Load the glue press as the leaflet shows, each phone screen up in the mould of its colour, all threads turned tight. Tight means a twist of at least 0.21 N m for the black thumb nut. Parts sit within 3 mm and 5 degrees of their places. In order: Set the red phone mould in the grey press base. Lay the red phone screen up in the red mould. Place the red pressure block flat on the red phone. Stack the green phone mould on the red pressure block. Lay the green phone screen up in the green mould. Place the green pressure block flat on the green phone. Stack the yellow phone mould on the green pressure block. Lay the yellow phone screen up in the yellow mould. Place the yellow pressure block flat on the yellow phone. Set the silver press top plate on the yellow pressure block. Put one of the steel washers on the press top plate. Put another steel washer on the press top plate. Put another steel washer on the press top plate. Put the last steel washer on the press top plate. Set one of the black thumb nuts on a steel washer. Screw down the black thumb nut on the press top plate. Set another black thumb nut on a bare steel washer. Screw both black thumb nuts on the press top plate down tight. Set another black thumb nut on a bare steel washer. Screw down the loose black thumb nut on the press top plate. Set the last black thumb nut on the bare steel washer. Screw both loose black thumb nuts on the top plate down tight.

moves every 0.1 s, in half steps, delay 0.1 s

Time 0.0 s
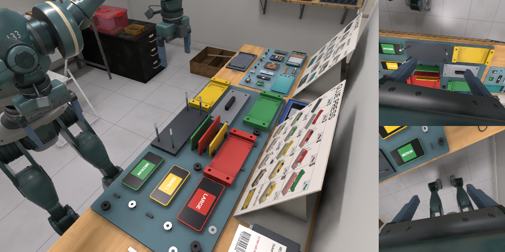C544 R403608363500600501437500423110e356563307 L480598440499600500563501577110e435535500

hold
B501501501
B502505502
B505511504
B507516506
B510521508
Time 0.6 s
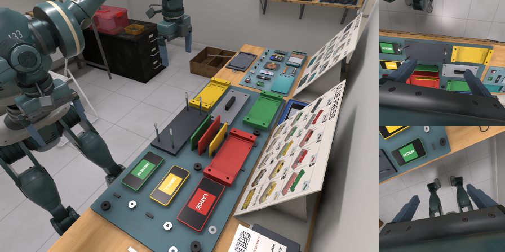C544 R405608365500600501437500422110e358563308 L481598442500600500563500578110e437535502

B512525509
B514529510
B515533512
B516536513
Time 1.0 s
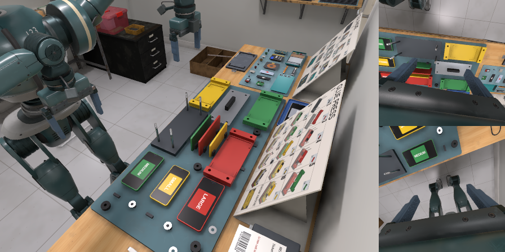C544 R417608371500600501439500421110e371563313 L491598450500600500561501579110e444535509

B516537514
B517538514
B517539514
B517538514
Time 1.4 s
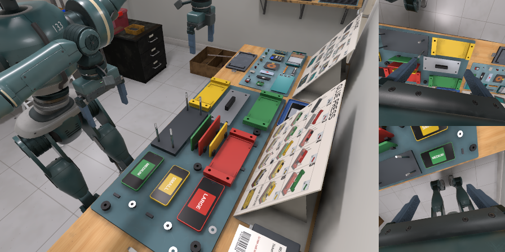C544 R434608382500600501442500418110e390563322 L505598464500600499558501582110e456535521

B517537514
B516535513
B515533512
B513529511
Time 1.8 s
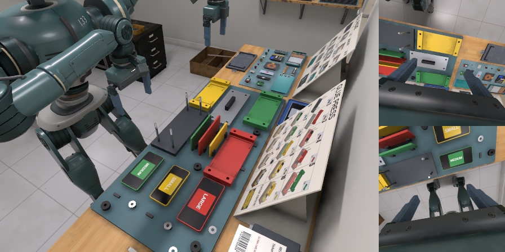C544 R451608394499600501445500416110e410563332 L518598478500600499554501584110e467535533

B512525509
B509520508
B507516506
B505511504
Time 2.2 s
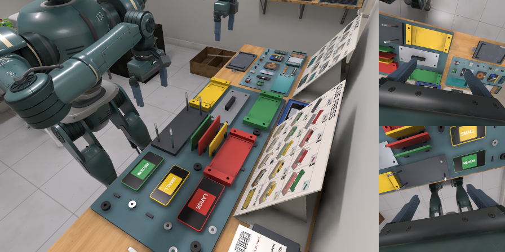C544 R462608402499600501448500415110e423563340 L527598489499600499552501585110e475535542

hold
hold
hold
hold
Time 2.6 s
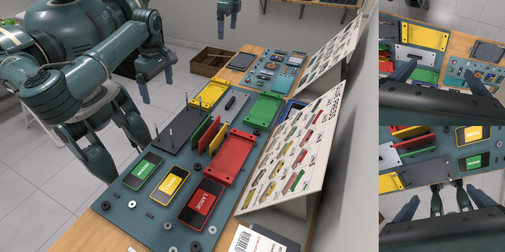C544 R465608404499600501448500414110e426563341 L530598491499600499551501586110e477535544

hold
hold
hold
hold
R500506500e500506500 L500506500e500506500
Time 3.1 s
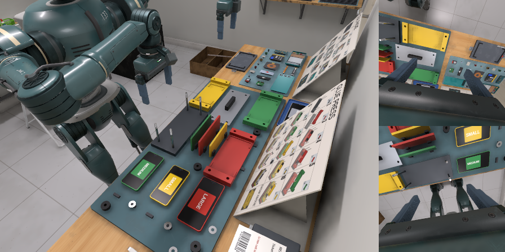C544 R465608404499600501448500414110e426563341 L529598491500600499551501586110e476535544

R500520500e500520500 L500522500e500520500
R500538500e500536500 L500538500e500536500
R500550500e500548500 L500550500e502546501
R500554500e500550500 L500554500e502548501
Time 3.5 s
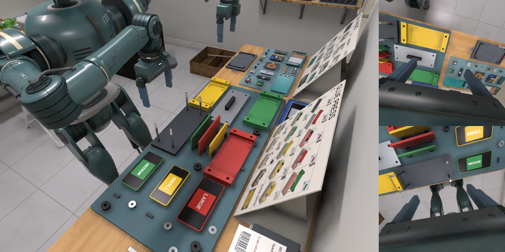C544 R465612404499600501448500414110e426567341 L529602491500600500551501586110e477539544

R500548500e500546500 L500548500e502546501
R500540500e500540500 L500538500e500542500
R500524500e499530502 L500524500e496534498
hold
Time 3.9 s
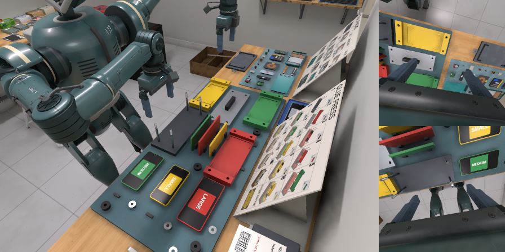C544 R465622404499600501448500414110e426577341 L529612491499600500551501586110e477549544

hold
hold
hold
hold
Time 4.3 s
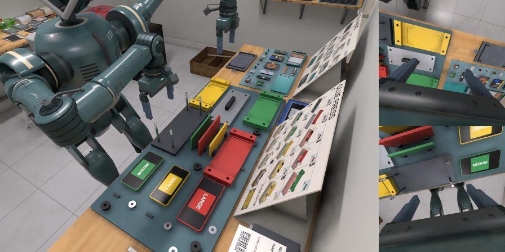C544 R465623404500600501448500414110e426579341 L529613491500600499551501586110e476551544

hold
L502500501
L504500502499500497500
L506500502495498496500
L508502501491498494500e493506512
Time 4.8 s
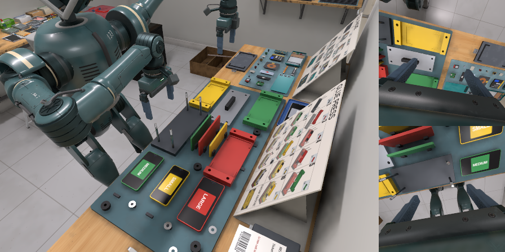C544 R465623404499600501448500414110e426579341 L530613491500600499551501586110e476551544

L512502503492498493500e491504511
L514502503490498492500e490506513
L516502502487498488500e488514519
L519500501486498488500e487516521
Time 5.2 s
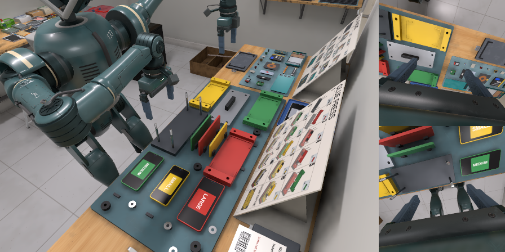C544 R465623404499600501448500414110e426579341 L532614492505600493550503587110e475553547

L520500499484500485500e485516520
L522500498483500484500e485520522
L523502496481498484500e486526524
L525500493479498483500e486530524
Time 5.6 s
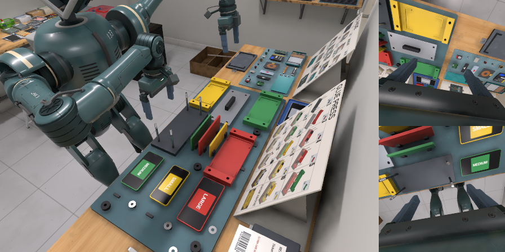C544 R465623404499600501448500414110e426579341 L536614492515597482550508586110e471556552

L527500487478500480500e486530523
L529498482476502479500
L527494476475504477500
L527492470473504476500
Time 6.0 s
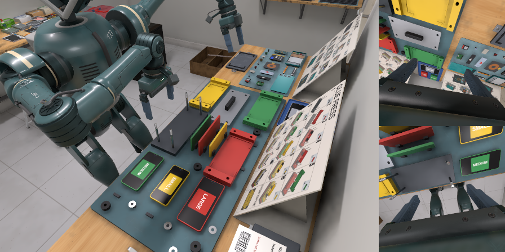C544 R465623404499600501448500414110e426579341 L542614489528590467551515585110e469563556

L527486461471504475500e496542516
L525482454471506475500e502546512
L522476446470510473500e505550509
L519468438470512468500e510546502
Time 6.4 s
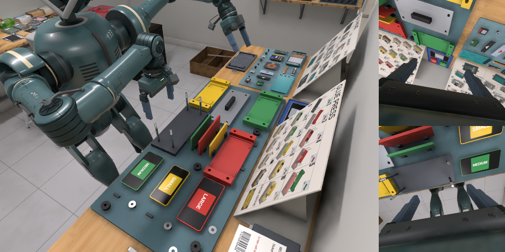C544 R465623404499600501448500414110e426579341 L547611482542576450557521579110e468572560

L517454431472512463500e510542502
L511434425472514456500e514536497
L504412422472518446500e517532496
L494392420475520434500e516526492
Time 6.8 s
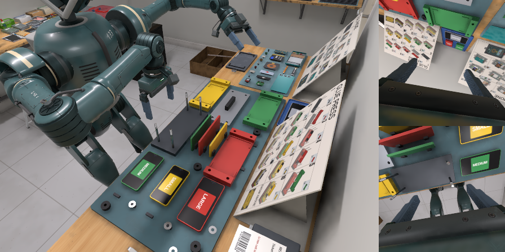C544 R465623404499600501448500414110e426579341 L551602468553551432570520569110e471581560

L490376423479520420500
L496376431483520409500
Re499500502 L502384442490516403500e539526473
Re499500502 L501402449497512402500e541520467
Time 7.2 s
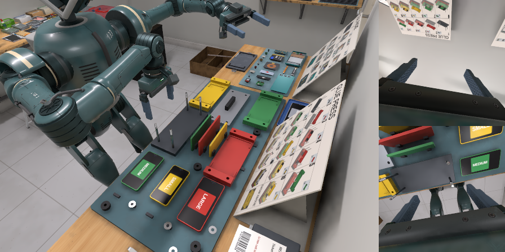C544 R465623404499600501448500414110e426579341 L550578452558508419581486556110e476587557

L489416448502512399500e545516464
L471434443506514401500
L456446439508514402500
L438462434512516401500
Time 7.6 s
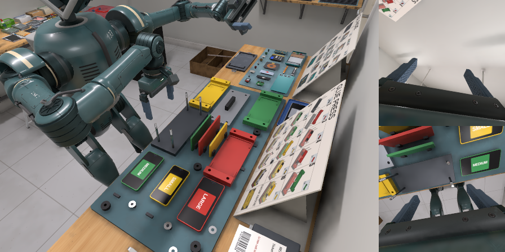C544 R465623404499600501448500414110e426579341 L547560440541472413557434548110e485591549

L425484430514520402500
L417504429516524403500
L414526430518526404500e537484452
L414544435520528404500
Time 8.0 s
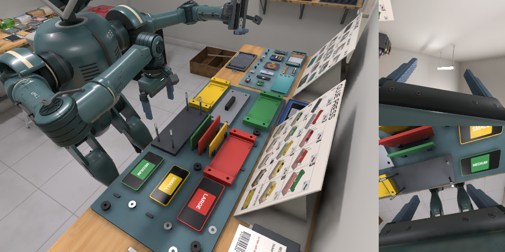C544 R465623404499600501448500414110e426579341 L533556426503465407504407535110e493591540

L418562443522530408500
L426580453527532412500
L440590462528532414500
L454598475531534420500e521470454
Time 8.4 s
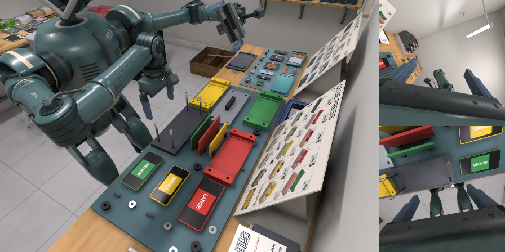C544 R465623404499600501448500414110e426579341 L516568413466491406450418526110e499587530

L470602488534534423500e518466456
L487600499536534428500e512460460
L503596510537532431500
L518586520539530436500
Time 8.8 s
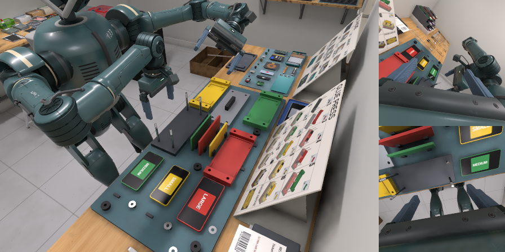C544 R465623404499600501448500414110e426579341 L509589411451536421419449528110e503581521

L530576527539528440500
L538566533539526447500
L543552537539524451500
L548540541538520455500
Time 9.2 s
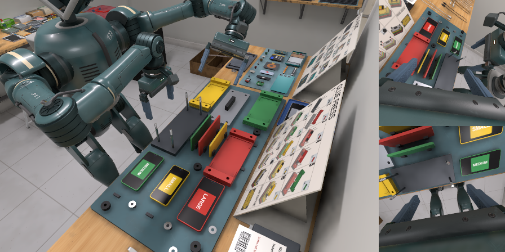C544 R465623404499600501448500414110e426579341 L514605416460574446410478537110e504574513

L550528542536518459500
L548518541534514464500
L544508540532512470500
L541502536528510473500
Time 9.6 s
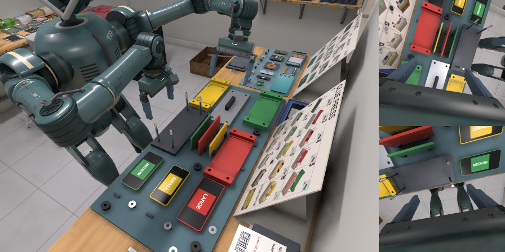C544 R465623404499600501448500414110e426579341 L524611425479594473411493546110e504569508

L537498532525508476500
L532496528523506481500
L525494523519504486500
L519494516513502488500
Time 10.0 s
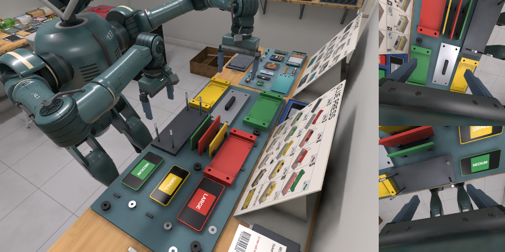C544 R465623404499600501448500414110e426579341 L532611432494600492414499551110e504564504

L513496512507502492500
L506496507504502495500
L501500503503500499500
L500500500
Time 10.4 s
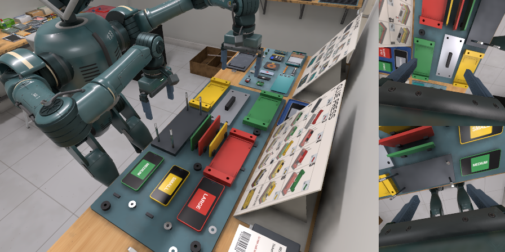C544 R465623404499600501448500414110e426579341 L535610435500600499415500552110e503563503

hold
hold
R506496491500506500500 L500498496500494500500
R510494480500514500485 L500500489500486500460
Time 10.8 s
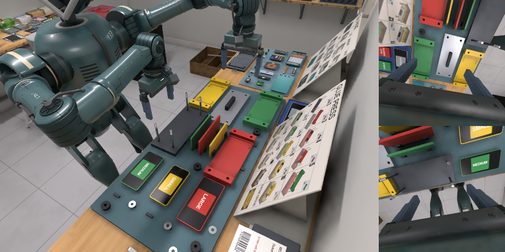C544 R465623404499600501448500414110e426579341 L535610435500600500414500552110e503563503

R520504461500528500500 L502516475500468500460
R528520442500540500500 L504540465499448502460
R537532424500552500500 L504562452499430502460
R544536414500558500500 L506572444499418502460e509518445
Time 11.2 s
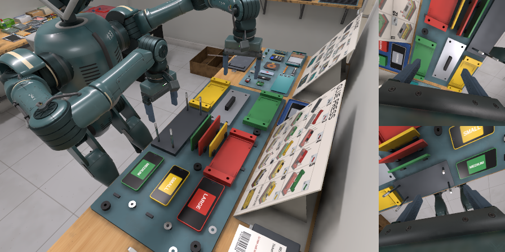C544 R469624397499600501434500425095e423580339 L535613431500600500405500532090e504563499

R545538410500560500500 L504576437499412502460e507518436
R545538410500562500500 L504578437501410503465
R544538412500562500500 L505578439501410503500
R545538410498562499500 L504576441500410500500
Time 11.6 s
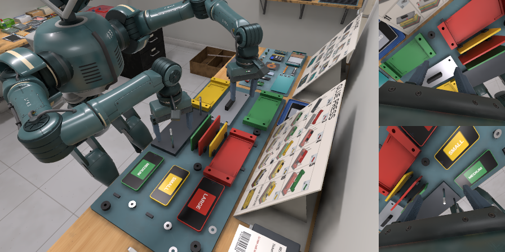C544 R478632379499600501408500460095e418584334 L536629419499600502404500472054e505568486

R545538410498562499500 L504572443500414500500
R544538412499562497500 L504568448500422500500
R544536412499562497500 L504554465500446500500
R546536413500560500500 L501540481500472500500
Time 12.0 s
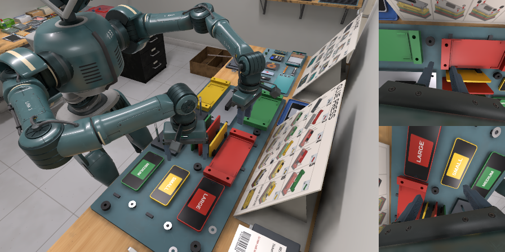C544 R487640360499600501400499504095e418587333 L537644407499600502438501422037e504576472

R544534419500556500500 L500520494500490500500
R538532429498550499500 L501508498
R525530450498534499500
R515526474498518499500
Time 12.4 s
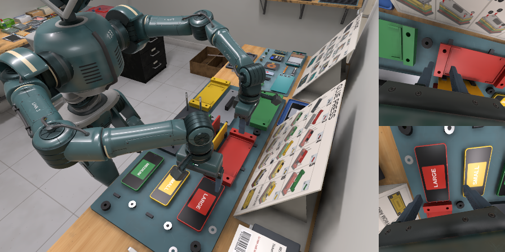C544 R496648343499600501410499544095e422591337 L537650404499600503448502414037e504579468

R507518492
R503508499501502498500
hold
hold
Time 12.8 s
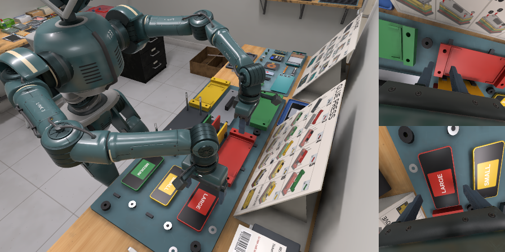C544 R498652339500600501414499552095e423592338 L537650405499600502448502414037e504579468

R497518501 L499520502
R496536500497500501500 L499538502
R496544500 L499546502
R500536500500500500500 L500536500
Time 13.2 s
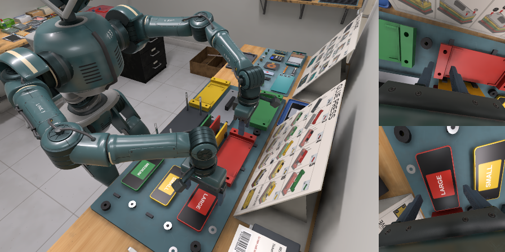C544 R497655339500600500414500552095e423594338 L537654405499600503448502415037e504581468

R500526500 L499526502
R500516500 L500514500
L500506500
L500502500
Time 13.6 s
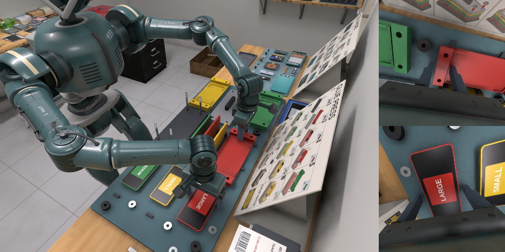C544 R497661340500600500414499552095e423597339 L537659405499600502448502415037e504584468

R500500500500500500475 L500502500498500499480
hold
hold
hold
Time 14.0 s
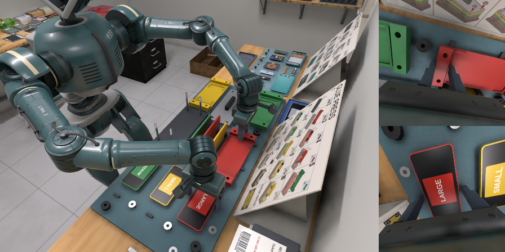C544 R497661340500600500414500552086e423597339 L537659405499600502448501415028e504584468

hold
hold
hold
R500500500500500500490
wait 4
L509500495
L517500490
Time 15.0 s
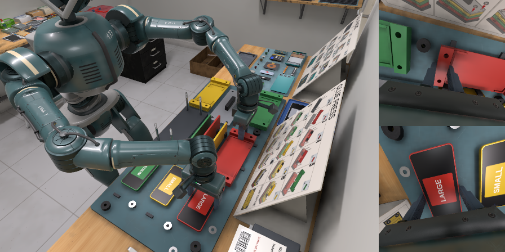C544 R497661340500600500414500552078e423597339 L537659405499600502448501415025e504584468

L522500488
L521500487
L514500493
hold
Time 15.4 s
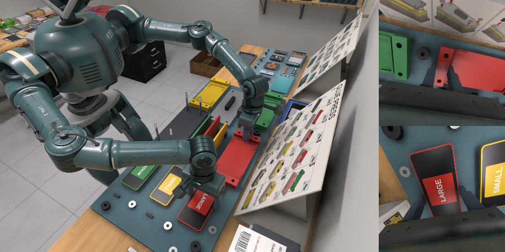C544 R497661340500600500414500552078e423597339 L541659402499600502448501415025e502586464

hold
hold
L500500500498500499512
hold
hold
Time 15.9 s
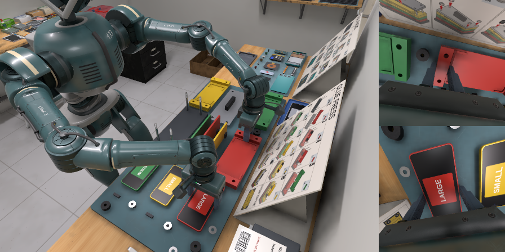C544 R497661340500600500414500552078e423597339 L541659402500600501448501415031e502587463

hold
L500488500
L498464499500504500500
L496454494500518500500
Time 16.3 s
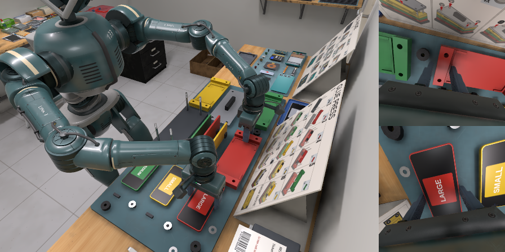C544 R497661340500600500414500552078e423597339 L541658402500600501448500415037e502586464

L491464485500540500500
L486480477502564501540
L483486472501582498540
L481490468501592498540
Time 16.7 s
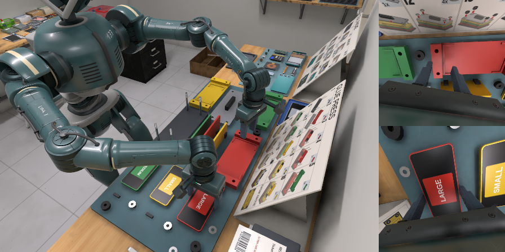C544 R497661340500600500414499552078e423597339 L539651399499600501422500437048e502583462

L481492468501596498540
L479494466500598500540
L481494466500598500539
L482494469500590500500
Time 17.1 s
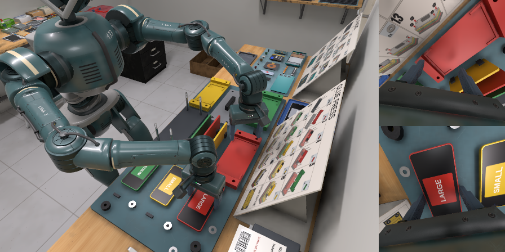C544 R497661340500600500414500552078e423597339 L535649392499600501400499501084e499584457

L485492474501576498500
L488500482501556498500
L494510489500534500500
L498516495500516500500
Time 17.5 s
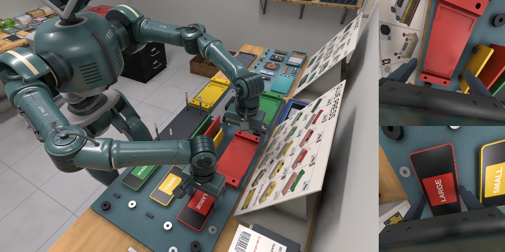C544 R497661340500600500414500552078e423597339 L532648387500600502412499548109e496585451

L499510497
hold
hold
hold
L500522500
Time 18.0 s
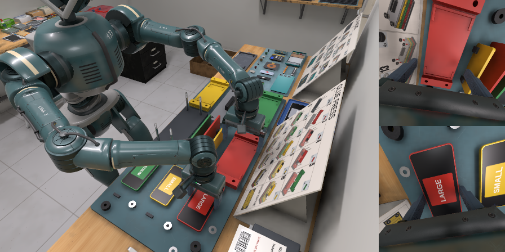C544 R497661340500600500414500552078e423597339 L532650387500600502414499552109e495586450

L500544500501500503500
L500552500
L500544500
L500530500
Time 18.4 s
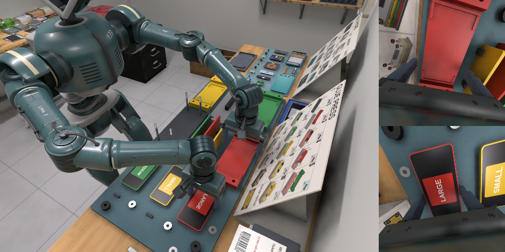C544 R497661340500600500414500552078e423597339 L532657387499600502414498552109e494590449

L500518500
hold
hold
L500500500500500500478
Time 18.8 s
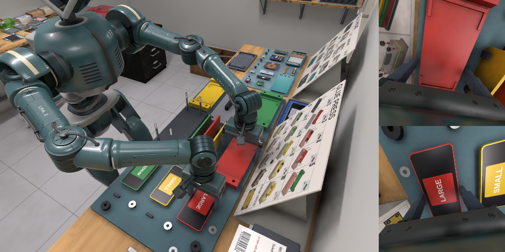C544 R497661340500600500414500552078e423597339 L532661387499600502415498552109e493593448

hold
hold
hold
hold
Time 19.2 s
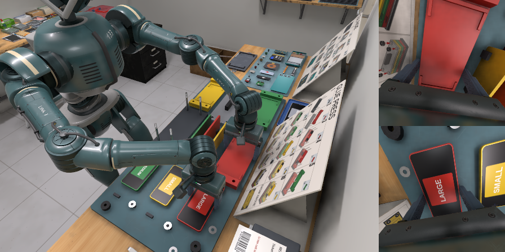C544 R497661340500600500414500552078e423597339 L532661387499600502415498552096e493593448

hold
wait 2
L497472501
L495440502
L487406510e524432538
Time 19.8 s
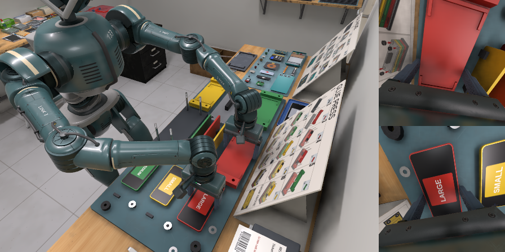C544 R497661340500600500414500552078e423597339 L532658387499600503415498552095e494592448

L475396520498500499500
L457400537
L437416550
L421440561
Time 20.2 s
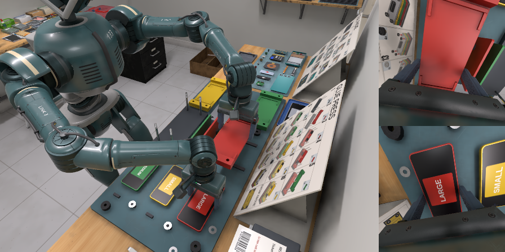C544 R497661340500600500414500552078e423597339 L525639392500600502414499552095e500577459

L414462569
L410480573
L407490574e508472575
L407496574e504474571
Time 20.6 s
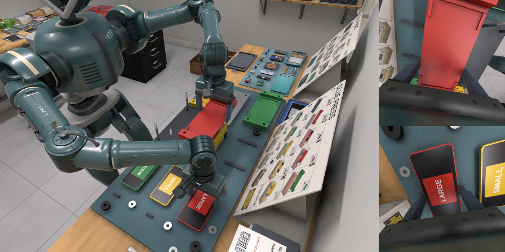C544 R497661340500600500414500552078e423597339 L508632406500600502414499552095e504568478

L408496573e500478563
L414498569e499484556
L424500560
L446506543
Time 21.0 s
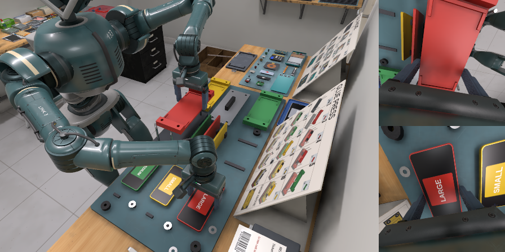C544 R497661340500600500414500552078e423597339 L489631421500600502414499551095e504563491

L469510524
L487510510
hold
L500500500499500502500
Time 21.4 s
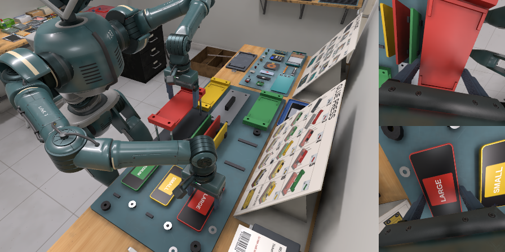C544 R497661340500600500414500552078e423597338 L484633425500600502414499551095e504563495

hold
L501500498
L499508497
L499516497497500501500
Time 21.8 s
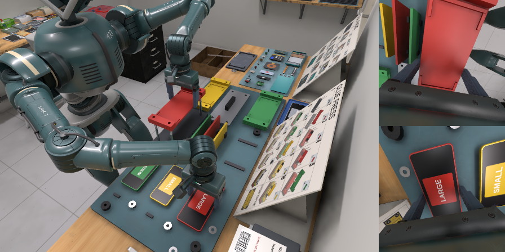C544 R497661340500600500414500552078e423597338 L484633425499600502414498551095e504563495

L498522499
L500522500
L500522500
L500520500
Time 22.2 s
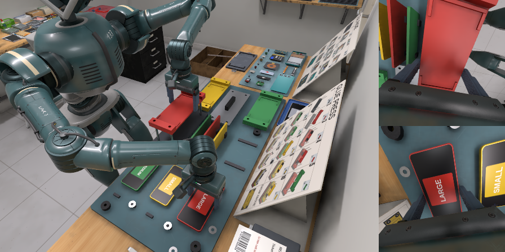C544 R497661340500600500414500552078e423597338 L484638425499600501414498551095e505565495

L500522500
L500520500
L500512500
L500504500
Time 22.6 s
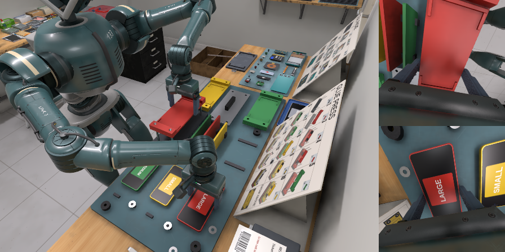C544 R497661340500600500414500552078e423597339 L484642425498600501414498551096e506568494

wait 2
L500494500
L498490499503500499500
L499486497
L499486497501500498500
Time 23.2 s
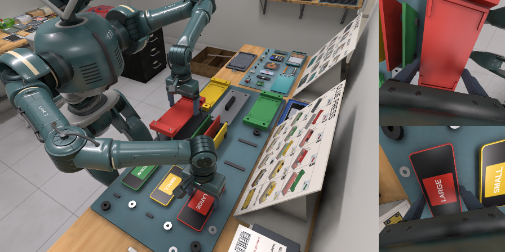C544 R497661340500600500414500552078e423597338 L483642425499600502414498551095e506567494

hold
hold
hold
L499500497500500500500
L499504497
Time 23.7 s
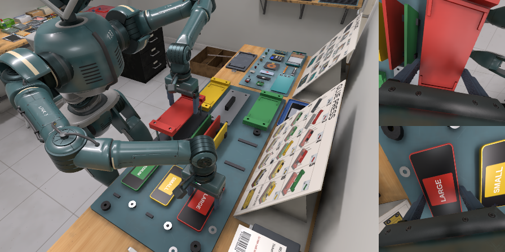C544 R497661340500600500414500552078e423597338 L484640425500600502414498551095e505567493

L499506497500500500500
L499506497
hold
L496502498
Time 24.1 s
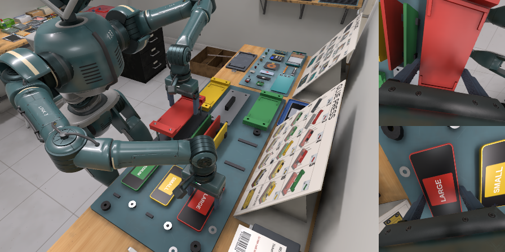C544 R497661340500600500414500552078e423597338 L484641425500600503414498551095e505567492

hold
L496502500
L497502501
L500502500
hold
L501502498
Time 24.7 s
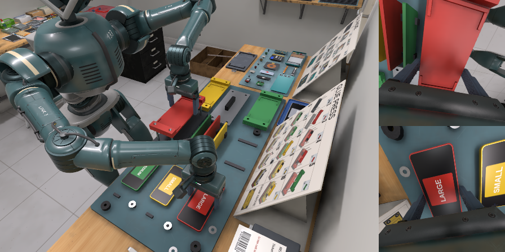C544 R497661340500600500414500552078e423597339 L483642425500600503414498551095e505567493

L501504498
L499506497e499494497
L499508497
hold
hold
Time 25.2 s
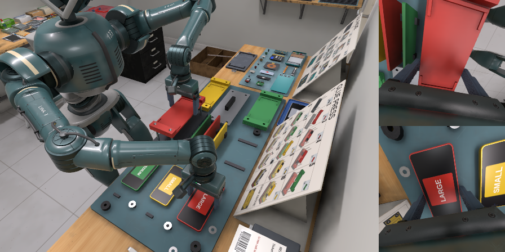C544 R497661340500600500414500552078e423597339 L483642425499600503414498551095e505566492

L500500500
L502496501
L503496499
L503498499
hold
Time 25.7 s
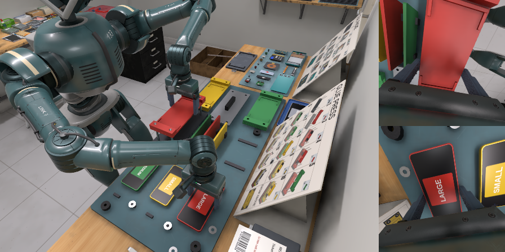C544 R497661340500600500414500552078e423597338 L484641425500600503414499551095e505566493

L499502502
hold
L497500503
L496500500
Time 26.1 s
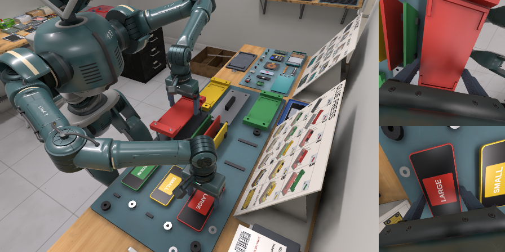C544 R497661340500600500414500552078e423597339 L484642425500600503414498551095e505566493

L497498497
L498498495
L502500496
L501502498
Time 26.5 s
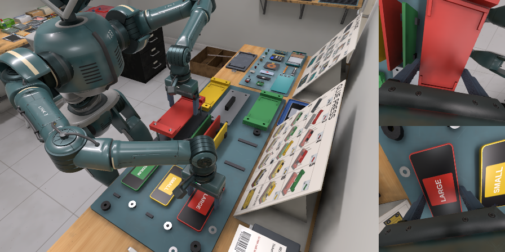C544 R497661340500600500414500552078e423597339 L483642425500600503414498551095e505566492

L500504500
L500504500
hold
hold
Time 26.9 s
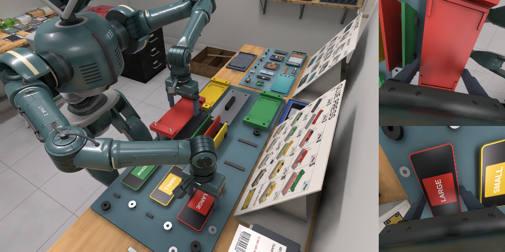C544 R497661340500600500414500552078e423597339 L484643425500600503414498551095e505567492

hold
L500516500
L500536500
L497550501
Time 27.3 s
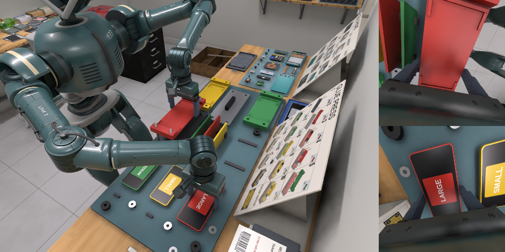C544 R497661340500600500414500552078e423597339 L484645425500600503414499551095e506567492

L498550499
L498546499
L500538500
L500528500
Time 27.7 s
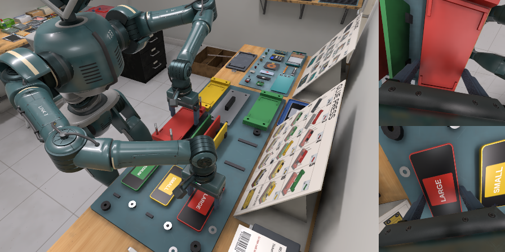C544 R497661340500600500414500552078e423597338 L483655425500600503414498551096e507573490

L500516500
L500508500
hold
hold
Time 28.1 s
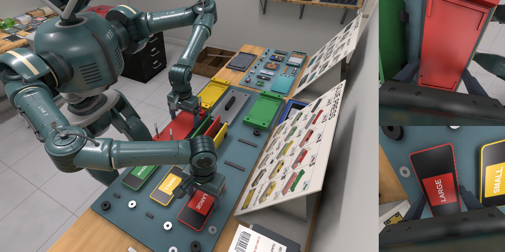C544 R497661340500600500414500552078e423597339 L483659425500600503414498551095e507575489

L500500500500500500514
hold
hold
hold
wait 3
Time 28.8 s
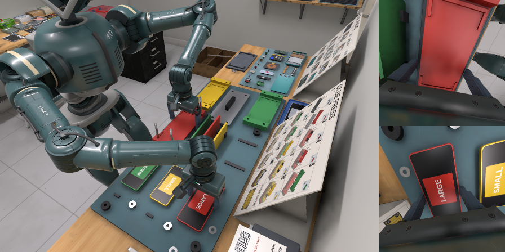C544 R497661340500600500414500552078e423597339 L483659425500600503414498551109e507575489

hold
R500496500 L500496500
R500472500 L500472500
R500444504 L503446499497500501500e495468517
R496424526 L511424500491500505500
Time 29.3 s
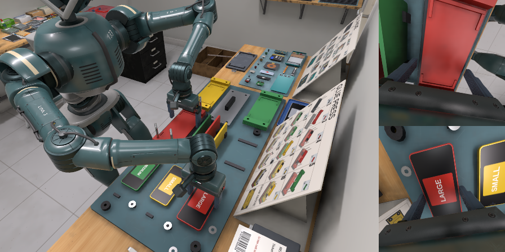C544 R497658340499600500414499552078e423596338 L484655425500600503414498551109e507574489

R489424554 L521422502483500510460
R482438581 L530440499474500515460
R477456599 L538464498471500518460
R476464607 L543478496468500519460
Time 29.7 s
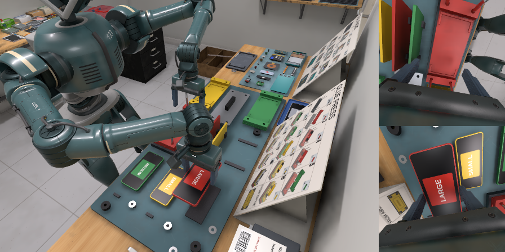C544 R494644352500600500414500552078e421590337 L488641425491599489414498551095e506570501

R478466608 L543482496466500519460
R477464609 L542484498466500519460
R478466608 L544484498468500519460
R476466607 L544484498468500521460
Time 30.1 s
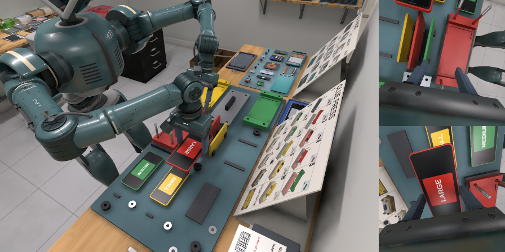C544 R489637374500600500414500552078e423587338 L497638424478591466414498552059e504577516

R478466608 L542484498468500521464
R478464608 L542484498466500519500
R476466607 L542482498466500519500
R476476607 L543482500468500519500
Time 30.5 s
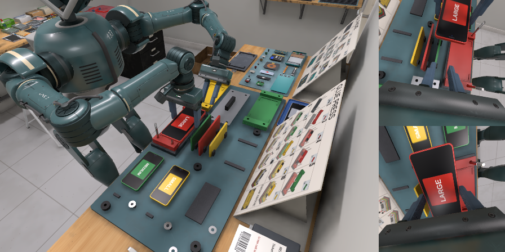C544 R485630397500600500414500552078e430583345 L506634423465576446415498552023e502585524

R477492605 L543480500468500521500e496522509
R482530586 L541482500468500521500e499522502
R489568558e524528531 L541486500468500519500e502530496
R495596528e512540513 L534506501474500515500
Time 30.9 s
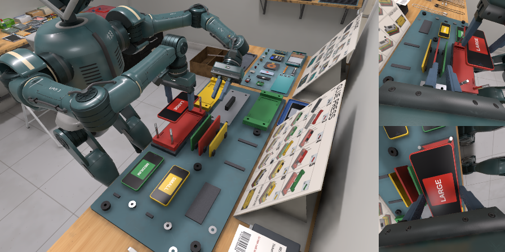C544 R480632416499600500414500552078e437582355 L514631424455555430415497552019e501590526

R498596510 L526528500480500511500
R497582501 L513562499489500506500
R501554498 L506578496495500502500
R501526498 L497568492
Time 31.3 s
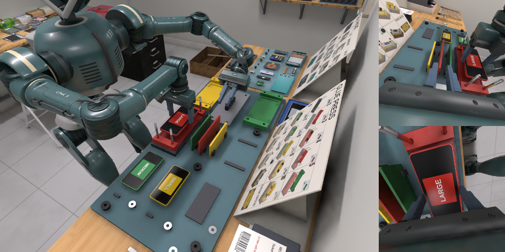C544 R480650419499600500414499552078e438591357 L519639423452543424415498552019e501597524

L493544486
R500500500 L494520489500500500500
hold
hold
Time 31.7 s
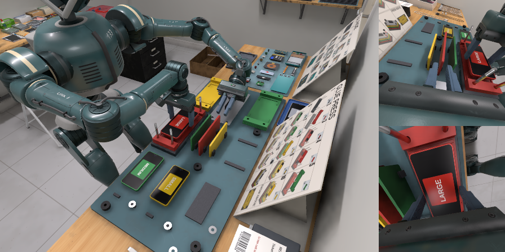C544 R480652419499600500414499552078e438593357 L518647421451542423415498553019e501602521

hold
hold
R500508500 L489508485
R498518499497498501500 L479518468
R498520499 L475522462
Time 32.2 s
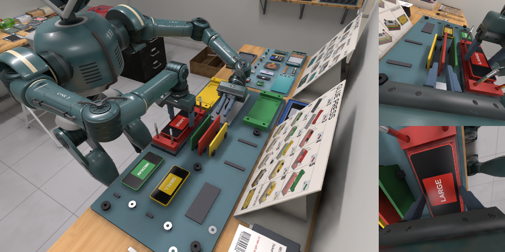C544 R480654419499600500414499552078e438593357 L516648420452542423415498553019e502603521

R500514500500500500500 L481518468
R500508500 L487512479
L492506488
L496502494
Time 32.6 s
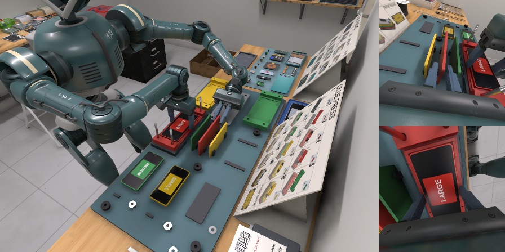C544 R480656419499600500414499551078e438595357 L513651414452543424415498553019e502605517

hold
hold
L500500500500500500481
hold
hold
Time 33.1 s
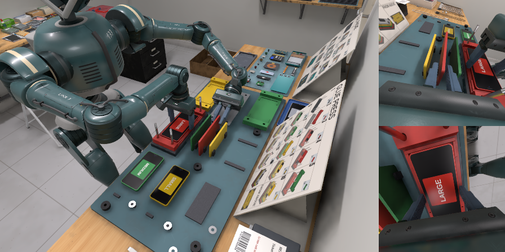C544 R480656419499600500414499551078e438595357 L513651413452543424415498553019e502605517

hold
hold
hold
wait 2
R500502500500500500513
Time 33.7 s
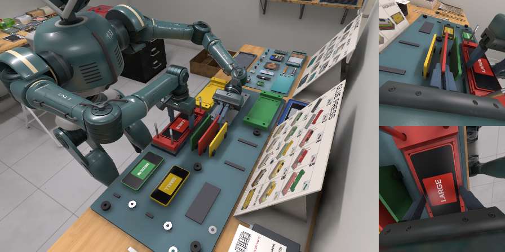C544 R480656419499600500414499551078e438595357 L513651413452543424415498553005e502605517

hold
hold
hold
R500486500 L500486500
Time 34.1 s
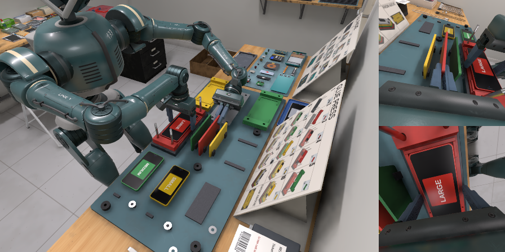C544 R480656419499600500414499551091e438595357 L513651413452543424415498553005e502605517

R500462500 L499460502
R500436500 L498432504501500503500e503466514
R500416500 L494416504505500509500e504458512
R497402501 L490424504510500519500e505462504
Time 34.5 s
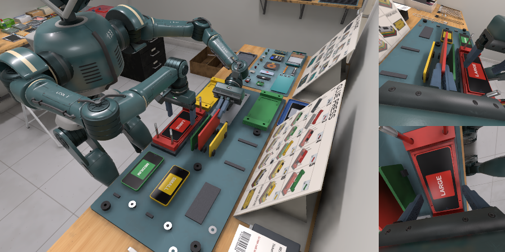C544 R480647419499600500414499551091e438591357 L513642414451543424415496552005e503602518

R498396499 L489446506515500526500
R503398497 L486470507519500532500
R514402493 L486482507519500534500
R526414485500500500503 L485488509519500534500
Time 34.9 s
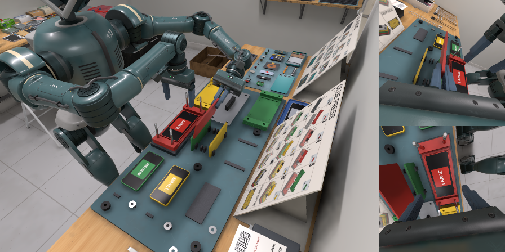C544 R480626418499600500414500551091e438580357 L510632415443542429418474550005e504595518

R538432476 L485490509519502532500
R536456476 L486490507519502532500
R526478483 L486490507519500534500
R515492491 L485490509519500534500
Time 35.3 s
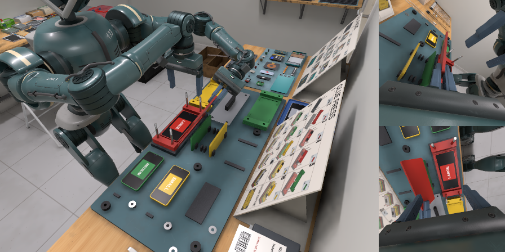C544 R487613414499600500414499551094e438573359 L507629416434537435427449545005e505595516

R506498496 L485490509519500534500
L486490507519500532500
L486488507519500532500e503494493
L486488507519500532500
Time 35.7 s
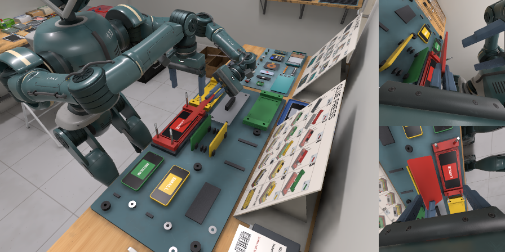C544 R488613413499600500414499551094e438572360 L504627418426529439441428536005e505595514

L486488507519500532500
L488488508521500534500
L488488508521500534500
L488488508519500532500
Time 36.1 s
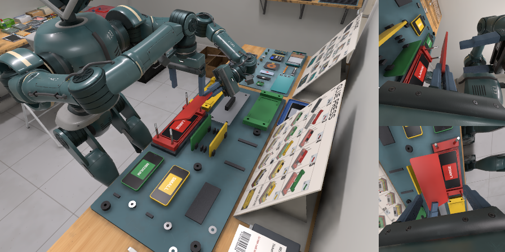C544 R488613413500600500414500551094e438573360 L502624420421519442461411524005e506595513

L486486507519500532500
L486486507519500534500
L489488506519500534500
L489490506518500531500
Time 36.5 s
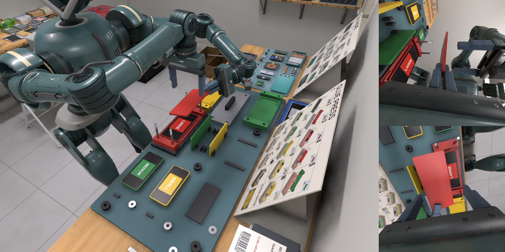C544 R488613413500600500414500551094e438573360 L499622421418508444483402511005e505596513

L491490507515500526500e499498502
L493500506511500520500e499498502
L497516503508500512500
L498522499504500506500
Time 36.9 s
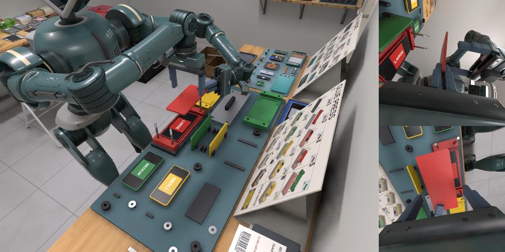C544 R488613413499600500414500551094e438572360 L497621423417500444500400501005e505596513

hold
hold
L500500500
hold
R500510500
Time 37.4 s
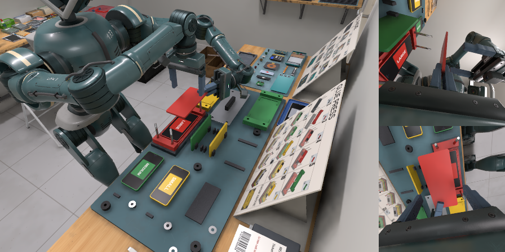C544 R488613413500600500414500551094e438573360 L497623422417500444501400499005e505597512

R501530498
R502542496
R502544496
R500534500
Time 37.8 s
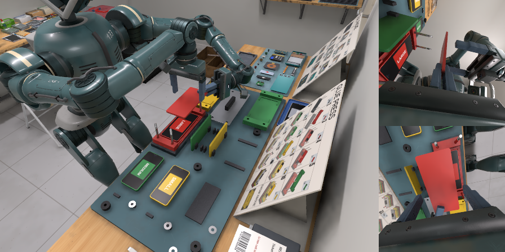C544 R488619413499600500414499551094e438575359 L497623422417500444501400499005e505597512

R500522500
R500510500
R500504500
hold
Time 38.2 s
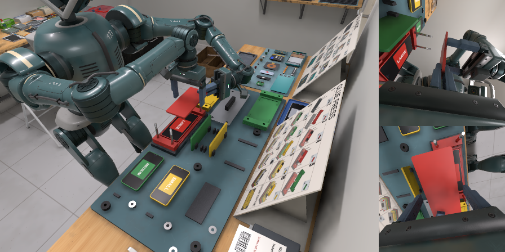C544 R488623413499600500414500551094e438578358 L497623422417500444501400499005e505597512

R500500500500500500472
hold
hold
hold
hold
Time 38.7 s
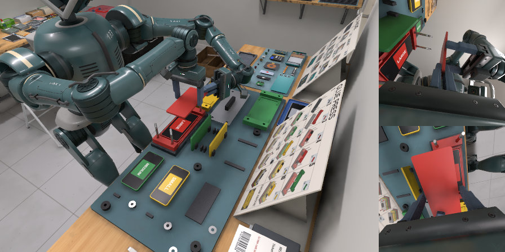C544 R488623413499600500414499551074e438578358 L497623422417500444501400499005e505597512

hold
hold
R500500500500500500490
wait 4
L500500500500500500516
hold
hold
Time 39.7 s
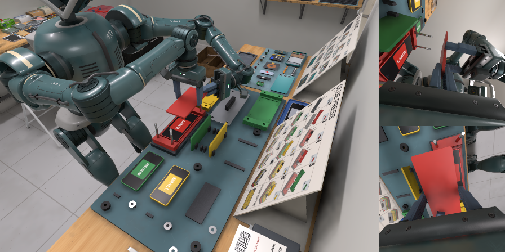C544 R488623413499600500414499551074e438578358 L497623422417500444501400499011e505597512

hold
hold
hold
L511500509
L536500523
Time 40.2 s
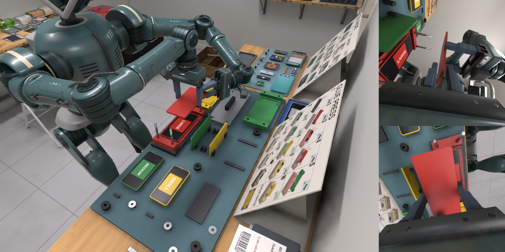C544 R488623413499600500414499551074e438578358 L497623422417500444501400499021e505597512

R491506505 L550500537502502496500
R477518514 L549502544500506489500
R465540522 L537502543499512480500
R459564526 L516502539501516472500
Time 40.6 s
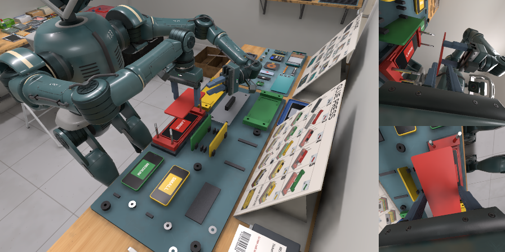C544 R485626414500600500414500551074e438579358 L507624430416504447496400499021e505597512

R465584522 L505502535500518468500
R480592511 L501502535501520466500
R495584502 L501504535502520464500
R500564500 L501504535502520464500
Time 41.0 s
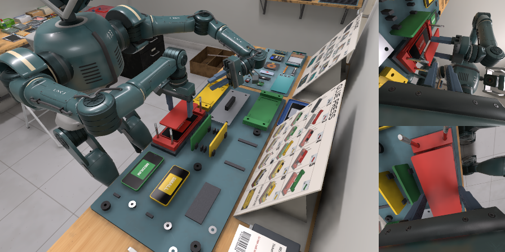C544 R480643418499600500414499551074e438587356 L508624438412524458473404501021e506593513

R500538500 L503504536499518465500e498468514
L504502534501518466500
L504502534502520464500
L504502534502520464500
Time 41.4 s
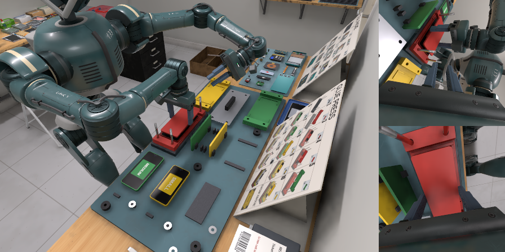C544 R480650418499600500414499551074e438591356 L509625445416546470450413506021e505586516

L505502535499520465500
L507502535499520465500
L508502533501518466500
L508500533502518464500
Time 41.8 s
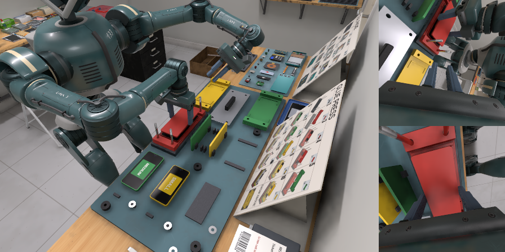C544 R480650418499600500414499551074e438591356 L510625453427566482431429514021e503582520

L506500533502520464500
R500500500 L508498533501520466500
L509498532501518466500
L511500532499518465500
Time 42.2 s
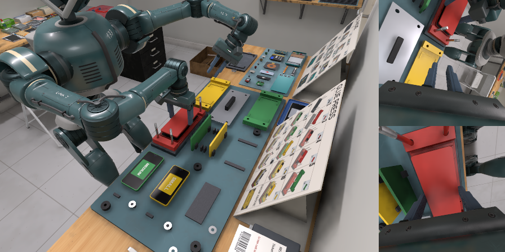C544 R480650418499600500414499551074e438591356 L511625460444582491419447524021e501579526

L508500533500520463500
L508498533502520464500
L509496532501518466500
L511496531501518466500
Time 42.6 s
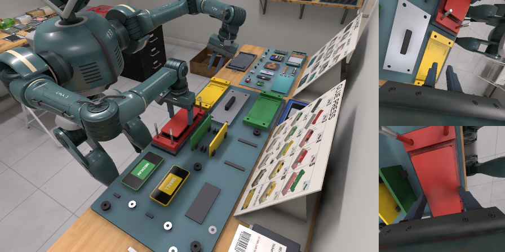C544 R480650418499600500414499551074e438591356 L513625466466594498412469536021e497577533

L511496531501518466500
L509496530501518466500
L509496525501516472500
L507498520500512478500
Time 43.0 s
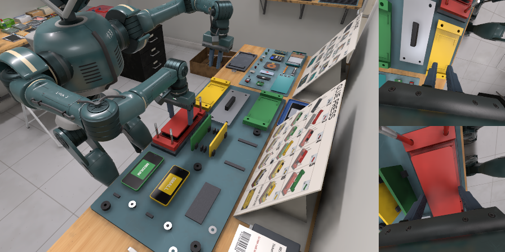C544 R480650418499600500414499551074e438592356 L515624473490599501413491548021e492578540

L504498510501506487500
L500500504
hold
hold
L500500500
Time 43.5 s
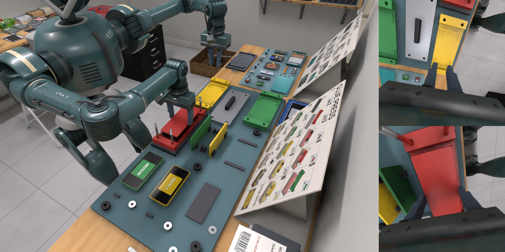C544 R480650418499600500414499551074e438591356 L516624475498600502414497551021e490579543

R500502500
R500510500
R500518500
R500520500
R500516500
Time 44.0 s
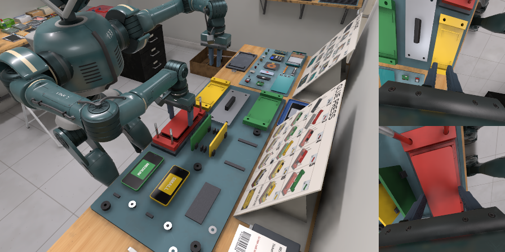C544 R480652418499600500414499551074e438592357 L516624475498600502414497551021e490579543

R500508500
hold
hold
R500502500500500500514
hold
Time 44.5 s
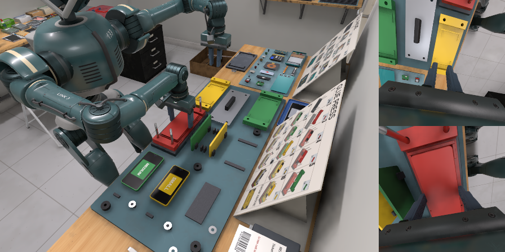C544 R480654418499600500414499551074e438594357 L516624475498600502414497551021e490579543

hold
hold
hold
hold
R500484500 L503498497
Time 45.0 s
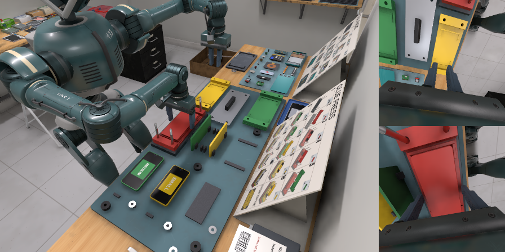C544 R479654418499600500414499551088e438594357 L516624475498600502414497551021e490579543

R499460497 L509494493
R494432489 L524498484500500500540e512486481
R484416476 L540514471500500500540
R472418456 L556528458500500500540
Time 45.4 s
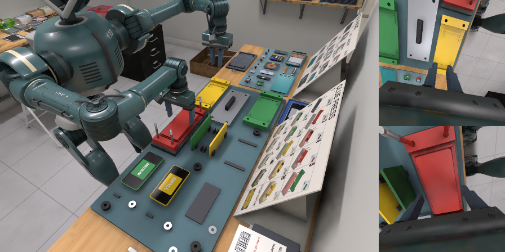C544 R479647417499600500414499551088e437590355 L518624473497600502414497551022e491577541

R460434434 L568538450500502500540
R449458419 L576540445500500500540
R442480409 L577542443501500498540
R441492407 L577542443499500497540
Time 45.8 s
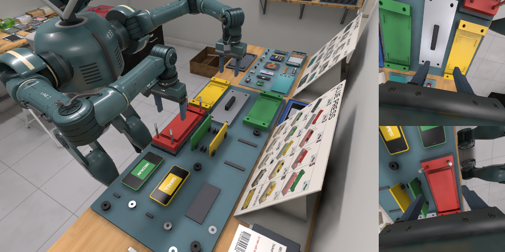C544 R471633405500600500414500551088e429583344 L531630464497600502414496552059e499576529

R441498407 L579544444499500497540e531508420
R441498407 L579542444498500499533e527506412
R441498407 L579542444e523516406
R442510409 L574542446
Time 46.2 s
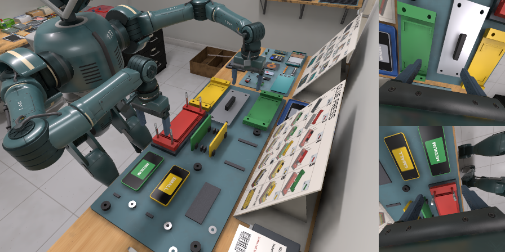C544 R459632386500600500414500551088e411584329 L548639452498600502414497551095e505578512

R444530415 L570540451501500498500
R455554430 L554536462
R468574450 L534534475
R483578474 L517526490
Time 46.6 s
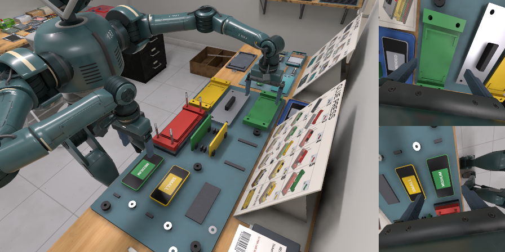C544 R448637368500600500414499551088e391588320 L562647442498600502414497552110e508584492

R492562488
R500538496 L503502499
R501516498
R500504500
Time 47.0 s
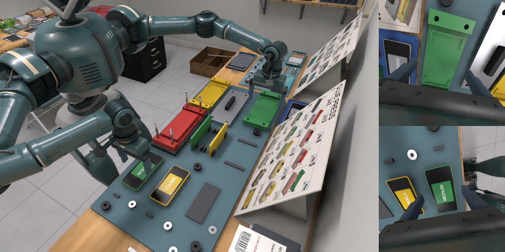C544 R445650364499600500414499551088e386594320 L564650441498600502414498552110e508586488

hold
hold
R500520500 L500522500
R500538500 L500544500
R500546500e500510500 L500552500
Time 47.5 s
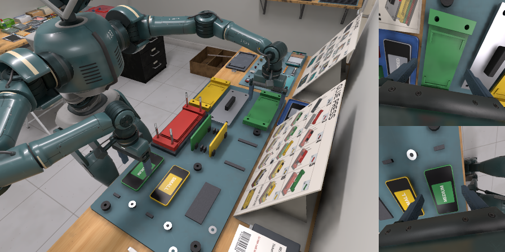C544 R445652364499600500414499551088e386594320 L564652441499600502414498552110e508586488

R502538501e500508500 L500542500
R499526502 L499528502
R499516502 L500516500
L500508500
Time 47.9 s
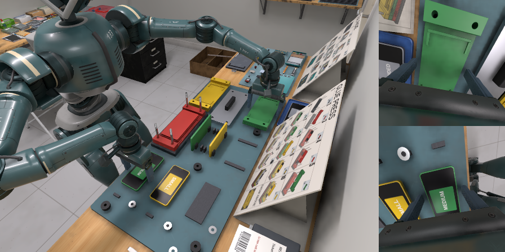C544 R445660364499600500414499551088e386597320 L564661441499600502414498552110e508591487

hold
hold
R500500500501500498477 L500500500500500500478
hold
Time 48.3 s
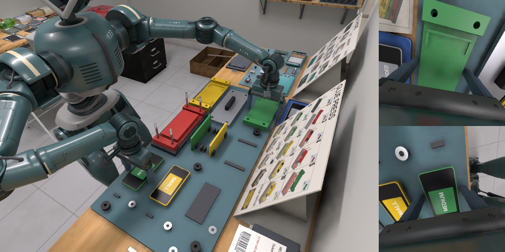C544 R445661365499600500414499551088e386597320 L564662441499600502414498552110e508591487

hold
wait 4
R500500500499500502490 L500500500500500500490
hold
hold
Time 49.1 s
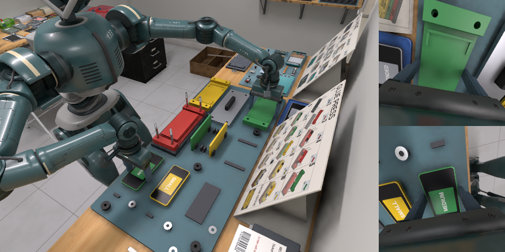C544 R445661365500600500414500551072e386597320 L564662441498600502414498552095e508591487

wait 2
L498470499
L492440499
L474412494
L451408487
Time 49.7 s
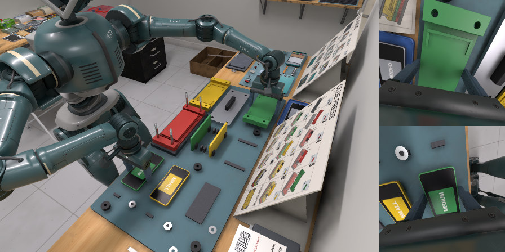C544 R445661365499600500414499551072e386597320 L563656441499600502414498552095e508588489

L425420478
R500500500500500500500 L405444472
L394464470
L389474470e495474524
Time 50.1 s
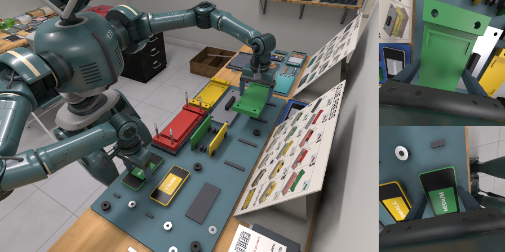C544 R445661365500600500414500551072e386597320 L549641437499600502414498552095e508579497

L385478468e495478517
L385480468e496478505
L386480467
L386480467
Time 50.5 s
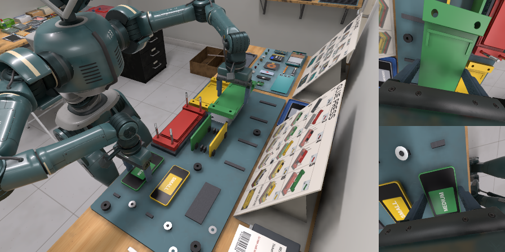C544 R445661365500600500414499551072e386597320 L526636430499600502414498551095e507574501

L388478467
L387480469
L387480469
L390480468
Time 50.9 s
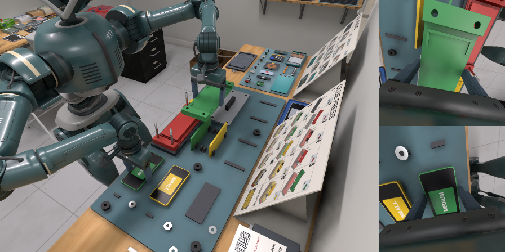C544 R445661365500600500414500551072e386597320 L503632424499600503414498551095e506571497

L395486470e494478452
L409494474e492480451
L442514483e496496466
L471528492e500510478
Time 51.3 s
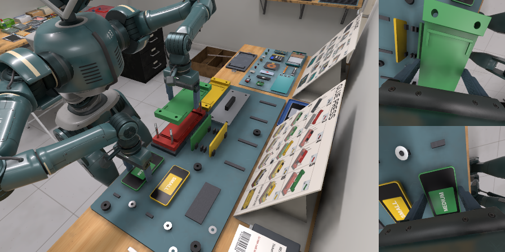C544 R445661365500600500414500551072e386597320 L482629417500600503414499551095e505566487

L492524499e502508494
L498508499
hold
hold
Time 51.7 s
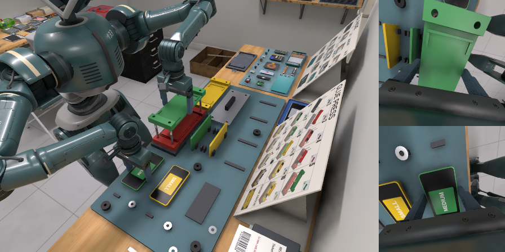C544 R445661365500600500414500551072e386597320 L479633416500600503414498551095e505567484

L500508500
L500518500
L500524500
L500522500
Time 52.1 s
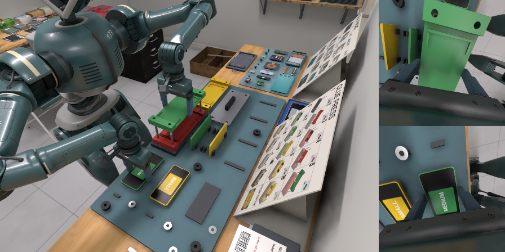C544 R445661365500600500414500551072e386597320 L478636416500600503414498551095e505568484

L500522500
L500522500
L500522500
L499518502
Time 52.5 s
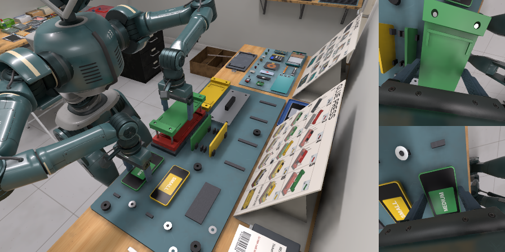C544 R445661365500600500414500551072e386597320 L479641416500600503414498551095e506571483

L499512502
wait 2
L499502502
L499496502
L497496501
L497498501
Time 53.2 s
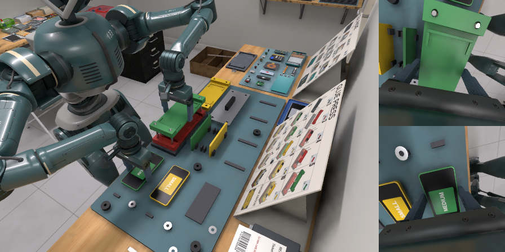C544 R445661365500600500414500551072e386597320 L478642416500600503414498551095e506572483

L499500502
L501502503
hold
L502502501
L503502499
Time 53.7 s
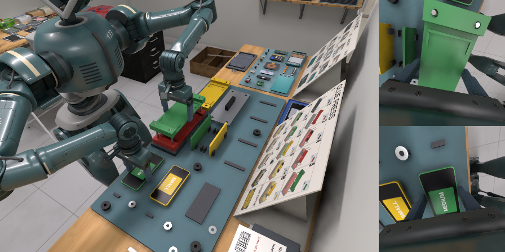C544 R445661365500600500414500551072e386597320 L478642417500600503414498551095e506572483

hold
L501502498
L497498497
L496500498
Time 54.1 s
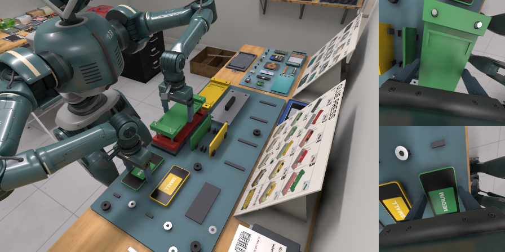C544 R445661365500600500414500551072e386597320 L479642416500600503414498551095e506572483

L499504502
hold
hold
hold
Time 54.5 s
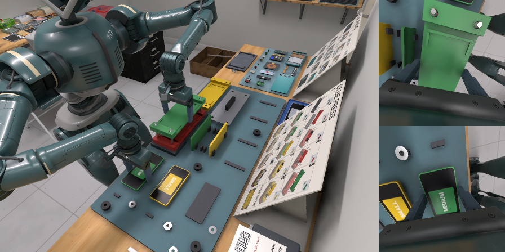C544 R445661365500600500414500551072e386597320 L478643416500600503414498551095e506573483

L500518500
L500536500
L500546500
L500540500
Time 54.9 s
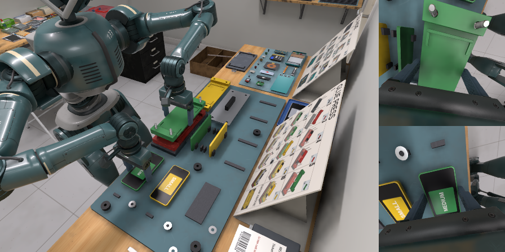C544 R445661365500600500414500551072e386597320 L478648416500600503414498551095e506575483

L500528500
L500518500
L500508500
hold
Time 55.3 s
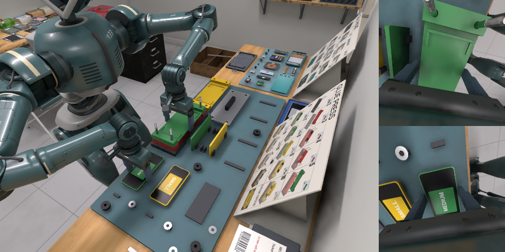C544 R445661365500600500414500551072e386597320 L478654417500600503414499552095e507578482

hold
L500502500499500502514
hold
hold
hold
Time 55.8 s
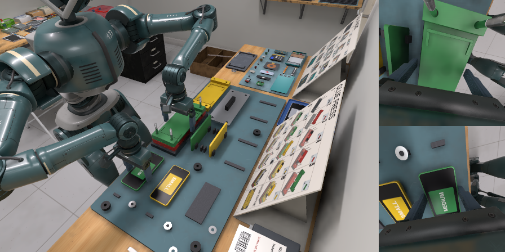C544 R445661365500600500414500551072e386597320 L478654417499600502414498552109e507579482

L500486500
L502460501498500499500e497474507
L507442503493500501500e498470525
L515442506486500507500e502480553
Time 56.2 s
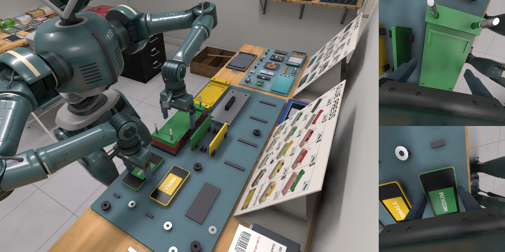C544 R445661365500600500414500551072e386597320 L479649416499600501414499551109e507576483

R500484500 L525458508479500513460e506500576
R500458500 L533474509474500517460e504516586
R502426505 L537484511468500519460
R508402512 L539486510466500521460
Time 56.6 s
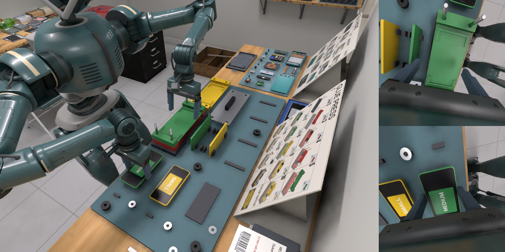C544 R445655364500600500414499551072e386596320 L484641418489598485414498551092e507575496

R517394526 L539486511468500521460
R526398541 L539486511468500519460
R537414558 L539486511468500519460
R547430575e592460535 L539484511468500519460
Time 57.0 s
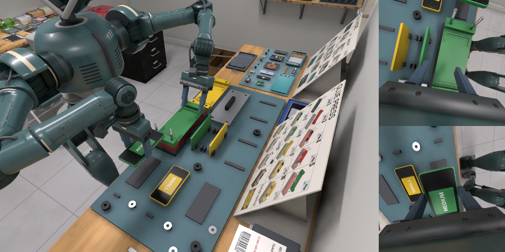C544 R449634371500600500414500551072e392588321 L491638420475589462414498552056e505583514

R555450587e597462544 L540484512468500519467
R560468591 L540484512466500519500
R563484595 L538484513466500519500
R564496597 L538484513468500519500
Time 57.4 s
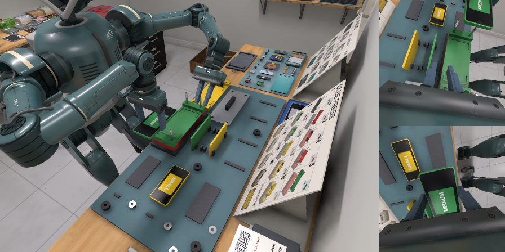C544 R461625389499600500414499551072e412580330 L499635423463573443415498552020e501589526

R561514594 L540484514468500519500
R556540585 L540484514468500519500
R544566567 L534496512472500517500
R531586547 L529518509477500514500
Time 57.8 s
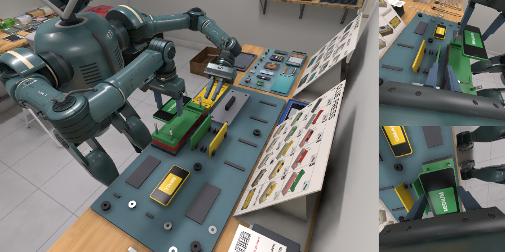C544 R473630408499600500414499551072e430580345 L507632426455552428415498552018e498595531

R518586525 L519548506485500509500
R507568509 L508574501491502505500e500530489
R502542501 L500574496e505522483
L494556489500500500500e504518484
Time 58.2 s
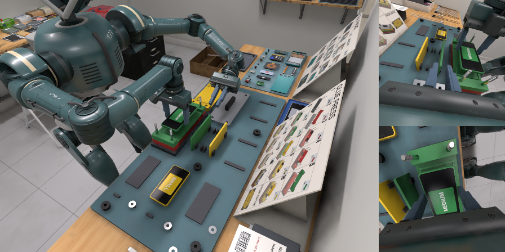C544 R476646413499600500414499551072e435589351 L511643427451542423415498553018e497601531

L493532486
hold
R500500500
hold
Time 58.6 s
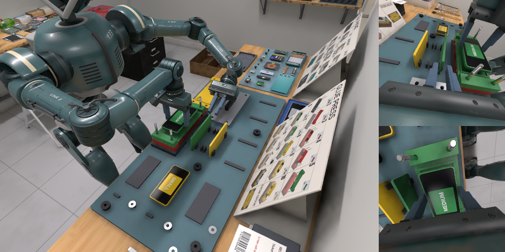C544 R476647413499600500414499551072e434590351 L510648425452542423415498553018e498604528

hold
R498510499
R498520499
R498522499
R500514500
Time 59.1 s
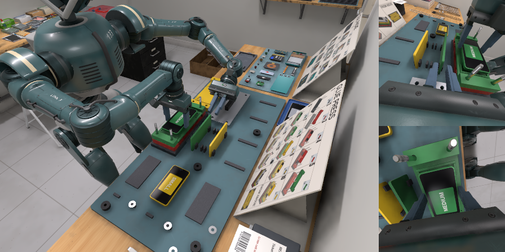C544 R476649413499600500414499551072e434591351 L510648425452542423415498553018e498604528

R500508500
hold
hold
hold
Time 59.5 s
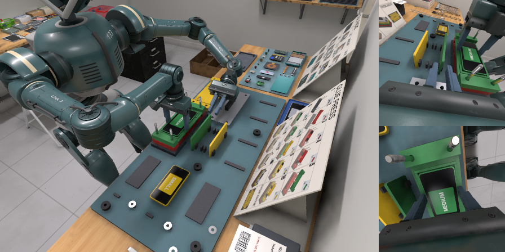C544 R476651413500600500414500551072e434592351 L510648425452542423415498553018e498604528

L488510482
L479518468
L475520462
L481516468
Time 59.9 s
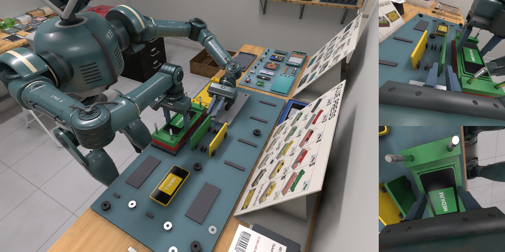C544 R476651413500600500414500551072e434592351 L507650421452542423415498553018e499605526

L485512479
L492508488
hold
hold
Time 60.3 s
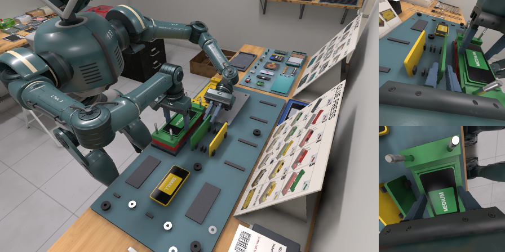C544 R476651413500600500414500551072e434592351 L504653417452542424415498553018e500607523

hold
L500500500500500500481
hold
hold
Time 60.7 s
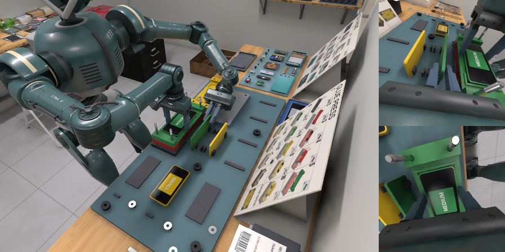C544 R476651413500600500414500551072e434592351 L504653416452543423415498553011e500607523

hold
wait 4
R500502500500500500513
hold
hold
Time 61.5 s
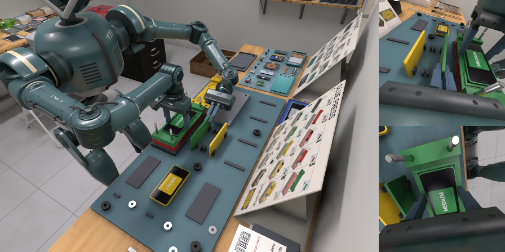C544 R476651413500600500414500551074e434592351 L504653416452543423415498553005e500607523

hold
R500484500 L500486500
R500458500 L499462502502500501500
R500426500 L499450502504500506500
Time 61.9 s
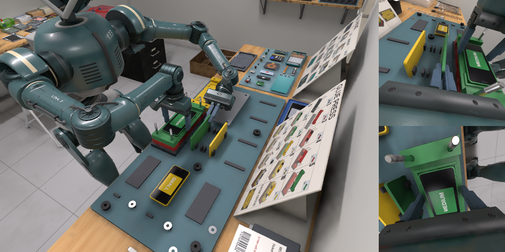C544 R476650413500600500414500551085e434592351 L504652416452543424415498553005e500607523

R500404500 L495458502507500514500
R506392500 L492472503512500522500
R522392500 L491480505517500528500
R540402501499500502503 L491484505519500534500
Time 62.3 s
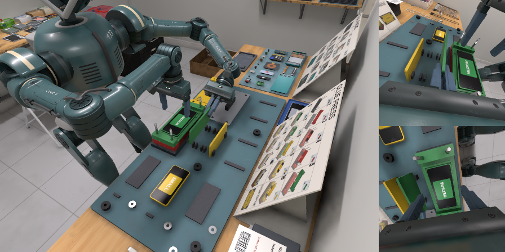C544 R477632412500600500414500551085e434582351 L503644417448543426415488552005e500603524

R553418502 L491484505521500534500
R549442503502500501500 L491484505521500534500
R534468501 L491482505519500534500e509488482
R520488499 L491482505519500534500
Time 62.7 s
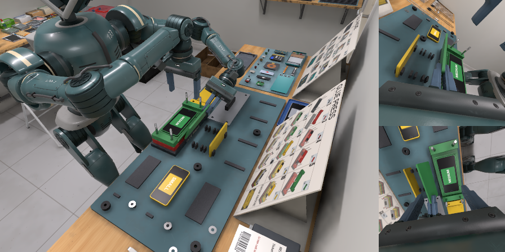C544 R486615413499600501414499551088e437573358 L502640418438539432422461548005e502602521

L492480503521502532500
L491482505521500534500
R500500500 L492482503521500534500
L491484505521500534500
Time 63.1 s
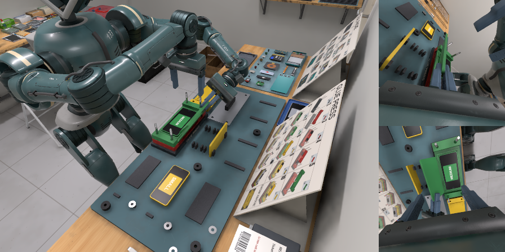C544 R489613413499600501414499551088e438572360 L500636419429533437434436541005e503600517

L492482503519500532500
L491482505519500532500
L491480505521500534500
L492480503521500534500
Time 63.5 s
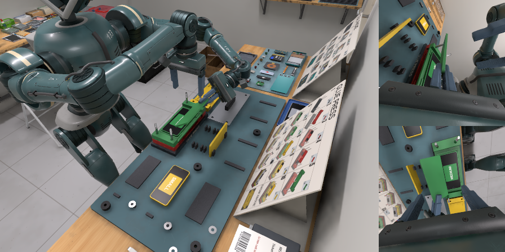C544 R489613413499600501414499551088e438572360 L499632420423524441452418530005e504600515

L492480503521500534500
L494480504521500534500
L494480504521500534500
L494482504519500532500e502498496
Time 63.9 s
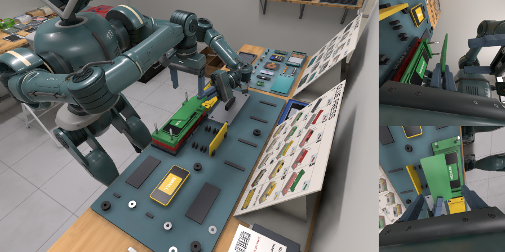C544 R489613413499600501414499551088e438572360 L497628421418513444474405516005e505601513

L494482504518500531500e501496498
L495482502515500528500
L495488502513500521500
L497494501508500512500
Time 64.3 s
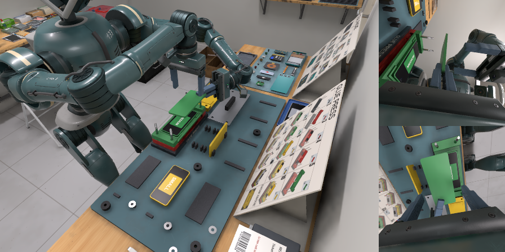C544 R489613413499600501414499551088e438572360 L496624421417502445496400503005e505600513

L500496500502500505500
hold
hold
R498520499
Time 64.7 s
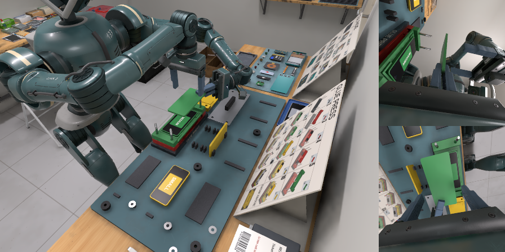C544 R489613413499600501414499551088e438572360 L496623421417499445501400499005e505601513

R498538499
R498544499
R500538500
R500526500
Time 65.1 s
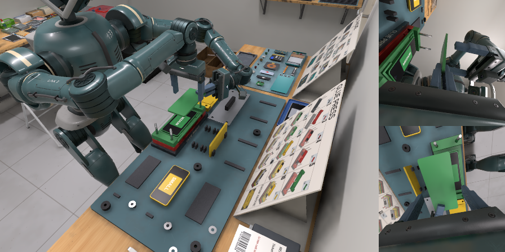C544 R488619413499600501414499551088e438575358 L496623421417499445501400499005e505601513

R500516500
hold
R500502500
R500500500498502499472
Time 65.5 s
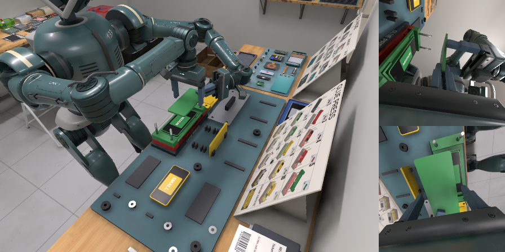C544 R488623413499600501414499551088e438577358 L496623421417499445501400500005e505601513

hold
R500500500500500500500
hold
hold
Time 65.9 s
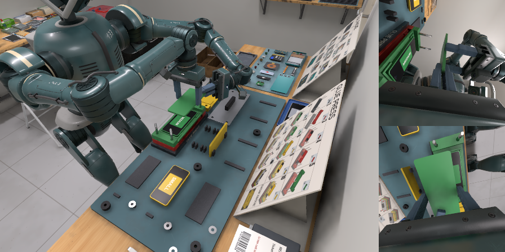C544 R488623413499600500415500552068e438577358 L496623421417499445501400500005e505601513

hold
hold
R500500500500500500490
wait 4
L500500500500500500517
hold
hold
hold
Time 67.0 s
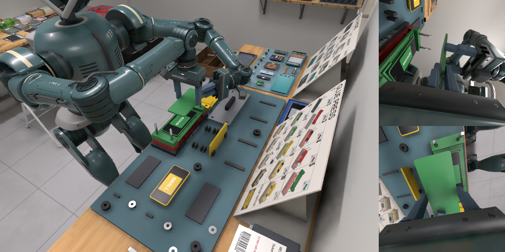C544 R488623413499600500415499552067e438577358 L496623421417500445501400499016e505601513

hold
hold
L511500509
L534500522
R493506506 L548504535502502496500
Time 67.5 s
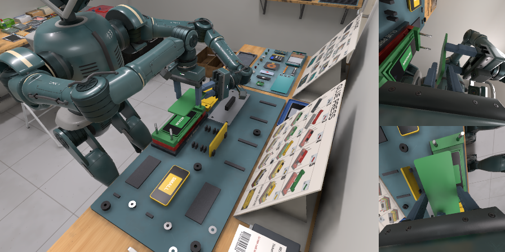C544 R488623413499600500415499552067e438577358 L496623422417499445501400499022e505601513

R481516514 L550508542500506489500
R468532519 L537510543499510482540
R460550525 L517514537500514474540
R463566522 L502518533502518468540
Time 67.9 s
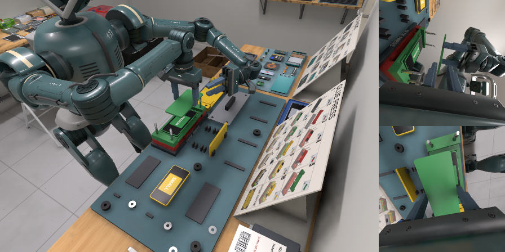C544 R485627415500600500415500552067e438579357 L506625430415505448494400500023e505600512

R478574512 L497520533501520466540
R491568505 L497520533501518466540
R499552502 L500522532501518466540
R502532501 L500520532501518466540e500474511
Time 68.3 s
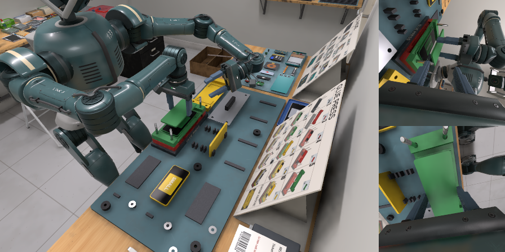C544 R480641418499600500415499552067e438586356 L506629437412526459471404501060e505596514

R500514500 L500520532501520466540
L500520532501518466500
L502520533501518466500
L502518533501518466500
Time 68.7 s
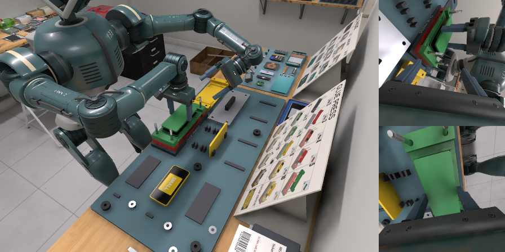C544 R480645418499600500415499552067e438589356 L506633444417547471450414506096e505591516

L502518531501518466500
L504518532500518468500
L504518532500518468500
L504518532501518466500
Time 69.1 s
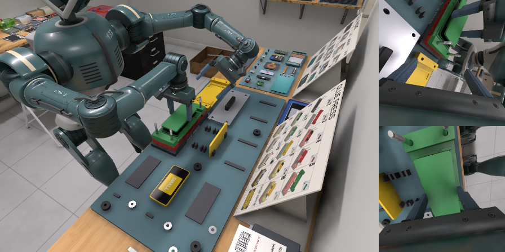C544 R480645418499600500415499552067e438589356 L506637451427566482432428514109e503588521

L504518532501518466500
L504518532501520466500
L505516530501518466500
L505516530501518466500
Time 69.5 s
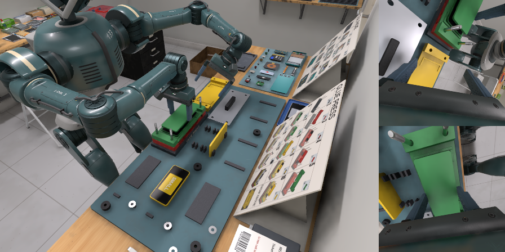C544 R480645418499600500415499552067e438589356 L507641458443582491419447524109e501586527

L507514531501518466500
L507514531500518468500
L507516531500518468500
L507516531501518466500
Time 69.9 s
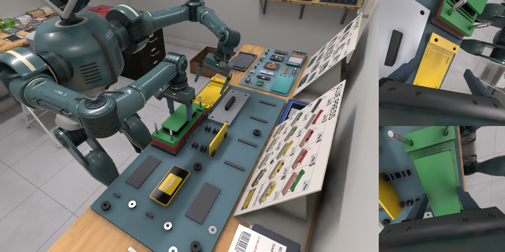C544 R480645418499600500415499552067e438589356 L508644464464593498412467535109e497585534

L507514531501518466500
L506512528500518468500
L505510524501516472500
L504512517502510479500
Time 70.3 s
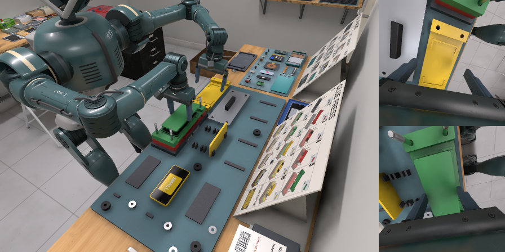C544 R480645418499600500415499552067e438589356 L509647471487599501412488547109e492585541

L503518510501506487500
L500518504
L499510502
hold
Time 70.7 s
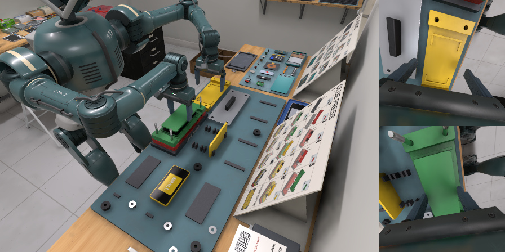C544 R480645418499600500415499552067e438589356 L510650473498600502414497552109e490586544

hold
R500510500 L500524500
R500520500e502506501 L502544501e504502495
R500522500e500510500 L500552500e503498497
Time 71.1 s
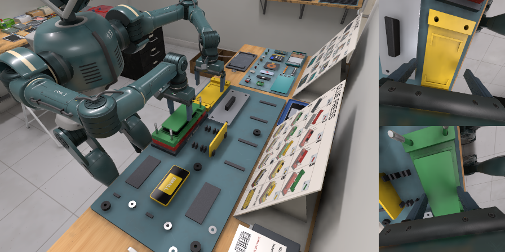C544 R480646418499600500415499552067e438589356 L510652473498600502414497552109e490587543

R500516500 L501542498e507504494
L500528500
R500504500 L500516500
hold
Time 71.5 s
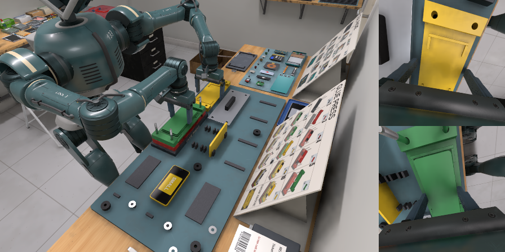C544 R480649418499600500415499552068e438590356 L510661473498600502414497551109e491588542

L500504500
hold
L500500500500500500479
hold
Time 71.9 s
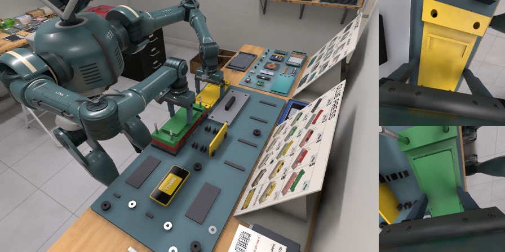C544 R480649418499600500415499552067e438590356 L510662473498600502414497551109e491588542

hold
hold
hold
hold
L500500500500500500490
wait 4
R500502500500498500514
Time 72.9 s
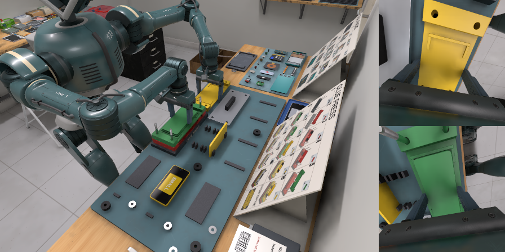C544 R480649418499600500415499552067e438590356 L510662473498600502414497551095e491588542

hold
R500502500500500500500
hold
hold
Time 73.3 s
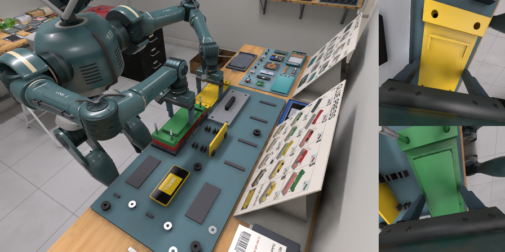C544 R480649418499600500414499552081e438591356 L510662473498600502414497551095e491588542

hold
R501486498 L500486500
R500462496 L499458502
R498450480 L498426499
R493456454 L494402493
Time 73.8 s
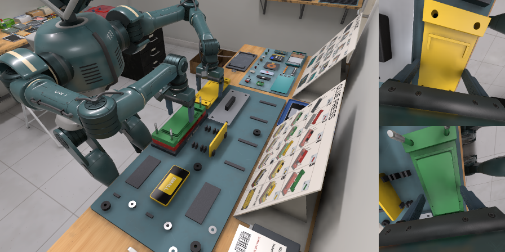C544 R480644417499600500414499552081e438589356 L510656473498600502414497551095e491587543

R492476425500500500503 L489394480
R491498406 L479396466
R490512397 L468410446
R487518393 L457430426
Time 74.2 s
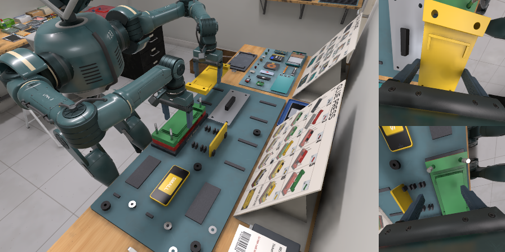C544 R478641401500600500414500552084e431586346 L507635468498600502414497551095e491583541

R489518394 L449454412e543458420
R488518396 L445476406
R488518396 L445494402
R488518396 L444506399
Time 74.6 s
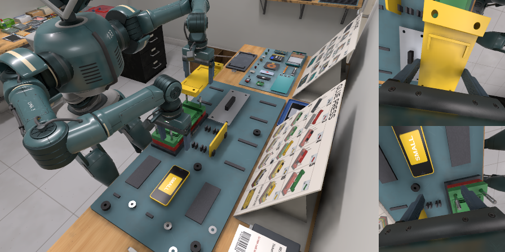C544 R475644380500600501414499552084e418588334 L497627450499600503414497551095e500575526

R489518399 L443512401
R489516409 L445514402
R492516430 L446512405e510486392
R495520459 L450510411
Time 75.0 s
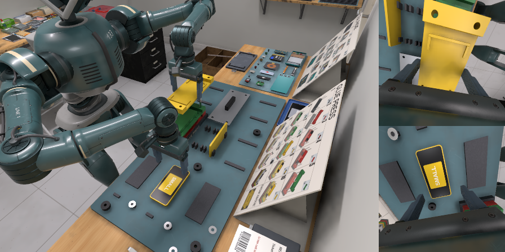C544 R473648360500600501414499552084e407590327 L486630429499600503414498551095e506573503

R499520480 L461512430
R500510494 L474518457
R500502500 L489516480
hold
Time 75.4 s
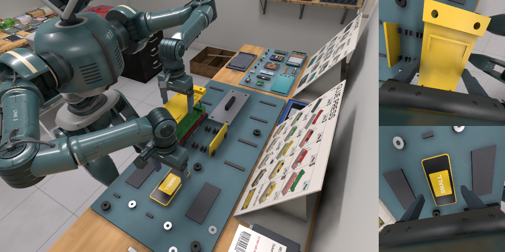C544 R473651355500600500414499552084e405591326 L479633416500600503414498551095e506572485

L501500498
hold
hold
R500520500 L499508502
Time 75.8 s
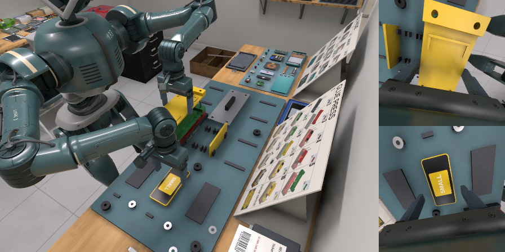C544 R473651356500600500414500552084e405591326 L479633416499600502414498551095e506572484

R500538500 L497518501
R500546500 L497522501
R500538500 L500520500
R500526500 L499522502
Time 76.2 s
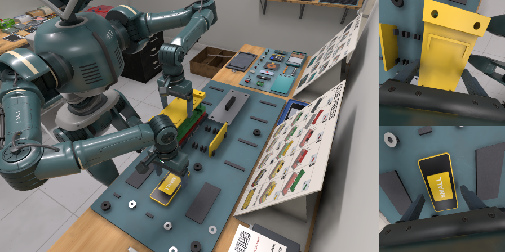C544 R473658356500600500414500552084e405594326 L478637416499600502414498551095e506574484

R500514500500500500474 L500522500
L500520500
R500502500 L500518500
L500512500
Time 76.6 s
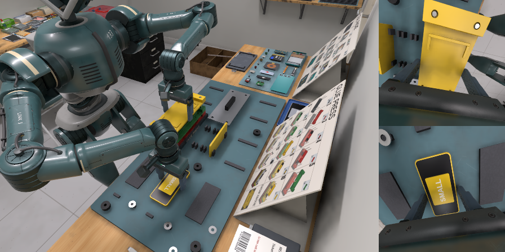C544 R473661356499600500414499552068e405596326 L478642416500600503414498551095e507576484

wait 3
R500500500500500500490
hold
hold
L500514500
L500528500
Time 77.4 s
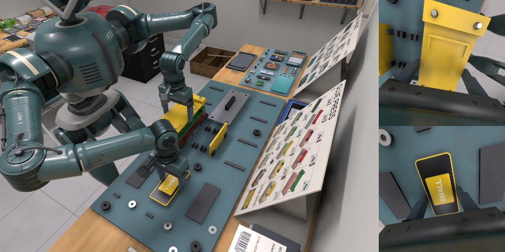C544 R473661356499600500414499552066e405596326 L478643416500600502414498551095e507577484

L499530502
L500520500
hold
hold
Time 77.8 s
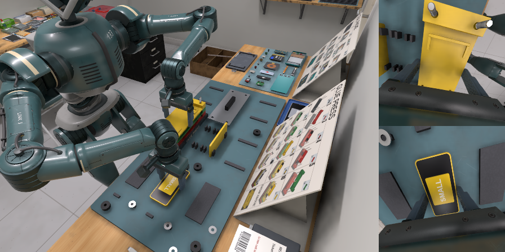C544 R473661356499600500414499552066e405596326 L478648416500600503414498551095e507580483

L500502500500500500514
hold
hold
hold
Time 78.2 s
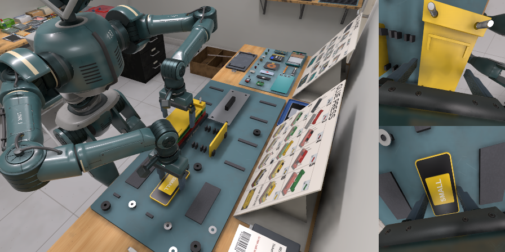C544 R473661356499600500414499552066e405596326 L478649416500600503414498551109e507580483

L500496500
L502474501498500499500
R500496500 L504450502496500500500
R499474502 L515448500489500506500
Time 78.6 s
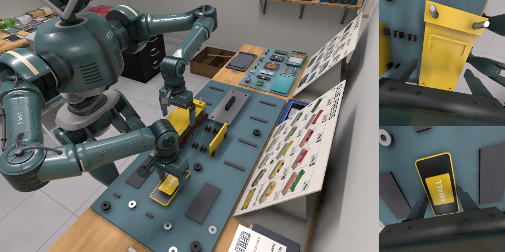C544 R473661356499600500414499552066e405596326 L479645416500600502414499551109e507579483

R500444504 L530462499483500510460
R502416516 L544484498476500516460
R503402529 L552500500471500518460
R507404551e525452512 L556510499468500519460
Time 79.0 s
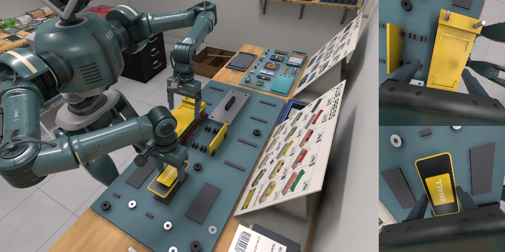C544 R473648358500600500414500552066e405592326 L485639416491599488414498552093e508579494

R508418570e538452522 L556510499466500521460
R509438588e545468527 L556510499466500521460e493538566
R511456600e555478535 L556508499466500521460e491532555
R513472607e562484545 L556506499466500519460
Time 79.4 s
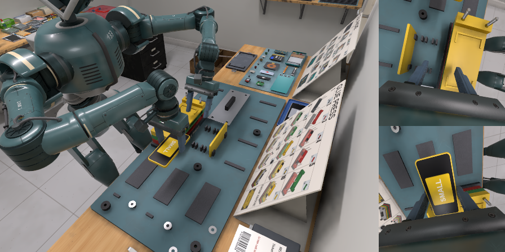C544 R475633373500600500414500552066e412583330 L496641416476590465414498552057e507588509

R514486609e560488548 L556510499466500519467
R513490611e562488555 L558508500466500519500
R513490611 L558508502468500519500
R511496610 L558508502468500519500
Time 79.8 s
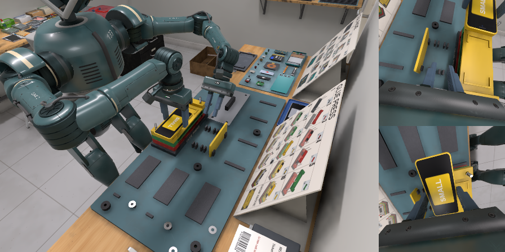C544 R478629396499600500414499552066e425580340 L508643416465575444415498552021e504595517

R513506607 L556508501468500521500
R510532586 L554506500468500519500
R507558561 L551506501469500518500
R504562532 L542510502475500514500
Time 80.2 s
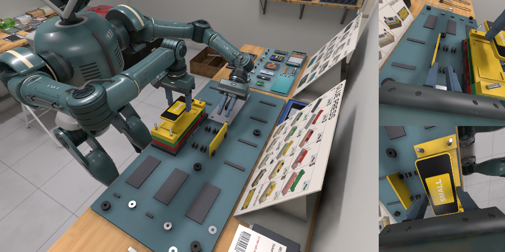C544 R480633416499600500414499552066e436580354 L519645416455554429415498552019e503604517

R501548513 L529516499481500510500
R501526503 L510522491
L497526486497500503500
L494518489
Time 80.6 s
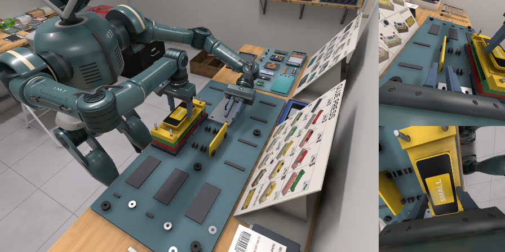C544 R480642419499600500414499552066e438585357 L524648415452543423415499553019e502610513

hold
hold
hold
R498510499 L489510485
R498520499 L481518468
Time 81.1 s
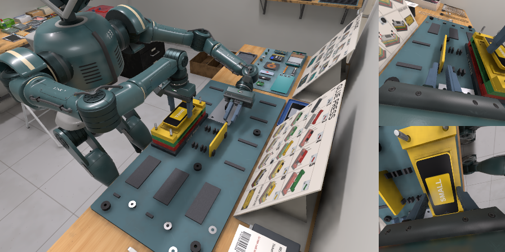C544 R480642419499600500414499552066e438585357 L524650414452542423415498552019e502612512

R498522499 L475522462
R499514497 L481516468
R498508499 L487512479
L492508488
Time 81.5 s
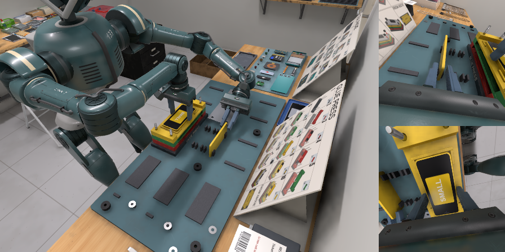C544 R480646419499600500414499552066e438587357 L519653408452542423415498553019e502614509

hold
hold
L500500500
L500500500500502500480
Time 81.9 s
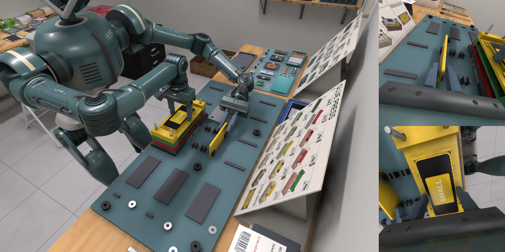C544 R480646419499600500414499552066e438587357 L518655406452543423415498552019e502615508

hold
hold
hold
hold
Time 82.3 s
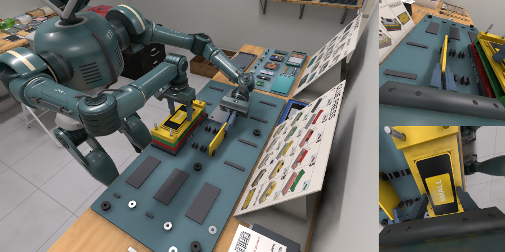C544 R480646419499600500414499552066e438587357 L518655406451542424415498553005e502615507

hold
hold
hold
R500502500500500500513
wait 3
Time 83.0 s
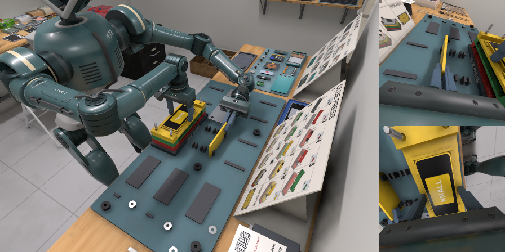C544 R480646419499600500414499552079e438587357 L518655406451542424415498553005e502615507

R500486500 L500486500
R500464500 L500462500
R500436500 L497450503503500503500
R500412500 L491458505507500509500
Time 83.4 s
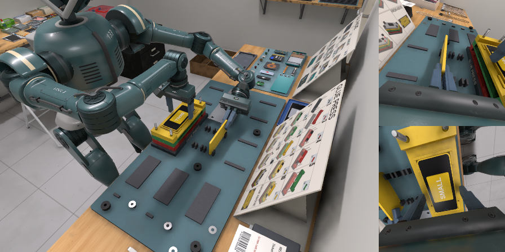C544 R480641419499600500414499552079e438586357 L518650406451543424415498553005e502613508

R503402497 L486474507511500520500
R512400492 L483480510515500528500
R524412484500500500503 L479482513518500531500
R536430476 L477482514519500532500
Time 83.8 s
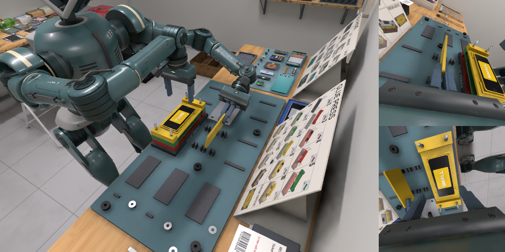C544 R482621417500600501414499552079e438576357 L515644408445542428417481552005e503610509

R536456476 L477482514521500534500e505486498
R527478481 L477482514522502535500e507482494
R515492489 L478480512521500534500
L476480512521500534500
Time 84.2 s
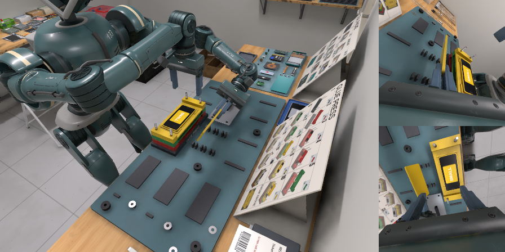C544 R488613413500600501414499552082e438571359 L511640411435538434425454547005e504607508

L477482514521500534500
L477480514521500534500
L478480512521500534500
L478480512521500534500
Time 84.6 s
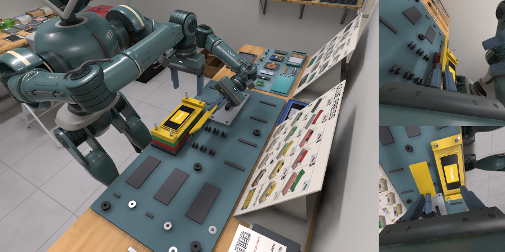C544 R488613413500600501414499552082e438571359 L506636414427531438439430537005e505606509

L479480513521502534500
L479478515521500534500
L478478512521500534500
L478478512521500534500
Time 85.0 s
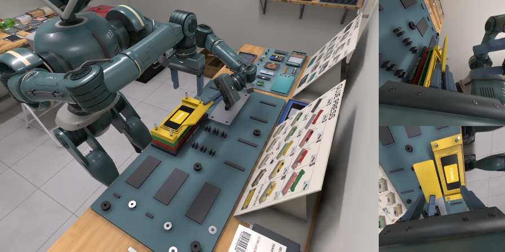C544 R488613413500600501414500552082e438571359 L502632416421521442458413525005e505606509

L479478513521500534500
L479480513521500534500
L479480513521500534500
L482480512521500534500
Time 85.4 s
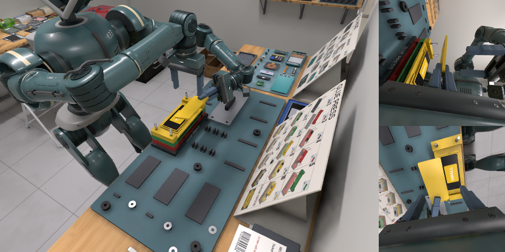C544 R488613413500600501414500552082e438571359 L497627419417509445482402511005e504606511

L485482511517500528500e500492511
L488486508511500520500e501490509
L492492503508500512500e501496503
Le500500500
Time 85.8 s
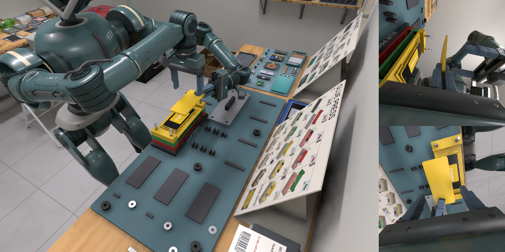C544 R488613413500600501414500552082e438571359 L494624421417500445500400500005e504605514

hold
hold
L500498500
R500510500
R500530500
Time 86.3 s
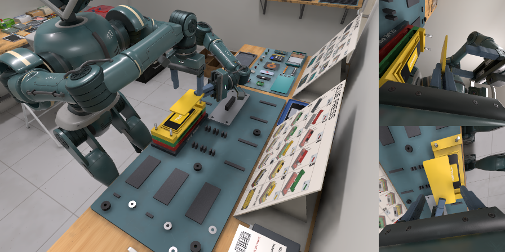C544 R488613413500600501414500552082e438571359 L494624421417500445501400499005e504605514

R500542500
R500544500
R500534500
R500522500
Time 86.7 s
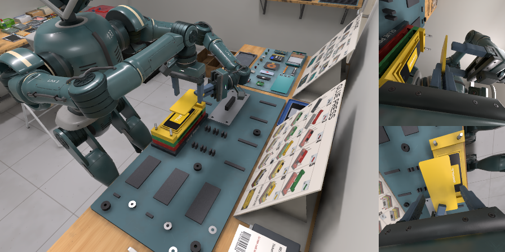C544 R488621413500600501414499552082e438575358 L494623421417500445501400499005e504605514

R500510500
R500504500
hold
R500500500502500501472
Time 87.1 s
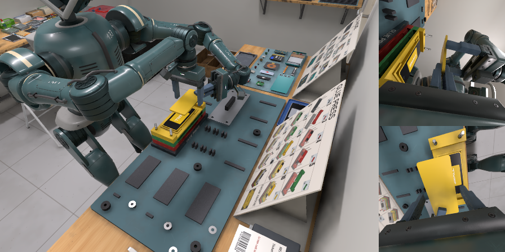C544 R488623413500600501414500552082e438576358 L494623421417500445501400499005e504605514

hold
R500500500500500500500
hold
L500500500
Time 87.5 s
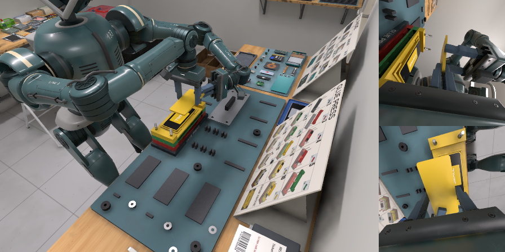C544 R488623413500600501414499552062e438577358 L494624421417500445501400499005e504605514

hold
hold
R500500500500500500490
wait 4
L500500500500500500517
hold
hold
hold
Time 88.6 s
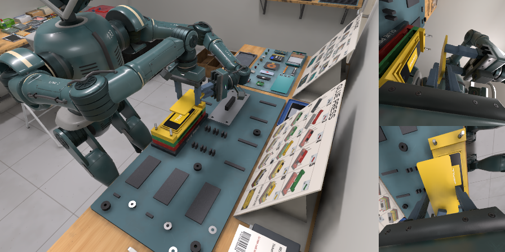C544 R488623413500600501414499552061e438577358 L494624421417500445501400499020e504605514

L511500509
L534500522
R491508505 L553502534503500497500
R474522515 L558508539507498492500
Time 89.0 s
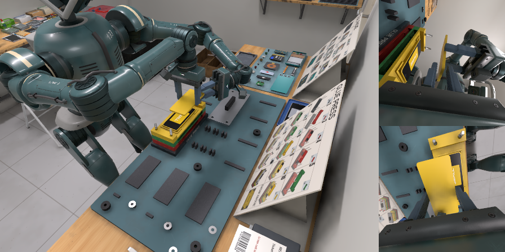C544 R488623413500600501414499552061e438577358 L497624423417500445501400499022e504605514

R462540524 L547512532515496484540
R460560525 L531518524522494479540
R468566519 L522520515527492476540
R484560508 L520522515528492475540
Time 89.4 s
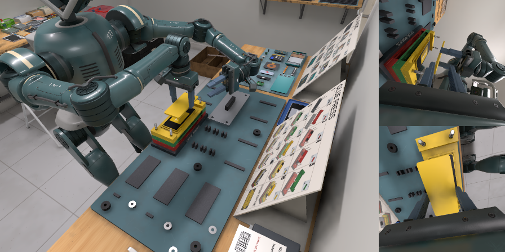C544 R482631417500600501414499552061e438580356 L507626430419514443491401489036e504601516

R497538503 L522522515528492473540
R500518500 L520522515527492472540
L519520516527492472534
L521520517528492473500
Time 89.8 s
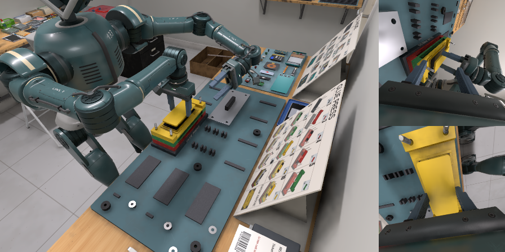C544 R480640418500600501414499552061e438585356 L511630433427540445474409469072e503595520

L523520518528492473500
L523520518528492475500
L521520517526492474500
L522520520527492472500
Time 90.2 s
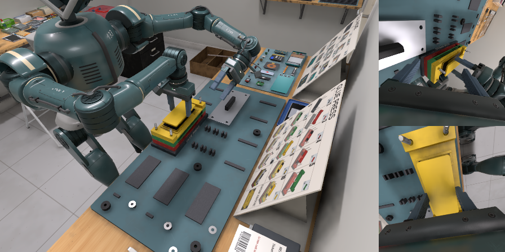C544 R480640418500600501414499552061e438585356 L516635437440563452460423450097e503590522

Re500502500 L522518520528492473500e498470504
L522518520528490473500
L523518518528492473500
L524518521528492475500
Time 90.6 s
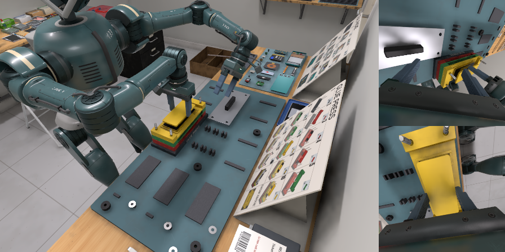C544 R480640418499600501414499552061e438585356 L520639441456582463451444433097e502585523

L524516521528492475500
L522516520526492474500
L522514520527492472500
L523516522528492473500
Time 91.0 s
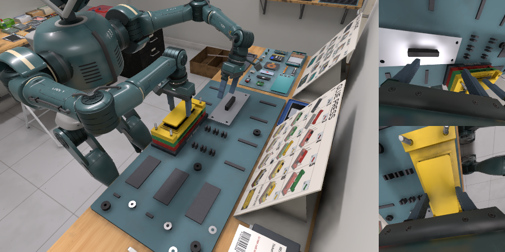C544 R480640418500600501414499552061e438585356 L525642445475595479446469422097e503581522

L522512520526492474500
L518512518522494479500
L514514514518496483500
L510520508513496490500
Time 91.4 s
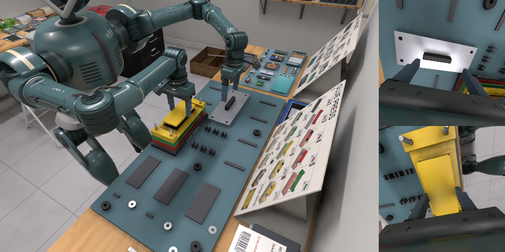C544 R480640418500600501414499552061e438585356 L529645450494600497447494415097e503579520

L505518504e502494490
Le500494494
Re501492503 L500502500
hold
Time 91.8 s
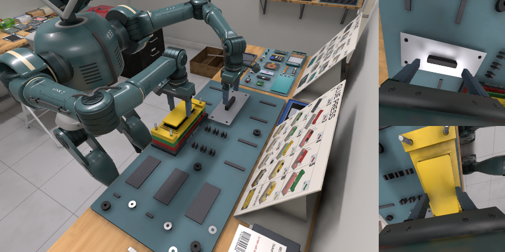C544 R480640418500600501414499552061e438586356 L531648451498600502448501414097e504578518

hold
hold
R500512500 L500520500
R500522500 L500538500
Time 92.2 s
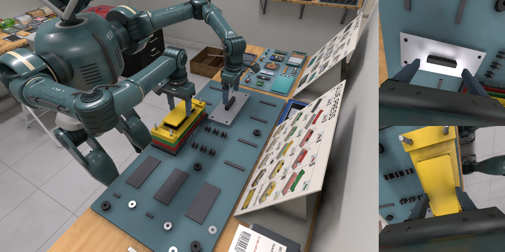C544 R480640418500600501414499552061e438584356 L531648451498600502448501414097e504578518

R500522500 L500546500
R499516502 L501538498
L500526500
L500514500
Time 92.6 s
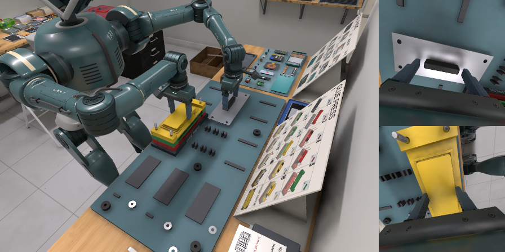C544 R480644418500600501414499552061e438586356 L531656451498600502448501414097e504581517

hold
L500502500
L500500500501500498475
hold
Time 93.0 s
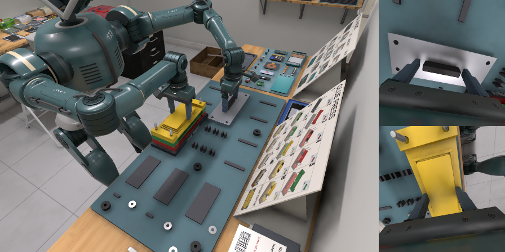C544 R480644418500600501414499552061e438586356 L531658451498600502448501414097e505582516

hold
hold
hold
hold
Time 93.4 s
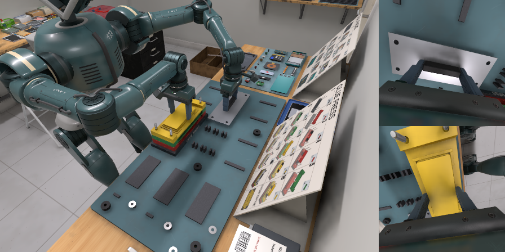C544 R480644418500600501414499552061e438586356 L531658451499600503448502414079e505582516

hold
L500500500500500500490
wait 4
R500504500500500500514
hold
hold
R501502498
R499486497 L502488494
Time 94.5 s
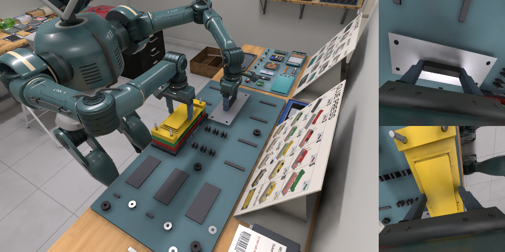C544 R480644418500600501414499552075e438586356 L531658451499600503448502414079e505582516

R498456495500498500500 L503466486
R491434479500488500500 L505432483
R478428454500472500500 L502400490
R466446426500458500460 L492390493
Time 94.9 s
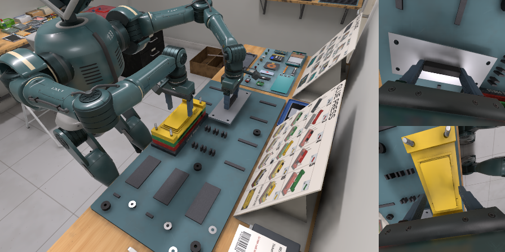C544 R479637417500600501413499549075e437583355 L531652449499600503448502414079e505580515

R457478405500448500460 L475394488
R452504394500442500462 L452418474e495460491
R451514393499440502500 L428446460
R451514393497440501500 L410472450
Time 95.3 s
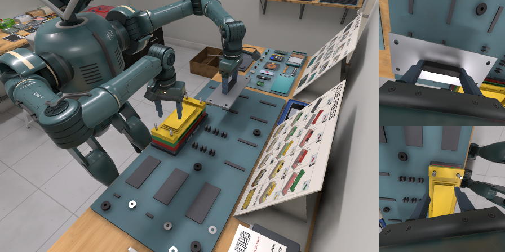C544 R471631398500600501401500516052e424581340 L527632446499600502449502414079e503572516

R452516394498440499500 L405488446
R452514394500440500500 L405492446
R452514394500438500500 L405494446
R452514394499438502500 L405492446e502476442
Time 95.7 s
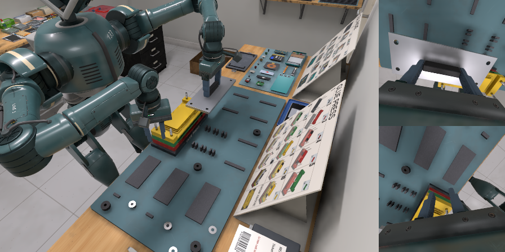C544 R461634376500600501404500473032e405585326 L508629435499600503449502414079e504568508

R451514393499440502500 L403494446e500474437
R452518394499440502500 L411494449
R453524397498440499500 L419494454
R460540408498446499500 L436498465
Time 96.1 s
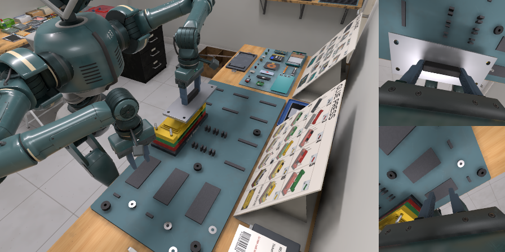C544 R451637354499600501424500435032e385587319 L489628424500600503449503414079e504563495

R467564428500458500500 L459506479
R479574455499472502500 L482510491
R491564479 L495504496
R498540495498496499500
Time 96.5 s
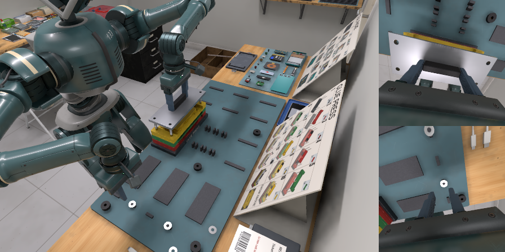C544 R444649339499600501447501415032e372592318 L480629418500600503449503414079e504563487

R500518500
hold
hold
hold
R499510502 L499504502
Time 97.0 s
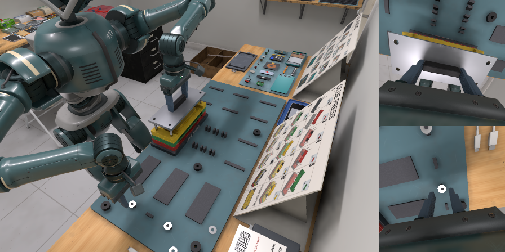C544 R444654338500600500449500414032e372593318 L480629418500600503449502414079e504563487

R497520501e500500500 L499514502
R498530499e500502500 L499518502
R501530498 L500516500
R500524500 L498516499
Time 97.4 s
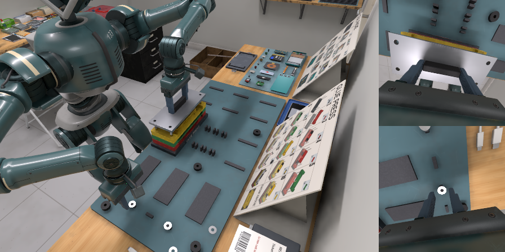C544 R444658338500600500449500414032e372594318 L480632419500600503449503414079e504564487

R500514500500500500482 L498516499
R500506500 L500516500
L500516500
L499516502
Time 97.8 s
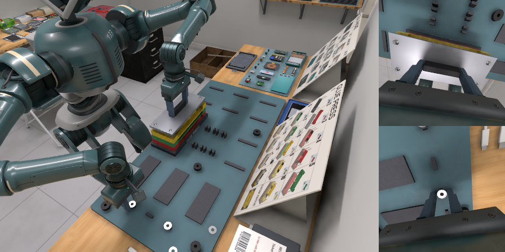C544 R444661338499600500449500414023e373595318 L480636418500600503449503414079e505566486

L500514500
L500506500
hold
R500500500500500500490
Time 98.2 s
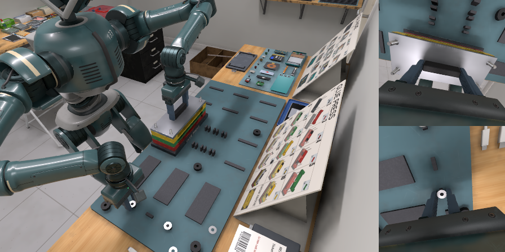C544 R444661338500600500449500414021e373595318 L480640419500600503449503414079e505568486

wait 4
L500502500500500500514
hold
hold
hold
R501492507 L500488500
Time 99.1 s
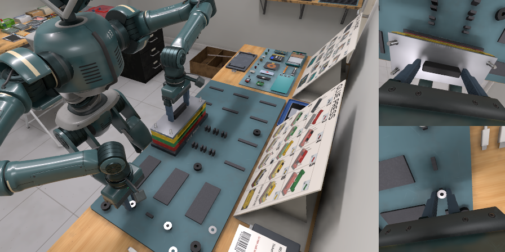C544 R444661338500600500449500414021e373595318 L480640419500600503449503414093e505568486

R505476519 L499462502
R511460543 L506446511500492500500
R515454569 L517448526500482500500
R521454586 L533462550500466500500e495478565
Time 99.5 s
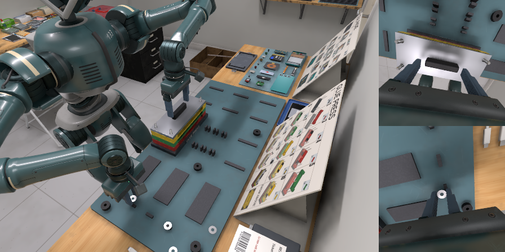C544 R445657342500600500449500414021e374594318 L480633419500600503450503413093e505565487

R524452594 L549480572500448500500
R523452598 L556494585500438500500
R523452598 L558498591500436500500
R525452597e580476520 L561496590500436500500
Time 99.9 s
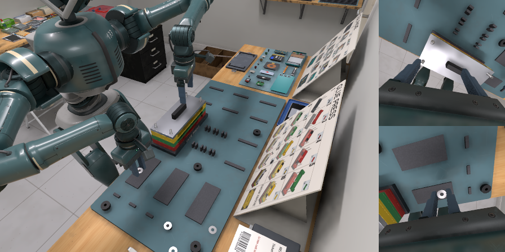C544 R449647361500600500449500414021e387592320 L489628433500600503481502402093e504563504

R525450597 L561496590502434501500e475518598
R524450596 L561498590502434501500e470516589
R524450596 L560498591500436500500
R521458591 L560498591500436500500
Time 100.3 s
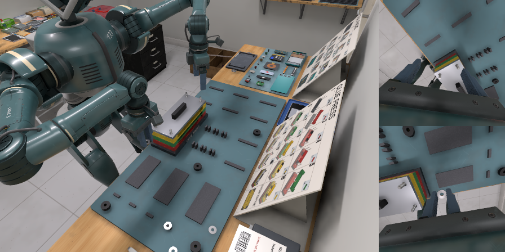C544 R454636381499600500449500414021e405586326 L501627452498600502528503404093e498567525

R520470579 L560496591502436501500
R513490557 L560496587503436499500
R509514532 L557496584501440498500
R504524512 L547496571501450498500
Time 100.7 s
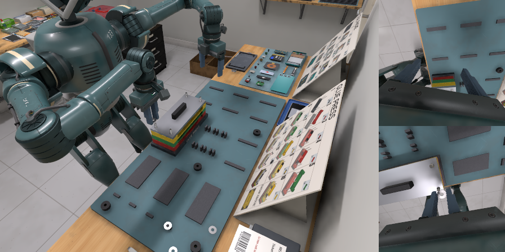C544 R458630398499600500449500414021e419582335 L513627470497600502568503427093e491574541

R501516503 L535498551500462500500
L520498530502478501500
L508500512
L501500503501498498500
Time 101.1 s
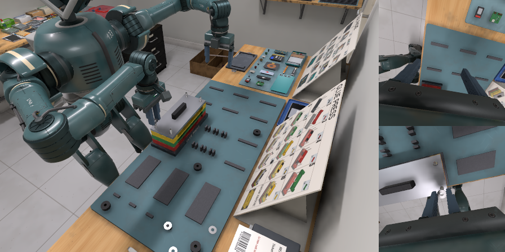C544 R459633399499600500449500414021e420584336 L520627482497600501586503449093e486578547

L500500500
hold
R500504500
R500512500
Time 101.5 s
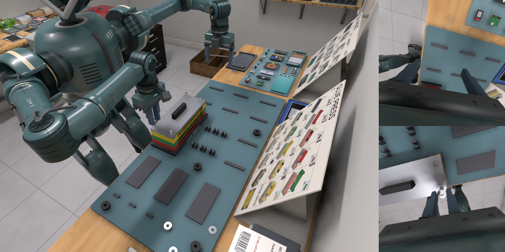C544 R459633399499600500449500414021e420584336 L520627482498600502587503450093e486578547

R500518500
R500520500
R500520500
R500524500
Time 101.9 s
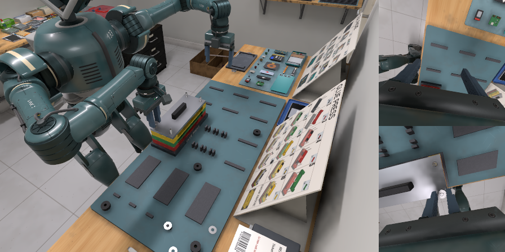C544 R459637399499600500449500414021e420586335 L520626482498600502587503450093e486578547

R500520500
hold
R500502500
hold
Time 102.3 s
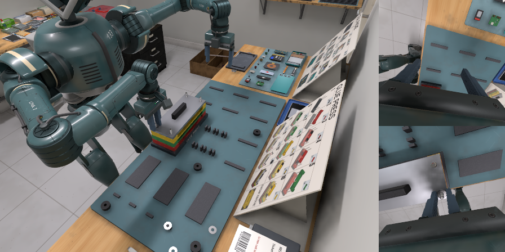C544 R459640399500600500449500414021e420588335 L520626482498600502587503450093e486578547

hold
R500502500500500500511
hold
hold
hold
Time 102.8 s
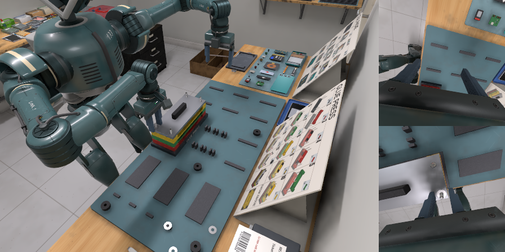C544 R459640399500600500449500414032e420588335 L520626482498600502587503450093e486578547

R501486498
R502460496
R505450476
R508464447
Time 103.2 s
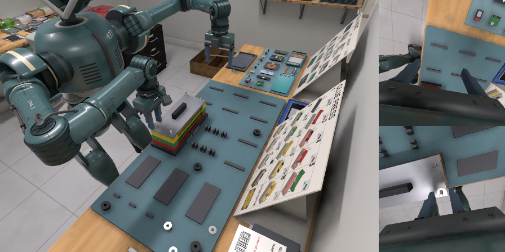C544 R459635398500600500449500414032e420586335 L520627482498600502587503450093e486578547

R512488418
R515512400 L501500498
R518526393
R519532391
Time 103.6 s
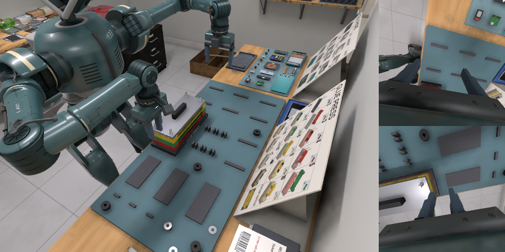C544 R461634381500600501449500414032e411585329 L520626482498600502587503450093e486578547

R519532391
R517532390
R519532391
R519532391
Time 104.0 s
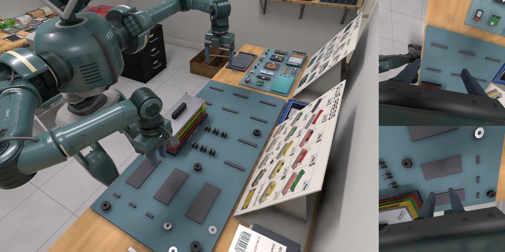C544 R465641358499600501449500414032e400589324 L520627482498600502587503450093e486578547

R519532391
R519530391
R517530395
R517528401
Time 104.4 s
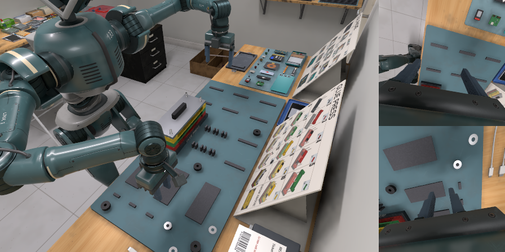C544 R469647335499600501449500414032e396592322 L520627482498600502587503450093e486578547

R513528421
R509528452
R505522478
R502512494
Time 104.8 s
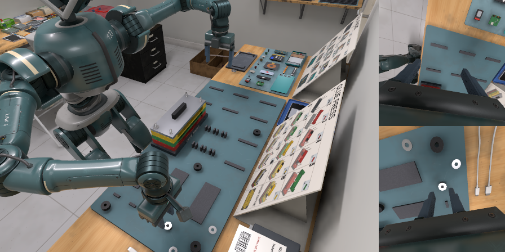C544 R471653321499600501449500414032e397594323 L520627482498600502587503450093e486578547

hold
hold
hold
R500510500
R500520500
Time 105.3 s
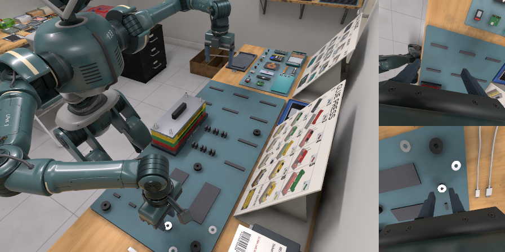C544 R471654321500600500449500414032e397595323 L520627482498600502587503450093e486578547

R500530500
R500532500
R500524500e502502501
R502514501
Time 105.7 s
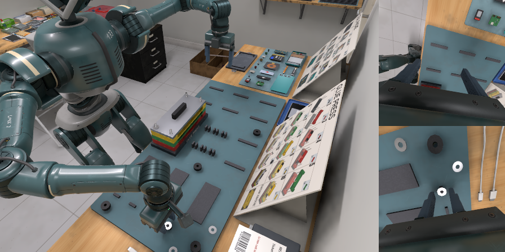C544 R471659321500600500449500414032e397597323 L520627482498600502587503450093e486578547

R502504501
R500502500
R500500500500500500482
R500500500
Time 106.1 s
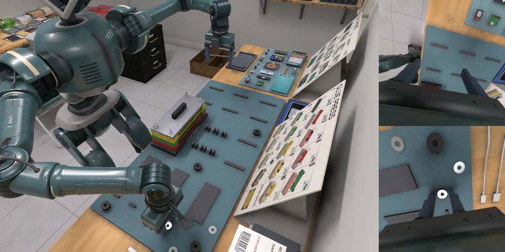C544 R471661321500600500449500414032e398597323 L520627482498600502587503450093e486578547

R500500500
hold
hold
hold
R500486511500500500490
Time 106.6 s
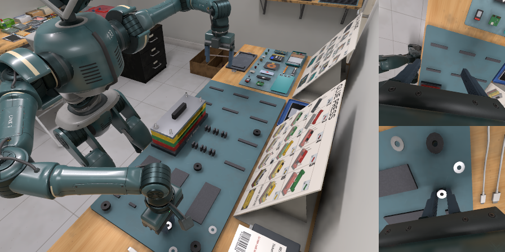C544 R471661321500600500449500414021e398597323 L520627482498600502587503450093e486578547

R499470528
R502460555
R501460576
R502460591
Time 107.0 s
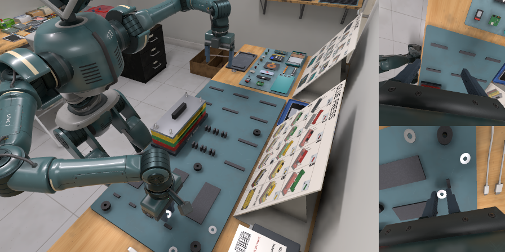C544 R471655329500600500449500414021e397595323 L520627482498600502587503450093e486578547

R500458595
R500456595
R502458596
R501456598
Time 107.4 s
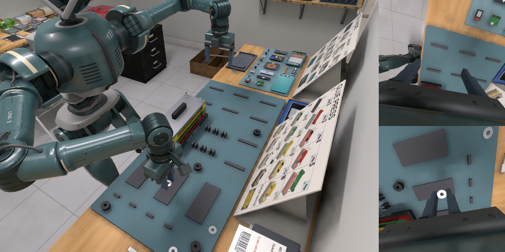C544 R472646348500600500449500414021e400592324 L520627482498600502587503450093e486578547

R501458598
R502458596
R502458596
R502458596
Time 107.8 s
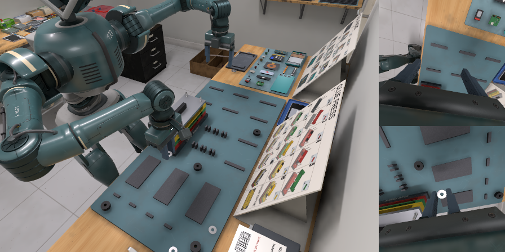C544 R472638368500600500449500414021e408588328 L520627482498600502587503450093e486578547

R501460593
R501470582
R501484567e534482527
R500506541
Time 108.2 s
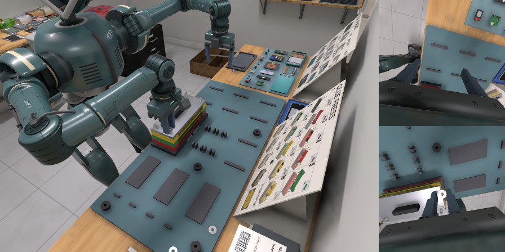C544 R472630387500600500449500414021e418584334 L520627482498600502587503450093e486578547

R501524520
R500522504
hold
R500500500
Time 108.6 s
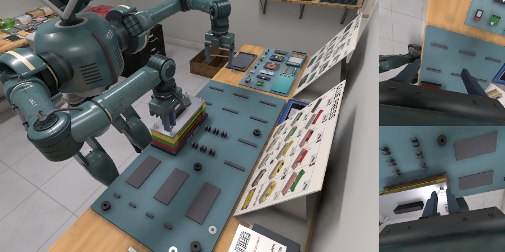C544 R472633391499600500449500414021e421585337 L520627482498600502587503450093e486578547

hold
R500502500
R500508500
R500516500
R500520500
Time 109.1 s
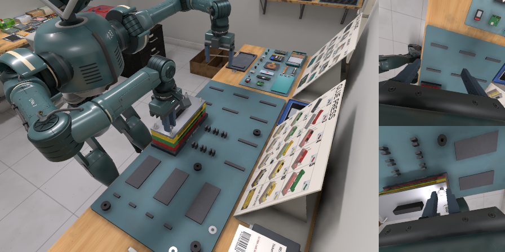C544 R472634391499600500449500414021e421585337 L520627482498600502587503450093e486578547

R500520500
R500522500
R500524500
R500518500
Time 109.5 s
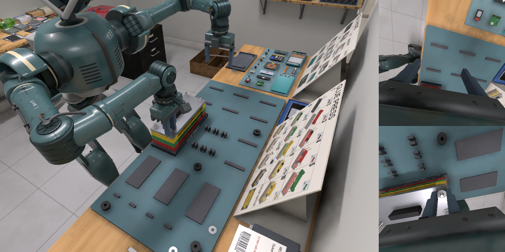C544 R472639391499600500449500414021e421587337 L520627482498600502587503450093e486578547

hold
hold
R500502500500500500511
hold
hold
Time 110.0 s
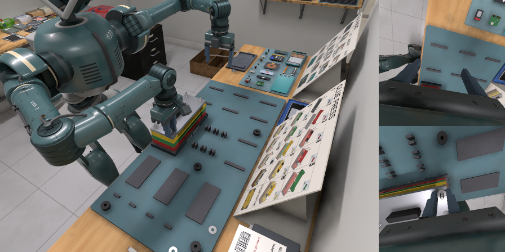C544 R472640391500600500449500414022e421588336 L520627482498600502587503450093e486578547

hold
R501488498
R500462496
R500450478500502500500
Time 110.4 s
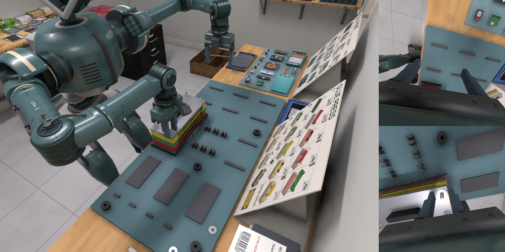C544 R472640391499600501449500414032e421588336 L520627482498600502587503450093e486578547

R503460451500506500500
R503484424500510500500
R504508406500510500500
R503524398500512500500
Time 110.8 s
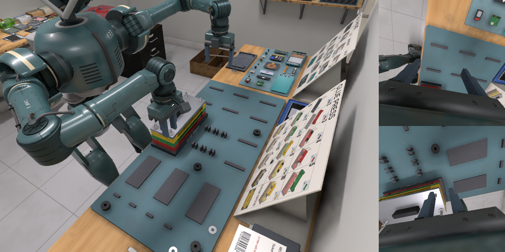C544 R473632382500600501445500416032e417584333 L520627482498600502587503450093e486578547

R504530394500512500500
R504530394500512500500
R504530394500512500500
R504530394498512499500
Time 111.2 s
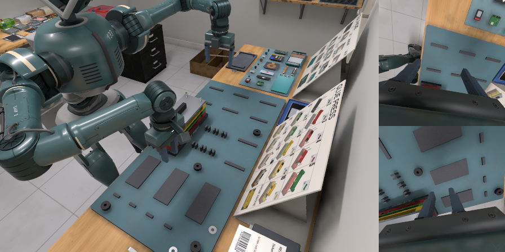C544 R473637360500600501439501421032e407588327 L520627482498600502587503450093e486578547

R504530394498514499500
R504530394500514500500
R506528395500512500500
R505528396498512499500
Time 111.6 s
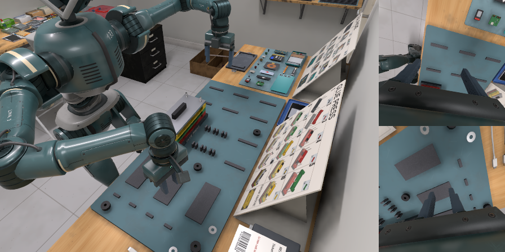C544 R474644338500600501431500427032e401590324 L520627482498600502587503450093e486578547

R504530396498512499500
R505530398500512500500
R504526405500512500500
R504526426498508499500
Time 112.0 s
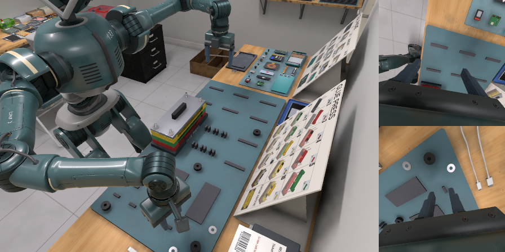C544 R475650316500600501425500434032e401593324 L520626482498600502587503450093e486578547

R503526456498504499500
R501522481
R502510494
hold
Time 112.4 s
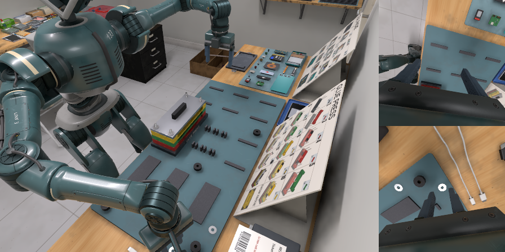C544 R476655305500600501423500437032e404595326 L520627482498600502587503450093e486578547

hold
R500500500500502500500
hold
hold
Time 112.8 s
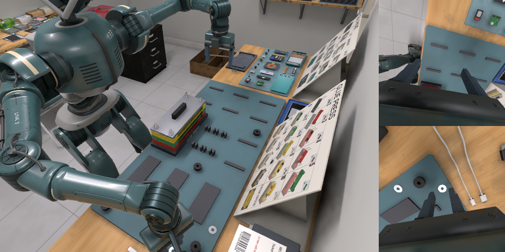C544 R476656305500600501422500437032e404595326 L520627482498600502587503450093e486578547

R500510500
R500522500
R498532499
R498534499
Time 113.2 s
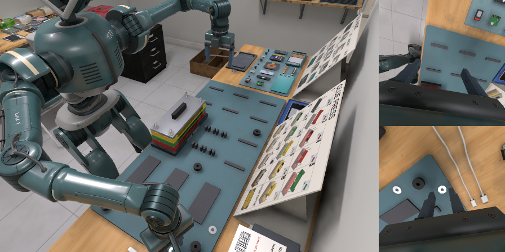C544 R476658305500600501422500437032e405596326 L520627482498600502587503450093e486578547

R500524500
R502514501
R502506501
hold
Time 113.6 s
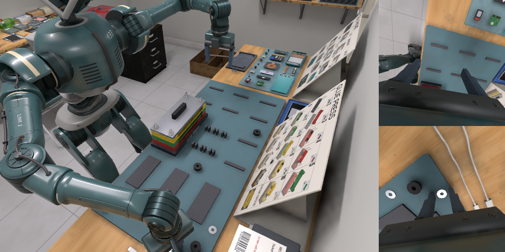C544 R476663305500600501422500437032e405598327 L520627482498600502587503450093e486578547

hold
R500502500500500500482
hold
hold
hold
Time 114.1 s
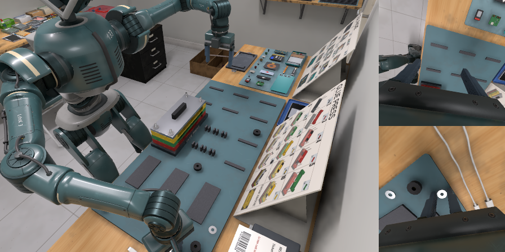C544 R476663305500600500422500437021e405598327 L520627482498600502587503450093e486578547

hold
R500502500500500500492
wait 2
R501476509
R500452522
R504444554
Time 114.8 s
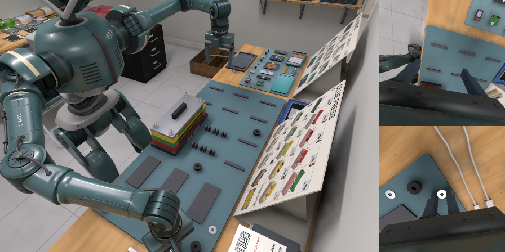C544 R476662305499600500422500437020e405598326 L520627482498600502587503450093e486578547

R505456584
R507468604
R507472609e506482500
R509474611 Le501496498
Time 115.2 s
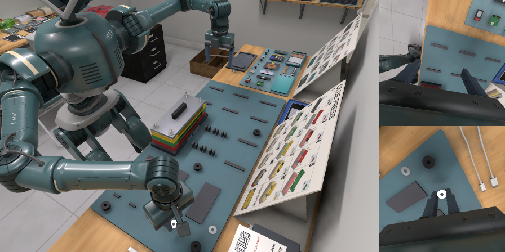C544 R477652321500600500422500437020e402594325 L520627482498600502587503450093e486578547

R508474613
R508474613
R509476611
R509474610
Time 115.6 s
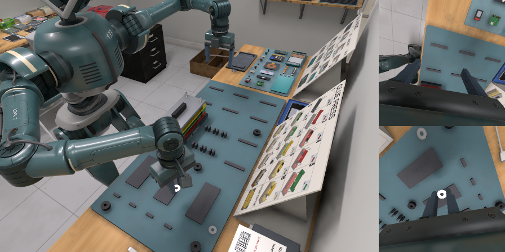C544 R478646344500600500422500437020e406590326 L520626482498600502587503450093e486577547

R509474611
R507474611
R507474611
R509474611
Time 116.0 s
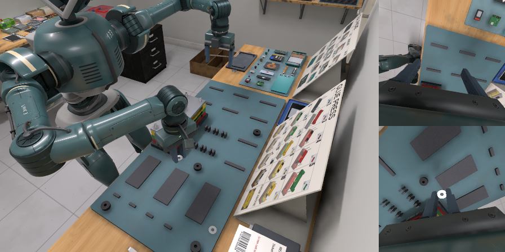C544 R480641367500600500422500437020e415589331 L520627482498600502587503450093e486577547

R509474611
R509476611
R509476611
R509474610
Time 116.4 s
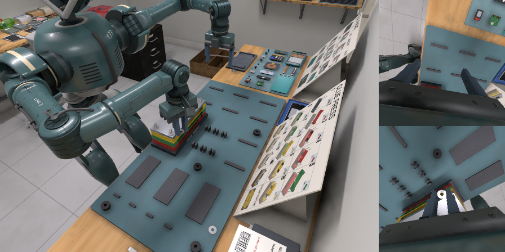C544 R482636390499600500422500437020e426586341 L520627482498600502587503450093e486577547

R507474609
R507474611
R509476611
R509474611
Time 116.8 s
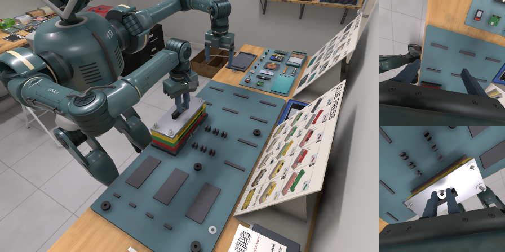C544 R483630413499600500422499437020e437583355 L520627482498600502587503450093e486577547

R507478609
R506496597
R506516580
R504534549
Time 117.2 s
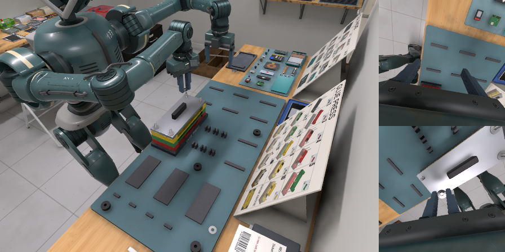C544 R485626436499600500422499437020e445580373 L520627482498600502587503450093e486577547

R502538520
R500526504
R500510500
hold
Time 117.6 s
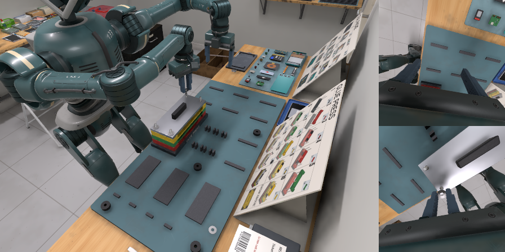C544 R485633442499600500422500437020e447583379 L520627482498600502587503450093e486577547

hold
R501508498
R501516498
R500522500
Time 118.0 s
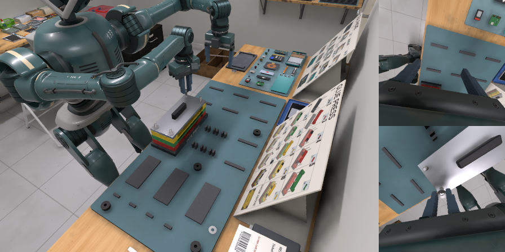C544 R486634442499600501422500437020e447583379 L520627482498600502587503450093e486577547

R500522500
R500524500
R500524500
R500516500
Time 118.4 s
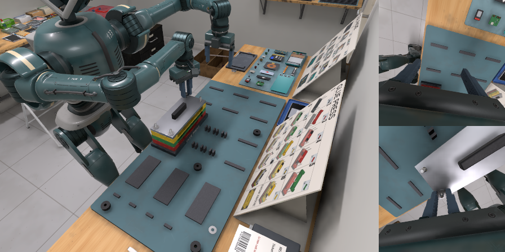C544 R486639442499600501422500437020e447585378 L520627482498600502587503450093e486577547

hold
hold
R500500500500500500512
hold
hold
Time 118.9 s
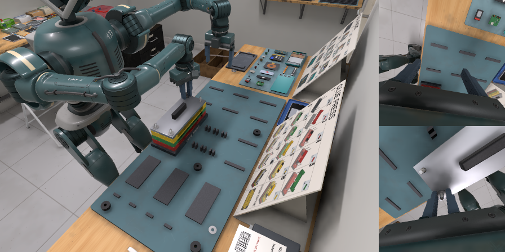C544 R486640442499600501422500437022e447586378 L520627482498600502587503450093e486577547

hold
R500496500
R501472498
R502448490500506500500
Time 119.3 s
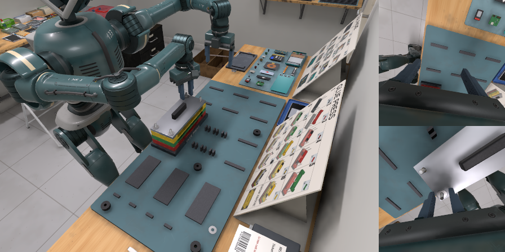C544 R486639442499600501422500437032e447586378 L520627482498600502587503450093e486577547

R506448459503522499500
R508466428503538499500
R514488402503550499500
R516506392503556499500
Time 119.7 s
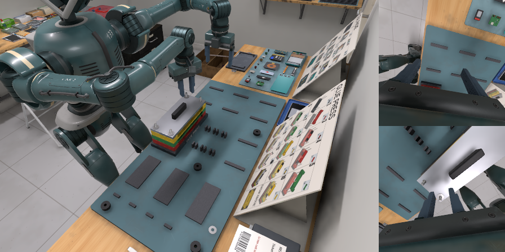C544 R487630432500600502412501453032e445582372 L520627482498600502587503450093e486577547

R516516388504558500500
R516516388503560499500
R516514388503560499500
R516514388503558497500
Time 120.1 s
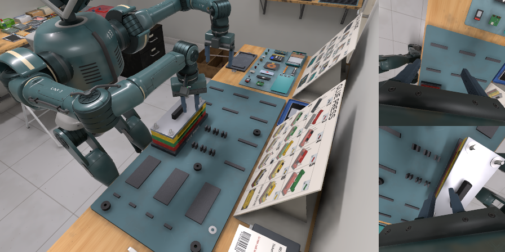C544 R490633409502600503400502494032e438584356 L520627482498600502587503450093e486577547

R516516388503558497500
R516516388503558499500
R516514388503560499500
R516514388503560499500
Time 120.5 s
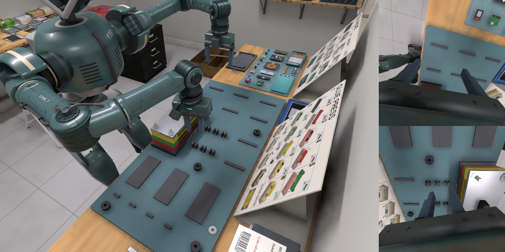C544 R493636385505600504407503536032e429586344 L520627482498600502587503450093e486577547

R516516388503558497500
R516516386503558497500
R516514386503558497500
R516514388503558499500
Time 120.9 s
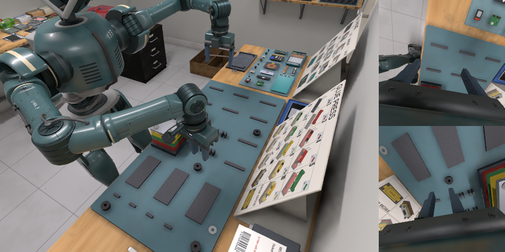C544 R497640361508600504430503571032e422588337 L520627482498600502587503450093e486577547

R516514388503558499500
R516514388503560499500
R516514386503560497500
R515518389503558497500
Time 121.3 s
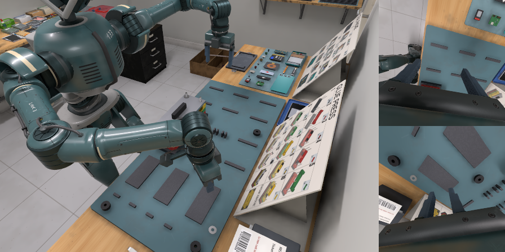C544 R500643338510599503466501594032e419589335 L520627482498600502587503450093e486577547

R514534402503550499500
R513550421501540498500
R508554454498524499500
R504546480498510499500
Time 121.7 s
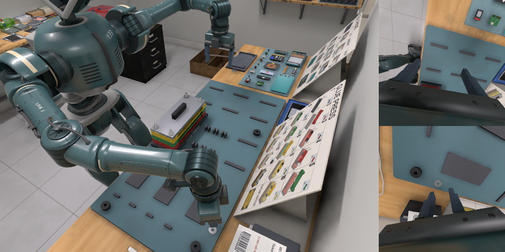C544 R502651319512599501500499600032e423592338 L520627482498600502587503450093e486577547

R503528497
hold
hold
hold
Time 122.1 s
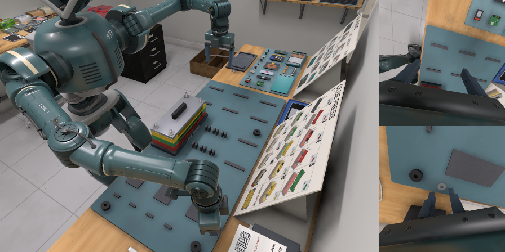C544 R503656317512599500502500600032e425595340 L520627482498600502587503450093e486577547

R500510500
R499520502
R501530503
R502532501
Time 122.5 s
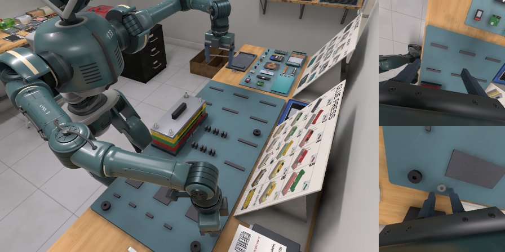C544 R502658318512599500502500600032e425596340 L520627482498600502587503450093e486577547

R500526500
R498514499
R498506499
R500502500
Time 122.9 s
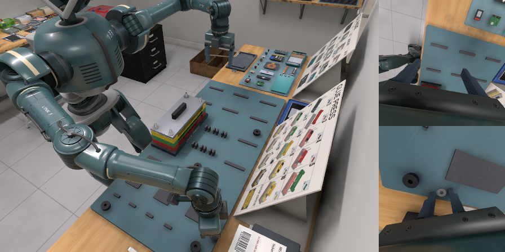C544 R503663318512599500502500600032e426598341 L520627482498600502587503450093e486577547

R500502500500500500482
hold
hold
hold
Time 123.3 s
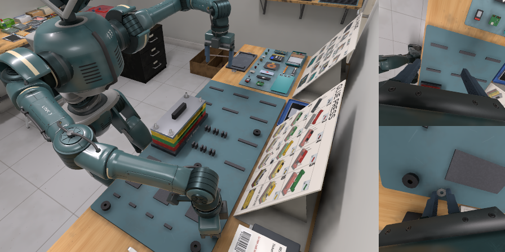C544 R503663318512599500501500600020e426598341 L520627482498600502587503450093e486577547

hold
R500502500500500500492
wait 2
R500476506
R501452520
R500446552
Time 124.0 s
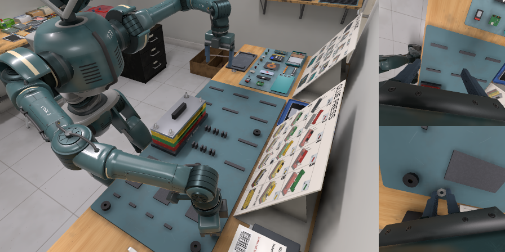C544 R502660319512599500502500600020e425598341 L520627482498600502587503450093e486577547

R498458585
R496470606
R496474611
R498478611
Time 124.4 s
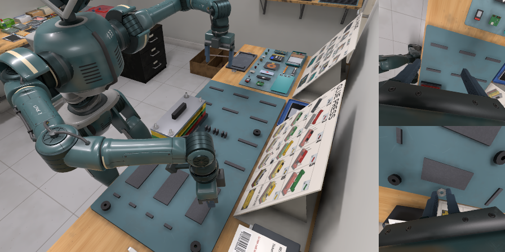C544 R502651336512599500501500600020e421594336 L520627482498600502587503450093e486577547

R498476611
R498476611
R498476611
R498476611
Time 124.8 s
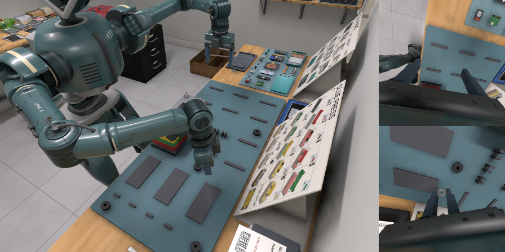C544 R502646360512599500502500600020e423592338 L520627482498600502587503450093e486577547

R498476611
R498476611
R498478611
R498478611
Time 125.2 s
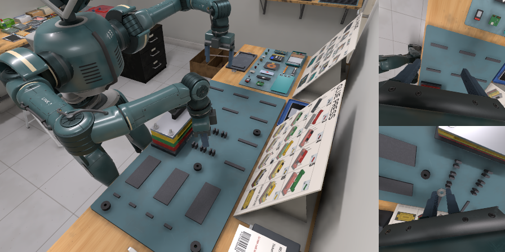C544 R501641383512599500502500600020e429589344 L520627482498600502587503450093e486577547

R498478611
R498476611
R496476611
R498476611
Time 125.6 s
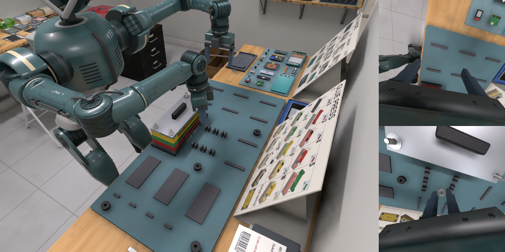C544 R501637406512599500502500600020e437587355 L520627482498600502587503450093e486577547

R497478609
R498480601
R497484587
R499494560
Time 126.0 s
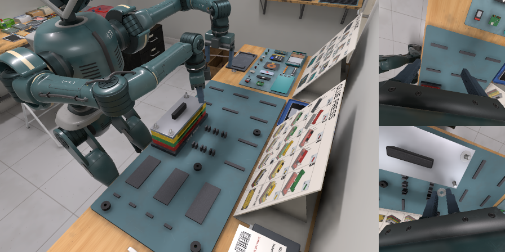C544 R500632428512599500502500600020e444584370 L520627482498600502587503450093e486577547

R500506532
R500508511
hold
hold
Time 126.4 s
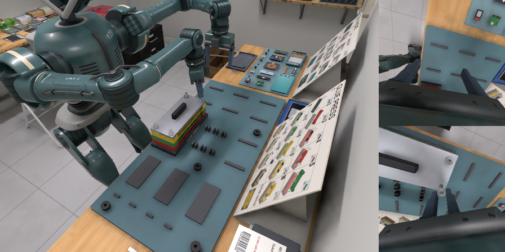C544 R500632434512599500502500600020e446583376 L520627482498600502587503450093e486577547

R500508500
R500518500
R500522500
R500522500
R500526500
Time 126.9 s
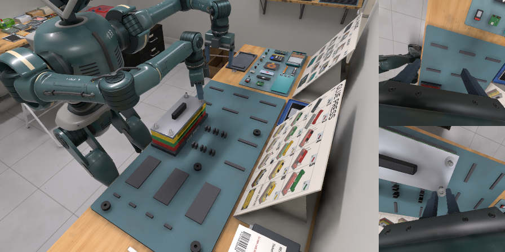C544 R500635434512599500502500600020e446585376 L520627482498600502587503450093e486577547

R500526500
R500516500
hold
hold
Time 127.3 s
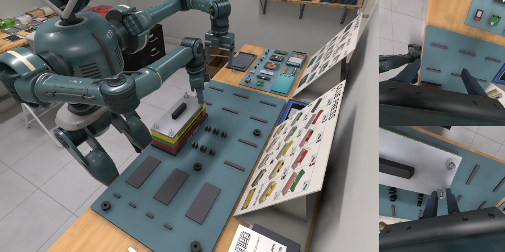C544 R500640434512599500501500600020e446587376 L520627482498600502587503450093e486577547

R500500500500500500512
hold
hold
hold
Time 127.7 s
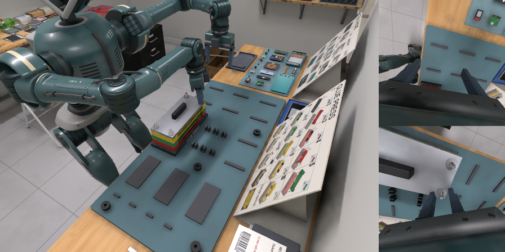C544 R500640434512599500501500600032e446587376 L520627482498600502587503450093e486577547

R500496500
R499472497500496500500
R499448491500490500500
R497452471498468499500
R494472446496442500505
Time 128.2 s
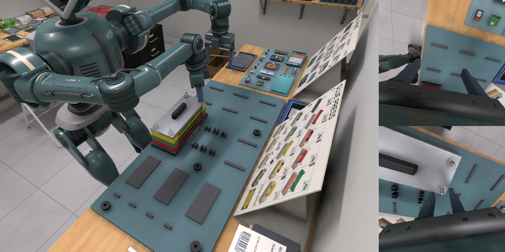C544 R500634433512599501498500600032e446584375 L520627482498600502587503450093e486577547

R494498424495418502500
R492518415494406504500
R491528410494400504500
R492528408493398501500
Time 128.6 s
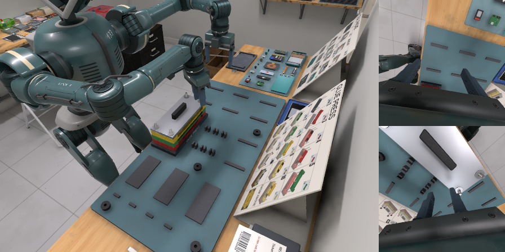C544 R498633420510599503448502586037e442584364 L520627482498600502587503450093e486577547

R490528407493398501500
R490528407492398503500
R490528407494398504500
R493528406494398504500
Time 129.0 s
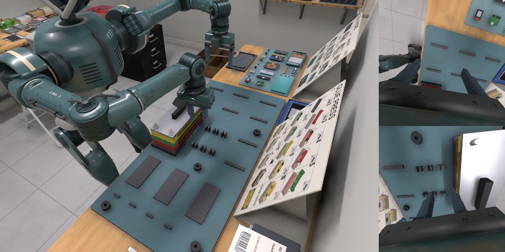C544 R496639400506600505405504529037e435587351 L520627482498600502587503450093e486577547

R493528406493398501500
R492528408493398501500
R492532413493404501500
R492536423495416502500
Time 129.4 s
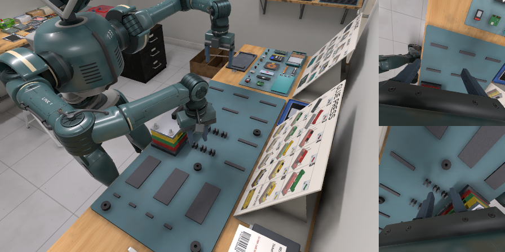C544 R495644381501600503409503458037e428590343 L520627482498600502587503450093e486577547

R496542451497446503500
R498542478497474501500
R500528496
hold
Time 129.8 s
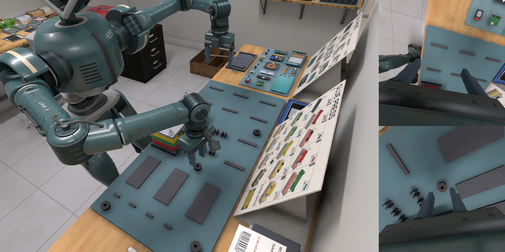C544 R494653370499600501434500425037e425593340 L520627482498600502587503450093e486577547

hold
R500510500
R500522500
R500532500
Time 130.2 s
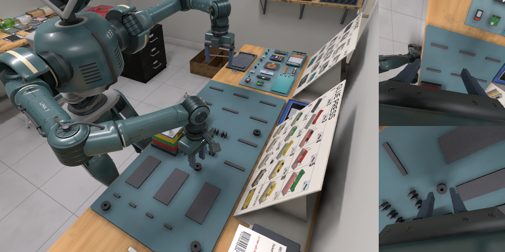C544 R494655370499600501434500425037e425594340 L520627482498600502587503450093e486577547

R502532501
R502524501
R500514500
R498506499
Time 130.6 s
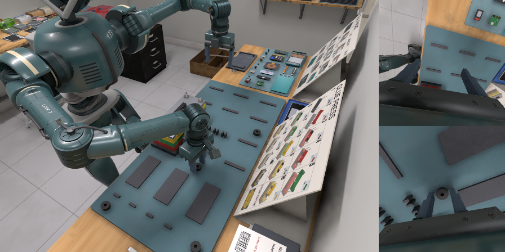C544 R494661370499600501434500425037e425597341 L520627482498600502587503450093e486577547

hold
hold
R500500500500500500482
hold
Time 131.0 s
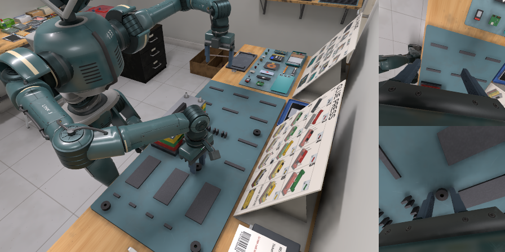C544 R493662370499600501434500425037e425597341 L520627482498600502587503450093e486577547

hold
hold
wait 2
R501486507500496500490
R501472518500490500500
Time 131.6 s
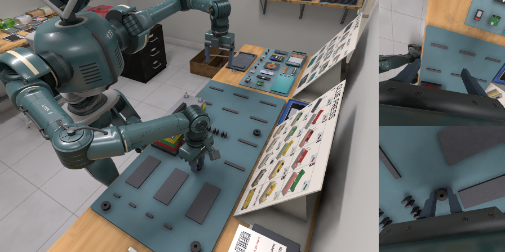C544 R493661370499600501434500425027e425597341 L520627482498600502587503450093e486577547

R504466538500480500500
R504468554500472500500
R507466563500466500500
R505466567500462500500
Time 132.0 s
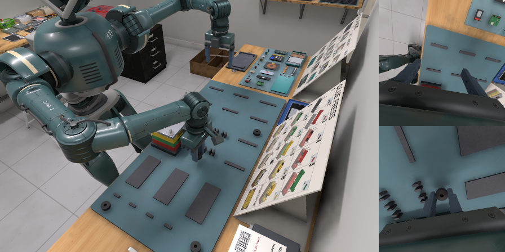C544 R494655378499600500447500415027e428595343 L520627482498600502587503450093e486577547

R505466571500462500500
R505464571500462500500
R506464569500462500500
R506464569500462500500
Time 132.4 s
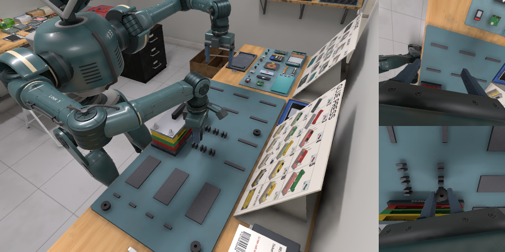C544 R496647393499600500472500404027e433591350 L520627482498600502587503450093e486577547

R506464569502464501500
R506464569502464501500
R506464569500462500500
R504466571500462500500
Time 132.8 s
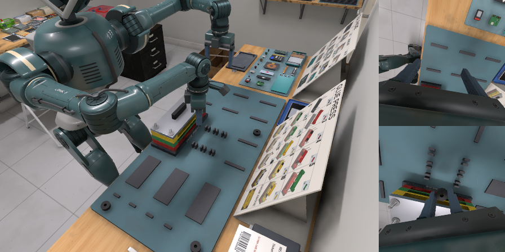C544 R497640407499600501499501400027e439587358 L520627482498600502587503450093e486577547

R505466571501462498500
R506464569501462498500
R507464568500462500500
R505466567500464500500
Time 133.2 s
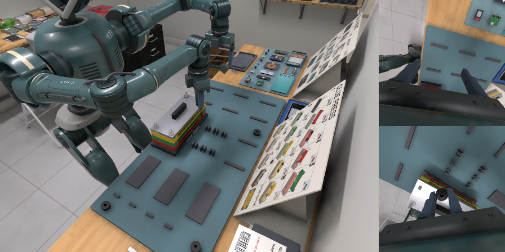C544 R498632422500600501527501404027e444583369 L520627482498600502587503450093e486577547

R504476560500470500500
R503490546500476500500
R504510528500484500500
R503526514501492498500
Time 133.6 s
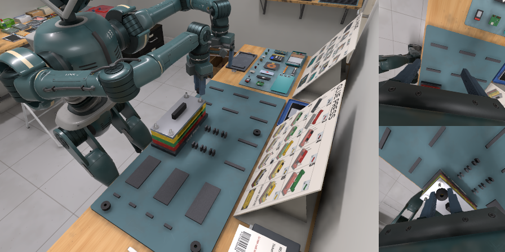C544 R499628433499600501546501411027e447580379 L520627482498600502587503450093e486577547

R500524504
R500510500500500500500
hold
hold
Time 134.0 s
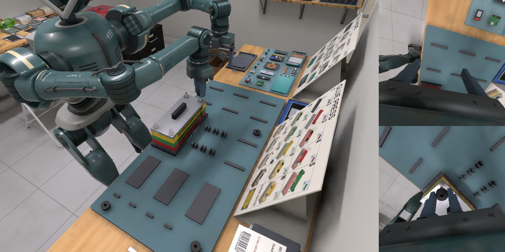C544 R499632434500600501547501412027e447582380 L520626482498600502587503450093e486577547

R500506500
R497512501
R497516501
R500516500
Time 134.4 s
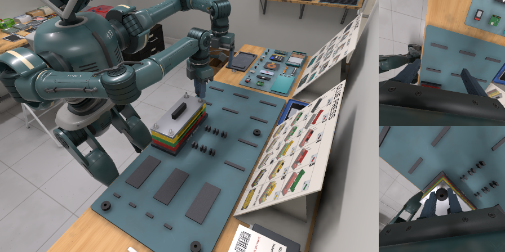C544 R499633434499600501547501412027e447583380 L520627482498600502587503450093e486577547

R501520498
R501526498500504500500
R501524498499522502500
R501524498499546502500
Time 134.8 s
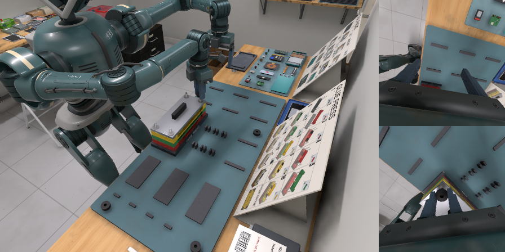C544 R499635434500600501545501411026e447584380 L520626482498600502587503450093e486577547

R501518498499578502500
R501516498499598502500
R501516498501592503500
R498516499499570502500
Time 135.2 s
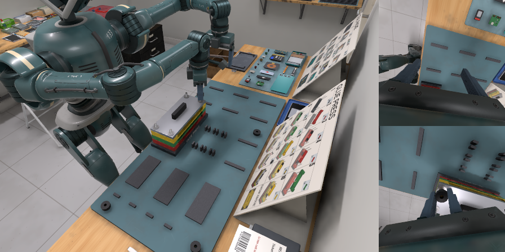C544 R499636434500600500492500400026e447584381 L520627482498600502587503450093e486577547

R500506500500538500500
hold
hold
hold
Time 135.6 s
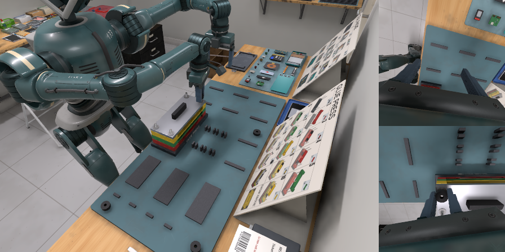C544 R499638434499600500468500405026e447585381 L520626482498600502587503450093e486577547

R500488500500494500500
R500480500500484500500
R500480500500464500500
R500486500500446500500
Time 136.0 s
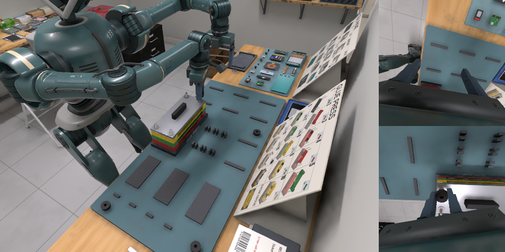C544 R499635434499600501476500403026e447584381 L520626482498600502587503450093e486577547

R500488500500430500500
R500488500500424500500
R498488499500430500500
R500492500500444500500
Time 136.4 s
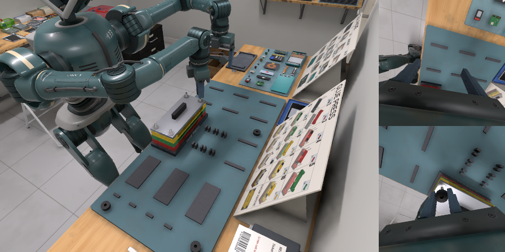C544 R499632434499600501525501403026e447582381 L520627482498600502587503450093e486577547

R500502500500464500500
R500512500500480500500
hold
R501504498500498500500
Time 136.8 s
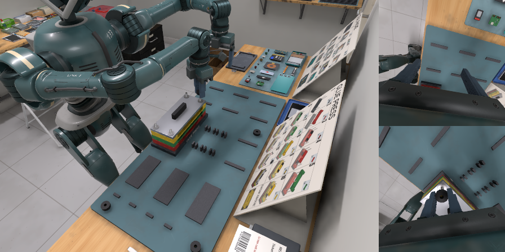C544 R499633434499600501547501412026e447582381 L520627482498600502587503450093e486577547

R500500500
hold
R500502500
R500508500
R500514500
R500516500
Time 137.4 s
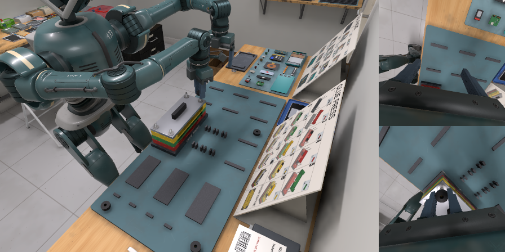C544 R499634434499600501547501412026e447583380 L520627482498600502587503450093e486577547

R500516500
R500518500
R500520500500504500500
R500514500500522500500
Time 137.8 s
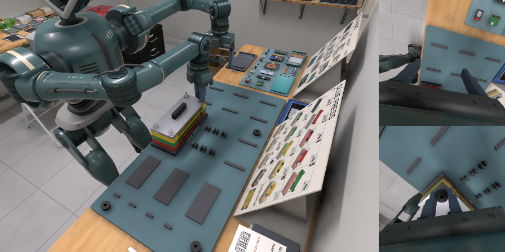C544 R499637434499600501547501412026e447585380 L520627482498600502587503450093e486577547

R499506502500546500500
R499502502500578500500
R499502502500598500500
R499502502500590500500
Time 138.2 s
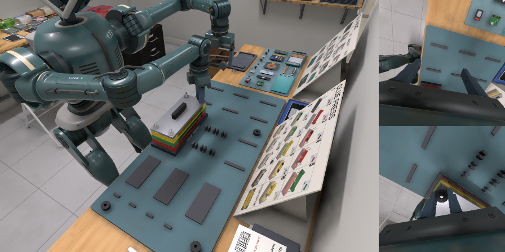C544 R499639434499600501518501402026e447585380 L520626482498600502587503450093e486577547

R499502502500568500500e500508500
R499502502500538500500
hold
hold
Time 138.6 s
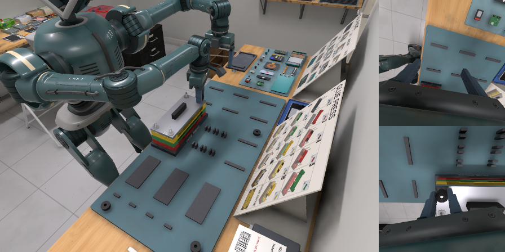C544 R499639434500600501469501405026e447586380 L520627482498600502587503450093e486578547

hold
R499502502500500500511
hold
hold
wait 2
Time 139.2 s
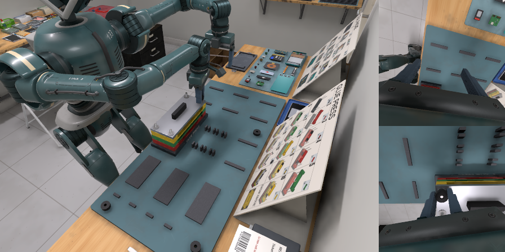C544 R499639434500600501468501405030e447586380 L520627482498600502587503450093e486578547

hold
R501484498 L496496494
R500458496 L492490482
R499446476500504500500 L480490459500500500460
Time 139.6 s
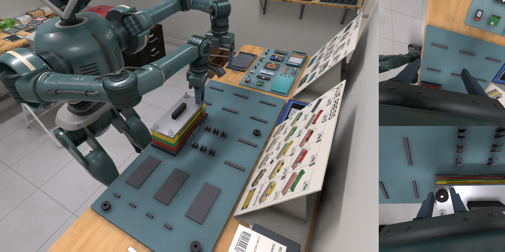C544 R499638434499600501468500405037e447586380 L520626482498600502587503450093e486577547

R496458442498508499500 L467500433500500500460e527468461
R495482412498512499500 L459508410500500500460
R493504396500512500500 L455510399500500500460
R493518389500514500500 L450512395499498502462
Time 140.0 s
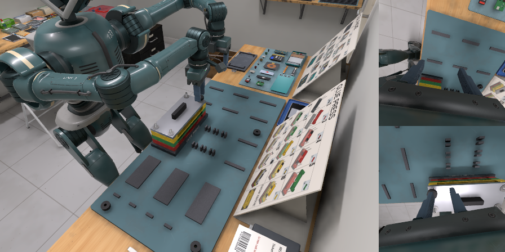C544 R498630424500600500463500407037e445581372 L515626469498600502587503450073e491572539

R492522387498514499500 L449512393
R492522387498514499500 L451510398e534470406
R492520387499514497500 L454508406e525472407
R492520387499514497500 L466512426e517480427
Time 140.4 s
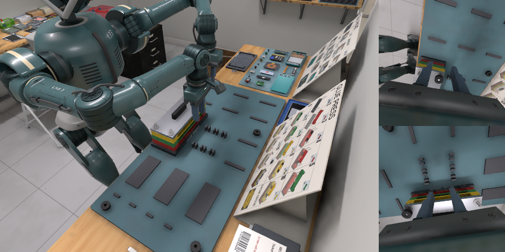C544 R497634401501600499454500411037e437584355 L505628448498600503587503451037e500565521

R491522389498514499500 L478516452
R493522389498514499500 L490516477
R494520387498514499500
R492520387498516499500
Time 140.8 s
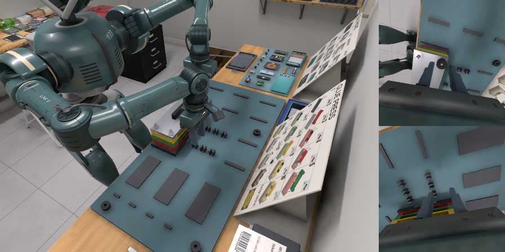C544 R495639377502600499446500416037e428586343 L500631436499600503587503451035e503563509

R492522387498516499500
R492522387499514497500 L500500500
R492520387499514497500
R492520387498514499500
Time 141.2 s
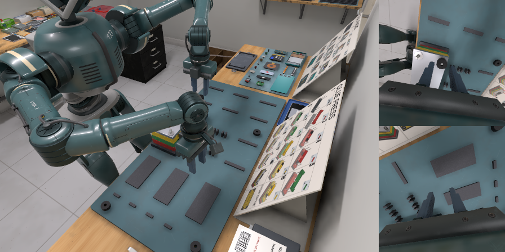C544 R493643354503600498437500422037e420588335 L500631436499600502587502451035e503563509

R493520389498514499500
R494522387499514497500
R492522387499514497500
R493520391498514499500
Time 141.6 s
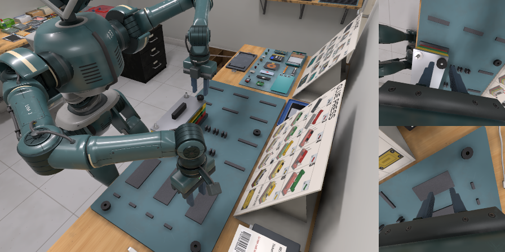C544 R492647330503600497429500429037e415590332 L500631436499600502587502451035e503563509

R493518400498514499500
R496520420498510499500
R497524449498506499500
R500520478
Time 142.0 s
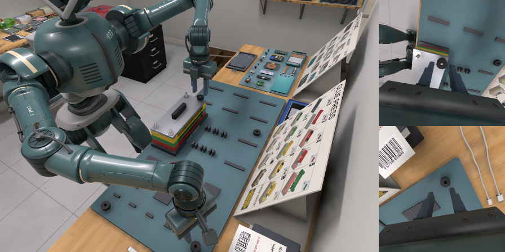C544 R490652309504600496423500436037e417592333 L500631436499600502587502451035e503563509

R500510494
hold
hold
R500510500 L500514500
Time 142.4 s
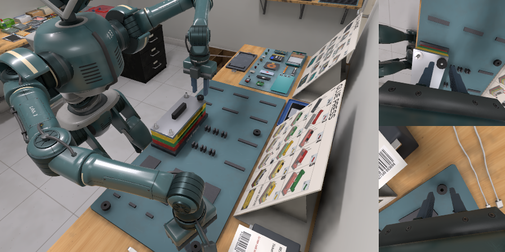C544 R490654306504600495422500437037e418593334 L500631436499600502587502451035e503563509

R500522500 L500528500
R500532500 L500532500
R500532500 L500528500500504500482
R500524500 L500516500501530498500
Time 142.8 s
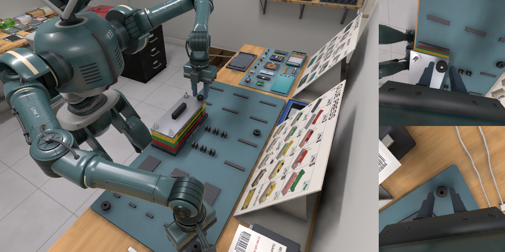C544 R490659306504600495422500437037e418595334 L500636436499600502587502451035e503565508

R500514500500500500483 L500506500501562498500
R500506500 L500502500500590500500
L500502500500598500500
L500502500500568500500
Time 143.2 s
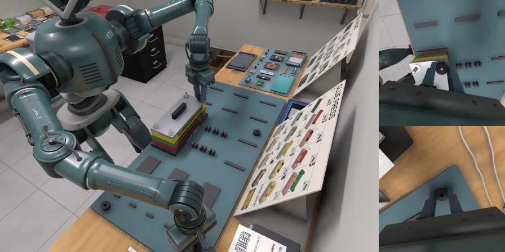C544 R490662306504600495422500437027e418597335 L499638436499600503555503416026e504567508

L500502500500528500500
hold
R500500500500500500490
R499498502 L500502500500506500500
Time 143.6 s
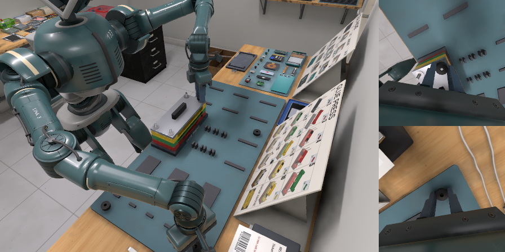C544 R490662306504600495422500437027e418597335 L499638436499600503536503407026e504568508

R497488512500494500500 L500502500500546500500e499498502
R491474527500488500500 L500502500500588500500
R483470552500474500500 L500502500500610500500
R474470576500462500500 L500502500500616500500
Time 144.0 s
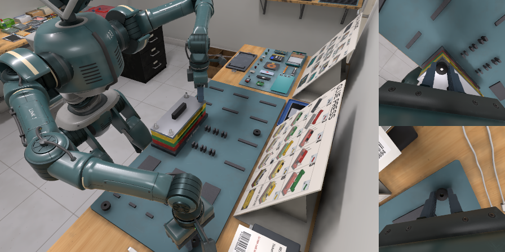C544 R489658310504600495426500432027e416596333 L499638436499600503495503400026e504568508

R469470591500454500500 L500502500500616500500e502508501
R467468597502452501500 L500502500500616500500
R466470599502452501500 L500502500500616500500
R468470599502452501500 L500502500500618500500
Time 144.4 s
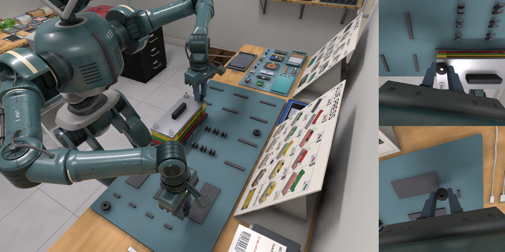C544 R482652329506600497452500412027e406593326 L499638436499600502423501436026e505571509

R468468599502450501500 L500502500500618500500e501506503
R468468599502450501500 L500502500500616500500
R466470599500452500500 L500502500500616500500
R466470599500452500500 L502502501500616500500
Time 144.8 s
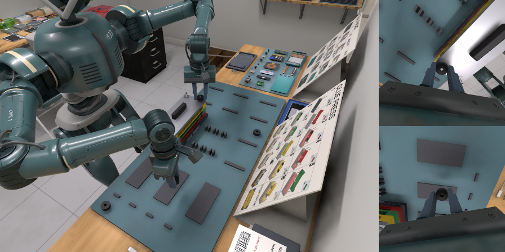C544 R476645349507600499485500401027e402590324 L499638436499600502401499514026e505572509

R468470599501450503500 L502500501500618500500e501506498
R466470599501450503500 L502500501501616498500
R466470599500452500500 L502502501501616498500
R466468599500452500500 L502500501500616500500e501506498
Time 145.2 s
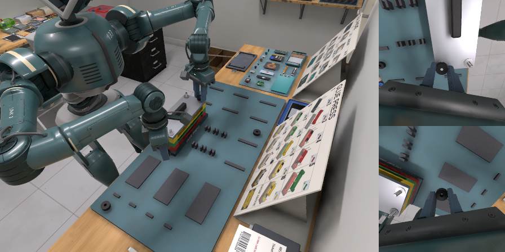C544 R469639370506600502521500402027e404588325 L499638436499600503444497583026e505574509

R466468599500452500500 L502500501500618500500
R469470597502452501500 L502500501500618500500
R472474586501456503500e541480526 L502500501500616500500e501506498
R475480572501464503500 L502500501500616500500
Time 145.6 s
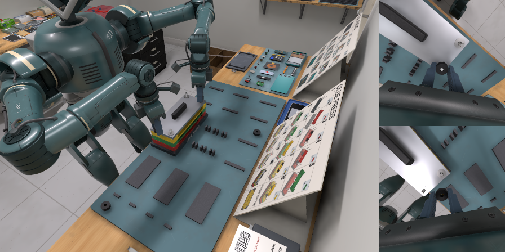C544 R462632390506600504553500415027e411585329 L499638436499600503524498597026e506576509

R482494549500476500500 L502500501500616500500
R491506527500488500500 L502500501500608500500e500502504
R498508510 L502500501500570500500
L502500501500528500500
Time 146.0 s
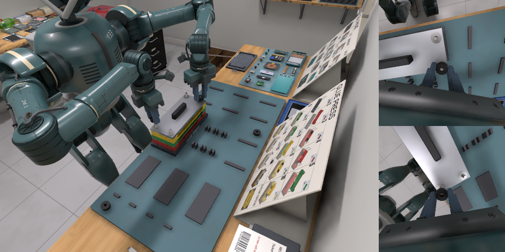C544 R458632399504600504565501424027e417583333 L499638436499600503585500552026e506577509

hold
hold
R500508500 L502500501500530500500
R500514500 L502500501498552499510
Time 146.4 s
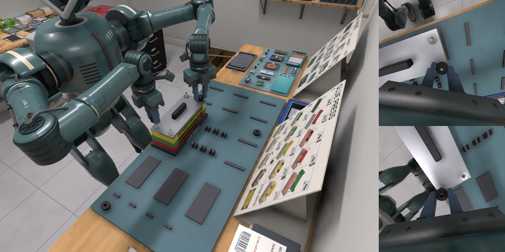C544 R459632399504600505565501424027e417583333 L499638436499600503589500546026e506577509

R500516500500498500500 L502500501500522500500
R500516500 L500502500500472500500
R500520500 L498500499500426500500
R500520500501504498500 L498500499500400500500e499492497
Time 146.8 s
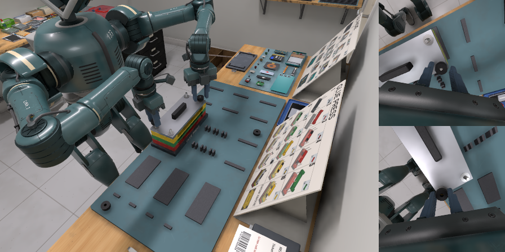C544 R459635399504600505565501424027e417585333 L500638436499600502590500543036e506578510

R500512500501516498500 L500500500500388500500
R500504500500530500500 L500500500500386500500
R500502500499538502500 L500500500500386500500e499490497
R500502500500540500500 L500500500500386500500
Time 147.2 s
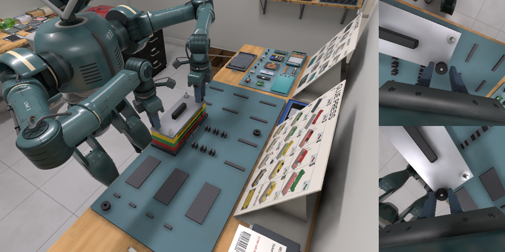C544 R459637399506600504554500416027e417586333 L499638436499600503533498594036e506577510

R500502500500540500500 L501500498500386500500
R500502500500536500500 L500500500500394500500
R500502500502522501500 L500500500500430500500e498490499
R500502500502510501500
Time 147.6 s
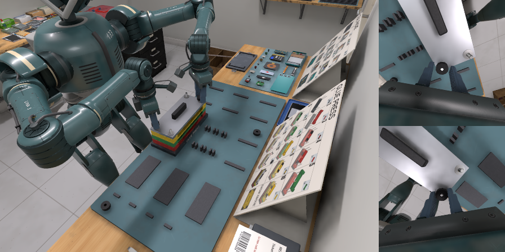C544 R459637399506600502530500405027e417586333 L499638436499600503458497591036e506575509

hold
hold
R500502500500500500510 L500500500500456500500
L500500500500410500500
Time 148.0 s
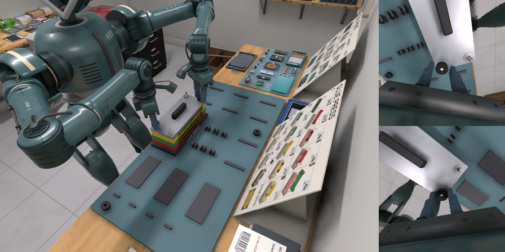C544 R459637399506600503528501404027e417586333 L499638436499600503451497587036e505574509

L500500500500388500500
R500498500500498500500 L500500500498386499500e498492499
R500484500499496502500 L500500500498386499500
R500470500499492502500 L500500500500386500500
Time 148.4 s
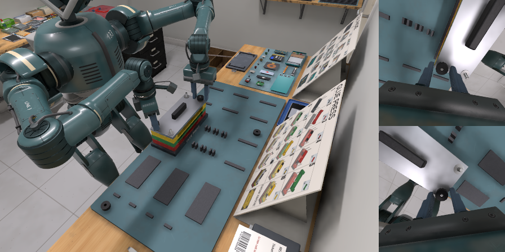C544 R459637399506600502529501404037e417586333 L499638436499600502404499527036e505573509

R500472500499484502500 L500500500499386502500e498490499
R500482500498474504500 L500500500500386500500
R500486500498466506500 L500500500500386500500
R502484501496462505500 L500500500500386500500
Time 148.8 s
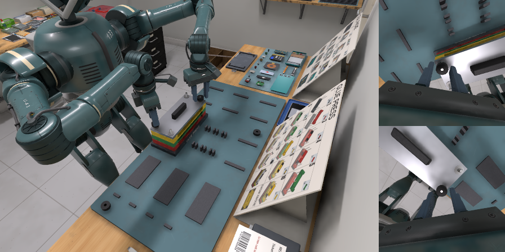C544 R459632399504600502542501409037e418584334 L499638436499600503414501448036e505571509

R502484501496464505500 L500500500500386500500e498490499
R500488500498470506500 L500500500500386500500
R498500499498480504500 L500500500500386500500
R500510500499488502500 L500500500500392500500e497488497
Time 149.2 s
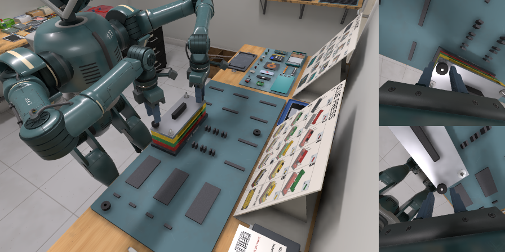C544 R459629399500600501562501422037e420582335 L500638436499600503479502402036e505570509

L498500499500430500500
R500504500
L500500500
hold
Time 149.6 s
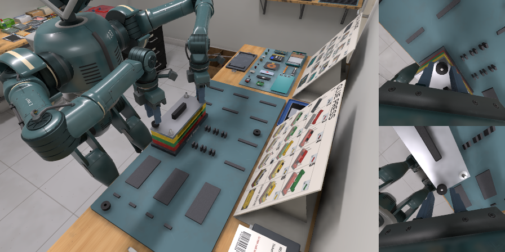C544 R459631399499600501565501424037e420583336 L499638436499600503520503402036e504568508

R500504500 L500500500500492500500
R500514500 L500500500500454500500
R500526500 L500500500500418500500
R500530500 L500500500500414500500
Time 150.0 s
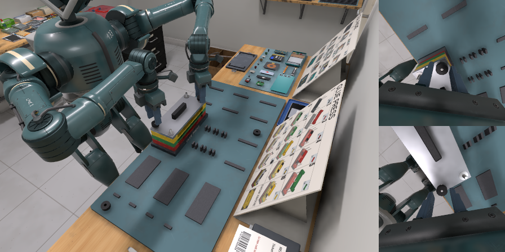C544 R459633399499600501565501424037e420584335 L499638436499600503540503408036e504568508

R500528500500506500481 L500500500500438500481
R500518500500532500500 L500500500500486500500
R500506500501564498500e498494499 L500500500500534500500e499496502
R500502500500592500500 L500500500500576500500
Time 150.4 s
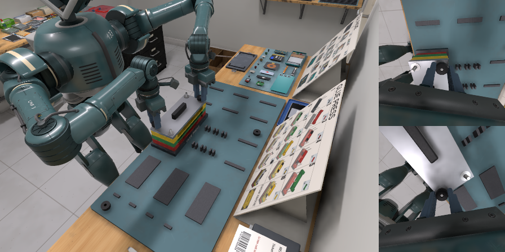C544 R459637399499600501553501415027e420586335 L499638436499600503565502424026e504568508

R500502500500608500500 L500500500500600500500
R500502500500616500500 L500500500500612500500
R500502500500618500500 L500500500500614500500
R500502500500616500490 L500500500500614500500e501506503
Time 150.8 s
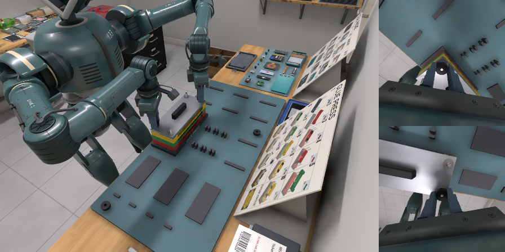C544 R459637399500600500479500402026e420585335 L499638436499600502500502400026e505569509

R500502500500616500500 L500500500500614500500
R500502500500616500500 L500500500500614500500
R500502500500618500500e497490497 L500500500500614500500
R500502500500618500500 L500500500500614500500
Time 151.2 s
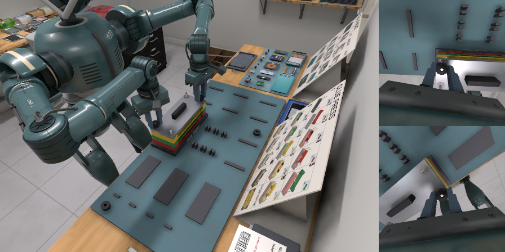C544 R459637399499600500414500450025e420585335 L499638436499600502427501431026e505571509

R500502500500616500500 L500500500500614500500e501504498
R500502500501616498500 L500500500500614500500
R502502501501616498500 L500500500500614500500
R502502501500618500500 L500500500500614500500
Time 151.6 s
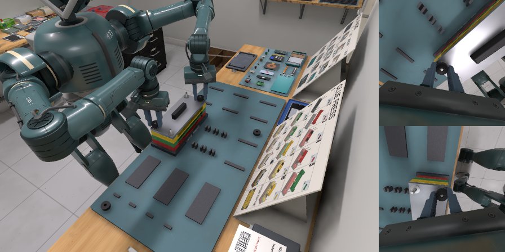C544 R459637399500600500405499530025e420583335 L499638436499600502400499506026e505572509

R502502501500618500500 L502500501500614500500e500502500
R502502501501616498500 L502500501500614500500
R502502501501616498500e498490499 L502500501500614500500
R502502501500616500500 L500500500500616500500
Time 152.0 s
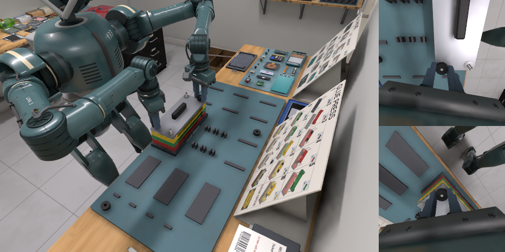C544 R459637399499600500458499591025e420582335 L499638436499600503436497577026e505574509

R502502501500618500500 L500500500500616500500
R502502501501618498500 L500500500500614500490
R502502501501616498500 L500500500500614500500e500504500
R502502501500616500500e498488499 L500500500500614500500
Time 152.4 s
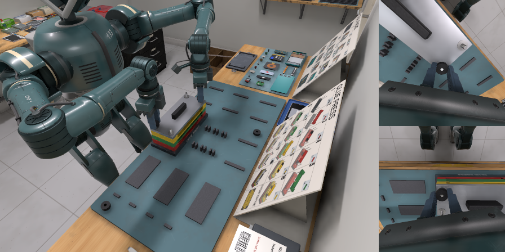C544 R459637399499600501540500592025e420581335 L499638436499600503513497599025e506576509

R503502499500616500500 L500500500500614500500
R503502499500618500500 L500500500500614500500
R501502498500616500500 L499500502500610500500
R501502498500604500500 L499500502500592500500e499500502
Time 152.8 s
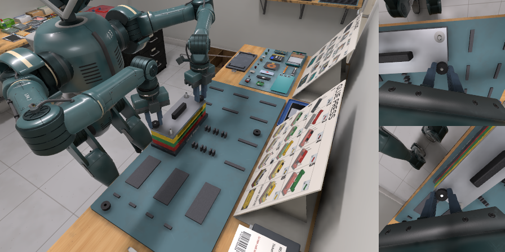C544 R459637399499600501595500532025e419579336 L499638436499600503581499559025e506577509

R501502498500584500500 L501500503500568500500
R501502498500550500500 L501500503500536500500
R501502498500520500500 L501500503500512500500
L501500503500502500500
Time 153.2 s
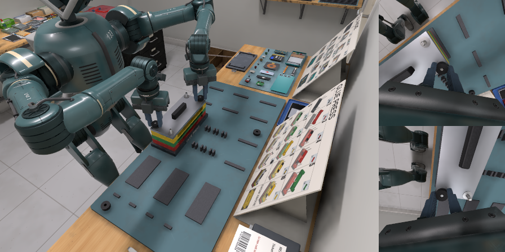C544 R459637399499600501599501483025e419578336 L499638436499600502598500522025e506577509

hold
R501502498500496500511 L501500503500496500511
R501502498500476500500 L501500503500476500500
R500502500500452500500 L501500503500452500500
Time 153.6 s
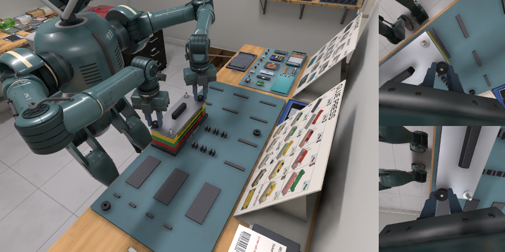C544 R459638399499600501599501484031e419578336 L499638436499600503597500523029e506577509

R500500500500420500500 L500500500500422500500
R500498500500398500500 L501500498500398500500e500492496
R500498500500386500500 L501500498500388500500
R500500500500384500500 L500500500500386500500
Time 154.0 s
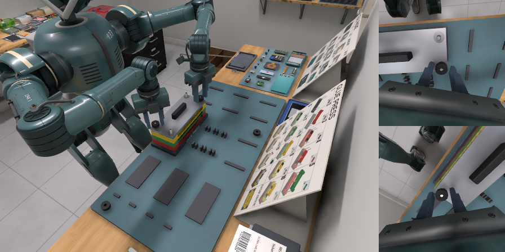C544 R459637399499600501590500543036e419579335 L500638436499600503567498574036e506577509

R499502502500384500500e500502500 L500500500500386500500e499492502
R500500500500384500500 L500500500500386500500
R500500500500384500500 L498500499500386500500
R500500500500384500500 L498500499500386500500
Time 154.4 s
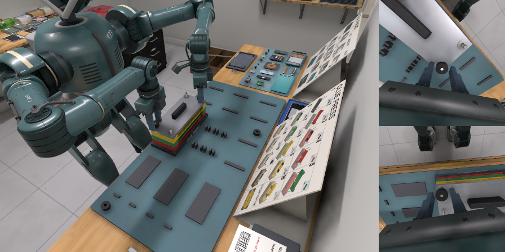C544 R459638399499600500529500596036e420580335 L500638436499600503492497600036e506575509

R500500500501384498500 L500500500498386499500e497488501
R500500500501384498500 L500500500498386499500
R500500500500384500500 L500500500500386500500
R500500500500384500500 L500500500499386502500
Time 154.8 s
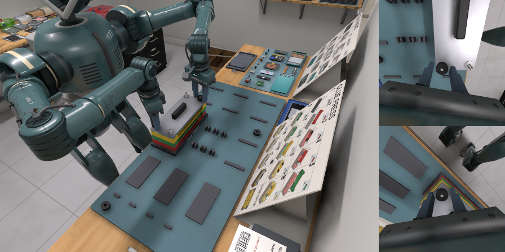C544 R459638399500600501449499586036e419582335 L499638436499600502422498563036e505574509

R500500500500384500500 L500500500500386500500e499494502
R500500500500384500500 L500500500500386500500
R500500500498384499500 L500500500500386500500e498488499
R500500500498384499500 L500500500500386500500
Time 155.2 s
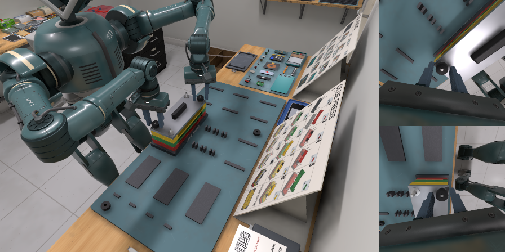C544 R459638399500600501402499520036e420584335 L499638436499600503401499486036e505573509

R500500500500384500500 L500500500500386500500
R500500500500384500500e500500500 L500502500500386500500e498490499
R500500500500384500500 L500500500500386500500
R500500500500384500500 L498498499500386500500
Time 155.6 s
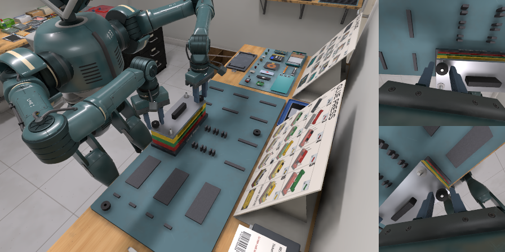C544 R459638399500600501419500441036e420584335 L500638436499600503442502418036e505571509

R500500500500384500500 L500500500500386500500
R500500500498384499500 L500502500500386500500e497488501
R500500500498384499500 L500500500500386500500
R500500500500388500500 L500498500500390500500
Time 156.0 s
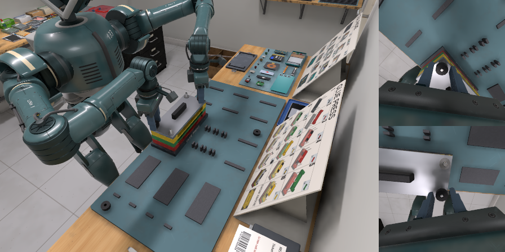C544 R459638399500600500489500401036e420585335 L500639436499600502520503402036e505569509

R500500500500406500500 L500500500500408500500
R500500500500436500482 L500500500500436500482
R500500500500486500500 L500500500500486500500
R500500500499534502500 L500500500500534500500e500498500
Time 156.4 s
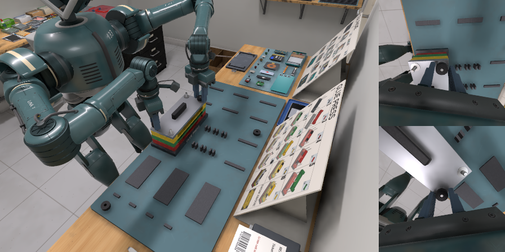C544 R459638399500600501544501410028e420586335 L499638436499600503570502428027e504568508

R500500500500576500500 L500500500500576500500
R500500500500602500500e501490503 L500500500500602500500
R500500500500614500500 L500500500500612500500
R500500500500616500500 L500500500500614500500e502508501
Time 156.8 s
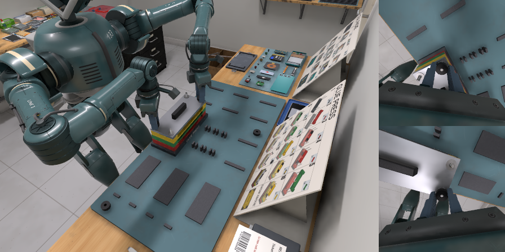C544 R459638399500600501489500401027e420586335 L499638436499600502520503402026e504569508

R500500500500616500500 L500500500500614500500
R500500500500616500500 L500500500500614500500
R500500500500616500500 L500500500500614500500e501506503
R500500500500616500500 L500500500500614500500
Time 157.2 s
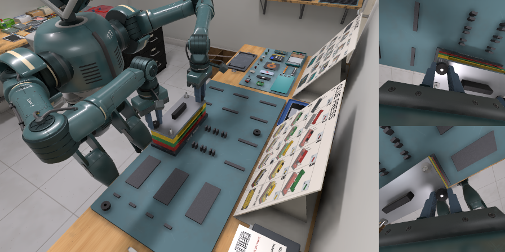C544 R459638399500600500419500441027e420584335 L499638436499600502443501418026e505571509

R500500500500616500500 L500500500500614500500
R500500500500616500500 L500500500500614500500
R500500500500618500500e498490499 L500500500500614500500e501504503
R500500500501618498500 L500500500500614500500
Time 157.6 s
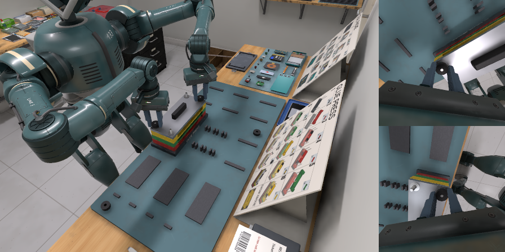C544 R459638399499600500402499520027e420584335 L499638436499600503401499486026e505573509

R500500500501616498500 L502500501500614500500
R500500500500616500500 L502500501500614500500
R500500500500616500500 L502500501500614500500e501506503
R500500500500616500500 L502500501500614500500
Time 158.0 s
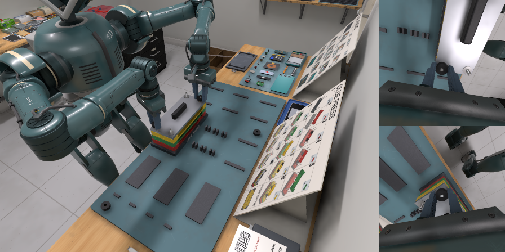C544 R459638399500600500449500586027e420582335 L499639436499600503422497562026e506574509

R500500500500616500500 L502500501500614500500
R500500500500616500500e500490500 L502500501498614499500e499502502
R500500500500616500500 L502500501498614499500
R500500500500616500500 L502500501500614500500
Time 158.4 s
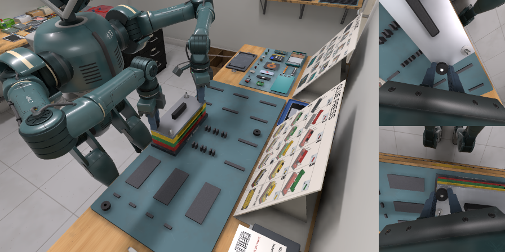C544 R459638399500600500529500596026e420581335 L499639436499600502492498600026e506575509

R500502500500616500500 L502500501501614498500
R500502500501616498500 L502500501501614498500
R500502500501616498500e498488499 L502500501501614498500e499500502
R500502500500614500500 L502500501500612500500
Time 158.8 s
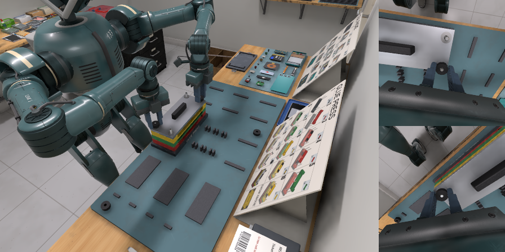C544 R459638399500600500590500544027e420580335 L499639436499600502567499574026e506577509

R500500500500594500500 L502500501500592500500
R500500500500568500500 L502500501501568498500
R500500500502538501500 L502500501501536498500
L502500501500514500500
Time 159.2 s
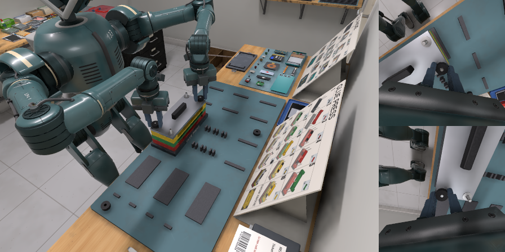C544 R459638399500600500599500485026e419578336 L499639436499600502597501524026e506578510

R500500500500502500500
hold
R500500500500496500510 L502500501500494500510
R500500500500476500500 L502500501500476500500
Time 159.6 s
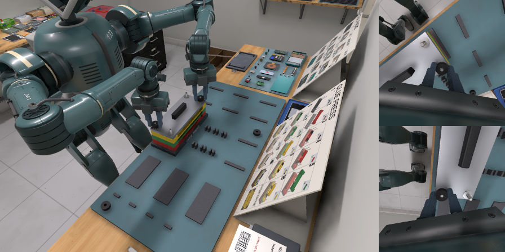C544 R459638399500600501598500482026e419578336 L499639436499600502598501521028e506578510

R500500500500452500500 L500500500500452500500
R500500500500422500500 L498500499500422500500e499490497
R500500500500398500500 L498500499500400500500
R500500500500386500500 L498500499500390500500
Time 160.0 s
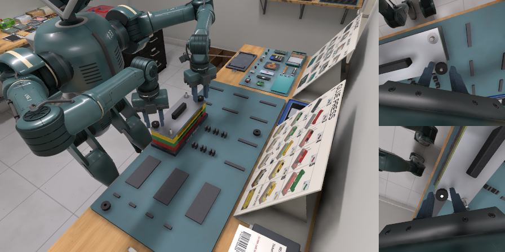C544 R459638399500600501597500524036e419579335 L500639436499600502581499559036e506577510

R502500501500384500500 L500500500500386500500
R502500501498384499500 L500500500500386500500e499492497
R500500500498384499500 L500500500500386500500
R500500500500384500500e500500500 L500500500500386500500
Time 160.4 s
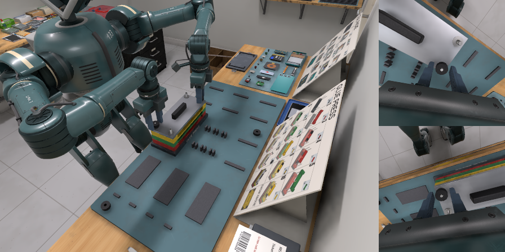C544 R459638399500600500548500588036e420581335 L499639436499600503513498599036e506576509

R500500500500384500500 L500500500499386502500
R500500500500384500500 L500500500499386502500e498490499
R500500500500384500500 L500500500500386500500
R501500498500384500500 L500500500500386500500
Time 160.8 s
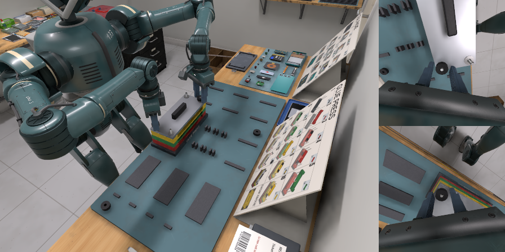C544 R459638399500600500468499595036e420582335 L499639436499600503437497577036e506575509

R500500500500384500500 L500500500500386500500
R500500500500384500500 L500500500500386500500e498490499
R500500500500384500500 L500500500500386500500
R500500500500384500500 L500500500500386500500
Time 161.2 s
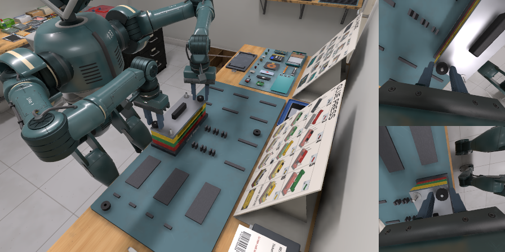C544 R459638399500600501408500540036e420583335 L500639436499600503400499507036e505573509

R500500500500384500500 L500500500500386500500
R500500500500384500500e500498500 L500500500500386500500e498488499
R500500500500384500500 L500500500500386500500
R500500500500384500500 L498500499500386500500
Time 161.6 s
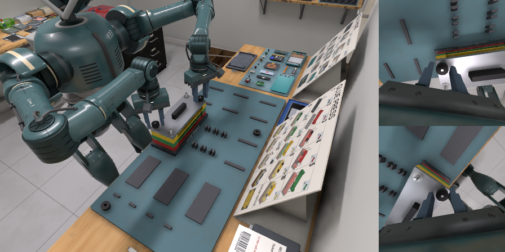C544 R459638399500600501409500459036e420584335 L500639436499600502427501432036e505572509

R500500500500384500500 L500500500500386500500
R500500500498384499500 L500500500500386500500e497488497
R500500500498384499500 L500500500500386500500
R500500500500384500500 L500500500500386500500
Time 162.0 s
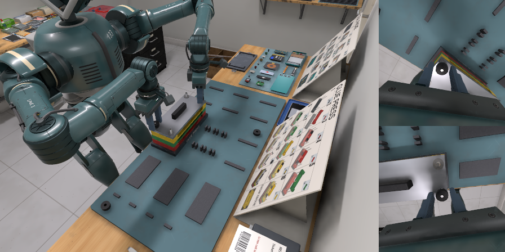C544 R459638399500600500468500405036e420585335 L500639436499600502500502400036e505570509

R500500500500388500500 L500500500500390500500
R500500500500406500500 L500502500500408500500e498488495
R500500500500434500482 L500500500500436500481
R500500500500486500500 L500500500500486500500
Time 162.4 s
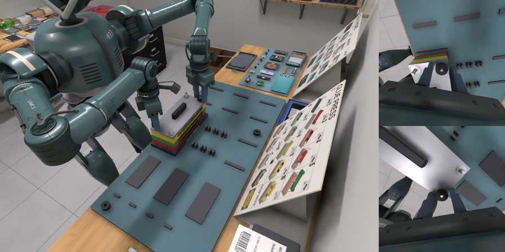C544 R459638399500600501539501408036e420586335 L500639436499600502565502424036e504568508

R500500500500534500500 L500500500500534500500
R500500500500578500500e501490503 L500500500500576500500
R500500500500602500500 L500500500500600500500
R500500500500614500500 L500500500500612500500e502508501
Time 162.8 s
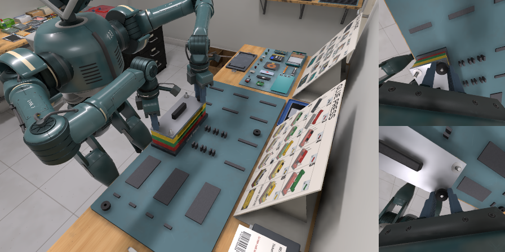C544 R459638399500600501509501400027e420586335 L499639436499600502539502408027e504568508

R500500500500616500500 L500500500500614500500
R500500500500616500500 L500500500500614500500
R500500500500616500500 L500500500500614500500
R500500500500616500500 L500500500500614500500e501504498
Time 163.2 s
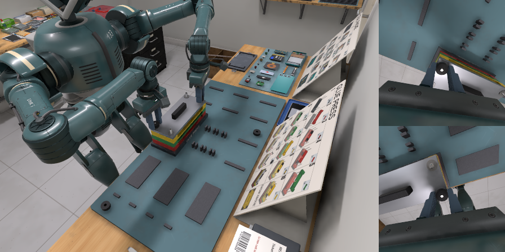C544 R459638399500600500433500426027e420585335 L499639436499600502460502408027e505571509

R500500500502616501500 L500500500500614500500
R500500500502616501500 L500500500500614500500
R500500500500618500500 L500500500500614500500
R500500500500618500500 L500500500500614500500e501504503
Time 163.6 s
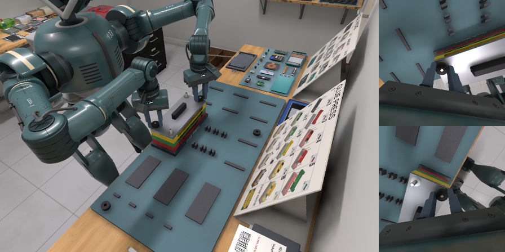C544 R459638399500600501400500499027e420584335 L499639436499600502406500466027e505572509

R502500501500616500500 L500500500501614498500
R502502501500616500500e500490500 L500500500501616498500
R502502501500616500500 L500500500500616500500
R502502501500616500500 L500500500500614500500
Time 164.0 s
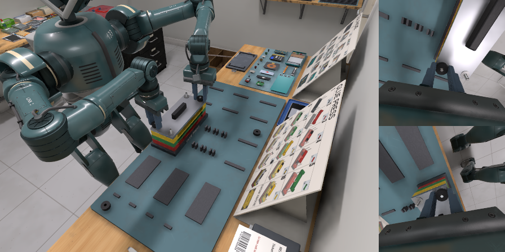C544 R459638399499600500432499573027e420583335 L499639436499600503411498546027e505574509

R502502501500616500500 L500500500500614500500
R502502501500616500500 L500500500500614500500e500504500
R502502501500616500500 L502500501500614500500
R502502501500616500500e501488503 L502500501500614500500
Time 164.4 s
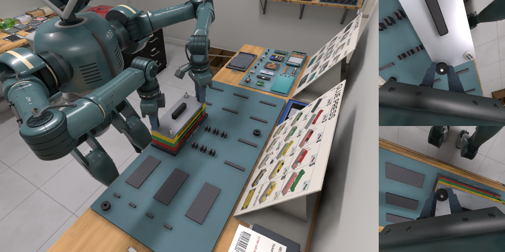C544 R459638399499600501508500600027e420582335 L499639436499600503472497596027e506575509

R502502501500616500500 L502500501500614500500
R502502501500616500500 L502500501500614500500
R501502498500616500500 L502500501500614500500e500502500
R501502498500618500500 L502500501500614500500
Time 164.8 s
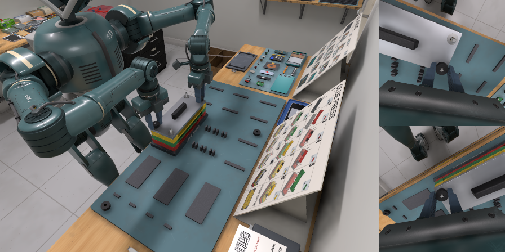C544 R459638399499600501579500561027e420580335 L499639436499600502551498586027e506577509

R501502498500614500500 L502500501500610500500
R501502498500594500500 L502500501500592500500
R501502498500568500500 L502500501500568500500
R501502498500538500500 L502500501500536500500
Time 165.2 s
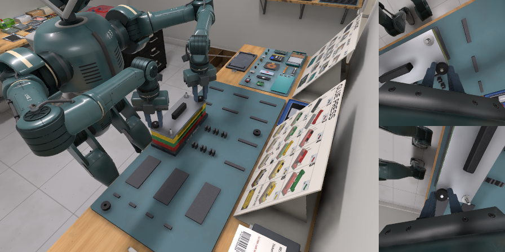C544 R459638399499600501600501493027e419579335 L499639436499600502595500532027e506578510

hold
L502500501500502500500
hold
hold
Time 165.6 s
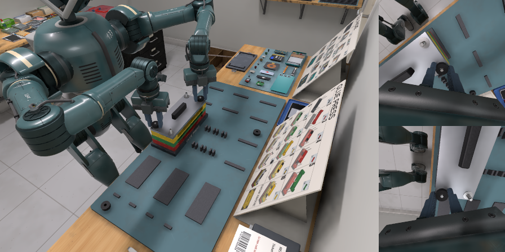C544 R459638399499600501598501482027e419579335 L499639436499600502598501521027e506578510

R500502500498476499510 L502500501500476500510e499494497
R500502500498450499509 L502500501500450500509
R500500500500418500500 L500500500500420500500
R500498500500398500500 L498500499500398500500e499490497
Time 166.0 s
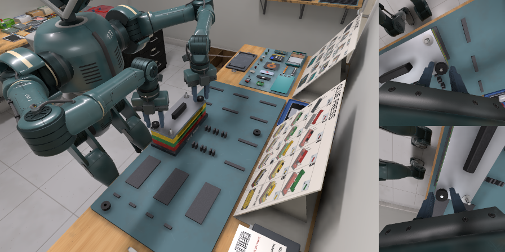C544 R459638399500600500600500505036e420579336 L500639436499600502590500543036e506578510

R500500500500386500500 L498500499500388500500
R500500500500384500500 L500500500500386500500
R500500500500384500500e500502500 L502500501500386500500
R500500500500384500500 L500500500500386500500
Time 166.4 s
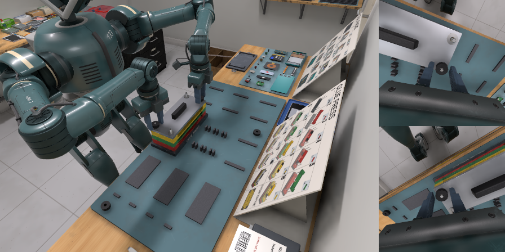C544 R459638399500600501565500576036e420581335 L499639436499600503533498595036e506577509

R500500500500384500500 L500500500500386500500e499492497
R500500500500384500500 L500500500500386500500
R500500500500384500500 L500500500500386500500
R500500500500384500500 L498500499497386501500e498494499
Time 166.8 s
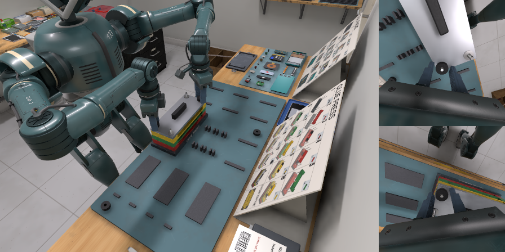C544 R459638399499600501488499599036e420582335 L500639436499600503453497588036e506575509

R500500500500384500500 L500500500498386499500
R500500500500384500500 L500500500500386500500
R500500500500384500500 L500500500500386500500e499492497
R500500500500384500500 L500500500500386500500
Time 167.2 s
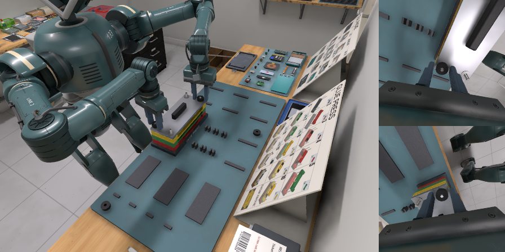C544 R459638399499600501419499558036e420584335 L499639436499600503404498527036e506574509

R500500500500384500500e500498500 L500500500500386500500e498488499
R500500500500384500500 L500500500500386500500
R500500500500384500500 L500500500500386500500
R500500500500384500500 L500500500500386500500e498490499
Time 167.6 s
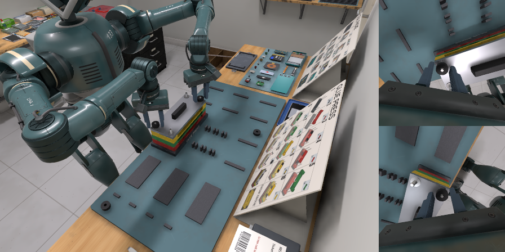C544 R459638399499600500402500479036e420584335 L500639436499600503415501448036e505572509

R500500500500384500500 L500500500500386500500
R500500500500384500500 L500500500500386500500
R500500500500384500500 L500502500500386500500
R500500500500384500500 L500500500500386500500e498488499
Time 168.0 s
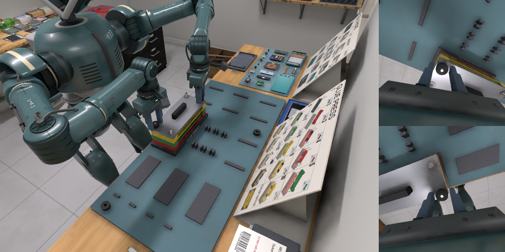C544 R459638399500600501449500414036e420585335 L500639436499600503479503402036e505571509

R500500500500384500500 L498500499500386500500
R500500500500388500500 L498500499500390500500
R500500500500406500500 L500500500500408500500
R500500500500434500482 L502500501500436500482
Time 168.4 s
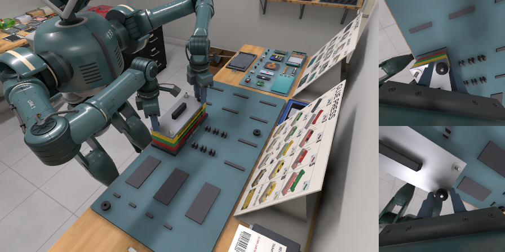C544 R459638399499600501527501404036e420586335 L499639436499600503555503417036e505569508

R500500500500486500500 L500500500500486500500e498494499
R500500500500534500500e500494500 L500500500500534500500
R500500500500578500500 L500500500500576500500
R500500500500602500500 L500500500500602500500
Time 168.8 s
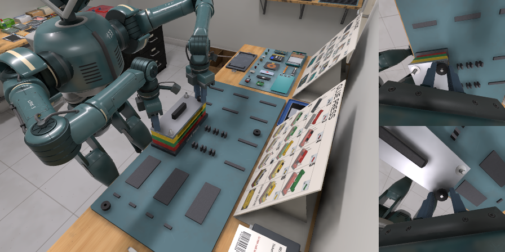C544 R459638399499600501528501404036e420586335 L499639436499600503556503417025e504568508

R500502500500614500500 L500500500500614500500
R500500500500616500500e501492503 L500500500500616500490
R500500500500616500500 L500500500500614500500e500508500
R500500500500616500500 L500500500500614500500
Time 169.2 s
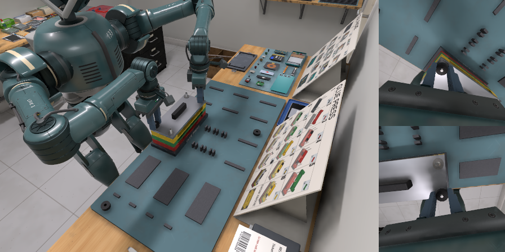C544 R459638399500600501450500414027e420585335 L499639436499600503479502402025e505570509

R500500500500616500500 L500500500500616500500
R500500500500616500500 L500500500500616500500
R500500500500616500500 L500498500500614500500e501506503
R500500500500616500500 L500498500500614500500
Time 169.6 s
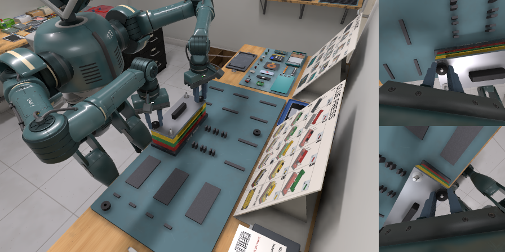C544 R459638399499600501402500479027e420584335 L499639436499600503414501449025e505573509

R500500500500616500500 L500498500500616500500
R502500501500616500500e500490500 L500498500500616500500e501506503
R502500501500616500500 L502498501500614500500
R502500501500616500500 L502498501500614500500
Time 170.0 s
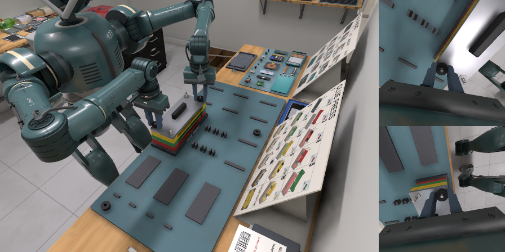C544 R459638399499600500418499558027e420583335 L499639436499600503404498528025e506574509

R502500501500616500500 L502498501500614500500e500502500
R502500501500618500500 L502498501500616500500
R502500501501618498500 L502498501500616500500
R502500501501616498500 L502498501500616500500
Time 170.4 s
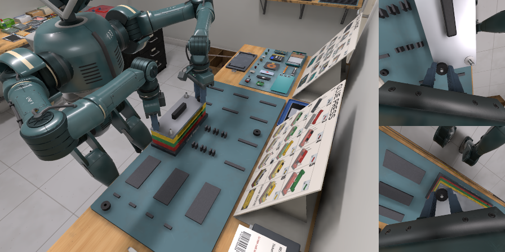C544 R459638399499600500488499599027e420582335 L499639436499600503455497589025e506575509

R502500501500616500500 L502498501500616500500e500502504
R502500501500616500500 L500498500500614500500
R502500501500616500500e501488503 L500500500500596500490
R502500501500608500500 L499500502500570500500
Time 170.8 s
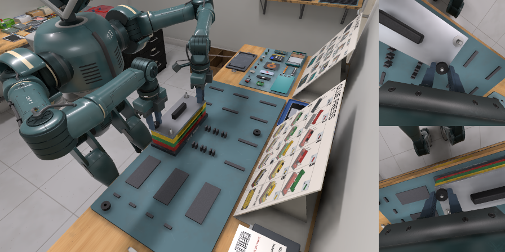C544 R459638399499600501565500576027e420582335 L500639436499600503532498595027e506576509

R500500500500570500500 L499500502500538500500
R500500500500528500500 L499500502500514500500
hold
L500500500500500500490
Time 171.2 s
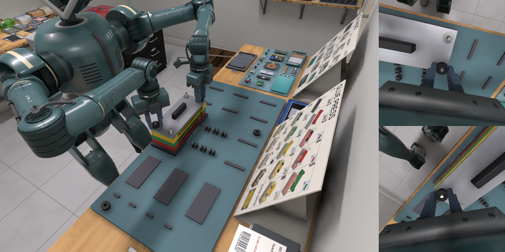C544 R459638399499600501590500543027e420580335 L499639436499600502554499584025e506577509

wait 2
R500500500500546500500 L500500500500522500500
R500502500500588500500 L500502500500548500500
R500500500500592500500 L500502500500578500500e500498500
R500500500500564500510 L499502502500594500500
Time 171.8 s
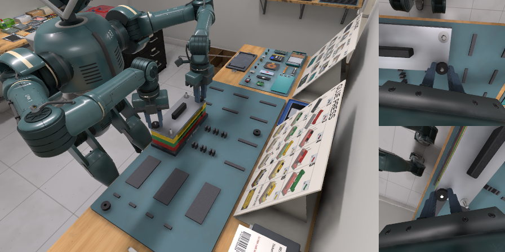C544 R459638399499600501600501506027e420580335 L499639436499600502570499571027e506578509

R500500500500514500500 L499500502501588498490
R500500500500474500500 L500500500500566500500
R500500500500470500500 L501500498500536500500
L500500500500514500500
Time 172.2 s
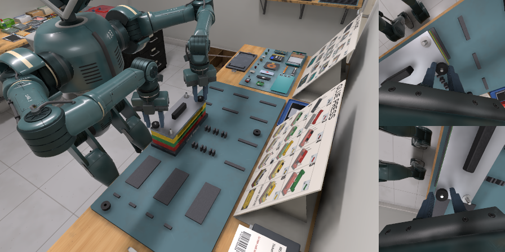C544 R459638399499600501600501500037e420580335 L499639436499600502597501524026e506578509

hold
L500500500500500500490
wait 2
R502500501500454500500 L500500500500500500511
R502500501500406500500
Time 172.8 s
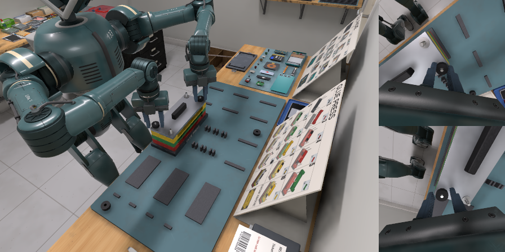C544 R459638399499600501600501505037e420580335 L499639436499600503598500521025e506578509

R500500500500384500500
R498500499500384500500e500504500 L500496500
R500500500500384500500 L500478500500496500500
R500500500501384498500 L504460500500490500500
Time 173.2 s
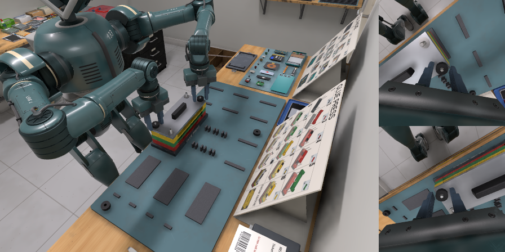C544 R459638399499600501565500576037e420581335 L499639436499600503598500522036e506578509

R500500500501384498500 L514466493500472500500
R501500498500384500500 L525486486499450502500
R500500500498384499500e502500501 L535504482499426502500e502494486
R500500500500384500500 L541514478499410502500e503496482
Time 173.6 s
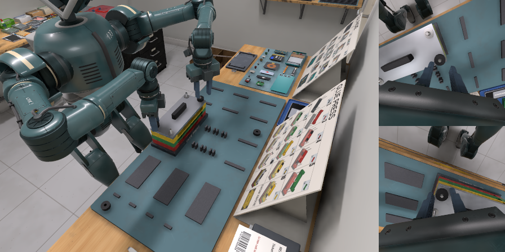C544 R459638399499600501488499599037e420583335 L503633434498600502589501546036e506576509

R500500500500384500500 L545518475499404502500e503498476
R500502500500384500500 L547520476498402504500
R500502500500384500500 L547518476498400504500
R500500500500384500500 L547518476499400502500
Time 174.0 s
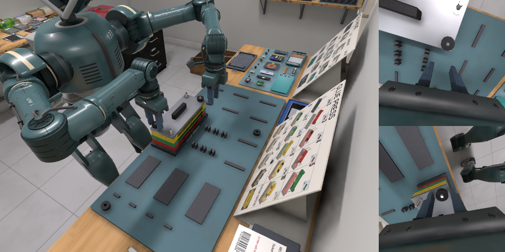C544 R459639399500600501418499558037e420583335 L512637429497600501539501592036e507576504

R500498500500384500500 L547518474497402501500
R500498500500384500500 L547518474497402501500
R500500500500384500500e500498500 L547518476497400501500e502504473
R500502500500384500500 L547518476499400502500e501500472
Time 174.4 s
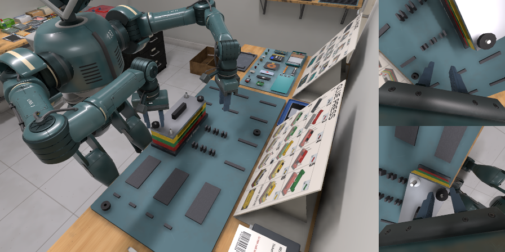C544 R459638399499600501402500479037e420585335 L522641424497600499469501595036e507578499

R500500500500384500500 L547518474497402501500e501500466
R500500500500384500500 L547518476497402501500
R500500500500384500500 L547518476497400501500
R500500500500384500500 L547520476497400503500
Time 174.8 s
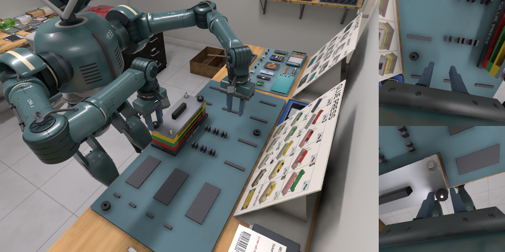C544 R459638399499600501450500414037e420585335 L532645419500600497414501551036e508578492

R500500500498384499500 L547518474497402501500
R500500500498388499500 L548518477497402501500
R500500500500406500500 L548518477497400501500
R500500500500436500481 L548518478497402501500
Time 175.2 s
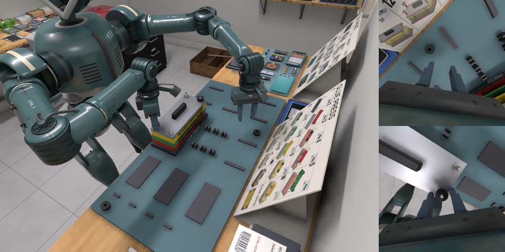C544 R459639399500600500527500404037e420586335 L542649414502600497402501482036e507581484

R500500500500488500500 L541518478497412501500
R500500500500536500500 L535516482497426501500
R500500500500580500500e500494500 L524520488499448502500
R500500500500596500500 L513522495500472500500
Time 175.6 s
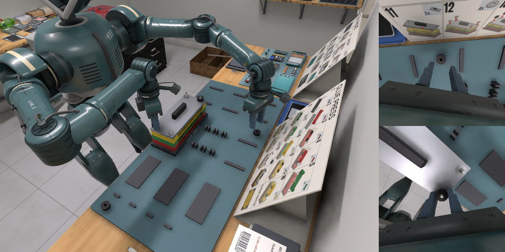C544 R459639399500600500527500404027e420587335 L550652410504600497428501430036e506584473

R500500500502568501500 L505516498
R500500500500528500500 L502506501500498500500
L500500500500500500500
hold
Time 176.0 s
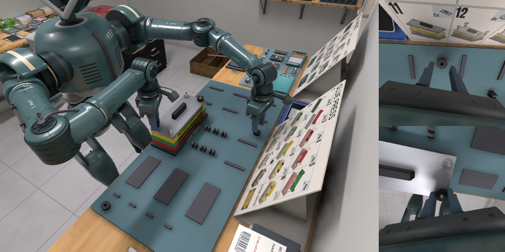C544 R459639399500600500487500401027e420586335 L551655410504600498434501425036e505587470

R500500500500508500500 L500502500
R500500500500546500500 L500510500
R500500500500588500500 L500522500
R500500500500610500500e500494500 L501530498
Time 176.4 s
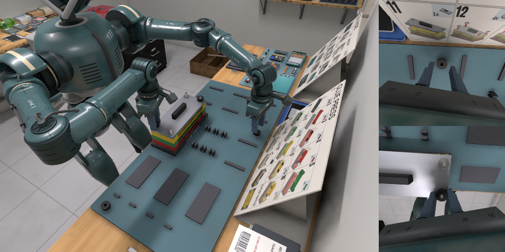C544 R459639399499600500466500406027e420586335 L551656410504600498434501425036e505587470

R500500500500616500500 L500532500
R500500500501616498500 L500524500
R500500500501616498500 L500514500498500499483
R500500500500618500500e497492497
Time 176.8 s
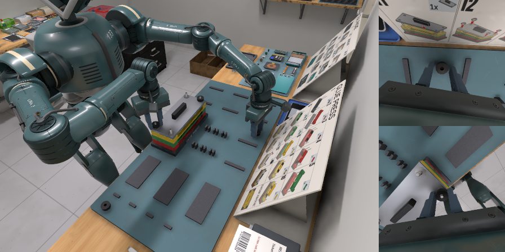C544 R459639399500600500408500461027e420585335 L551662410504600498434501425036e504590469

R500500500500610500500 L500502500
R500500500500570500500
R500500500500528500500
hold
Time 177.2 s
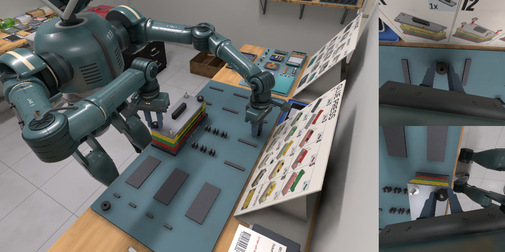C544 R459639399499600500402499522027e420584335 L551662410504600497434501425027e505591470

L500500500500498500490
hold
hold
R500500500500546500500 L497472501
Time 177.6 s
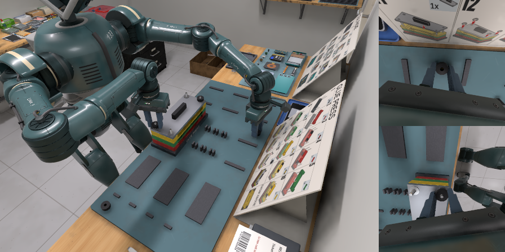C544 R459639399499600500403499523027e420584335 L551662410504600497435501424027e505591470

R500500500500592500500 L491442505500496500500
R500500500501614498500 L477418514500484500500e510440539
R500500500501616498500 L456414523500470500500e510430554
R500500500500616500500 L434424536500454500500
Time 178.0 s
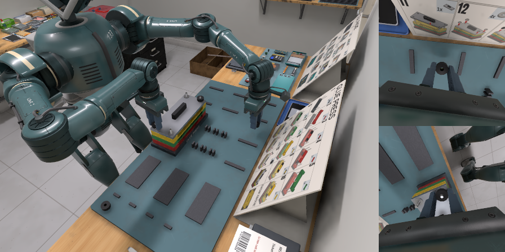C544 R459639399500600501434499575027e420583335 L548650412505600498441501420027e506584474

R500500500500616500500 L417444546502442501500
R500500500500618500500 L406462550501434503500
R500500500500618500500e501490503 L401470552499430502500
R500500500500618500500 L400474554499428502500
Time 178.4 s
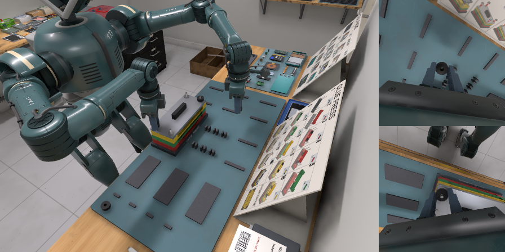C544 R459639399500600500511500599028e420583335 L531639421507600501479502402027e507572489

R500500500500614500500 L400474554501430503500e489464554
R500500500500596500500 L401474552501430503500e486464544
R500500500500572500500 L400476554502428501500e485466543
R500500500500540500500 L400476554502428501500e484470539
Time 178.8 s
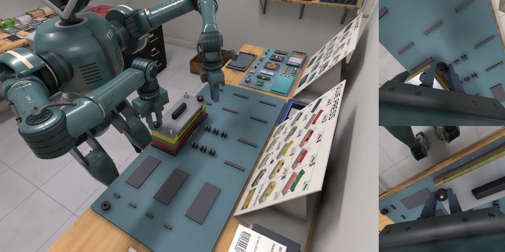C544 R459639399500600501575500567026e420581335 L510633431507600504528502404027e504564502

R500500500500516500500 L401476552501430503500e483472536
L409482549499436502500
L422492542501444503500
L448512526501464503500
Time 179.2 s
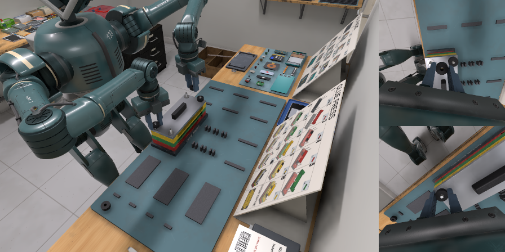C544 R459639399500600501582500558027e420581335 L491629442505600507569501428027e501559510

L474528511501482503500
L492524503
L498510499500498500500
hold
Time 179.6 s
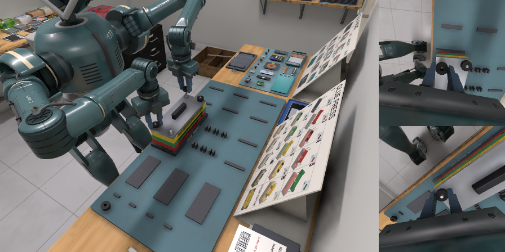C544 R459639399500600501582500558027e420581335 L486632444503600508578503437027e501559511

L500500500
R500500500500504500500
R500500500500522500500 L499506502
R500500500500546500500 L499512502
R500500500500576500500 L499516502
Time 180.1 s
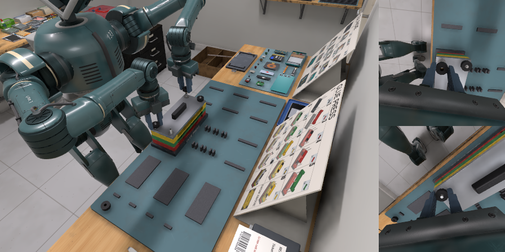C544 R459639399500600501585500553027e420581335 L486633444504600508578502437027e501559510

R500500500500594500500 L500516500
R500500500500586500500 L500520500
R500500500500564500500 L500520500500502500500
R500500500500536500500 L500512500500516500500
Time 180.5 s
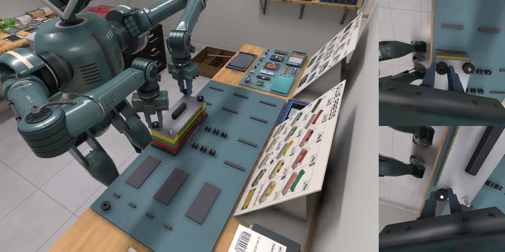C544 R459639399500600500600500499026e420580335 L486636444504600508578502437027e502561510

L500504500500530500500
L500504500500538500500
L500504500500540500500
L500504500500540500500e499500502
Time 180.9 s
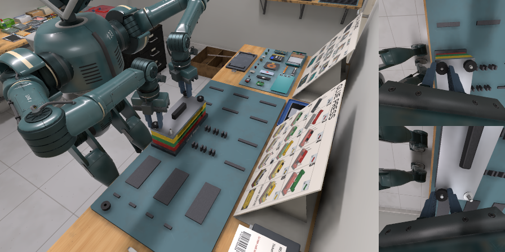C544 R459639399500600500599500484027e420580336 L486638444505600507566502425027e502562510

L500504500500536500500
L500504500500524500500
hold
hold
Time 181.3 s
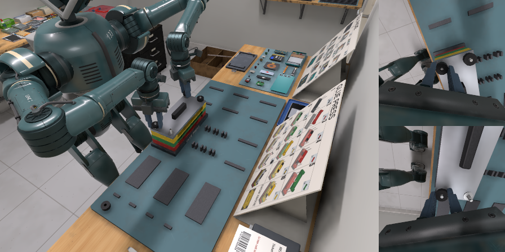C544 R459639399500600500599500484027e420580336 L486638444506600506547502412027e502562511

R500500500500502500510 L500504500500500500510
L500504500500500500509
hold
hold
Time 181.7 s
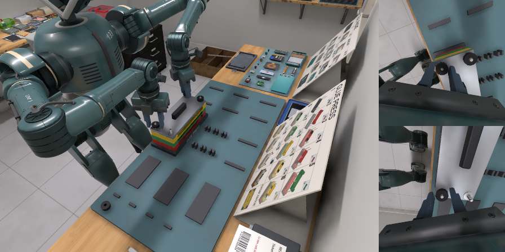C544 R459639399499600500599501483037e420580336 L486638444506600506546502411035e502562511

R500496500 L500496500
R499478497500496500500 L500484500500498500500
R495460491500490500500 L500472500500496500500
R485470472500472500500 L500474500499488502500
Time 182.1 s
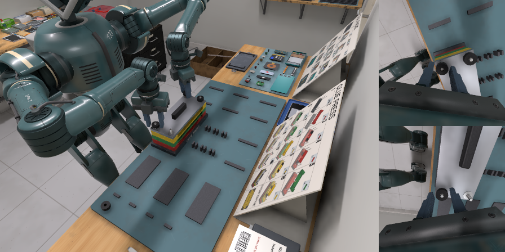C544 R459637399500600500599501484037e419579335 L486637444506600506546502411036e502562511

R472492452500450500500 L500484500498480504500
R461514430500428500500e430514454 L501488498497474503500
R454524417500414500500e411518449 L500486500496470505500
R450530411500408500500 L500486500496468505500
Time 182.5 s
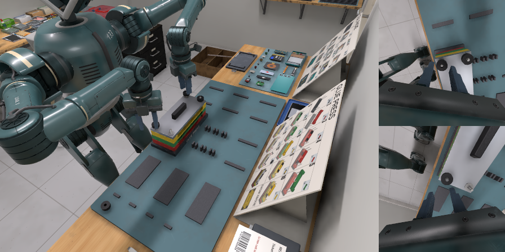C544 R454634390500600500599500516037e410579329 L486633444504600505557502418036e501560513

R450530411500406500500 L500486500496468505500
R451530413499406502500 L500488500498472504500
R451530413497406501500 L500492500498478504500
R452530411498406499500 L500502500499486502500
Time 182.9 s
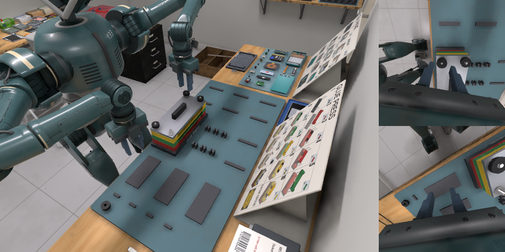C544 R443640371500600501568499574037e389584320 L486630444500600503574502432036e500560515

R450528411500406500500 L500510500499492502500
R450528411500406500500 L500512500
R451528413498408499500e405504505
R453528418498412499500e420500511
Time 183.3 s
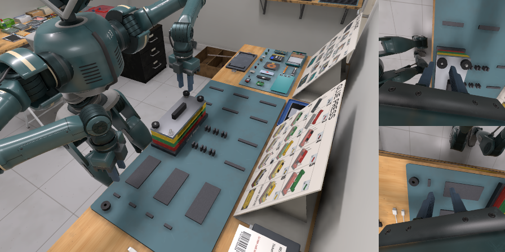C544 R433646353500600501508499600037e367588318 L486631444499600502578503438036e500561515

R460524428498422499500
R473526450499446502500
R485526474499470502500
R496518490
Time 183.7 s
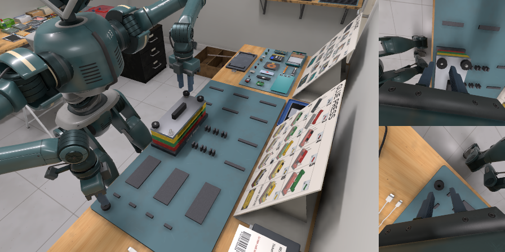C544 R425652338500600501456499590037e353588320 L486631444499600502578503438036e500561515

R499506497500496500500
hold
hold
R500510500 L500514500
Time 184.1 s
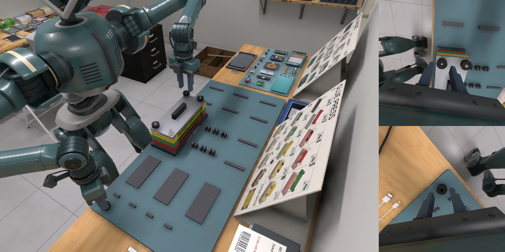C544 R424654337500600501451499587037e352589320 L486631444499600502578503438036e500561515

R500522500 L500526500
R500530500 L500532500
R502530501 L500526500500504500482e503504493
R500524500 L500516500500530500500e502502496
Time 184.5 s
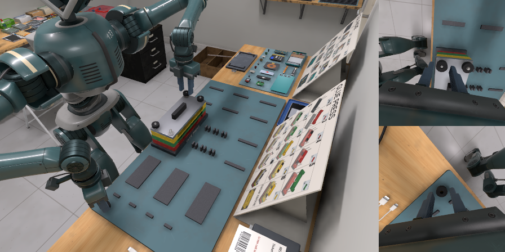C544 R424658337499600501451499587037e352590320 L486635444499600503578503438036e501562514

R500514500498500499483 L500506500499560497500e502504501
R500506500 L500502500498588499500
R500502500500500500500 L500502500500598500500
L500502500500568500500
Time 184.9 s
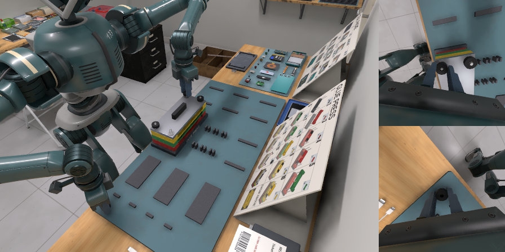C544 R424661337500600500451500587027e353590320 L486637444499600502550502413025e502563514

L500502500500530500490
hold
R500502500500500500490
hold
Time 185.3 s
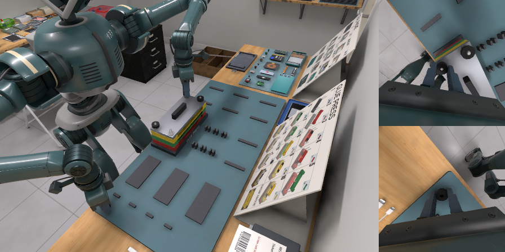C544 R424661337500600500451500587026e353590320 L486637444499600502521502402025e502565514

hold
R506488507500490500500 L500502500500544500500
R514474514500474500500 L500502500500592500500e500504500
R528468531500450500500 L500502500500614500500
R539470542500430500500 L500502500500616500500
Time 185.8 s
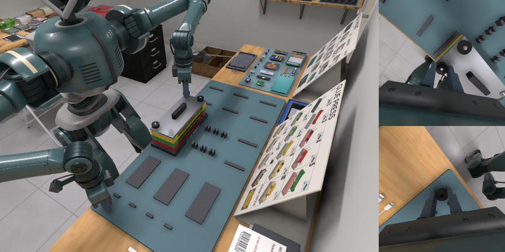C544 R425659339500600500444500583026e354590320 L486637444499600502491502400025e502565515

R548472552500414500500 L500502500500618500500
R551470555500406500500e574486493 L500502500500618500500e502508501
R552468558500404500500 L500502500500618500500
R550468557500404500500 L500502500500616500500
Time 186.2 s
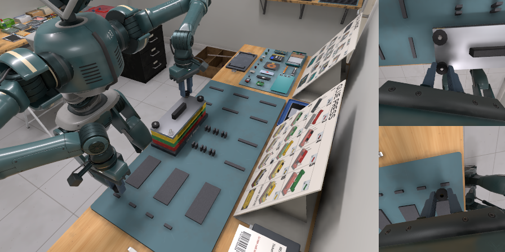C544 R434653348500600500408500539026e367589318 L486638444499600502420501440025e502568515

R550470557500404500500 L500502500500616500500e502508501
R553470556500404500500 L500502500500618500500
R553470556500404500500 L500502500500618500500
R552470558500404500500 L500502500500616500500e503510499
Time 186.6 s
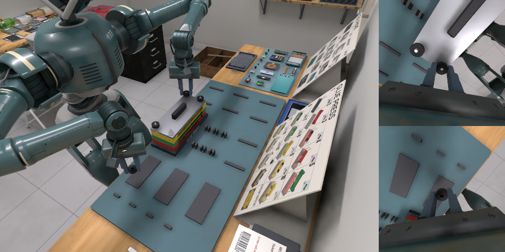C544 R445646360500600500404500471026e383586319 L486638444499600503402498519025e503569515

R550470557500404500500 L500502500500616500500
R550470557500404500500e576480526 L500502500500616500500e502506501
R552470558500404500500e572480529 L502502501500616500500
R553468556500402500500 L502502501500618500500
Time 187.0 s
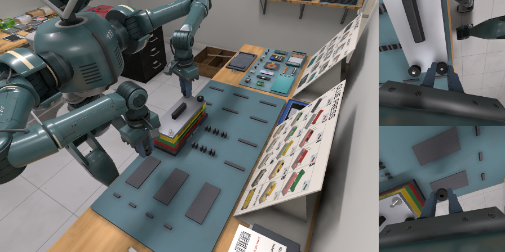C544 R456640372500600500445500417026e399583323 L486638444499600503448497585025e503571515

R553468556500402500500 L502502501500618500500
R551470555500406500500 L500502500498616499500e500506500
R544474550500416500500 L500502500498616499500
R537480541500428500500 L502502501500616500500
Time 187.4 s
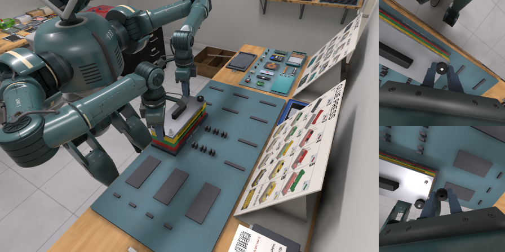C544 R467633384500600500511500401026e414580331 L486638444499600503529498596025e504573515

R525494528501452498500 L502502501500618500500e500506500
R513506516501474498500 L502502501500610500500
R506508507500490500500 L502502501500570500500
L502502501500528500500
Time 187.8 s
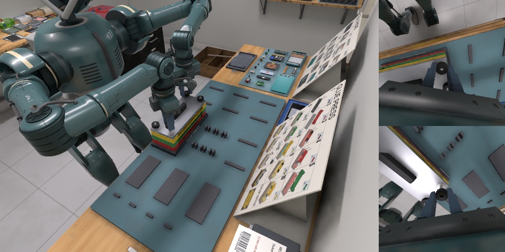C544 R472632391500600501546500411026e421580336 L486638444499600503590500544025e504574516

R500500500500500500500
hold
R500502500
R501508498
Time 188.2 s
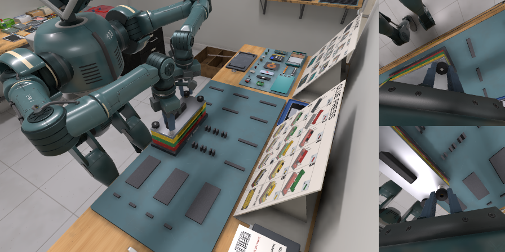C544 R472632391500600500548500412026e421580337 L486638444499600502595500533025e504574516

R501514498
R500516500
R500516500 L502502501500504500500
R500518500 L502502501500528500500
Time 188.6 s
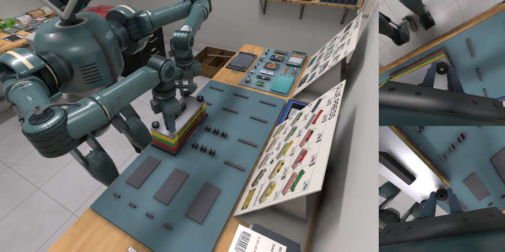C544 R472634391500600501548500412026e421581336 L486638444499600502595500533025e504574516

R500520500500504500500 L502502501500546500511
R500514500500532500500 L502502501500518500500
R500506500500564500500 L500500500500470500500e499492497
R500504500500592500500 L500500500500424500500
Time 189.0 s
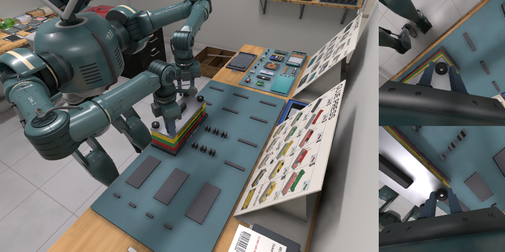C544 R472637391500600500540500408026e421583336 L486638444499600502599501514036e504575516

R500504500502608501500e498490499 L501500498500398500500
R500504500502616501500 L500500500500386500500
R500504500500618500500 L500498500500384500500e498490499
R500504500500618500500 L500500500500384500500
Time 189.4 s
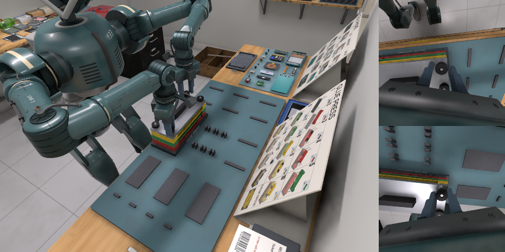C544 R472637391500600500470500405026e421581336 L486638444499600502570499571036e504574516

R500504500502618501500 L501500498500384500500
R500504500502618501500 L500500500500384500500e498492499
R500504500500618500500 L500500500500384500500
R500504500500618500500 L500500500500384500500
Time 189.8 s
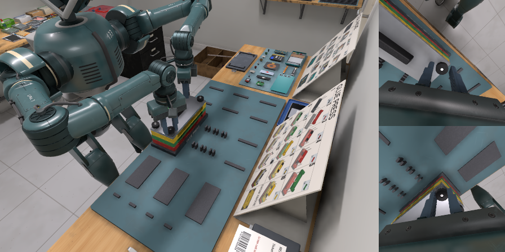C544 R472637391500600500409500458025e421581337 L486638444499600503494497600036e504572515

R500504500500618500500 L501500498500382500500e500492500
R500504500500618500500 L500500500500382500500
R501504498500618500500 L500500500500384500500e498490499
R501504498500618500500e496488498 L500500500500384500500
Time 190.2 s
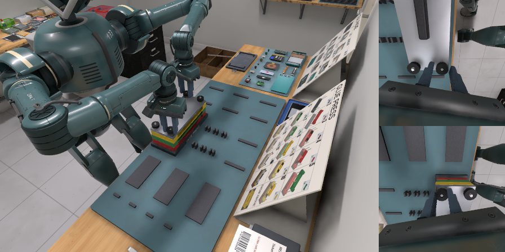C544 R472637391499600500408499539025e421580337 L486638444499600503422498563036e503571515

R501504498501618498500 L500500500498384499500
R501504498500618500500 L500500500498384499500e497490501
R501504498500618500500 L500500500500384500500
R501504498500618500500 L501500498499384502500
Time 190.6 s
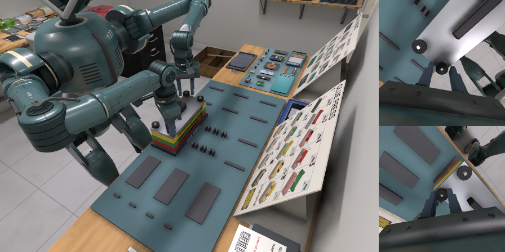C544 R472637391500600501467499594026e421578337 L486638445500600502401500485036e503569515

R501504498500618500500 L501502498499384502500e496490498
R501504498500620500500 L500502500500384500500
R500504500500620500500 L500500500500384500500
R500504500500618500500 L500500500500384500500e497486497
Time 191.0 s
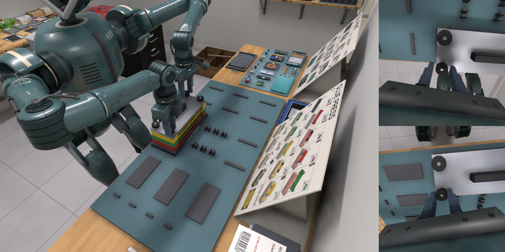C544 R472638391500600501548500588025e421576337 L486638444499600502445501417036e502567515

R500504500500616500500 L503500499500384500500
R500504500500618500500e497482501 L501500498500384500500
R500504500500616500500 L500500500500386500500
R500504500500604500500 L500500500500406500500
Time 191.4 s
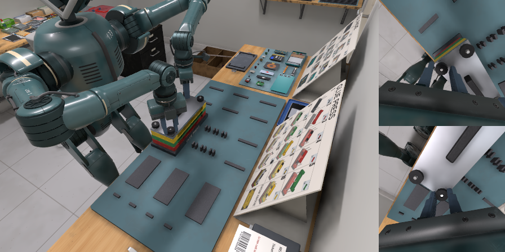C544 R472638391500600500597500523025e421574337 L486638444500600502524502403036e502565514

R500504500500586500500 L500500500499432502500
R500504500500552500500 L500500500499464502500
L500500500500486500500
R500504500500504500500
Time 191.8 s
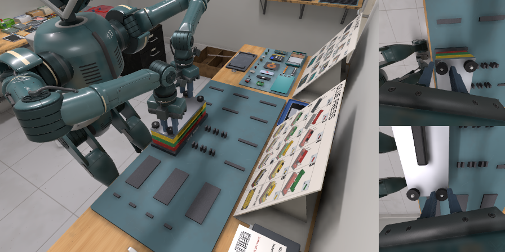C544 R472638391500600500594501465025e421572338 L486638444499600502569502427036e502564514

hold
R500504500500496500511 L500500500500504500482
R500504500500474500500 L500500500500524500500
R500500500500448500500 L500500500502548501500e502502501
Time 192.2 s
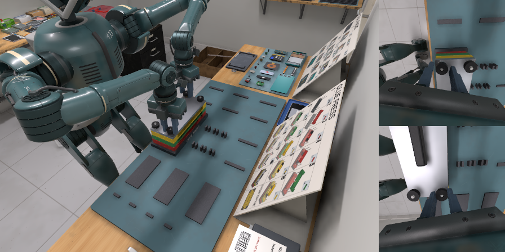C544 R472638391499600500593501464030e421572338 L486638444500600502569502428035e502564514

R500496500500418500500 L502500501500580500500
R502498501500396500500 L502500501500602500500e501506503
R502500501500386500500 L502500501500614500500
R500500500500384500500 L502500501500616500500
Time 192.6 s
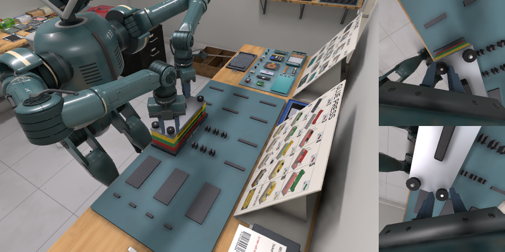C544 R472638391499600500599500517036e421574337 L486638444499600502525502403027e502565515

R500500500500382500500 L502500501501616498500e502506501
R500500500500382500500 L503500499501616498500
R500500500500384500500 L503500499500616500500
R500500500500384500500 L503500499500616500500e502508501
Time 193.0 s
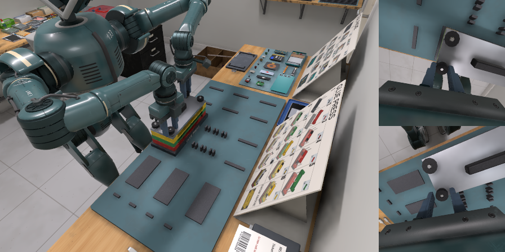C544 R472638391499600500553500585036e421576337 L486638444499600503445502416027e502567515

R500500500500384500500 L503500499498616499500
R500500500500384500500e500500500 L501500498498618499500
R502500501500384500500 L501500498498618499500
R500500500500382500500 L501500498500616500500e503508499
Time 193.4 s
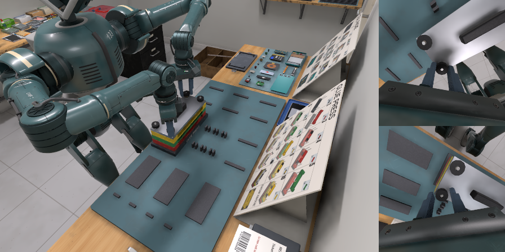C544 R472638391499600501474499597036e421578337 L486638445499600503401499484027e503569515

R500500500500382500500 L501500498500616500500
R500500500500384500500 L501500498498616499500e500504500
R500502500500384500500 L501500498498616499500
R500502500500384500500 L500500500500616500500
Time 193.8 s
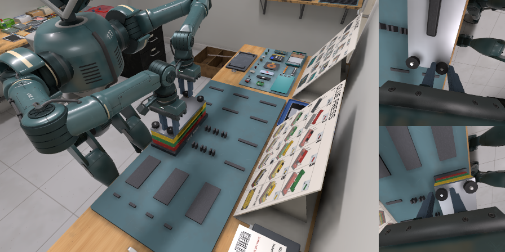C544 R472638391500600500411499545036e421579337 L486638444499600503422497563027e503571515

R500500500500384500500 L500500500500616500500e501506498
R500500500500384500500 L500500500498618499500
R500500500500384500500 L500500500498618499500
R500500500500382500500 L500500500500616500500e501504503
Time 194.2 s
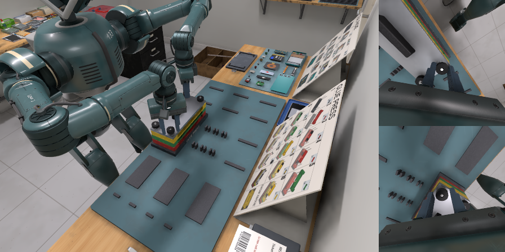C544 R472638391500600501406500465036e421581336 L486638444499600502494498600027e504572515

R501500498500382500500 L500500500500616500500
R500500500500384500500 L500500500501616498500
R500500500500384500500 L500500500501616498500
R500500500500386500500e500498500 L500500500500614500500e501506498
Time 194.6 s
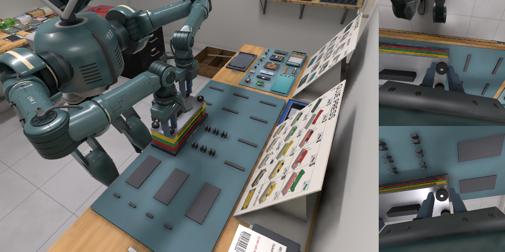C544 R472638391500600501464501407036e421583336 L486638444499600502570499572027e504574515

R500500500500404500500 L502500501500594500500
R500500500498432499482 L502500501500564500510
R500500500500486500500 L502500501500514500509
R500500500500538500500 L500500500500466500500
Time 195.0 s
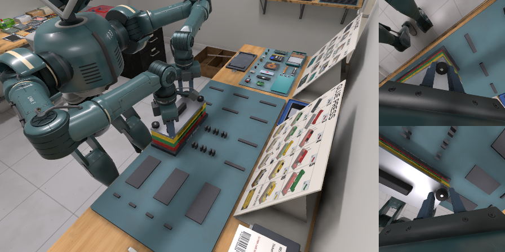C544 R472638391500600501530501405031e421583336 L486638444499600502599501514029e504575516

R500500500500580500500 L498500499500424500500e499490497
R500500500500604500500 L500500500500398500500
R500500500500614500500 L500500500500386500500
R500500500500616500490 L499500502500384500500e498492499
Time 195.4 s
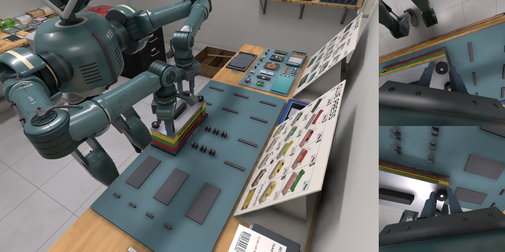C544 R472638391500600501484501401026e421582336 L486638444499600502583499555036e504574516

R500500500500616500500 L500500500500384500500
R500500500502618501500e498492499 L500500500500384500500
R500500500500618500500 L500502500499382502500
R500500500500616500500 L500500500500384500500e498490499
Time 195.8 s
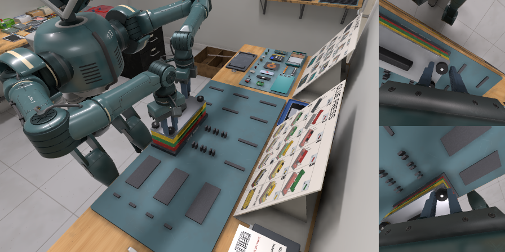C544 R472638391500600501416500446026e421581336 L486638444499600503515498599036e504573515

R500500500500616500500 L500500500500384500500
R500500500500616500500 L500498500500384500500
R500500500500618500500 L500500500500384500500e499490502
R500500500500618500500 L500500500500384500500
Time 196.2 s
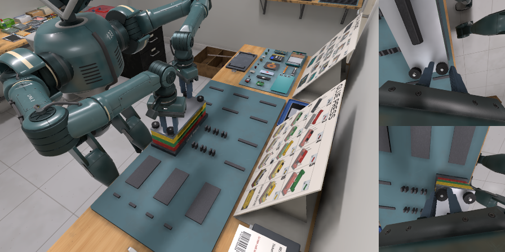C544 R472638391500600500403499525026e421580337 L486638444499600503437497578036e503571515

R500500500500616500500e501488503 L500500500500384500500
R500500500500616500500 L500500500500382500500
R500500500501616498500 L500500500498384499500e496488498
R500500500501618498500 L500500500498384499500
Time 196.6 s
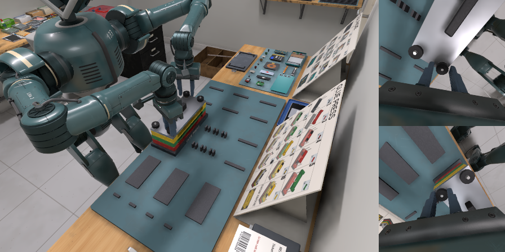C544 R472638391499600500454499589026e421578337 L486638444499600503400499505036e503570515

R500500500500618500500 L500500500500384500500
R500500500500616500500 L500500500500384500500e498490495
R500500500500616500500e499486502 L500500500500384500500
R500500500502616501500 L498500499500384500500
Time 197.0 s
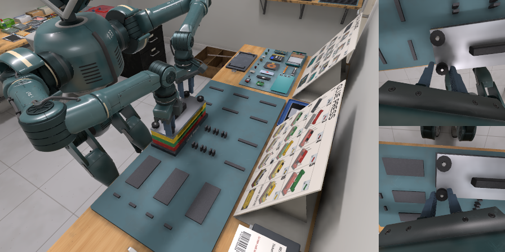C544 R472638391500600500535500594026e421577337 L486638444499600503429501430036e503568515

R500500500500618500500 L500500500499384502500
R500500500500618500500 L501500498500384500500e497486497
R500500500500616500500 L500500500500384500500
R500500500500612500500 L500500500500388500500
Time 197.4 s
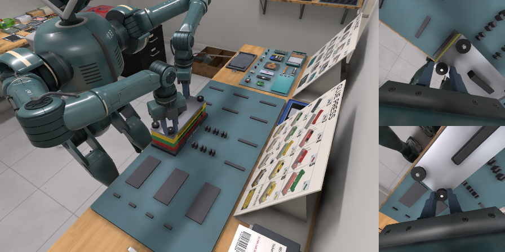C544 R472638391499600500593500537026e421575337 L486638444499600502504502400036e502566514

R500500500500596500500 L500500500500406500500
R500500500500574500500 L500500500500430500500
R500500500500542500500 L500500500500462500500
hold
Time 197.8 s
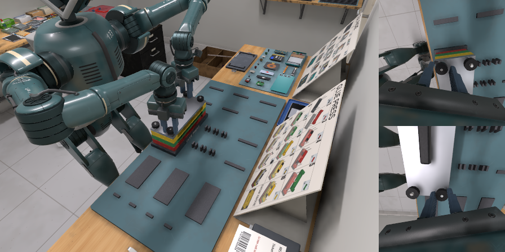C544 R472638391500600501595501470026e421573338 L486638444500600502565502424036e502564514

hold
hold
R500500500500474500511 L500500500500524500482
R500500500500446500500e498498499 L500500500500550500500e500498500
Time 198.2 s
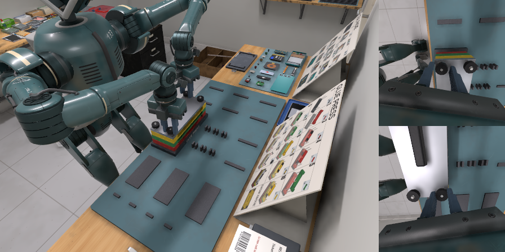C544 R472638391499600501593501463026e421573338 L486638444499600502569502428036e502564514

R500500500500416500500 L500500500500580500500
R500500500500396500500 L500500500500602500500
R500502500500386500500 L500500500500614500500
R500500500500384500500 L500500500500616500500e502508501
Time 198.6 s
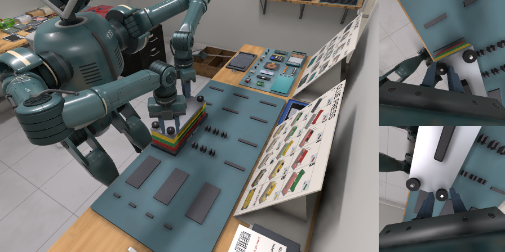C544 R472638391500600501599500517037e421574337 L486638444499600502524503403026e502565514

R500500500500382500500 L500500500500616500500
R500500500500382500500 L500500500500616500500
R500500500500384500500 L500500500500616500500e502508501
R500500500501384498500 L500500500500616500490
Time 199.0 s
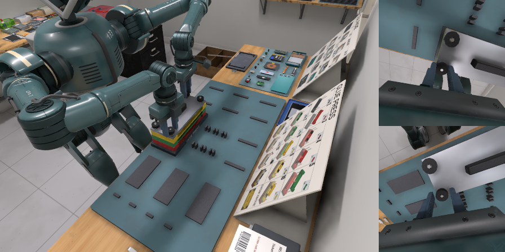C544 R472638391499600501553500585037e421577337 L486638444499600503445502417025e503568515

R500500500500384500500 L500500500500616500500
R500500500500384500500 L500500500500616500500e501506503
R500500500500384500500e500502500 L500500500500618500500
R500500500500384500500 L500500500500618500500
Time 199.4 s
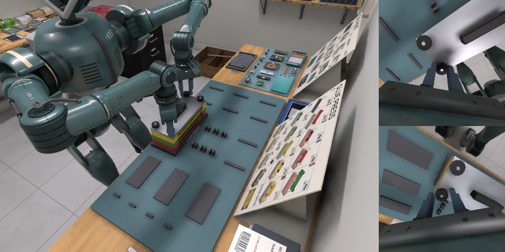C544 R472638391499600501474499596037e421579337 L486638444499600503401500484025e503569515

R500500500500382500500 L502500501500616500500
R500500500500382500500 L502500501500616500500e501508503
R500500500500384500500 L502500501500616500500
R502500501500384500500 L502500501500616500500
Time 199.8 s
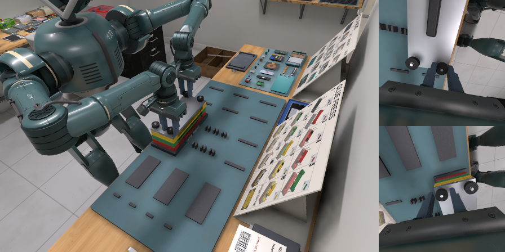C544 R472638391499600501411499545037e421580337 L486638444499600503422498563025e503571515

R502500501500384500500 L502500501500616500500e501504503
R500500500500384500500 L502500501500616500500
R500500500500384500500 L502500501500616500500
R500500500500384500500e498500499 L502500501500616500500e501506503
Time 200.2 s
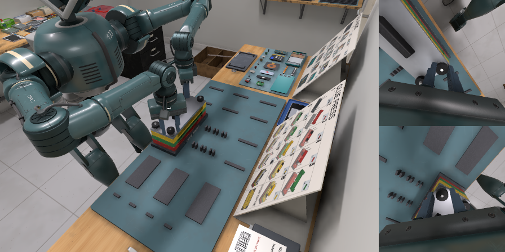C544 R472638391499600501407500465037e421581337 L486638444499600503494497600025e504572515

R500500500500384500500 L502500501500618500500
R500500500500382500500 L502500501500618500500
R500500500500382500500 L502500501500616500500e500504500
R500500500500386500500 L502500501500612500500
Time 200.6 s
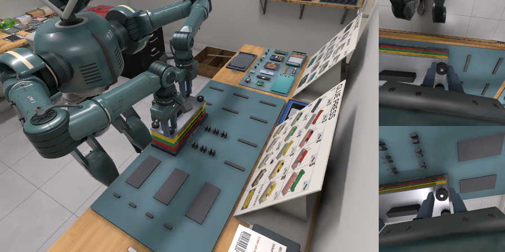C544 R472638391499600501464501407037e421582336 L486639444499600503570499571025e504574515

R500500500500404500500 L502500501500594500500
R502502501500432500482 L502500501500564500511
R502500501500486500500 L502500501500514500500
R500500500500538500500 L500500500500466500500
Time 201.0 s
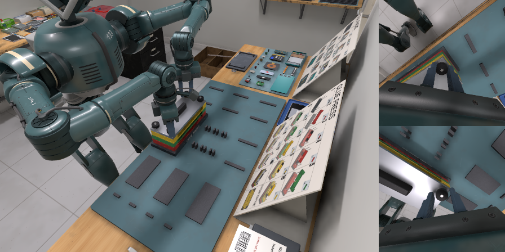C544 R472638391500600501530501405035e421583336 L486639444499600503599500514026e504575516

R500500500500580500500 L498500499500424500500e499490497
R500500500500604500500 L498500499500398500500
R500500500500614500500e498488499 L500500500500386500500
R500500500500616500490 L500500500500384500500
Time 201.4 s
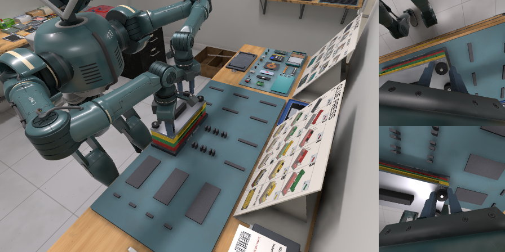C544 R473638391500600501484501401026e421583336 L486639444499600503583499555036e504574515

R499500502500616500500 L500500500500384500500e499492497
R499500502500618500500 L500500500500384500500
R499500502500618500500 L500500500498384499500
R499500502500616500500 L500500500498384499500e497490501
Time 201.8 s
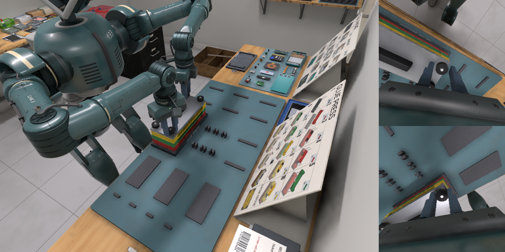C544 R472638391500600501416500446026e421581336 L486639444499600503515497599036e504573515

R499500502500616500500 L500500500500384500500
R499500502502616501500 L500500500499382502500
R501500503502616501500e500490500 L500500500500382500500e499492502
R501500503500616500500 L500500500500384500500
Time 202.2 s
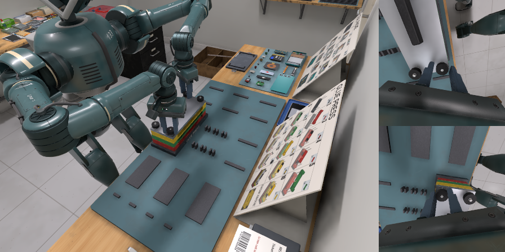C544 R472638391500600500403499525026e421581337 L486639444499600503437497578036e503572515

R502500501500618500500 L500500500500384500500
R502500501501618498500 L500500500500384500500e498490499
R502500501501618498500 L499500502500384500500
R502500501500616500500 L500500500500384500500
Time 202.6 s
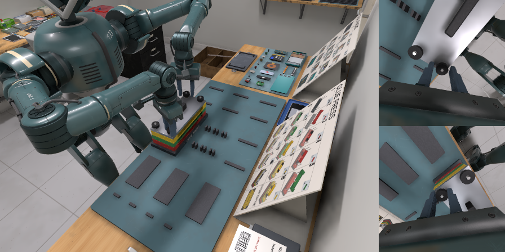C544 R472638391499600501454499589026e421579337 L486639444499600503400499505036e503570515

R502500501500616500500 L500500500500384500500e498490499
R500500500500616500500 L500500500500384500500
R500500500500616500500e499486502 L500500500500384500500
R500500500500618500500 L500500500500384500500
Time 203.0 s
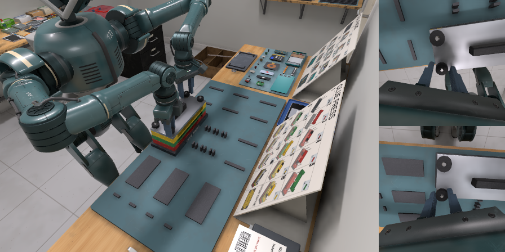C544 R472638391500600501535500594026e421578337 L486639444499600503429501430036e503568515

R500500500500618500500 L500500500500384500500e496486498
R500500500500616500500 L500500500500384500500
R500500500500616500500 L500500500500384500500
R500500500500614500500 L500500500500388500500
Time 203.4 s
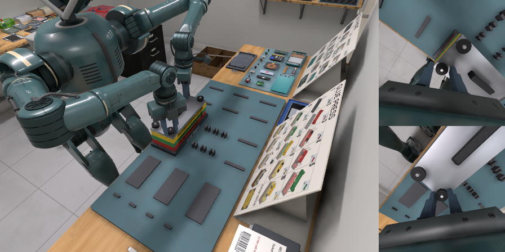C544 R472638391500600501593500537026e421575337 L486639444499600502504502400036e502566514

R500500500500596500500 L500500500500406500500e497488497
R500500500500572500500 L500500500500432500500
R500500500500542500500 L500500500500462500500
hold
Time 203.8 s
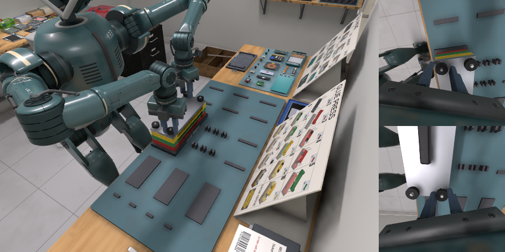C544 R472638391500600501595501470026e421574338 L486639444499600502565502424036e502564514

hold
hold
R500500500500474500510 L500500500500524500482
R500500500500446500500 L500500500500550500500
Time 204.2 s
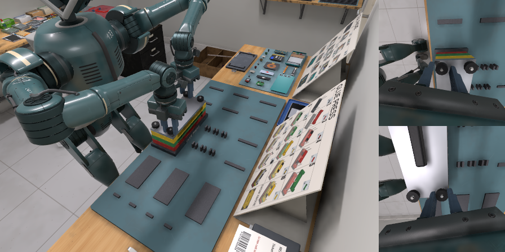C544 R472638391500600501593501463026e421574338 L486639444499600502570502428036e502564514

R500500500500416500500 L500500500500580500500
R500500500500396500500 L500500500500602500500e502506501
R500500500500386500500 L500500500500614500500
R500500500500384500500e499506497 L500500500500616500500
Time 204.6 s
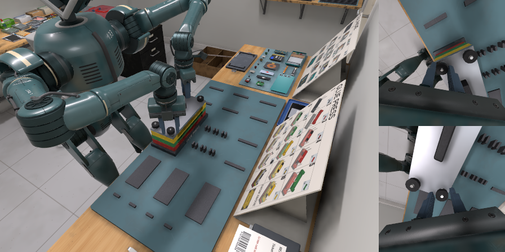C544 R472638391499600501599500517036e421575337 L486639444499600502525503403027e502566514

R500500500500382500500 L500500500500616500500
R500500500500382500500 L500500500500616500500
R500500500500384500500 L500500500500616500500e501504503
R500500500501384498500 L500500500500616500500
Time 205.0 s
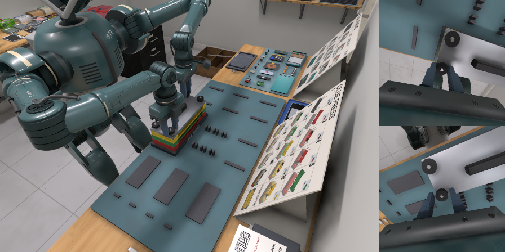C544 R472638391499600501553500585036e421577337 L486639444499600503445502416027e503568515

R501500498501384498500 L500500500500618500500
R500500500500384500500e500502500 L500500500500618500500
R500500500498384499500 L500500500500616500500
R500500500498382499500 L500500500498616499500e500506504
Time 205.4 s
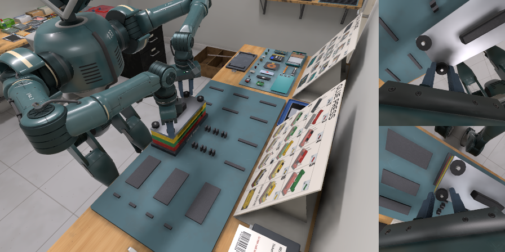C544 R472638391500600501474499597036e421579337 L486639444499600503401499485027e503570515

R500500500500382500500 L500500500498616499500
R500500500500384500500 L500500500500616500500
R500500500500384500500 L500500500501616498500e501504498
R500500500500384500500 L500500500501616498500
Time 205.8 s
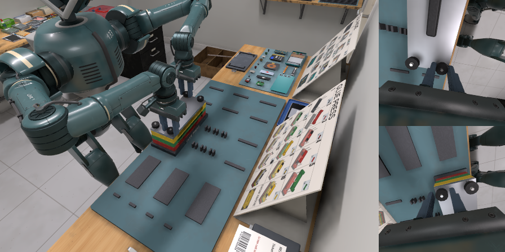C544 R472638391500600501411500545036e421580336 L486639444499600502422498563027e503572515

R500500500500384500500 L500500500500618500500
R500500500500384500500 L500500500500618500500e501504503
R500500500500384500500 L500500500500616500500
R500500500498384499500 L500500500500616500500
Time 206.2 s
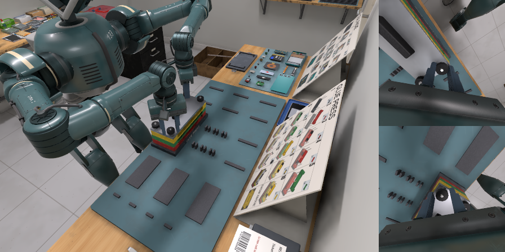C544 R472638391500600501407500465036e421582336 L486639444499600502494498600027e504573515

R500500500498382499500 L500500500500616500500
R500500500500382500500e500498500 L500500500500616500500e500502500
R500500500500384500500 L502500501500616500500
R500500500500388500500 L502500501500612500500
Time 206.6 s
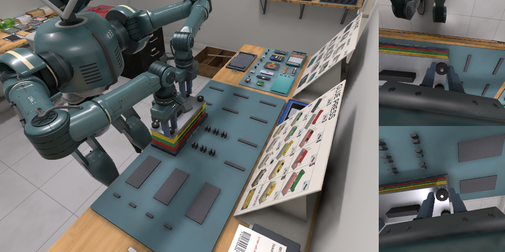C544 R472638391500600501464501407036e421582336 L486639444499600502570499572027e504574516

R500500500500404500500 L502500501501594498500
R500500500500432500482 L502500501501566498510
R500500500500484500500 L502500501500514500509e499496502
R500500500500536500500 L500500500500466500500
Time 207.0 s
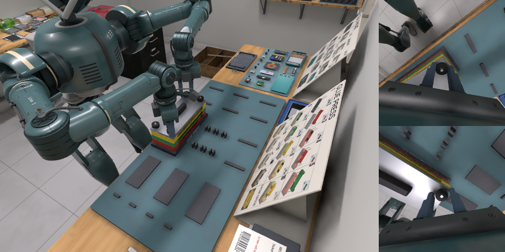C544 R472638391500600501530501405034e421583336 L486639444499600503599500514031e504575516

R500500500500580500500 L500500500500424500500
R500500500499604502500 L500500500500398500500
R500500500499614502500 L500500500500386500500e498488499
R500500500500618500500 L500500500500384500500
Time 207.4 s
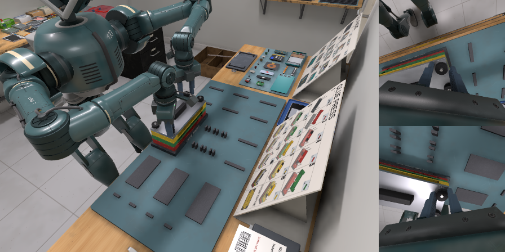C544 R472638391500600501484501401027e421583336 L486639444499600502583499555036e504575516

R500500500500618500500e498488499 L498500499500384500500
R500500500500616500500 L498500499500384500500
R500500500500616500500 L500500500500384500500
R500500500500616500500 L500500500500382500500e499492502
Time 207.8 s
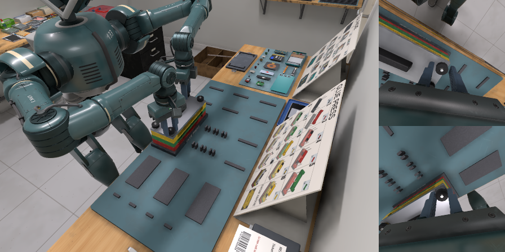C544 R472638391500600501416500445027e421581336 L486639444499600503515497599036e504573515

R500500500500618500500 L500500500499382502500
R500500500500618500500 L500500500498384499500
R500500500500616500500 L502500501500384500500e498494499
R500500500500616500500 L500500500500384500500
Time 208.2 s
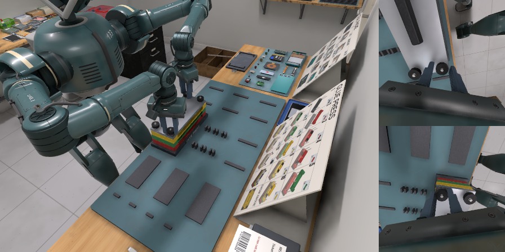C544 R472638391500600500403499526027e421580336 L486639444499600502437498578036e504572515

R500500500500616500500 L500500500500384500500e498488499
R500502500500618500500 L500500500500384500500
R500502500500618500500e501490503 L500500500500384500500
R500502500500616500500 L500500500500384500500
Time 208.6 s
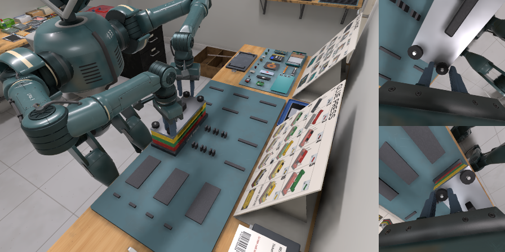C544 R472638391500600500454499589027e421580337 L486639444499600503400499506036e503570515

R500502500500616500500 L500500500500384500500e497488497
R500502500500616500500 L500500500500384500500
R500502500501616498500 L500500500500384500500
R500502500501618498500e497488501 L500500500500384500500e498490499
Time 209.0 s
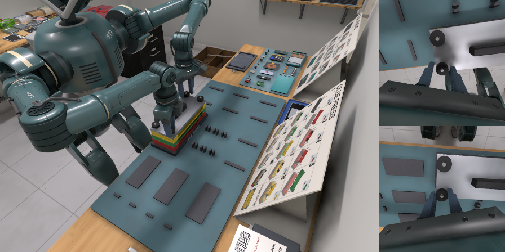C544 R472638391499600500535500594027e421578337 L486639444499600503429501430036e503568515

R500502500500618500500 L500500500500382500500
R500502500502616501500 L500500500500384500500
R500502500502616501500 L500500500500384500500e497488501
R500502500500614500500 L500500500500388500500
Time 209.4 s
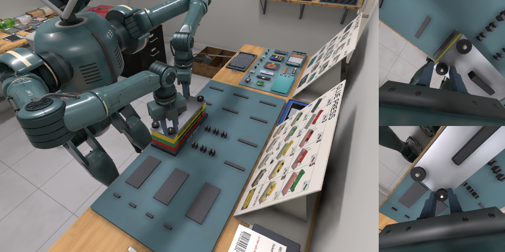C544 R472638391500600501593500537027e421576337 L486639445499600503504503400036e502567514

R500502500500596500500 L499500497500406500500
R500502500500572500500 L500500500500432500500
R500500500500542500500 L500500500500462500500
hold
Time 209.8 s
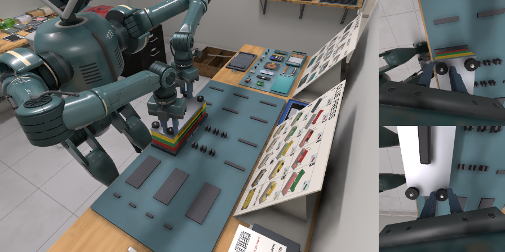C544 R472638391500600501595500470027e421574337 L486639444499600502565502424036e502565514

hold
hold
R500500500500474500510 L500500500500526500482
R500500500500444500500 L500500500500554500500e500500500
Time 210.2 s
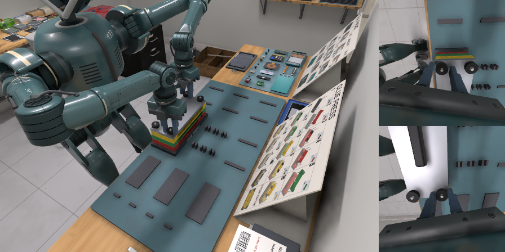C544 R472638391500600501593500463027e421574337 L486639444499600502570502428036e502565514

R500500500500416500500 L502500501500584500500
R500500500500396500500 L500500500500604500500
R500500500500386500500e502506501 L500500500500614500500
R500500500500384500500 L500500500500616500500e502506501
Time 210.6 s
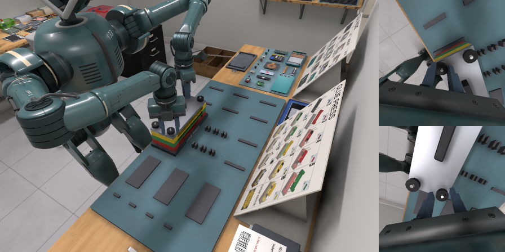C544 R472639391500600501599500517037e421576337 L486639444499600503523503403026e502566514

R500500500500384500500 L500500500500616500490
R501500498500384500500 L500500500500616500500
R500500500500384500500 L500500500500618500500e501506503
R500500500501384498500 L500500500500618500500
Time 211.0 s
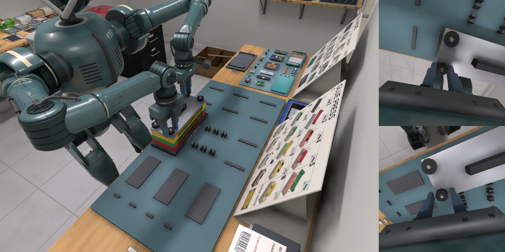C544 R472639391499600501554500584037e421577337 L486639444499600503443502418025e503568515

R500500500501382498500 L500500500500616500500
R500500500498382499500e502504501 L500500500498616499500
R500500500498384499500 L500500500498616499500
R500500500500384500500 L500500500500616500500e501504498
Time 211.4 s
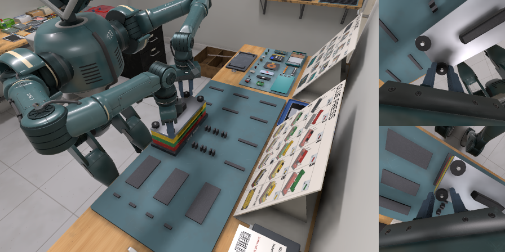C544 R472639391500600501473499596037e421579337 L486639444499600503401499487025e503570515

R500500500500384500500 L500500500500616500500
R500500500500384500500 L500500500500618500500
R500500500500384500500 L500500500500618500500e501504498
R500500500500384500500 L500500500500616500500
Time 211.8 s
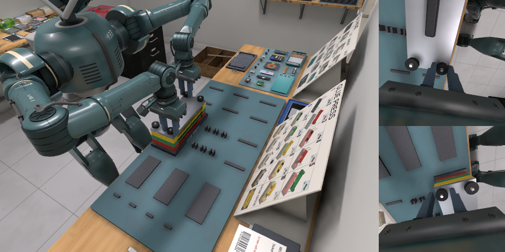C544 R472639391500600501411500545037e421581336 L486639444499600503424498565025e503572515

R500500500500382500500 L500500500500616500500
R500500500500382500500e500502500 L500500500500616500500
R500500500500384500500 L500500500500618500500
R500500500500384500500 L500500500500614500500e501504503
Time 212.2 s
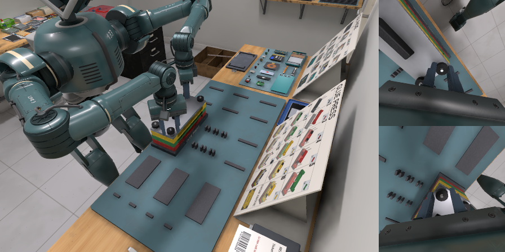C544 R472639391500600501407500464037e421582336 L486639444499600503496497600025e504573515

R500500500500384500500 L500500500500596500500
R500500500500390500500 L502500501500574500500
R500500500500430500500 L500500500500542500500
R500500500500472500500 L500500500500518500500
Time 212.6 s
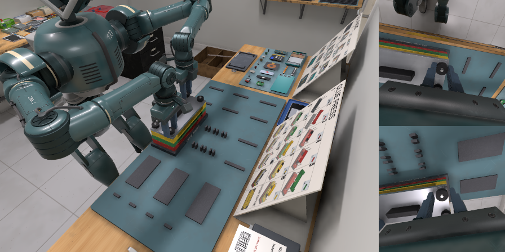C544 R472639391500600501462501407037e421583336 L486639444499600503560499580026e504574515

hold
hold
R500500500498454499500 L500500500500522500500
R500500500498412499500 L500500500500548500500e500496500
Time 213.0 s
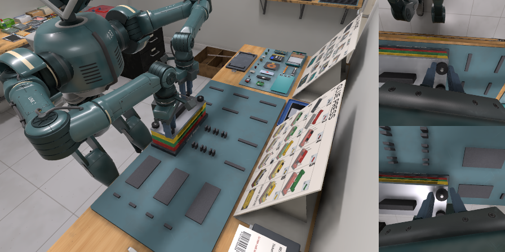C544 R472638391500600501474501403037e421583336 L486639444499600503565499576026e504574515

R500500500500406500500 L500500500500576500500
R500500500500432500482 L499500502501594498500
R500502500500488500500 L499500502501586498500
R500500500500534500500 L500500500500564500500
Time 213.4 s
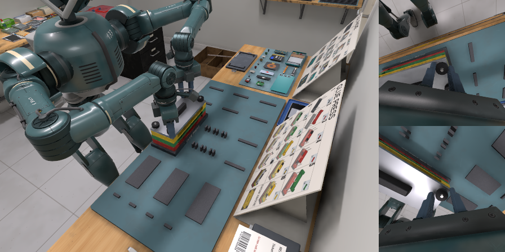C544 R472639391500600501530501405036e421584336 L486639444499600503593500537027e504575515

R500500500500538500500 L501500498500536500490
L501500498500514500490
L500500500500504500490
hold
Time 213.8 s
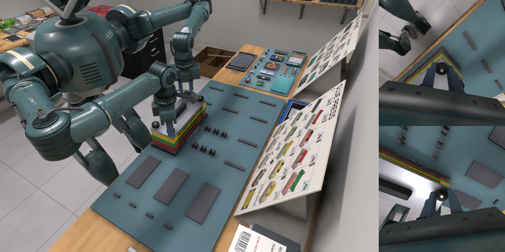C544 R472639391500600501513501401027e421584336 L486639444499600503600501508026e504576515

hold
hold
R500500500500546500500e498488499 L500500500500502500510
R500500500500594500500 Le498492499
R500500500500616500500 L500500500500500500500
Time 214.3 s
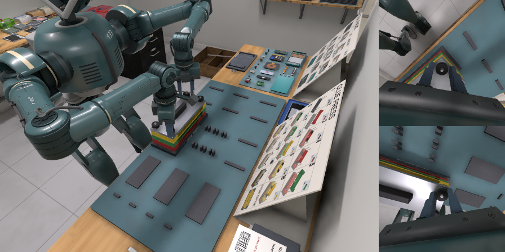C544 R472639391500600500492500400027e421583336 L486639444499600503600501508036e504576515

R500500500500616500500 L500496500
R500500500500616500500 L501474503500498500500
R500500500500616500500 L504454506500496500500
R500500500500616500500 L514454514500486500500
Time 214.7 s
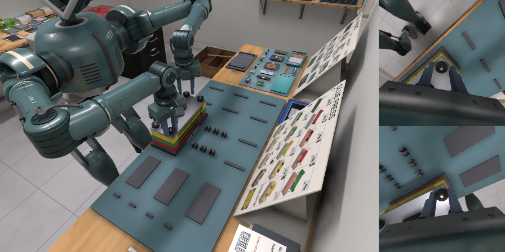C544 R472639391500600500421500439027e421582336 L486636445499600503600500509036e504574516

R500500500500618500500 L525468523500476500500
R500500500500618500500 L535478531500468500500
R500500500501616498500e498490499 L540480536500462500500
R500500500501616498500 L542480539500460500500
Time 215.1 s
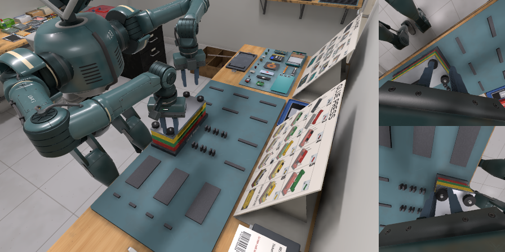C544 R472639391499600500402499518027e421581337 L491629450499600502596500526036e501572522

R500500500500616500500 L542482539500460500500
R500500500500618500500 L540482540500460500500
R500500500500618500500 L541480538500460500500
R500500500500616500500e501490503 L541480538500462500500
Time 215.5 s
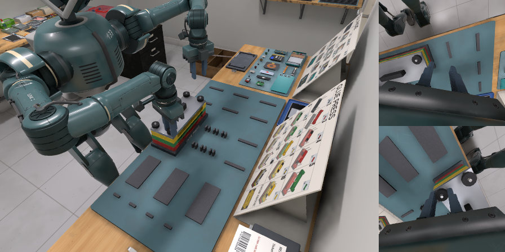C544 R472639391500600500447500585027e421580337 L500625458498600502585500553036e497573531

R500500500500616500500 L538482535500464500500
R500500500500618500500 L529488529502472501500
R500500500500610500500 L520492519502480501500
R500500500500570500500 L511496509501490498500
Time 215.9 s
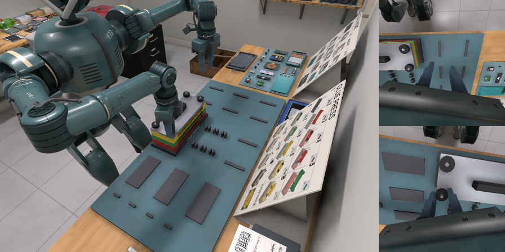C544 R472639391499600501527500596026e421578337 L507622465498600502570500571036e494575537

R500500500500528500500
L500500500500500500500
R500500500500502500500
R500500500500502500490
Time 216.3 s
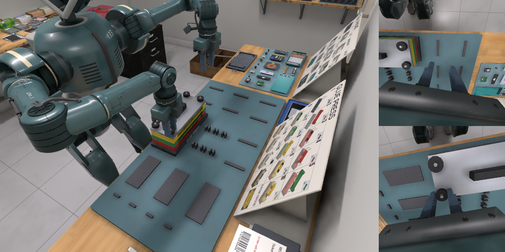C544 R472639391499600501546500589026e421578337 L507621465498600502568500573036e494575537

hold
R500500500500510500500
R500500500500548500500
R500500500500588500500e499488502
R500500500500596500490 Le497492501
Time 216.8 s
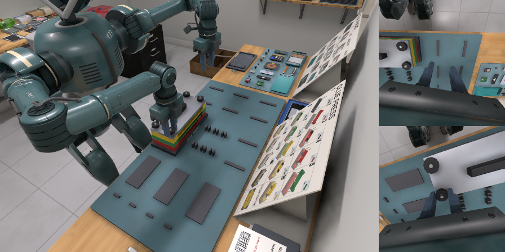C544 R472639391499600501564500577028e421578337 L507622465498600502568500573036e494575537

R500500500500578500500
R500500500500546500500
R500500500500518500500
hold
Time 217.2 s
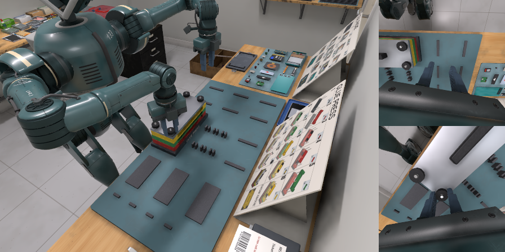C544 R472639391500600501591500540026e421576337 L507622465498600502568500573036e493574537

hold
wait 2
R500500500500522500500
R500500500500546500500
R500500500500576500500
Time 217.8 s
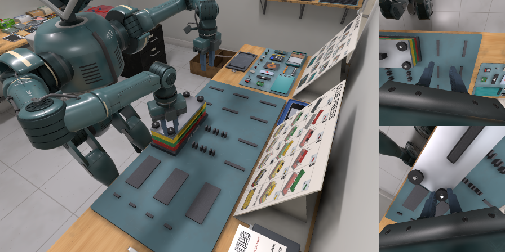C544 R472639391500600501595500531026e421576337 L507622465498600502568500573036e493574537

R500500500500596500500
R500500500500588500500
R500500500500566500500
R500500500500536500500
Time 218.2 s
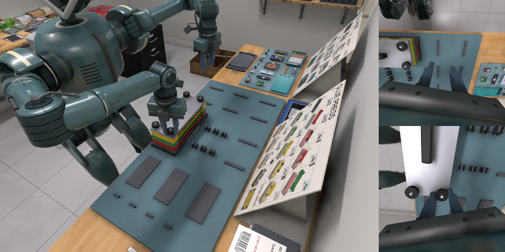C544 R472639391500600501597501474028e421575337 L507622465498600502568500573036e493574537

R500500500500514500500
hold
hold
R500500500500500500510
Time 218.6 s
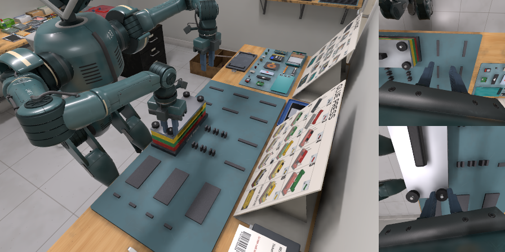C544 R472639391500600501593501464026e421575337 L507622465498600502568500573036e493574537

hold
hold
hold
R500496500
R498478499
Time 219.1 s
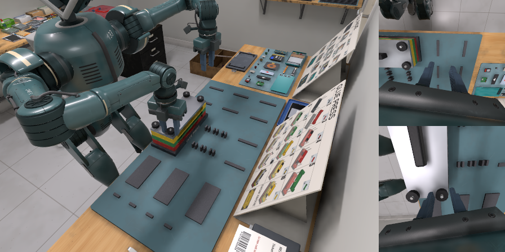C544 R472639391500600501593501464036e421575337 L507622465498600502568500573036e493574537

R494458493500498500500
R475450477500492500500
R455454458500486500500
R439460443500482500500e427478457
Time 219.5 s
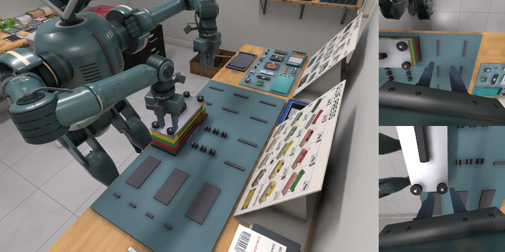C544 R470632389500600500594501466036e418571336 L508622465498600502568500573036e493574537

R433466436500480500500
R434470439500480500500
R440474445500482500500
R455480458499486502500
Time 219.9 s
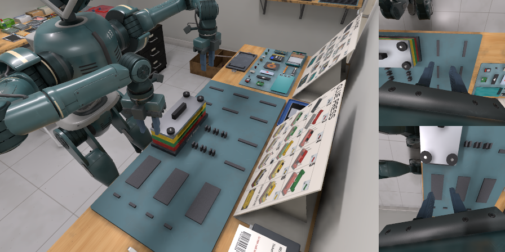C544 R457624376500600501598500479036e401569327 L507622465498600502568500573036e493574537

R469486470499490502500
R486492486
R495498496
hold
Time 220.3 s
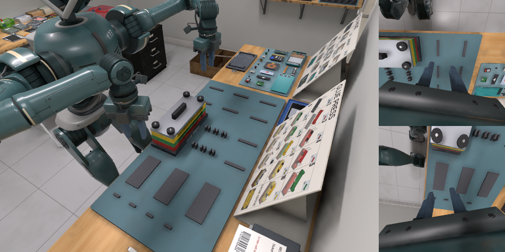C544 R450621370500600501599500486036e392569323 L507622465498600502568500573036e493574537

hold
hold
hold
hold
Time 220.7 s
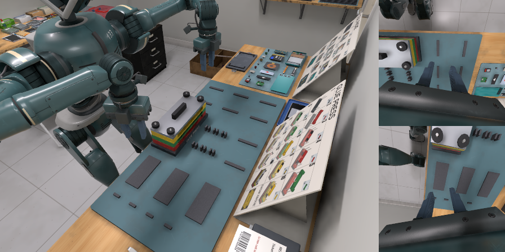C544 R450621370500600501599500486036e392569323 L507622465498600502568500573036e493574537

hold
hold
hold
hold
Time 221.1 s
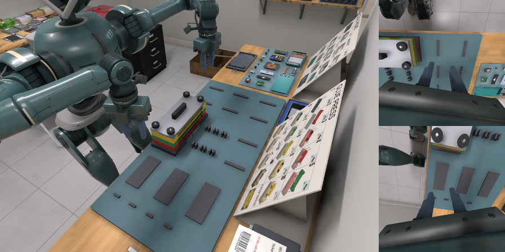C544 R450621370500600501599500486036e392569323 L507622465498600502568500573036e493574537

done
